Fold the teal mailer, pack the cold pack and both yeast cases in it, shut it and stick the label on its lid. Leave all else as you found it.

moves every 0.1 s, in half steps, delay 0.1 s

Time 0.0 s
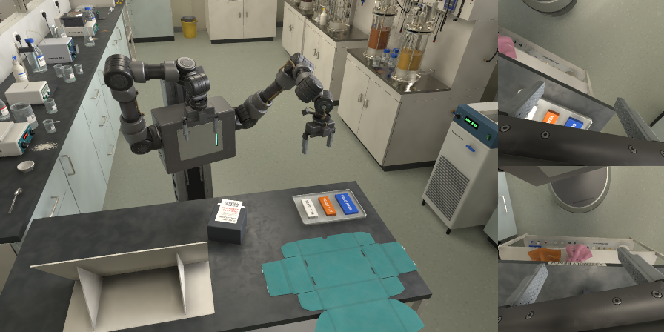C537 R456688547500600500590500543110e386623549 L574707551500600500590500543110e557642611

hold
R500496500 L500496500
R500488500e500488500 L500488500e500488500
R500476500e499476498 L500476500e500476500
R500464500e500462497 L500464500e503462500
R498454501e500456500 L498454501e500456500
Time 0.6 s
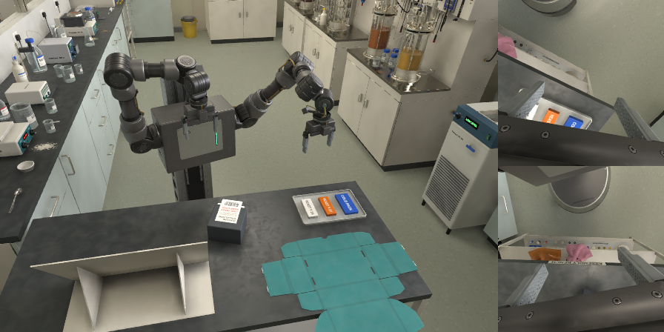C537 R456685547500600500590500543110e386619549 L574703551500600500590500543110e556637611

R500444500e500452507 L500444500e493450498
R500444500e500452510 L500444500e493450498
R500452500e501454504 L500450500e497454500
R498456501e500456500 L498456501e500456500
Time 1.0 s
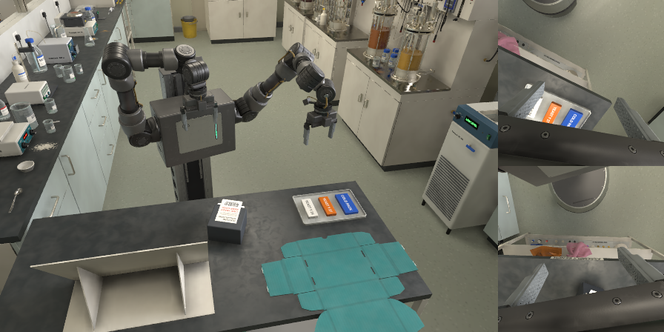C537 R456674547500600500590500543110e386609551 L574693551500600500590500543110e556628611

R500456500e500456500 L500456500e500456500
R500454500e500454503 L500454500e500454500
R500458500e499456498 L500456500e503456500
R498456501e499456498 L500456500e502456499
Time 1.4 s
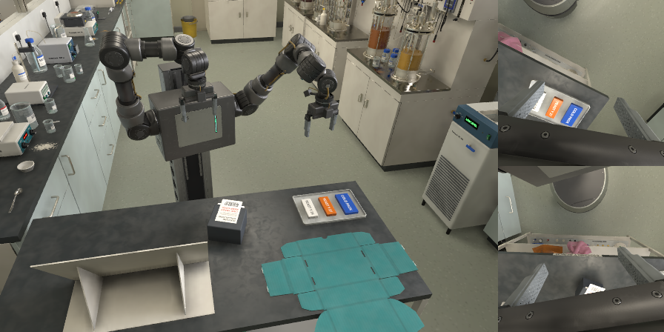C537 R456665547500600500590500543110e386600551 L574684551500600500590500543110e556619611

R500456500e500456500 L500456500e500456500
R500454500e500456500 L500456500e500456500
R500456500e500456500 L498456501e500454500
R498458501e499456498 L498458501e501456502
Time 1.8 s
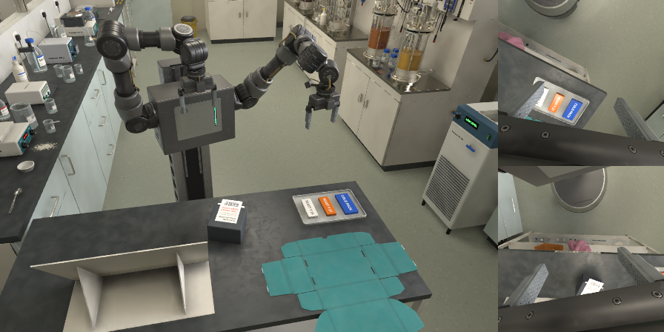C537 R456656547500600500590500543110e386592551 L574675551500600500590500543110e556610611

R500458500e499456498 L500456500e500456500
R500454500e500456500 L500454500e500456500
R500456500e502456499 L500456500e500456500
R500458500e500456497 L499458498e503456500
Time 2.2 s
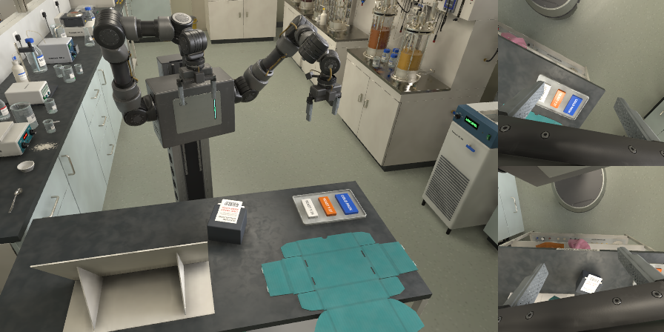C537 R456647547500600500590500543110e386583551 L574666551500600500590500543110e556601611

R500464500e500456490 L500464500e507458502
R500472500e499464488 L500474500e510466503
L500486500
L500496500
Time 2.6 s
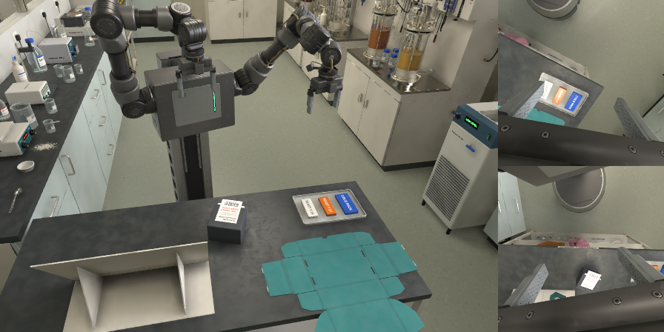C537 R456641547500600500590500543110e386576549 L574660551500600500590500543110e557594611

hold
hold
hold
R498498501
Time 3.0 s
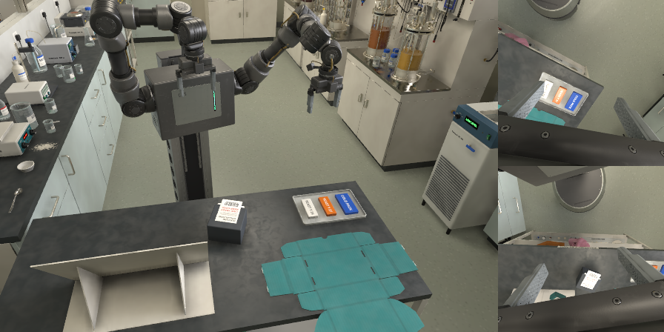C537 R456641547500600500590500543110e386576549 L574660551500600500590500543110e557594611

B500500501
B500500507
B500500517
B500500528
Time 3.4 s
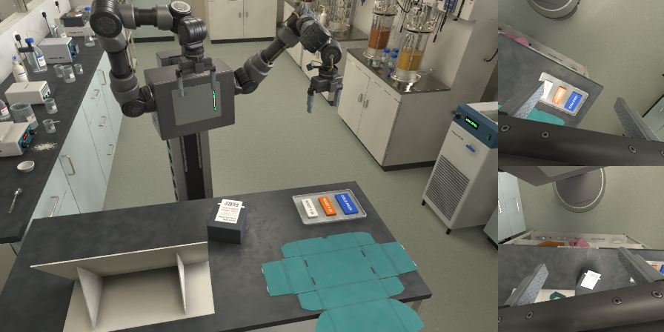C537 R456641547500600500590500544110e388576548 L575659552500600500590500544110e557594614

L502500503 B500500538
R504498502 L504500505 B500500548
B500500557
B500500563
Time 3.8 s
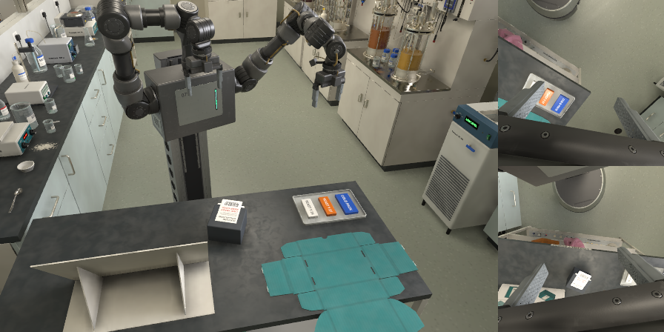C537 R465641550500600500584500555110e398576543 L582660570500600500584500555110e557594630

B500500570
L500498503 B500500576
B500500579
B500500582
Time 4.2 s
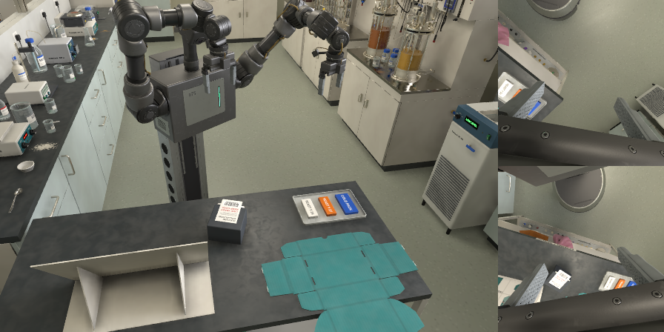C537 R480641559500600500571500571110e416576537 L590659602500600500571500571110e552594657

B500500582
B500500582
B500500581
B500500578
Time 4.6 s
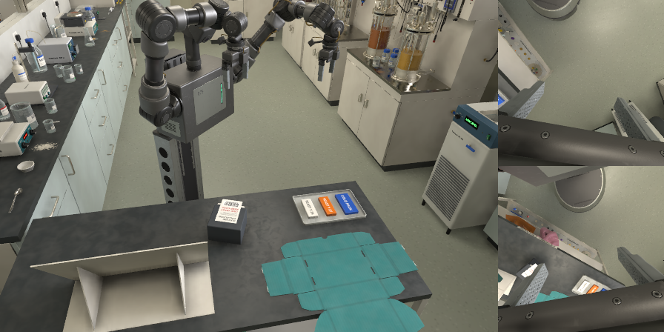C537 R494641572500600500551500586110e437576536 L590659641500600500551500586110e541594685

B500500573
B500500567
L499500498 B500500559
B500500552
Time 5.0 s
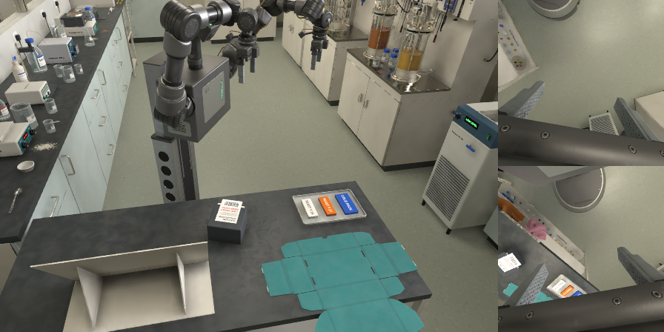C537 R503641586500600500533500595110e454576538 L583659673500600500533500595110e526594705

B500500543
L500498497 B500500533
B500500522
L500500497 B500500511
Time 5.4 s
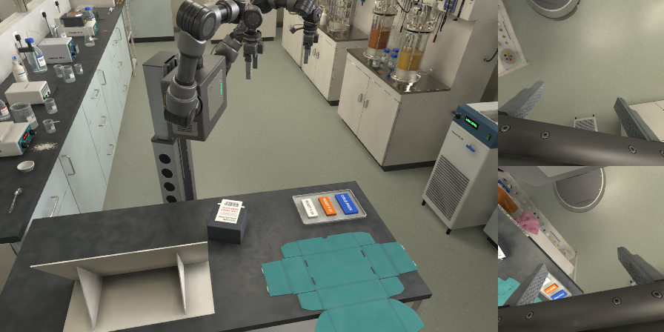C537 R507641594500600500521500598110e463576541 L576659690500600500521500598110e517594714

R499500496 L501500494 B503500504
B511500500
B522500499
B534500499
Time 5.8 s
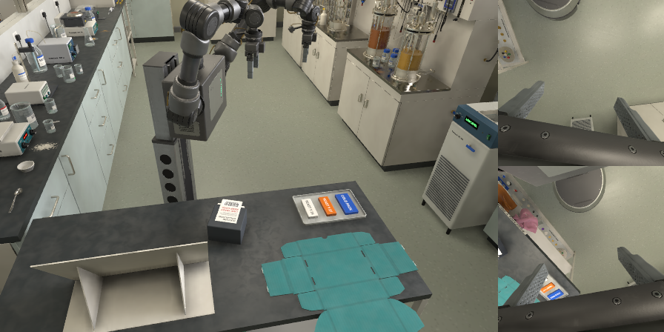C537 R509640594500600500520500598110e467576540 L577659691500600500520500598110e521594713

B544500500
B552500500
B559500500
B565500500
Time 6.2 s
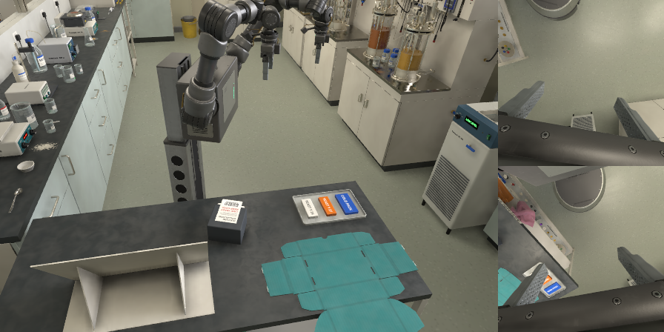C537 R528641590500600500520500598110e488576536 L597659687500600500520500598110e542594709

B568500500
B570500500
B569500500
B566500500
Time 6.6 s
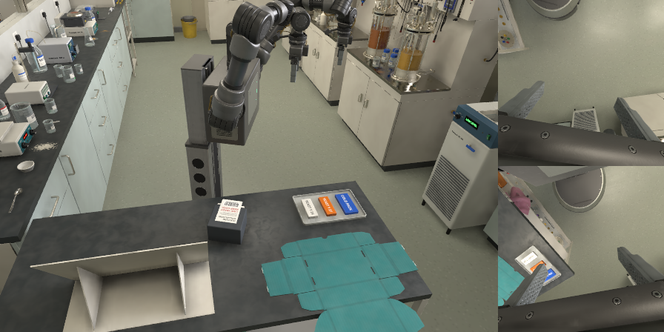C537 R557641584500600500520500598110e516576530 L625659681500600500520500598110e570594703

B561500500
B555500501
B546500501
B538500500
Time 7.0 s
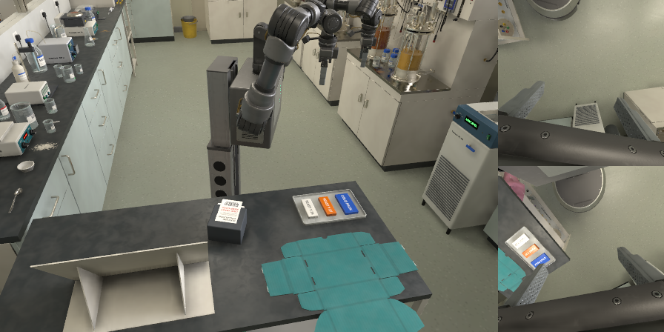C537 R581641579500600500520500598110e539576525 L650660676500600500520500598110e593594698

B528500500
B516500500
B505500498
B500500488
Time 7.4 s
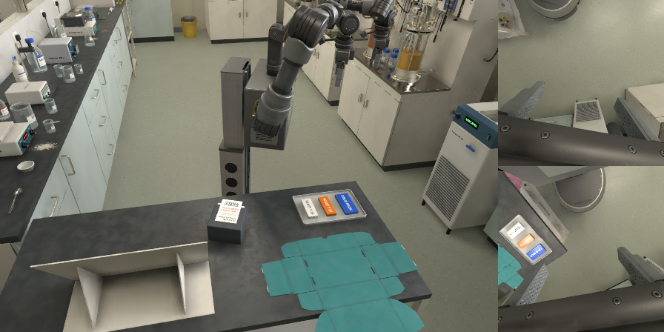C537 R592641577499600500520500598110e547576524 L660660674499600500520500598110e601594696

B499500473
R498500497 L499498496 B500500457
B500500444
L506502491 B500500435
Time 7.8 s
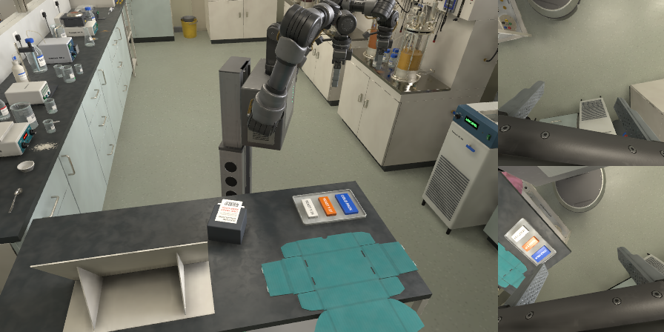C537 R587641571500600500529500596110e537576521 L664659661500600500529500596110e610594687

B500500428
B500500426
R496498501 B500500427
B500500433
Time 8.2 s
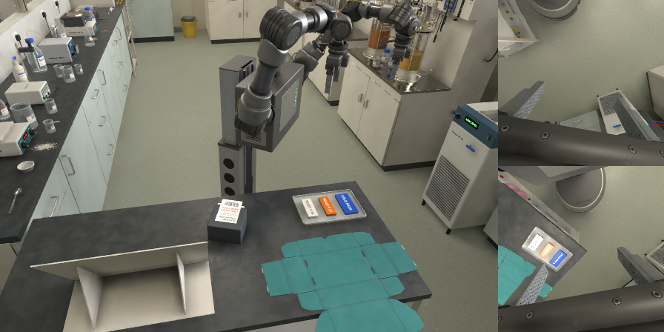C537 R579641557500600500548500588110e519576518 L673659629500600500548500588110e625594665

B500500442
B500500454
B500500467
L499498506 B500500484
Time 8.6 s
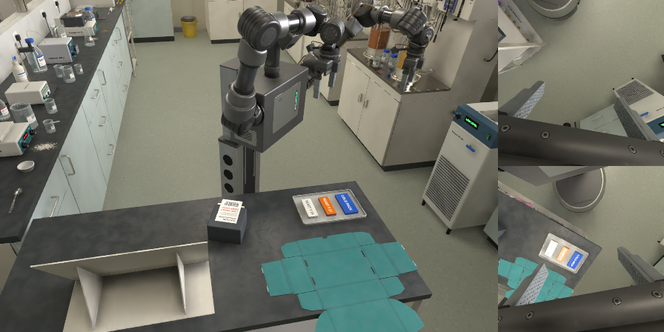C537 R571641547500600500561500579110e507576519 L675660603500600500561500579110e633594649

R501500504 L500500507
hold
R502500503
hold
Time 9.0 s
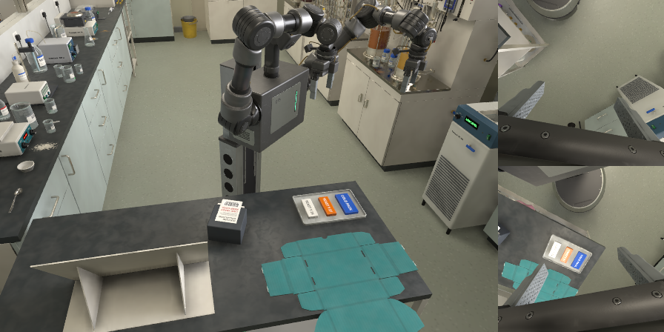C537 R570641547500600500562500578110e506576519 L675660602500600500562500578110e633594649

hold
hold
hold
hold
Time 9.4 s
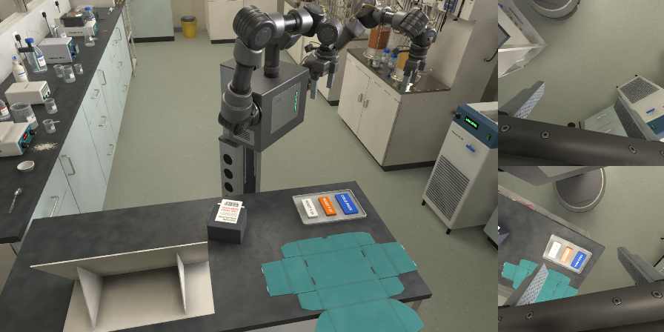C537 R570641547500600500562500578110e506576519 L675659602500600500562500578110e633594649

R498506460505530496460 L494506468486524501460e503504515
R495514415510558493460 L483510433471548501460e513512528
R492520384514574492460 L477512411464564502460
R492522384516576491460 L476512406464564502461
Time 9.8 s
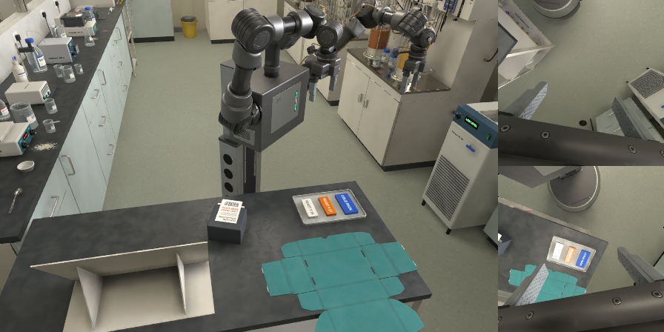C537 R569643537503600504580495560096e503580506 L673661594498599488577509563088e635597653

R493526389515576494460 L478516409462564498500e548552522
R495528395515574494460 L481518413460562497500e553560518
R495534395516574495460 L482522414458562494500e552562517
R495540392519574496460 L481526413457560489500e544556513
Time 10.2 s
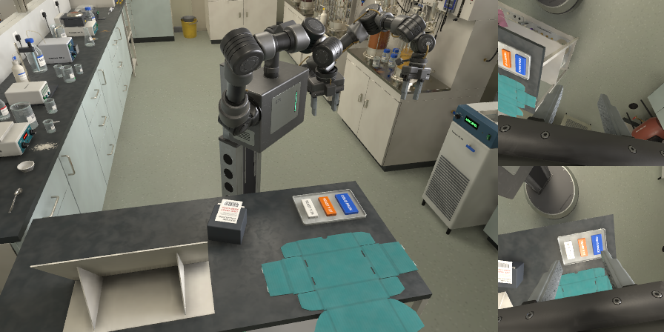C537 R568648514512599511598487511047e495589488 L669664576489594467596518521056e644607655

R492550387522574499460 L475530409457558485500
R492554387522574499500 L477534408455558483500
R494558393523572501500 L479538411453554480500
R496564396524572499500 L482542414452552478500
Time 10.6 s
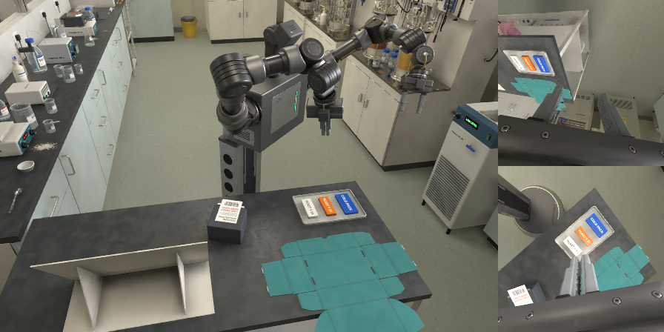C537 R567658492521596518590488459000e488602473 L665671558481583447597508478056e652618656

R496570396526570501500 L479546414449550475500
R494574398527566503500e473568453 L478550412450548472500e533566478
R493578399528562504500 L477556411448544469500e532570472
R495578402528560504500 L479560411448540466500e530574466
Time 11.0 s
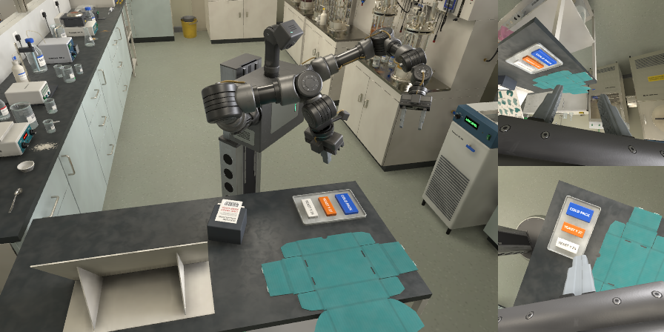C537 R566672471529593524561501421000e482617463 L661680541473566430583479448056e659631651

R495582405528562504500 L479564411446536463500e530584456
R497582408528560507500 L481566413446534463500e525588449
R494588410529556509500 L479572414444530461500e521594440
R495590412528552507500 L479576414443528460500
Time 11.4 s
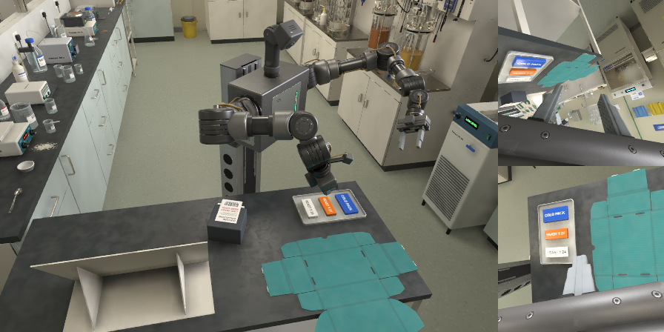C537 R565689452536589529523521405000e481630456 L657693523468546417559441444056e664648641

R495594415529552506500 L479578414445522459500
R496596416530550508500 L480582415445518459500
R497596418530548508500 L481582417445514459500
R497596418531548509500 L481586417445512459500
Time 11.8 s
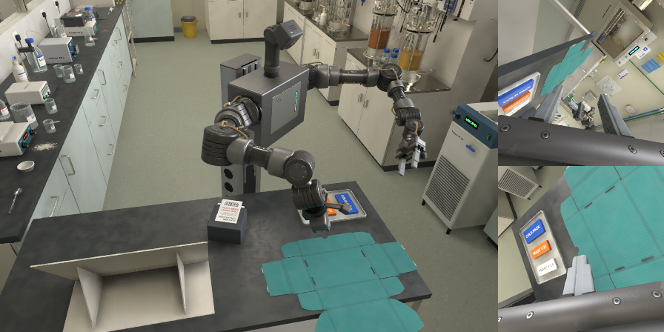C537 R564707435542584534488542410000e485643452 L653708506464523410530411465056e664670625

R497594421529548509500 L483584419447510457500
R497588425528544507500 L480580425449508461500
R498558450518530504500 L486552453467504475500
L491522481485502489500
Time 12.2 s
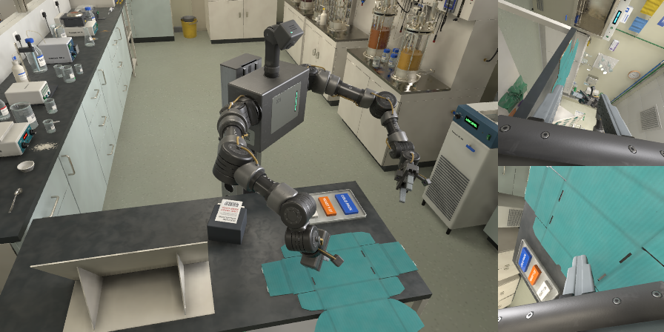C537 R563726420548580536459557429000e495655449 L649724491461502408502400497056e654694608

R501498502 L500498500
hold
hold
hold
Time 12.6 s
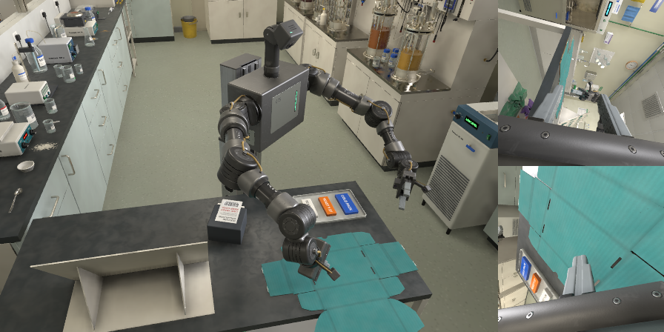C537 R563727419549579536457558430000e495655449 L649725490460499408500400501056e653695608

L500502497
R502500499 L502500499
L500500500
hold
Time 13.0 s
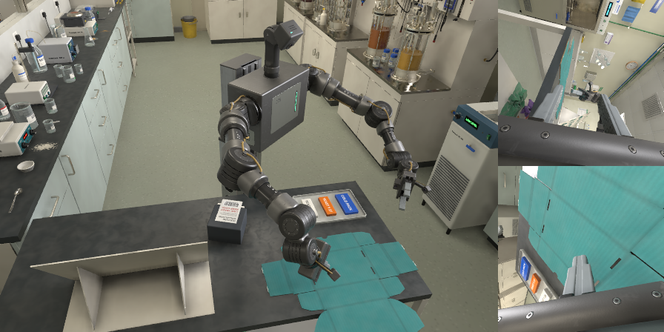C537 R564727418549579536458558430000e495655449 L649725490460500408500400500056e653696607

hold
hold
hold
R495524494
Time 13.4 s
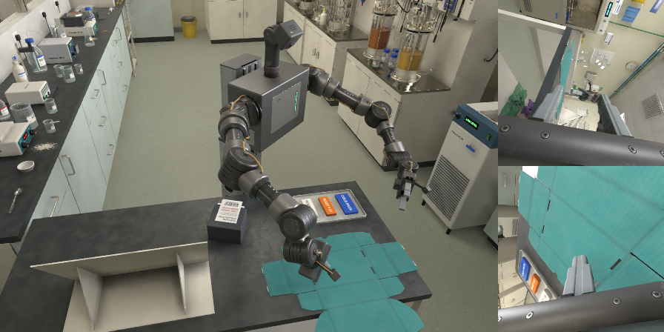C537 R564727418549579536458558430000e495655449 L649726490460500408500400500056e653696607

R492550486499498498500
R491560484
R495550489
R496536495
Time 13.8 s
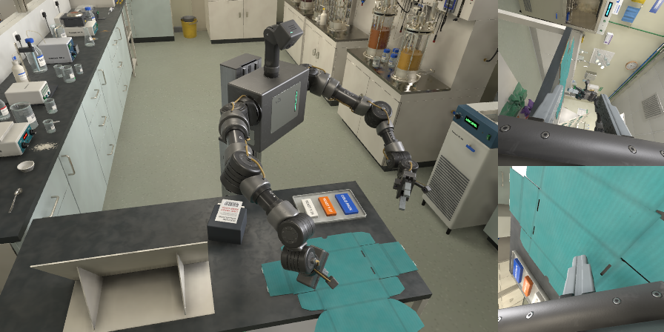C537 R563736416549579536459558430000e498661449 L649726490461500408500400500056e653696607

R503526500
R524516505
R547514513
R565514517
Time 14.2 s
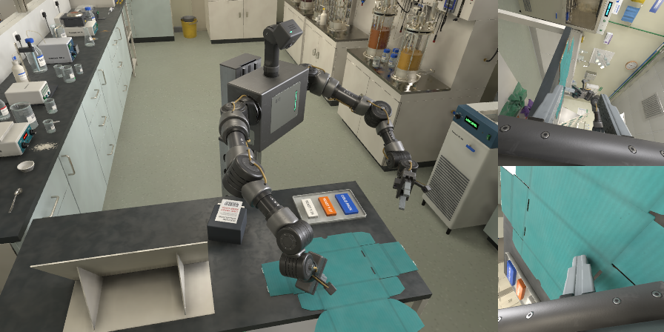C537 R564739416550579536459558430000e501663449 L648725490460500408500400501056e653696607

R570514518
R570514518
R571514520
R571514520 L503502498
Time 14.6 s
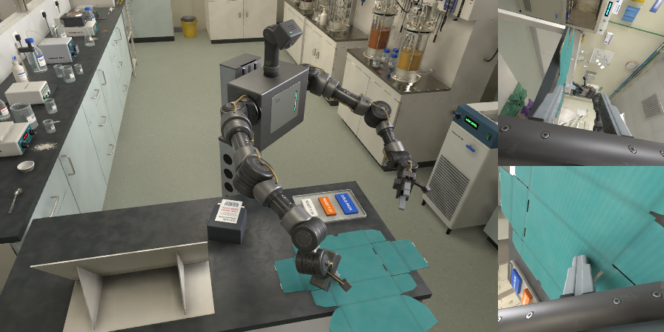C537 R576739419549579536458558430000e510665451 L649725490460500408500400501056e653696607

R570514518
R567514518 L503502498
R567514518
R569514519
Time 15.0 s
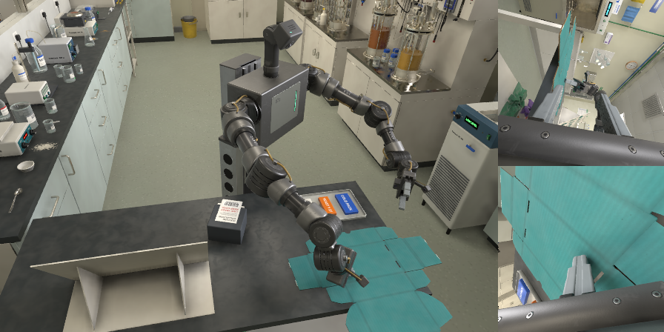C537 R589739422549579536459558430000e520666454 L649725490461500408500400501056e653696607

R569514519
R569514519
R569514519
R570514518
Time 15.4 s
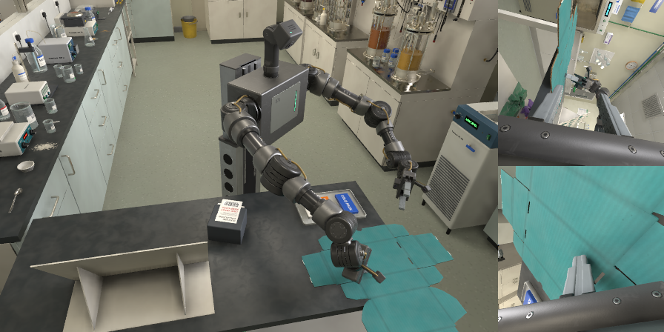C537 R601739426549579536459558430000e532668459 L649725490461500408500400500056e653696607

R565514517
R547514513
R524510509
R508490504
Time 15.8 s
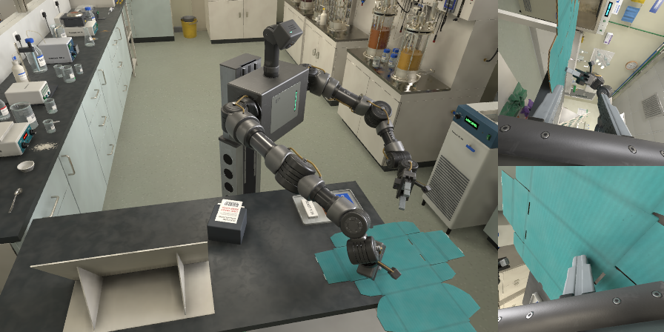C537 R611739428549579536459558430000e540671463 L649725490461500408500400501056e653696607

R506466501 L500502497
R504444499
R501436502
R498458504
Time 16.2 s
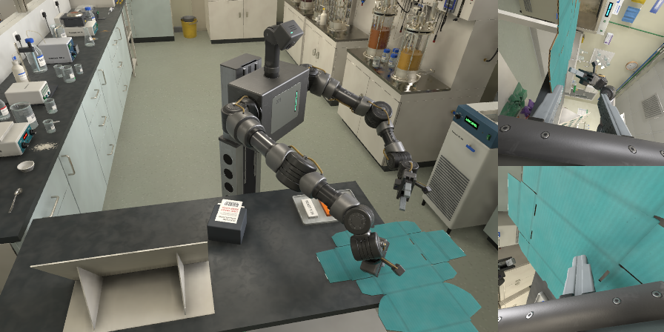C537 R612732429549579536459558430000e539664462 L649726490461500408500400500056e653696607

R498484501
hold
hold
hold
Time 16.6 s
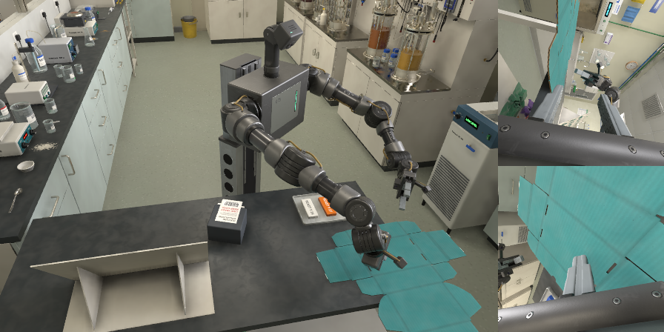C537 R612729429549579536459558430000e538663462 L649726490461500408500400500056e653696607

hold
hold
R498498501
hold
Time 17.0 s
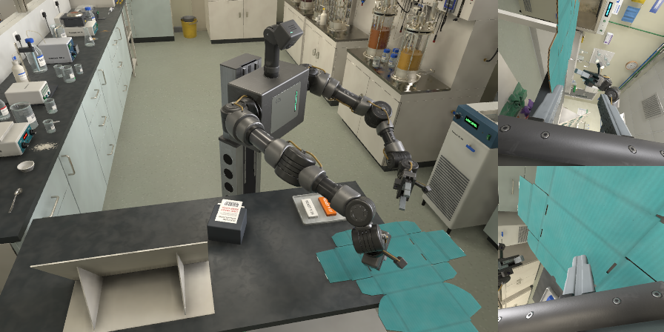C537 R611728429549579536459558430000e538663462 L649726490460500408500400500056e653696607

R498496501
hold
hold
hold
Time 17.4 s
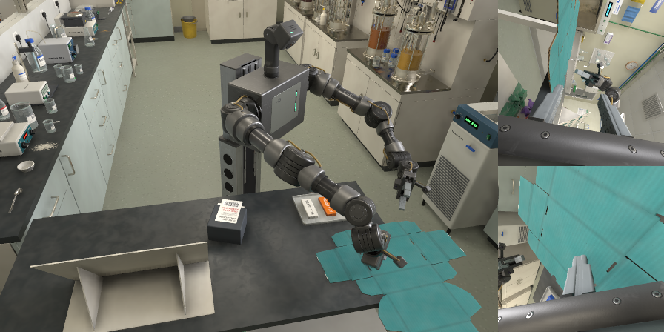C537 R611728429549579536459558430000e538662462 L649726490460500408500400500056e653696607

R467494522503500498540 L492526489500498500480
R434484546507498492540 L483552477
R410468556507496490540 L472568468501496502500
R406466558509496489540 L471562464500496500490
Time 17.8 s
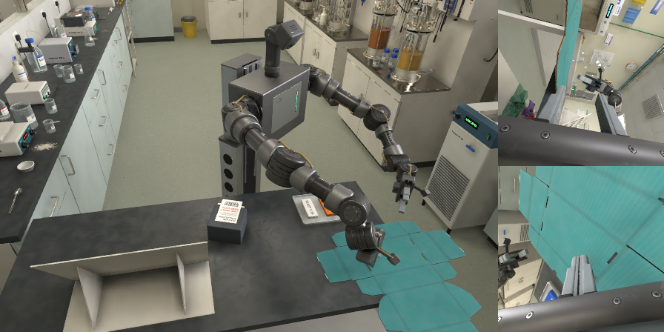C537 R601726436552576539461561431022e517660453 L647734486462500408500400500036e647703603

R409466562509496489534 L476548461
R413470564510496490500 L481530457
R412472562510496490500 L480510453
R408472560510496490500 L478502449e442512441
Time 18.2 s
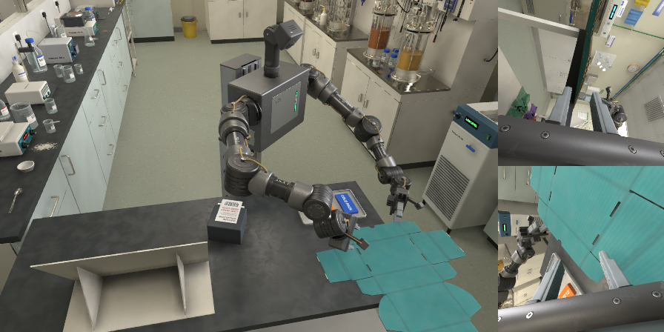C537 R586720446556571543467567434056e488662449 L643741479462500407500400500030e636710592

R408472560510496490500 L481498450e434510437
R409470562510496490500 L480500453502498499470e424508434
R410472563512494489500 L489502468e446504453
R412472562512494489500
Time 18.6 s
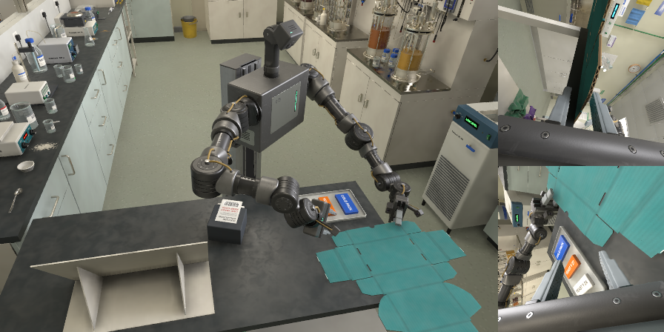C537 R568714458560564549473573437056e464664452 L638741469463500407500400500028e623712580

R412472562510496490500
R416472561509496491500 L501500502
R441482541507498492500
R473492517
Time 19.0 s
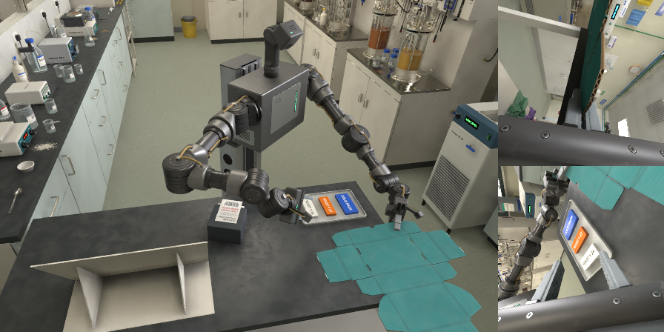C537 R551709470562557554480578441056e446666459 L638741468463500407500400500003e623712580

hold
hold
hold
L501500502500500500500
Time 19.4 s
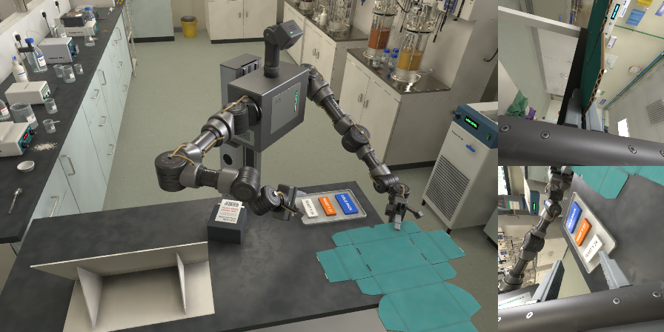C537 R549709471563555555481579442056e445666460 L638741468463500407500400500003e623712580

hold
R501496502 L500496500e498496497
R501488502e502484499 L500488500e498488497
R500476500e502472499 L500476500e499476498
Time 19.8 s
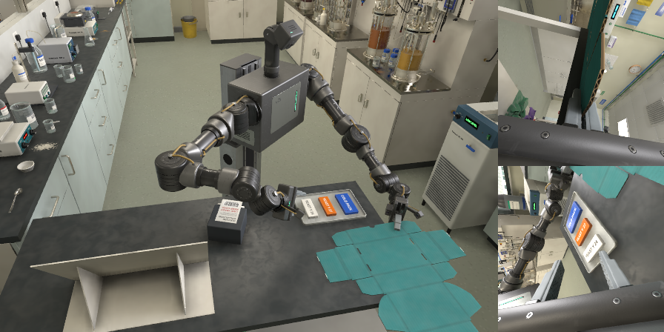C537 R549708471563555555480579442056e445665460 L638740468463500407500400500003e623711580

R500466500e502464499 L500464500e500466500
R498458501e502460499 L498456501e504458502
R500450503e500454500 L500448503e509452506
R498442501e500450500 L500440503e517448510
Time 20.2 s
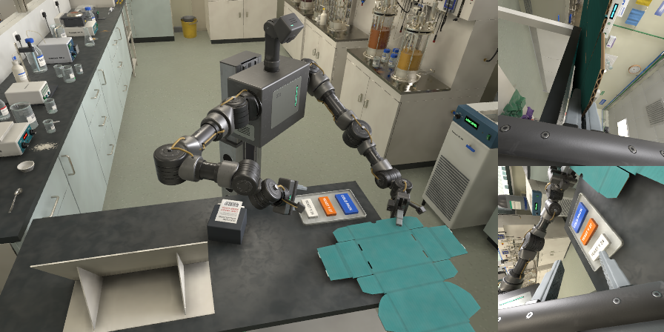C537 R549700471563555555481579442056e445657460 L638732468463501407500400499003e624703580

R500446500e502452499 L500444503498500501500e509452506
R500448500e502454499 L498448501e504454502
R501454502e502454499 L498452501e500456500
R500458500e502456499 L500456500e497458500
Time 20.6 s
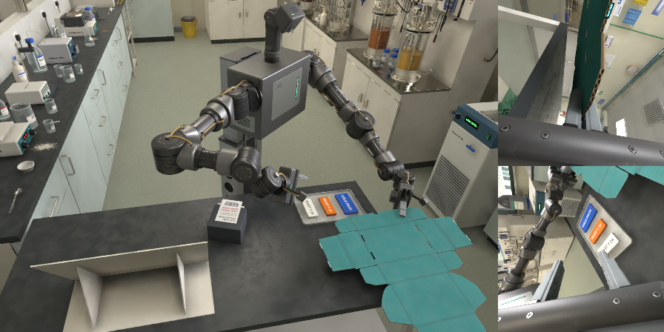C537 R549689471563555555480579442056e445647460 L638721468463500407500400500003e625693581

R500456500e502456499 L500456500e497458500
R500458503e502456499 L498458501e497458500
R500454503e502454499 L498454501e499456498
R498454501e500454500 L500452503e500454500
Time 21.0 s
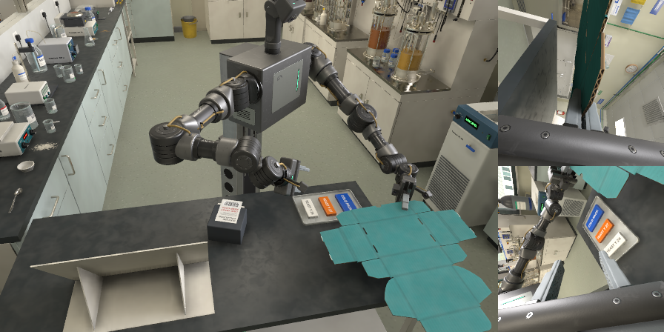C537 R549680471563555555481579442056e445638460 L638713468463500407500400500003e625684581

R500450500e502452499 L500448500e500452500
R500452500e502452499 L501448502e500452500
R501452502e502452499 L498450501e499454498
R500454500e502452499 L500454503e500456500
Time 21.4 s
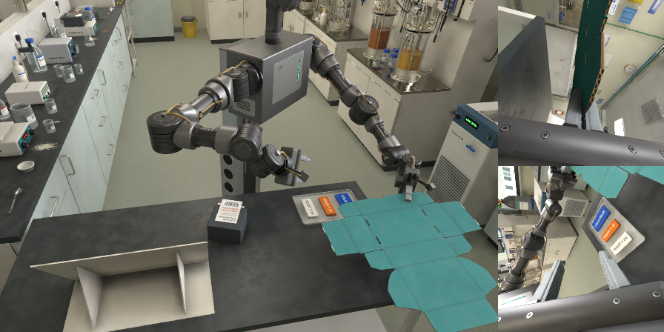C537 R549671471563555555481579442056e445628460 L639703468463500407500400500003e625674581

R500454500e502454499 L498454501e500456500
R500454500e502454499 L501454502e497456500
R500454503e500454500 L498452501e497456500
R500454503e500454500 L498452501e499456498
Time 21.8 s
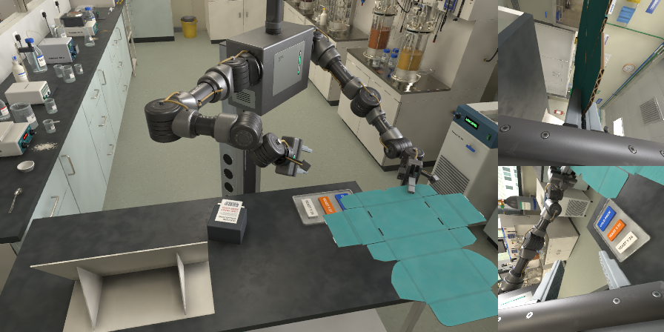C537 R549661471563555555481579442056e445619460 L639694468463500407500400500003e625665581

R500454500e500454500 L498454501e499456498
R500456500e502456499 L501456502e500456500
R500454500e502454499 L500454500e499454498
R500458503e502454499 L500456500e492456496
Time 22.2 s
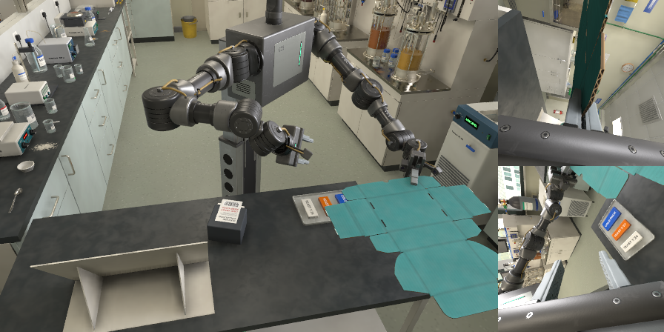C537 R549651470563555555481579442056e445610460 L639683468463500407500400500003e625656581

R500466503e502454499 L498466501e480462490
R498476501e502468499 L498476501e483474490
R500488500e502484499 L500486503e492488496
R500496500 L501496502e500498500
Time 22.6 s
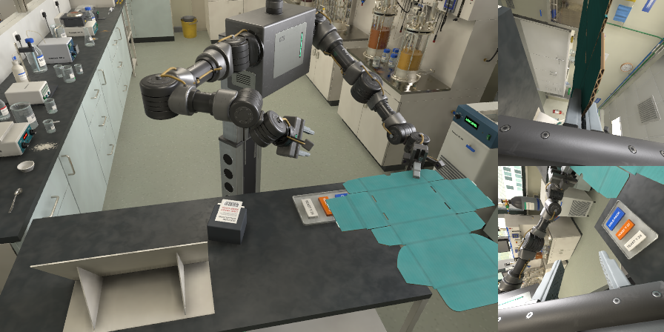C537 R549647471563555555481579442056e445603460 L638679468463500407500400500003e623650580

Le501500502
L500498500
hold
hold
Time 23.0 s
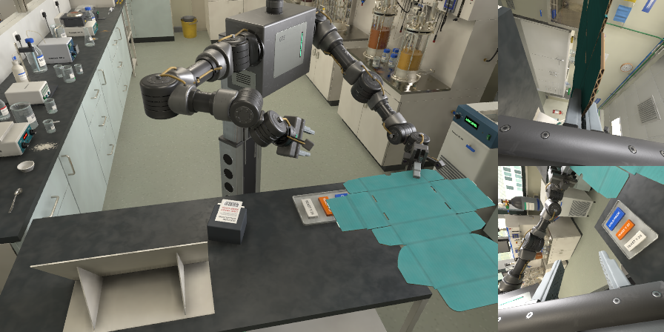C537 R549647471563555555481579442056e445603460 L638679468463500407500400500003e623650580

R510502500521512515500 L497496527486500498500
R520508500543524528500 L496496552476502495500
R527510500556532536500 L495500578479502495500
R527508503553532535500 L495496591489504498500
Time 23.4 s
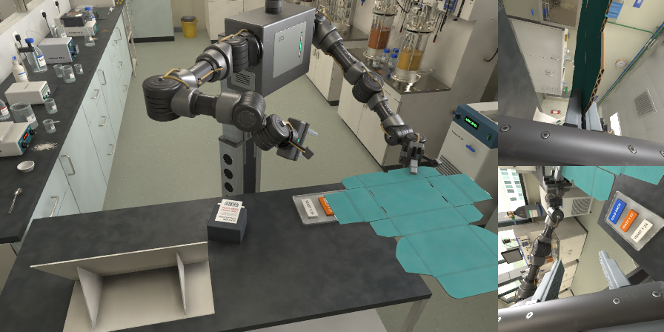C537 R552649470562552559461586466056e449604458 L637679476463492408497401510003e630653589

R525508504553532535500 L494498606498506501500
R525508504555532534500 L489496610
R523510501557532537500 L487496611500506500500e573458586
R524510499557530537500 L488498608498508501500
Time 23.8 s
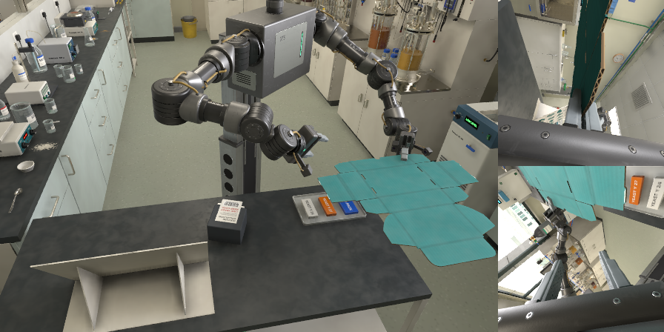C537 R557650471563544563437577509056e453607456 L636679497461491409498401510003e648645609

R526510498557530540500 L490498609498508501500e547474587
R527510500558528542500 L489500607498508501500e538480593
R527510503558526542500 L490498609e532482595
R524510502558524542500 L490498609497506500500e524486594
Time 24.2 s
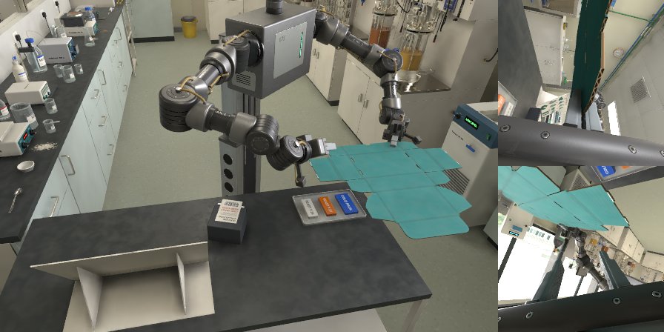C537 R563653471564536567425546548056e458610454 L634679519457491410499401510003e657641626

R524510502559522544500 L489498610499508498500e519488600
R524510499559522544500 L488500608499508498500e513490602
R527510500559520544500 L489498607498508501500e508488596
R527510500559520544500 L490500609498508501500e502490598
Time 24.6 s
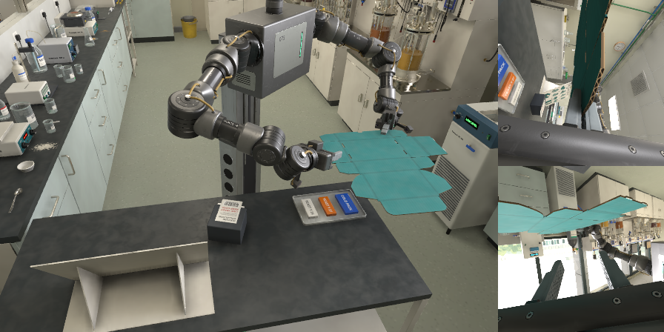C537 R568655471565528571427498568056e463615453 L632679540453491412499401511003e660638646

R526510501557518545500 L490500609e498486596
R524510502559516546500 L490500609499506498500e495482591
R526508501559514546500 L489498607497508500500e488484593
R524510499559512546500 L490500604498508501500e485484588
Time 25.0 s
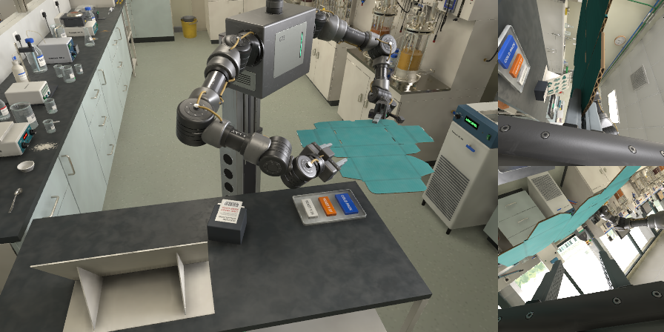C537 R573657471566519573443449565056e468621453 L630679562449491414499401511003e659635665

R524512499559510546500 L493502575e488490561
R526512501559508546500 L498500534e494494526
R527512500560506548500
R526510498560506548500
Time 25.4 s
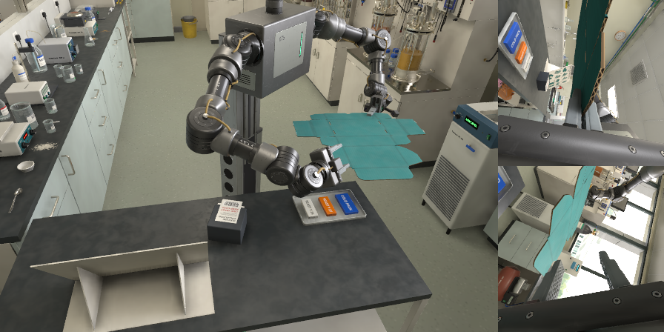C537 R578659471565510575469413538056e474628453 L629679572448491415500401511003e657633673

R526510498559506546500
R526510501559506546500
R517506503541504532500e515526507
Re502508503 L498498501
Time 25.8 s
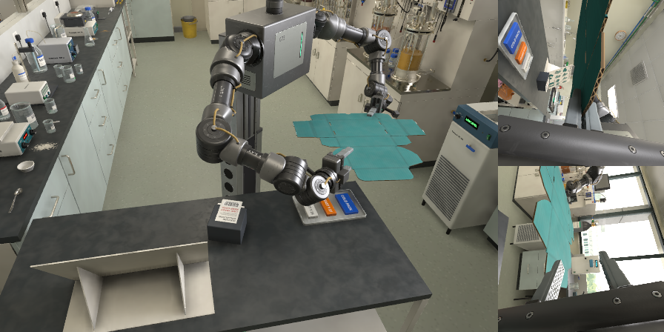C537 R583661471566502575499400503056e479636455 L629679571448491415500401511003e657633673

hold
hold
hold
R500500500
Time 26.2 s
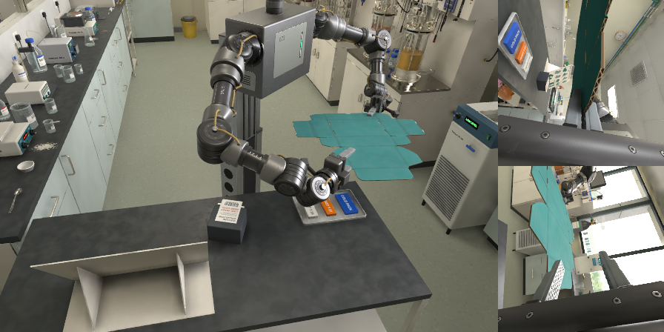C537 R583661471566501575500400502056e479635454 L629679571448491415500401511003e657633673

hold
L501498504
hold
hold
hold
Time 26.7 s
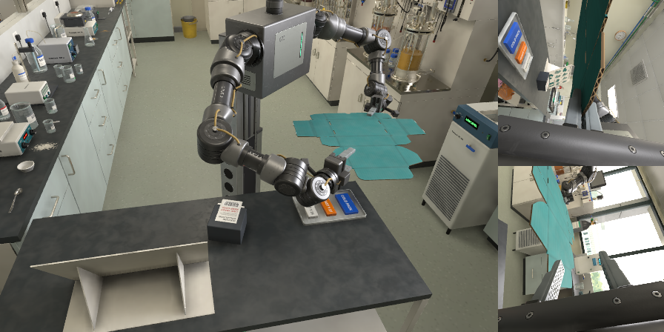C537 R583661471566501575500400502056e479635454 L629679572448491415500401511003e657633673

R504536509503502500500
R510572520506502501484
R517592530506502501500
R522576531506502501500
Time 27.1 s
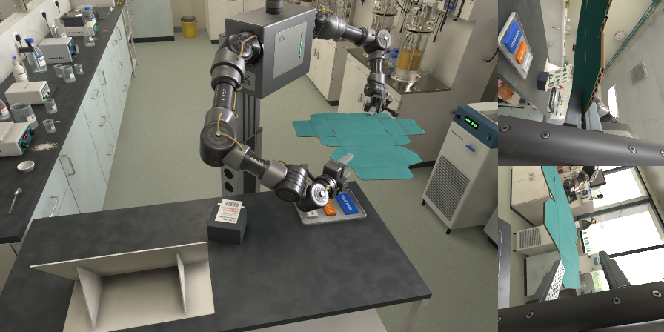C537 R585672474567500575500400499045e482642457 L629679572448491415500401511003e657633673

R532550541
R539524550
R546504553
R544498550
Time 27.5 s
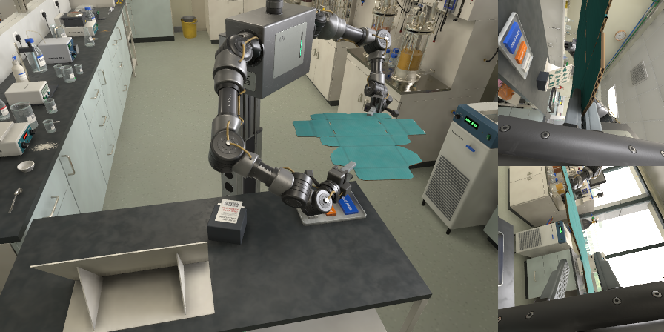C537 R592679483567499574500400498040e487648459 L629679572448491415500401511003e657633673

R528498532
hold
hold
R499500498500500500460
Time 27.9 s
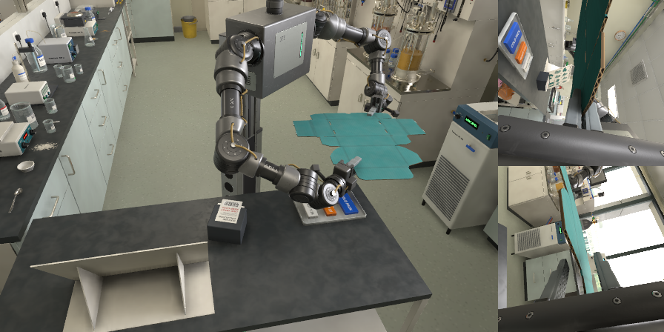C537 R596679487567499574500400498040e489650460 L629679572448491415500401511003e657633673

hold
hold
hold
hold
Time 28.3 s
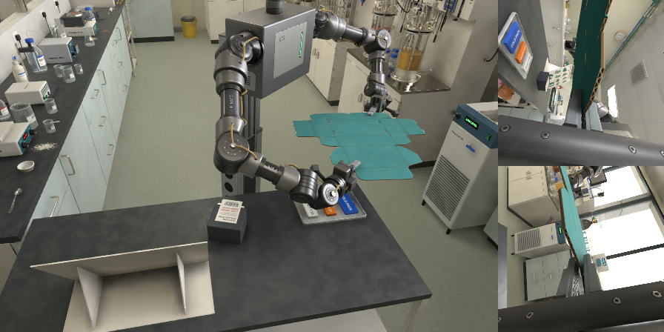C537 R596679487567499574500400498003e489650460 L629679572448491415500401511003e657633673

hold
hold
hold
hold
B500500503
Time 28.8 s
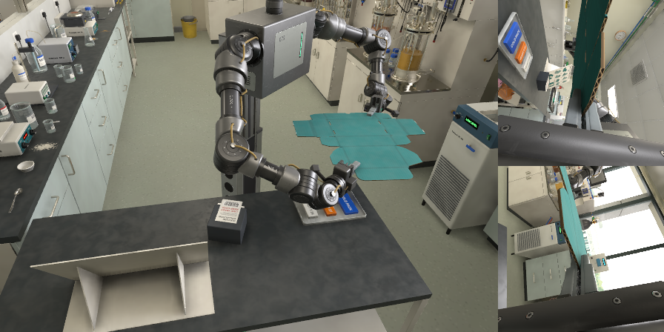C537 R596679487567499574500400498002e490650460 L629679572448491415500401511003e657633673

B500500511
B500500523
L500498503 B500500537
R502498503 B500500548
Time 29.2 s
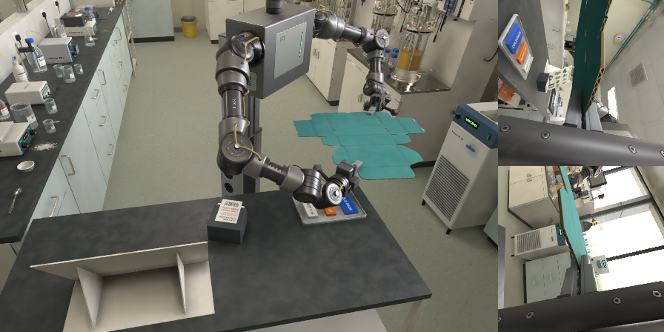C537 R600679491564498577500400498002e498650459 L630679576451491413499401511003e653633681

R504498505 L502500506 B500500558
B500500566
R501500502 B500500572
L498498501 B500500576
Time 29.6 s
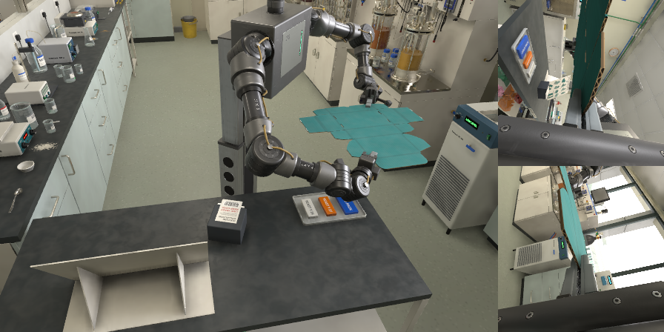C537 R620679508549499587501400498002e526650458 L633679597467491406497401511003e636633706

B500500579
L500498503 B500500579
B500500579
B500500574
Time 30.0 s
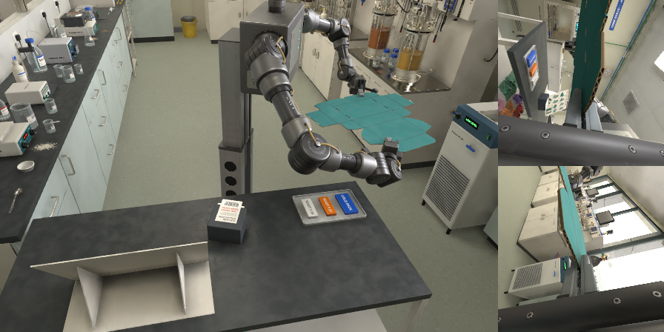C537 R639679534528499596501400498002e560650464 L632679624490491401495401509003e610633730

B500500569
B500500562
B500500552
L499498498 B500500541
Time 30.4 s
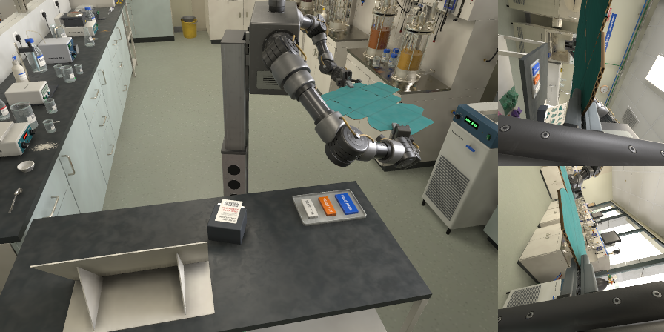C537 R652679562507499600502400498002e585650475 L625679648511491401493401508003e585633745

R499500496 B500500530
L499498496 B500500518
B499500507
R499500496 B494500500
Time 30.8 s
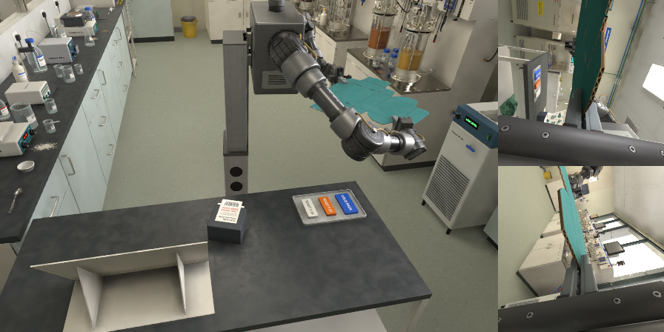C537 R654679570501499600502400499002e592650479 L623679655517491402493401508003e577633749

R499500496 L500500497 B487500499
B478500499
B470500499
B463500499
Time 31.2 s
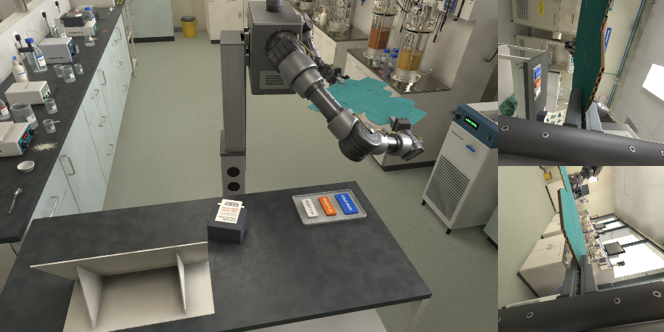C537 R648679569501499600502400499002e584650478 L617679654517491402493401508003e569633748

B456500500
B450500500
B443500500
B439500500
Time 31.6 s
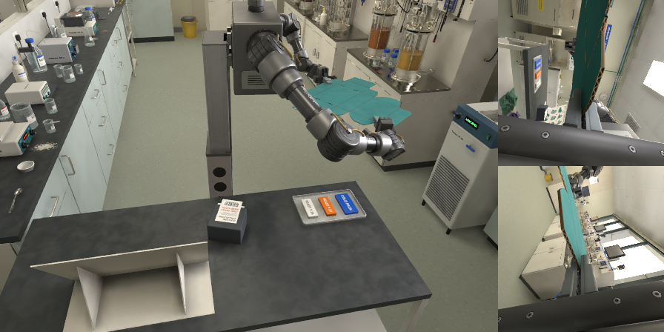C537 R629679568501499600502400499002e563650477 L598679653516491402493401508003e549633747

B434500500
B431500500
B429500499
B427500499
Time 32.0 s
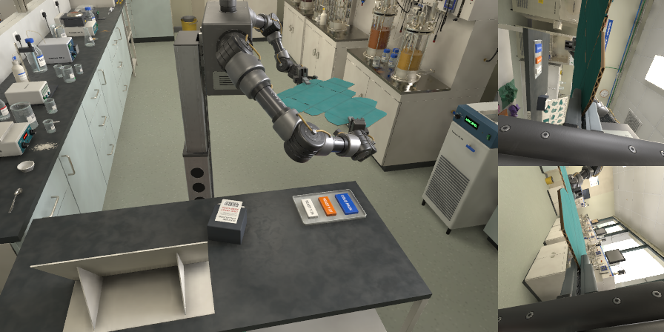C537 R600679566501499600502400499002e534650476 L569679652516491402493401508003e520633746

B427500499
B425500500
L498498501 B426500500
B429500500
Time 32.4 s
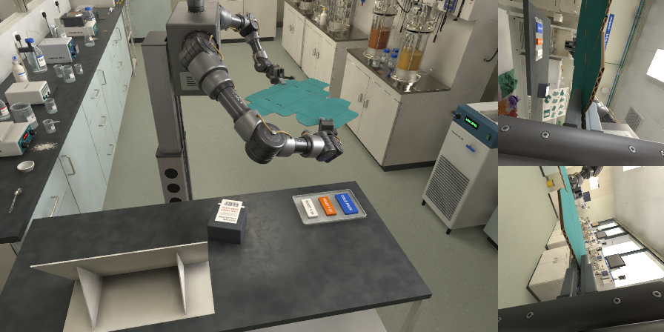C537 R569679565501499600502400499002e503650474 L539679650516491402493401508003e489633745

B432500500
B436500500
B441500499
B446500499
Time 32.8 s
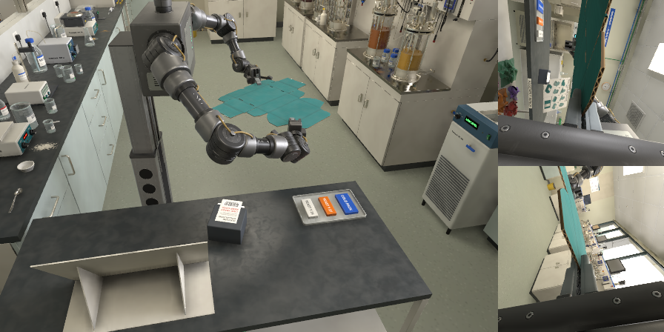C537 R541679563501499600502400499002e476650473 L510679649516491402492401508003e462633743

B453500500
B459500500
B465500500
B473500500
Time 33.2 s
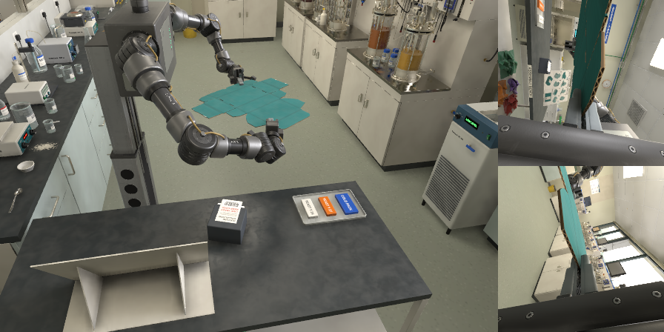C537 R521678562502499600502400499002e458650472 L491679648516491402492401508003e444633743

B482500500
B490500500
B497500498
B500500494
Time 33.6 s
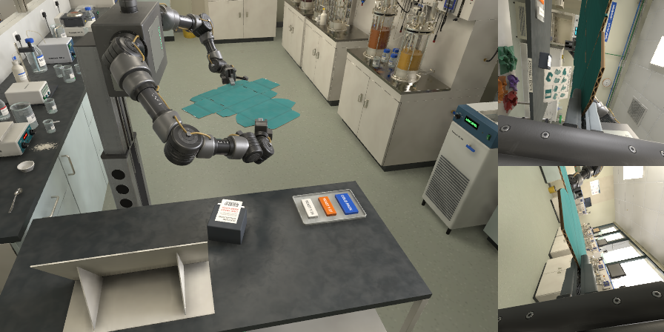C537 R514678562502499600502400499002e453650472 L484679647516491402492401508003e439633742

B500500487
B500500478
B500500470
R496500495 L498498497 B500500463
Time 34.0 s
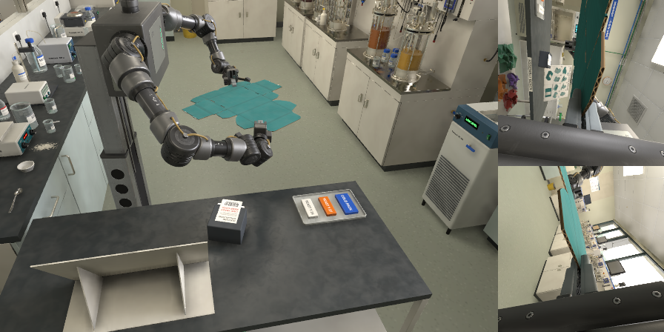C537 R513679556506499600502400499002e445650468 L487679643512491401493401508003e447633739

B500500456
R500500497 B500500449
B500500444
L499498498 B500500438
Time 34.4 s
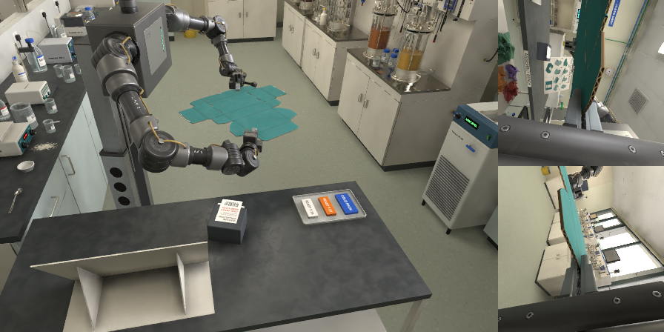C537 R507679538519499598502400498002e426650459 L492679628498491400494401509003e467633727

R496500498 B500500432
R498500497 B500500428
B500500424
R499500498 B500500420
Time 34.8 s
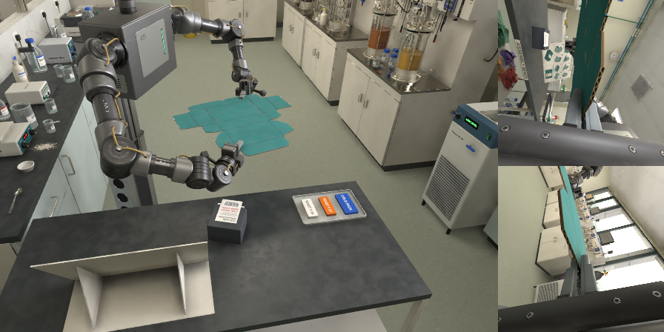C537 R491679514539499592501400498002e396650453 L495679604478491403496401510003e491633706

B500500418
L498498501 B500500415
L498498501499500498500 B500500415
B500500413
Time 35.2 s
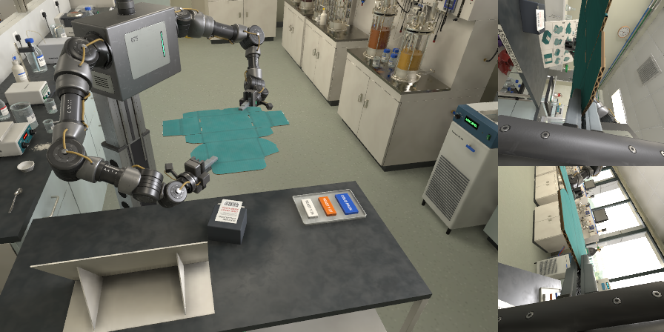C537 R468679489560499580501400498002e360650453 L493679576456491411499401511003e514633675

B500500412
R497500500498500501500 B500500413
R497500500 B500500415
B500500416
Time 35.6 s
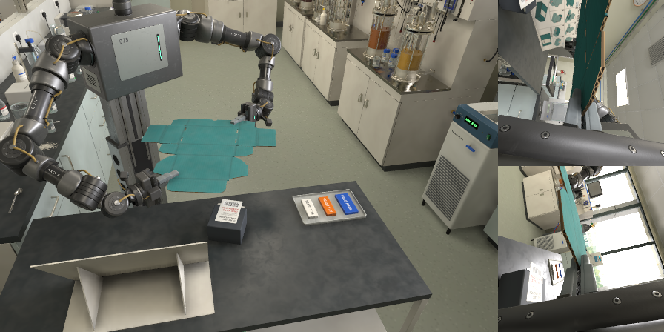C537 R437679470578499562500400498002e323650462 L483679548434491425501401511003e529633639

B500500420
B500500423
B500500428
B500500433
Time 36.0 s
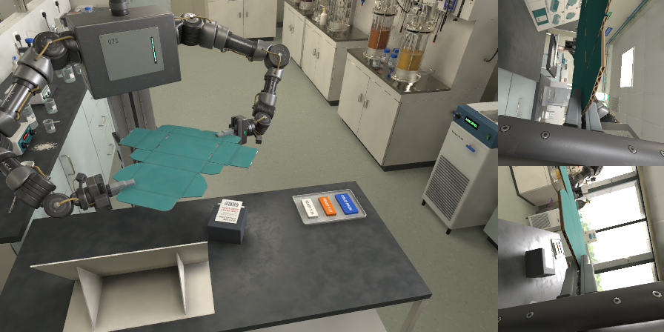C537 R405679460590499543499400498002e294650478 L468679525419491442503401510003e534633604

R501498502 B500500437
B500500443
R500500500500500500500 B500500450
B500500456
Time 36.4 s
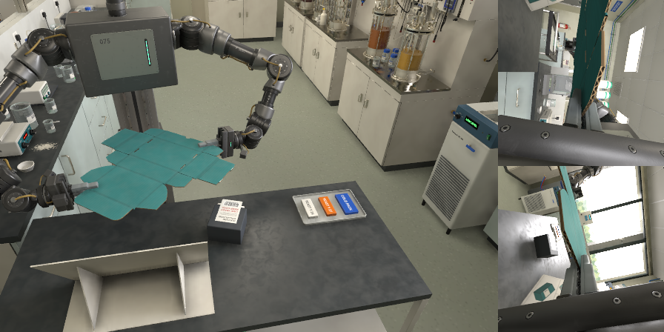C537 R380679457597499526499400498002e275650494 L454679510410491457505401510003e532633577

R503500500 B500500463
B500500470
B500500478
L502498503 B500500486
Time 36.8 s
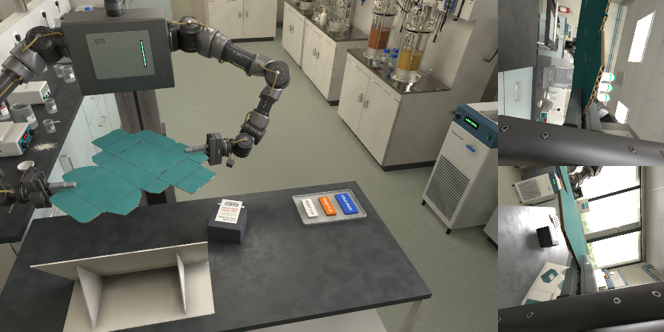C537 R366679457599499516499400498002e266650504 L444679503406491467506401509003e530633563

R503500500 B500500493
hold
hold
R505490494487496509500 L500506503515496489500e513482518
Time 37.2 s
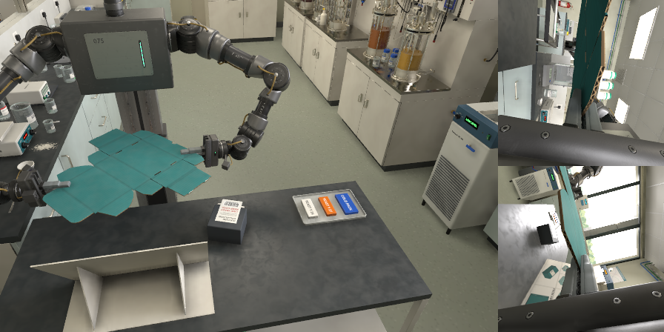C537 R364679458599498514499400498002e265650505 L443679502406491468506401509003e529633562

R509480486474492519500 L496512508527492480500
R519472481465488523500 L495518514531488478500
R524476482463486524500 L495524516527486483500e516480528
R531474482462482523500 L493528515521484487500e510500530
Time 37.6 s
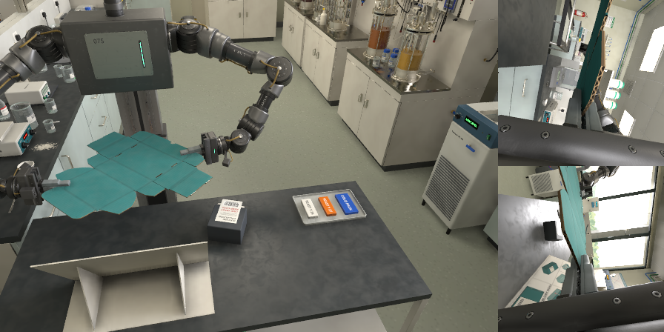C537 R366675455597513520510402516002e267639497 L442682503408508462495400493003e533627567

R536472481462480523500 L491530514516482491500e504512526
R543474481463476520500 L486534518514478495500e501518519
R547478483463474517500 L481536519514474495500
R552482487465472513500 L477538519514472495500
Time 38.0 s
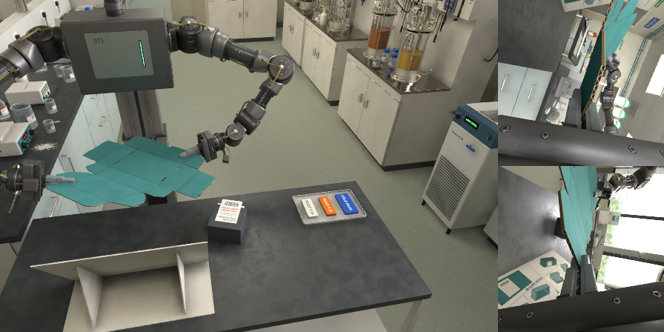C537 R373670451590533528520412543002e277625486 L440688507415517450492402481003e533631572

R556486491464470512500 L474536519514472495500
R556490499464470509500 L471536518513472498500
R555492504465472506500 L469534515513474498500
R549492513465472503500 L469532512512474499500
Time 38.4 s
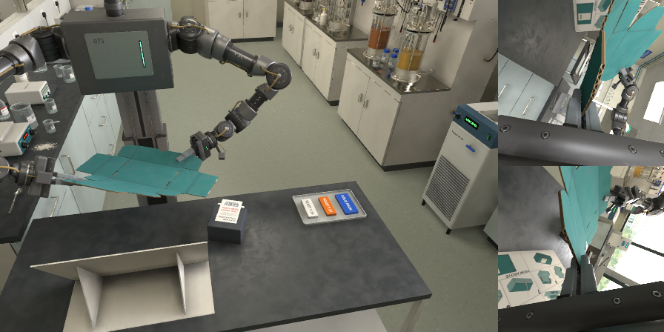C537 R383667449579550536516427567002e292613478 L436695511429524434494404471003e530640573

R544494520463472500500 L468528511512476499500
R539496526462474498500 L467528509513476501500
R535500531460474497500 L466528508513478501500
R530502535462474496500 L466528508511478502500
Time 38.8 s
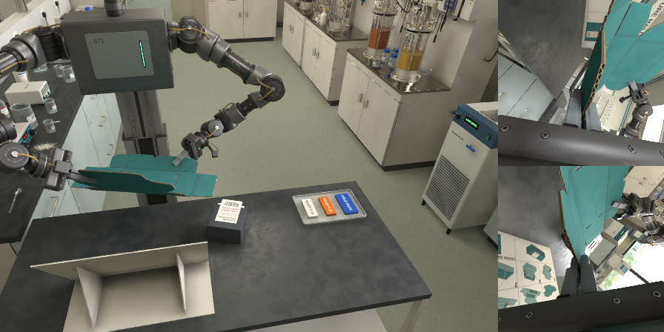C537 R390667452570562534503449586002e298605476 L430701513443531424499407463003e524653574

R527508537462472493500e502482499 L466528505511478502500
R520510540463472490500 L465530503512478503500
R515516544462472488500 L464528502512476503500e439570495
R508524541465472486500 L463522500519476506500
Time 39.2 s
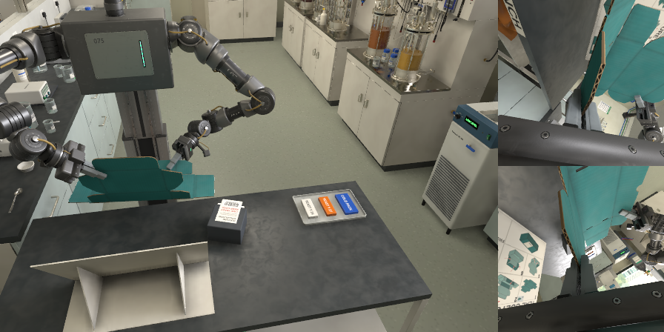C537 R395668459565571528486475596002e297601476 L425707514456537418507410456003e513668574

R504534536467470485500 L459516495526474508500
R498544534468468484500 L459514491528474512500
R492552536468470484500 L459514488527474513500e421560501
R479560543466476480500 L467516482528482514500e446534495
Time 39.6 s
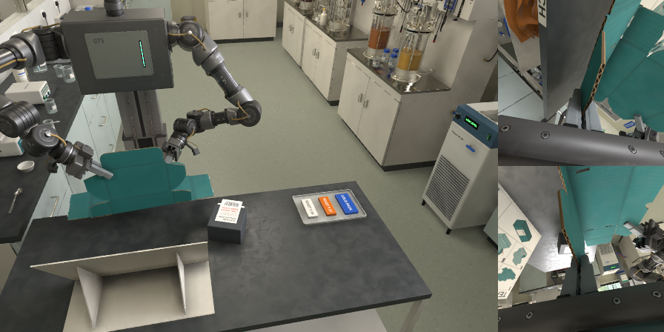C537 R395676465565572522467501594003e294605477 L418711514470549418520420444003e498681574

R468568548462484478500 L473518477528490514500
R462576550462490478500 L482522471528496514500
R464578539470494482500 L487530472525500514500
R481564501495496494500e490544510 L489558481516500508500
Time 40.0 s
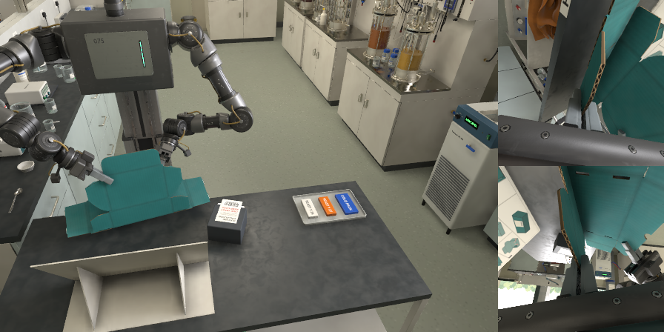C537 R387692474573568506461534586003e281617482 L412716509470562428532435431003e498677565

R500542460525498507500e541508485 L485584493
R518520437541498515500 L488594504497500500500
R526510434543498518500 L494584505e475520506
R527508436542498524500 L495554506498502501500
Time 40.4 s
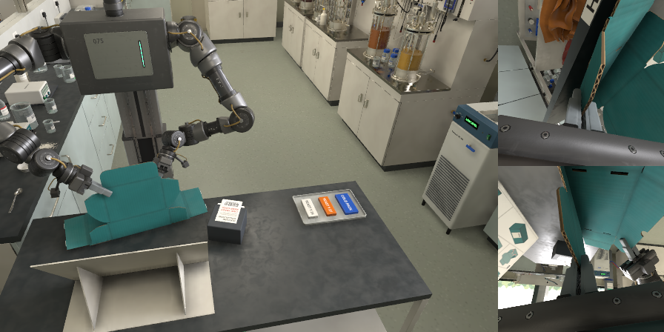C537 R389697466570568520459516590003e293618478 L410731508471563428532435431003e494680564

R526508437541500525540 L494524502
R520508460526500518540
R511508485510500510540
R503504500501500504539 L498502501
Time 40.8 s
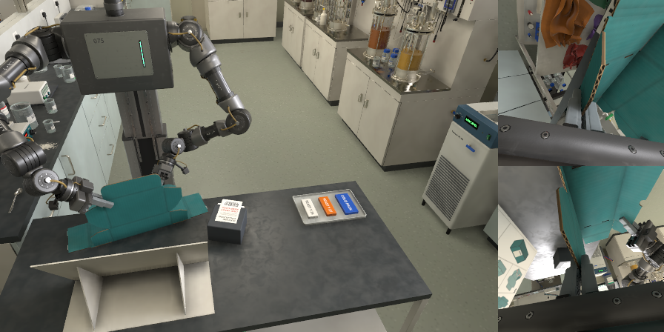C537 R393698456562569536459490590018e311617475 L410736508471563428532435431003e493680564

R496500501 L498502501
hold
hold
hold
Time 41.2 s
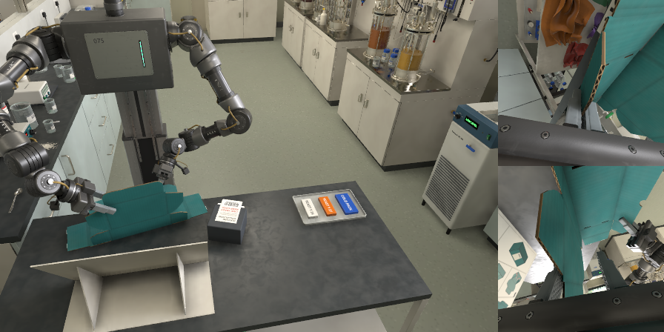C537 R393698456562570536459490591050e311617475 L410736508471562428531435431003e494680564

hold
hold
hold
hold
hold
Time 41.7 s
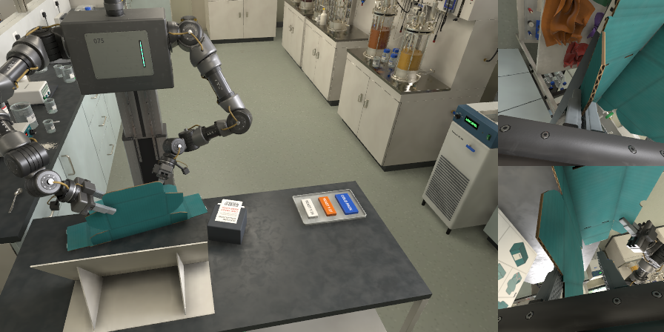C537 R393698456561570536459490591050e311617475 L410736508470562428531435431003e494680564

R499502498
hold
hold
hold
R468476474
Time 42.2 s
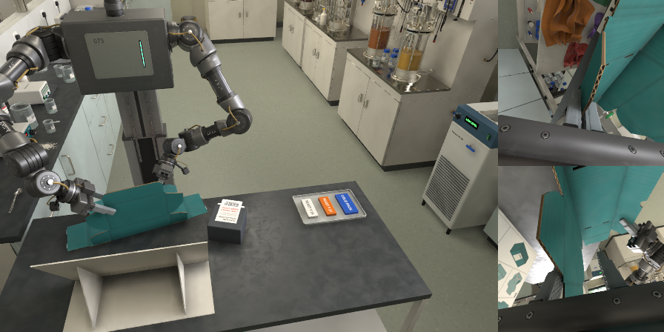C537 R393698456561570536459490591050e311617475 L410736508470562428531435431003e494680564

R439458450497498500480
R426466436484486495500
R434496447471472491500
R447514457459464488500
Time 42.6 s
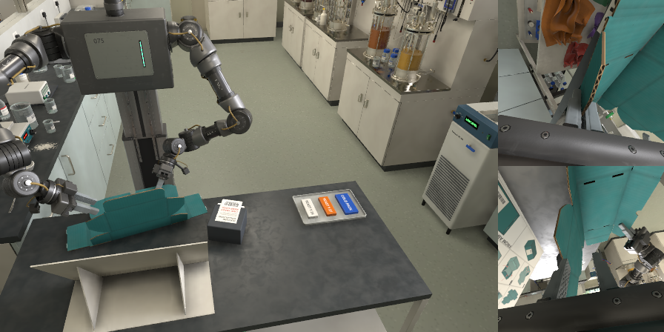C537 R381693445561572534451500587030e308612475 L410736508470562428531435431003e494680564

R458516469455462486500
R461518477454462484500
R459518478454462484500
R458522476454462484500
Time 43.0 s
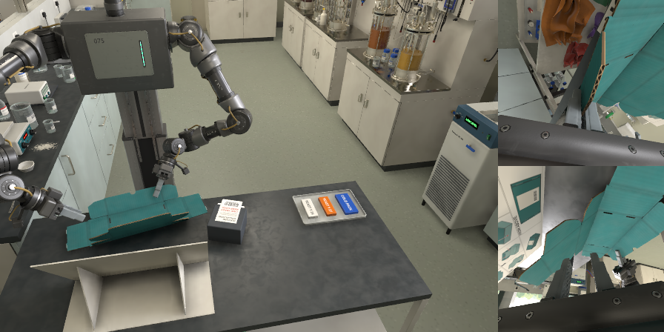C537 R372696440560575527432531566030e303610475 L410736508470562428531435431003e494680564

R459532478458468486470
R468560484480494490500
R481588491505522494500
R490602500526542496500
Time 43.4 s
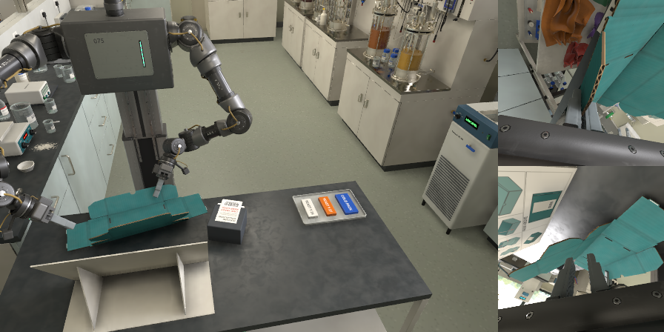C537 R366707437564574520430545556006e299618477 L410736508470562428531435431003e494680564

R495602504533548498500
R498600504536552498500
R501594504533548498500
R500560503522532499500
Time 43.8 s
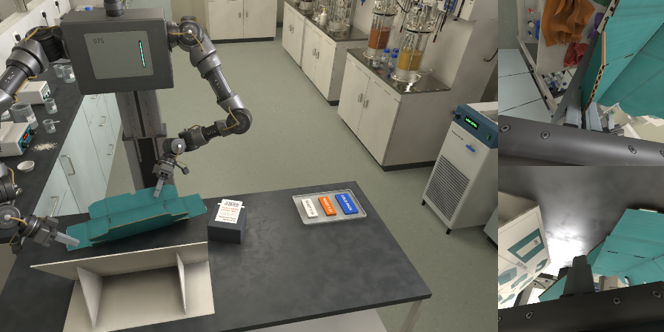C537 R365727437571569514455529584000e301638481 L410736508470562428531435431003e494680564

R501524502
R499502498
R500500500500500500500
hold
hold
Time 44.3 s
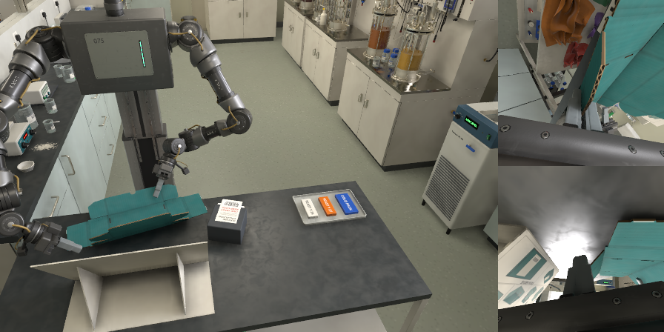C537 R365730437572568513460526588000e302641483 L410736508470562428531435431003e494680564

R506490505499502506500 L501498502500500507500
R513478511495502511500 L503492500497500512500
R521460515492502516500 L504486502494500519500
R521452519490502520500 L505482504493500520500
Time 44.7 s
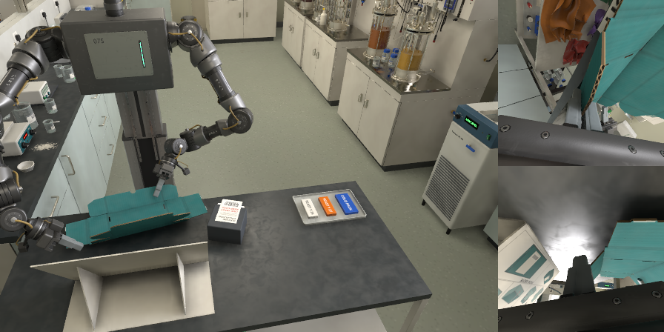C537 R367727439568573510459526588000e298635481 L410734508466559426536435433003e496679565

R520454517491502519500 L505484504493500520500
R516470515493502515500 L505488504495500516500
R509486509
R502496503500500503500
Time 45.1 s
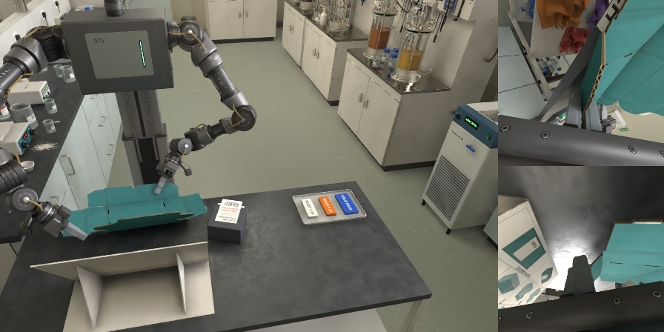C537 R371720442560580505458526587000e295627479 L411732509460551424542436435003e499678568

hold
hold
L500500500
R512504503501500502500
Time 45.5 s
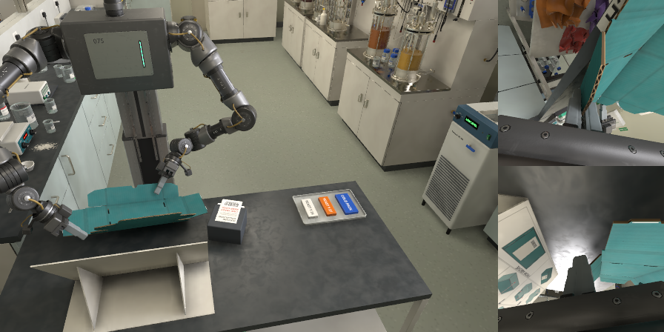C537 R370720442560580505458526587000e295627479 L411732509461552424542436435003e499678568

R529510506
R542508516
R538498529
R532488541
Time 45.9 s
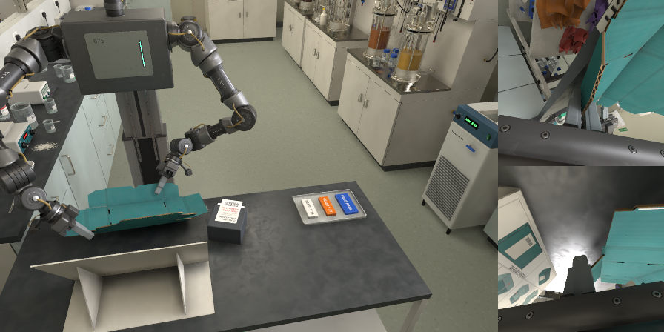C537 R377721445559580506458525587000e298628479 L412732509462552424542436435003e498678568

R526482543
R525482541 L496498501501502504500
R528482534
R524488527e505488496 L497500500
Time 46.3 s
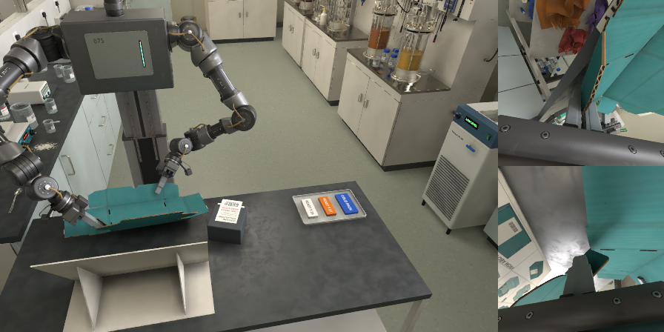C537 R382717453559580506458525587000e296627479 L411732509462552424542437435003e499678568

R515492514e506490495
R483492510
R438482513
R407476528
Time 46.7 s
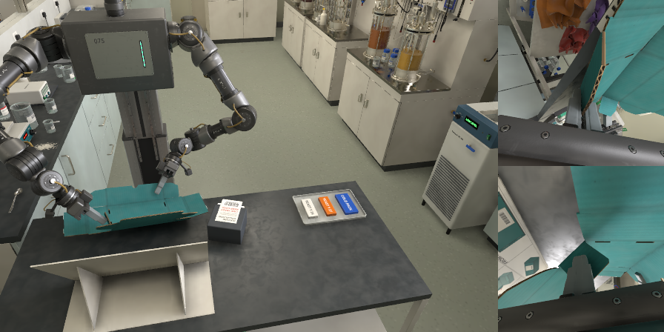C537 R379715456559581505458525587000e292624479 L411732509461552424542437435003e499678568

R403482551
R414496573
R428504585
R437512590e425498543
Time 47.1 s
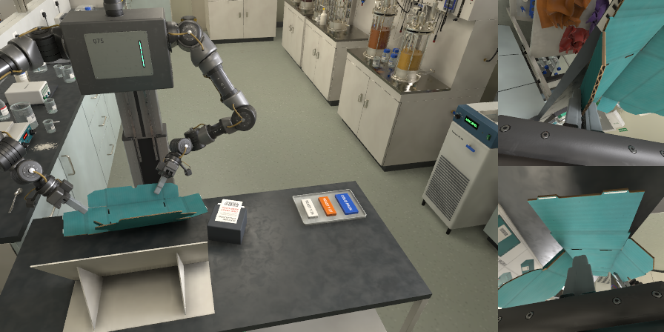C537 R361713468559580505458525587000e273622487 L411732509461552424542437435003e499678568

R441518595
R457530593
R478546593
R511540566
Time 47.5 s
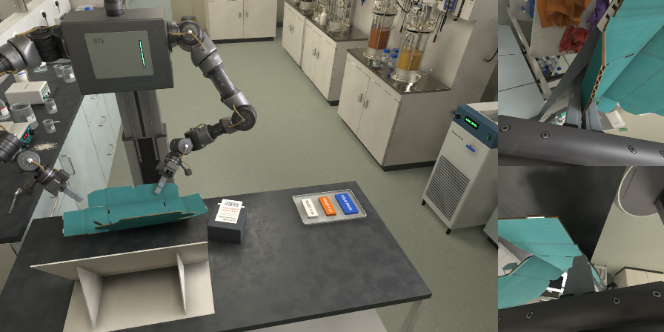C537 R352719487559580505458525587000e262625495 L411732509461552424542436435003e499678568

R541518529
R559492496
R559480482e547492466
R551476482
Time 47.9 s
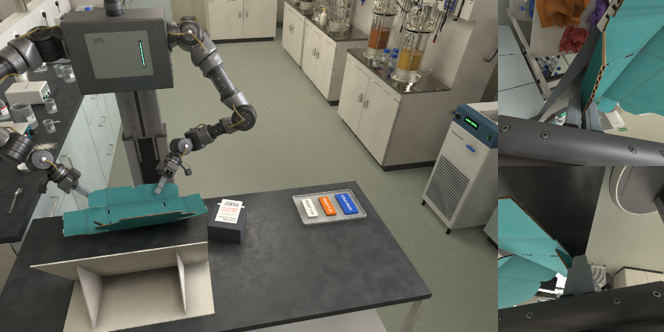C537 R361719490559580506458525587000e268628491 L411732509461552424542437435003e499678568

R548476487
R539482496
R523490498
R507496500
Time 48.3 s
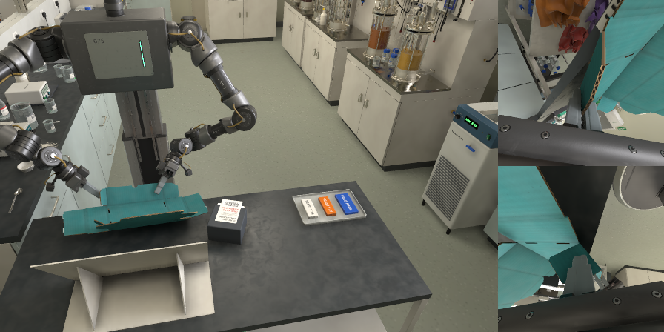C537 R369716488559581506458525587000e274627487 L411732509461551424543436436003e499678568

hold
L498502501
R493498498
R460490482
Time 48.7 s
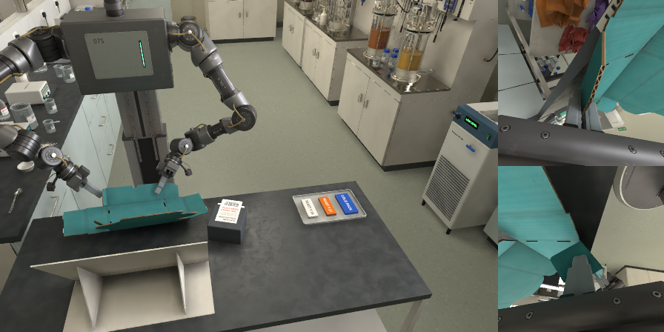C537 R368716488559580506458525587000e274627488 L411732509461551424542436436003e499678568

R422480461497498500500
R405480438494496499500
R413488425e458464521
R430496408
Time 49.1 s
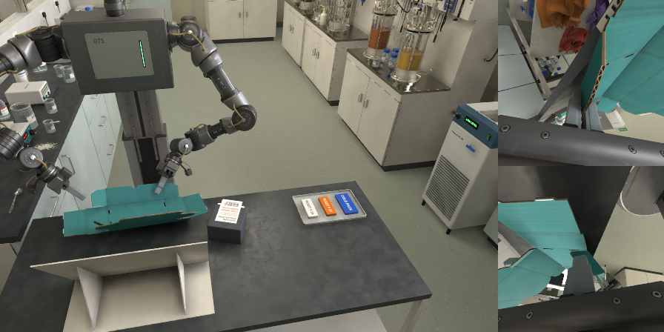C537 R352713477560580505456527586000e263620493 L411732509461552424542436435003e499678568

R446502399501500502500
R455516401508502504500
R461532417515504507500
R475554446525506511500
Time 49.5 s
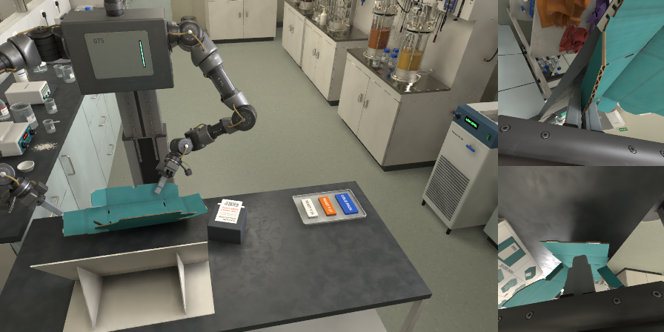C537 R342715458558581508457522587000e267619490 L411732509461552424542437435003e499678568

R494570475529506513500
R524572502527506513500
R545558517517504510500
R544510520
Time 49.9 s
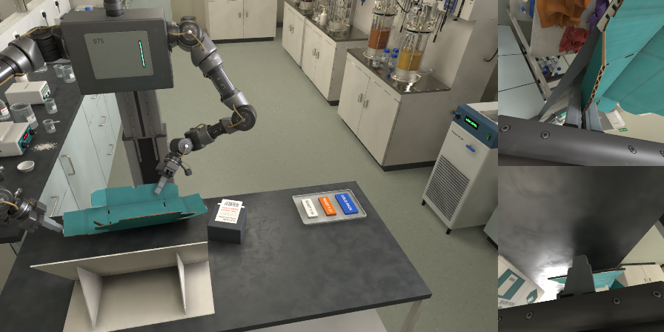C537 R345728457552583521459503591000e282628484 L411732509461552424542437435003e499678568

R528466514
R521444512500500497500e485462496 L497502500501500502500
R525454517502500496500 L494504499502500499500
R534474522505500494500 L494506499504500495500
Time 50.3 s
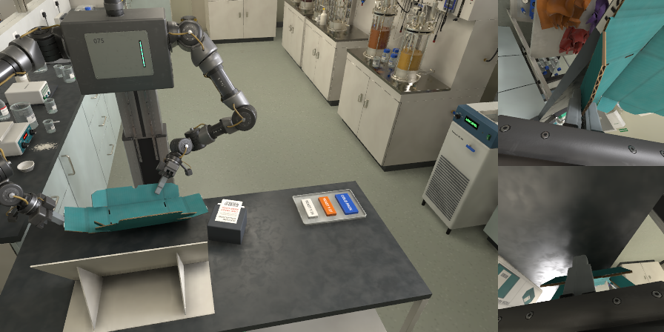C537 R350721460553582522459502591000e281623483 L411732509462553424541436435003e499678568

R543492525507502490500 L495508496505500494500
R547510530508502487500 L495508496506500491500
R551518532508502484500 L494508495504500492500
R558528535508500484500 L491506494502500493500
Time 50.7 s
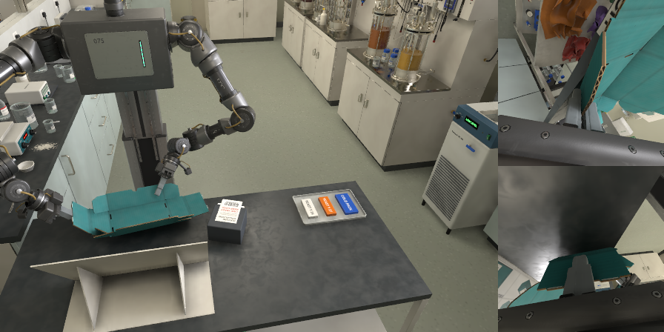C537 R359721465559577525460500592000e282627484 L411734508466558426537435433003e496679566

R557528530507500485500 L493512500506502488500
R554524527505500489500 L496510501507502490500
R551520525502502493500 L494506499504502495500
R545516521 L494502499501500502500
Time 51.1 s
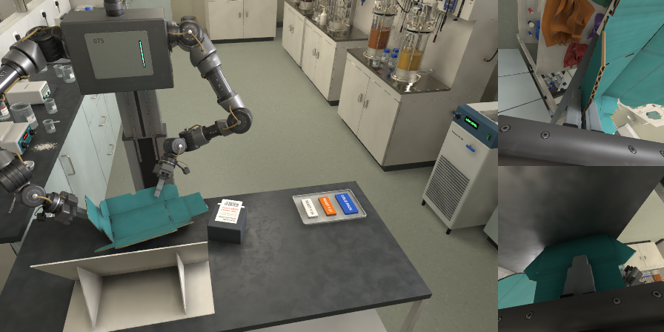C537 R369725470565571528461500592000e286634484 L410736509471563428532435431003e494680565

R544522523
R543530521
R540530518
R539510513e529504492
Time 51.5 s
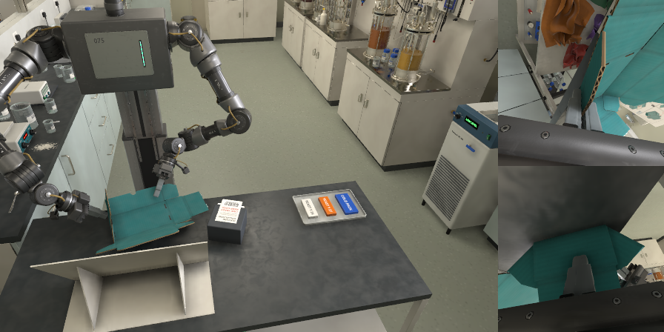C537 R377728474565571527461500592000e291638484 L410736508472563427532435431003e493681565

R537506517e525504494 Le505490486
R527504513
R509502506
R476496491
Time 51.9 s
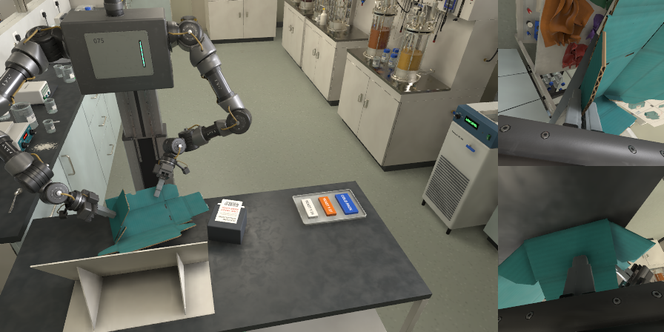C537 R382729476565571527461500592000e294639484 L410736509472562427533435432003e493680564

R445492479 L494502499
R422492468
R415494468499500498500
R417500474495500496500 L497502500
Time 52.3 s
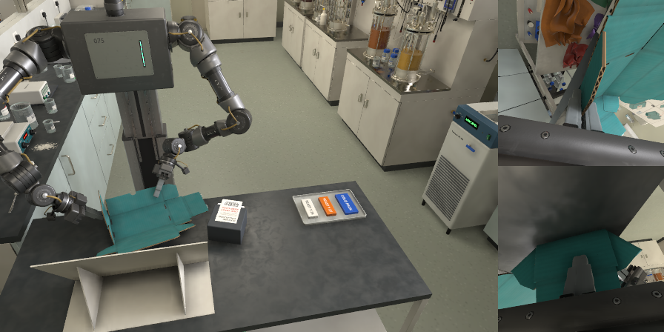C537 R369727471565571527461501592000e286636485 L410736508471562427532435431003e493680564

R421506481492500496500 L497502500501502502500
R447508489493500498500
L500502500
hold
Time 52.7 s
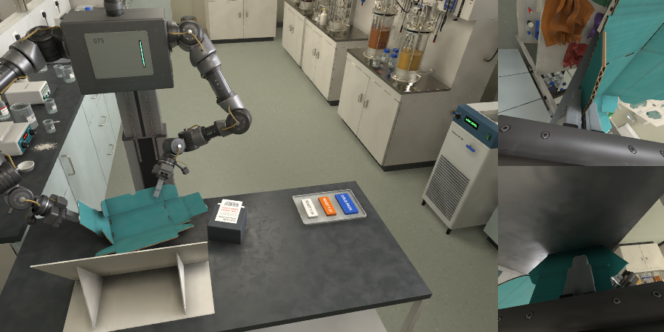C537 R358728468567570524461505592000e279635488 L410736508471562427532435431003e493680564

R504500499
hold
hold
R486498528486500498526e460490517 L500502500
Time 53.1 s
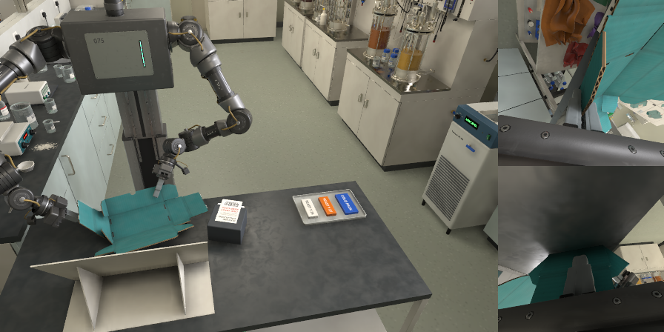C537 R358728468567571524461505592000e279635488 L410736508470562427532435431003e494680564

R471496556472498496500
R460492574464500494500
R464490573462500493519
R480492571462502496500
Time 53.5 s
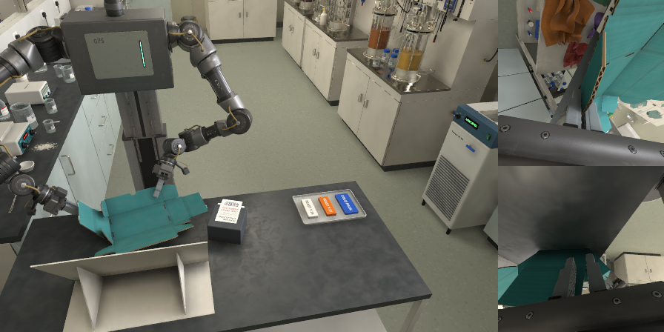C537 R352727480569572508461527588026e263633497 L410736508470562427531435431003e494680564

R501490566463502497500
R530490562464504499500
R553488558464508499500e498538521
R567488555463510500500
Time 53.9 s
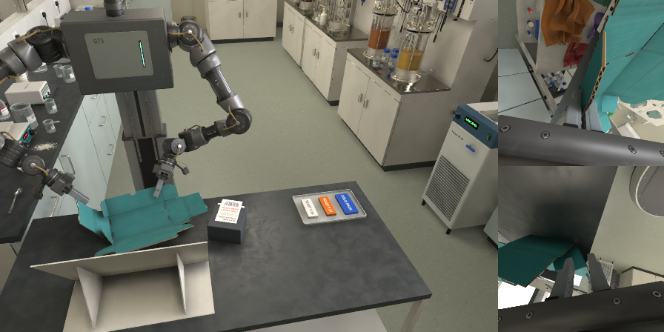C537 R356725493570571488464549580022e257638504 L410736508470562427532435431003e494680564

R571492550466510500500
R572512531473508500500
R573532511481504501500
R566542492490502500500
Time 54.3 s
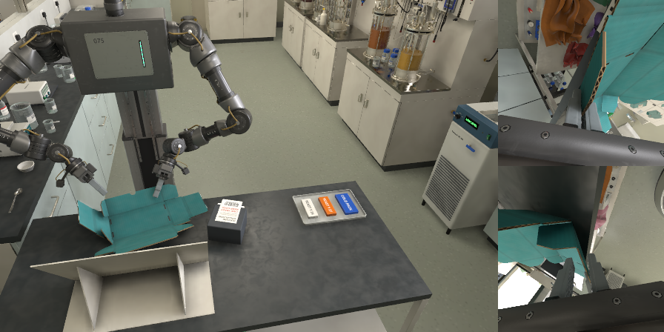C537 R370726500568567471468563571022e265653506 L410736508470562427531435431003e494680564

R554544483e558538485
R542542479
R537536483
R523524491
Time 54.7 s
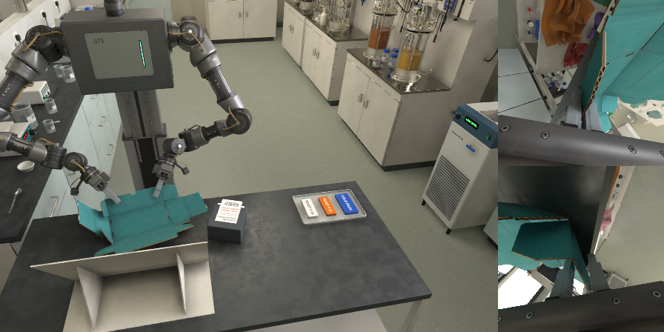C537 R380735497569566470469564570022e276659504 L410736508470562428531435431003e494680564

R509510496
hold
R499498498500500500478
R500500500
hold
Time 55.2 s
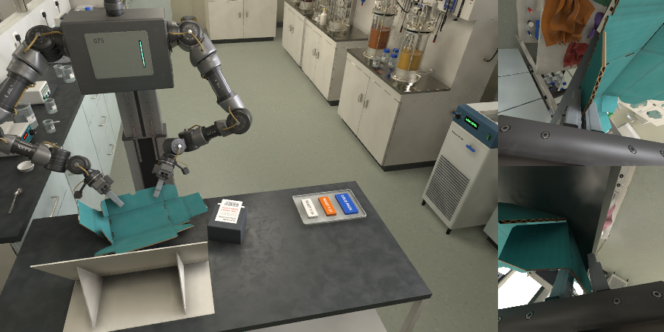C537 R381736496569566470468564570022e277660504 L410736508470562427531435431003e494680564

hold
hold
hold
hold
hold
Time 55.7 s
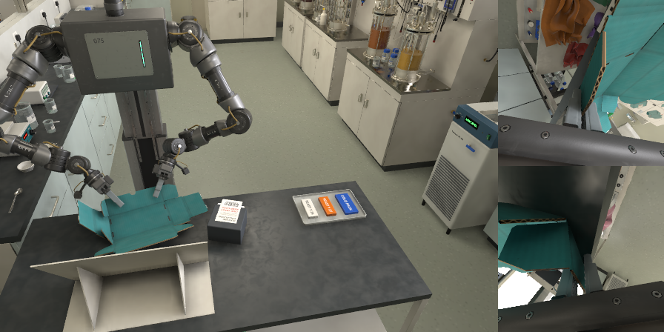C537 R381735496569566470469565570003e277660504 L410736508470562428532435431003e494680564

L500502500503500500527
hold
hold
hold
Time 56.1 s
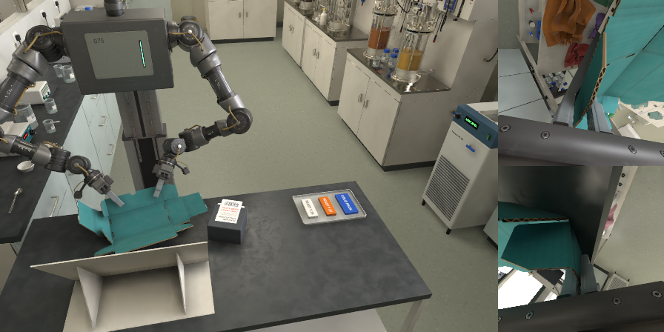C537 R381735496569565469469565569003e277661504 L410736508470563428532436430030e494680564

hold
hold
L514474529
L525450558501500502500
R498502501503500500500 L530442572508502504500
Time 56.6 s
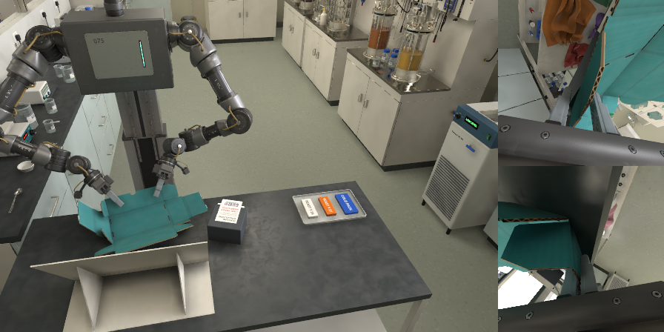C537 R381735496569565469469565569003e277661504 L411733512470563428532436430030e497679568

R498500501503500498500 L526450560516502508470
R497498500505500494500 L521460542524504512500
R496496498509500489500 L512468526529506513500e561422445
R495494496509500486500 L507468520531506512500e557402411
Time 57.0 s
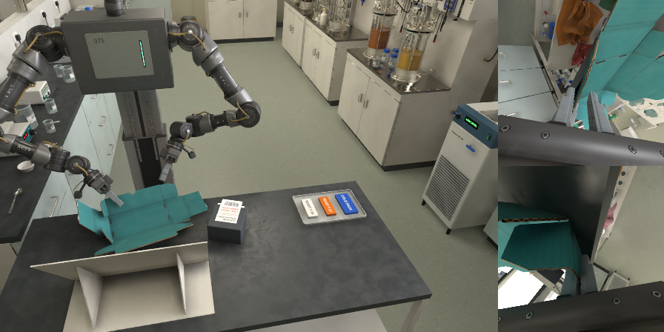C537 R381735496571564470471565570003e275660505 L416723523464569437534447422007e508670567

R495494496508500484500 L507468520533504511500e544384391
R496494498508500484500 L517476517534502510500e536370390
R496494498509500486500 L532488514533502508500e530378416
R496496498507502490500 L552514504524502502500e536416471
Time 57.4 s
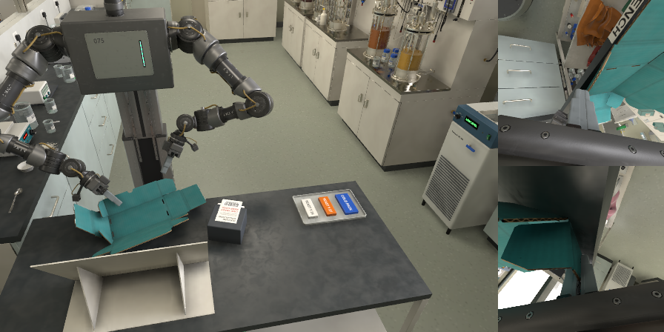C537 R380733496578557474478565573003e273660506 L418718526458578453535467412000e516648549

R497498500505502494500 L565532494514500499500
L550530493506500498500
hold
L503502498
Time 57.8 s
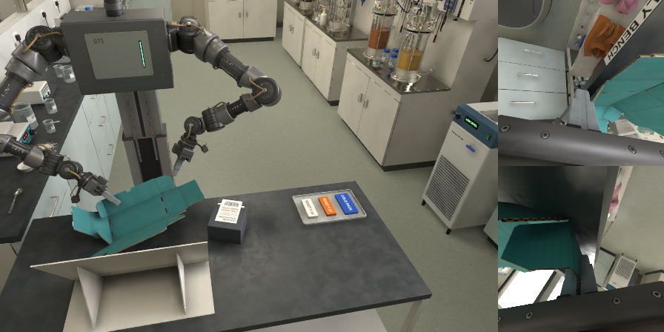C537 R380733495580554474481564574003e272660507 L428722526457581460535475410000e521642551

hold
hold
hold
L482502486
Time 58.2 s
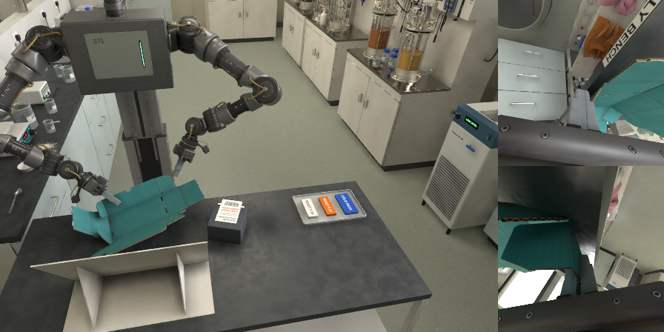C537 R380733495580554474481564574003e272660507 L428722525457581461535475410000e521642551

L465502469500498503500
L464494457
L474486454
L480480455
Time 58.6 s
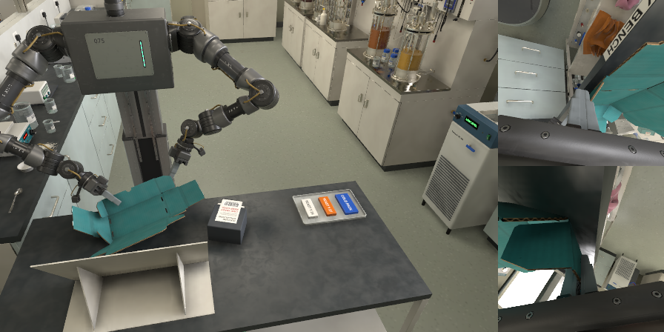C537 R380733495580554474481564575003e272660507 L423722519457581460536475410000e515641542

L480480460e475468449
L480482463
L478482469
R501502502503498500500 L483488480
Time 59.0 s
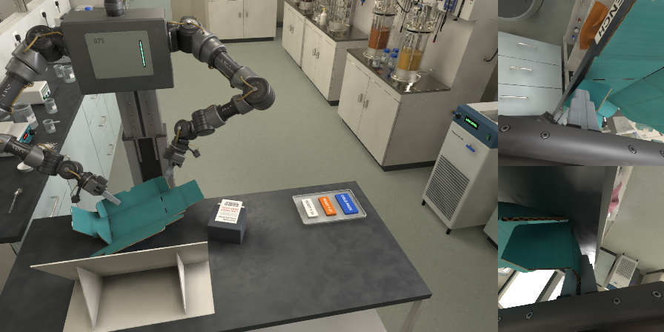C537 R380733495580554474482564575003e272660507 L419718512457581460536475410000e510636533

L500492493
L540490503
L578484505
L594484486
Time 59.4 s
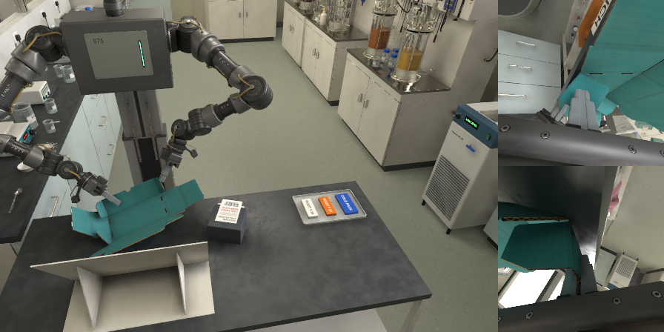C537 R380733495580554474481564575003e272660507 L422716510457581460536475410000e515632538

L588490458e547450540
L574498431
L565502416
L559504412
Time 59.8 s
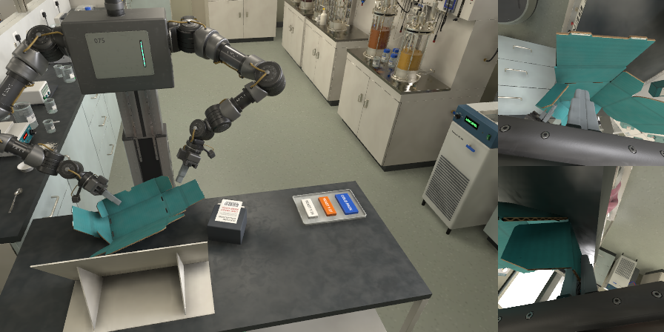C537 R380733496580554474481564575003e272660507 L439714501456581460536475410000e522624543

L559506412
L552526415e486494478
L535544420
L507550428
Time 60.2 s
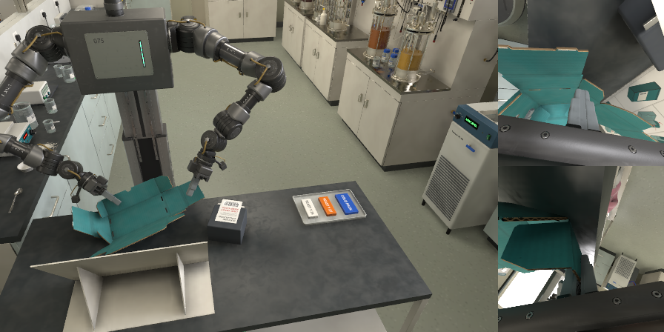C537 R380733496580554475481564575003e272660507 L450717484456581460536475410000e520623539

L480540443
L460518465
L449496485
L443482500
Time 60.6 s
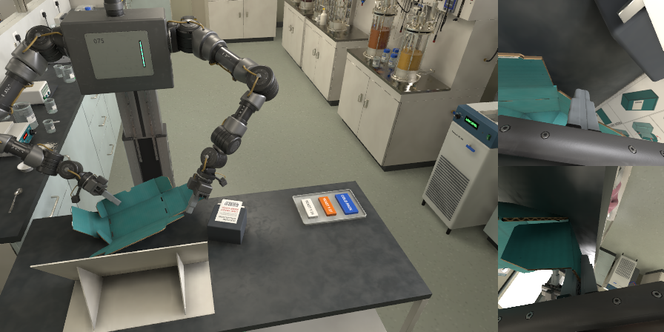C537 R379733495579555474481564575003e272660507 L447724474457581460536475410000e513627533

L446476505e481490477
L450474502
L456478497
L470486497
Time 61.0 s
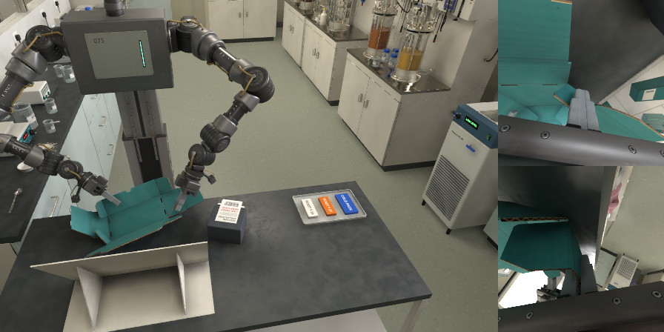C537 R379733495580554474482563575003e272660507 L436719474457581460536475410000e509625528

hold
hold
hold
L531488532500504500500
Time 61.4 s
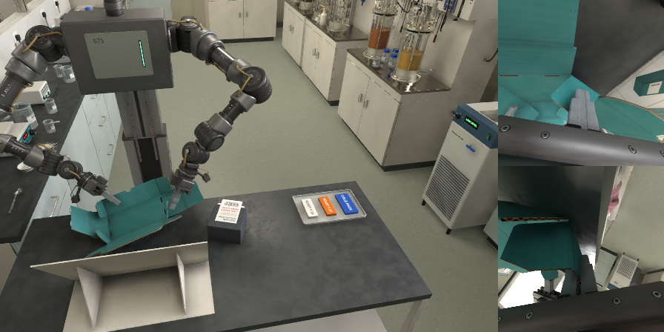C537 R380733495580554474482563575003e272660507 L434718474457581460536475410000e509625527

L560478562500506500500
L580478585e578472579
L577486592500504500500e571478584
L570498595
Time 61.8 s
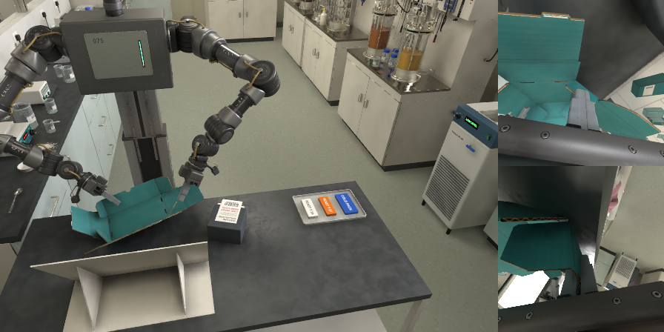C537 R380733495580554474481563575003e272660507 L445715486456581461534475409000e522621541

L560506595501502502500e560506602
L553520583508498504500e545516591
L548536566518496507500e526512560
L533556535525494511500
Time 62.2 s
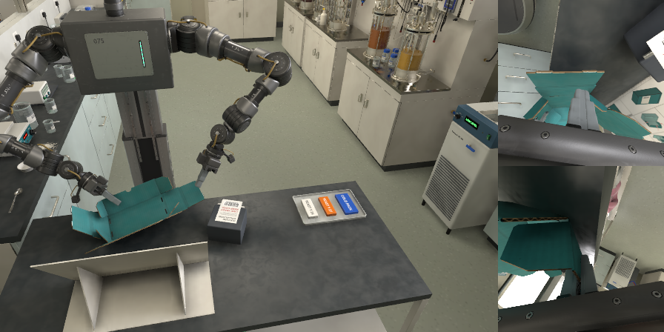C537 R380733496580554475481563575003e272660507 L457717504455581464534478408000e531622558

L510570507531494512500
L478570487527496510500
L456556477518496507500
L457508482508498504500
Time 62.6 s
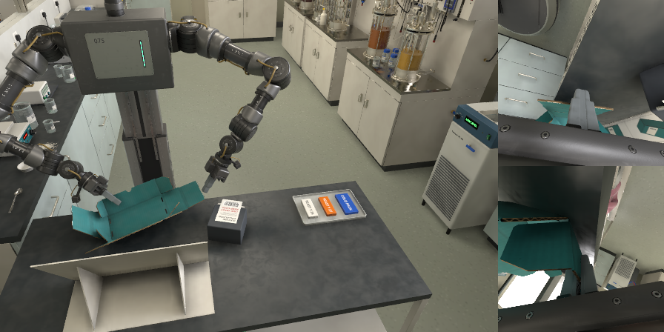C537 R380733496580554475481563575003e272660507 L457730505449583477538498407000e525629551

L472464488
R502502503501500502500 L477444492500500503500
R505502504500500503500 L474452492498500504500e501476492
R504504502499500508500 L466468490496500508500e497488490
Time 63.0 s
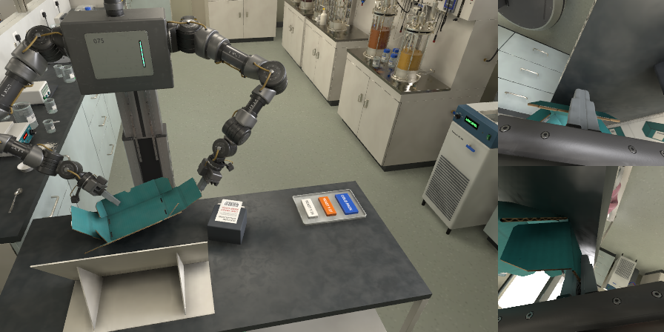C537 R379733496579555474480564574003e272660507 L452724503448582478539500408000e525626549

R506506501497500512500 L461484487495500511500e494506492
R506508501495500514500 L456502487495498514500e491522494
R508508501495500514500 L453510487493498515500
R510506503497500510500 L445518486492498516500
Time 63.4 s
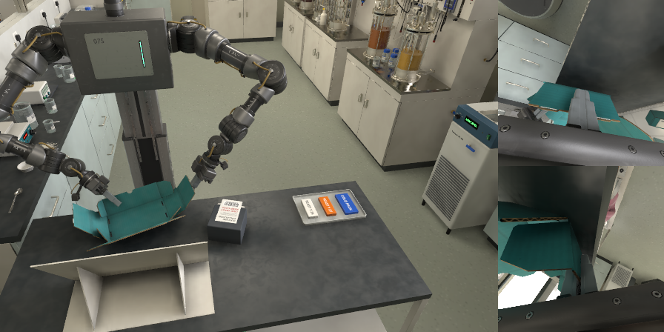C537 R380734496574561471474564572003e274660505 L444722501442578475540500408000e523629547

R504510502495498514500 L447520482493498515500
R504508502497498512500 L451520481495498511500
R504506502498498511500 L453514480496498508500
L457512482
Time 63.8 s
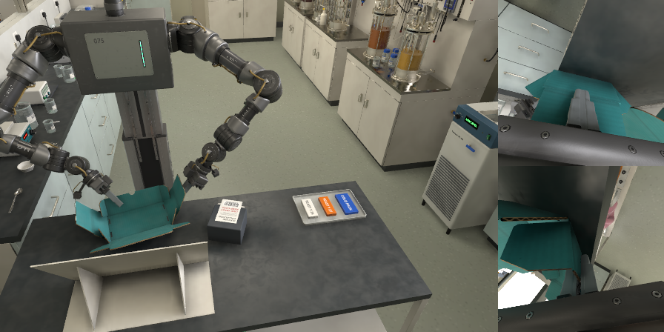C537 R381735496570565469471565570003e276661505 L434726497436572472541500409000e519637544

L460512482500500500500
L459510481
L460506480
L461506484e472510471
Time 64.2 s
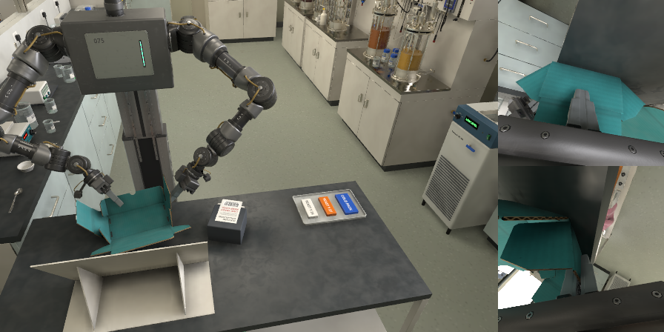C537 R381735496569565469470565570003e276661505 L426727493435571471541500409000e513640539

L464506484e473508473
L477504489e483504483
L492502496
L527498513
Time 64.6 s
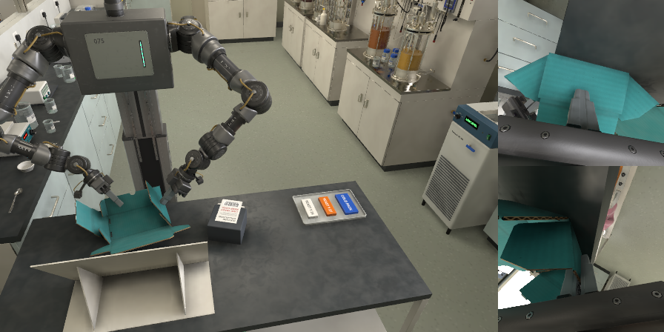C537 R381735496569565469471565570003e276661505 L421728491435571471541500409000e510641536

L559492526
L578492535499500498500
L578494539497500500500
L576500543493500498500e547480557
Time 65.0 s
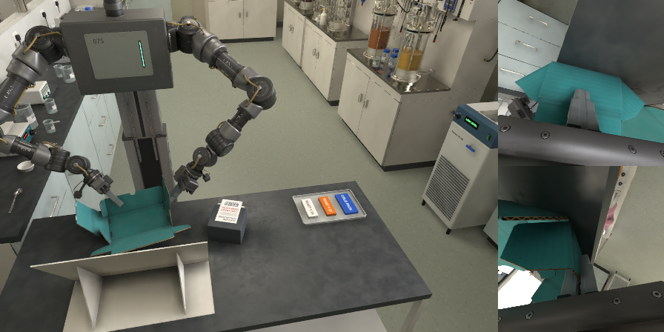C537 R381735496569565469470565570003e276661505 L432727496436571471541499409000e519638545

L569506544492500496500
L541506529493500498500
hold
hold
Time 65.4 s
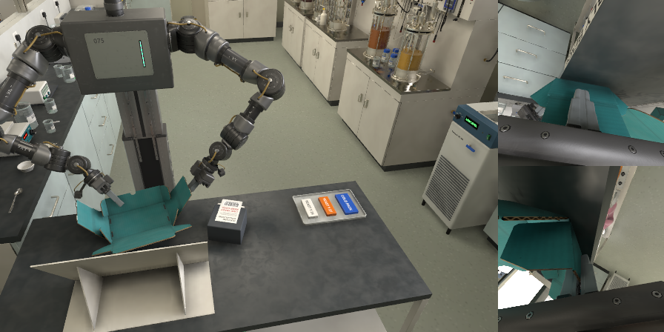C537 R381735496569565469470565570003e277661505 L443728503437571467541495409000e524636553

L500500497
hold
R499504498508498507500 L515484497505502496500
R502502496521498512500 L541456492510502490500
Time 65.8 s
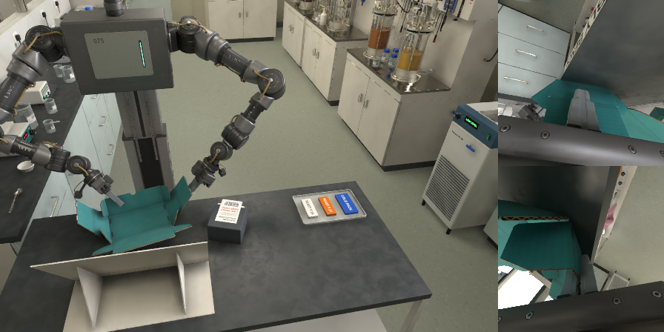C537 R381735496570565470470565570003e277660504 L443728503437571468541495409000e525635553

R502500493532498516500 L554432483516502481540
R501500492536498518500e536446441 L546422474518502474540
R501500492537500520500 L521426467520502470540
R501502492537500520500 L494432462518502467531e461422417
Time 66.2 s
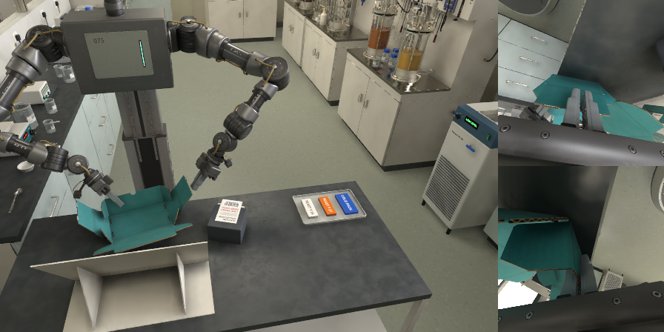C537 R382735495564575484465547581003e282651495 L452714500447581476540499408020e526619548

R501502492537500520500 L469450458517502465500e435432394
R500504490536500518500 L452470451516500464500e410444380
R500504490536500518500 L440496445514500465500e383464375
R500506490536500518500 L432518441514500468500
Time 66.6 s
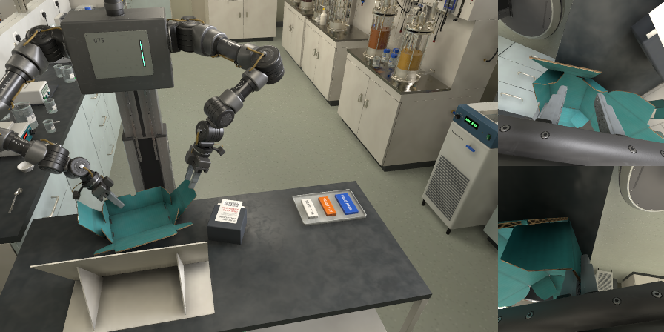C537 R383734494555583504461522589003e290644487 L446706491467593486539500408044e510608526

R500506493529500516500 L442542438512500472500
L465566442509500476500
R497506500505500504500 L484562455507500482500
L495536476
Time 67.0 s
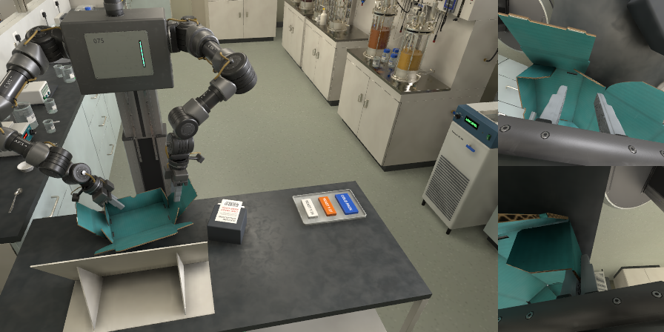C537 R383734492549585517459505591003e295642484 L436715479485599494539500408044e488613511

hold
hold
hold
L500514503
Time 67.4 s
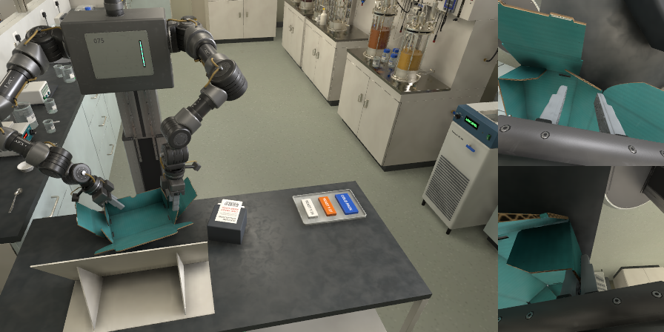C537 R383734492549586518459505591003e295642485 L436718478487599495539500408044e486614510

L500528507500498500500
L501538512500496500500
R500506500 L502534513500494500500
L494518519e497510500
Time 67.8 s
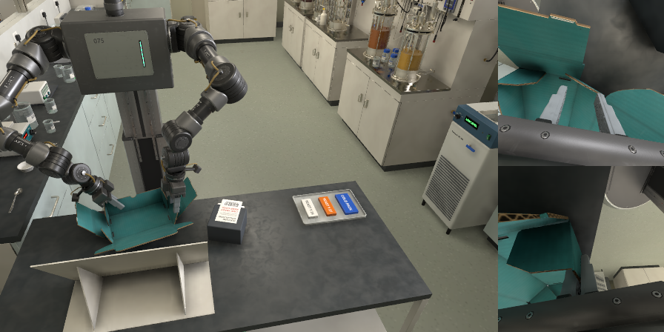C537 R383734492549586518459505591003e295642485 L436723479487599494541500409044e486618511

L483500525
L472498530
L470500530
L472504530
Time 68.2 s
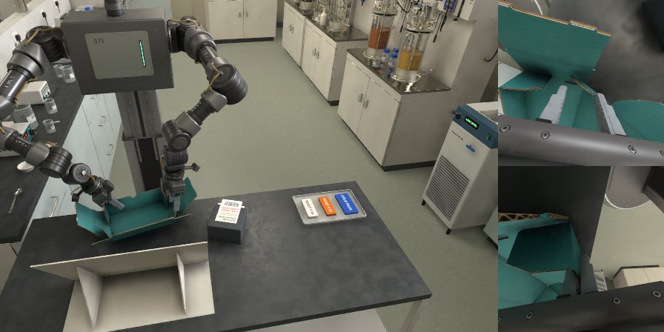C537 R383734492549586518459504591003e295642484 L433723484488599493542499409044e486618510

L474506529
L473510527
L473512527
L474516526
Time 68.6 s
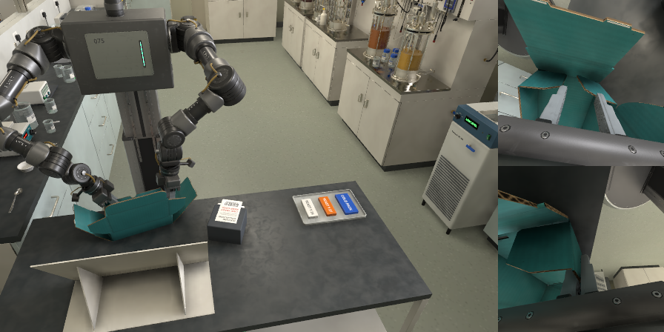C537 R383734492549586518459505591003e295642484 L428723490488599493542499409044e484619510

L478518524
L485514513
R500506500501500502525 L492510506
hold
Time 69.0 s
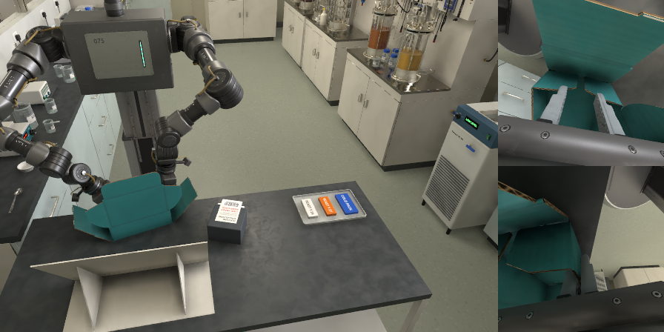C537 R383734492549586518459505591003e295642484 L425725493488599493542499409043e483621509

hold
hold
hold
hold
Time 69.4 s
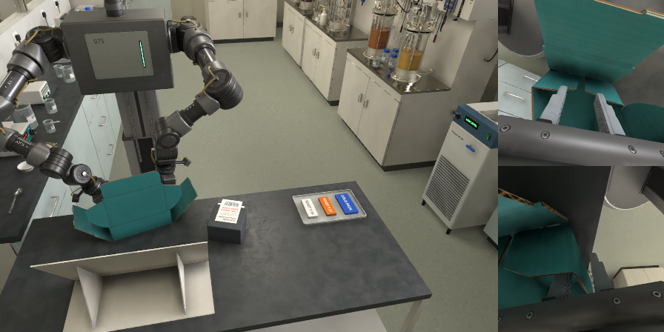C537 R383735492548586518459504591028e296642484 L425725493487599494542500409044e483621509

hold
hold
R479462491
R454424481497498500503
R436412473488486494500
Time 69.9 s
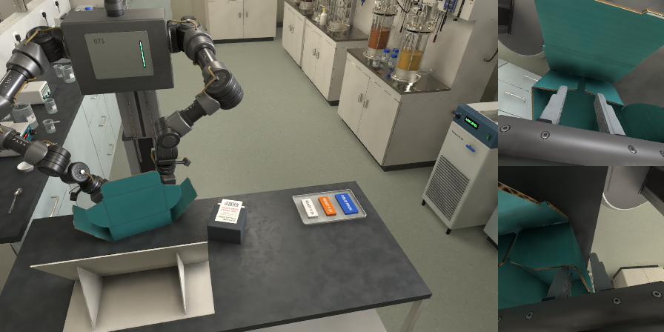C537 R379727491548586518459505591028e291637484 L425725493487599494542500409044e483621509

R427426474479470491500e423432507
R427440474469460488500e422438515
R431448474465456486500e427446522
R440462469465454486500
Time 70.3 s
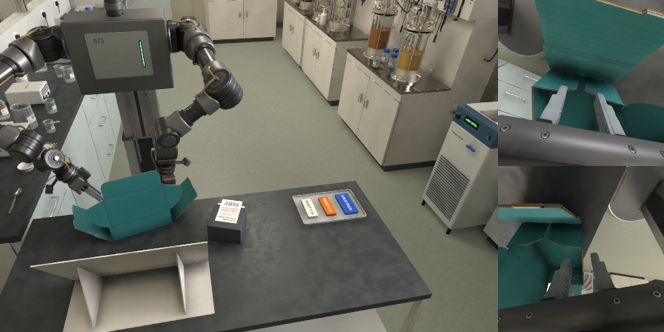C537 R365714486551585513440525576031e275625486 L425725493487599494542500409044e483621509

R450470465463454487500
R464482462463456487500
R474492457461456487500
R481498454461456487500
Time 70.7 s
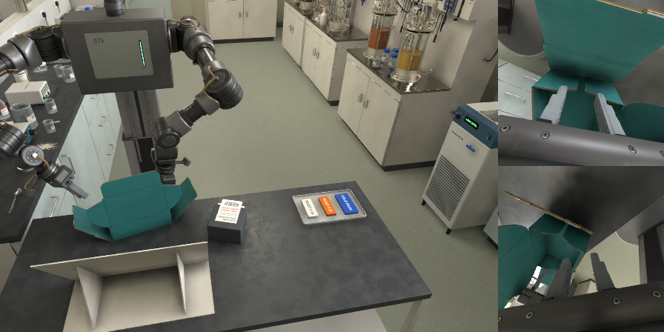C537 R356710478556583508424547544031e267621490 L425725493487599494542500409044e483621509

R483498456462456488500
R484498455462456488500
R483498456461456487500
R481498454461456487500
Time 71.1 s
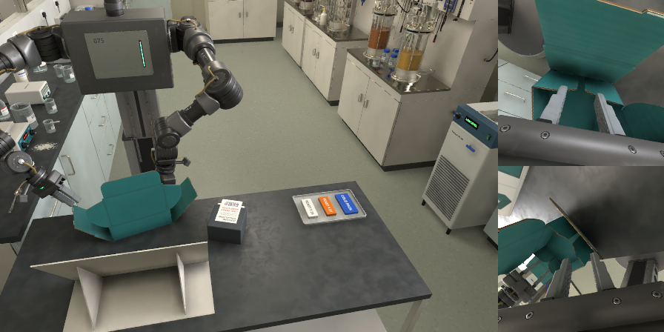C537 R353709469561579504421561505031e264620492 L425725493487599494542500409044e483621509

R483498456462456488500
R483498456460456490500e502490496
R481502457462458488500
R470518455467462489500
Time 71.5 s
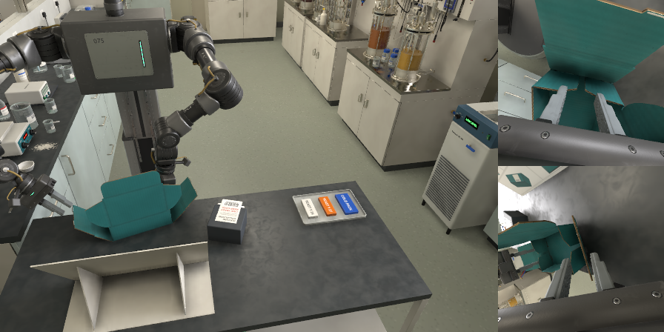C537 R349709460566575502430563465031e264619492 L425725493487599494542500409044e483621509

R460540455473470490500
R458564466484482495500
R469578481
R500572500
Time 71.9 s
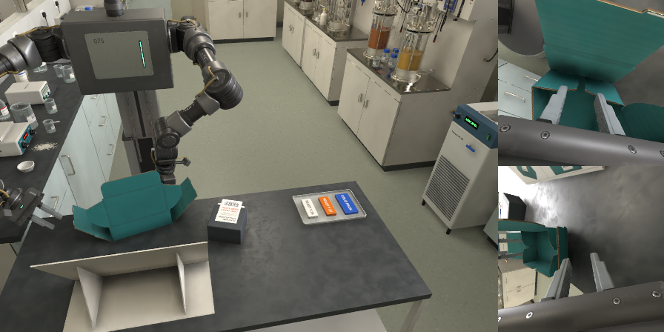C537 R342720453569572503440561448031e267625491 L425725493487599494542500409044e483621509

R527558513
R529534513
hold
R502502499
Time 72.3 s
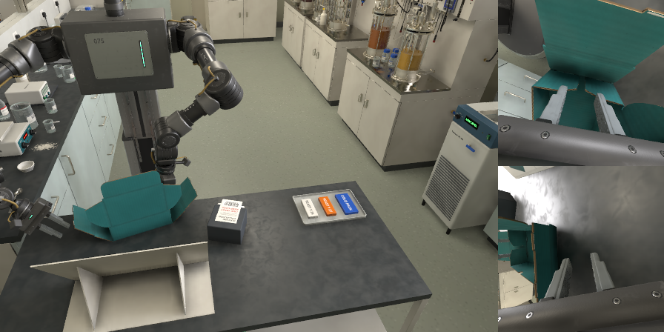C537 R346728455569572503439561448031e271631491 L425725493487599494542500409044e483621509

hold
R500500500
R514500502500500500539
R538502504
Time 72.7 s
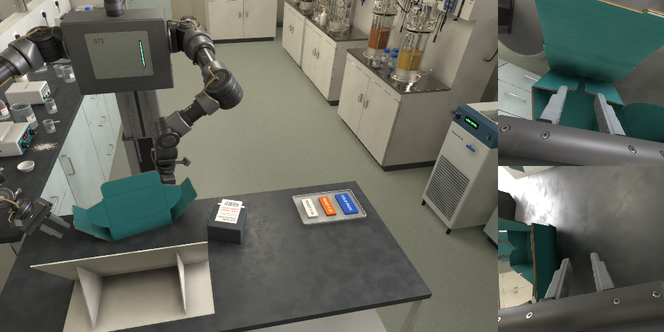C537 R346728455569572503439560448031e271632491 L425725493487599494542500409044e483621509

R557494510498498501500
R562480517498500504500
R561466522496502505500
R556464526496504508500e514474485
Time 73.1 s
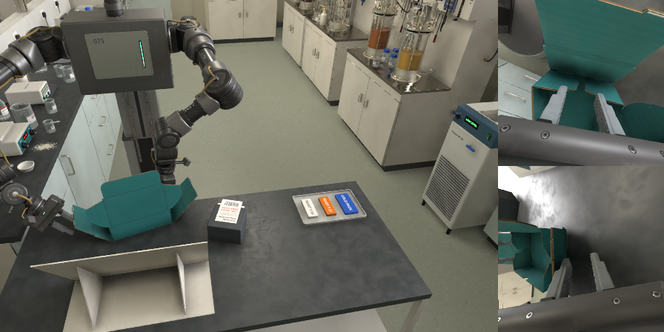C537 R360724459567574501438558448046e275631488 L425725493487599494542500409044e483621509

R556468529496504508500
R557472527497502510500
R554484527495504511500
R552494524494504512500
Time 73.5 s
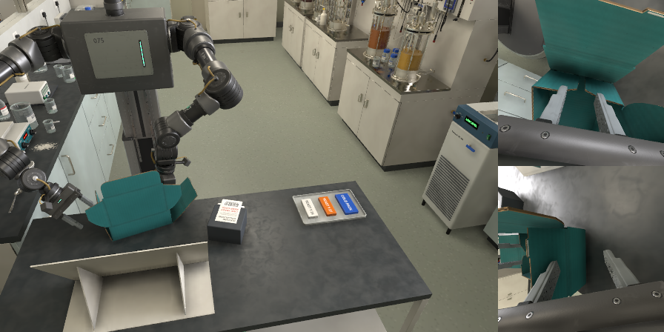C537 R369719464563578498433553448070e279627485 L425725493487599494542500409044e483621509

R548506525493506515500
R545514524493508520500
R539520523490510527500
R534526520486512532500e590496471
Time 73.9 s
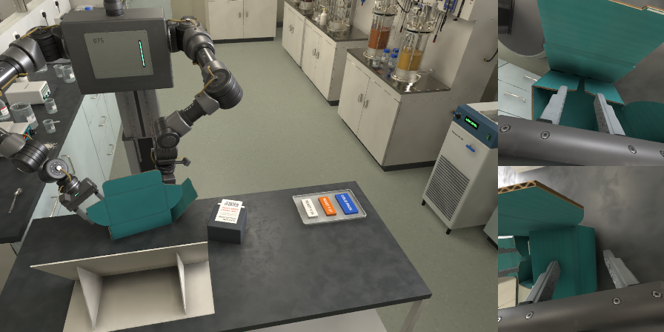C537 R377721469551585490424540449069e290627481 L424725493487599494542500409044e483621509

R524530512483514535500
R516534505480514534500
R509536499480514534492
R504538495481514531500
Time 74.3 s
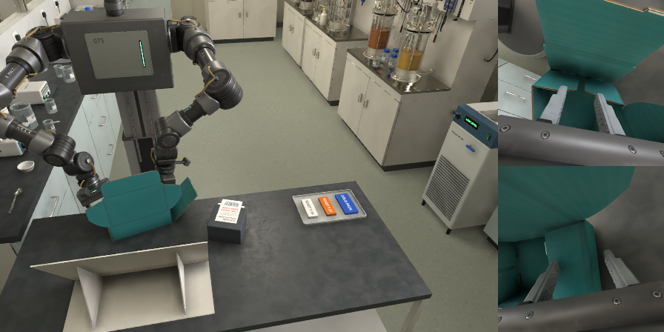C537 R381727470530592475413515453070e309628477 L424725493487599494542500409044e483621509

R501540492483512525500
R500544490487508517500
R501544487491504509492
R499542488 L497508500
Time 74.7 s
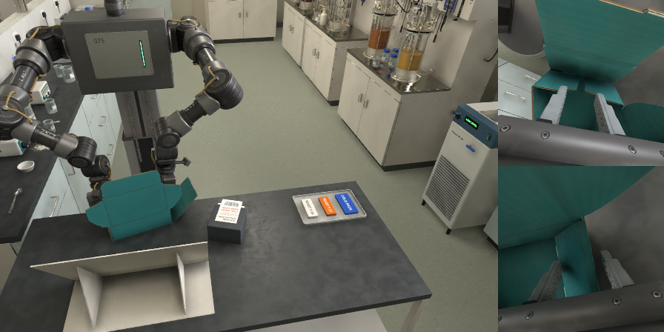C537 R382735469517592465409501458054e320633478 L425725493487599494542500409044e483621509

R500532483498500501492 L494508499
R503518478 L493508498
R502504476500500500494 L493510498
R497500482
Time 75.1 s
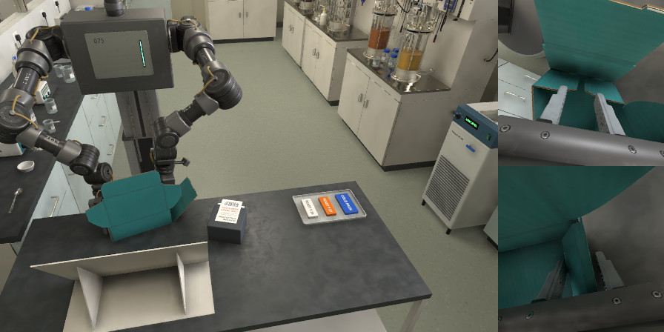C537 R382739465517592465410500457040e322636479 L424725493487599494542500409044e482621509

R492500489500502500492 L497510500
R490500493
R488500494500500500492
R487500492
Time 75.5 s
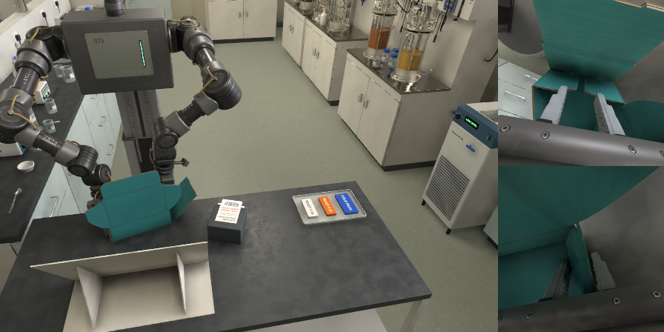C537 R381739464517592465409501458026e320635479 L423725493487599494542500409044e482621509

R487502492498500501492
hold
L501510502
R496502495500502503492
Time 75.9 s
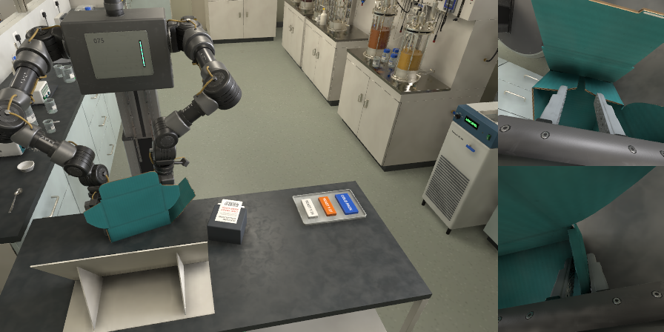C537 R380739464518592465410501457021e319635479 L423725493487599494542500409044e482621509

hold
R500502497498500501492
hold
R502502499498500501494 L501510502
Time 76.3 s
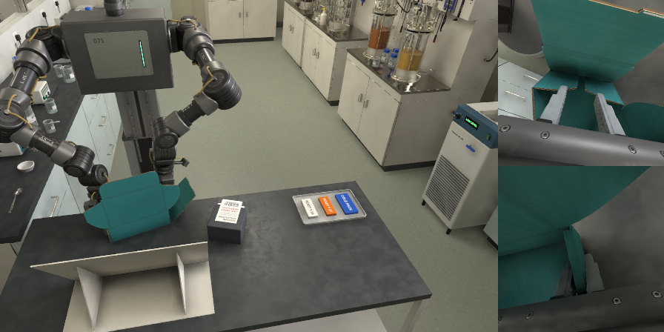C537 R379739463517592465409501458013e318635479 L423725493487599494542500409044e482621509

hold
R503502500498500501496
hold
R506502501500502500496
hold
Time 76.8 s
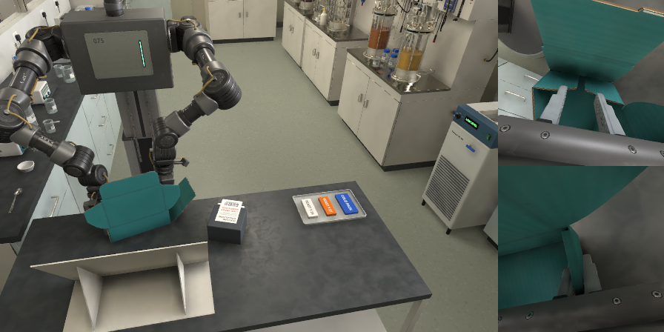C537 R379739463517592465410500457009e319635479 L423725493487599494542500409044e482621509

hold
R506502498496502498508
R506502498493502498500
R508506494489502495500
R508512494485502493500
R506518495
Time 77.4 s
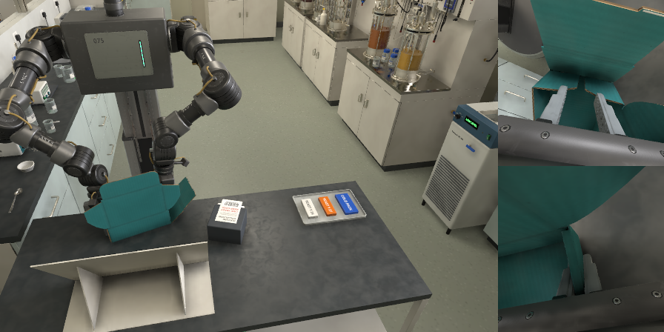C537 R379739463518591462409500458010e318635479 L423725493487599494542500409044e482621509

R505526496489500495508
R505530496
R505534496
R505534496
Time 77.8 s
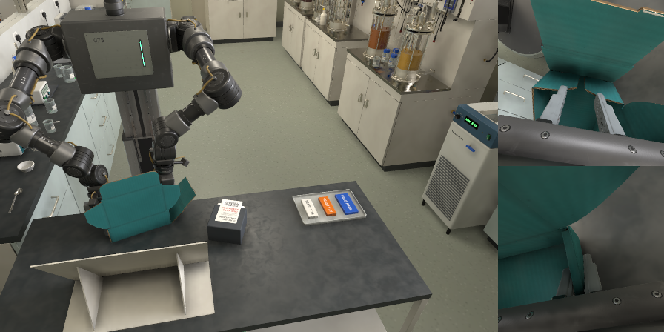C537 R380739462519590460409500458010e318636479 L423725493487599494542500409044e482621509

R505530496e508520507
R505516496492500496500
R505500496
R506496498
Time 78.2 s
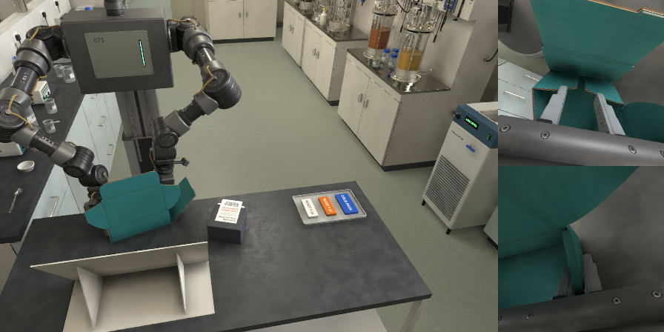C537 R380739462518590461409500458010e318635479 L423725493487599494542500409043e482621509

R506498498493500498500
R503500500
hold
hold
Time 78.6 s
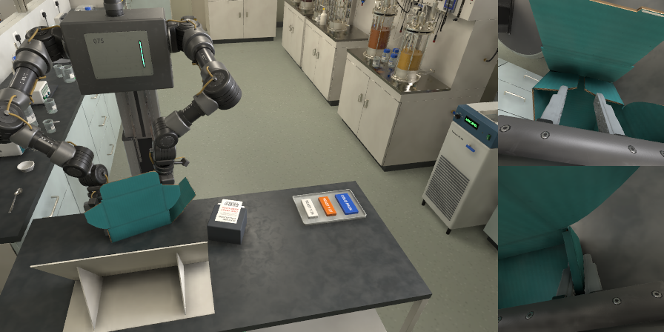C537 R380738462519589459409500457010e318635479 L423725493487599494542500409043e482621509

L502466503497504500492e505468496
L509426506494510499500e519438499
L524414509483526500492e543428511
L540436520476540501500
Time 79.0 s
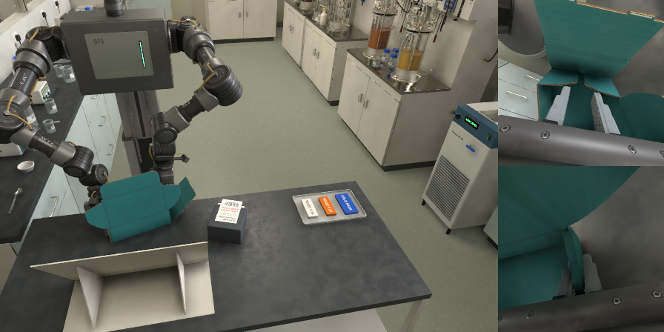C537 R380738462519589459410500457010e318635479 L424716493487599492538497407030e486612509

R503502500 L549454526471548501500
L549462526470550500500
L548464522470550500500
L545470521470550500500
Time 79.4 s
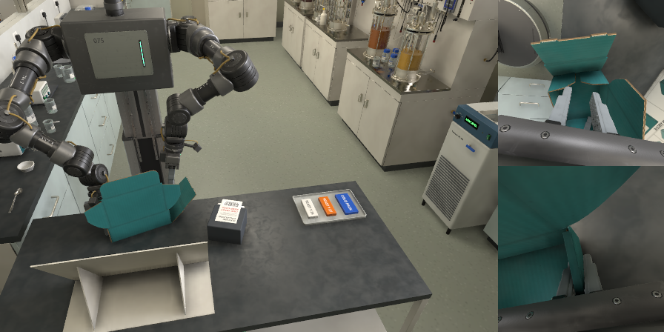C537 R380738462519589459410500457010e318635479 L434706498482596477505478403030e502607519

L540482518469550495500
L536498516470550492500
L532510514469548491500e565538572
L531516509467548492500e566544583
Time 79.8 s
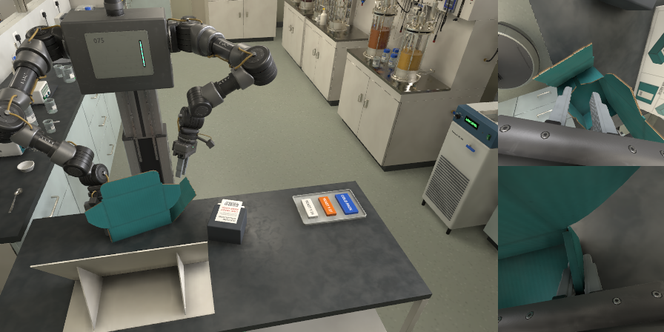C537 R380738462519589459410500457010e318635479 L442703502475590465472459413030e516611533

L530518510466548490500
L531516509467548489500
L530516510467548489500
L530516508466548490500
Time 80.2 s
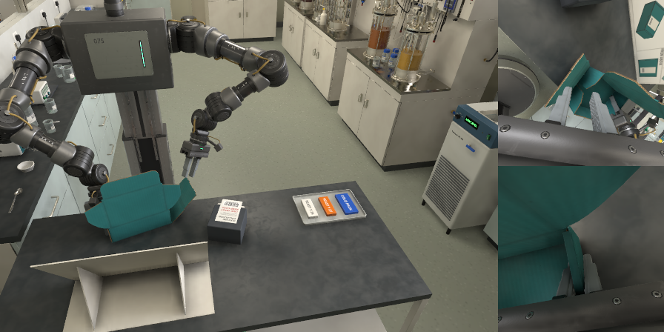C537 R380738462519589459410500457010e318635479 L448706504468583455444445438030e528620550

L531518509465548489500
L533520511466548490500
L541536515471540491500
L546556519478530494500
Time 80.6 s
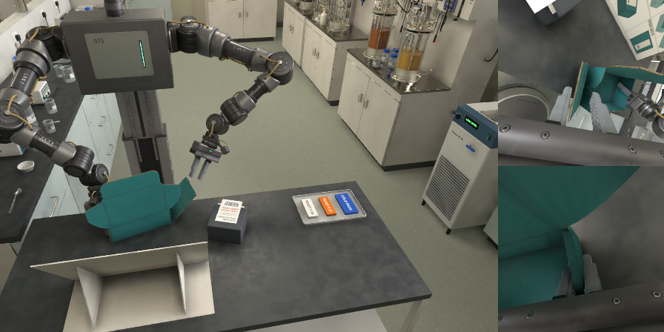C537 R380738462519589459409500457010e318635479 L454710506458575449425439473030e533625566

L541574519488518497500e501528524
L524578512
L492570496
L465554483499500498510
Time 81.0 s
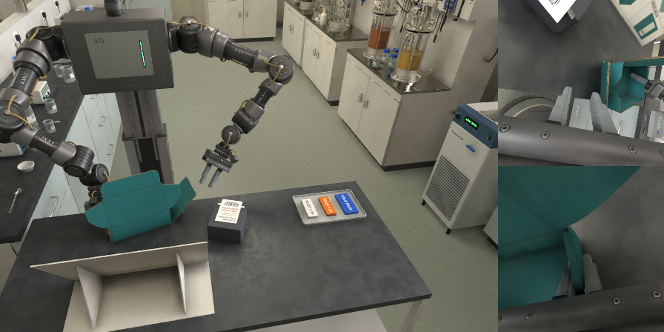C537 R380738462519589459409500457010e318635479 L461725509454572448422439486030e532632568

L457530479
L465514483
L483502490
hold
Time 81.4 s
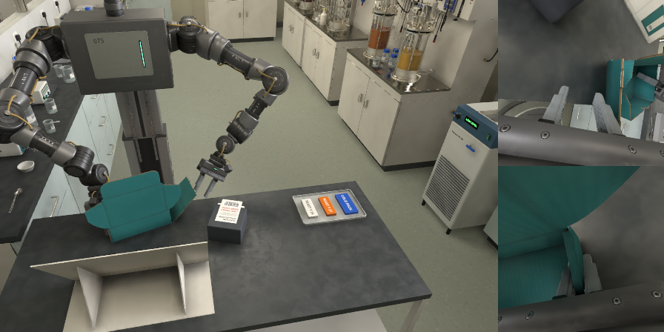C537 R380738462519589459409500458010e318635479 L454730505454572448421440486040e528637562

L500500500
hold
hold
hold
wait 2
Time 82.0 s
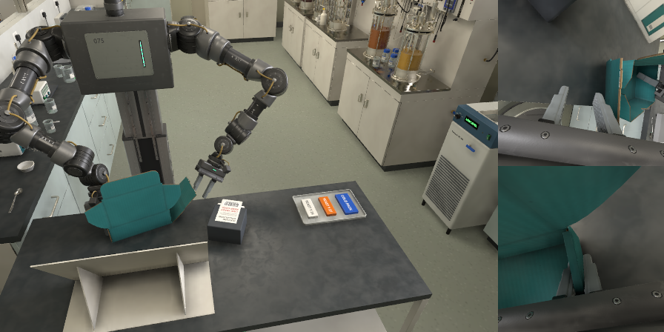C537 R380738462519589459409500458010e318635479 L454730505454572448421440486040e528637562

hold
L499500498
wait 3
L485490486500500500530
L469478475502500499500
L455466469503498498500
L447464472504498495500e479488448
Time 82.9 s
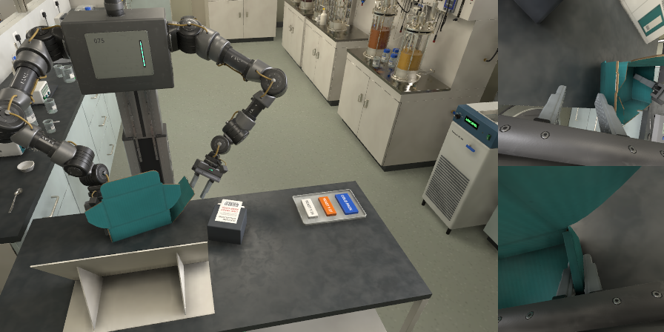C537 R380738462519589459409500458010e318635479 L449727501455573448421440485061e526637557

L444464474502498493500e475486442
L444466474504498492500
L447474475506496491500
L447482475506496491500
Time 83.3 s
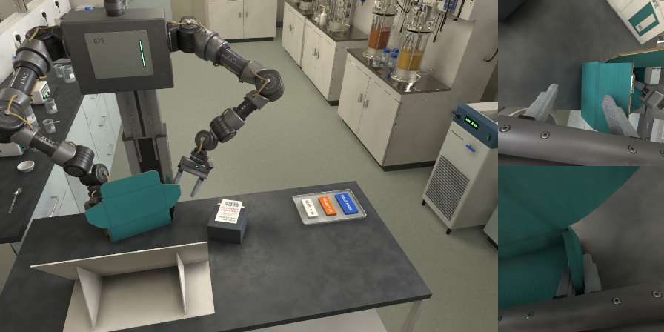C537 R380738462519589459409500458010e318635479 L438720496460576449418445482070e520634545

L448492476505496489500
L450502479506496488500
L454510481510494483500
L455516483512492476500e405484404
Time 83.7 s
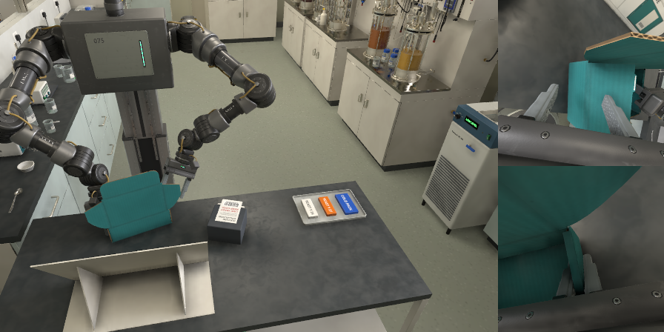C537 R380738462520589459410500457010e318635479 L428720492469582452415453476069e509633531

L461522484513488471500e383480397
L469528488515486467500
L481532491516484464500
L491534491516484461492
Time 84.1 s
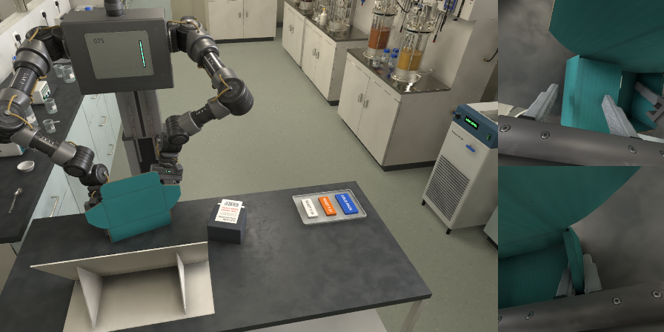C537 R380738462519589459409500458010e318635479 L422725489491590458410475466070e485631513

L500536493513486463500
L505538494511488467500
L509542496507490475500
L508544494503494483500
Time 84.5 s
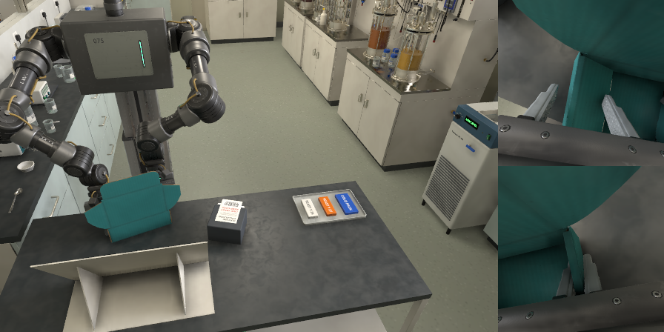C537 R380738462519589459409500458010e318635479 L422732488514593465410497457070e465634507

L509542496
L510536493
L513524488500498500492
L516510481
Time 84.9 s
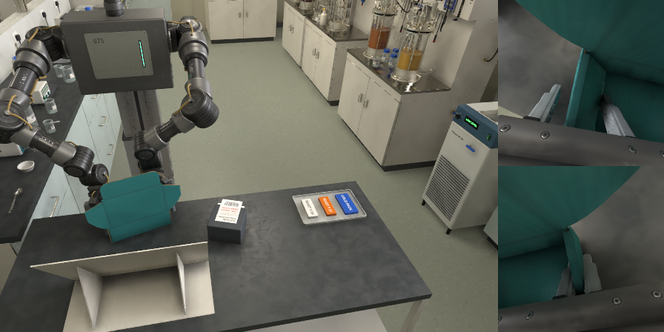C537 R380738462519589459409500458010e318635479 L424739486517592465410500456056e463639508

L514500485500500500492
L514498495
L512498503500500500492
L514500505
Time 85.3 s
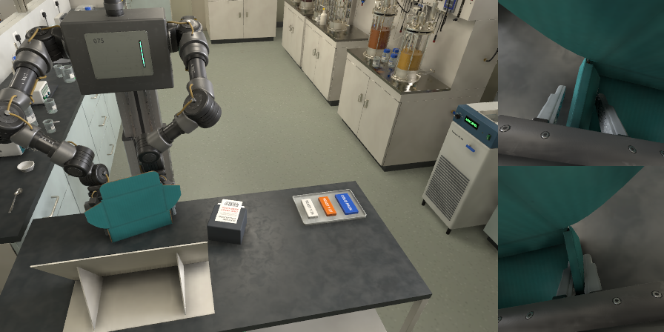C537 R380738462519589459409500458010e318635479 L426739485517592465410500456041e465638509

L512500506500500500492
L514500505e504494499
L515500504500500497492
hold
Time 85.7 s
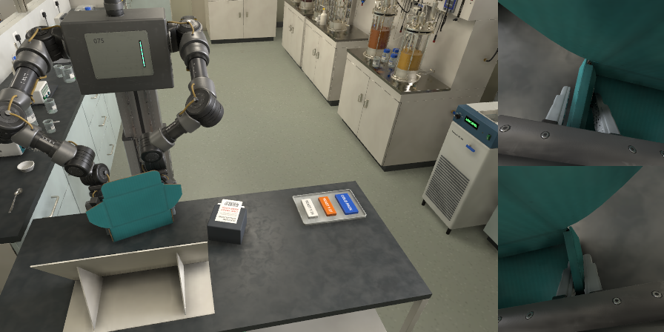C537 R381738463520589459409501458010e319635479 L427739485516592464410498456028e466637508

L510502503502498496492
hold
L507502502502500499492
hold
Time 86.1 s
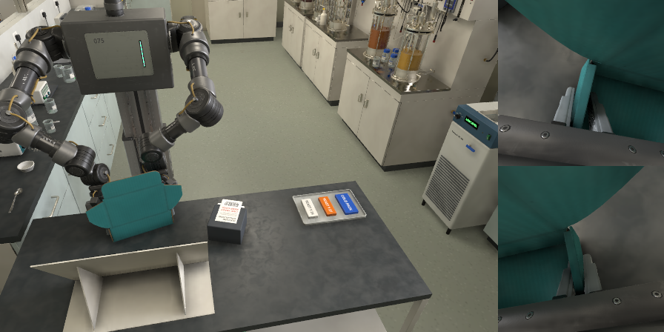C537 R381738463519589459409500458010e319635479 L428739485516592465410499456016e466637509

L505502504500500497493
R492502496 L504502502
L501502502502500499496
hold
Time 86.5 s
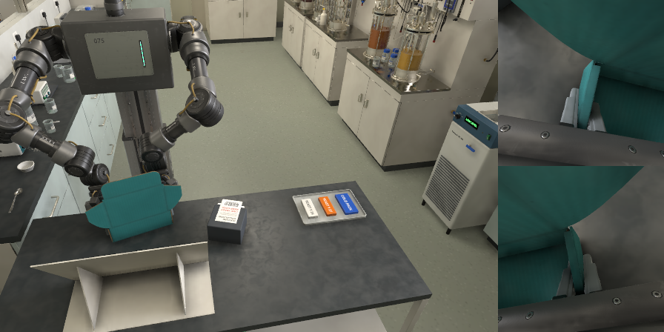C537 R381738463519589459409500458010e318635479 L428739485517592465410499456009e466637509

hold
hold
R496502498 L504500502
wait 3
L504500499496498498508
L506500498492498496500
L506506495491498494500
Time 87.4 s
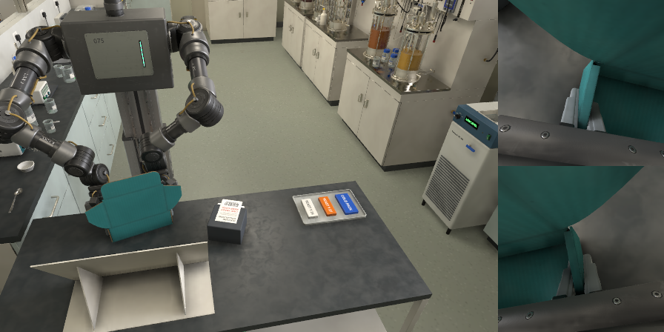C537 R381738463519589459409500458010e318635479 L428739485517592464410500456009e466637508

L507512492487498492500
L508518494488498494500
L506522495490498493508
L508528497491498494500
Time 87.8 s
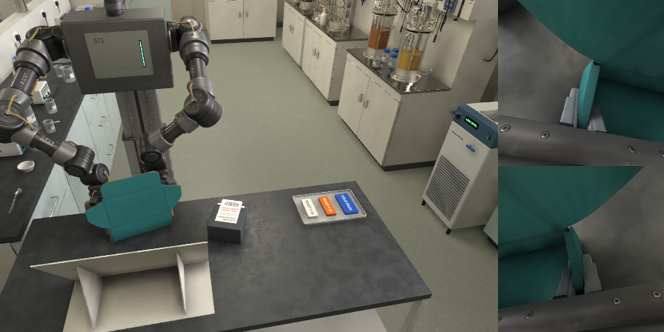C537 R380738463519589459409500458010e318635479 L428739485518590461410499456010e465638509

L508530497
L508530497
L508526497
L508512497491498494500
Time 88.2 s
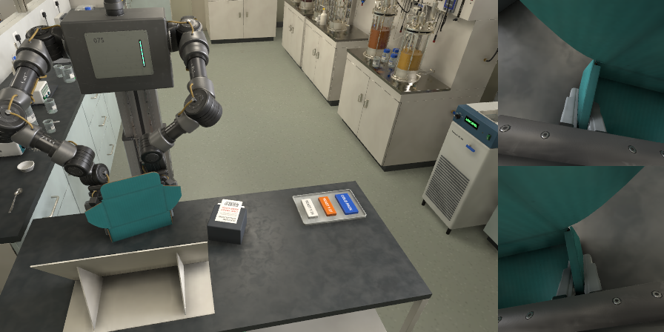C537 R380738463519589459409500458010e318635479 L428739485518590461410499456010e465638509

L506496498
L506494498494498495500
L506496498
hold
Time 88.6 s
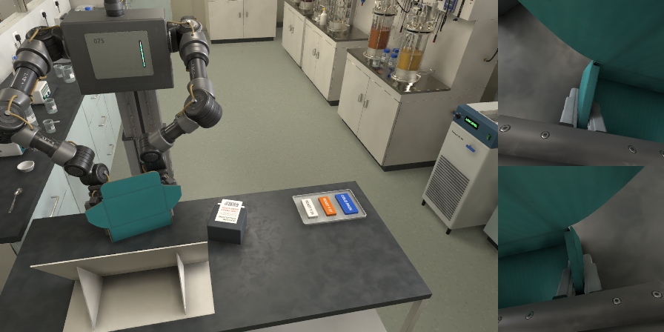C537 R380738463519589459409500458010e318635479 L428739485519590460410500456010e465639509

hold
hold
R502502496489500495500
R507500492481500491524
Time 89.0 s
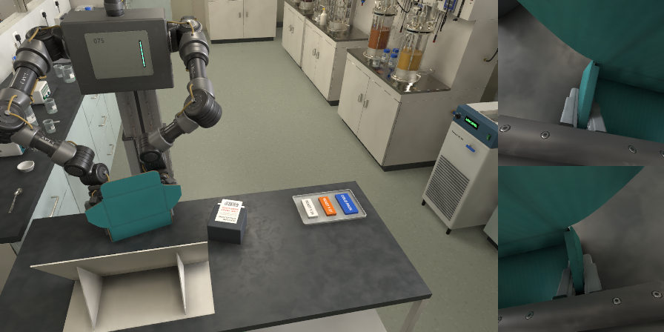C537 R381738462520588457409500458010e318635479 L428738485519589460410500456010e465638509

R508502494482500493500 L504500499
R505506496489500495500
hold
hold
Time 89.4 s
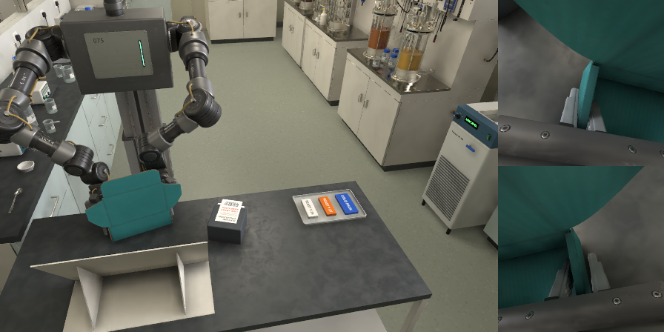C537 R381737462522585453409500458034e317636479 L428738485519590460410500456010e465638509

hold
R500504503
R491472521
R482434543498502497506
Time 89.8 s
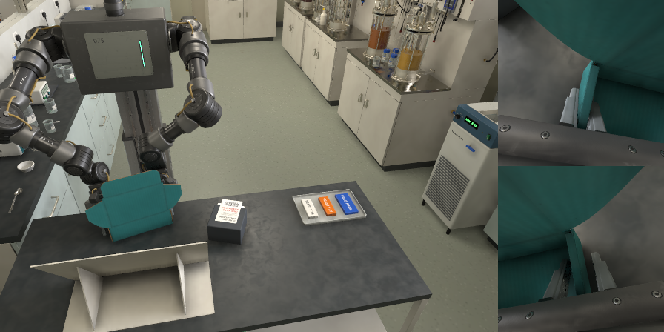C537 R381735463522585453409500457034e316635479 L428738485520589460410500456010e465638509

R474404546506510491500e458448486
R470400537521520485500e449436488 L499500498496500498500
R473414517533528481500e441436491
R477430502541532478500e429444498
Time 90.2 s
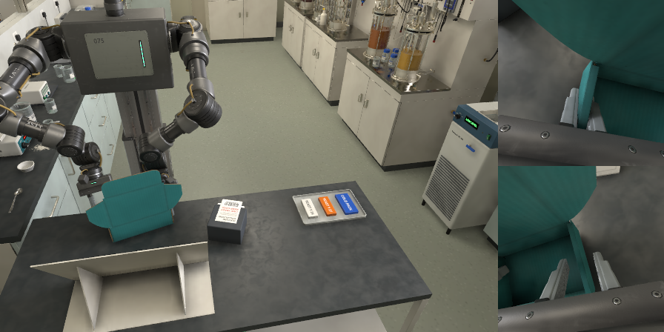C537 R375715470526589462405515472040e306624477 L429738485520589459410500456010e464639509

R478442494544536475500
R481444491544536475500
R483446490544536475500
R487446489543534478500
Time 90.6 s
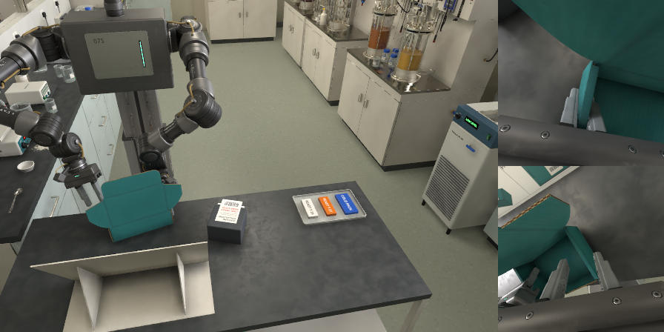C537 R372706469533592480406534500040e292616478 L429738485520589459410500456010e465638509

R493446488545536480500
R503446483544536483500 L500502500
R511448477545538487500
R517448475545538490500
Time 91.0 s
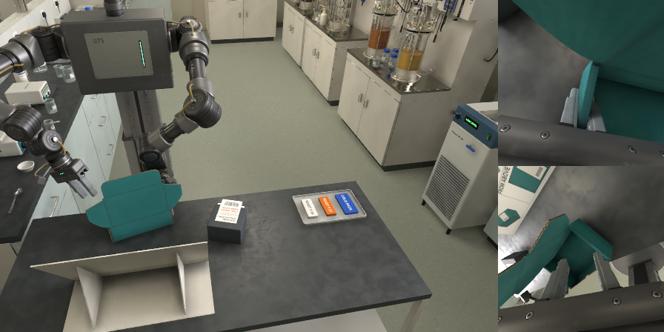C537 R371695466542591499415539534040e286612480 L429738485520589459410500456010e465638509

R521448475546538491500
R524450475547538493500
R524450475546538496500
R524450475545540494500e521488492
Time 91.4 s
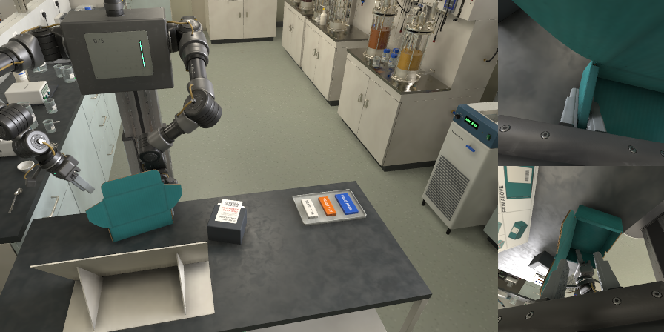C537 R376685461548586516430527566040e289610478 L429738485520589459410500456010e465638509

R526450474545540494500
R525456477545538494500
R537476486541534495500
R544498495532526496500
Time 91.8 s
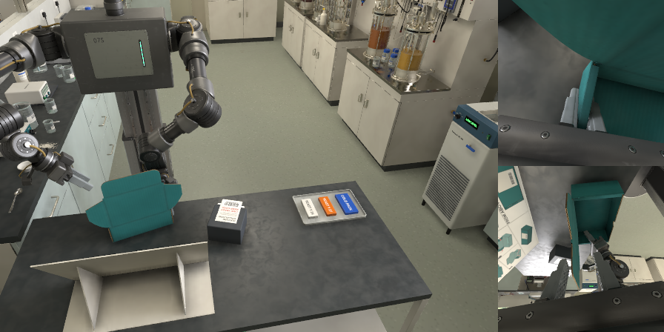C537 R381676456557578527451505587040e294609477 L429738485520589459410500456010e465638509

R534508500519516496500
hold
hold
hold
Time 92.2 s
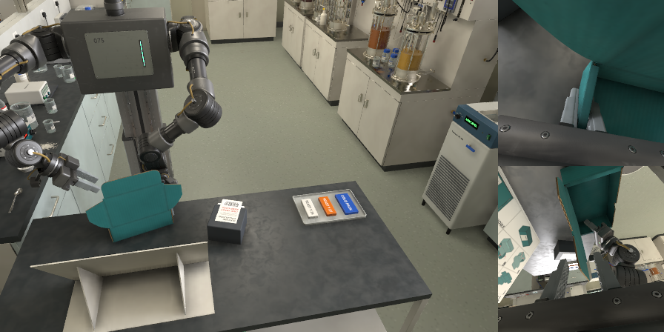C537 R386677456560574530458498591040e297613477 L429738485520589459410500456010e465638509

hold
R512514503
R526528508
R531538512
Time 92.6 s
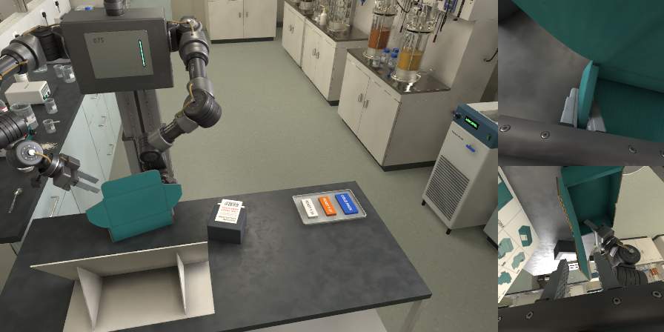C537 R388680457560574530458498591040e298614476 L429738485520589459410500456010e465638509

R531536512
R530536510
R530532510498498501500
R520522507
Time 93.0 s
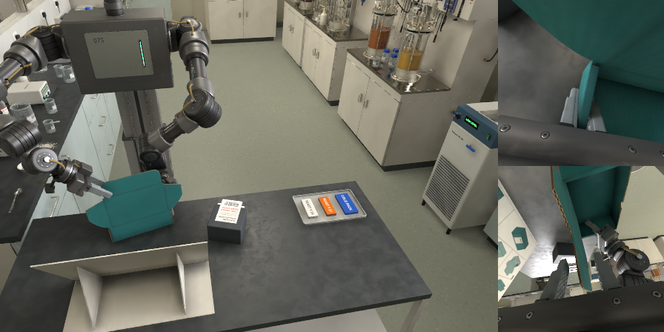C537 R394687459560574530457498590040e304619476 L429738485520589459410500456010e465638509

R510508503
hold
R497500500500500500460
hold
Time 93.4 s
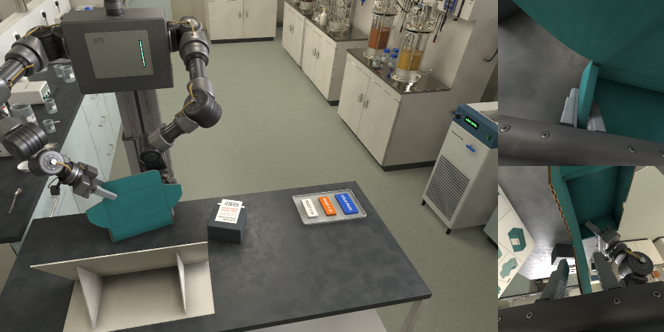C537 R395688460559575530457498590040e305620476 L429738485520589459410500456010e464638509

hold
hold
hold
hold
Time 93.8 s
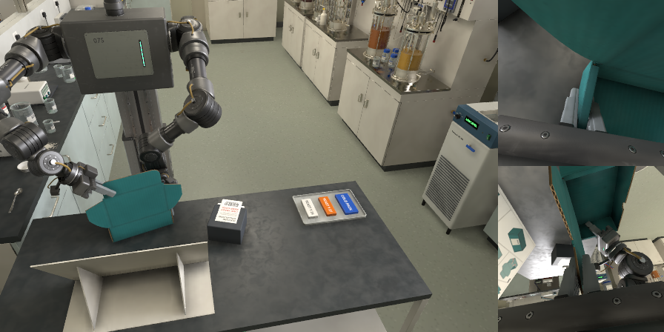C537 R395688460559575530457498590003e305620476 L429738485520589459410500456010e464638509

hold
hold
R504500492487500492500
R507500485473500487500
R509502481465500483500
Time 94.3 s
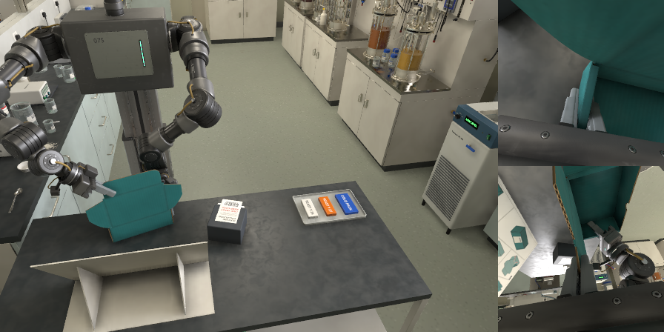C537 R396688458562574524457507590002e302621477 L429738485520589460410500456010e465638509

R507504480464500482500
R509506479463502483500
R509506479463502483500
R509508479461502481500e462524516
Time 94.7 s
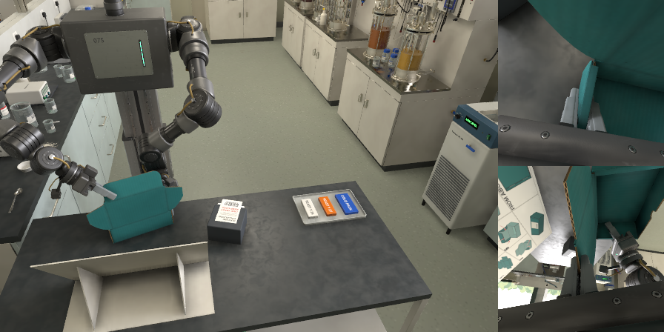C537 R397689455571570507458533585002e295625479 L429738484520589460411500455010e465638509

R509510479461502481500e469530515
R509510479463502483500
R509514479463502483500
R509516479463502483500
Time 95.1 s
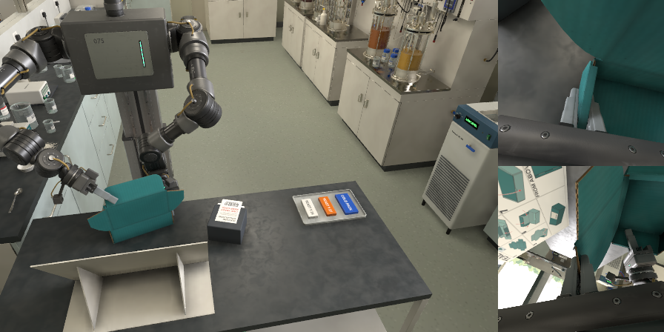C537 R399690451579561491464558573002e289631482 L429738484520589460411500455010e465639509

R507520480463502483500
R507522480465502483500
R507526480467502485500
R507528482467502485500
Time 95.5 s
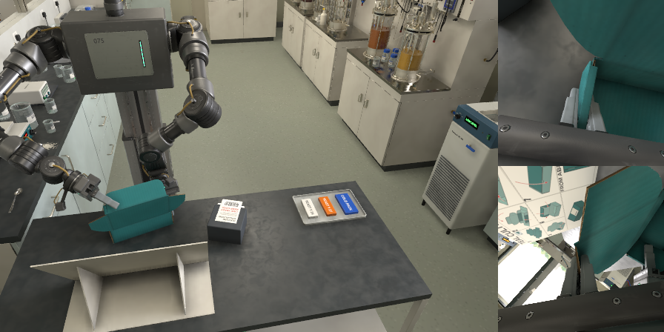C537 R401693447586546477473579555002e287641487 L429738485520589459410500455010e464639509

R507530482467502485500
R505534484467502485500
R505536484467502485500
R505538486467502485500
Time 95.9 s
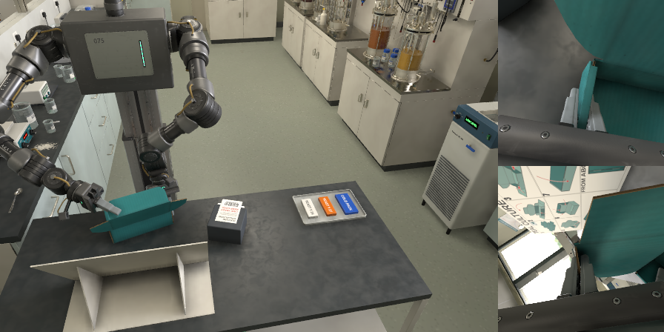C537 R403696443590528467484593534002e288651492 L429738485520589459410500456010e465639509

R502534489471500487500
R497518502490500497500e505512506
R491500514516500508500
R488490521531500515500
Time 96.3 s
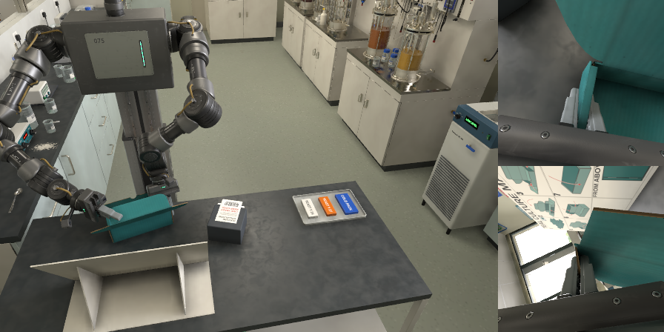C537 R403698442591522464488596527002e290654493 L429738485520589459410500456010e465639509

R489486523532500516500
R491484524531498515500 L502502499
R491484524531498515500
R491484524532498516500
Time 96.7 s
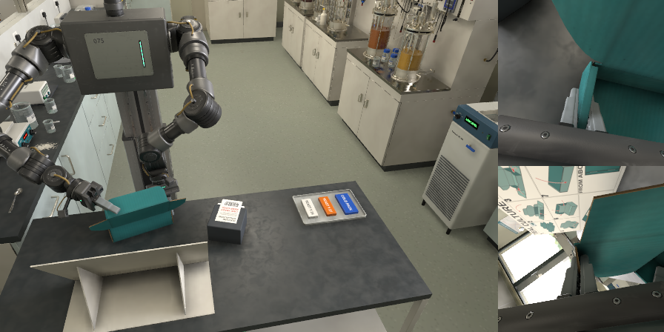C537 R401694446588538470479586546002e285646490 L429738485520589459410500456010e464639509

R491486524531498515500
R489486523531498515500
R491488521529500513500
R494492512519500509500
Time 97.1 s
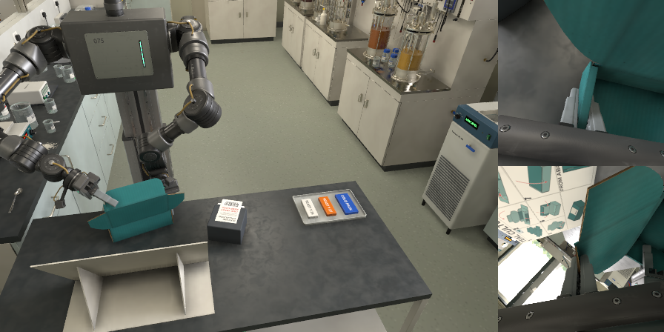C537 R399691451583552480470572563002e284638486 L429738485520589459410500456010e464639509

R498496504507500502540
R500500500500500500540
R500500500500500500540
R502500499500500500540
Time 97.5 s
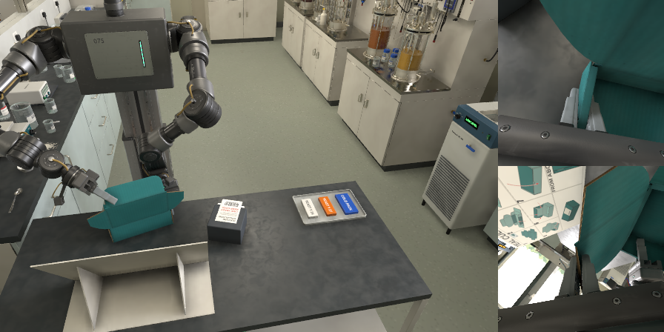C537 R398691452582554482469569565020e284637486 L429738485520589459410500456010e464639509

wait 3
R500500500
hold
hold
R461472511498496504500
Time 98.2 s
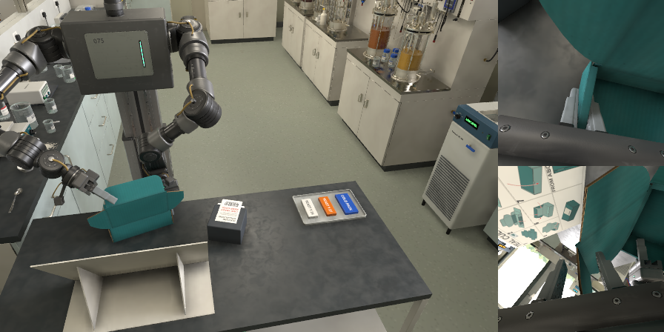C537 R398691452582554482469570565046e284636486 L429738485520589459410500456010e464639509

R427448522494490509490e429440512 L502502499500500500524
R422442529487480519500
R445456533480470530500 L498494501
R468468531476466535500 L491458519e490478490
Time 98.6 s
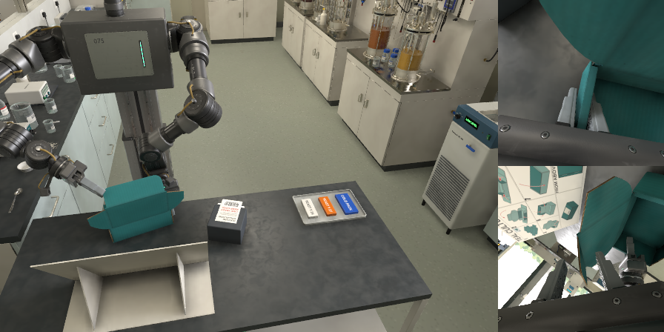C537 R387682456579560485458570557038e274624487 L428738485520589459410500456029e465638509

R478472531476464538500 L490418534498500501540e478442477
R481476531477464537500 L516398538500500500540e485402469
R478476531477464537500 L551404532502500499531e510380473
R478482531476464538500 L589424519e561394492
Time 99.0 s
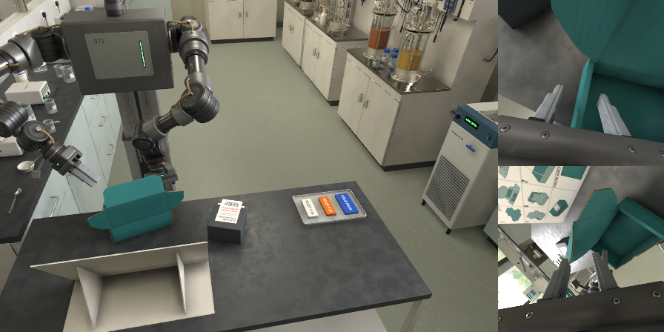C537 R382677462565575491430564532036e278610483 L430723491520589459410499456069e464622504

R480490530476466538500 L612444507503500500500e614432523
R484500529476466538500 L627456501e646454544
R487508529477466537500 L628460498
R484514529477466537500 L622460500503502500500
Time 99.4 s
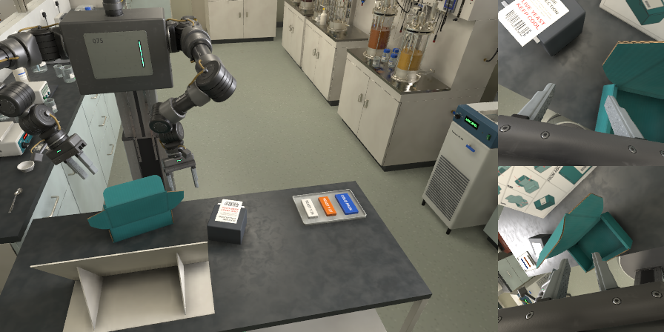C537 R377676468546588491412547503036e287600479 L451712492519589460410500456079e489610511

R477518529477466537500 L618460503e648478597
R475522531476464535500 L617464511503500500500
R478524531474464536500 L621472520501500502500
R481524531476466538500 L621480530501502502500
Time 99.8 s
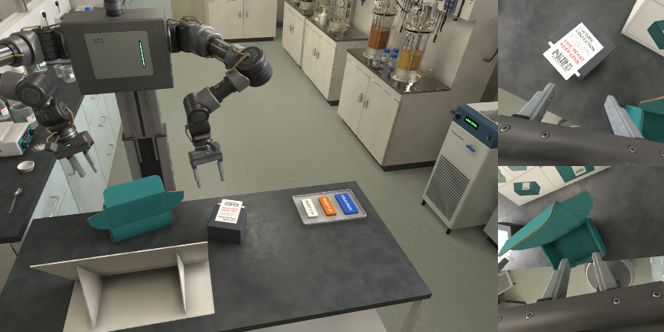C537 R373679474527595484406523475036e299594476 L475704494519590461410500457079e516606532

R484522529479468535500 L624486541503502500500
R490514520487480522500 L621488547
R494506509494492509500 L616488547501500502500e568492641
L616488547501500502500e556498645
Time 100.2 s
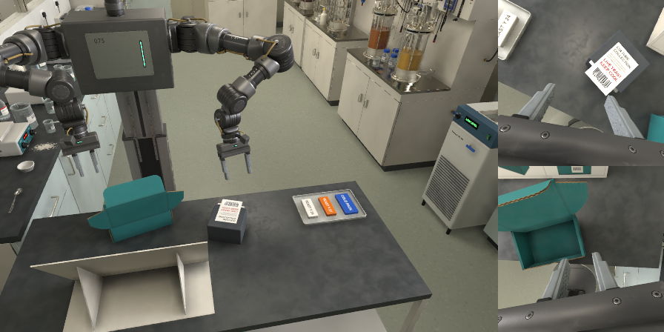C537 R371683478512596475410500457036e311592475 L500701502518591462409500458079e534605560

L613488546503502500500e539502635
L617488548
L617490545503502500500
L619490547
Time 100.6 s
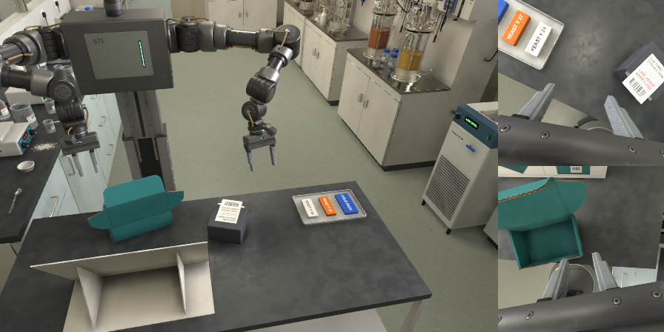C537 R370683478512596475410500456036e311592475 L523699511517592464409500458079e540605586

L619490547
R499500498 L617488548503500500500
L616488547
L616488547503502500500
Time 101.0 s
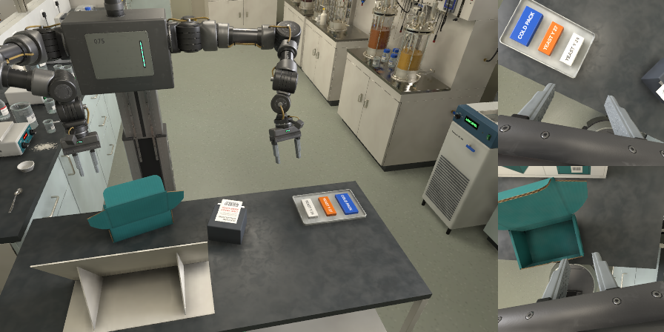C537 R370683478512596475410500457036e311592475 L547697521516592465409500459079e540607602

L616490547
L619490547503500500500
L617490548503500500500
L617490545
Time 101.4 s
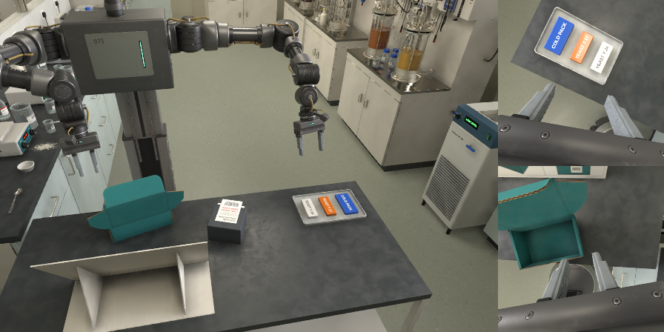C537 R370683478512596475410500457036e311592475 L570695531515593466409500459079e539607607

L616490547503500500500
L615488545
L615488545503500500500e504490438
L608492542e505496419
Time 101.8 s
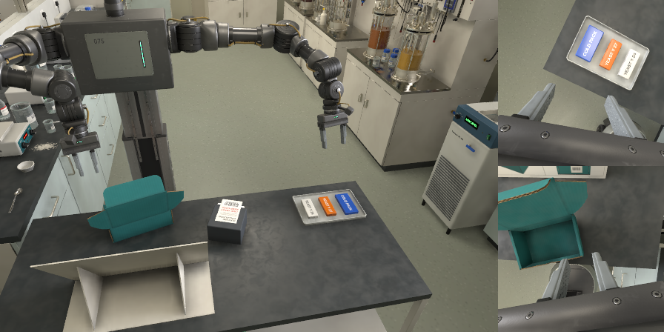C537 R370683478512596475410500457036e311592475 L594693540513594467408499460079e540607599

L600490538502500499500
L575494532503500498500
L543494515
hold
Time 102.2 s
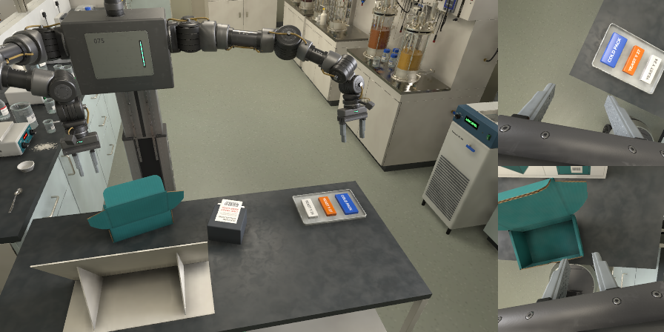C537 R370683478512596475410500457036e311592475 L611691547513594468408499461079e539610583

hold
hold
L501498502500500500500
B500500499
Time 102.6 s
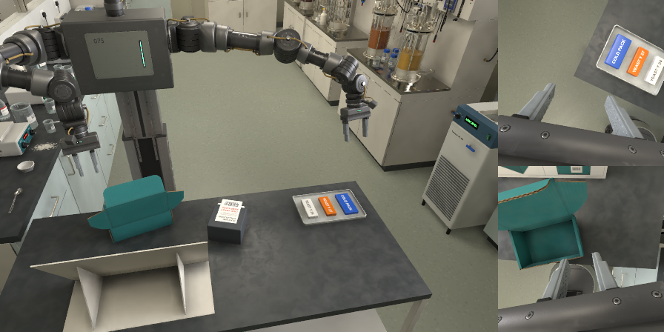C537 R370683478512596475410500457036e311592475 L612691547514594469408500461079e539610583

B500500491
B500500475
R496500501 L496500495 B500500457
B500500446
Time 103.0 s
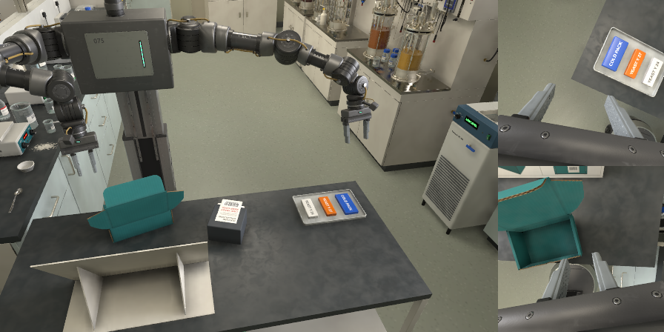C537 R365683479510596475408499461036e303592479 L610691537512594468406500465079e538610572

L492496493 B500500447
B500500459
B500500478
L507502510
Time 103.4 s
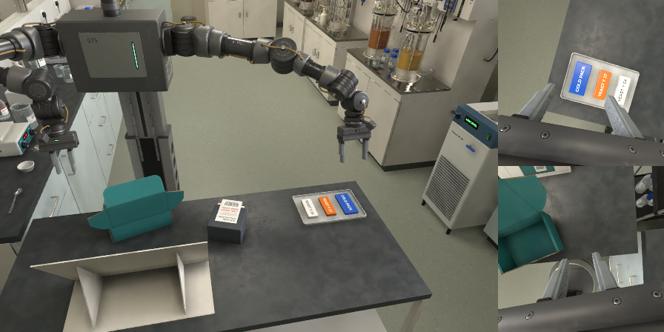C537 R347683481507596474404500474036e289592490 L597691504508594467402500478079e533610552

R510498503 L510504510
R506498501
hold
hold
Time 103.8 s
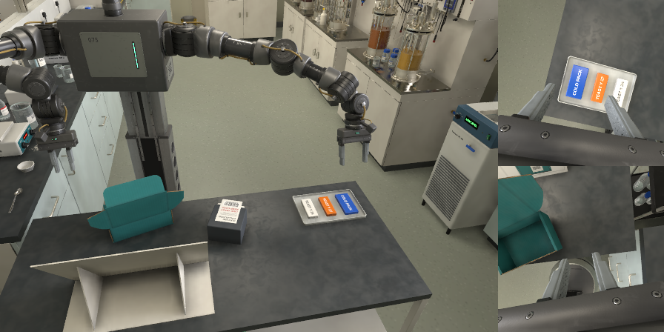C537 R349683482507596473404499474036e289592489 L599692506507594467402500478079e533610553

hold
hold
hold
hold
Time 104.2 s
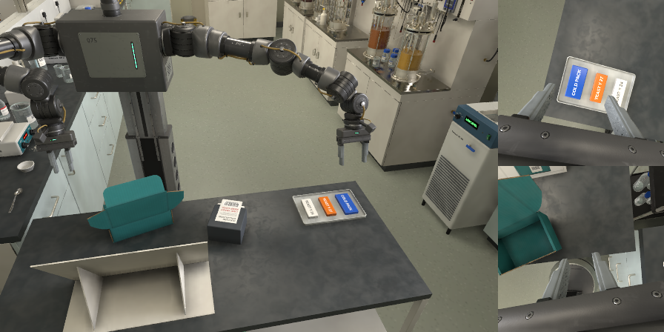C537 R348683481507596473403500474036e289592489 L598691505507594467402500478079e533610553

hold
hold
R497506500 L497502500
R498516501e500516500 L498514501e500516500
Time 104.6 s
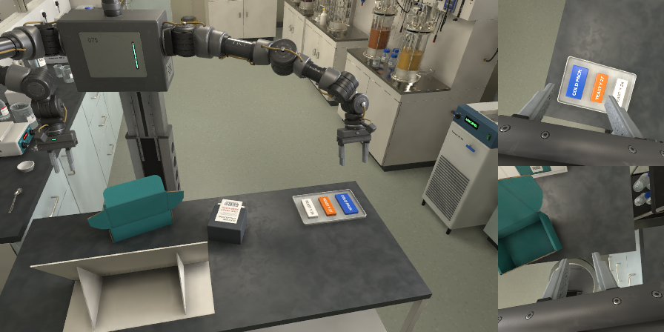C537 R348683481507596473403500474036e289592489 L599691505507594467402500478079e533610553

R501532502e500532500 L500532500e500532500
R501546502e500546500 L503548500e500546500
R502554499e500554500 L502556499e499552498
R499556498e499554498 L500556500e499552498
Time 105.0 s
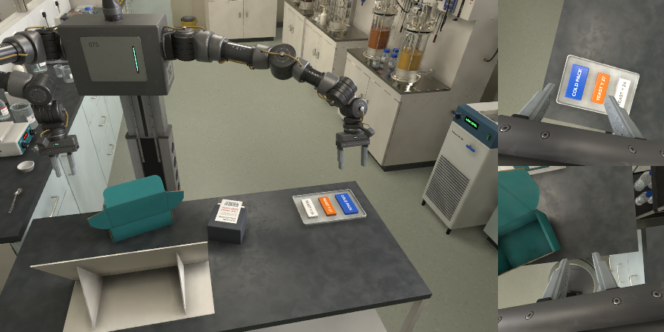C537 R348690482507596473403500474036e289600489 L599698505507594467402500478079e533618553

R497546500e500546500 L497544500e500544500
R498536501e500538500 L497536500e500538500
R500534500e500534500 L498532501e500536500
R500536500e500536500 L500536500e500538500
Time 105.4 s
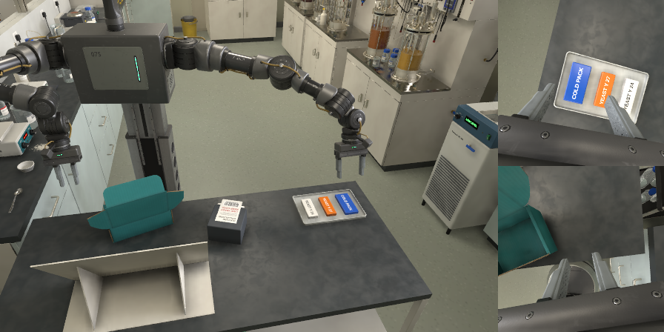C537 R348699482507596473403500474036e289609489 L598708505507594467402500478079e533627553

R500542500e500542500 L500542500e500542500
R500540500e500542500 L500542500e500542500
R500538500e500538500 L500538500e500538500
R500536500e500536500 L500534500e500536500
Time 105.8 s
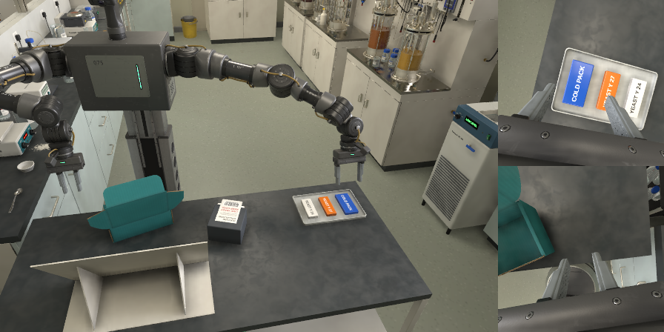C537 R348707481507596473403500474036e289617489 L599716505507594467402500478079e533635553

R498534501e500534500 L500532500e500536500
R498524501e498526501 L500524500e501530502
R500512500 Le501516502
hold
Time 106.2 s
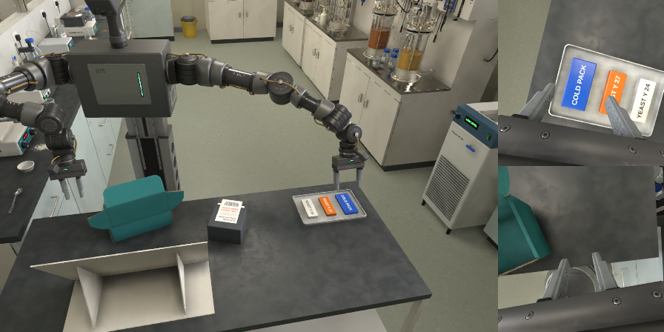C537 R348713481507596473403500474036e289622489 L599722505507594467402500478079e533641553

hold
R498500501 L498500501
hold
L500502500500500500496
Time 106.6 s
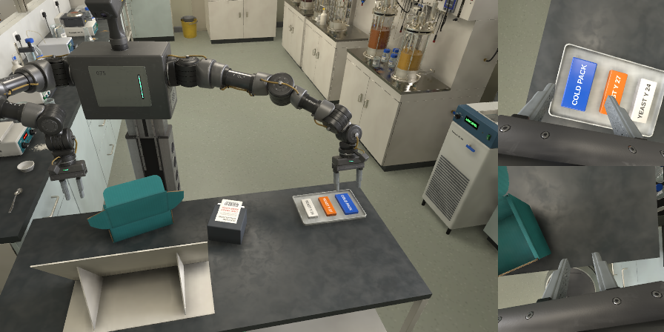C537 R348713482507596473403500474036e289622489 L599721505507594467402500478079e533640553

L503520500500502500500
L503550500500506500500
L503566500500508500496
L503564500500506500496
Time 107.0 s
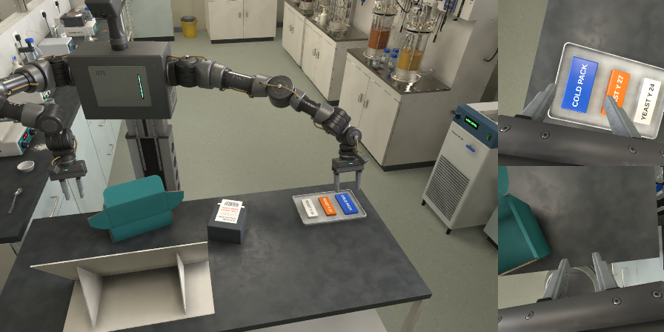C537 R348713482507596473403500474036e289622489 L599728505506594467402500481072e532647551

L503552500499502498496
L501544502
L500530503
L498514501500500500500
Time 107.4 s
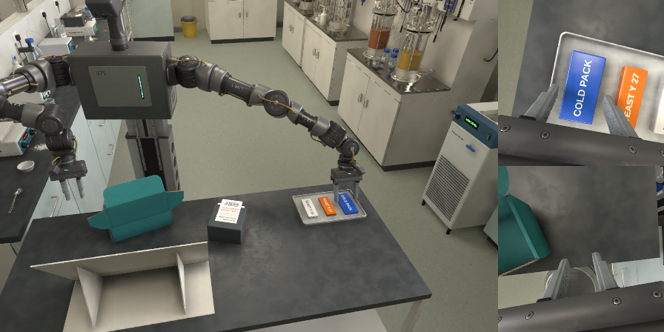C537 R348713482507596473403500474036e289622489 L599738505506594466402500482068e530657549

hold
L500500500500500500496
hold
L500498500500500500496
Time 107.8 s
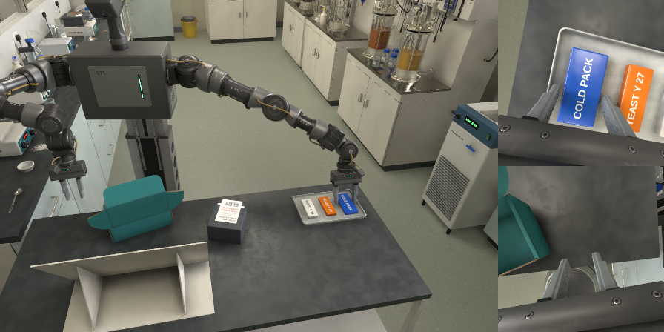C537 R348713481507596473403500474036e289622489 L599739505506594466402500482064e529658549

hold
L500500500500500500496
hold
L500500500500500500496
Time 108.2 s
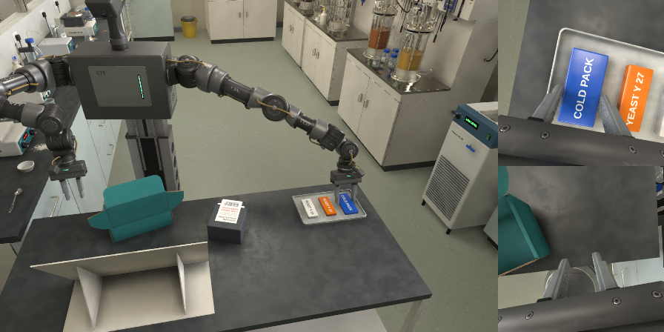C537 R348713482507596473403500474036e289622489 L599739505506594466402500482056e529658549

hold
L498500501500500500496
hold
hold
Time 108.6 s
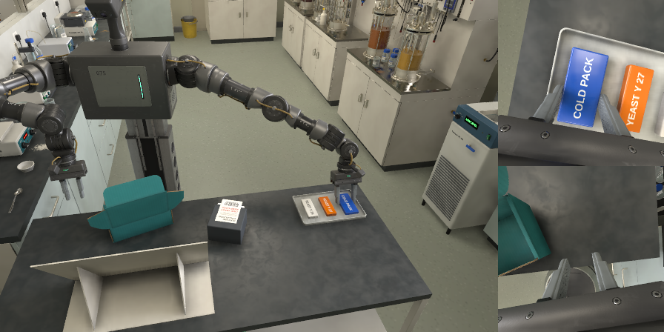C537 R348713482507596473403500474036e289622489 L599739505506594466402500482055e529658549

hold
L496466498
L486436498
L454430501503502500500
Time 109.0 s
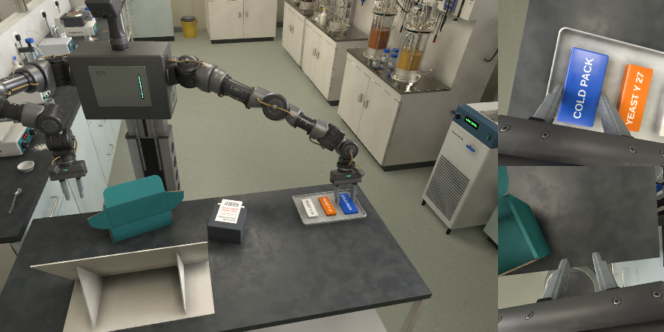C537 R348713481507596473403500474036e289622489 L599735505506594466402500482055e532649552

L418446500506506501500
L390460499507510502500
L375468495507510502500
L370476496507510502500
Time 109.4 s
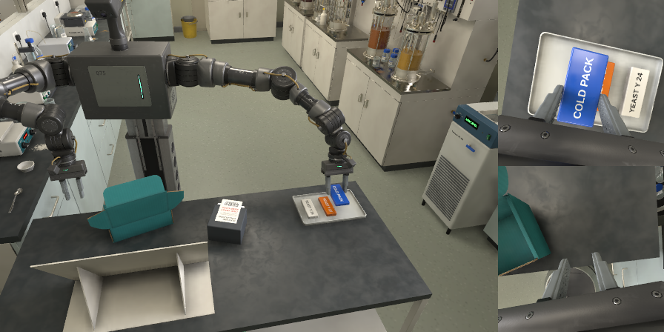C537 R348713482507596473403500474036e289622489 L582725505505595469401501486055e537637570

L366478494506510501500
L366478494507508502500
L365476495508508501500
L368478495508508501500
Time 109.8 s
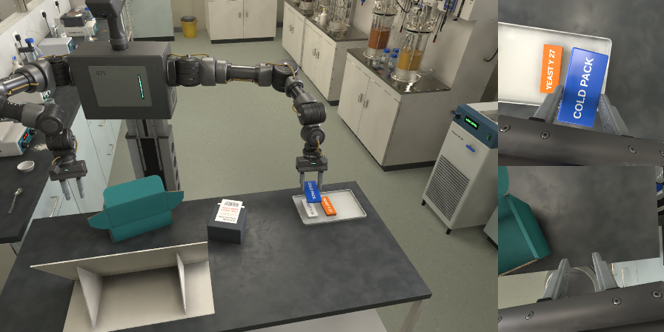C537 R348713482507596473403500474036e289622489 L556721503503596473400501493055e538637579

L365480495507510502500
L368480495507508502500
L365480495507508502500
L365480495508508501500
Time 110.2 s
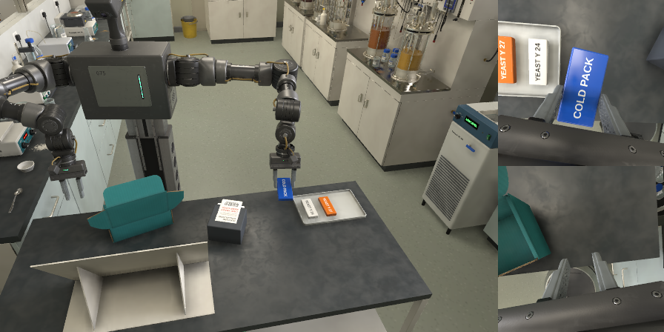C537 R348713482507596473403500474036e289622489 L530716503502597477400502499055e538636575

L363480496510508503500
L364480493510508503500
L363482496510508503500e478472405
L364486498510504503500e469466394
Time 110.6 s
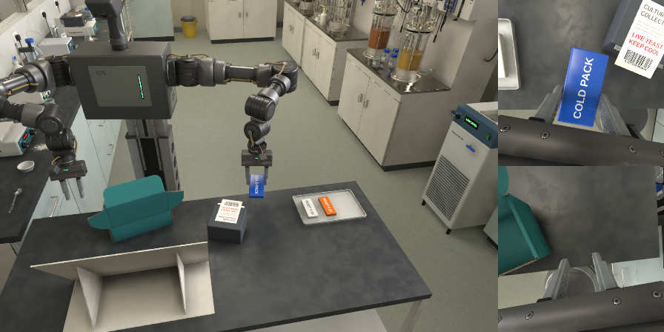C537 R348713482507596473403500474036e289622489 L504712501500598482400501505055e536632560

L361488500510500503500e454452380
L362492504511494502500e444450373
L364494508511490502500e422444366
L362498512512486503500e408450367
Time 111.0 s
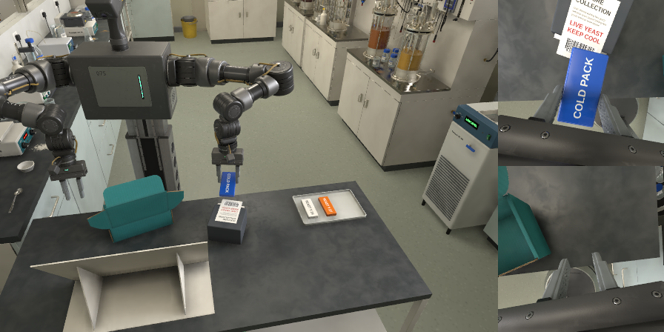C537 R348713482507596473403500474036e289622489 L477710501500599489400500504055e524622535

L366502514514482502500e394460372
L365504509511480502500e384474379
L367506501504478499500e369486385
L368510485496476498500e356492395
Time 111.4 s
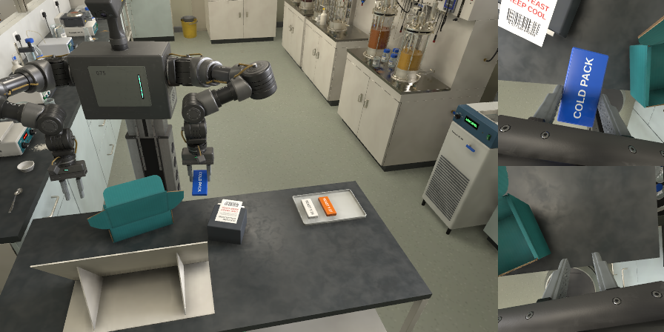C537 R348713482507596473403500474036e289622489 L451710503500600496400500492055e501616510

L372514470488472497500
L378516455478470494500e335494420
L389516447470470492500e322480439
L400516442467470492500e319482459
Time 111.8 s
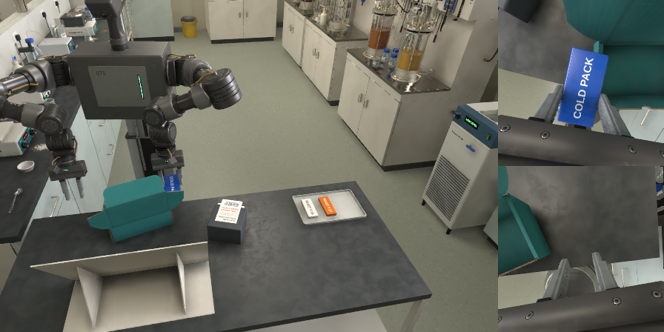C537 R348713481507596473403500474036e289622489 L426713496506599487404502473055e469614494

L405516441467470492500e316484479
L431510456475478493500e364486493
L466504478e427490502
L495500496496498501500
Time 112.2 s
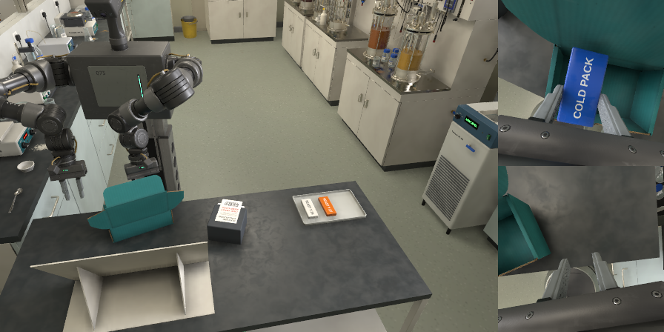C537 R348714481507596473403500474036e289622489 L409716486515594470410501457055e442611491

L506500501
hold
hold
hold
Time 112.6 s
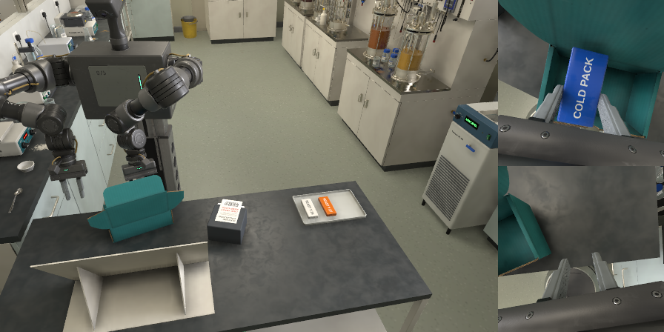C537 R349713482507596473403500474036e289622489 L410716486514594469410499457055e442611491

hold
hold
hold
L500530500
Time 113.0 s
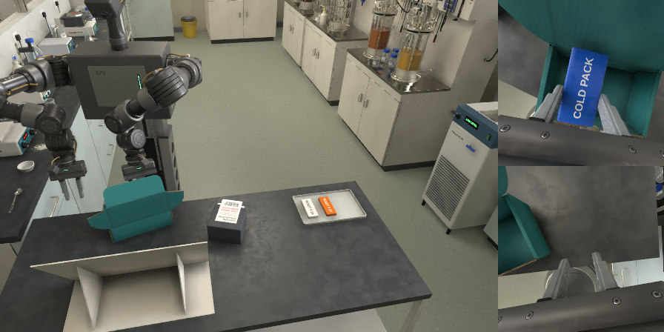C537 R348713482507596473403500474036e289622489 L410716486515594469410500457055e442611491

L500560500
L500580500
L502576496
L502564496
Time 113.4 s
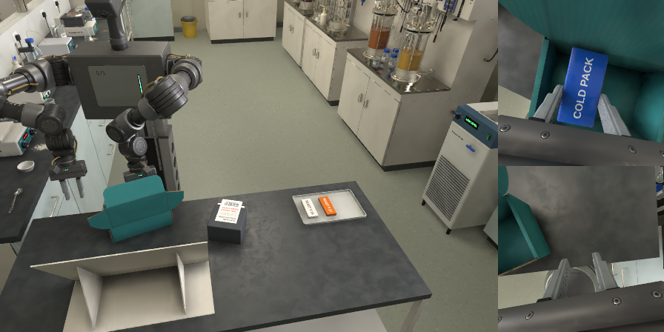C537 R348713481507596473403500474036e289622489 L410728486515594469410500457055e440624488

L505546496500500500500
L504534495e496526498
L504528495500500500513
L502518496
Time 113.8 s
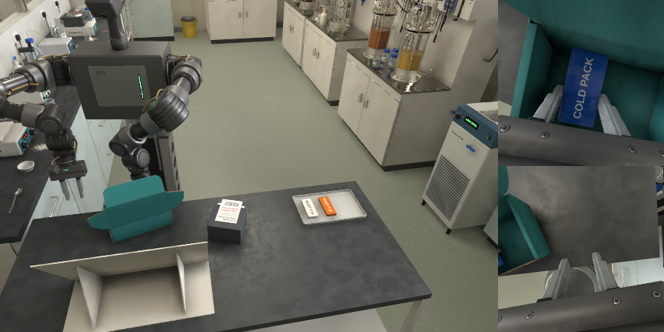C537 R348713482507596473403500474036e289622489 L410737485515594469410500457055e440631488

hold
hold
hold
hold
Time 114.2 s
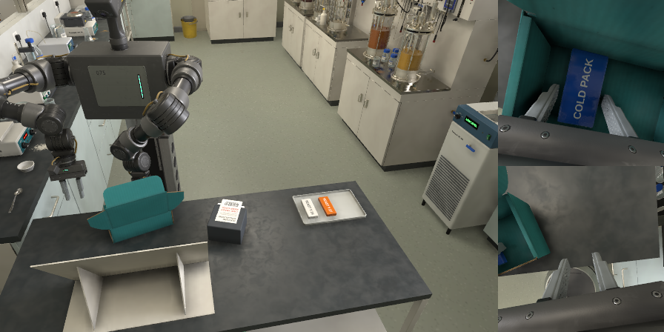C537 R348713482507596473403500474036e289622489 L411739485515594469410500457068e441631488

hold
hold
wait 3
L500462503
L501422504
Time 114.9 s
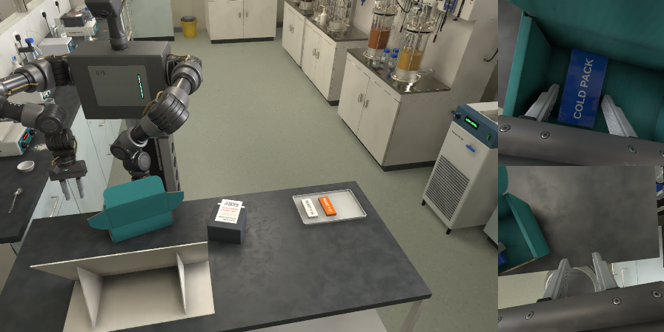C537 R348713481507596473403500474036e289622489 L411737485515594469410500457068e441630488

L507398510503502500500
L519404519508506501496
L542420534515514504500e579420519
L567440548525520507500
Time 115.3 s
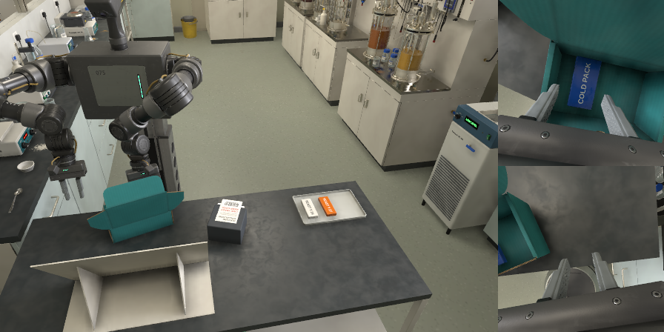C537 R348713482507596473403500474036e289622489 L414718488512596473408501461067e450613491

L584462557529526509500
L593476559531528509500
L601484557529528509500
L607486548525528507500
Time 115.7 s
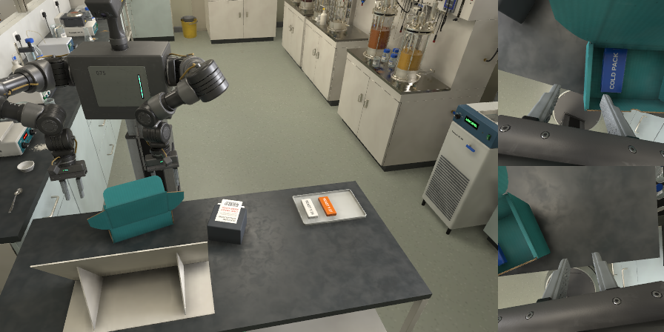C537 R348713482507596473404500474036e289622489 L432712500503600491402501479064e480608499

L615488532515526504500e649502582
L622492515504524502500e640518593
L626494499496520501500e633534604
L627496491490518500500e623540613
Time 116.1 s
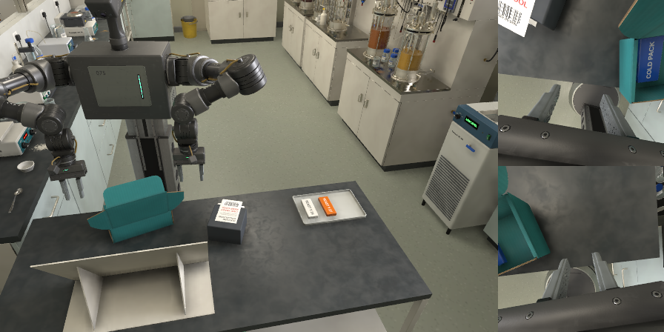C537 R348713482507596473403500474036e289622489 L456710504500600496400499495064e509612518

L627498487487516499500e605532619
L628500488487516499500
L626502489489512498500
L627504494489506498500
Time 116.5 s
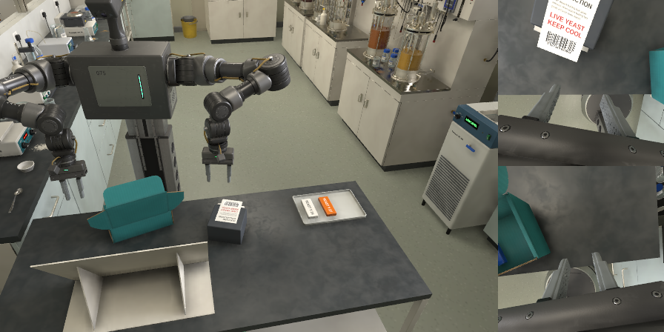C537 R348713482507596473403500474036e289622489 L481710501498599488400499506064e528620543

L626508497490500497500
L628512498490494497500
L624516501490490497500
L624516501492490499500
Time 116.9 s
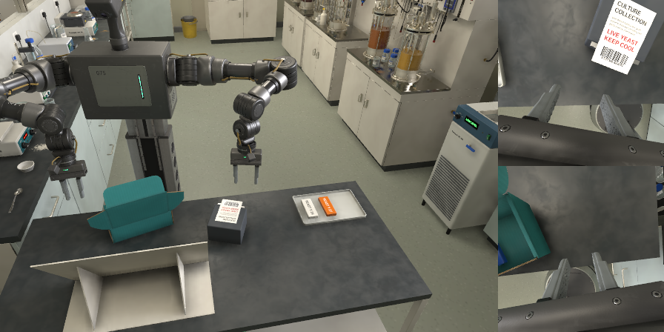C537 R348713482507596473403500474036e289622489 L507712501499598481400500503064e536629564

L627516501492490499500
L626514499492488499500
L626516499490488497500
L626516499490488497500
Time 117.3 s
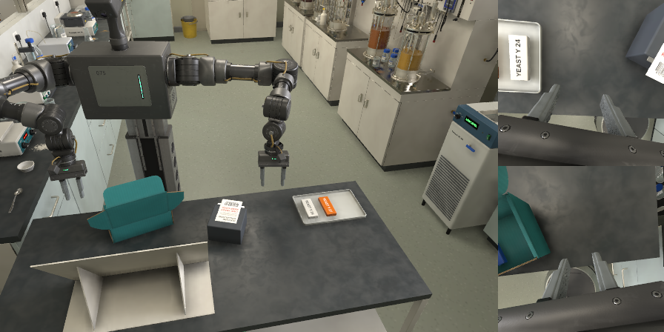C537 R348713482507596473403500474036e289622489 L532715502501597476400500495064e538636577

L624514501492488499500
L624514501493488498500
L625514498492488496500
L626516497490490497500
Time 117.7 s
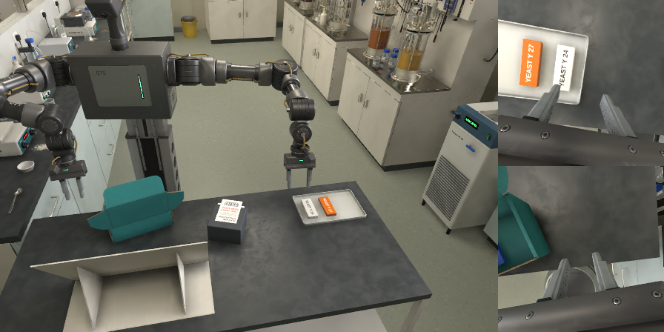C537 R348713482507596473403500474036e289622489 L557719503504596471401500487064e538637580

L626514497492490499500
L619512497492490499500
L576506496495492496500
L532502496
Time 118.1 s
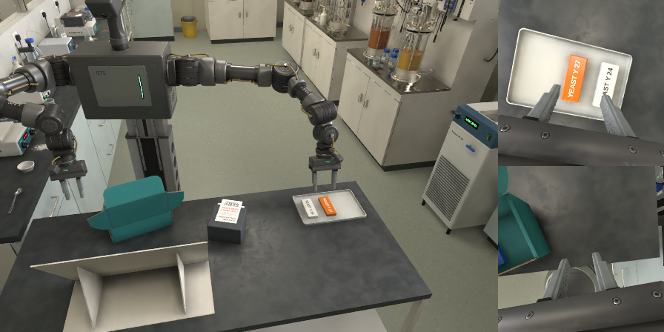C537 R348713481507596473403500474036e289622489 L579721504506594467402499481064e538636573

hold
hold
hold
hold
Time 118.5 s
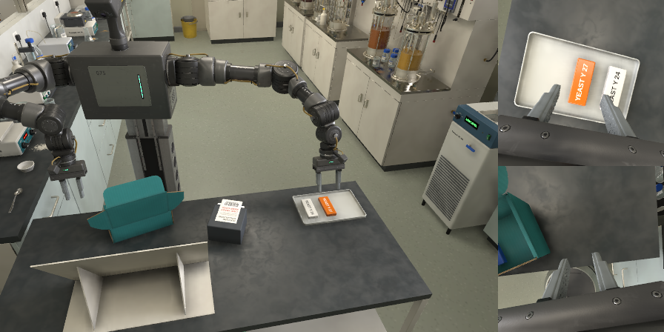C537 R348713482507596473403500474036e289622489 L580721503507594467402500480064e538636572

hold
L499502496
hold
hold
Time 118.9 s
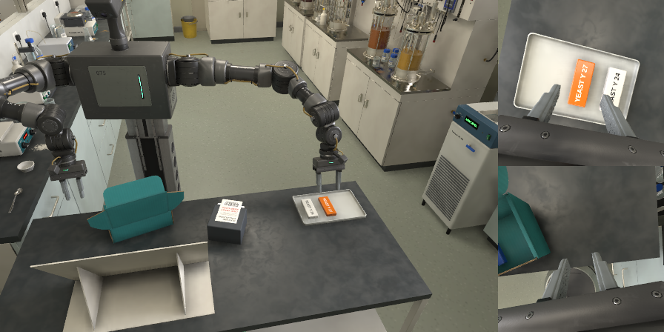C537 R348713482507596473403500474036e289622489 L580722502507594467402500480064e538636572

hold
L498532501498500501496
L498560501
L498570501500500500496
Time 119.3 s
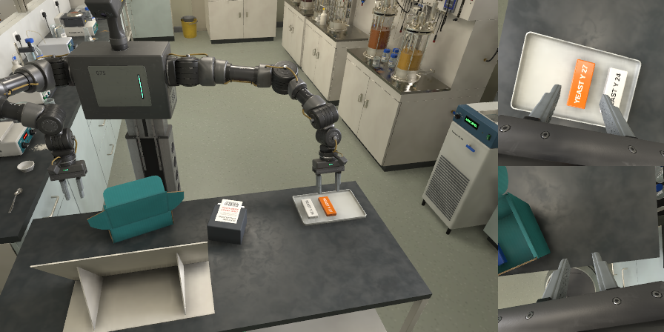C537 R348713482507596473403500474036e289622489 L579727503507594466402500480060e537637570

L500558500500500500495
L498548501
L500538503
L498522501
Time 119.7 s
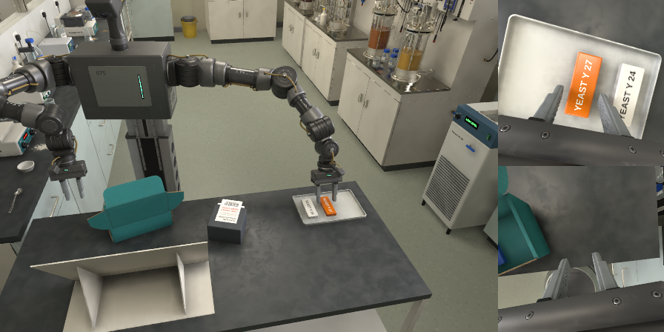C537 R348713482507596473403500474036e289622489 L579738502507594467402500480055e537640566

hold
L500502500
L500500500500500500496
hold
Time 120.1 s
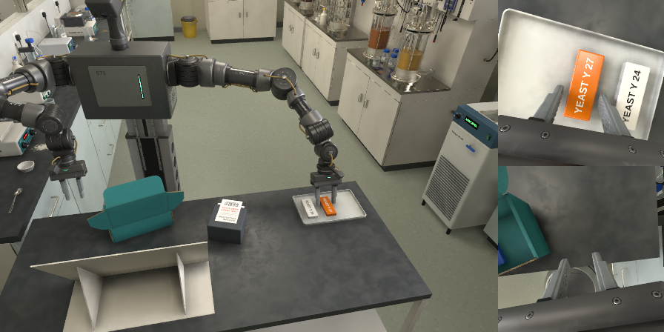C537 R348713482507596473403500474036e289622489 L579739502507594466402500480055e537640565

hold
L500498500500500500496
hold
L500500500500500500496
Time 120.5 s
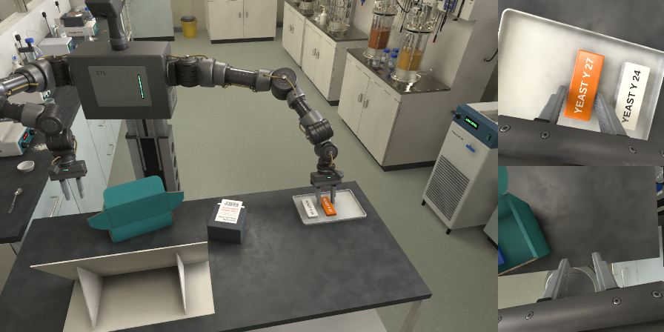C537 R348713482507596473403500474036e289622489 L579739502507594466402500480047e537640565

hold
L498500501500500500496
hold
L500498500500500500496
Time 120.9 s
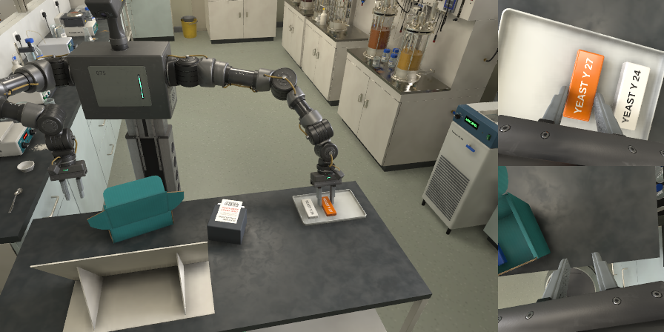C537 R348713482507596473403500474036e289622489 L579739503507594466402500480040e537640565

hold
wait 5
L500498503
hold
hold
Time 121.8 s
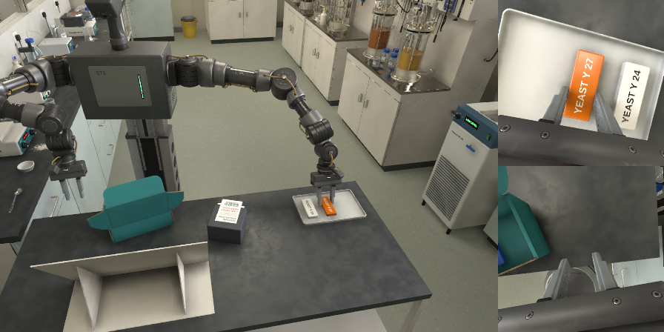C537 R348713482507596473403500474036e289622489 L579739503507594467402500480040e537640566

hold
L494466502
L483434500500502500500
L450426499503506500500
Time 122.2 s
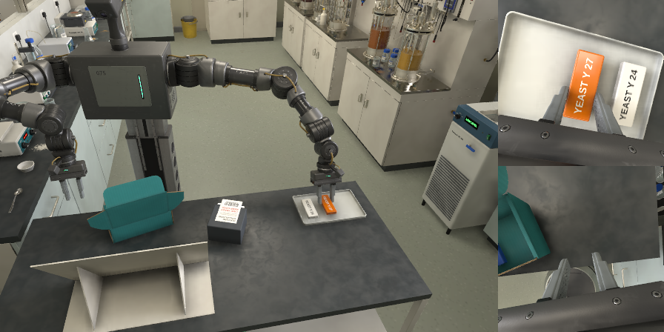C537 R348713481507596473403500474036e289622489 L578733503507594466402500481040e537638570

L414442501506508501500
L388458500508510501500
L376468497508512501500
L370472496508512501500
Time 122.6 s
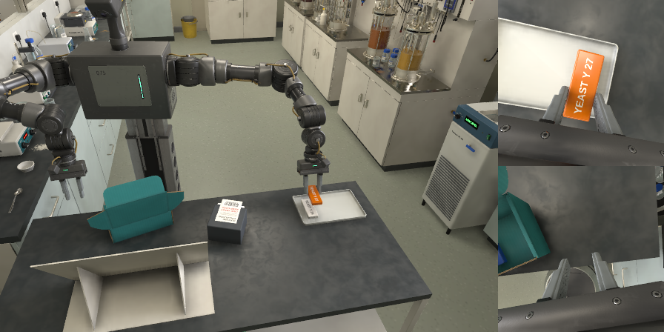C537 R348713482507596473403500474036e289622489 L559723503504595470401501487040e538637579

L369474497508512501500
L370474498508512501500
L367474498508512501500
L367474498510512500500
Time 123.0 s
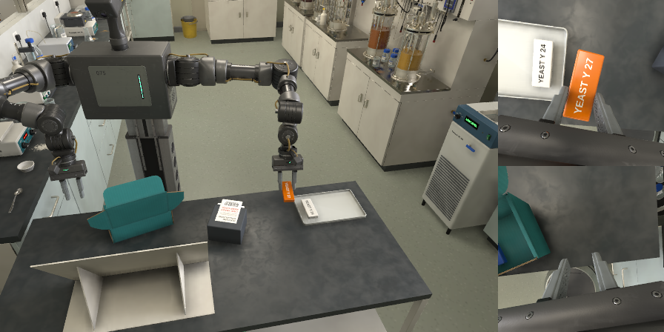C537 R348713482507596473403500474036e289622489 L533718502502597475400501495039e538636578

L369476497511512502500
L369476497510512503500
L367476498510510503500
L368476500508508501500e479472411
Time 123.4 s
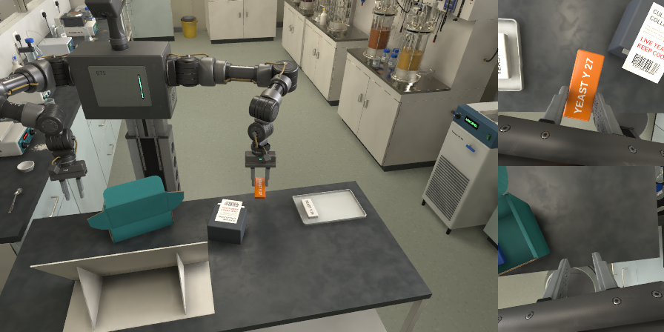C537 R348713481507596473403500474036e289622489 L507713501500598481400501503039e537634565

L368478502510508500500e470464395
L366482504511504502500e457454383
L366488506512498503500e445450377
L367494508512492503500e428444372
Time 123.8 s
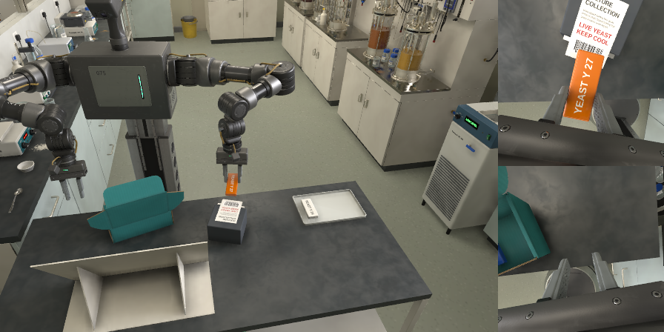C537 R348713482507596473403500474036e289622489 L481709502499599487400500505039e529625543

L368498512513488501500e412448366
L369500514513484501500e397462370
L367502511513482501500e387474377
L368504502508480501500e376484388
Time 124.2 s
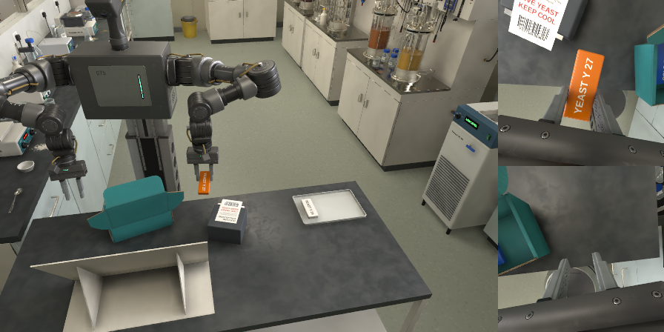C537 R348713482507596473403500474036e289622489 L455709504500600496400500495039e510617517

L370506491503480500500e367488399
L375506475494478499500
L377510461488478497500
L382512450482478496500e345492437
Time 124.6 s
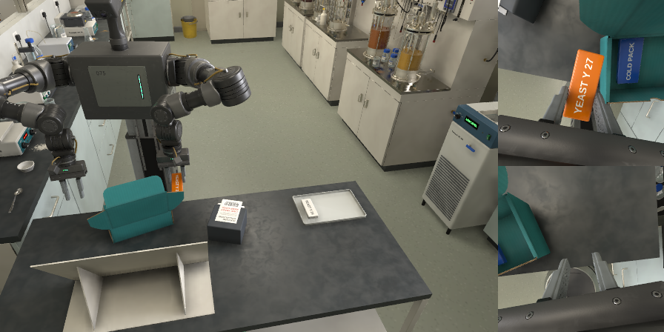C537 R348713482507596473403500474036e289622489 L430711499502600494402501480039e482615498

L385512441476478495500e337478453
L387512437475478493500e339484466
L388512435475480493500e346502479
L387512434474480492500e342506491
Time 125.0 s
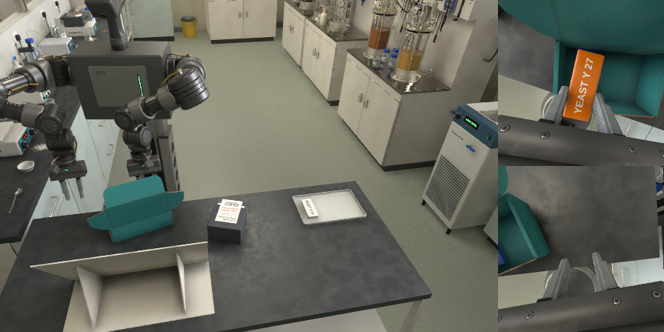C537 R348713482507596473403500474036e289622489 L407714487509597479406502466039e450613491

L397510437475480493500e347494508
L433506460482486496500e397492511
L473500483e456494507
L500498497
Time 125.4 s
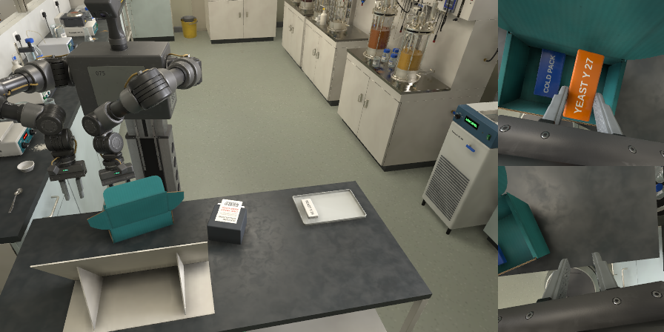C537 R348713481507596473403500474036e289622489 L392715478515594469410500457039e429613492

hold
hold
hold
hold
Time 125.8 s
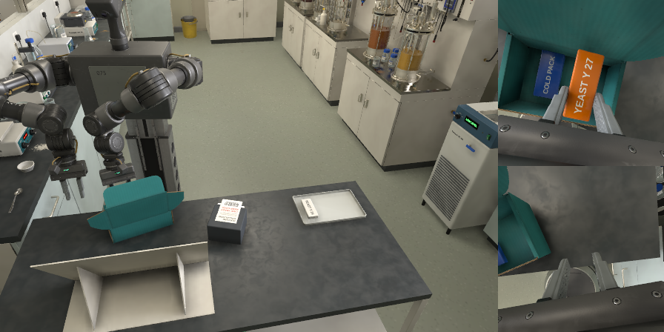C537 R348713481507596473403500474036e289622489 L393715478515594469410500457039e429612492

L497500500
hold
hold
hold
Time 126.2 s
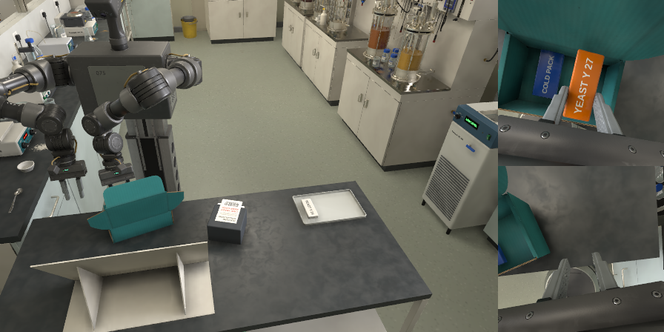C537 R348713482507596473403500474036e289622489 L393715478515594469410500457039e429613492

hold
L500532503
L498562504
L500582503
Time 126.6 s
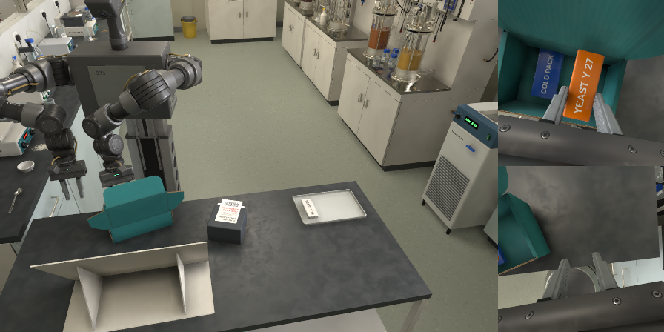C537 R348713482507596473403500474036e289622489 L392721479515594469410500457039e428618491

L499576498
L502566496
L504548495
L504536492
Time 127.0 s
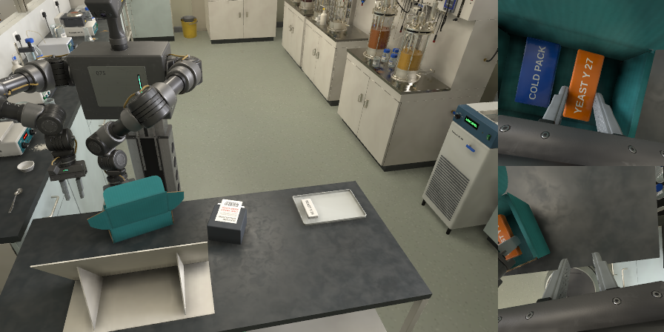C537 R348713481507596473403500474036e289622489 L393735478515594469410500457039e426629490

L504528492500500500516
L504518495
hold
hold
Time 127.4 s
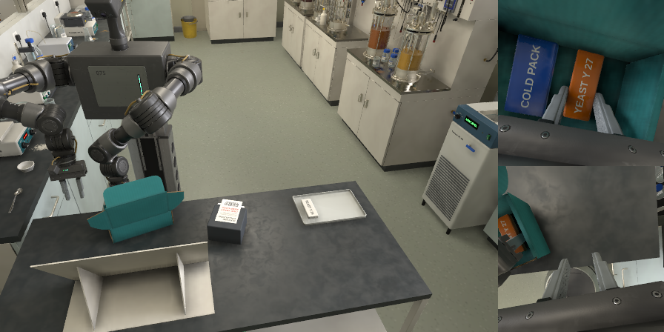C537 R348713481507596473403500474036e289622489 L393739476515594469410500457055e427632489

hold
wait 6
L501500502
hold
hold
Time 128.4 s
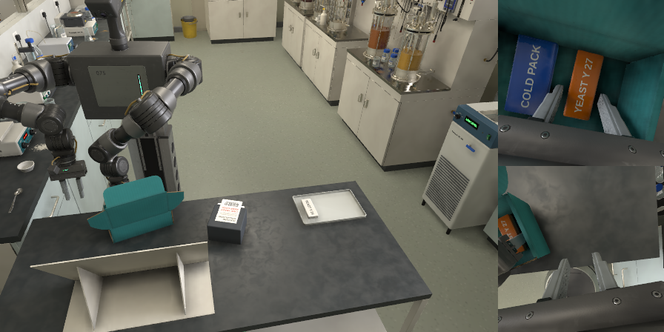C537 R348713482507596473403500474036e289622489 L393739477515594469410500457055e427632489

hold
L500458503
L501418504500500500509
L510394510501502502500
L525400521507506502500
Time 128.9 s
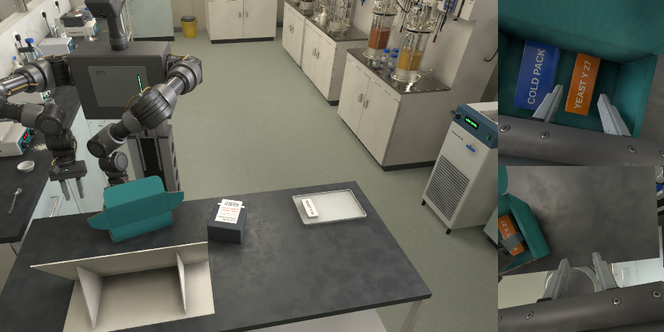C537 R348713481507596473403500474036e289622489 L393729477515594469410500457062e430622490

L559422536512512503500
L589446551519516506500
L609470564525520507500
L614482568526522506500
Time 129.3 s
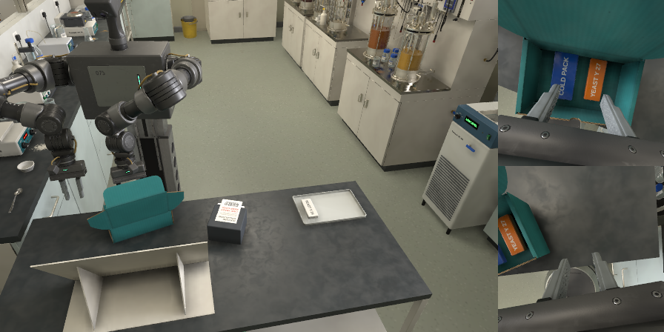C537 R348713482507596473403500474036e289622489 L406714485509597477406501465064e452611491

L616488571528522507500
L615488569525522507500e656492547
L620488563522522506500e655494563
L624490551516522505500e647498576
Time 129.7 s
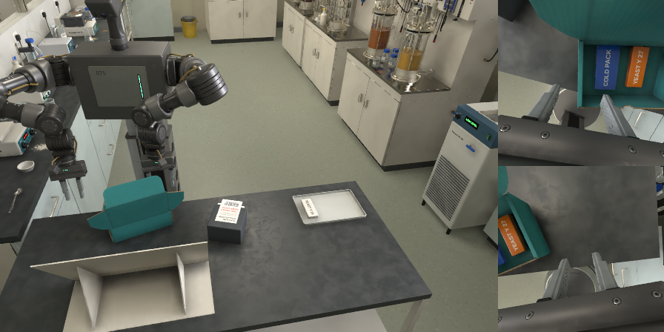C537 R348713481507596473403500474036e289622489 L429711499502600492402501480064e483610500

L630492529507522502500
L633494509498520501500
L632496495492518499500
L633498489489518498500
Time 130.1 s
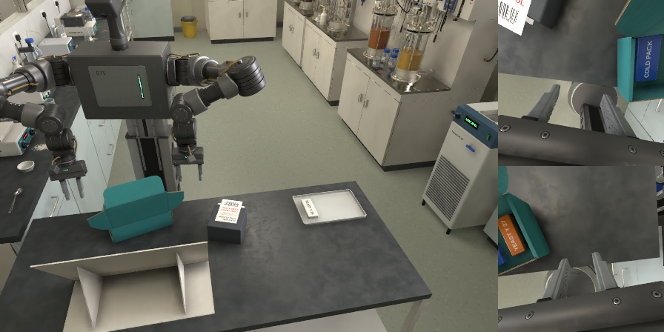C537 R348713482507596473403500474036e289622489 L455710504499600496400499495064e511613520

L632498488489518498500e602530626
L635500488489516498500e592536633
L633506489486508498500e574544629
L635512491486500498500
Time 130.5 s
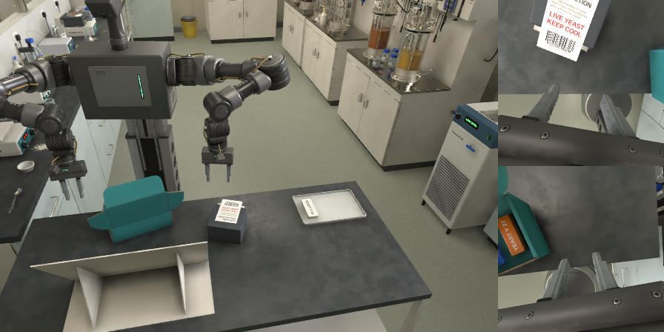C537 R348713482507596473403500474036e289622489 L481709501498599488400499506064e530620546

L634516494489494498500
L632518495489490498500
L631520496489486498500
L634520496489484498500
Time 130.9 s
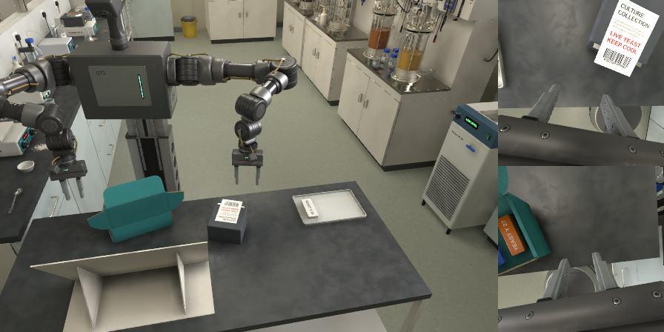C537 R348713482507596473403500474036e289622489 L508713501499598480400499501064e537631568

L632520495490486497500
L632520495489486495500
L632520495488486497500
L632520495489484498500
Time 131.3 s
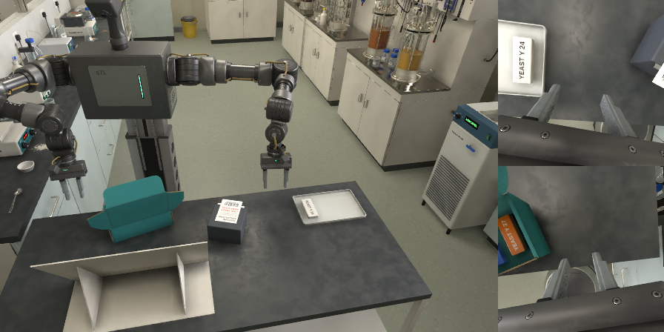C537 R348713482507596473403500474036e289622489 L535717501502596474400500492064e538637579

L634518494489484498500
L624516493490486497500
L582510494492492496500
L535504494496496498500
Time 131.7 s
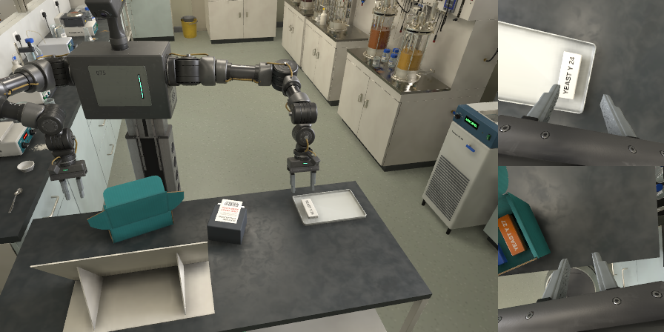C537 R348713482507596473403500474036e289622489 L560721500505594468402499482064e538637579

hold
hold
hold
hold
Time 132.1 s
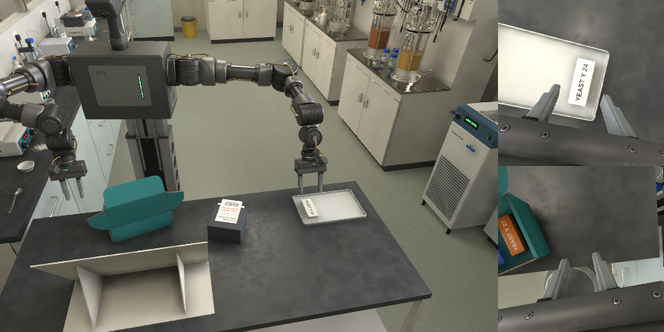C537 R348713482507596473403500474036e289622489 L562721500506594466402500481064e538637578

hold
L499500498
hold
hold
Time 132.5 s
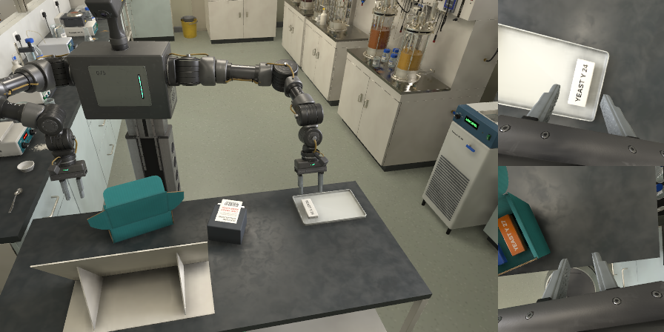C537 R348713482507596473403500474036e289622489 L562722500506594466402500481064e538637578

hold
hold
L500532500500500500496
L500562500
L500570500
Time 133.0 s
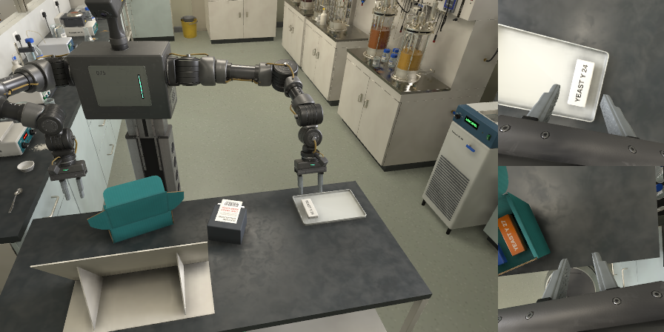C537 R348713482507596473403500474036e289622489 L562725500506594466402500481064e538637576

L502556499500500500496
L500548500
L500540503
L498524501e497508492
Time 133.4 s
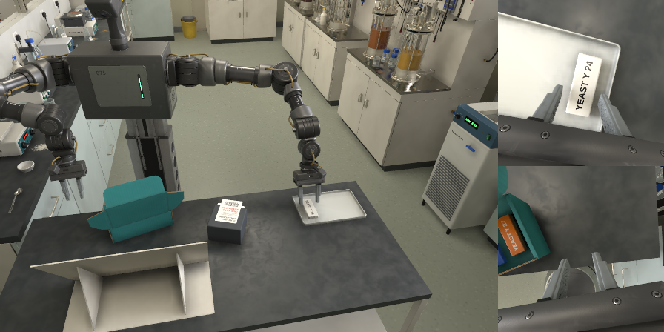C537 R348713481507596473403500474036e289622489 L562737499506594467402500481056e538638571

Le498506501
hold
L500498500499500498496
hold
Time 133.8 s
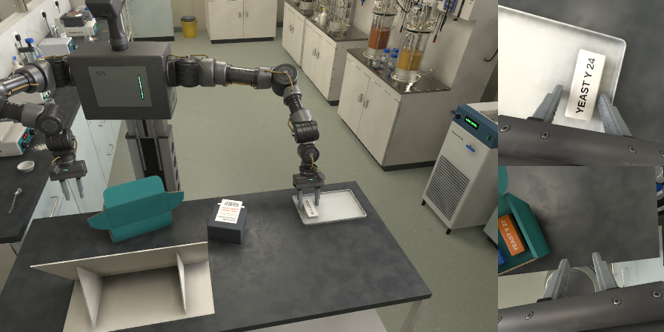C537 R348713482507596473403500474036e289622489 L562739499506594467402500481056e538639571

L498500501500500500496
hold
L500500500500500500496
hold
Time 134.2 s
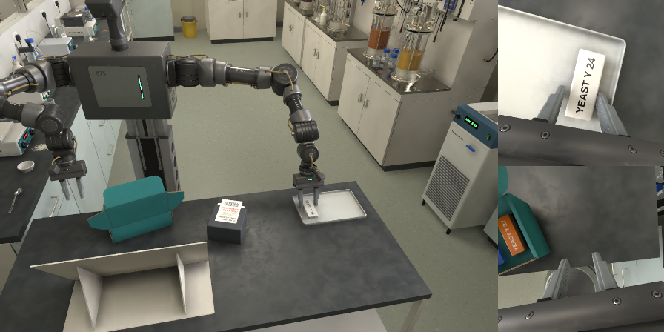C537 R348713482507596473403500474036e289622489 L562739500507594466402500481045e538639571

L500498500500500500496
hold
L500498500500500500496
L500500500
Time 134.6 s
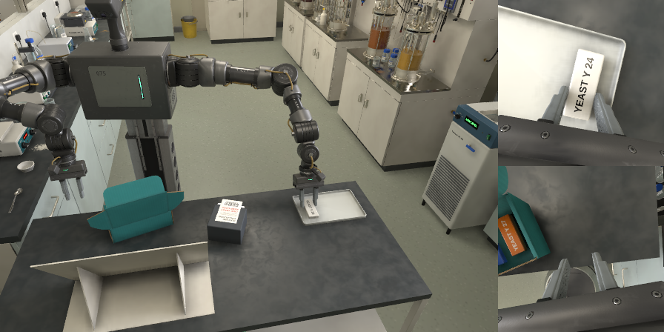C537 R348713482507596473403500474036e289622489 L562739499507594466402500481040e538639571

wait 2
L498500501500500500496
L497494500
L494468499
L484438499500502500500
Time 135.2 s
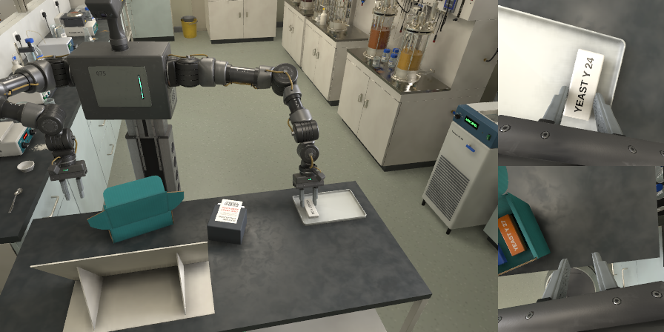C537 R348713481507596473403500474036e289622489 L562737499507594466402500481040e538639573

L456430500503506500500
L422438502507508500500
L398454503510512500500
L384464501511512502500
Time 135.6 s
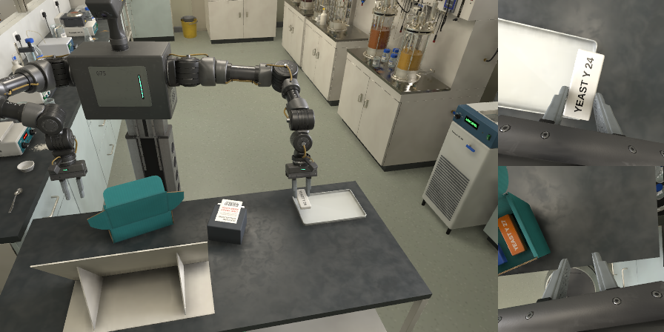C537 R348713482507596473403500474036e289622489 L549724500505595469401501486040e538638578

L377470501510514503500
L375470502511514502500
L376470504510514500500
L374470503511512502500
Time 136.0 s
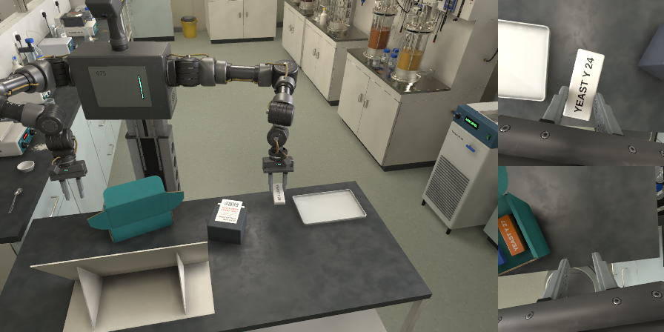C537 R348713482507596473403500474036e289622489 L524718500503597475400501495040e538636574

L374472503511512502500
L375472502511514502500
L372474502511512502500
L372478504511508502500e472470401
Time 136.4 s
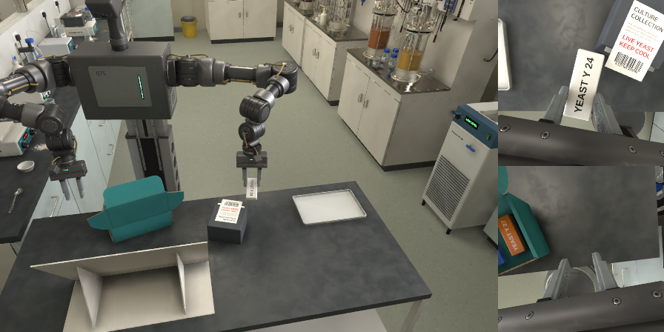C537 R348713482507596473403500474036e289622489 L500713500500598482400501504040e535632559

L372482507511504502500e459456389
L374486508511498502500e448448385
L371492510513492501500e428442372
L372496512514488502500e415450374
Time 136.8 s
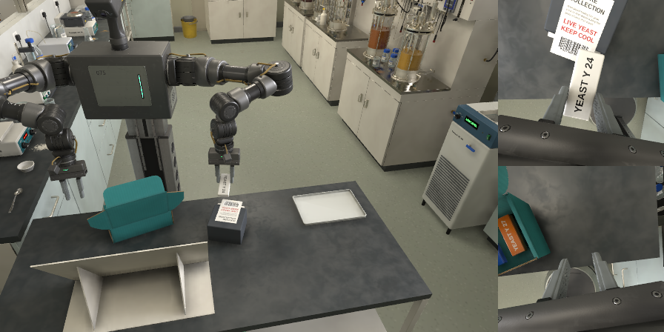C537 R348713482507596473403500474036e289622489 L475710502500599489400500503040e525622536

L373498513513486501500e402462376
L374502511511482502500e397476387
L376506504506480501500e385486393
L375508492500478500500e372490400
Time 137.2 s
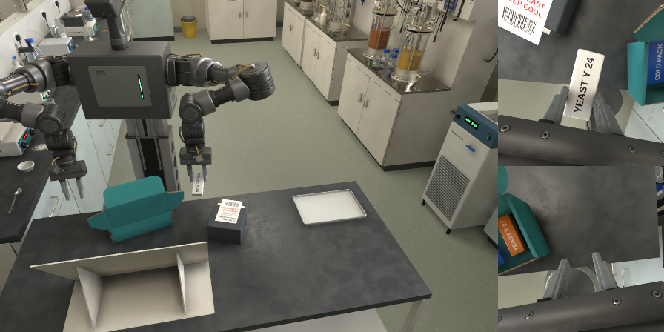C537 R348713482507596473403500474036e289622489 L450710503501600496400500491040e504616512

L379510477490474497500
L381512463482472496500
L390514451475472493500e331480435
L401516446470472492500e326478452
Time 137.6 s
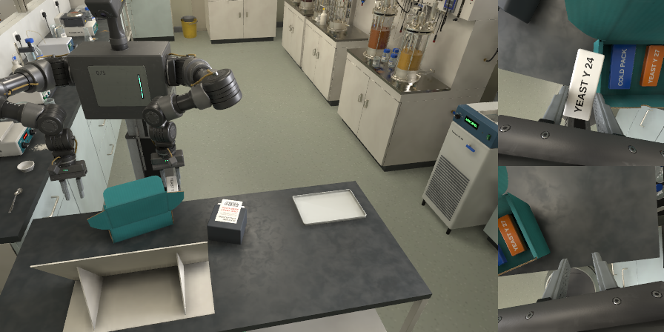C537 R348713481507596473403500474036e289622489 L426713497505599487404502473040e474615495

L409516443467472492500e328488468
L415514445470474492500e339488484
L446510463479482495500e386486497
hold
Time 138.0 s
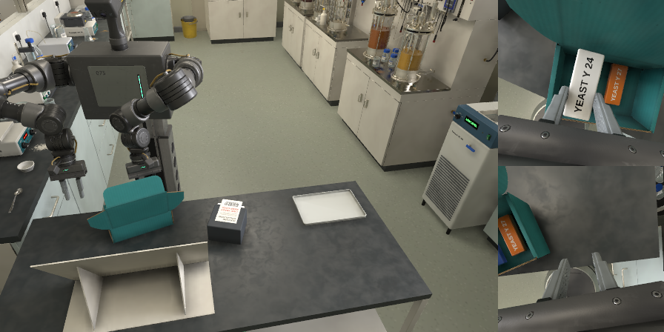C537 R348713481507596473403500474036e289622489 L410716486515594470410500457040e443611491

L500500500
hold
hold
hold
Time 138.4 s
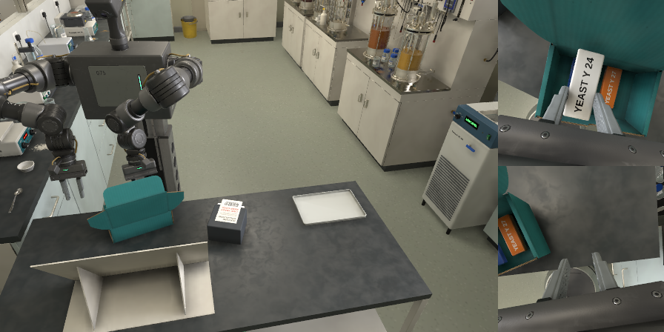C537 R349713482507596473403500474036e289622489 L410716486514594469410499457040e442611491

hold
hold
L501500502
hold
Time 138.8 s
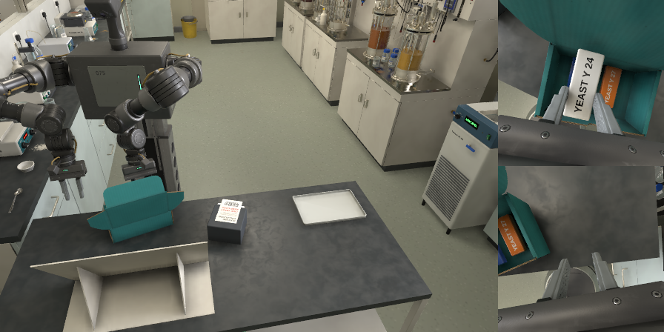C537 R348713482507596473403500474036e289622489 L410716486514594469410499457040e442611491

hold
hold
L497526502
L497556502
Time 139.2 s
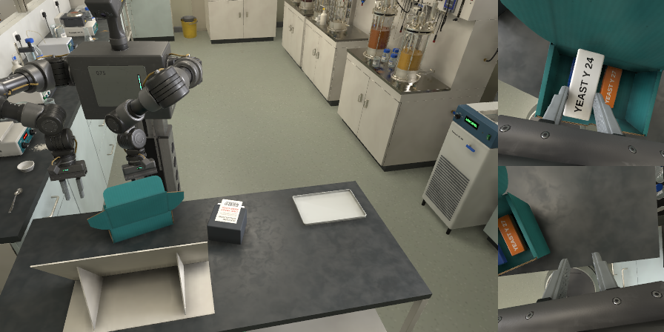C537 R348713482507596473403500474036e289622489 L410717486514594469410500457040e442612490

L500572500
L502566496499502498500
L504552495
L504538495
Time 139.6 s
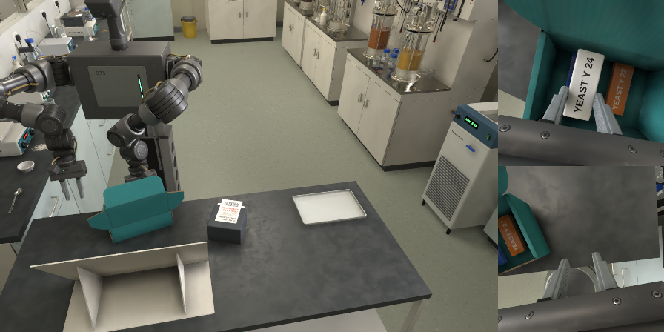C537 R348713481507596473403500474036e289622489 L410730486515594469409500458040e440625488

L505528494
L504524492500500500516
L504516495
hold
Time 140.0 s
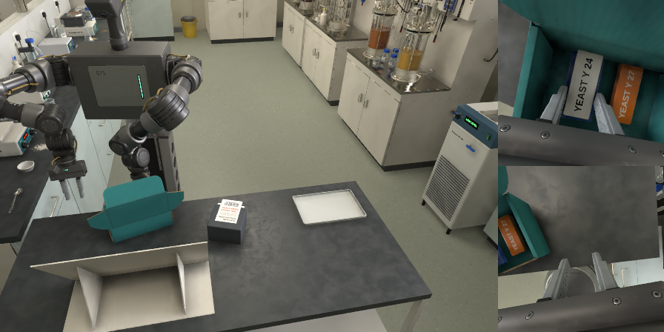C537 R348713482507596473403500474036e289622489 L411735484515594469410500457056e441629488

hold
hold
hold
hold
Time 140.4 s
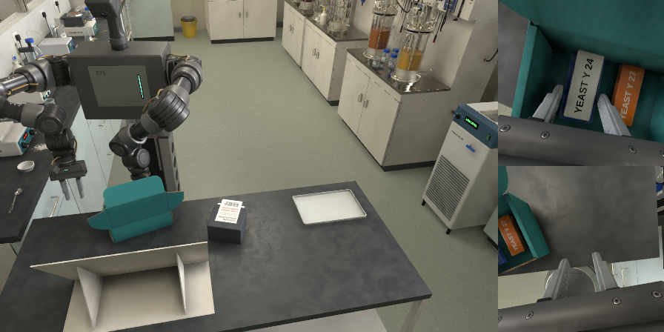C537 R348713482507596473403500474036e289622489 L411735485515594469410500457056e441629488

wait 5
R500496500 L500496500
R500486500e500486500 L500486500e500482500
R500472500e500472500 L500472500e500466500
R500456500e500456500 L501456502e500454500
R500446503e498448501 L501446502e503446500
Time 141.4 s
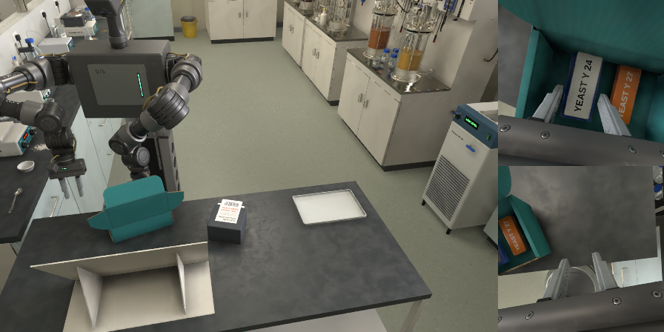C537 R348710481507596473403500474036e289617489 L411732484515594469409500457056e441624488

R501442502e498444501 L500442500e503444500
R500446500e498448501 L500446500e503446500
R500454500e500454500 L500454500e500452500
R500456500e500456500 L500458500e500456500
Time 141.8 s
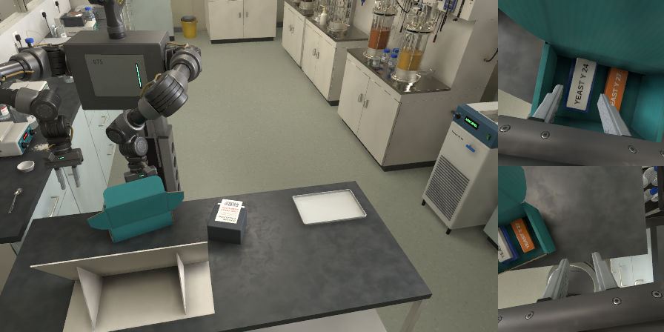C537 R348698482507596473404500474036e289607490 L411720485515594469409500458056e441613488

R500458500e500458500 L500460500e500458500
R500460500e500460500 L500460500e502460499
R500458500e500458500 L500456500e502456499
R500456500e500456500 L500454500e502454499
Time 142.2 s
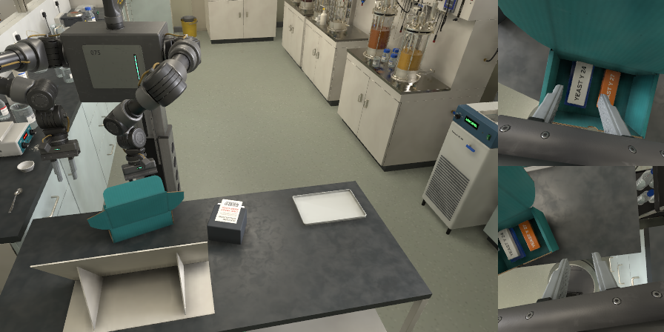C537 R348690482507596473403500474036e289598490 L411712484515594469409500457056e441604488

R500458500e500458500 L501460502e500458500
R500470500e502468499 L501470502e500468500
R500486500e502484499 Le499484498
R500496500
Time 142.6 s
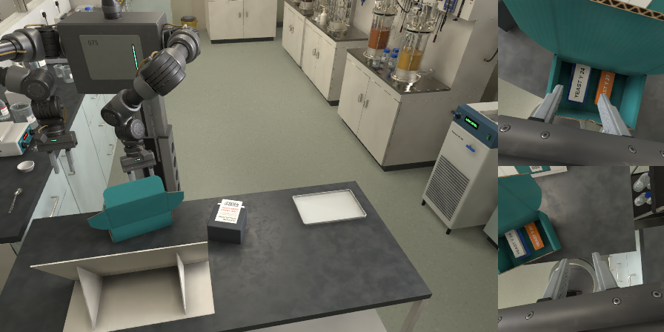C537 R348683482507596473403500474036e289591489 L411705485515594469410500457056e441598488

hold
L499498498
hold
hold
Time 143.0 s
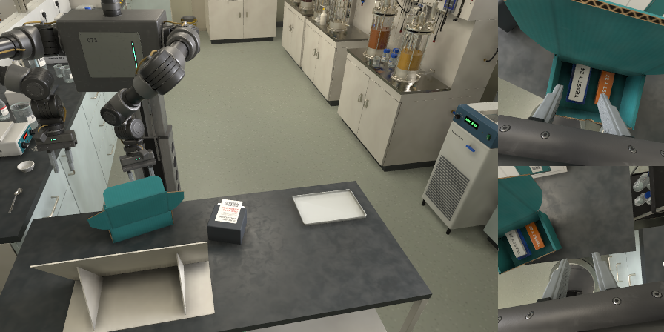C537 R348683481507596473403500474036e289592489 L411705484515594469410500457056e441598488

B500500504
B500500516
B500500534
R504500499 L506500501 B500500551
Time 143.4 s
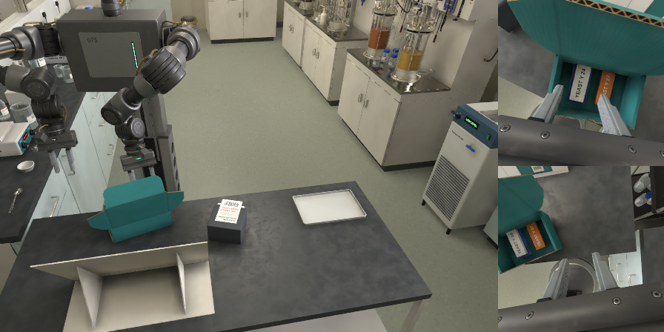C537 R351683481508596474404500471036e294592485 L414705485516594469411501455056e446598491

R510498500 L508500501501498502500 B500500561
R508498501 B500500565
B500500560
B500500548
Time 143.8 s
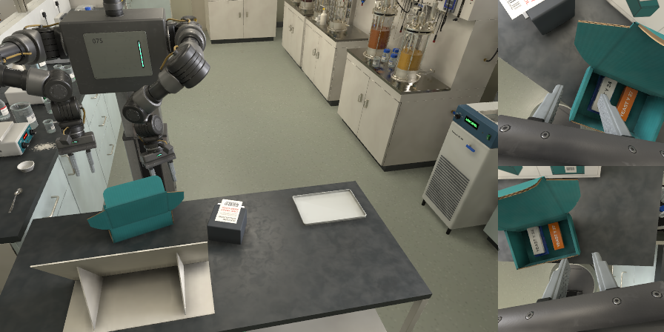C537 R373683478512596475411500455036e316591472 L434705493521594473421500439056e465598505

B500500531
L493498500 B500500512
R492500499 L493500498
R494500499
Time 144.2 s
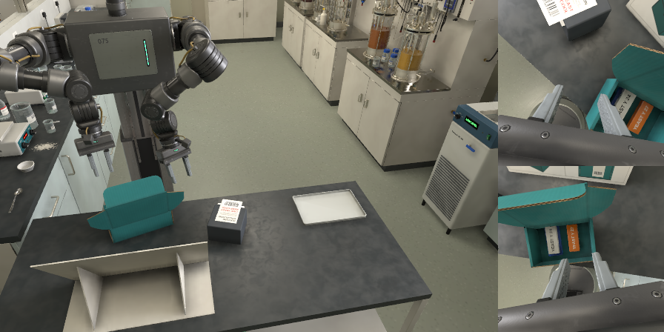C537 R382683478514596476415500448036e323591469 L442705498523594475425500433056e470598510

hold
hold
hold
hold
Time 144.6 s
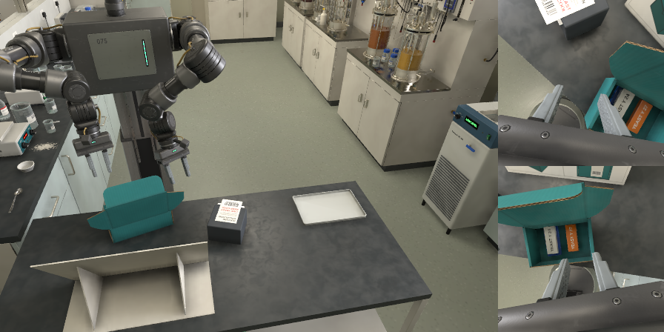C537 R382683478514596476414500448036e323591469 L441705498523594475425500434056e469598510

hold
R498500497502496499500 L499496498500504500496
R497506482504480495500 L503480490498520504500
R496510464507462492500 L507460482499538508500
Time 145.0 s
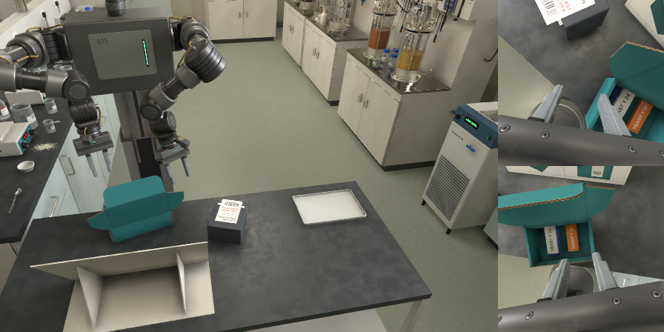C537 R382683477515596477416500446036e320593469 L441704498522594474424500435052e471597510

R493512453507452490500 L509452476498550511496
R492510451508450487500 L508454474498552511500
R493512453508448487500 L508462474495552511496
R495510452509448489500 L508470477495552511500
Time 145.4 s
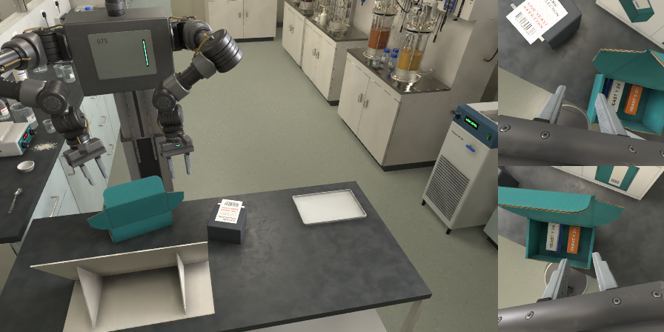C537 R380685468527596489437509423036e303599470 L443695493506595468407493464044e489590518

R495512452509448489500 L509482476498552511496e580496548
R496512454508448487500 L509490476498552511500
R495512452508448487500e503506500 L509496476498554511496
R493512453509448489500e520502493 L508498474495554511500
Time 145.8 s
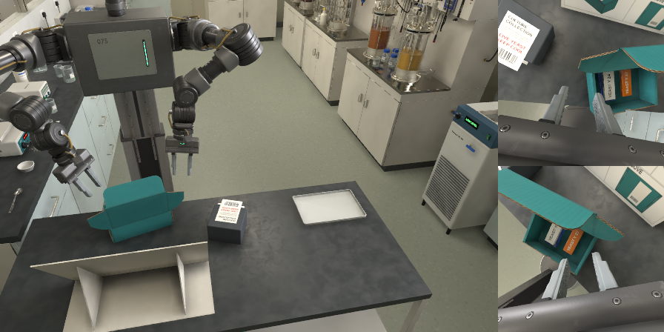C537 R379688459536593507470519407036e299602471 L444692488487594468401486499036e503591527

R492512451507448490500e537500490 L509500476495552511500
R494514455507450490500e553502488 L508502477498552511500
R495512452509450489500e575498487 L508500477498552511500
R495514452509448489500 L509500476495552511500
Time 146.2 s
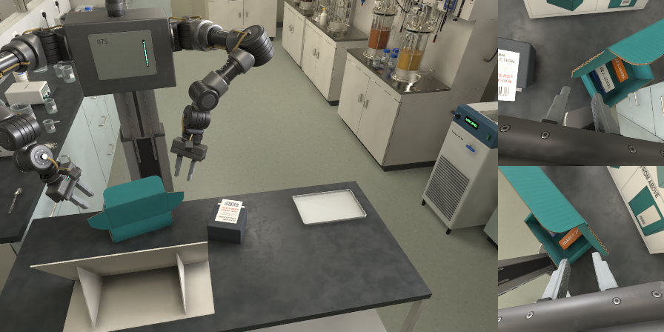C537 R378690449537589525505525403036e309602469 L446692483469592474408479534036e509594532

R493514450509448489500 L509502476495552511500
R494510455507452490500 L509500476497552510500
R499504471502470493500 L508500477498552511500e488518487
L508500477498552511500e481522481
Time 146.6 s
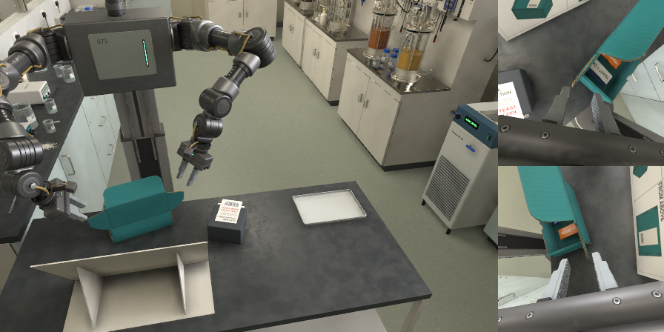C537 R377693440532585543539529413036e331605469 L448692478456588486428474565036e509596531

R497498500 L505500476497552510500e470514472
R496500501500500500500 L503500478497550510500
L501498484498532507500
L502500493500514503500
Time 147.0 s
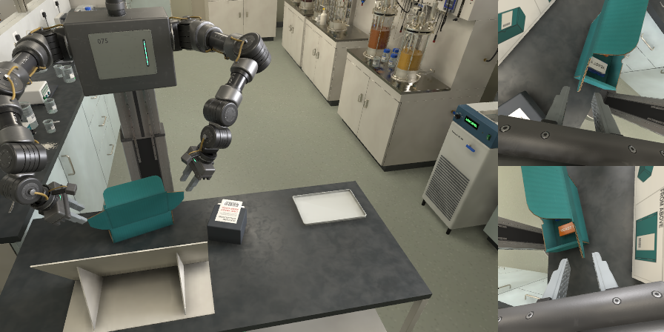C537 R376693439531585543541529414036e332605469 L449692473447585502457471585036e503599526

hold
hold
hold
hold
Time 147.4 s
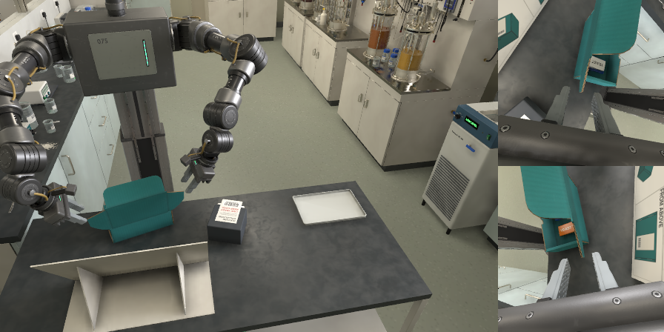C537 R377693439531585543541529414036e332605469 L450692473447584503459471586036e502598526

hold
R497500500 L497502500
hold
hold
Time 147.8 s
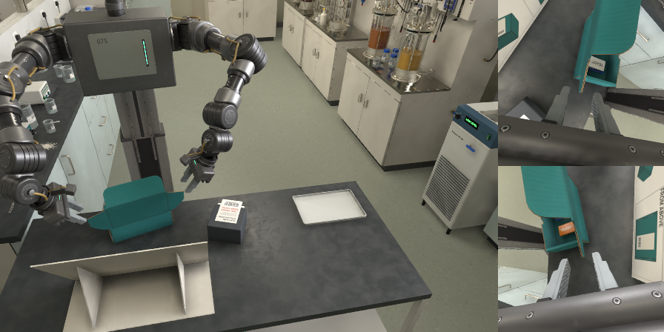C537 R376693439531585543541529414036e332605469 L449692473447585503459471586036e502599525

hold
hold
R503514508502498499496 L487512502500498500497
R507528512502496499500 L477526502502496499500
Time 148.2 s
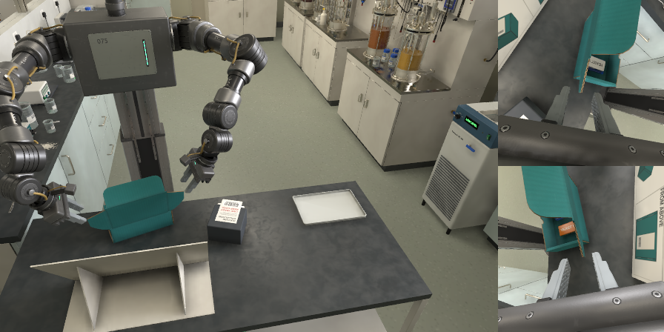C537 R376693440531584543541529414036e332605469 L449693473447585503458471586035e502599525

R510540517 L470538502502496499500
R513540518 L473540500
R515540521 L474542502
R514536519 L475538503
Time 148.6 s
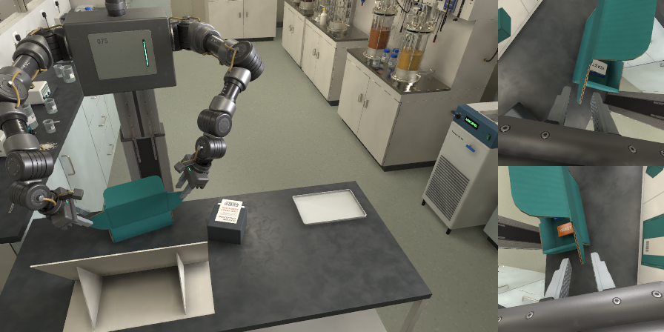C537 R379701443531584544543529414032e333611469 L443701473447585503457470585033e499605523

R508524514 L484524502
hold
R501500502
R500500500500500500468 L500500500500500500468
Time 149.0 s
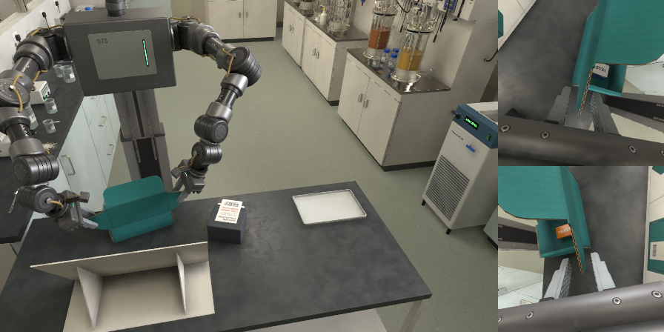C537 R380704445531584544543529414032e333613469 L441704474447585502457471585033e498607522

hold
R500500500
hold
hold
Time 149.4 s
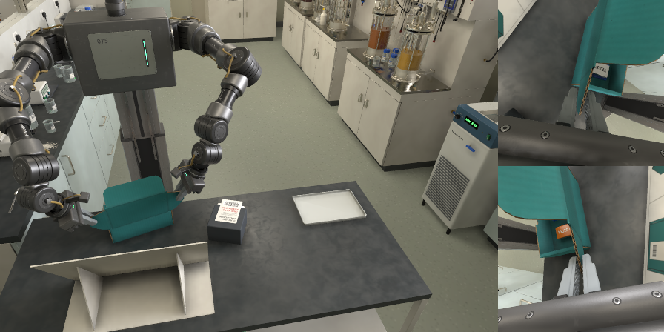C537 R380705445531584544543529414002e333613469 L441704474447585503457470585003e497607522

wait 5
R501498502
R503498500
hold
hold
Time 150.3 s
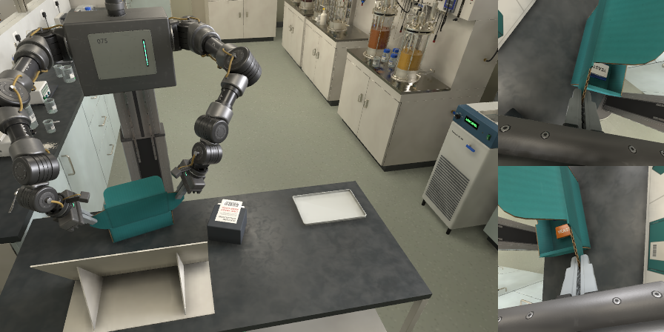C537 R380704445531584544543529414002e333613469 L441704474447585502457470585002e498608522

R501500502 L498500501
hold
R499500506498508501500 L498500504500492497500
R497498512494522505500 L494498509500478493500
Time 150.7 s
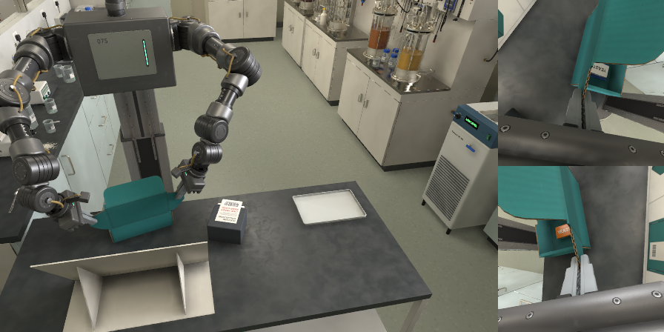C537 R380704445531585543541529414002e332612469 L441704474447585502455471585002e498607522

R496496518489534505500 L491496514497466490500
R495494521489538505500 L490496517496462488500
R497496520491538504500 L489496515496462488500
R497496517490540503500 L488496514497462490500
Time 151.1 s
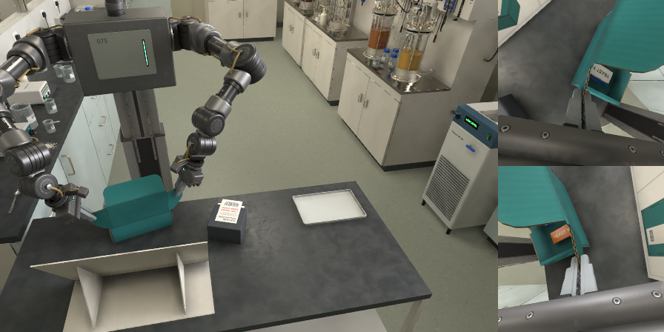C537 R379704448536589528518523404002e314611469 L439703477456589488434477572002e503606526

R499496518490540503500 L487496512497462490500
R499496518491540501500 L487496512497462490500
R499498518491540501500 L485498511497462490500e487492489
R499498518491540501500 L484498512496462491500e482494486
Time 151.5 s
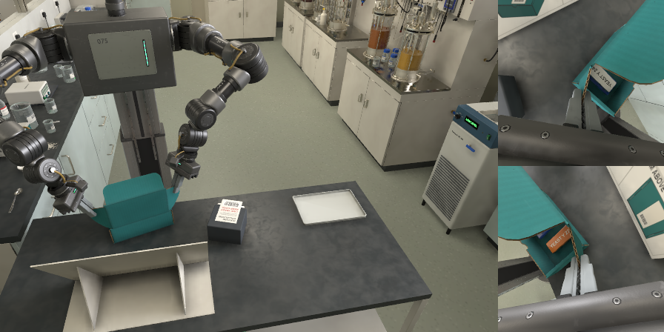C537 R379703452539592511490516402002e302612470 L437703479468591475416484552002e503605526

R501498519490538500500 L484500512496462491500e475494479
R501500519490538500500 L484500512499462491500
R503500518492540499500 L484500509497460492500
R503500518492540499500 L484502509497460492500
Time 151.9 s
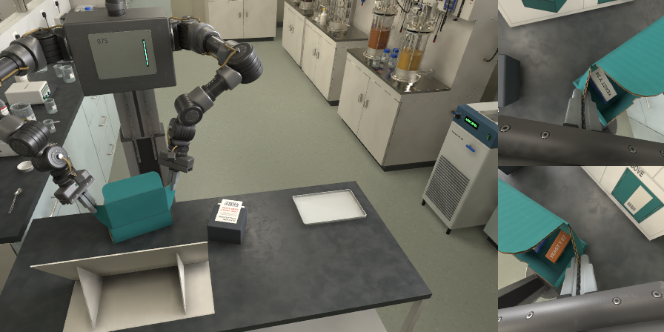C537 R379703455538592494463509407002e297614472 L434702481481592465404491528002e497604522

R505500516492538499500 L484502509497462492500
R505502516492538499500 L483502507497462492500
R506502515492538499500 L485504506495462494500
R506502515492540499500 L485504506495460494500
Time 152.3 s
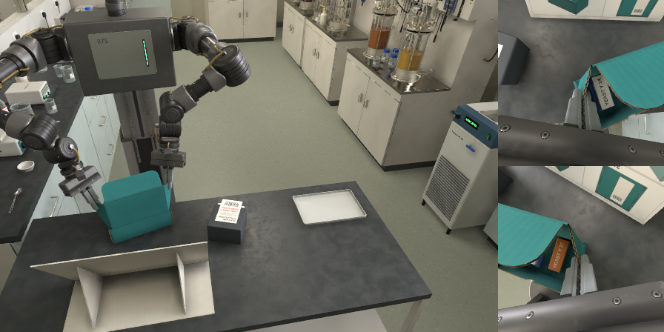C537 R379703459534591478440504420002e298616472 L431702483496591459400496502002e486605516

R506502515492540499500 L485504506495460494500
R508502514492538499500 L484502505495462494500
R505502511493530498500 L488502504496470495500
R504500505496516498500 L494502502499484498500
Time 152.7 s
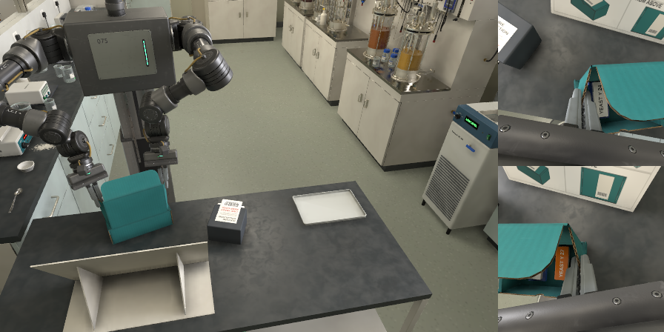C537 R381703461528590465421501439002e305618471 L428703483510589456403499476002e471606510

hold
hold
hold
hold
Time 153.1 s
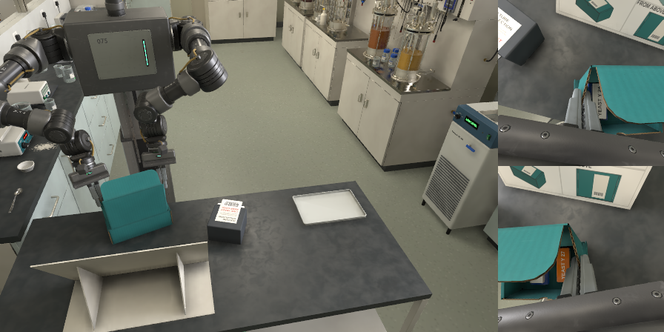C537 R381703462527589465420501440002e306618470 L428703483511589456403499475002e471606510

L500500500
R500500497 L500500497 B499500500
R502500493 L502500493 B497500500
R505500489 L505500489 B494500500
R505500486 L505500486 B493500500
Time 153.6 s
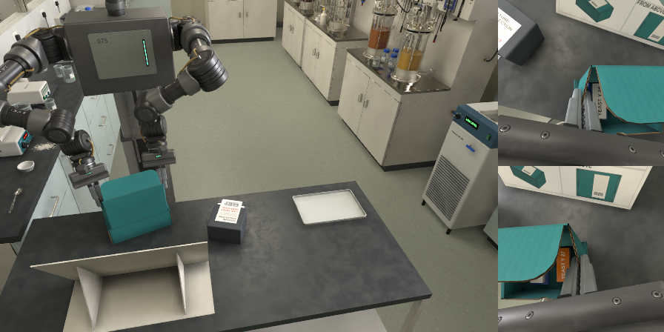C537 R381703461527590465420501440002e306618472 L428703483511589456403500475002e471606511

R505500484 L505500484500498500500 B492500500
R506500481 L506500481e500492500 B490500500
R508500477 L506500478e503494498 B489500500
R508500477 L507500475e504496499 B488500500
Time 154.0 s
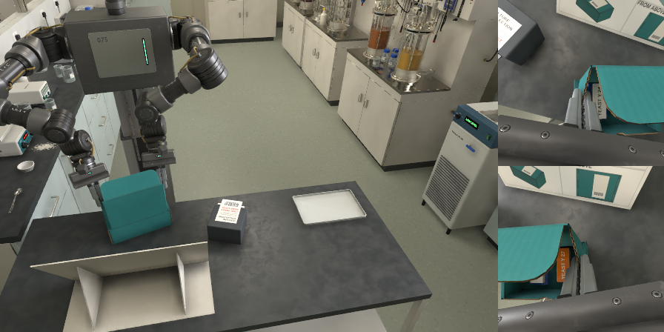C537 R381703461527589465420501440002e305618475 L428703483511589456403500474002e470605515

R508500474 L508500474 B486500500
R510500470 L510500470 B485500500
R509500469 L510500470 B484500500
R511500467 L509500469 B484500500
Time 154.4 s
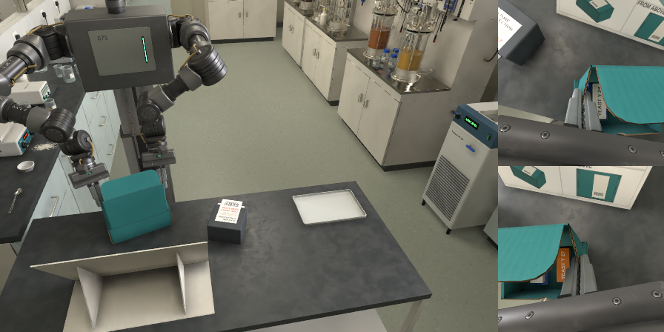C537 R381703462527589465420501440002e304618481 L428703483511589456403500474002e470605521

R511500467 L511500467 B483500500
R510500466 L510500466 B483500500
R510500466 L510500466 B483500500
R510500466 L510500466 B483500500
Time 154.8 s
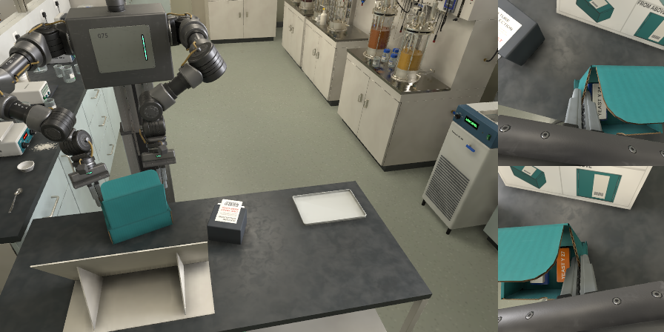C537 R381703462527589465420501440002e304618487 L428703483511589456403500474002e468606528

R510500466 L511500467 B483500500
R511500467 L511500467 B484500500
R511500467 L509500469 B485500500
R509500469 L509500469 B485500500
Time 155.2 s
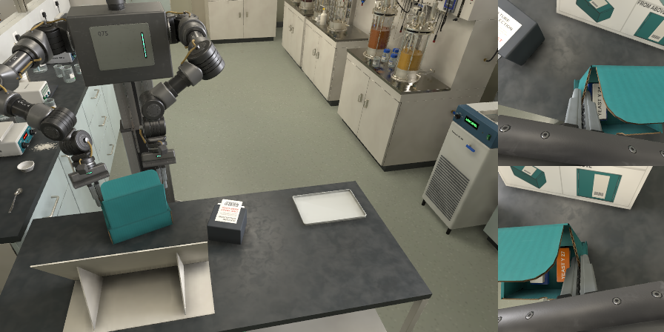C537 R381703462527589465420501440002e305618494 L428703483511589456403500474002e467606535

R510500470 L509500471 B485500500
R508500474 L508500474 B487500500
R508500477 L508500477 B489500500
R506500478 L506500478 B490500500
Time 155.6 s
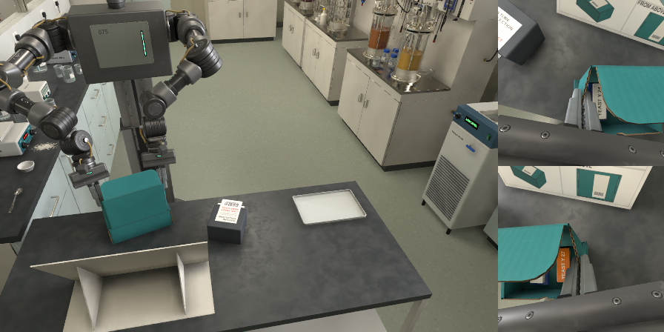C537 R381703462527589465420501440002e306618499 L428703483511589456403500474002e464607540

R506500481 L506500481 B491500500
R505500484 L504500485 B492500500
R503500488 L503500488 B494500500
R503500490 B496500500
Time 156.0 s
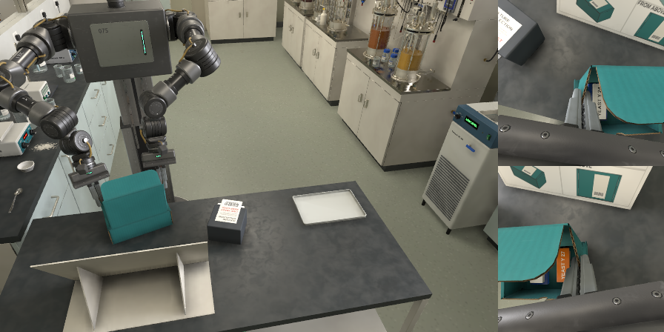C537 R381703462527589465420501440002e307618502 L428703483511589456403500474002e463607543

L502502496
L500502497
hold
hold
R504502505496516498500 L496502501497486500500
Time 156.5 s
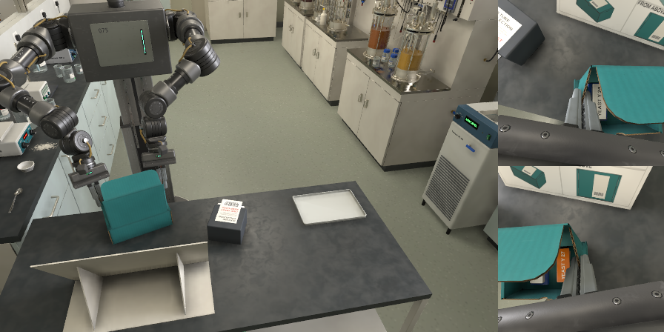C537 R381703461527589465420501440002e307618502 L428703483511589456403500474002e462607543

R507504510493530498500 L492504503493472498500
R508504514489534495500 L489506505489466495500
R505506514487530492500 L489506508488468494500
R501508514484524492500 L490508510482476493500
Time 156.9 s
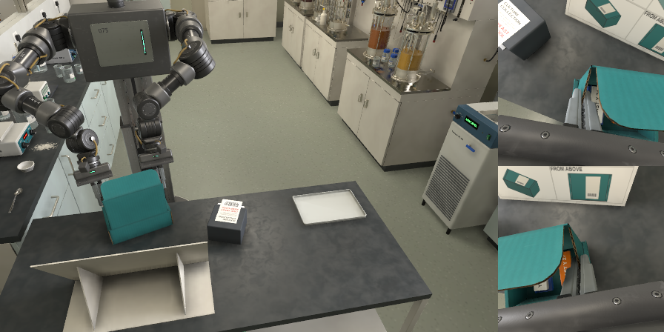C537 R382704464522586454409501458002e309621503 L426704484523586454411500455002e455610541

R497510517480518490500 L489510513480482493500
R495512516477510489500 L492514516477490489500
R493514518477504489500 L493516518477494489500
R492514516477500489500 L493516518477498489500
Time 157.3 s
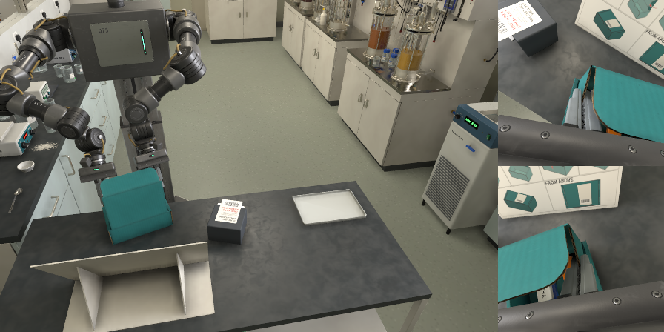C537 R382706466524577441406502465002e305627504 L424705486532577445414498449002e448615541

R492516516476500491500 L493518518477500489500
R493516515475500489500 L495518516476500488500
R493516515476500491500 L495520516476500488500
R494518512477498489500 L496520515477500489500
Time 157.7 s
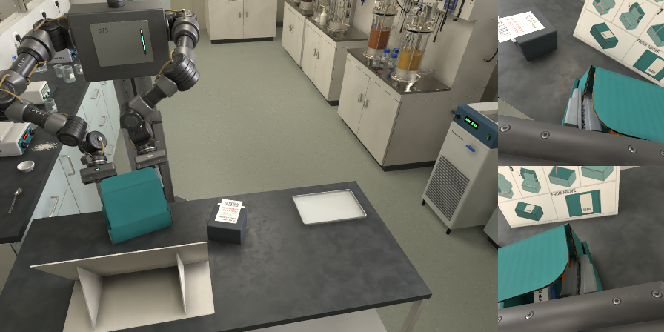C537 R380709470530563428407504465002e301630505 L423708489537563432414496449002e441623541

R494516509479498491500 L498520514477500489500
R496510505486500495500e526500498 L499516508487500492500
R498504501496502498514
R498502501 L501506502
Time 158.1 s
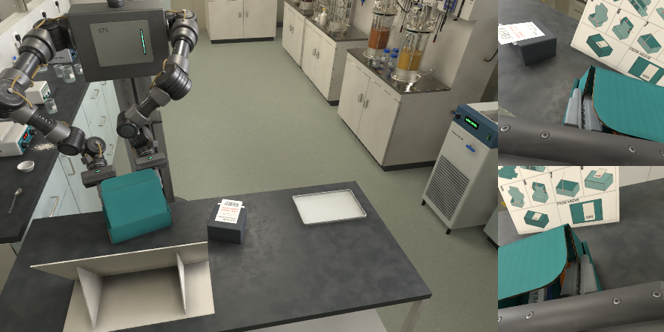C537 R379711471534551421407504463002e307628504 L422710491541551424413495450002e435630543

hold
hold
L501504502
hold
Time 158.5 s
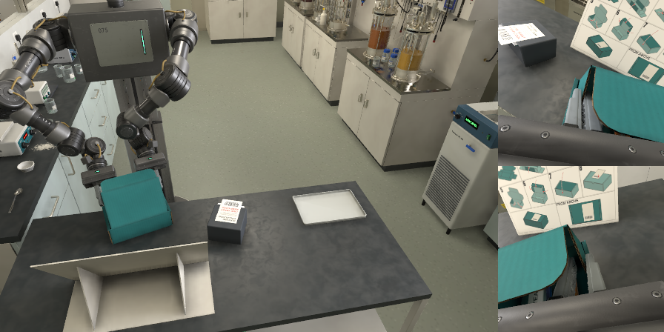C537 R379711471534551421407505463016e306629505 L422711491541551424413496450002e435630543

hold
hold
hold
hold
R486488518514498505500
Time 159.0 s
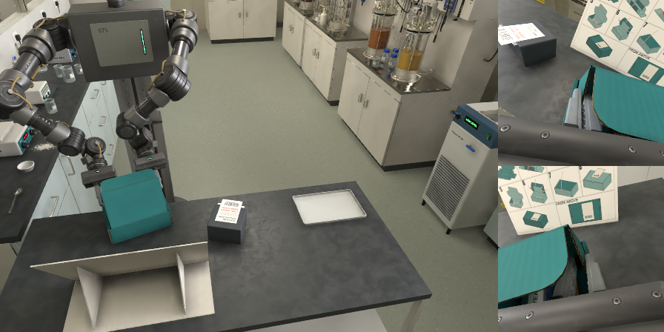C537 R379711471534552421407505464016e306629505 L422711491541551424413496450002e435630543

R469474535525496511500
R452466525536490516500
R441478494545484517500
R436490470553486515534
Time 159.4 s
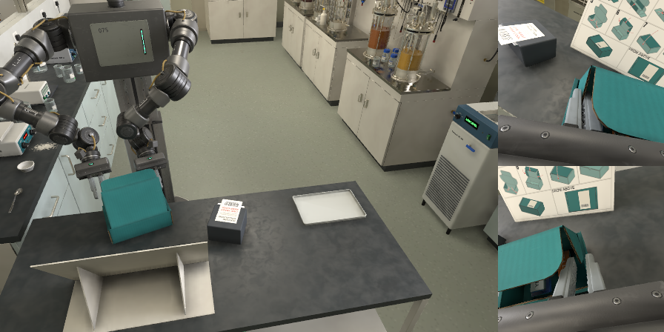C537 R371706475533570437409505458016e289627507 L422710491541551424413496450002e435630543

R440492465557490513500e471436494
R459482475555500504500e491440491
R487470489550516491500e500456493
R511462502547530483500
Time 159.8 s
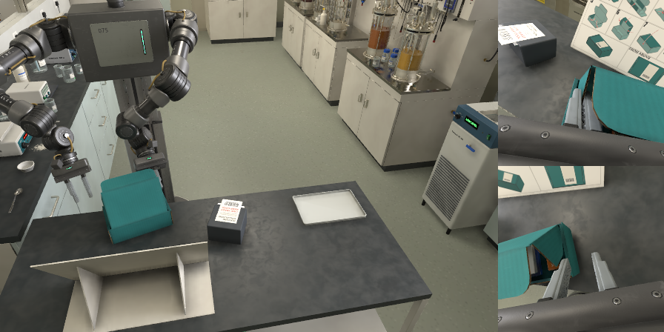C537 R363703470532589467409518462049e285616506 L422710491541551424413496450002e435630543

R521460509543536481500
R527458510540536480500
R527458510539538479500
R527460510541538478500
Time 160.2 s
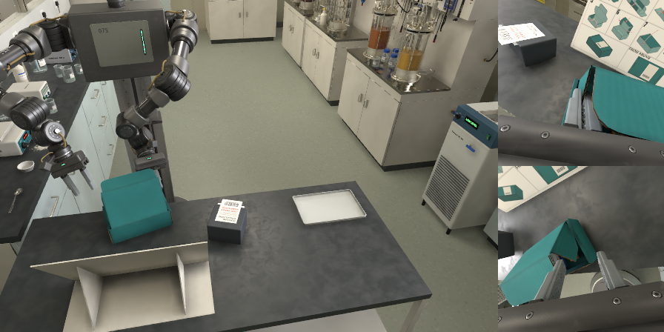C537 R367695472538591484408538494050e286614505 L422710491541551424413496450002e435630543

R524460509541538478500
R525462511539536479500
R527462510537538480500
R534470510539540486513
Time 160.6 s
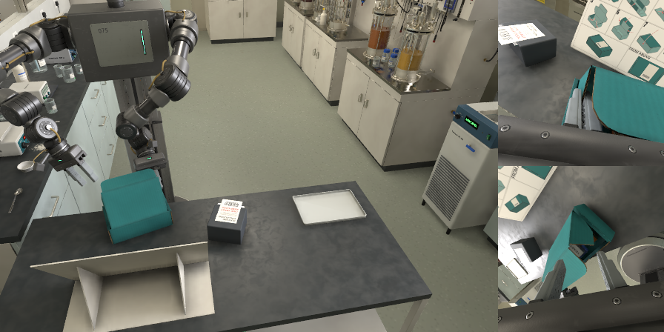C537 R372687474549587497417548530050e285614505 L422710491541551424413496450002e435630543

R541484509540540493500
R553496511540540500500
R559506509540540508500
R560510508541540512500
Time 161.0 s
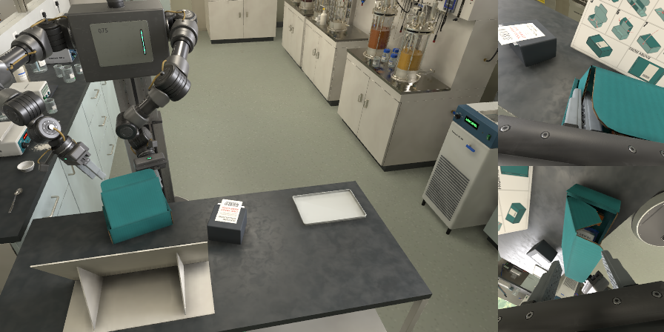C537 R381685476551586507431535563063e294616503 L422710491541551424413496450002e435630543

R559514506541540515500
R559514506541540515500
R558514507539540513500
R548512507533532511500
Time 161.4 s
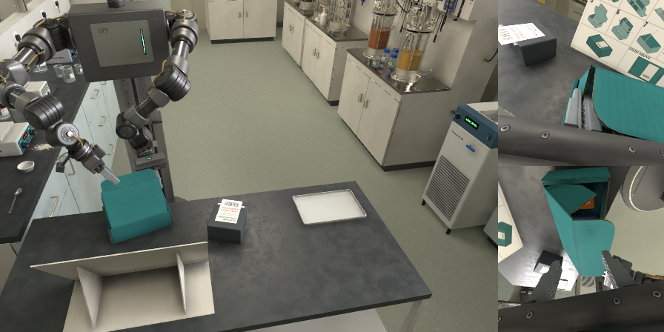C537 R393688478546587519450508586063e313617502 L422710491541551424413496450002e435630543

R525506504
R507502500504504502500
R497500500
hold
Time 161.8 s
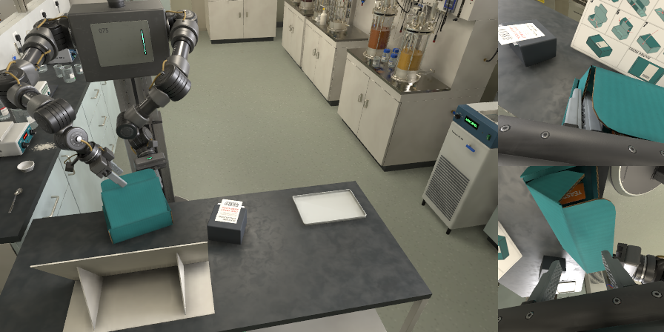C537 R396689478545587522457500590063e319618502 L422710491541551424413496450002e435630543

R500502500
R502514499
R502526499
R500532500500498500500
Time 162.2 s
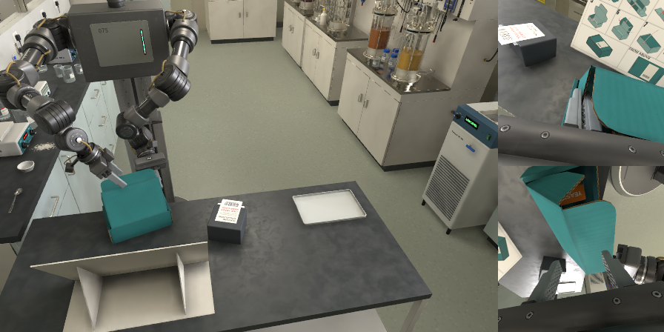C537 R396691478545587522456500590063e319619503 L422710491541551424413496450002e435630543

R500530500 L503504500501500502514
R500520500
hold
hold
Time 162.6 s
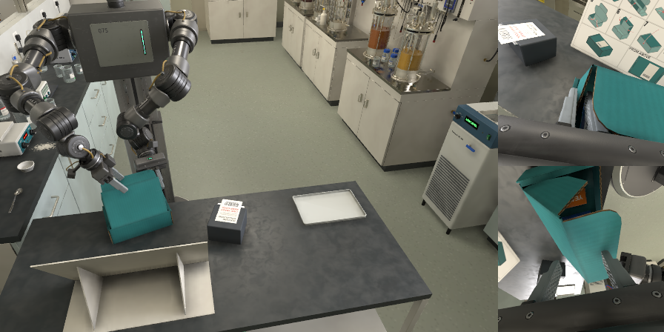C537 R396695478545587522456500590063e320621503 L422711491541551424413496450016e435630543

L501498504504500502500
L494482526513502508500e509462491
L493468548525504514500e519428486
L509472550530506518500e561418485
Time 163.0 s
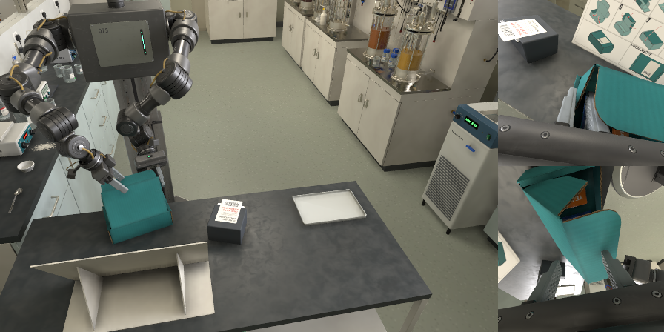C537 R396695478545586523456500590063e320621503 L421708496537559428413495451016e437624541

L533484538534508520500
L551494525535510521500
R504502499 L555498517534512522494
L555502511531514525500
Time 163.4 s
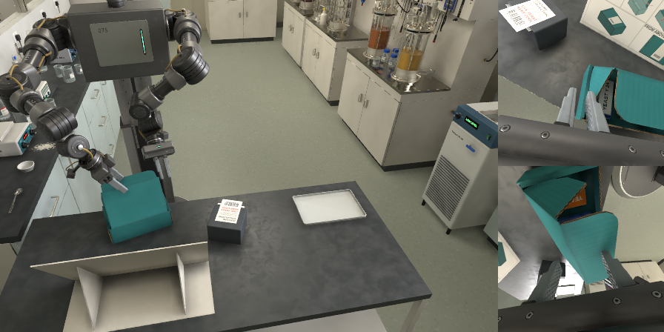C537 R396695478545587522456500590063e320621503 L429706502524578442411494455013e460612543

L555504504527516527500
L555512480518518531500
L555522450509518536500
L552528422500518537500e583530553
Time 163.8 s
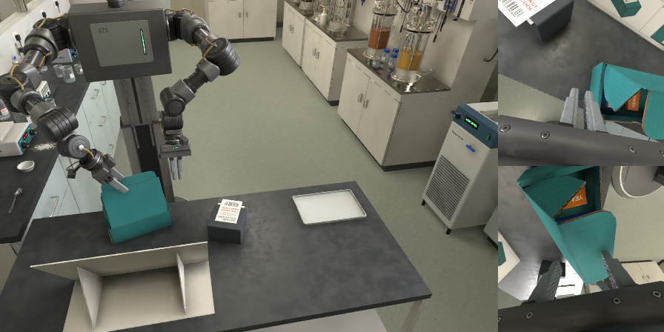C537 R396695479545587522456500590063e321621503 L439709499501588452409481464010e485610553

R500502500 L543528407494518536500e549536536
R496508508 L522522395492516530500
R491516514 L499518390493512525500
R489524518 L462514397
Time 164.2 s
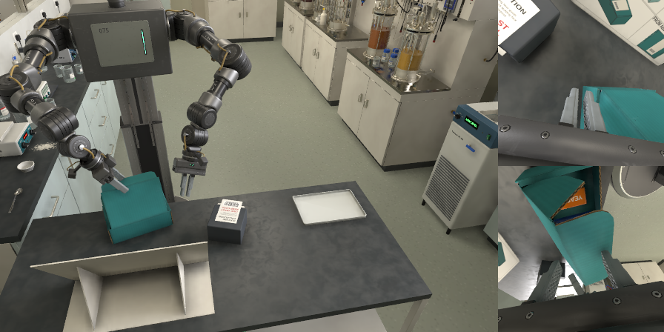C537 R396696480545587522456500590063e319623503 L445714479478584451412461474010e487618556

R489524515 L433518415
R490526517 L409520430502498499500
R490528517 L408524446504496495500
R492530516 L417528461506496495500
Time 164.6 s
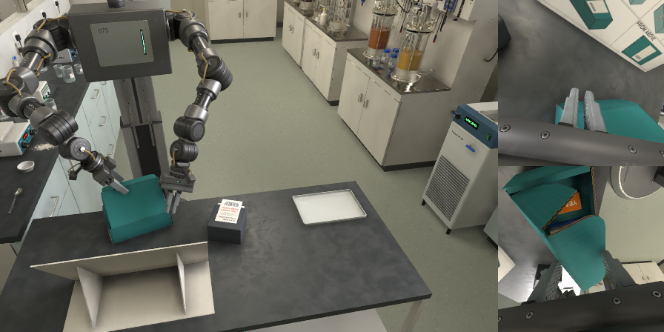C537 R394701483545587522456500590064e315626504 L430718464477584451412461474010e466626547

R494530512500500500497 L435538478508498497500
R495530511500500500497 L450544489510498497500
R495528511 L459544495509498499500
R496520508e497502500 L474528499507498500500
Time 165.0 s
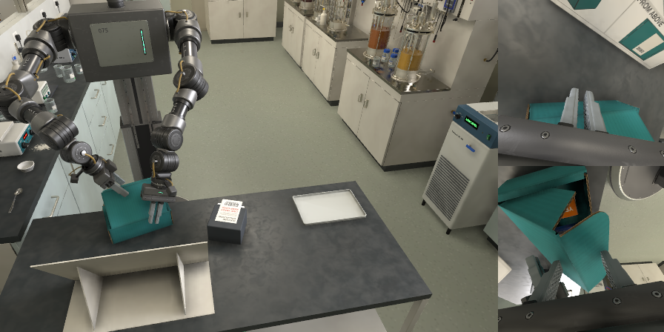C537 R393707486545586522456501590061e313630505 L418726461479588457412464469010e446634545

Re502498499
hold
R503502500
hold
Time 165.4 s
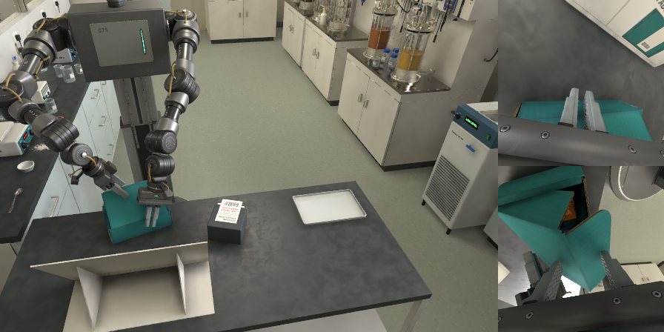C537 R392707486545586522456500590061e313630505 L417727461479588458412464469010e442635545

hold
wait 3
L504500499
hold
hold
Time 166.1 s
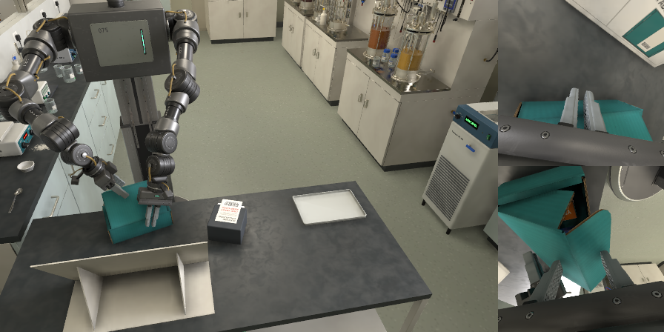C537 R392708486545586522456500590061e313630505 L417727461479588458412464469010e443635545

hold
R500510500493500498496 L496502505
R502518499486500495490 L495504511
R502522499477500489500
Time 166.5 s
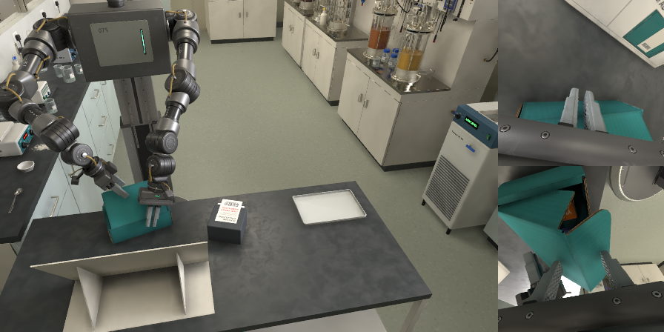C537 R393709486546587520456503590053e311631505 L417727462479588458412464469010e444635545

R504518495469500485492
R502514493465500483500
R504512492464500482494 L497500500
R502512493467500482496
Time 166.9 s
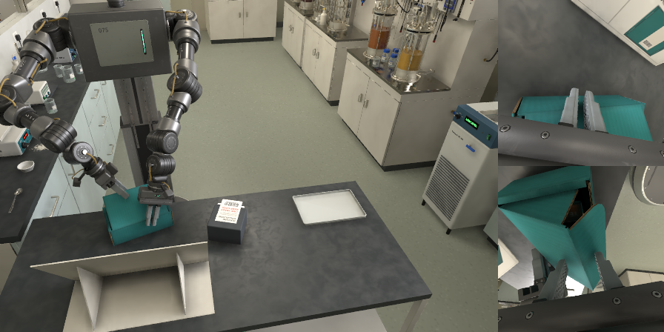C537 R393712485554584503457525587040e300638508 L417727462479588458412464469010e445635545

R502514496468500484500
R502518496473500487500
R500524497479502491500
R500526500484502492500
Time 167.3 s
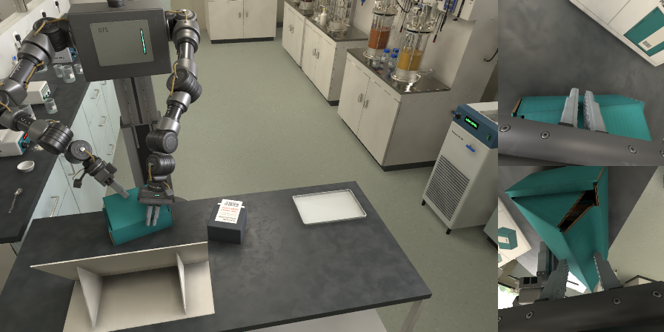C537 R393713485563577487460546579041e292643512 L417727462480588458412465469010e444635545

R498530501485500493500
R498530501
hold
hold
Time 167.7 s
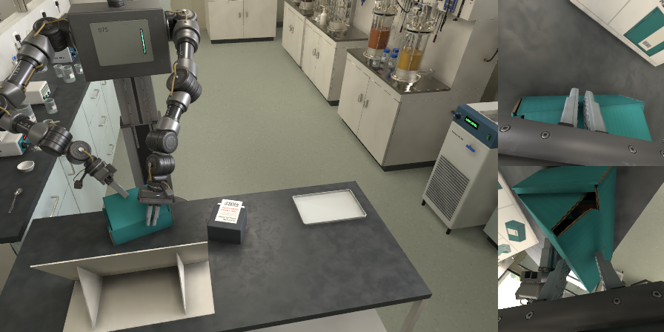C537 R393714485566572481463554575044e289646514 L417727463480588457412465469010e444635545

R500520497509500509500
R499516496517498513510
R501510492523498515500
R503504490525496514500
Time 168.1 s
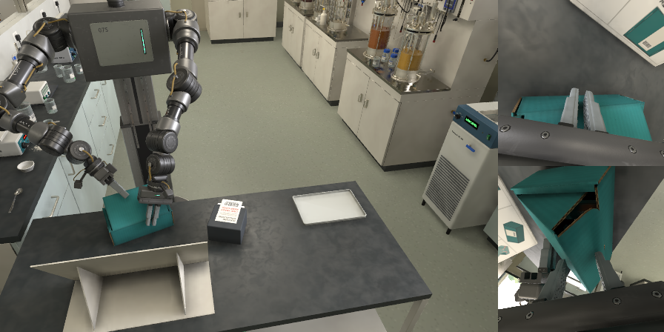C537 R392715485563576486460547578053e292644512 L417727463479588458412464469010e445635545

R507486490523498511500 L500502500500500500500
R504484492519498509485
R505486489505498504500
R506494488492498496484
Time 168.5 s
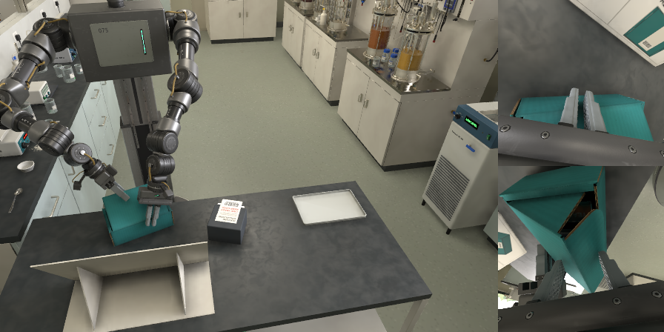C537 R393713484558581498456533583048e298639509 L417727462479588458412464469010e445635545

R502504493482500493500
R500510497480500490500e471516511
R498516501480500490500
R500520503483500490500
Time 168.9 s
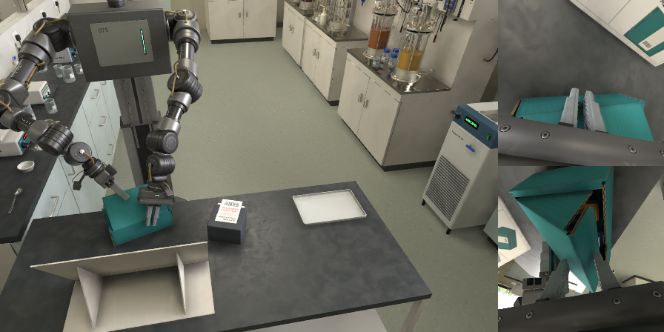C537 R394713483562578490457544579039e294642510 L417727462480588457412464469010e445635545

R500518503486500491500 L498502501
R498516504488500494503
R498512501
hold
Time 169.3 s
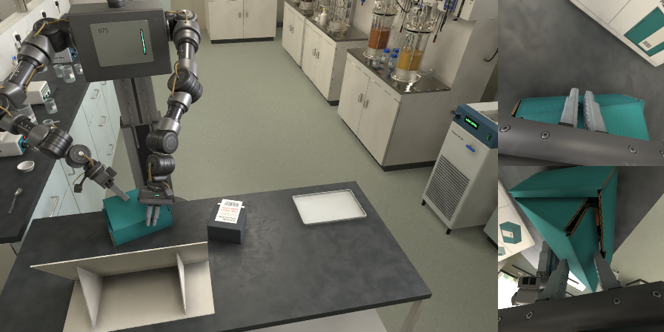C537 R393716484566574484459553574040e290646513 L417727462480588457412464469010e445635545

R500502497499502498497
hold
hold
hold
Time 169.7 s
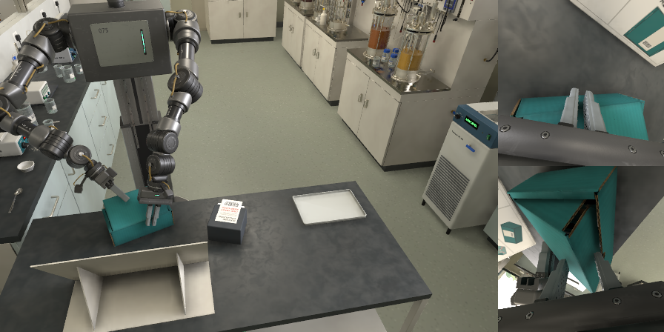C537 R393717484566573483460554574041e290646513 L417727462479588457412464469010e445635545

hold
R500504500513496508505
R497508502526494516518
R495508506534496520500
R492512513534500520519
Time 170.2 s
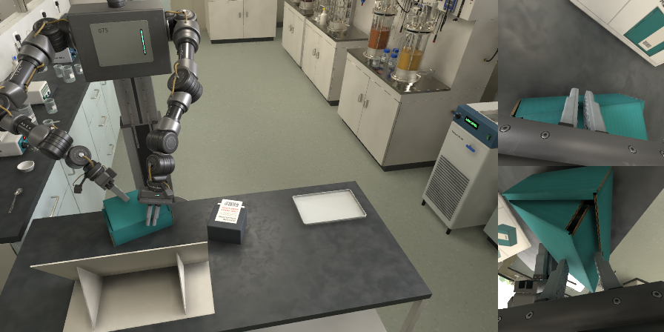C537 R392718485562578493455543579052e296642510 L417727462480588457412464469010e445635545

R492510516534500520500
R492514516535500521500
R494518512537500520500
R498520507534500520500
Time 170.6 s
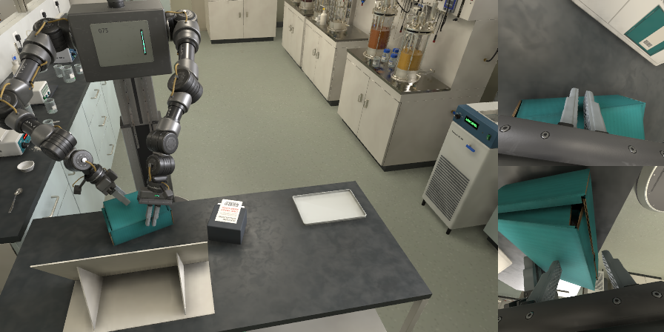C537 R391720487551585512451517586064e307639508 L417728463479588458412464469010e445635545

R500518503523500515500
R500514500511500509500
R500510500504500502500
hold
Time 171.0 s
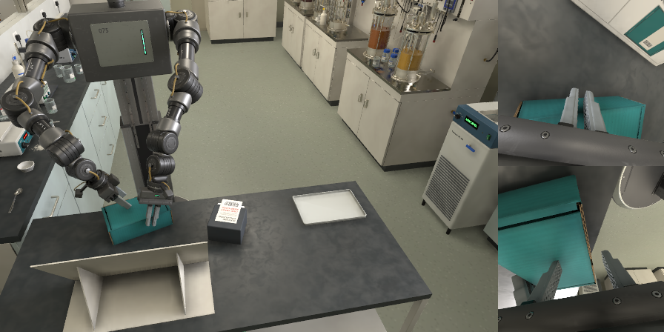C537 R391723488543587524451500587064e317638507 L417728463479588458412464469010e445635545

hold
hold
hold
R490466497494492502460 L519460499499496506518
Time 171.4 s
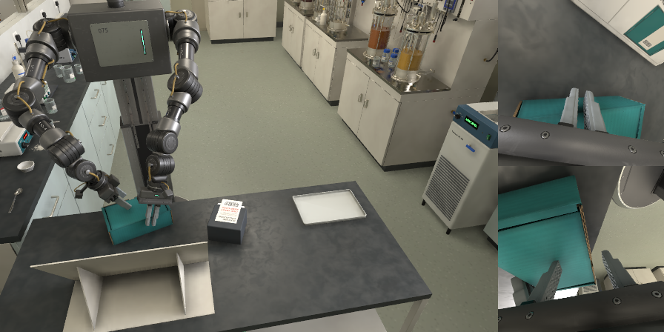C537 R391723488544586525451500587064e317638507 L417728463479588458412464469010e445635545

R480432490486482505460 L541422502497494510500
R467430479476466508460 L572418524494494519500e654436521
R459462478470452510460 L587450558492500530500e673464550
R454482474465444510471 L602470574492502536500
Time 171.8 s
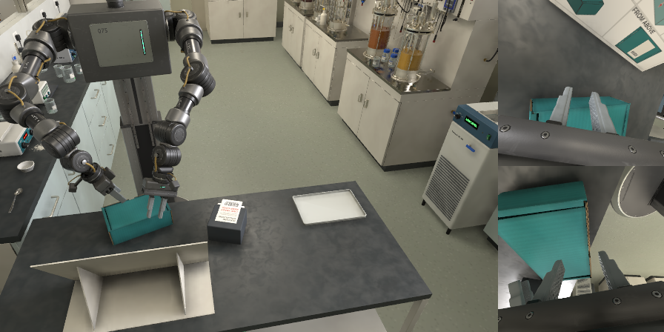C537 R385713485537591521437508577040e313628504 L426716465473585455416456467028e471625549

R454488471464444512500 L601476577490502537500
R450490472464444512500 L598480580489502535500
R447490472465444510500 L594480578489502535500
R447490472465444510500e474460494 L595480576490502537500
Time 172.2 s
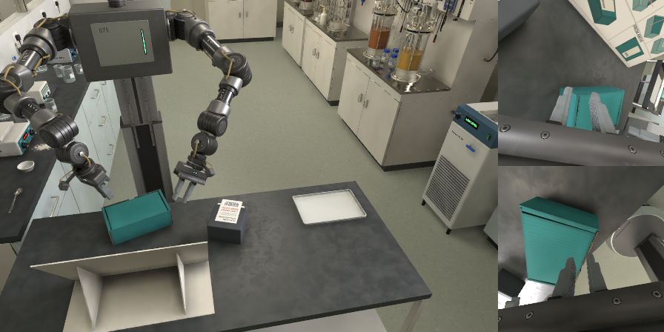C537 R376710479524597509412517544018e310620502 L446711481454573449429435472028e500626568

R450492472464444512500e476460495 L599480578490502537500
R453492473464444512500 L599480578490502537500
R454490471465444510500 L601480577489502535500
R450492472465444510500 L599484578490504534500
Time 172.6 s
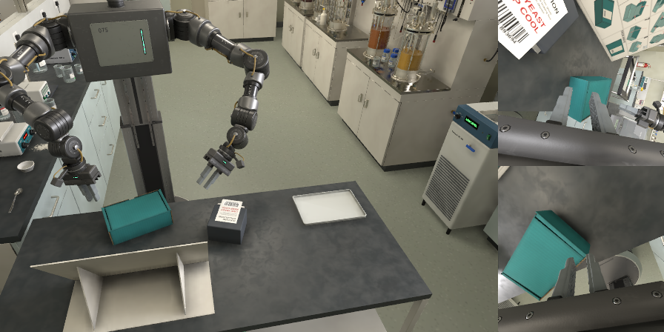C537 R366709474516598493401516502018e304613502 L465706496437555445447418478028e515630589

R449490471464444509500 L599482578489504535500
R447492472463444510500 L599480578490502537500
R453492473467448509500 L599480578490502537500
R471494484479466508500 L599480578490502537500
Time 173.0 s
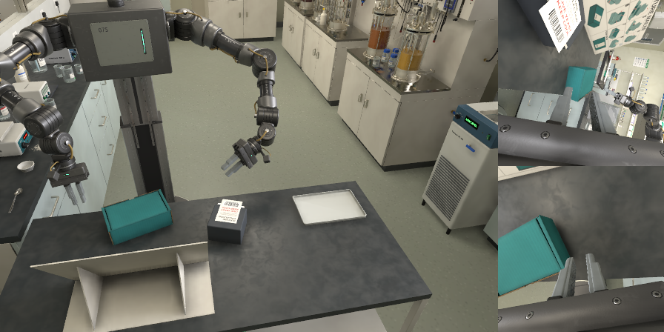C537 R356707468516595474408505462018e294609503 L485702511425534443469406485028e520636605

R488498494 L594484575490502534500
L563492548494502522500
L528498522497500510500
hold
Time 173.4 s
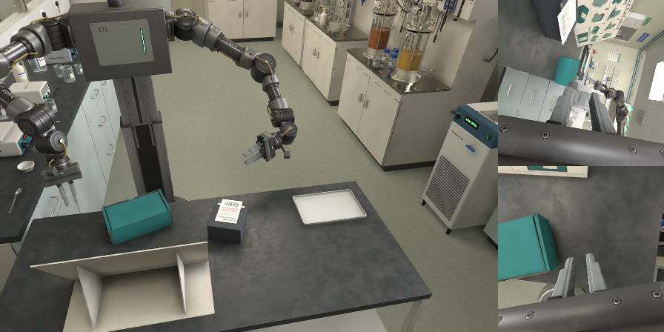C537 R354706466516594470412499452018e292608503 L501699524420517442486401491028e518643611

hold
hold
hold
hold
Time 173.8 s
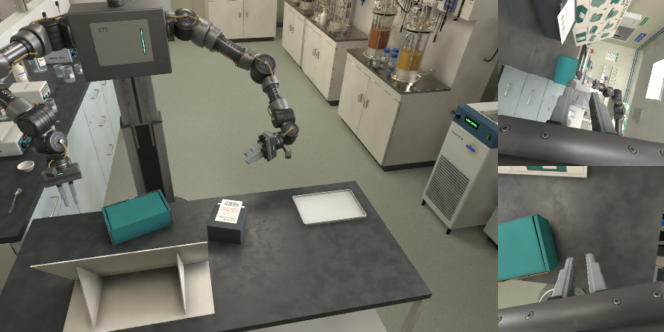C537 R353707466516594470412500452018e292609503 L500699524420516442487401491028e518644612

L500502500
hold
R499500498
hold
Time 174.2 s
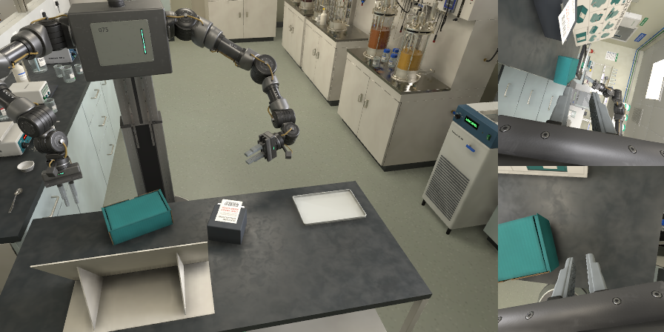C537 R354706466516594470412500453018e292609503 L501700524420516442487401490028e518644612

hold
hold
B504500500
B516500500
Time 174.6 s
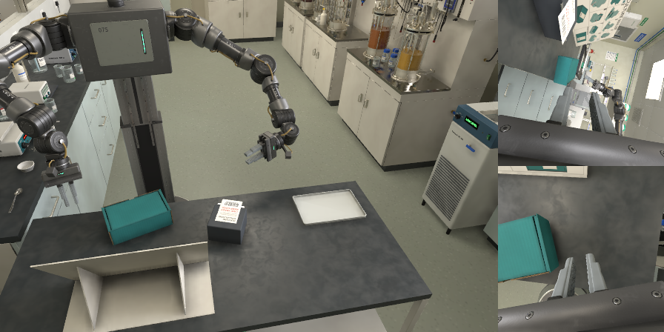C537 R354706466516594470412500453018e293609503 L501700524420516442487401491028e518644611

B532500500
B545500500
B549500500
B545500500
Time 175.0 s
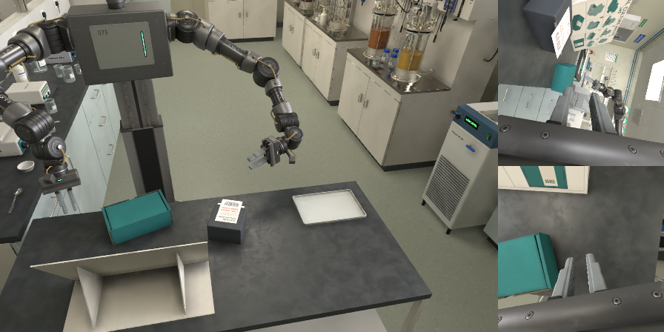C537 R359707450516594470412500453018e297609487 L506700508420516442487401490028e523644596

B531500500
B515500500
hold
hold
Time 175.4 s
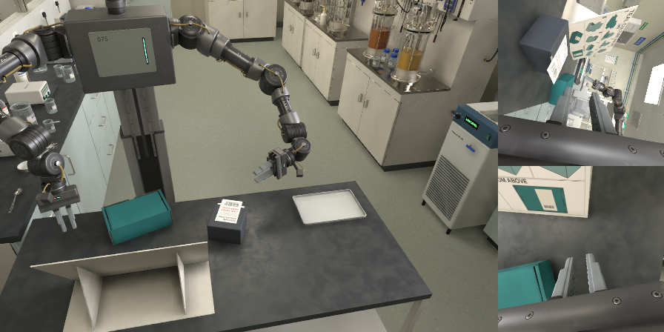C537 R362708440516594471412500452018e299608479 L509701497420517442487401490028e526643589

L494492519
R498498504499500498500
hold
hold
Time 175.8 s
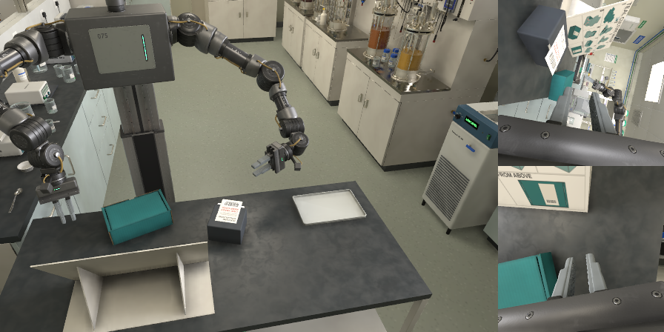C537 R361706444517594469412500452018e299609479 L508699501420516442487401491028e525644588

hold
hold
hold
hold
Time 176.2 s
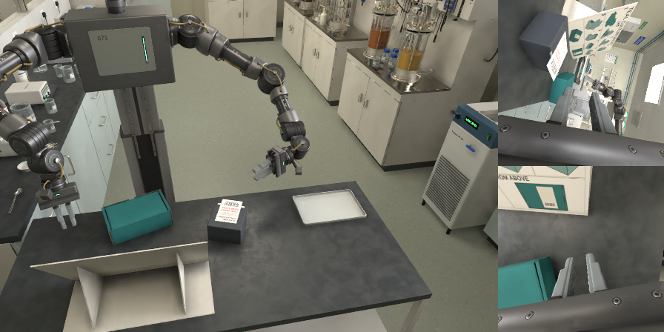C537 R361706442517594470412500452018e299609479 L508700500420516442487401491028e526644587

L489526488500502500497
L479556475
L470570472501504502500
L472566478500504500500
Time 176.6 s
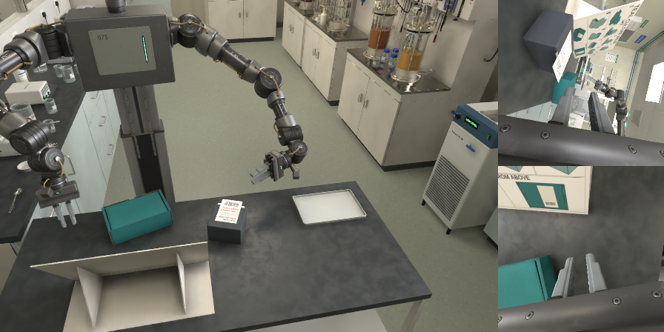C537 R361707442516594470412500452018e299609479 L505708497419516443487401491025e520651582

L469562481
L470558480500502500500
L469546478500502500500
L469530475
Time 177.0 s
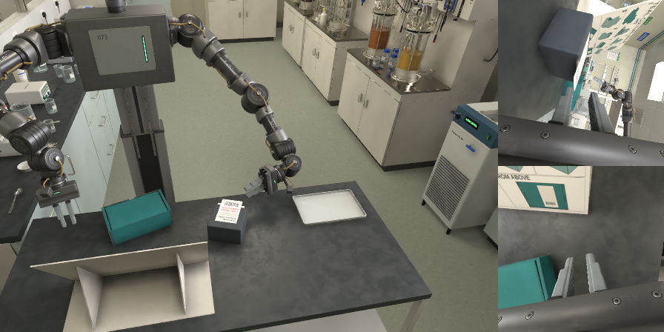C537 R361706442516594470412500452018e299609479 L498720492418516445487401491025e506662569

L471516477
L471506481
L473502483
L475502486
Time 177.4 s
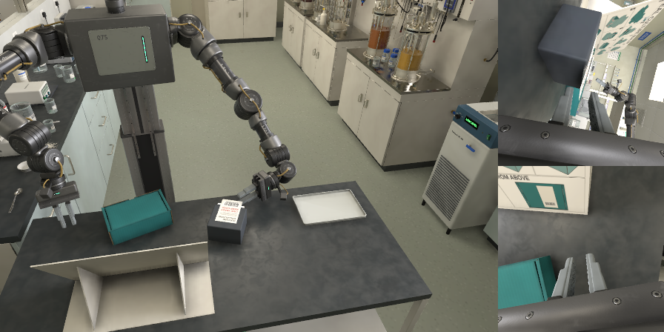C537 R361706442516594470412500452018e299609479 L493722489418516445487401491025e502663566

L482502489
hold
hold
L501500502500500500475
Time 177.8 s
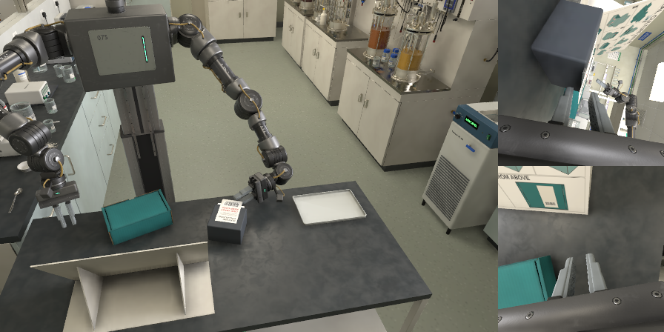C537 R361707442516594470412500452018e299609479 L491722487418516445487401491025e502663566

hold
hold
hold
hold
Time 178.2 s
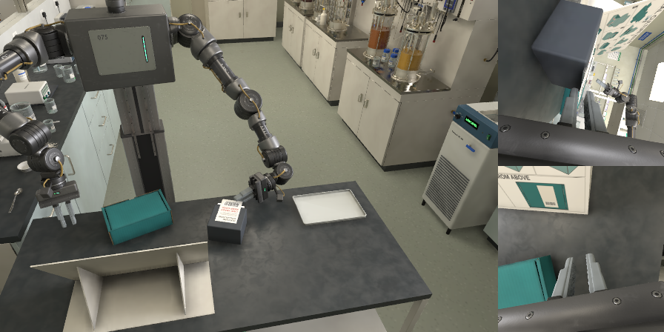C537 R361706442516594470412500452018e299609479 L491722487418516445487401491001e502663566

hold
L500498500
L503478510
L504456522
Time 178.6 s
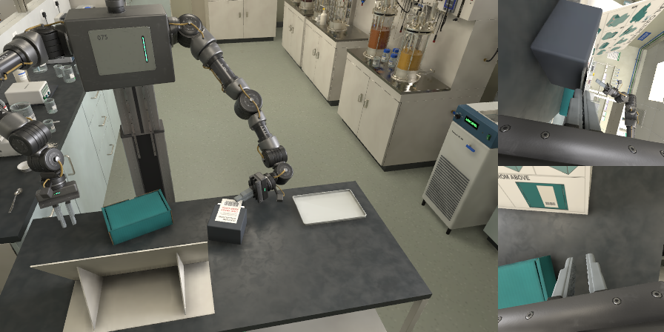C537 R361707442516594470412500452018e299609479 L491721487418516445487401491000e505662568

L506440532
L506436532
L506434525
L503436515
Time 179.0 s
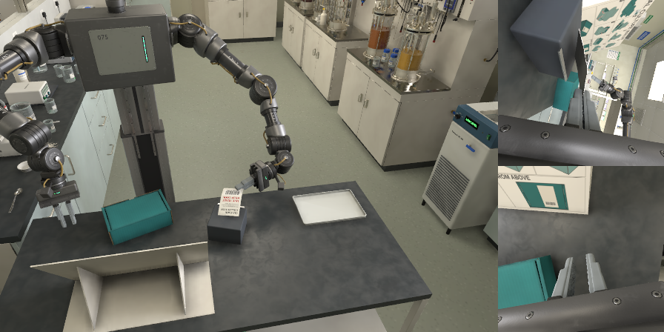C537 R361706442516594470412500452018e299609479 L492708493418516445487401491000e520650580

L500458507
hold
L500498500
hold
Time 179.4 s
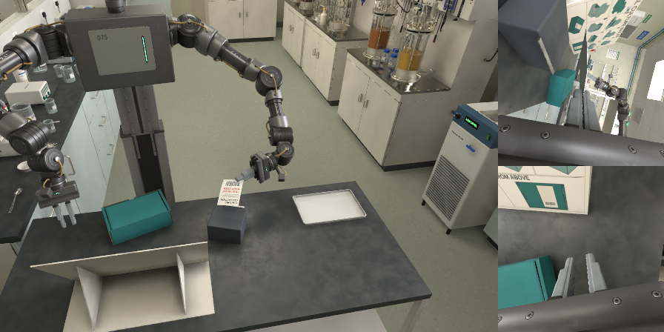C537 R361707442516594470412500452018e299609479 L492703494418516445487401491000e523646583

hold
hold
hold
L499498498
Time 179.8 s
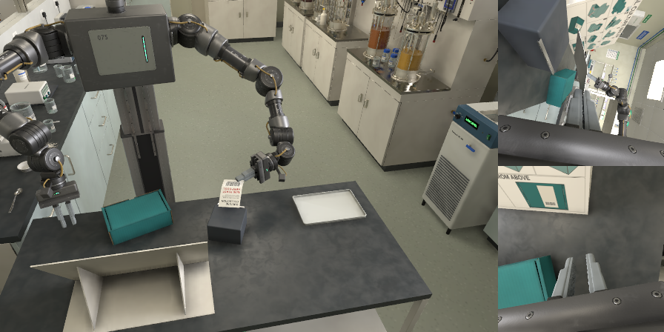C537 R361707442516594470412500452018e299609479 L492703494418516445487401491000e523646583

hold
hold
hold
R522500506510518497500 L453500507500490500500
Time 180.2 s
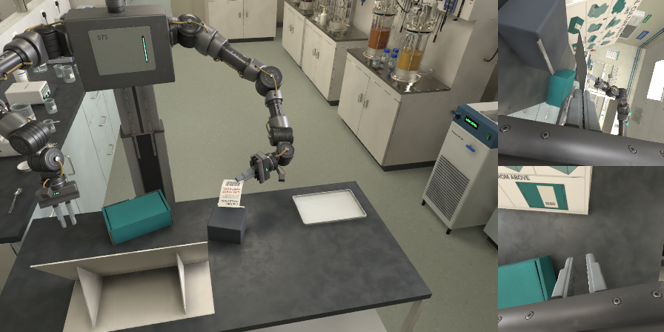C537 R361707442516594470412500452018e299609479 L492703494418516445487401491000e523646583

R544500513518536494500 L406500514500480500500
R560498518522548493500 L378500523500474500500
R559498519522548493500 L380498526500474500500
R560496518524548492500 L376498524500474500500
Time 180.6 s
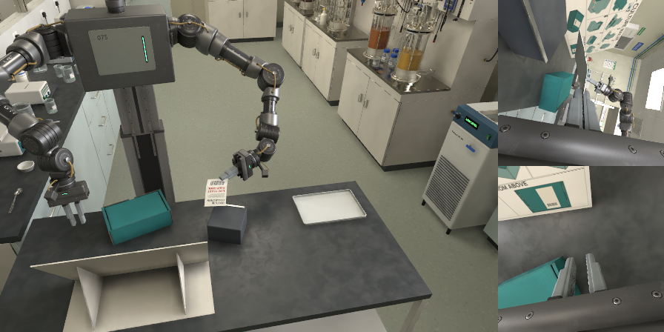C537 R371706445513597479402509480018e310611478 L471703497427516433488401489000e526645592

R556498516524548492500 L379498521500474500500e488530514
R558500515524548492500 L378500520500474500500
R558500515522548493500 L380500519500474500500
R559498516522546493500 L381500520500476500500
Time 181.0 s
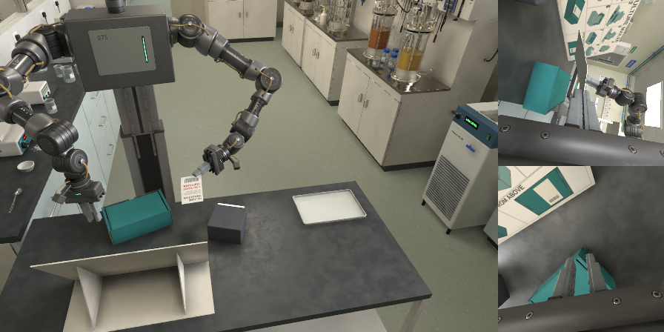C537 R383706448513599491402515515018e322614478 L447703501441516421490401487000e522654594

R557498517522546493500 L381500517500476500500
R557498517524548492500 L382500507500474500500e420590482
R556498516524548492500 L381500493500474500500e399596474
R555500514524546492500 L383500472500474500500e384594466
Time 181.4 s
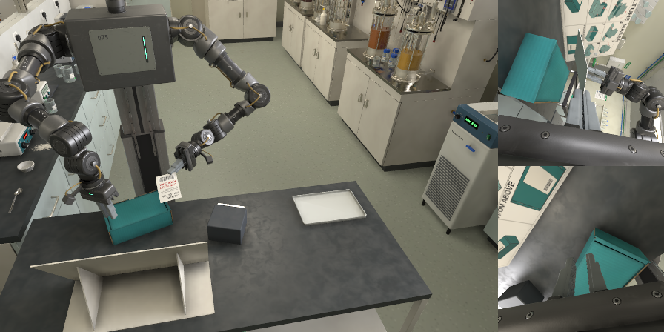C537 R394706452517598503414514548018e333618479 L423703502455516412492401486000e507671590

R556500516522546493500 L389500453500476500500e369588460
R556498516522546493500 L394500439500476500500e359576452
R557500517522548493500 L405500438500478500500e363558454
R559498516524548492500 L438498459500486500500
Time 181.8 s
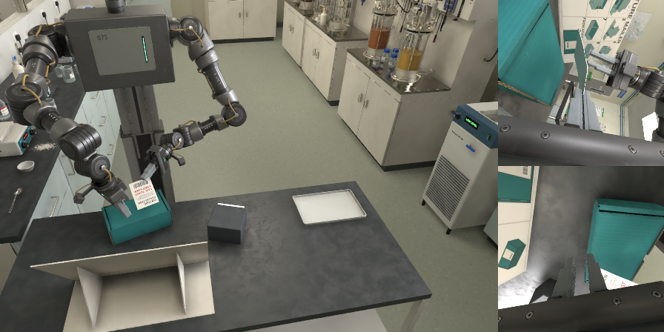C537 R406706455524596512434507575018e342621482 L402703491470516406495401485000e480686582

R555498517522544493500 L474498482500494500500
R534500510515528497500
R518500504
hold
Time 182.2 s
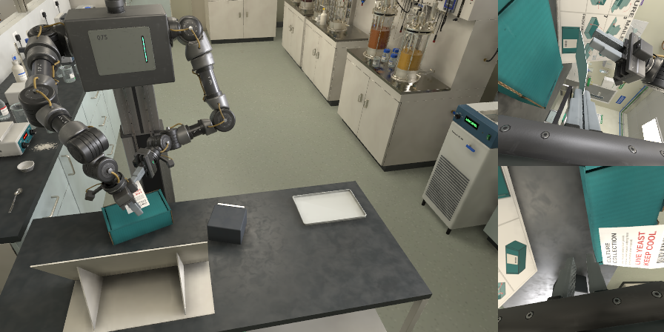C537 R413706457530594517452499588018e349623484 L399703489472516405495401484000e475688580

hold
R496500498499500498500
hold
hold
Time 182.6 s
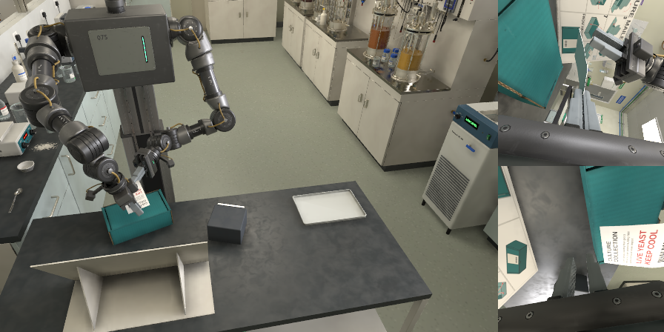C537 R413706457530594516452500588018e348624484 L398703489472516405495401484000e475688580

R501498502
hold
L500500500
R495506506 L500512500
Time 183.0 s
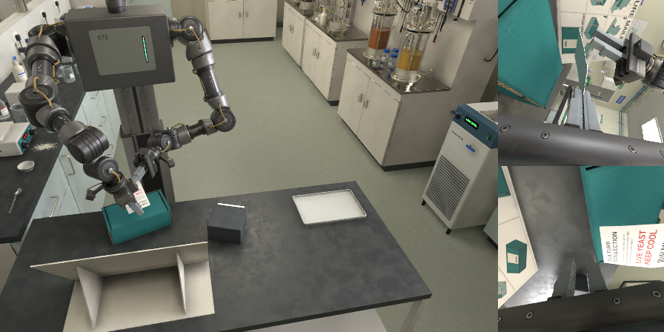C537 R413705457530594516452500588018e348624484 L399703489472516405495401485000e475688580

R488518521 L502536499
R484526532 L500550500
R480528534 L500550503
R480528534 L496540505
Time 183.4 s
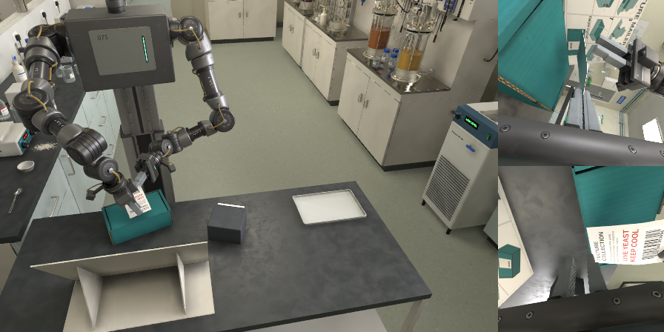C537 R410710462530594516452500588018e341628483 L399711489472516405495401485000e473689582

R480530537 L498534507
R482528536 L496530508
R482528536 L497530510
R482530533 L498524507
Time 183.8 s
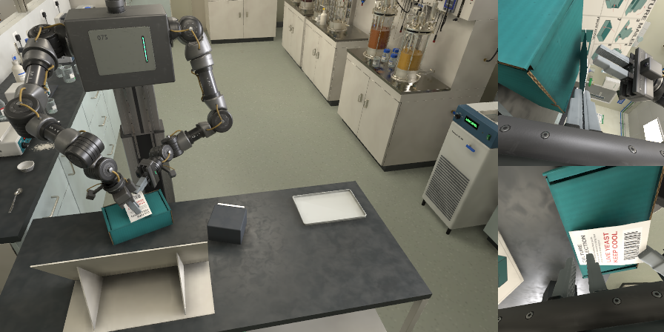C537 R407716469530594516452500588018e333634483 L398717490472516405495401485000e471690584

R484534526 L498512504
R491534519
R495528511
R496520505
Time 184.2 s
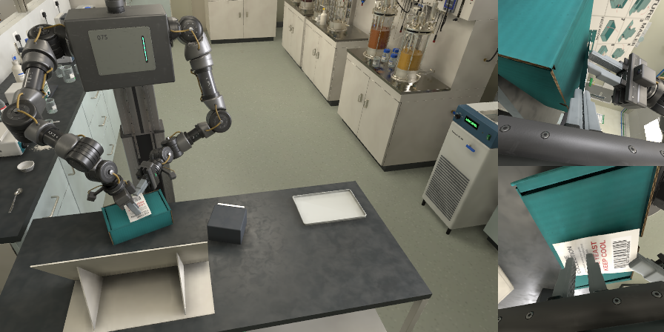C537 R404722473530594516452500588018e330638485 L398719491472516405495401484000e470691584

R497516502
R498516501
hold
hold
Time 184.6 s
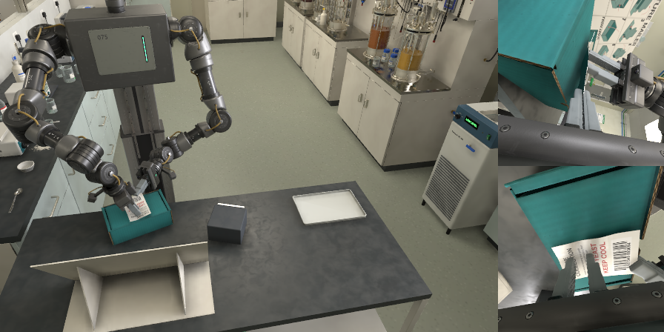C537 R404722473531594517452500588018e330639485 L398719491472517406495401484000e470691584

L502492499498500501513
L502488499
hold
L500498503
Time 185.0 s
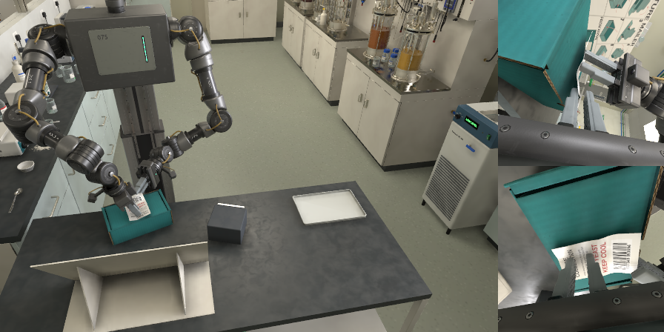C537 R404722473531594516452500588018e330639485 L398718491472516405496401484014e471690584

L499500516
L500498530e506502515
L501498542e508504521
L501496539e507504522
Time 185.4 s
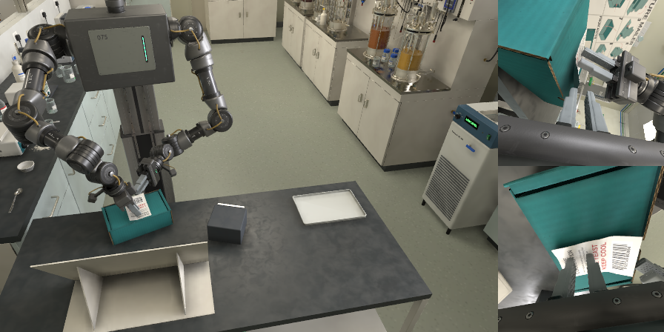C537 R404723473531594516452501588018e330639485 L398717496472516405496401485013e472691586

L500496537e506504525
R498510501501500502494 L500492540500500500527e507504527
R495500504e498492497 L497486557e506506538
R493488508 L491478576e505508551
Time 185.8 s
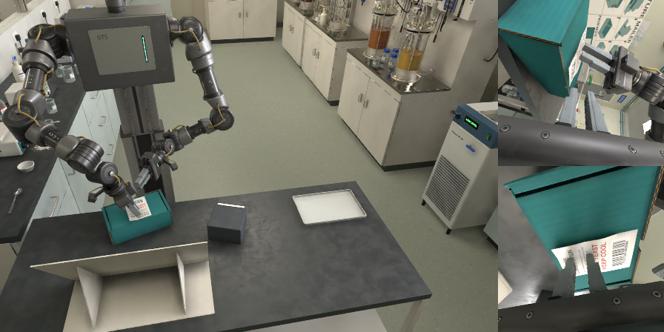C537 R404722473531594516452501588016e330639485 L398715505472516405496401484022e474692592

R485486523 L491470589e501508559
R481490539 L489470587
R482504536 L493480558
R491514519 L497492522
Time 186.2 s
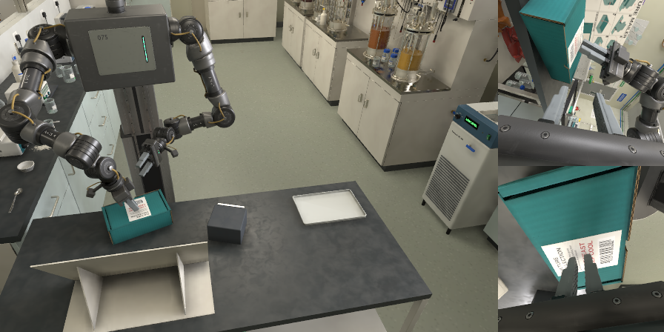C537 R401721479530594516452500588012e324639484 L396710521472516405495401484040e474693603

R498518504
R500514497
hold
hold
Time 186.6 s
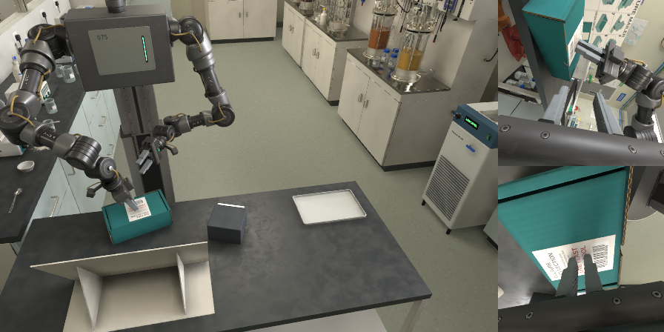C537 R401723480530594516452500588011e324640485 L396710521472516405496401484040e474693603

L499500498
R500506500
hold
hold
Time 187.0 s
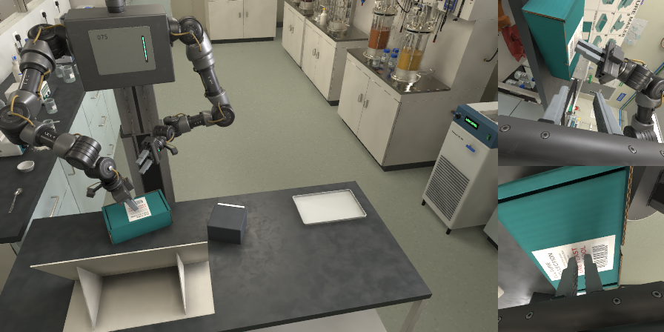C537 R401723480530594516452500588012e324640485 L396710521472516405496401485040e474693603

hold
R500506500501500502540
R500506500501500502540
R500506500500500500540
R500506500500500500540
R499508498500500500540
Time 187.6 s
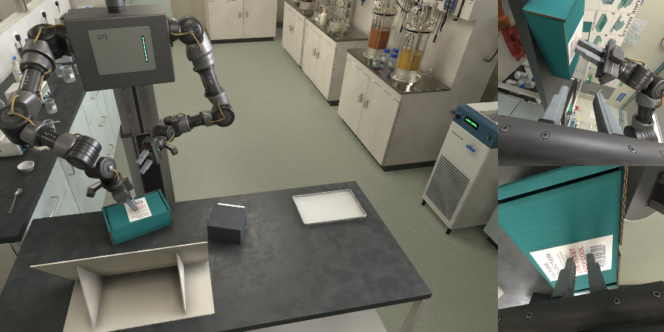C537 R401723480530594516452501588032e324640485 L396710521472516405496401485040e474693603

R499506498501500502540
R499506498501500502535
hold
hold
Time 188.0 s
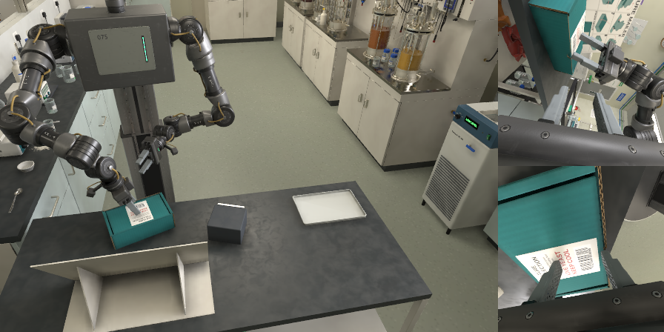C537 R401723480530594516452501588077e324640485 L396710521472516405496401485040e474693603

hold
hold
hold
R493470498498496501500
R485438496495488504500
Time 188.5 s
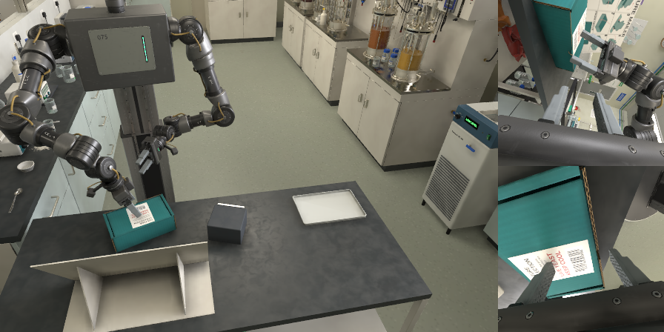C537 R401723480530594516452501588086e323639484 L396710521472516405496401485040e474693603

R476432491490478503500
R467456492486470505500
R461476491485466506500
R463484490485464506500
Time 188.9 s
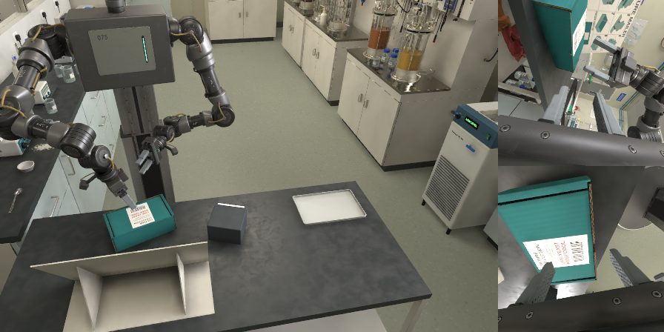C537 R395712478525596513438506579086e320631481 L396710521472516405496401485040e474693603

R463488490484464505500
R463488490484466505500
R461488491482466506500
R461488491482466506500
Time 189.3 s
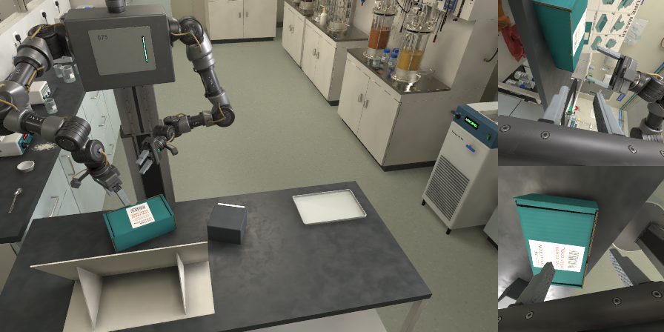C537 R388709476520598507421512560086e316627480 L396710521472516405496401484040e474693603

R461488491484466505500
R464488492485466506500
R463488490485466506500
R463490490484466505500
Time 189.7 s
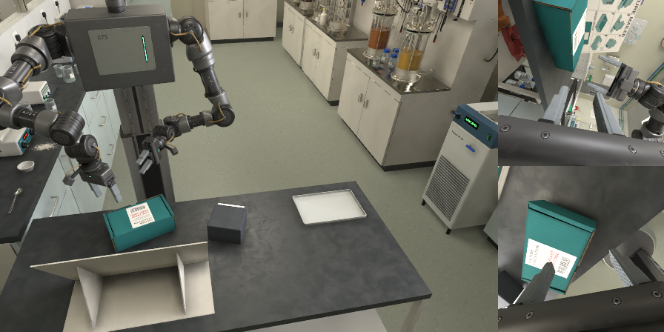C537 R380707474515599499409514538086e311623479 L396710521472516405496401484040e474693603

R461490491484466505500
R461488491482466506500e472474498
R461488491482466506500
R463488490484466505500
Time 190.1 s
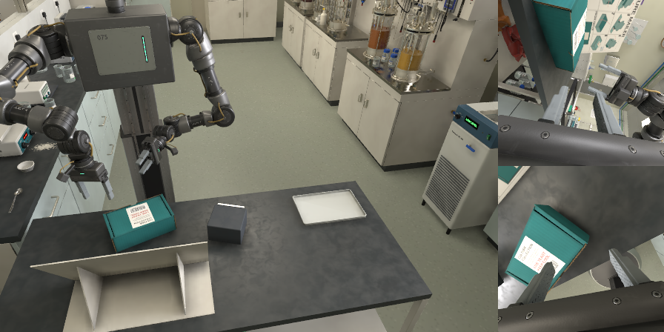C537 R372704472513599490402514513086e305619479 L396710521472516405496401484040e474693603

R463488490485466506500
R463490490483466507500
R461490491482466506500
R461488491484466505500
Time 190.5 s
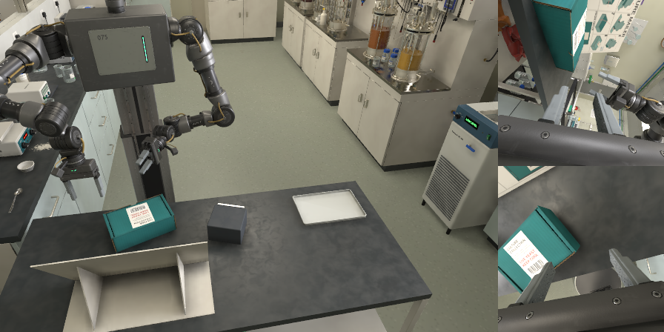C537 R365702470512598482401510488086e298616480 L396710521472516405496401484040e474693603

R461488491484466505500
R463488490484466505500
R463490490484466505500
R466490490484468505500
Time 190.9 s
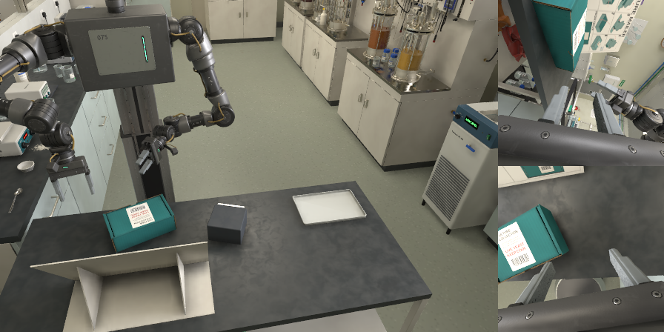C537 R357700468515595474407504464086e288615483 L396710521472516405496401484040e474693603

R476494495490478503500
hold
hold
hold
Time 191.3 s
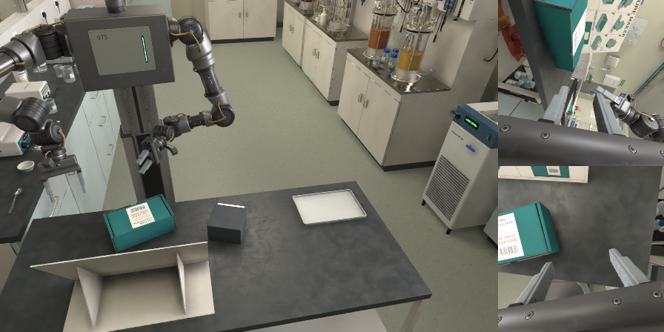C537 R353699467517594470412500452086e284614484 L396710521472516405496401485040e474693603

hold
hold
hold
hold
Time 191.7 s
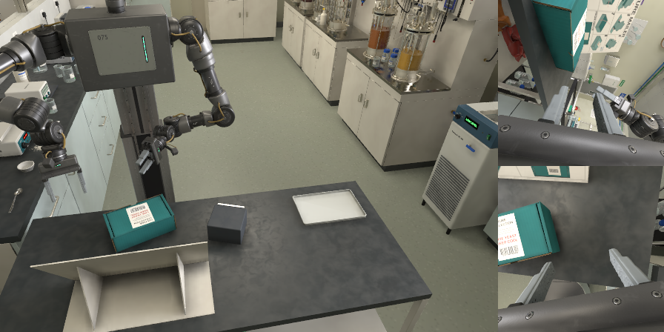C537 R353699467517594470412500452086e284614484 L396710521472516405496401484040e474693603

hold
hold
hold
hold
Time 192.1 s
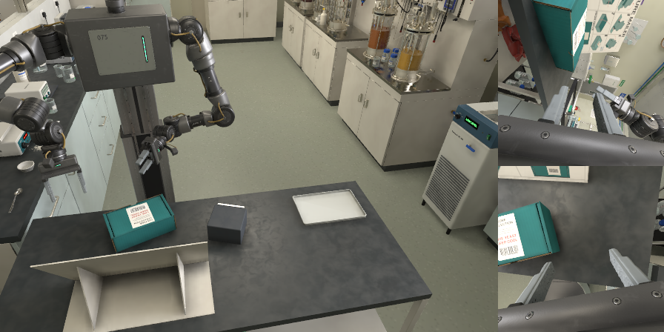C537 R353699467517594470412500452086e284614484 L396710521472516405496401484040e474693603

hold
hold
hold
hold
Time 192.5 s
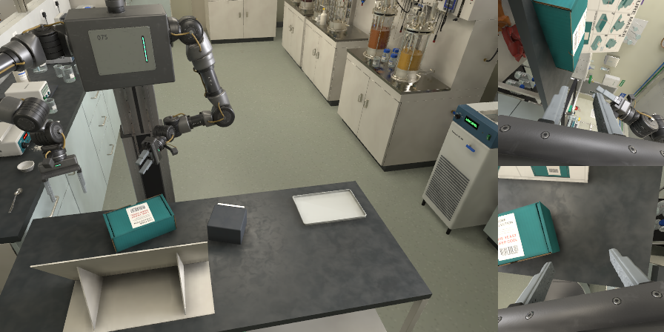C537 R353699467517594470412500452086e284614484 L396710521472516405496401484040e474693603

done
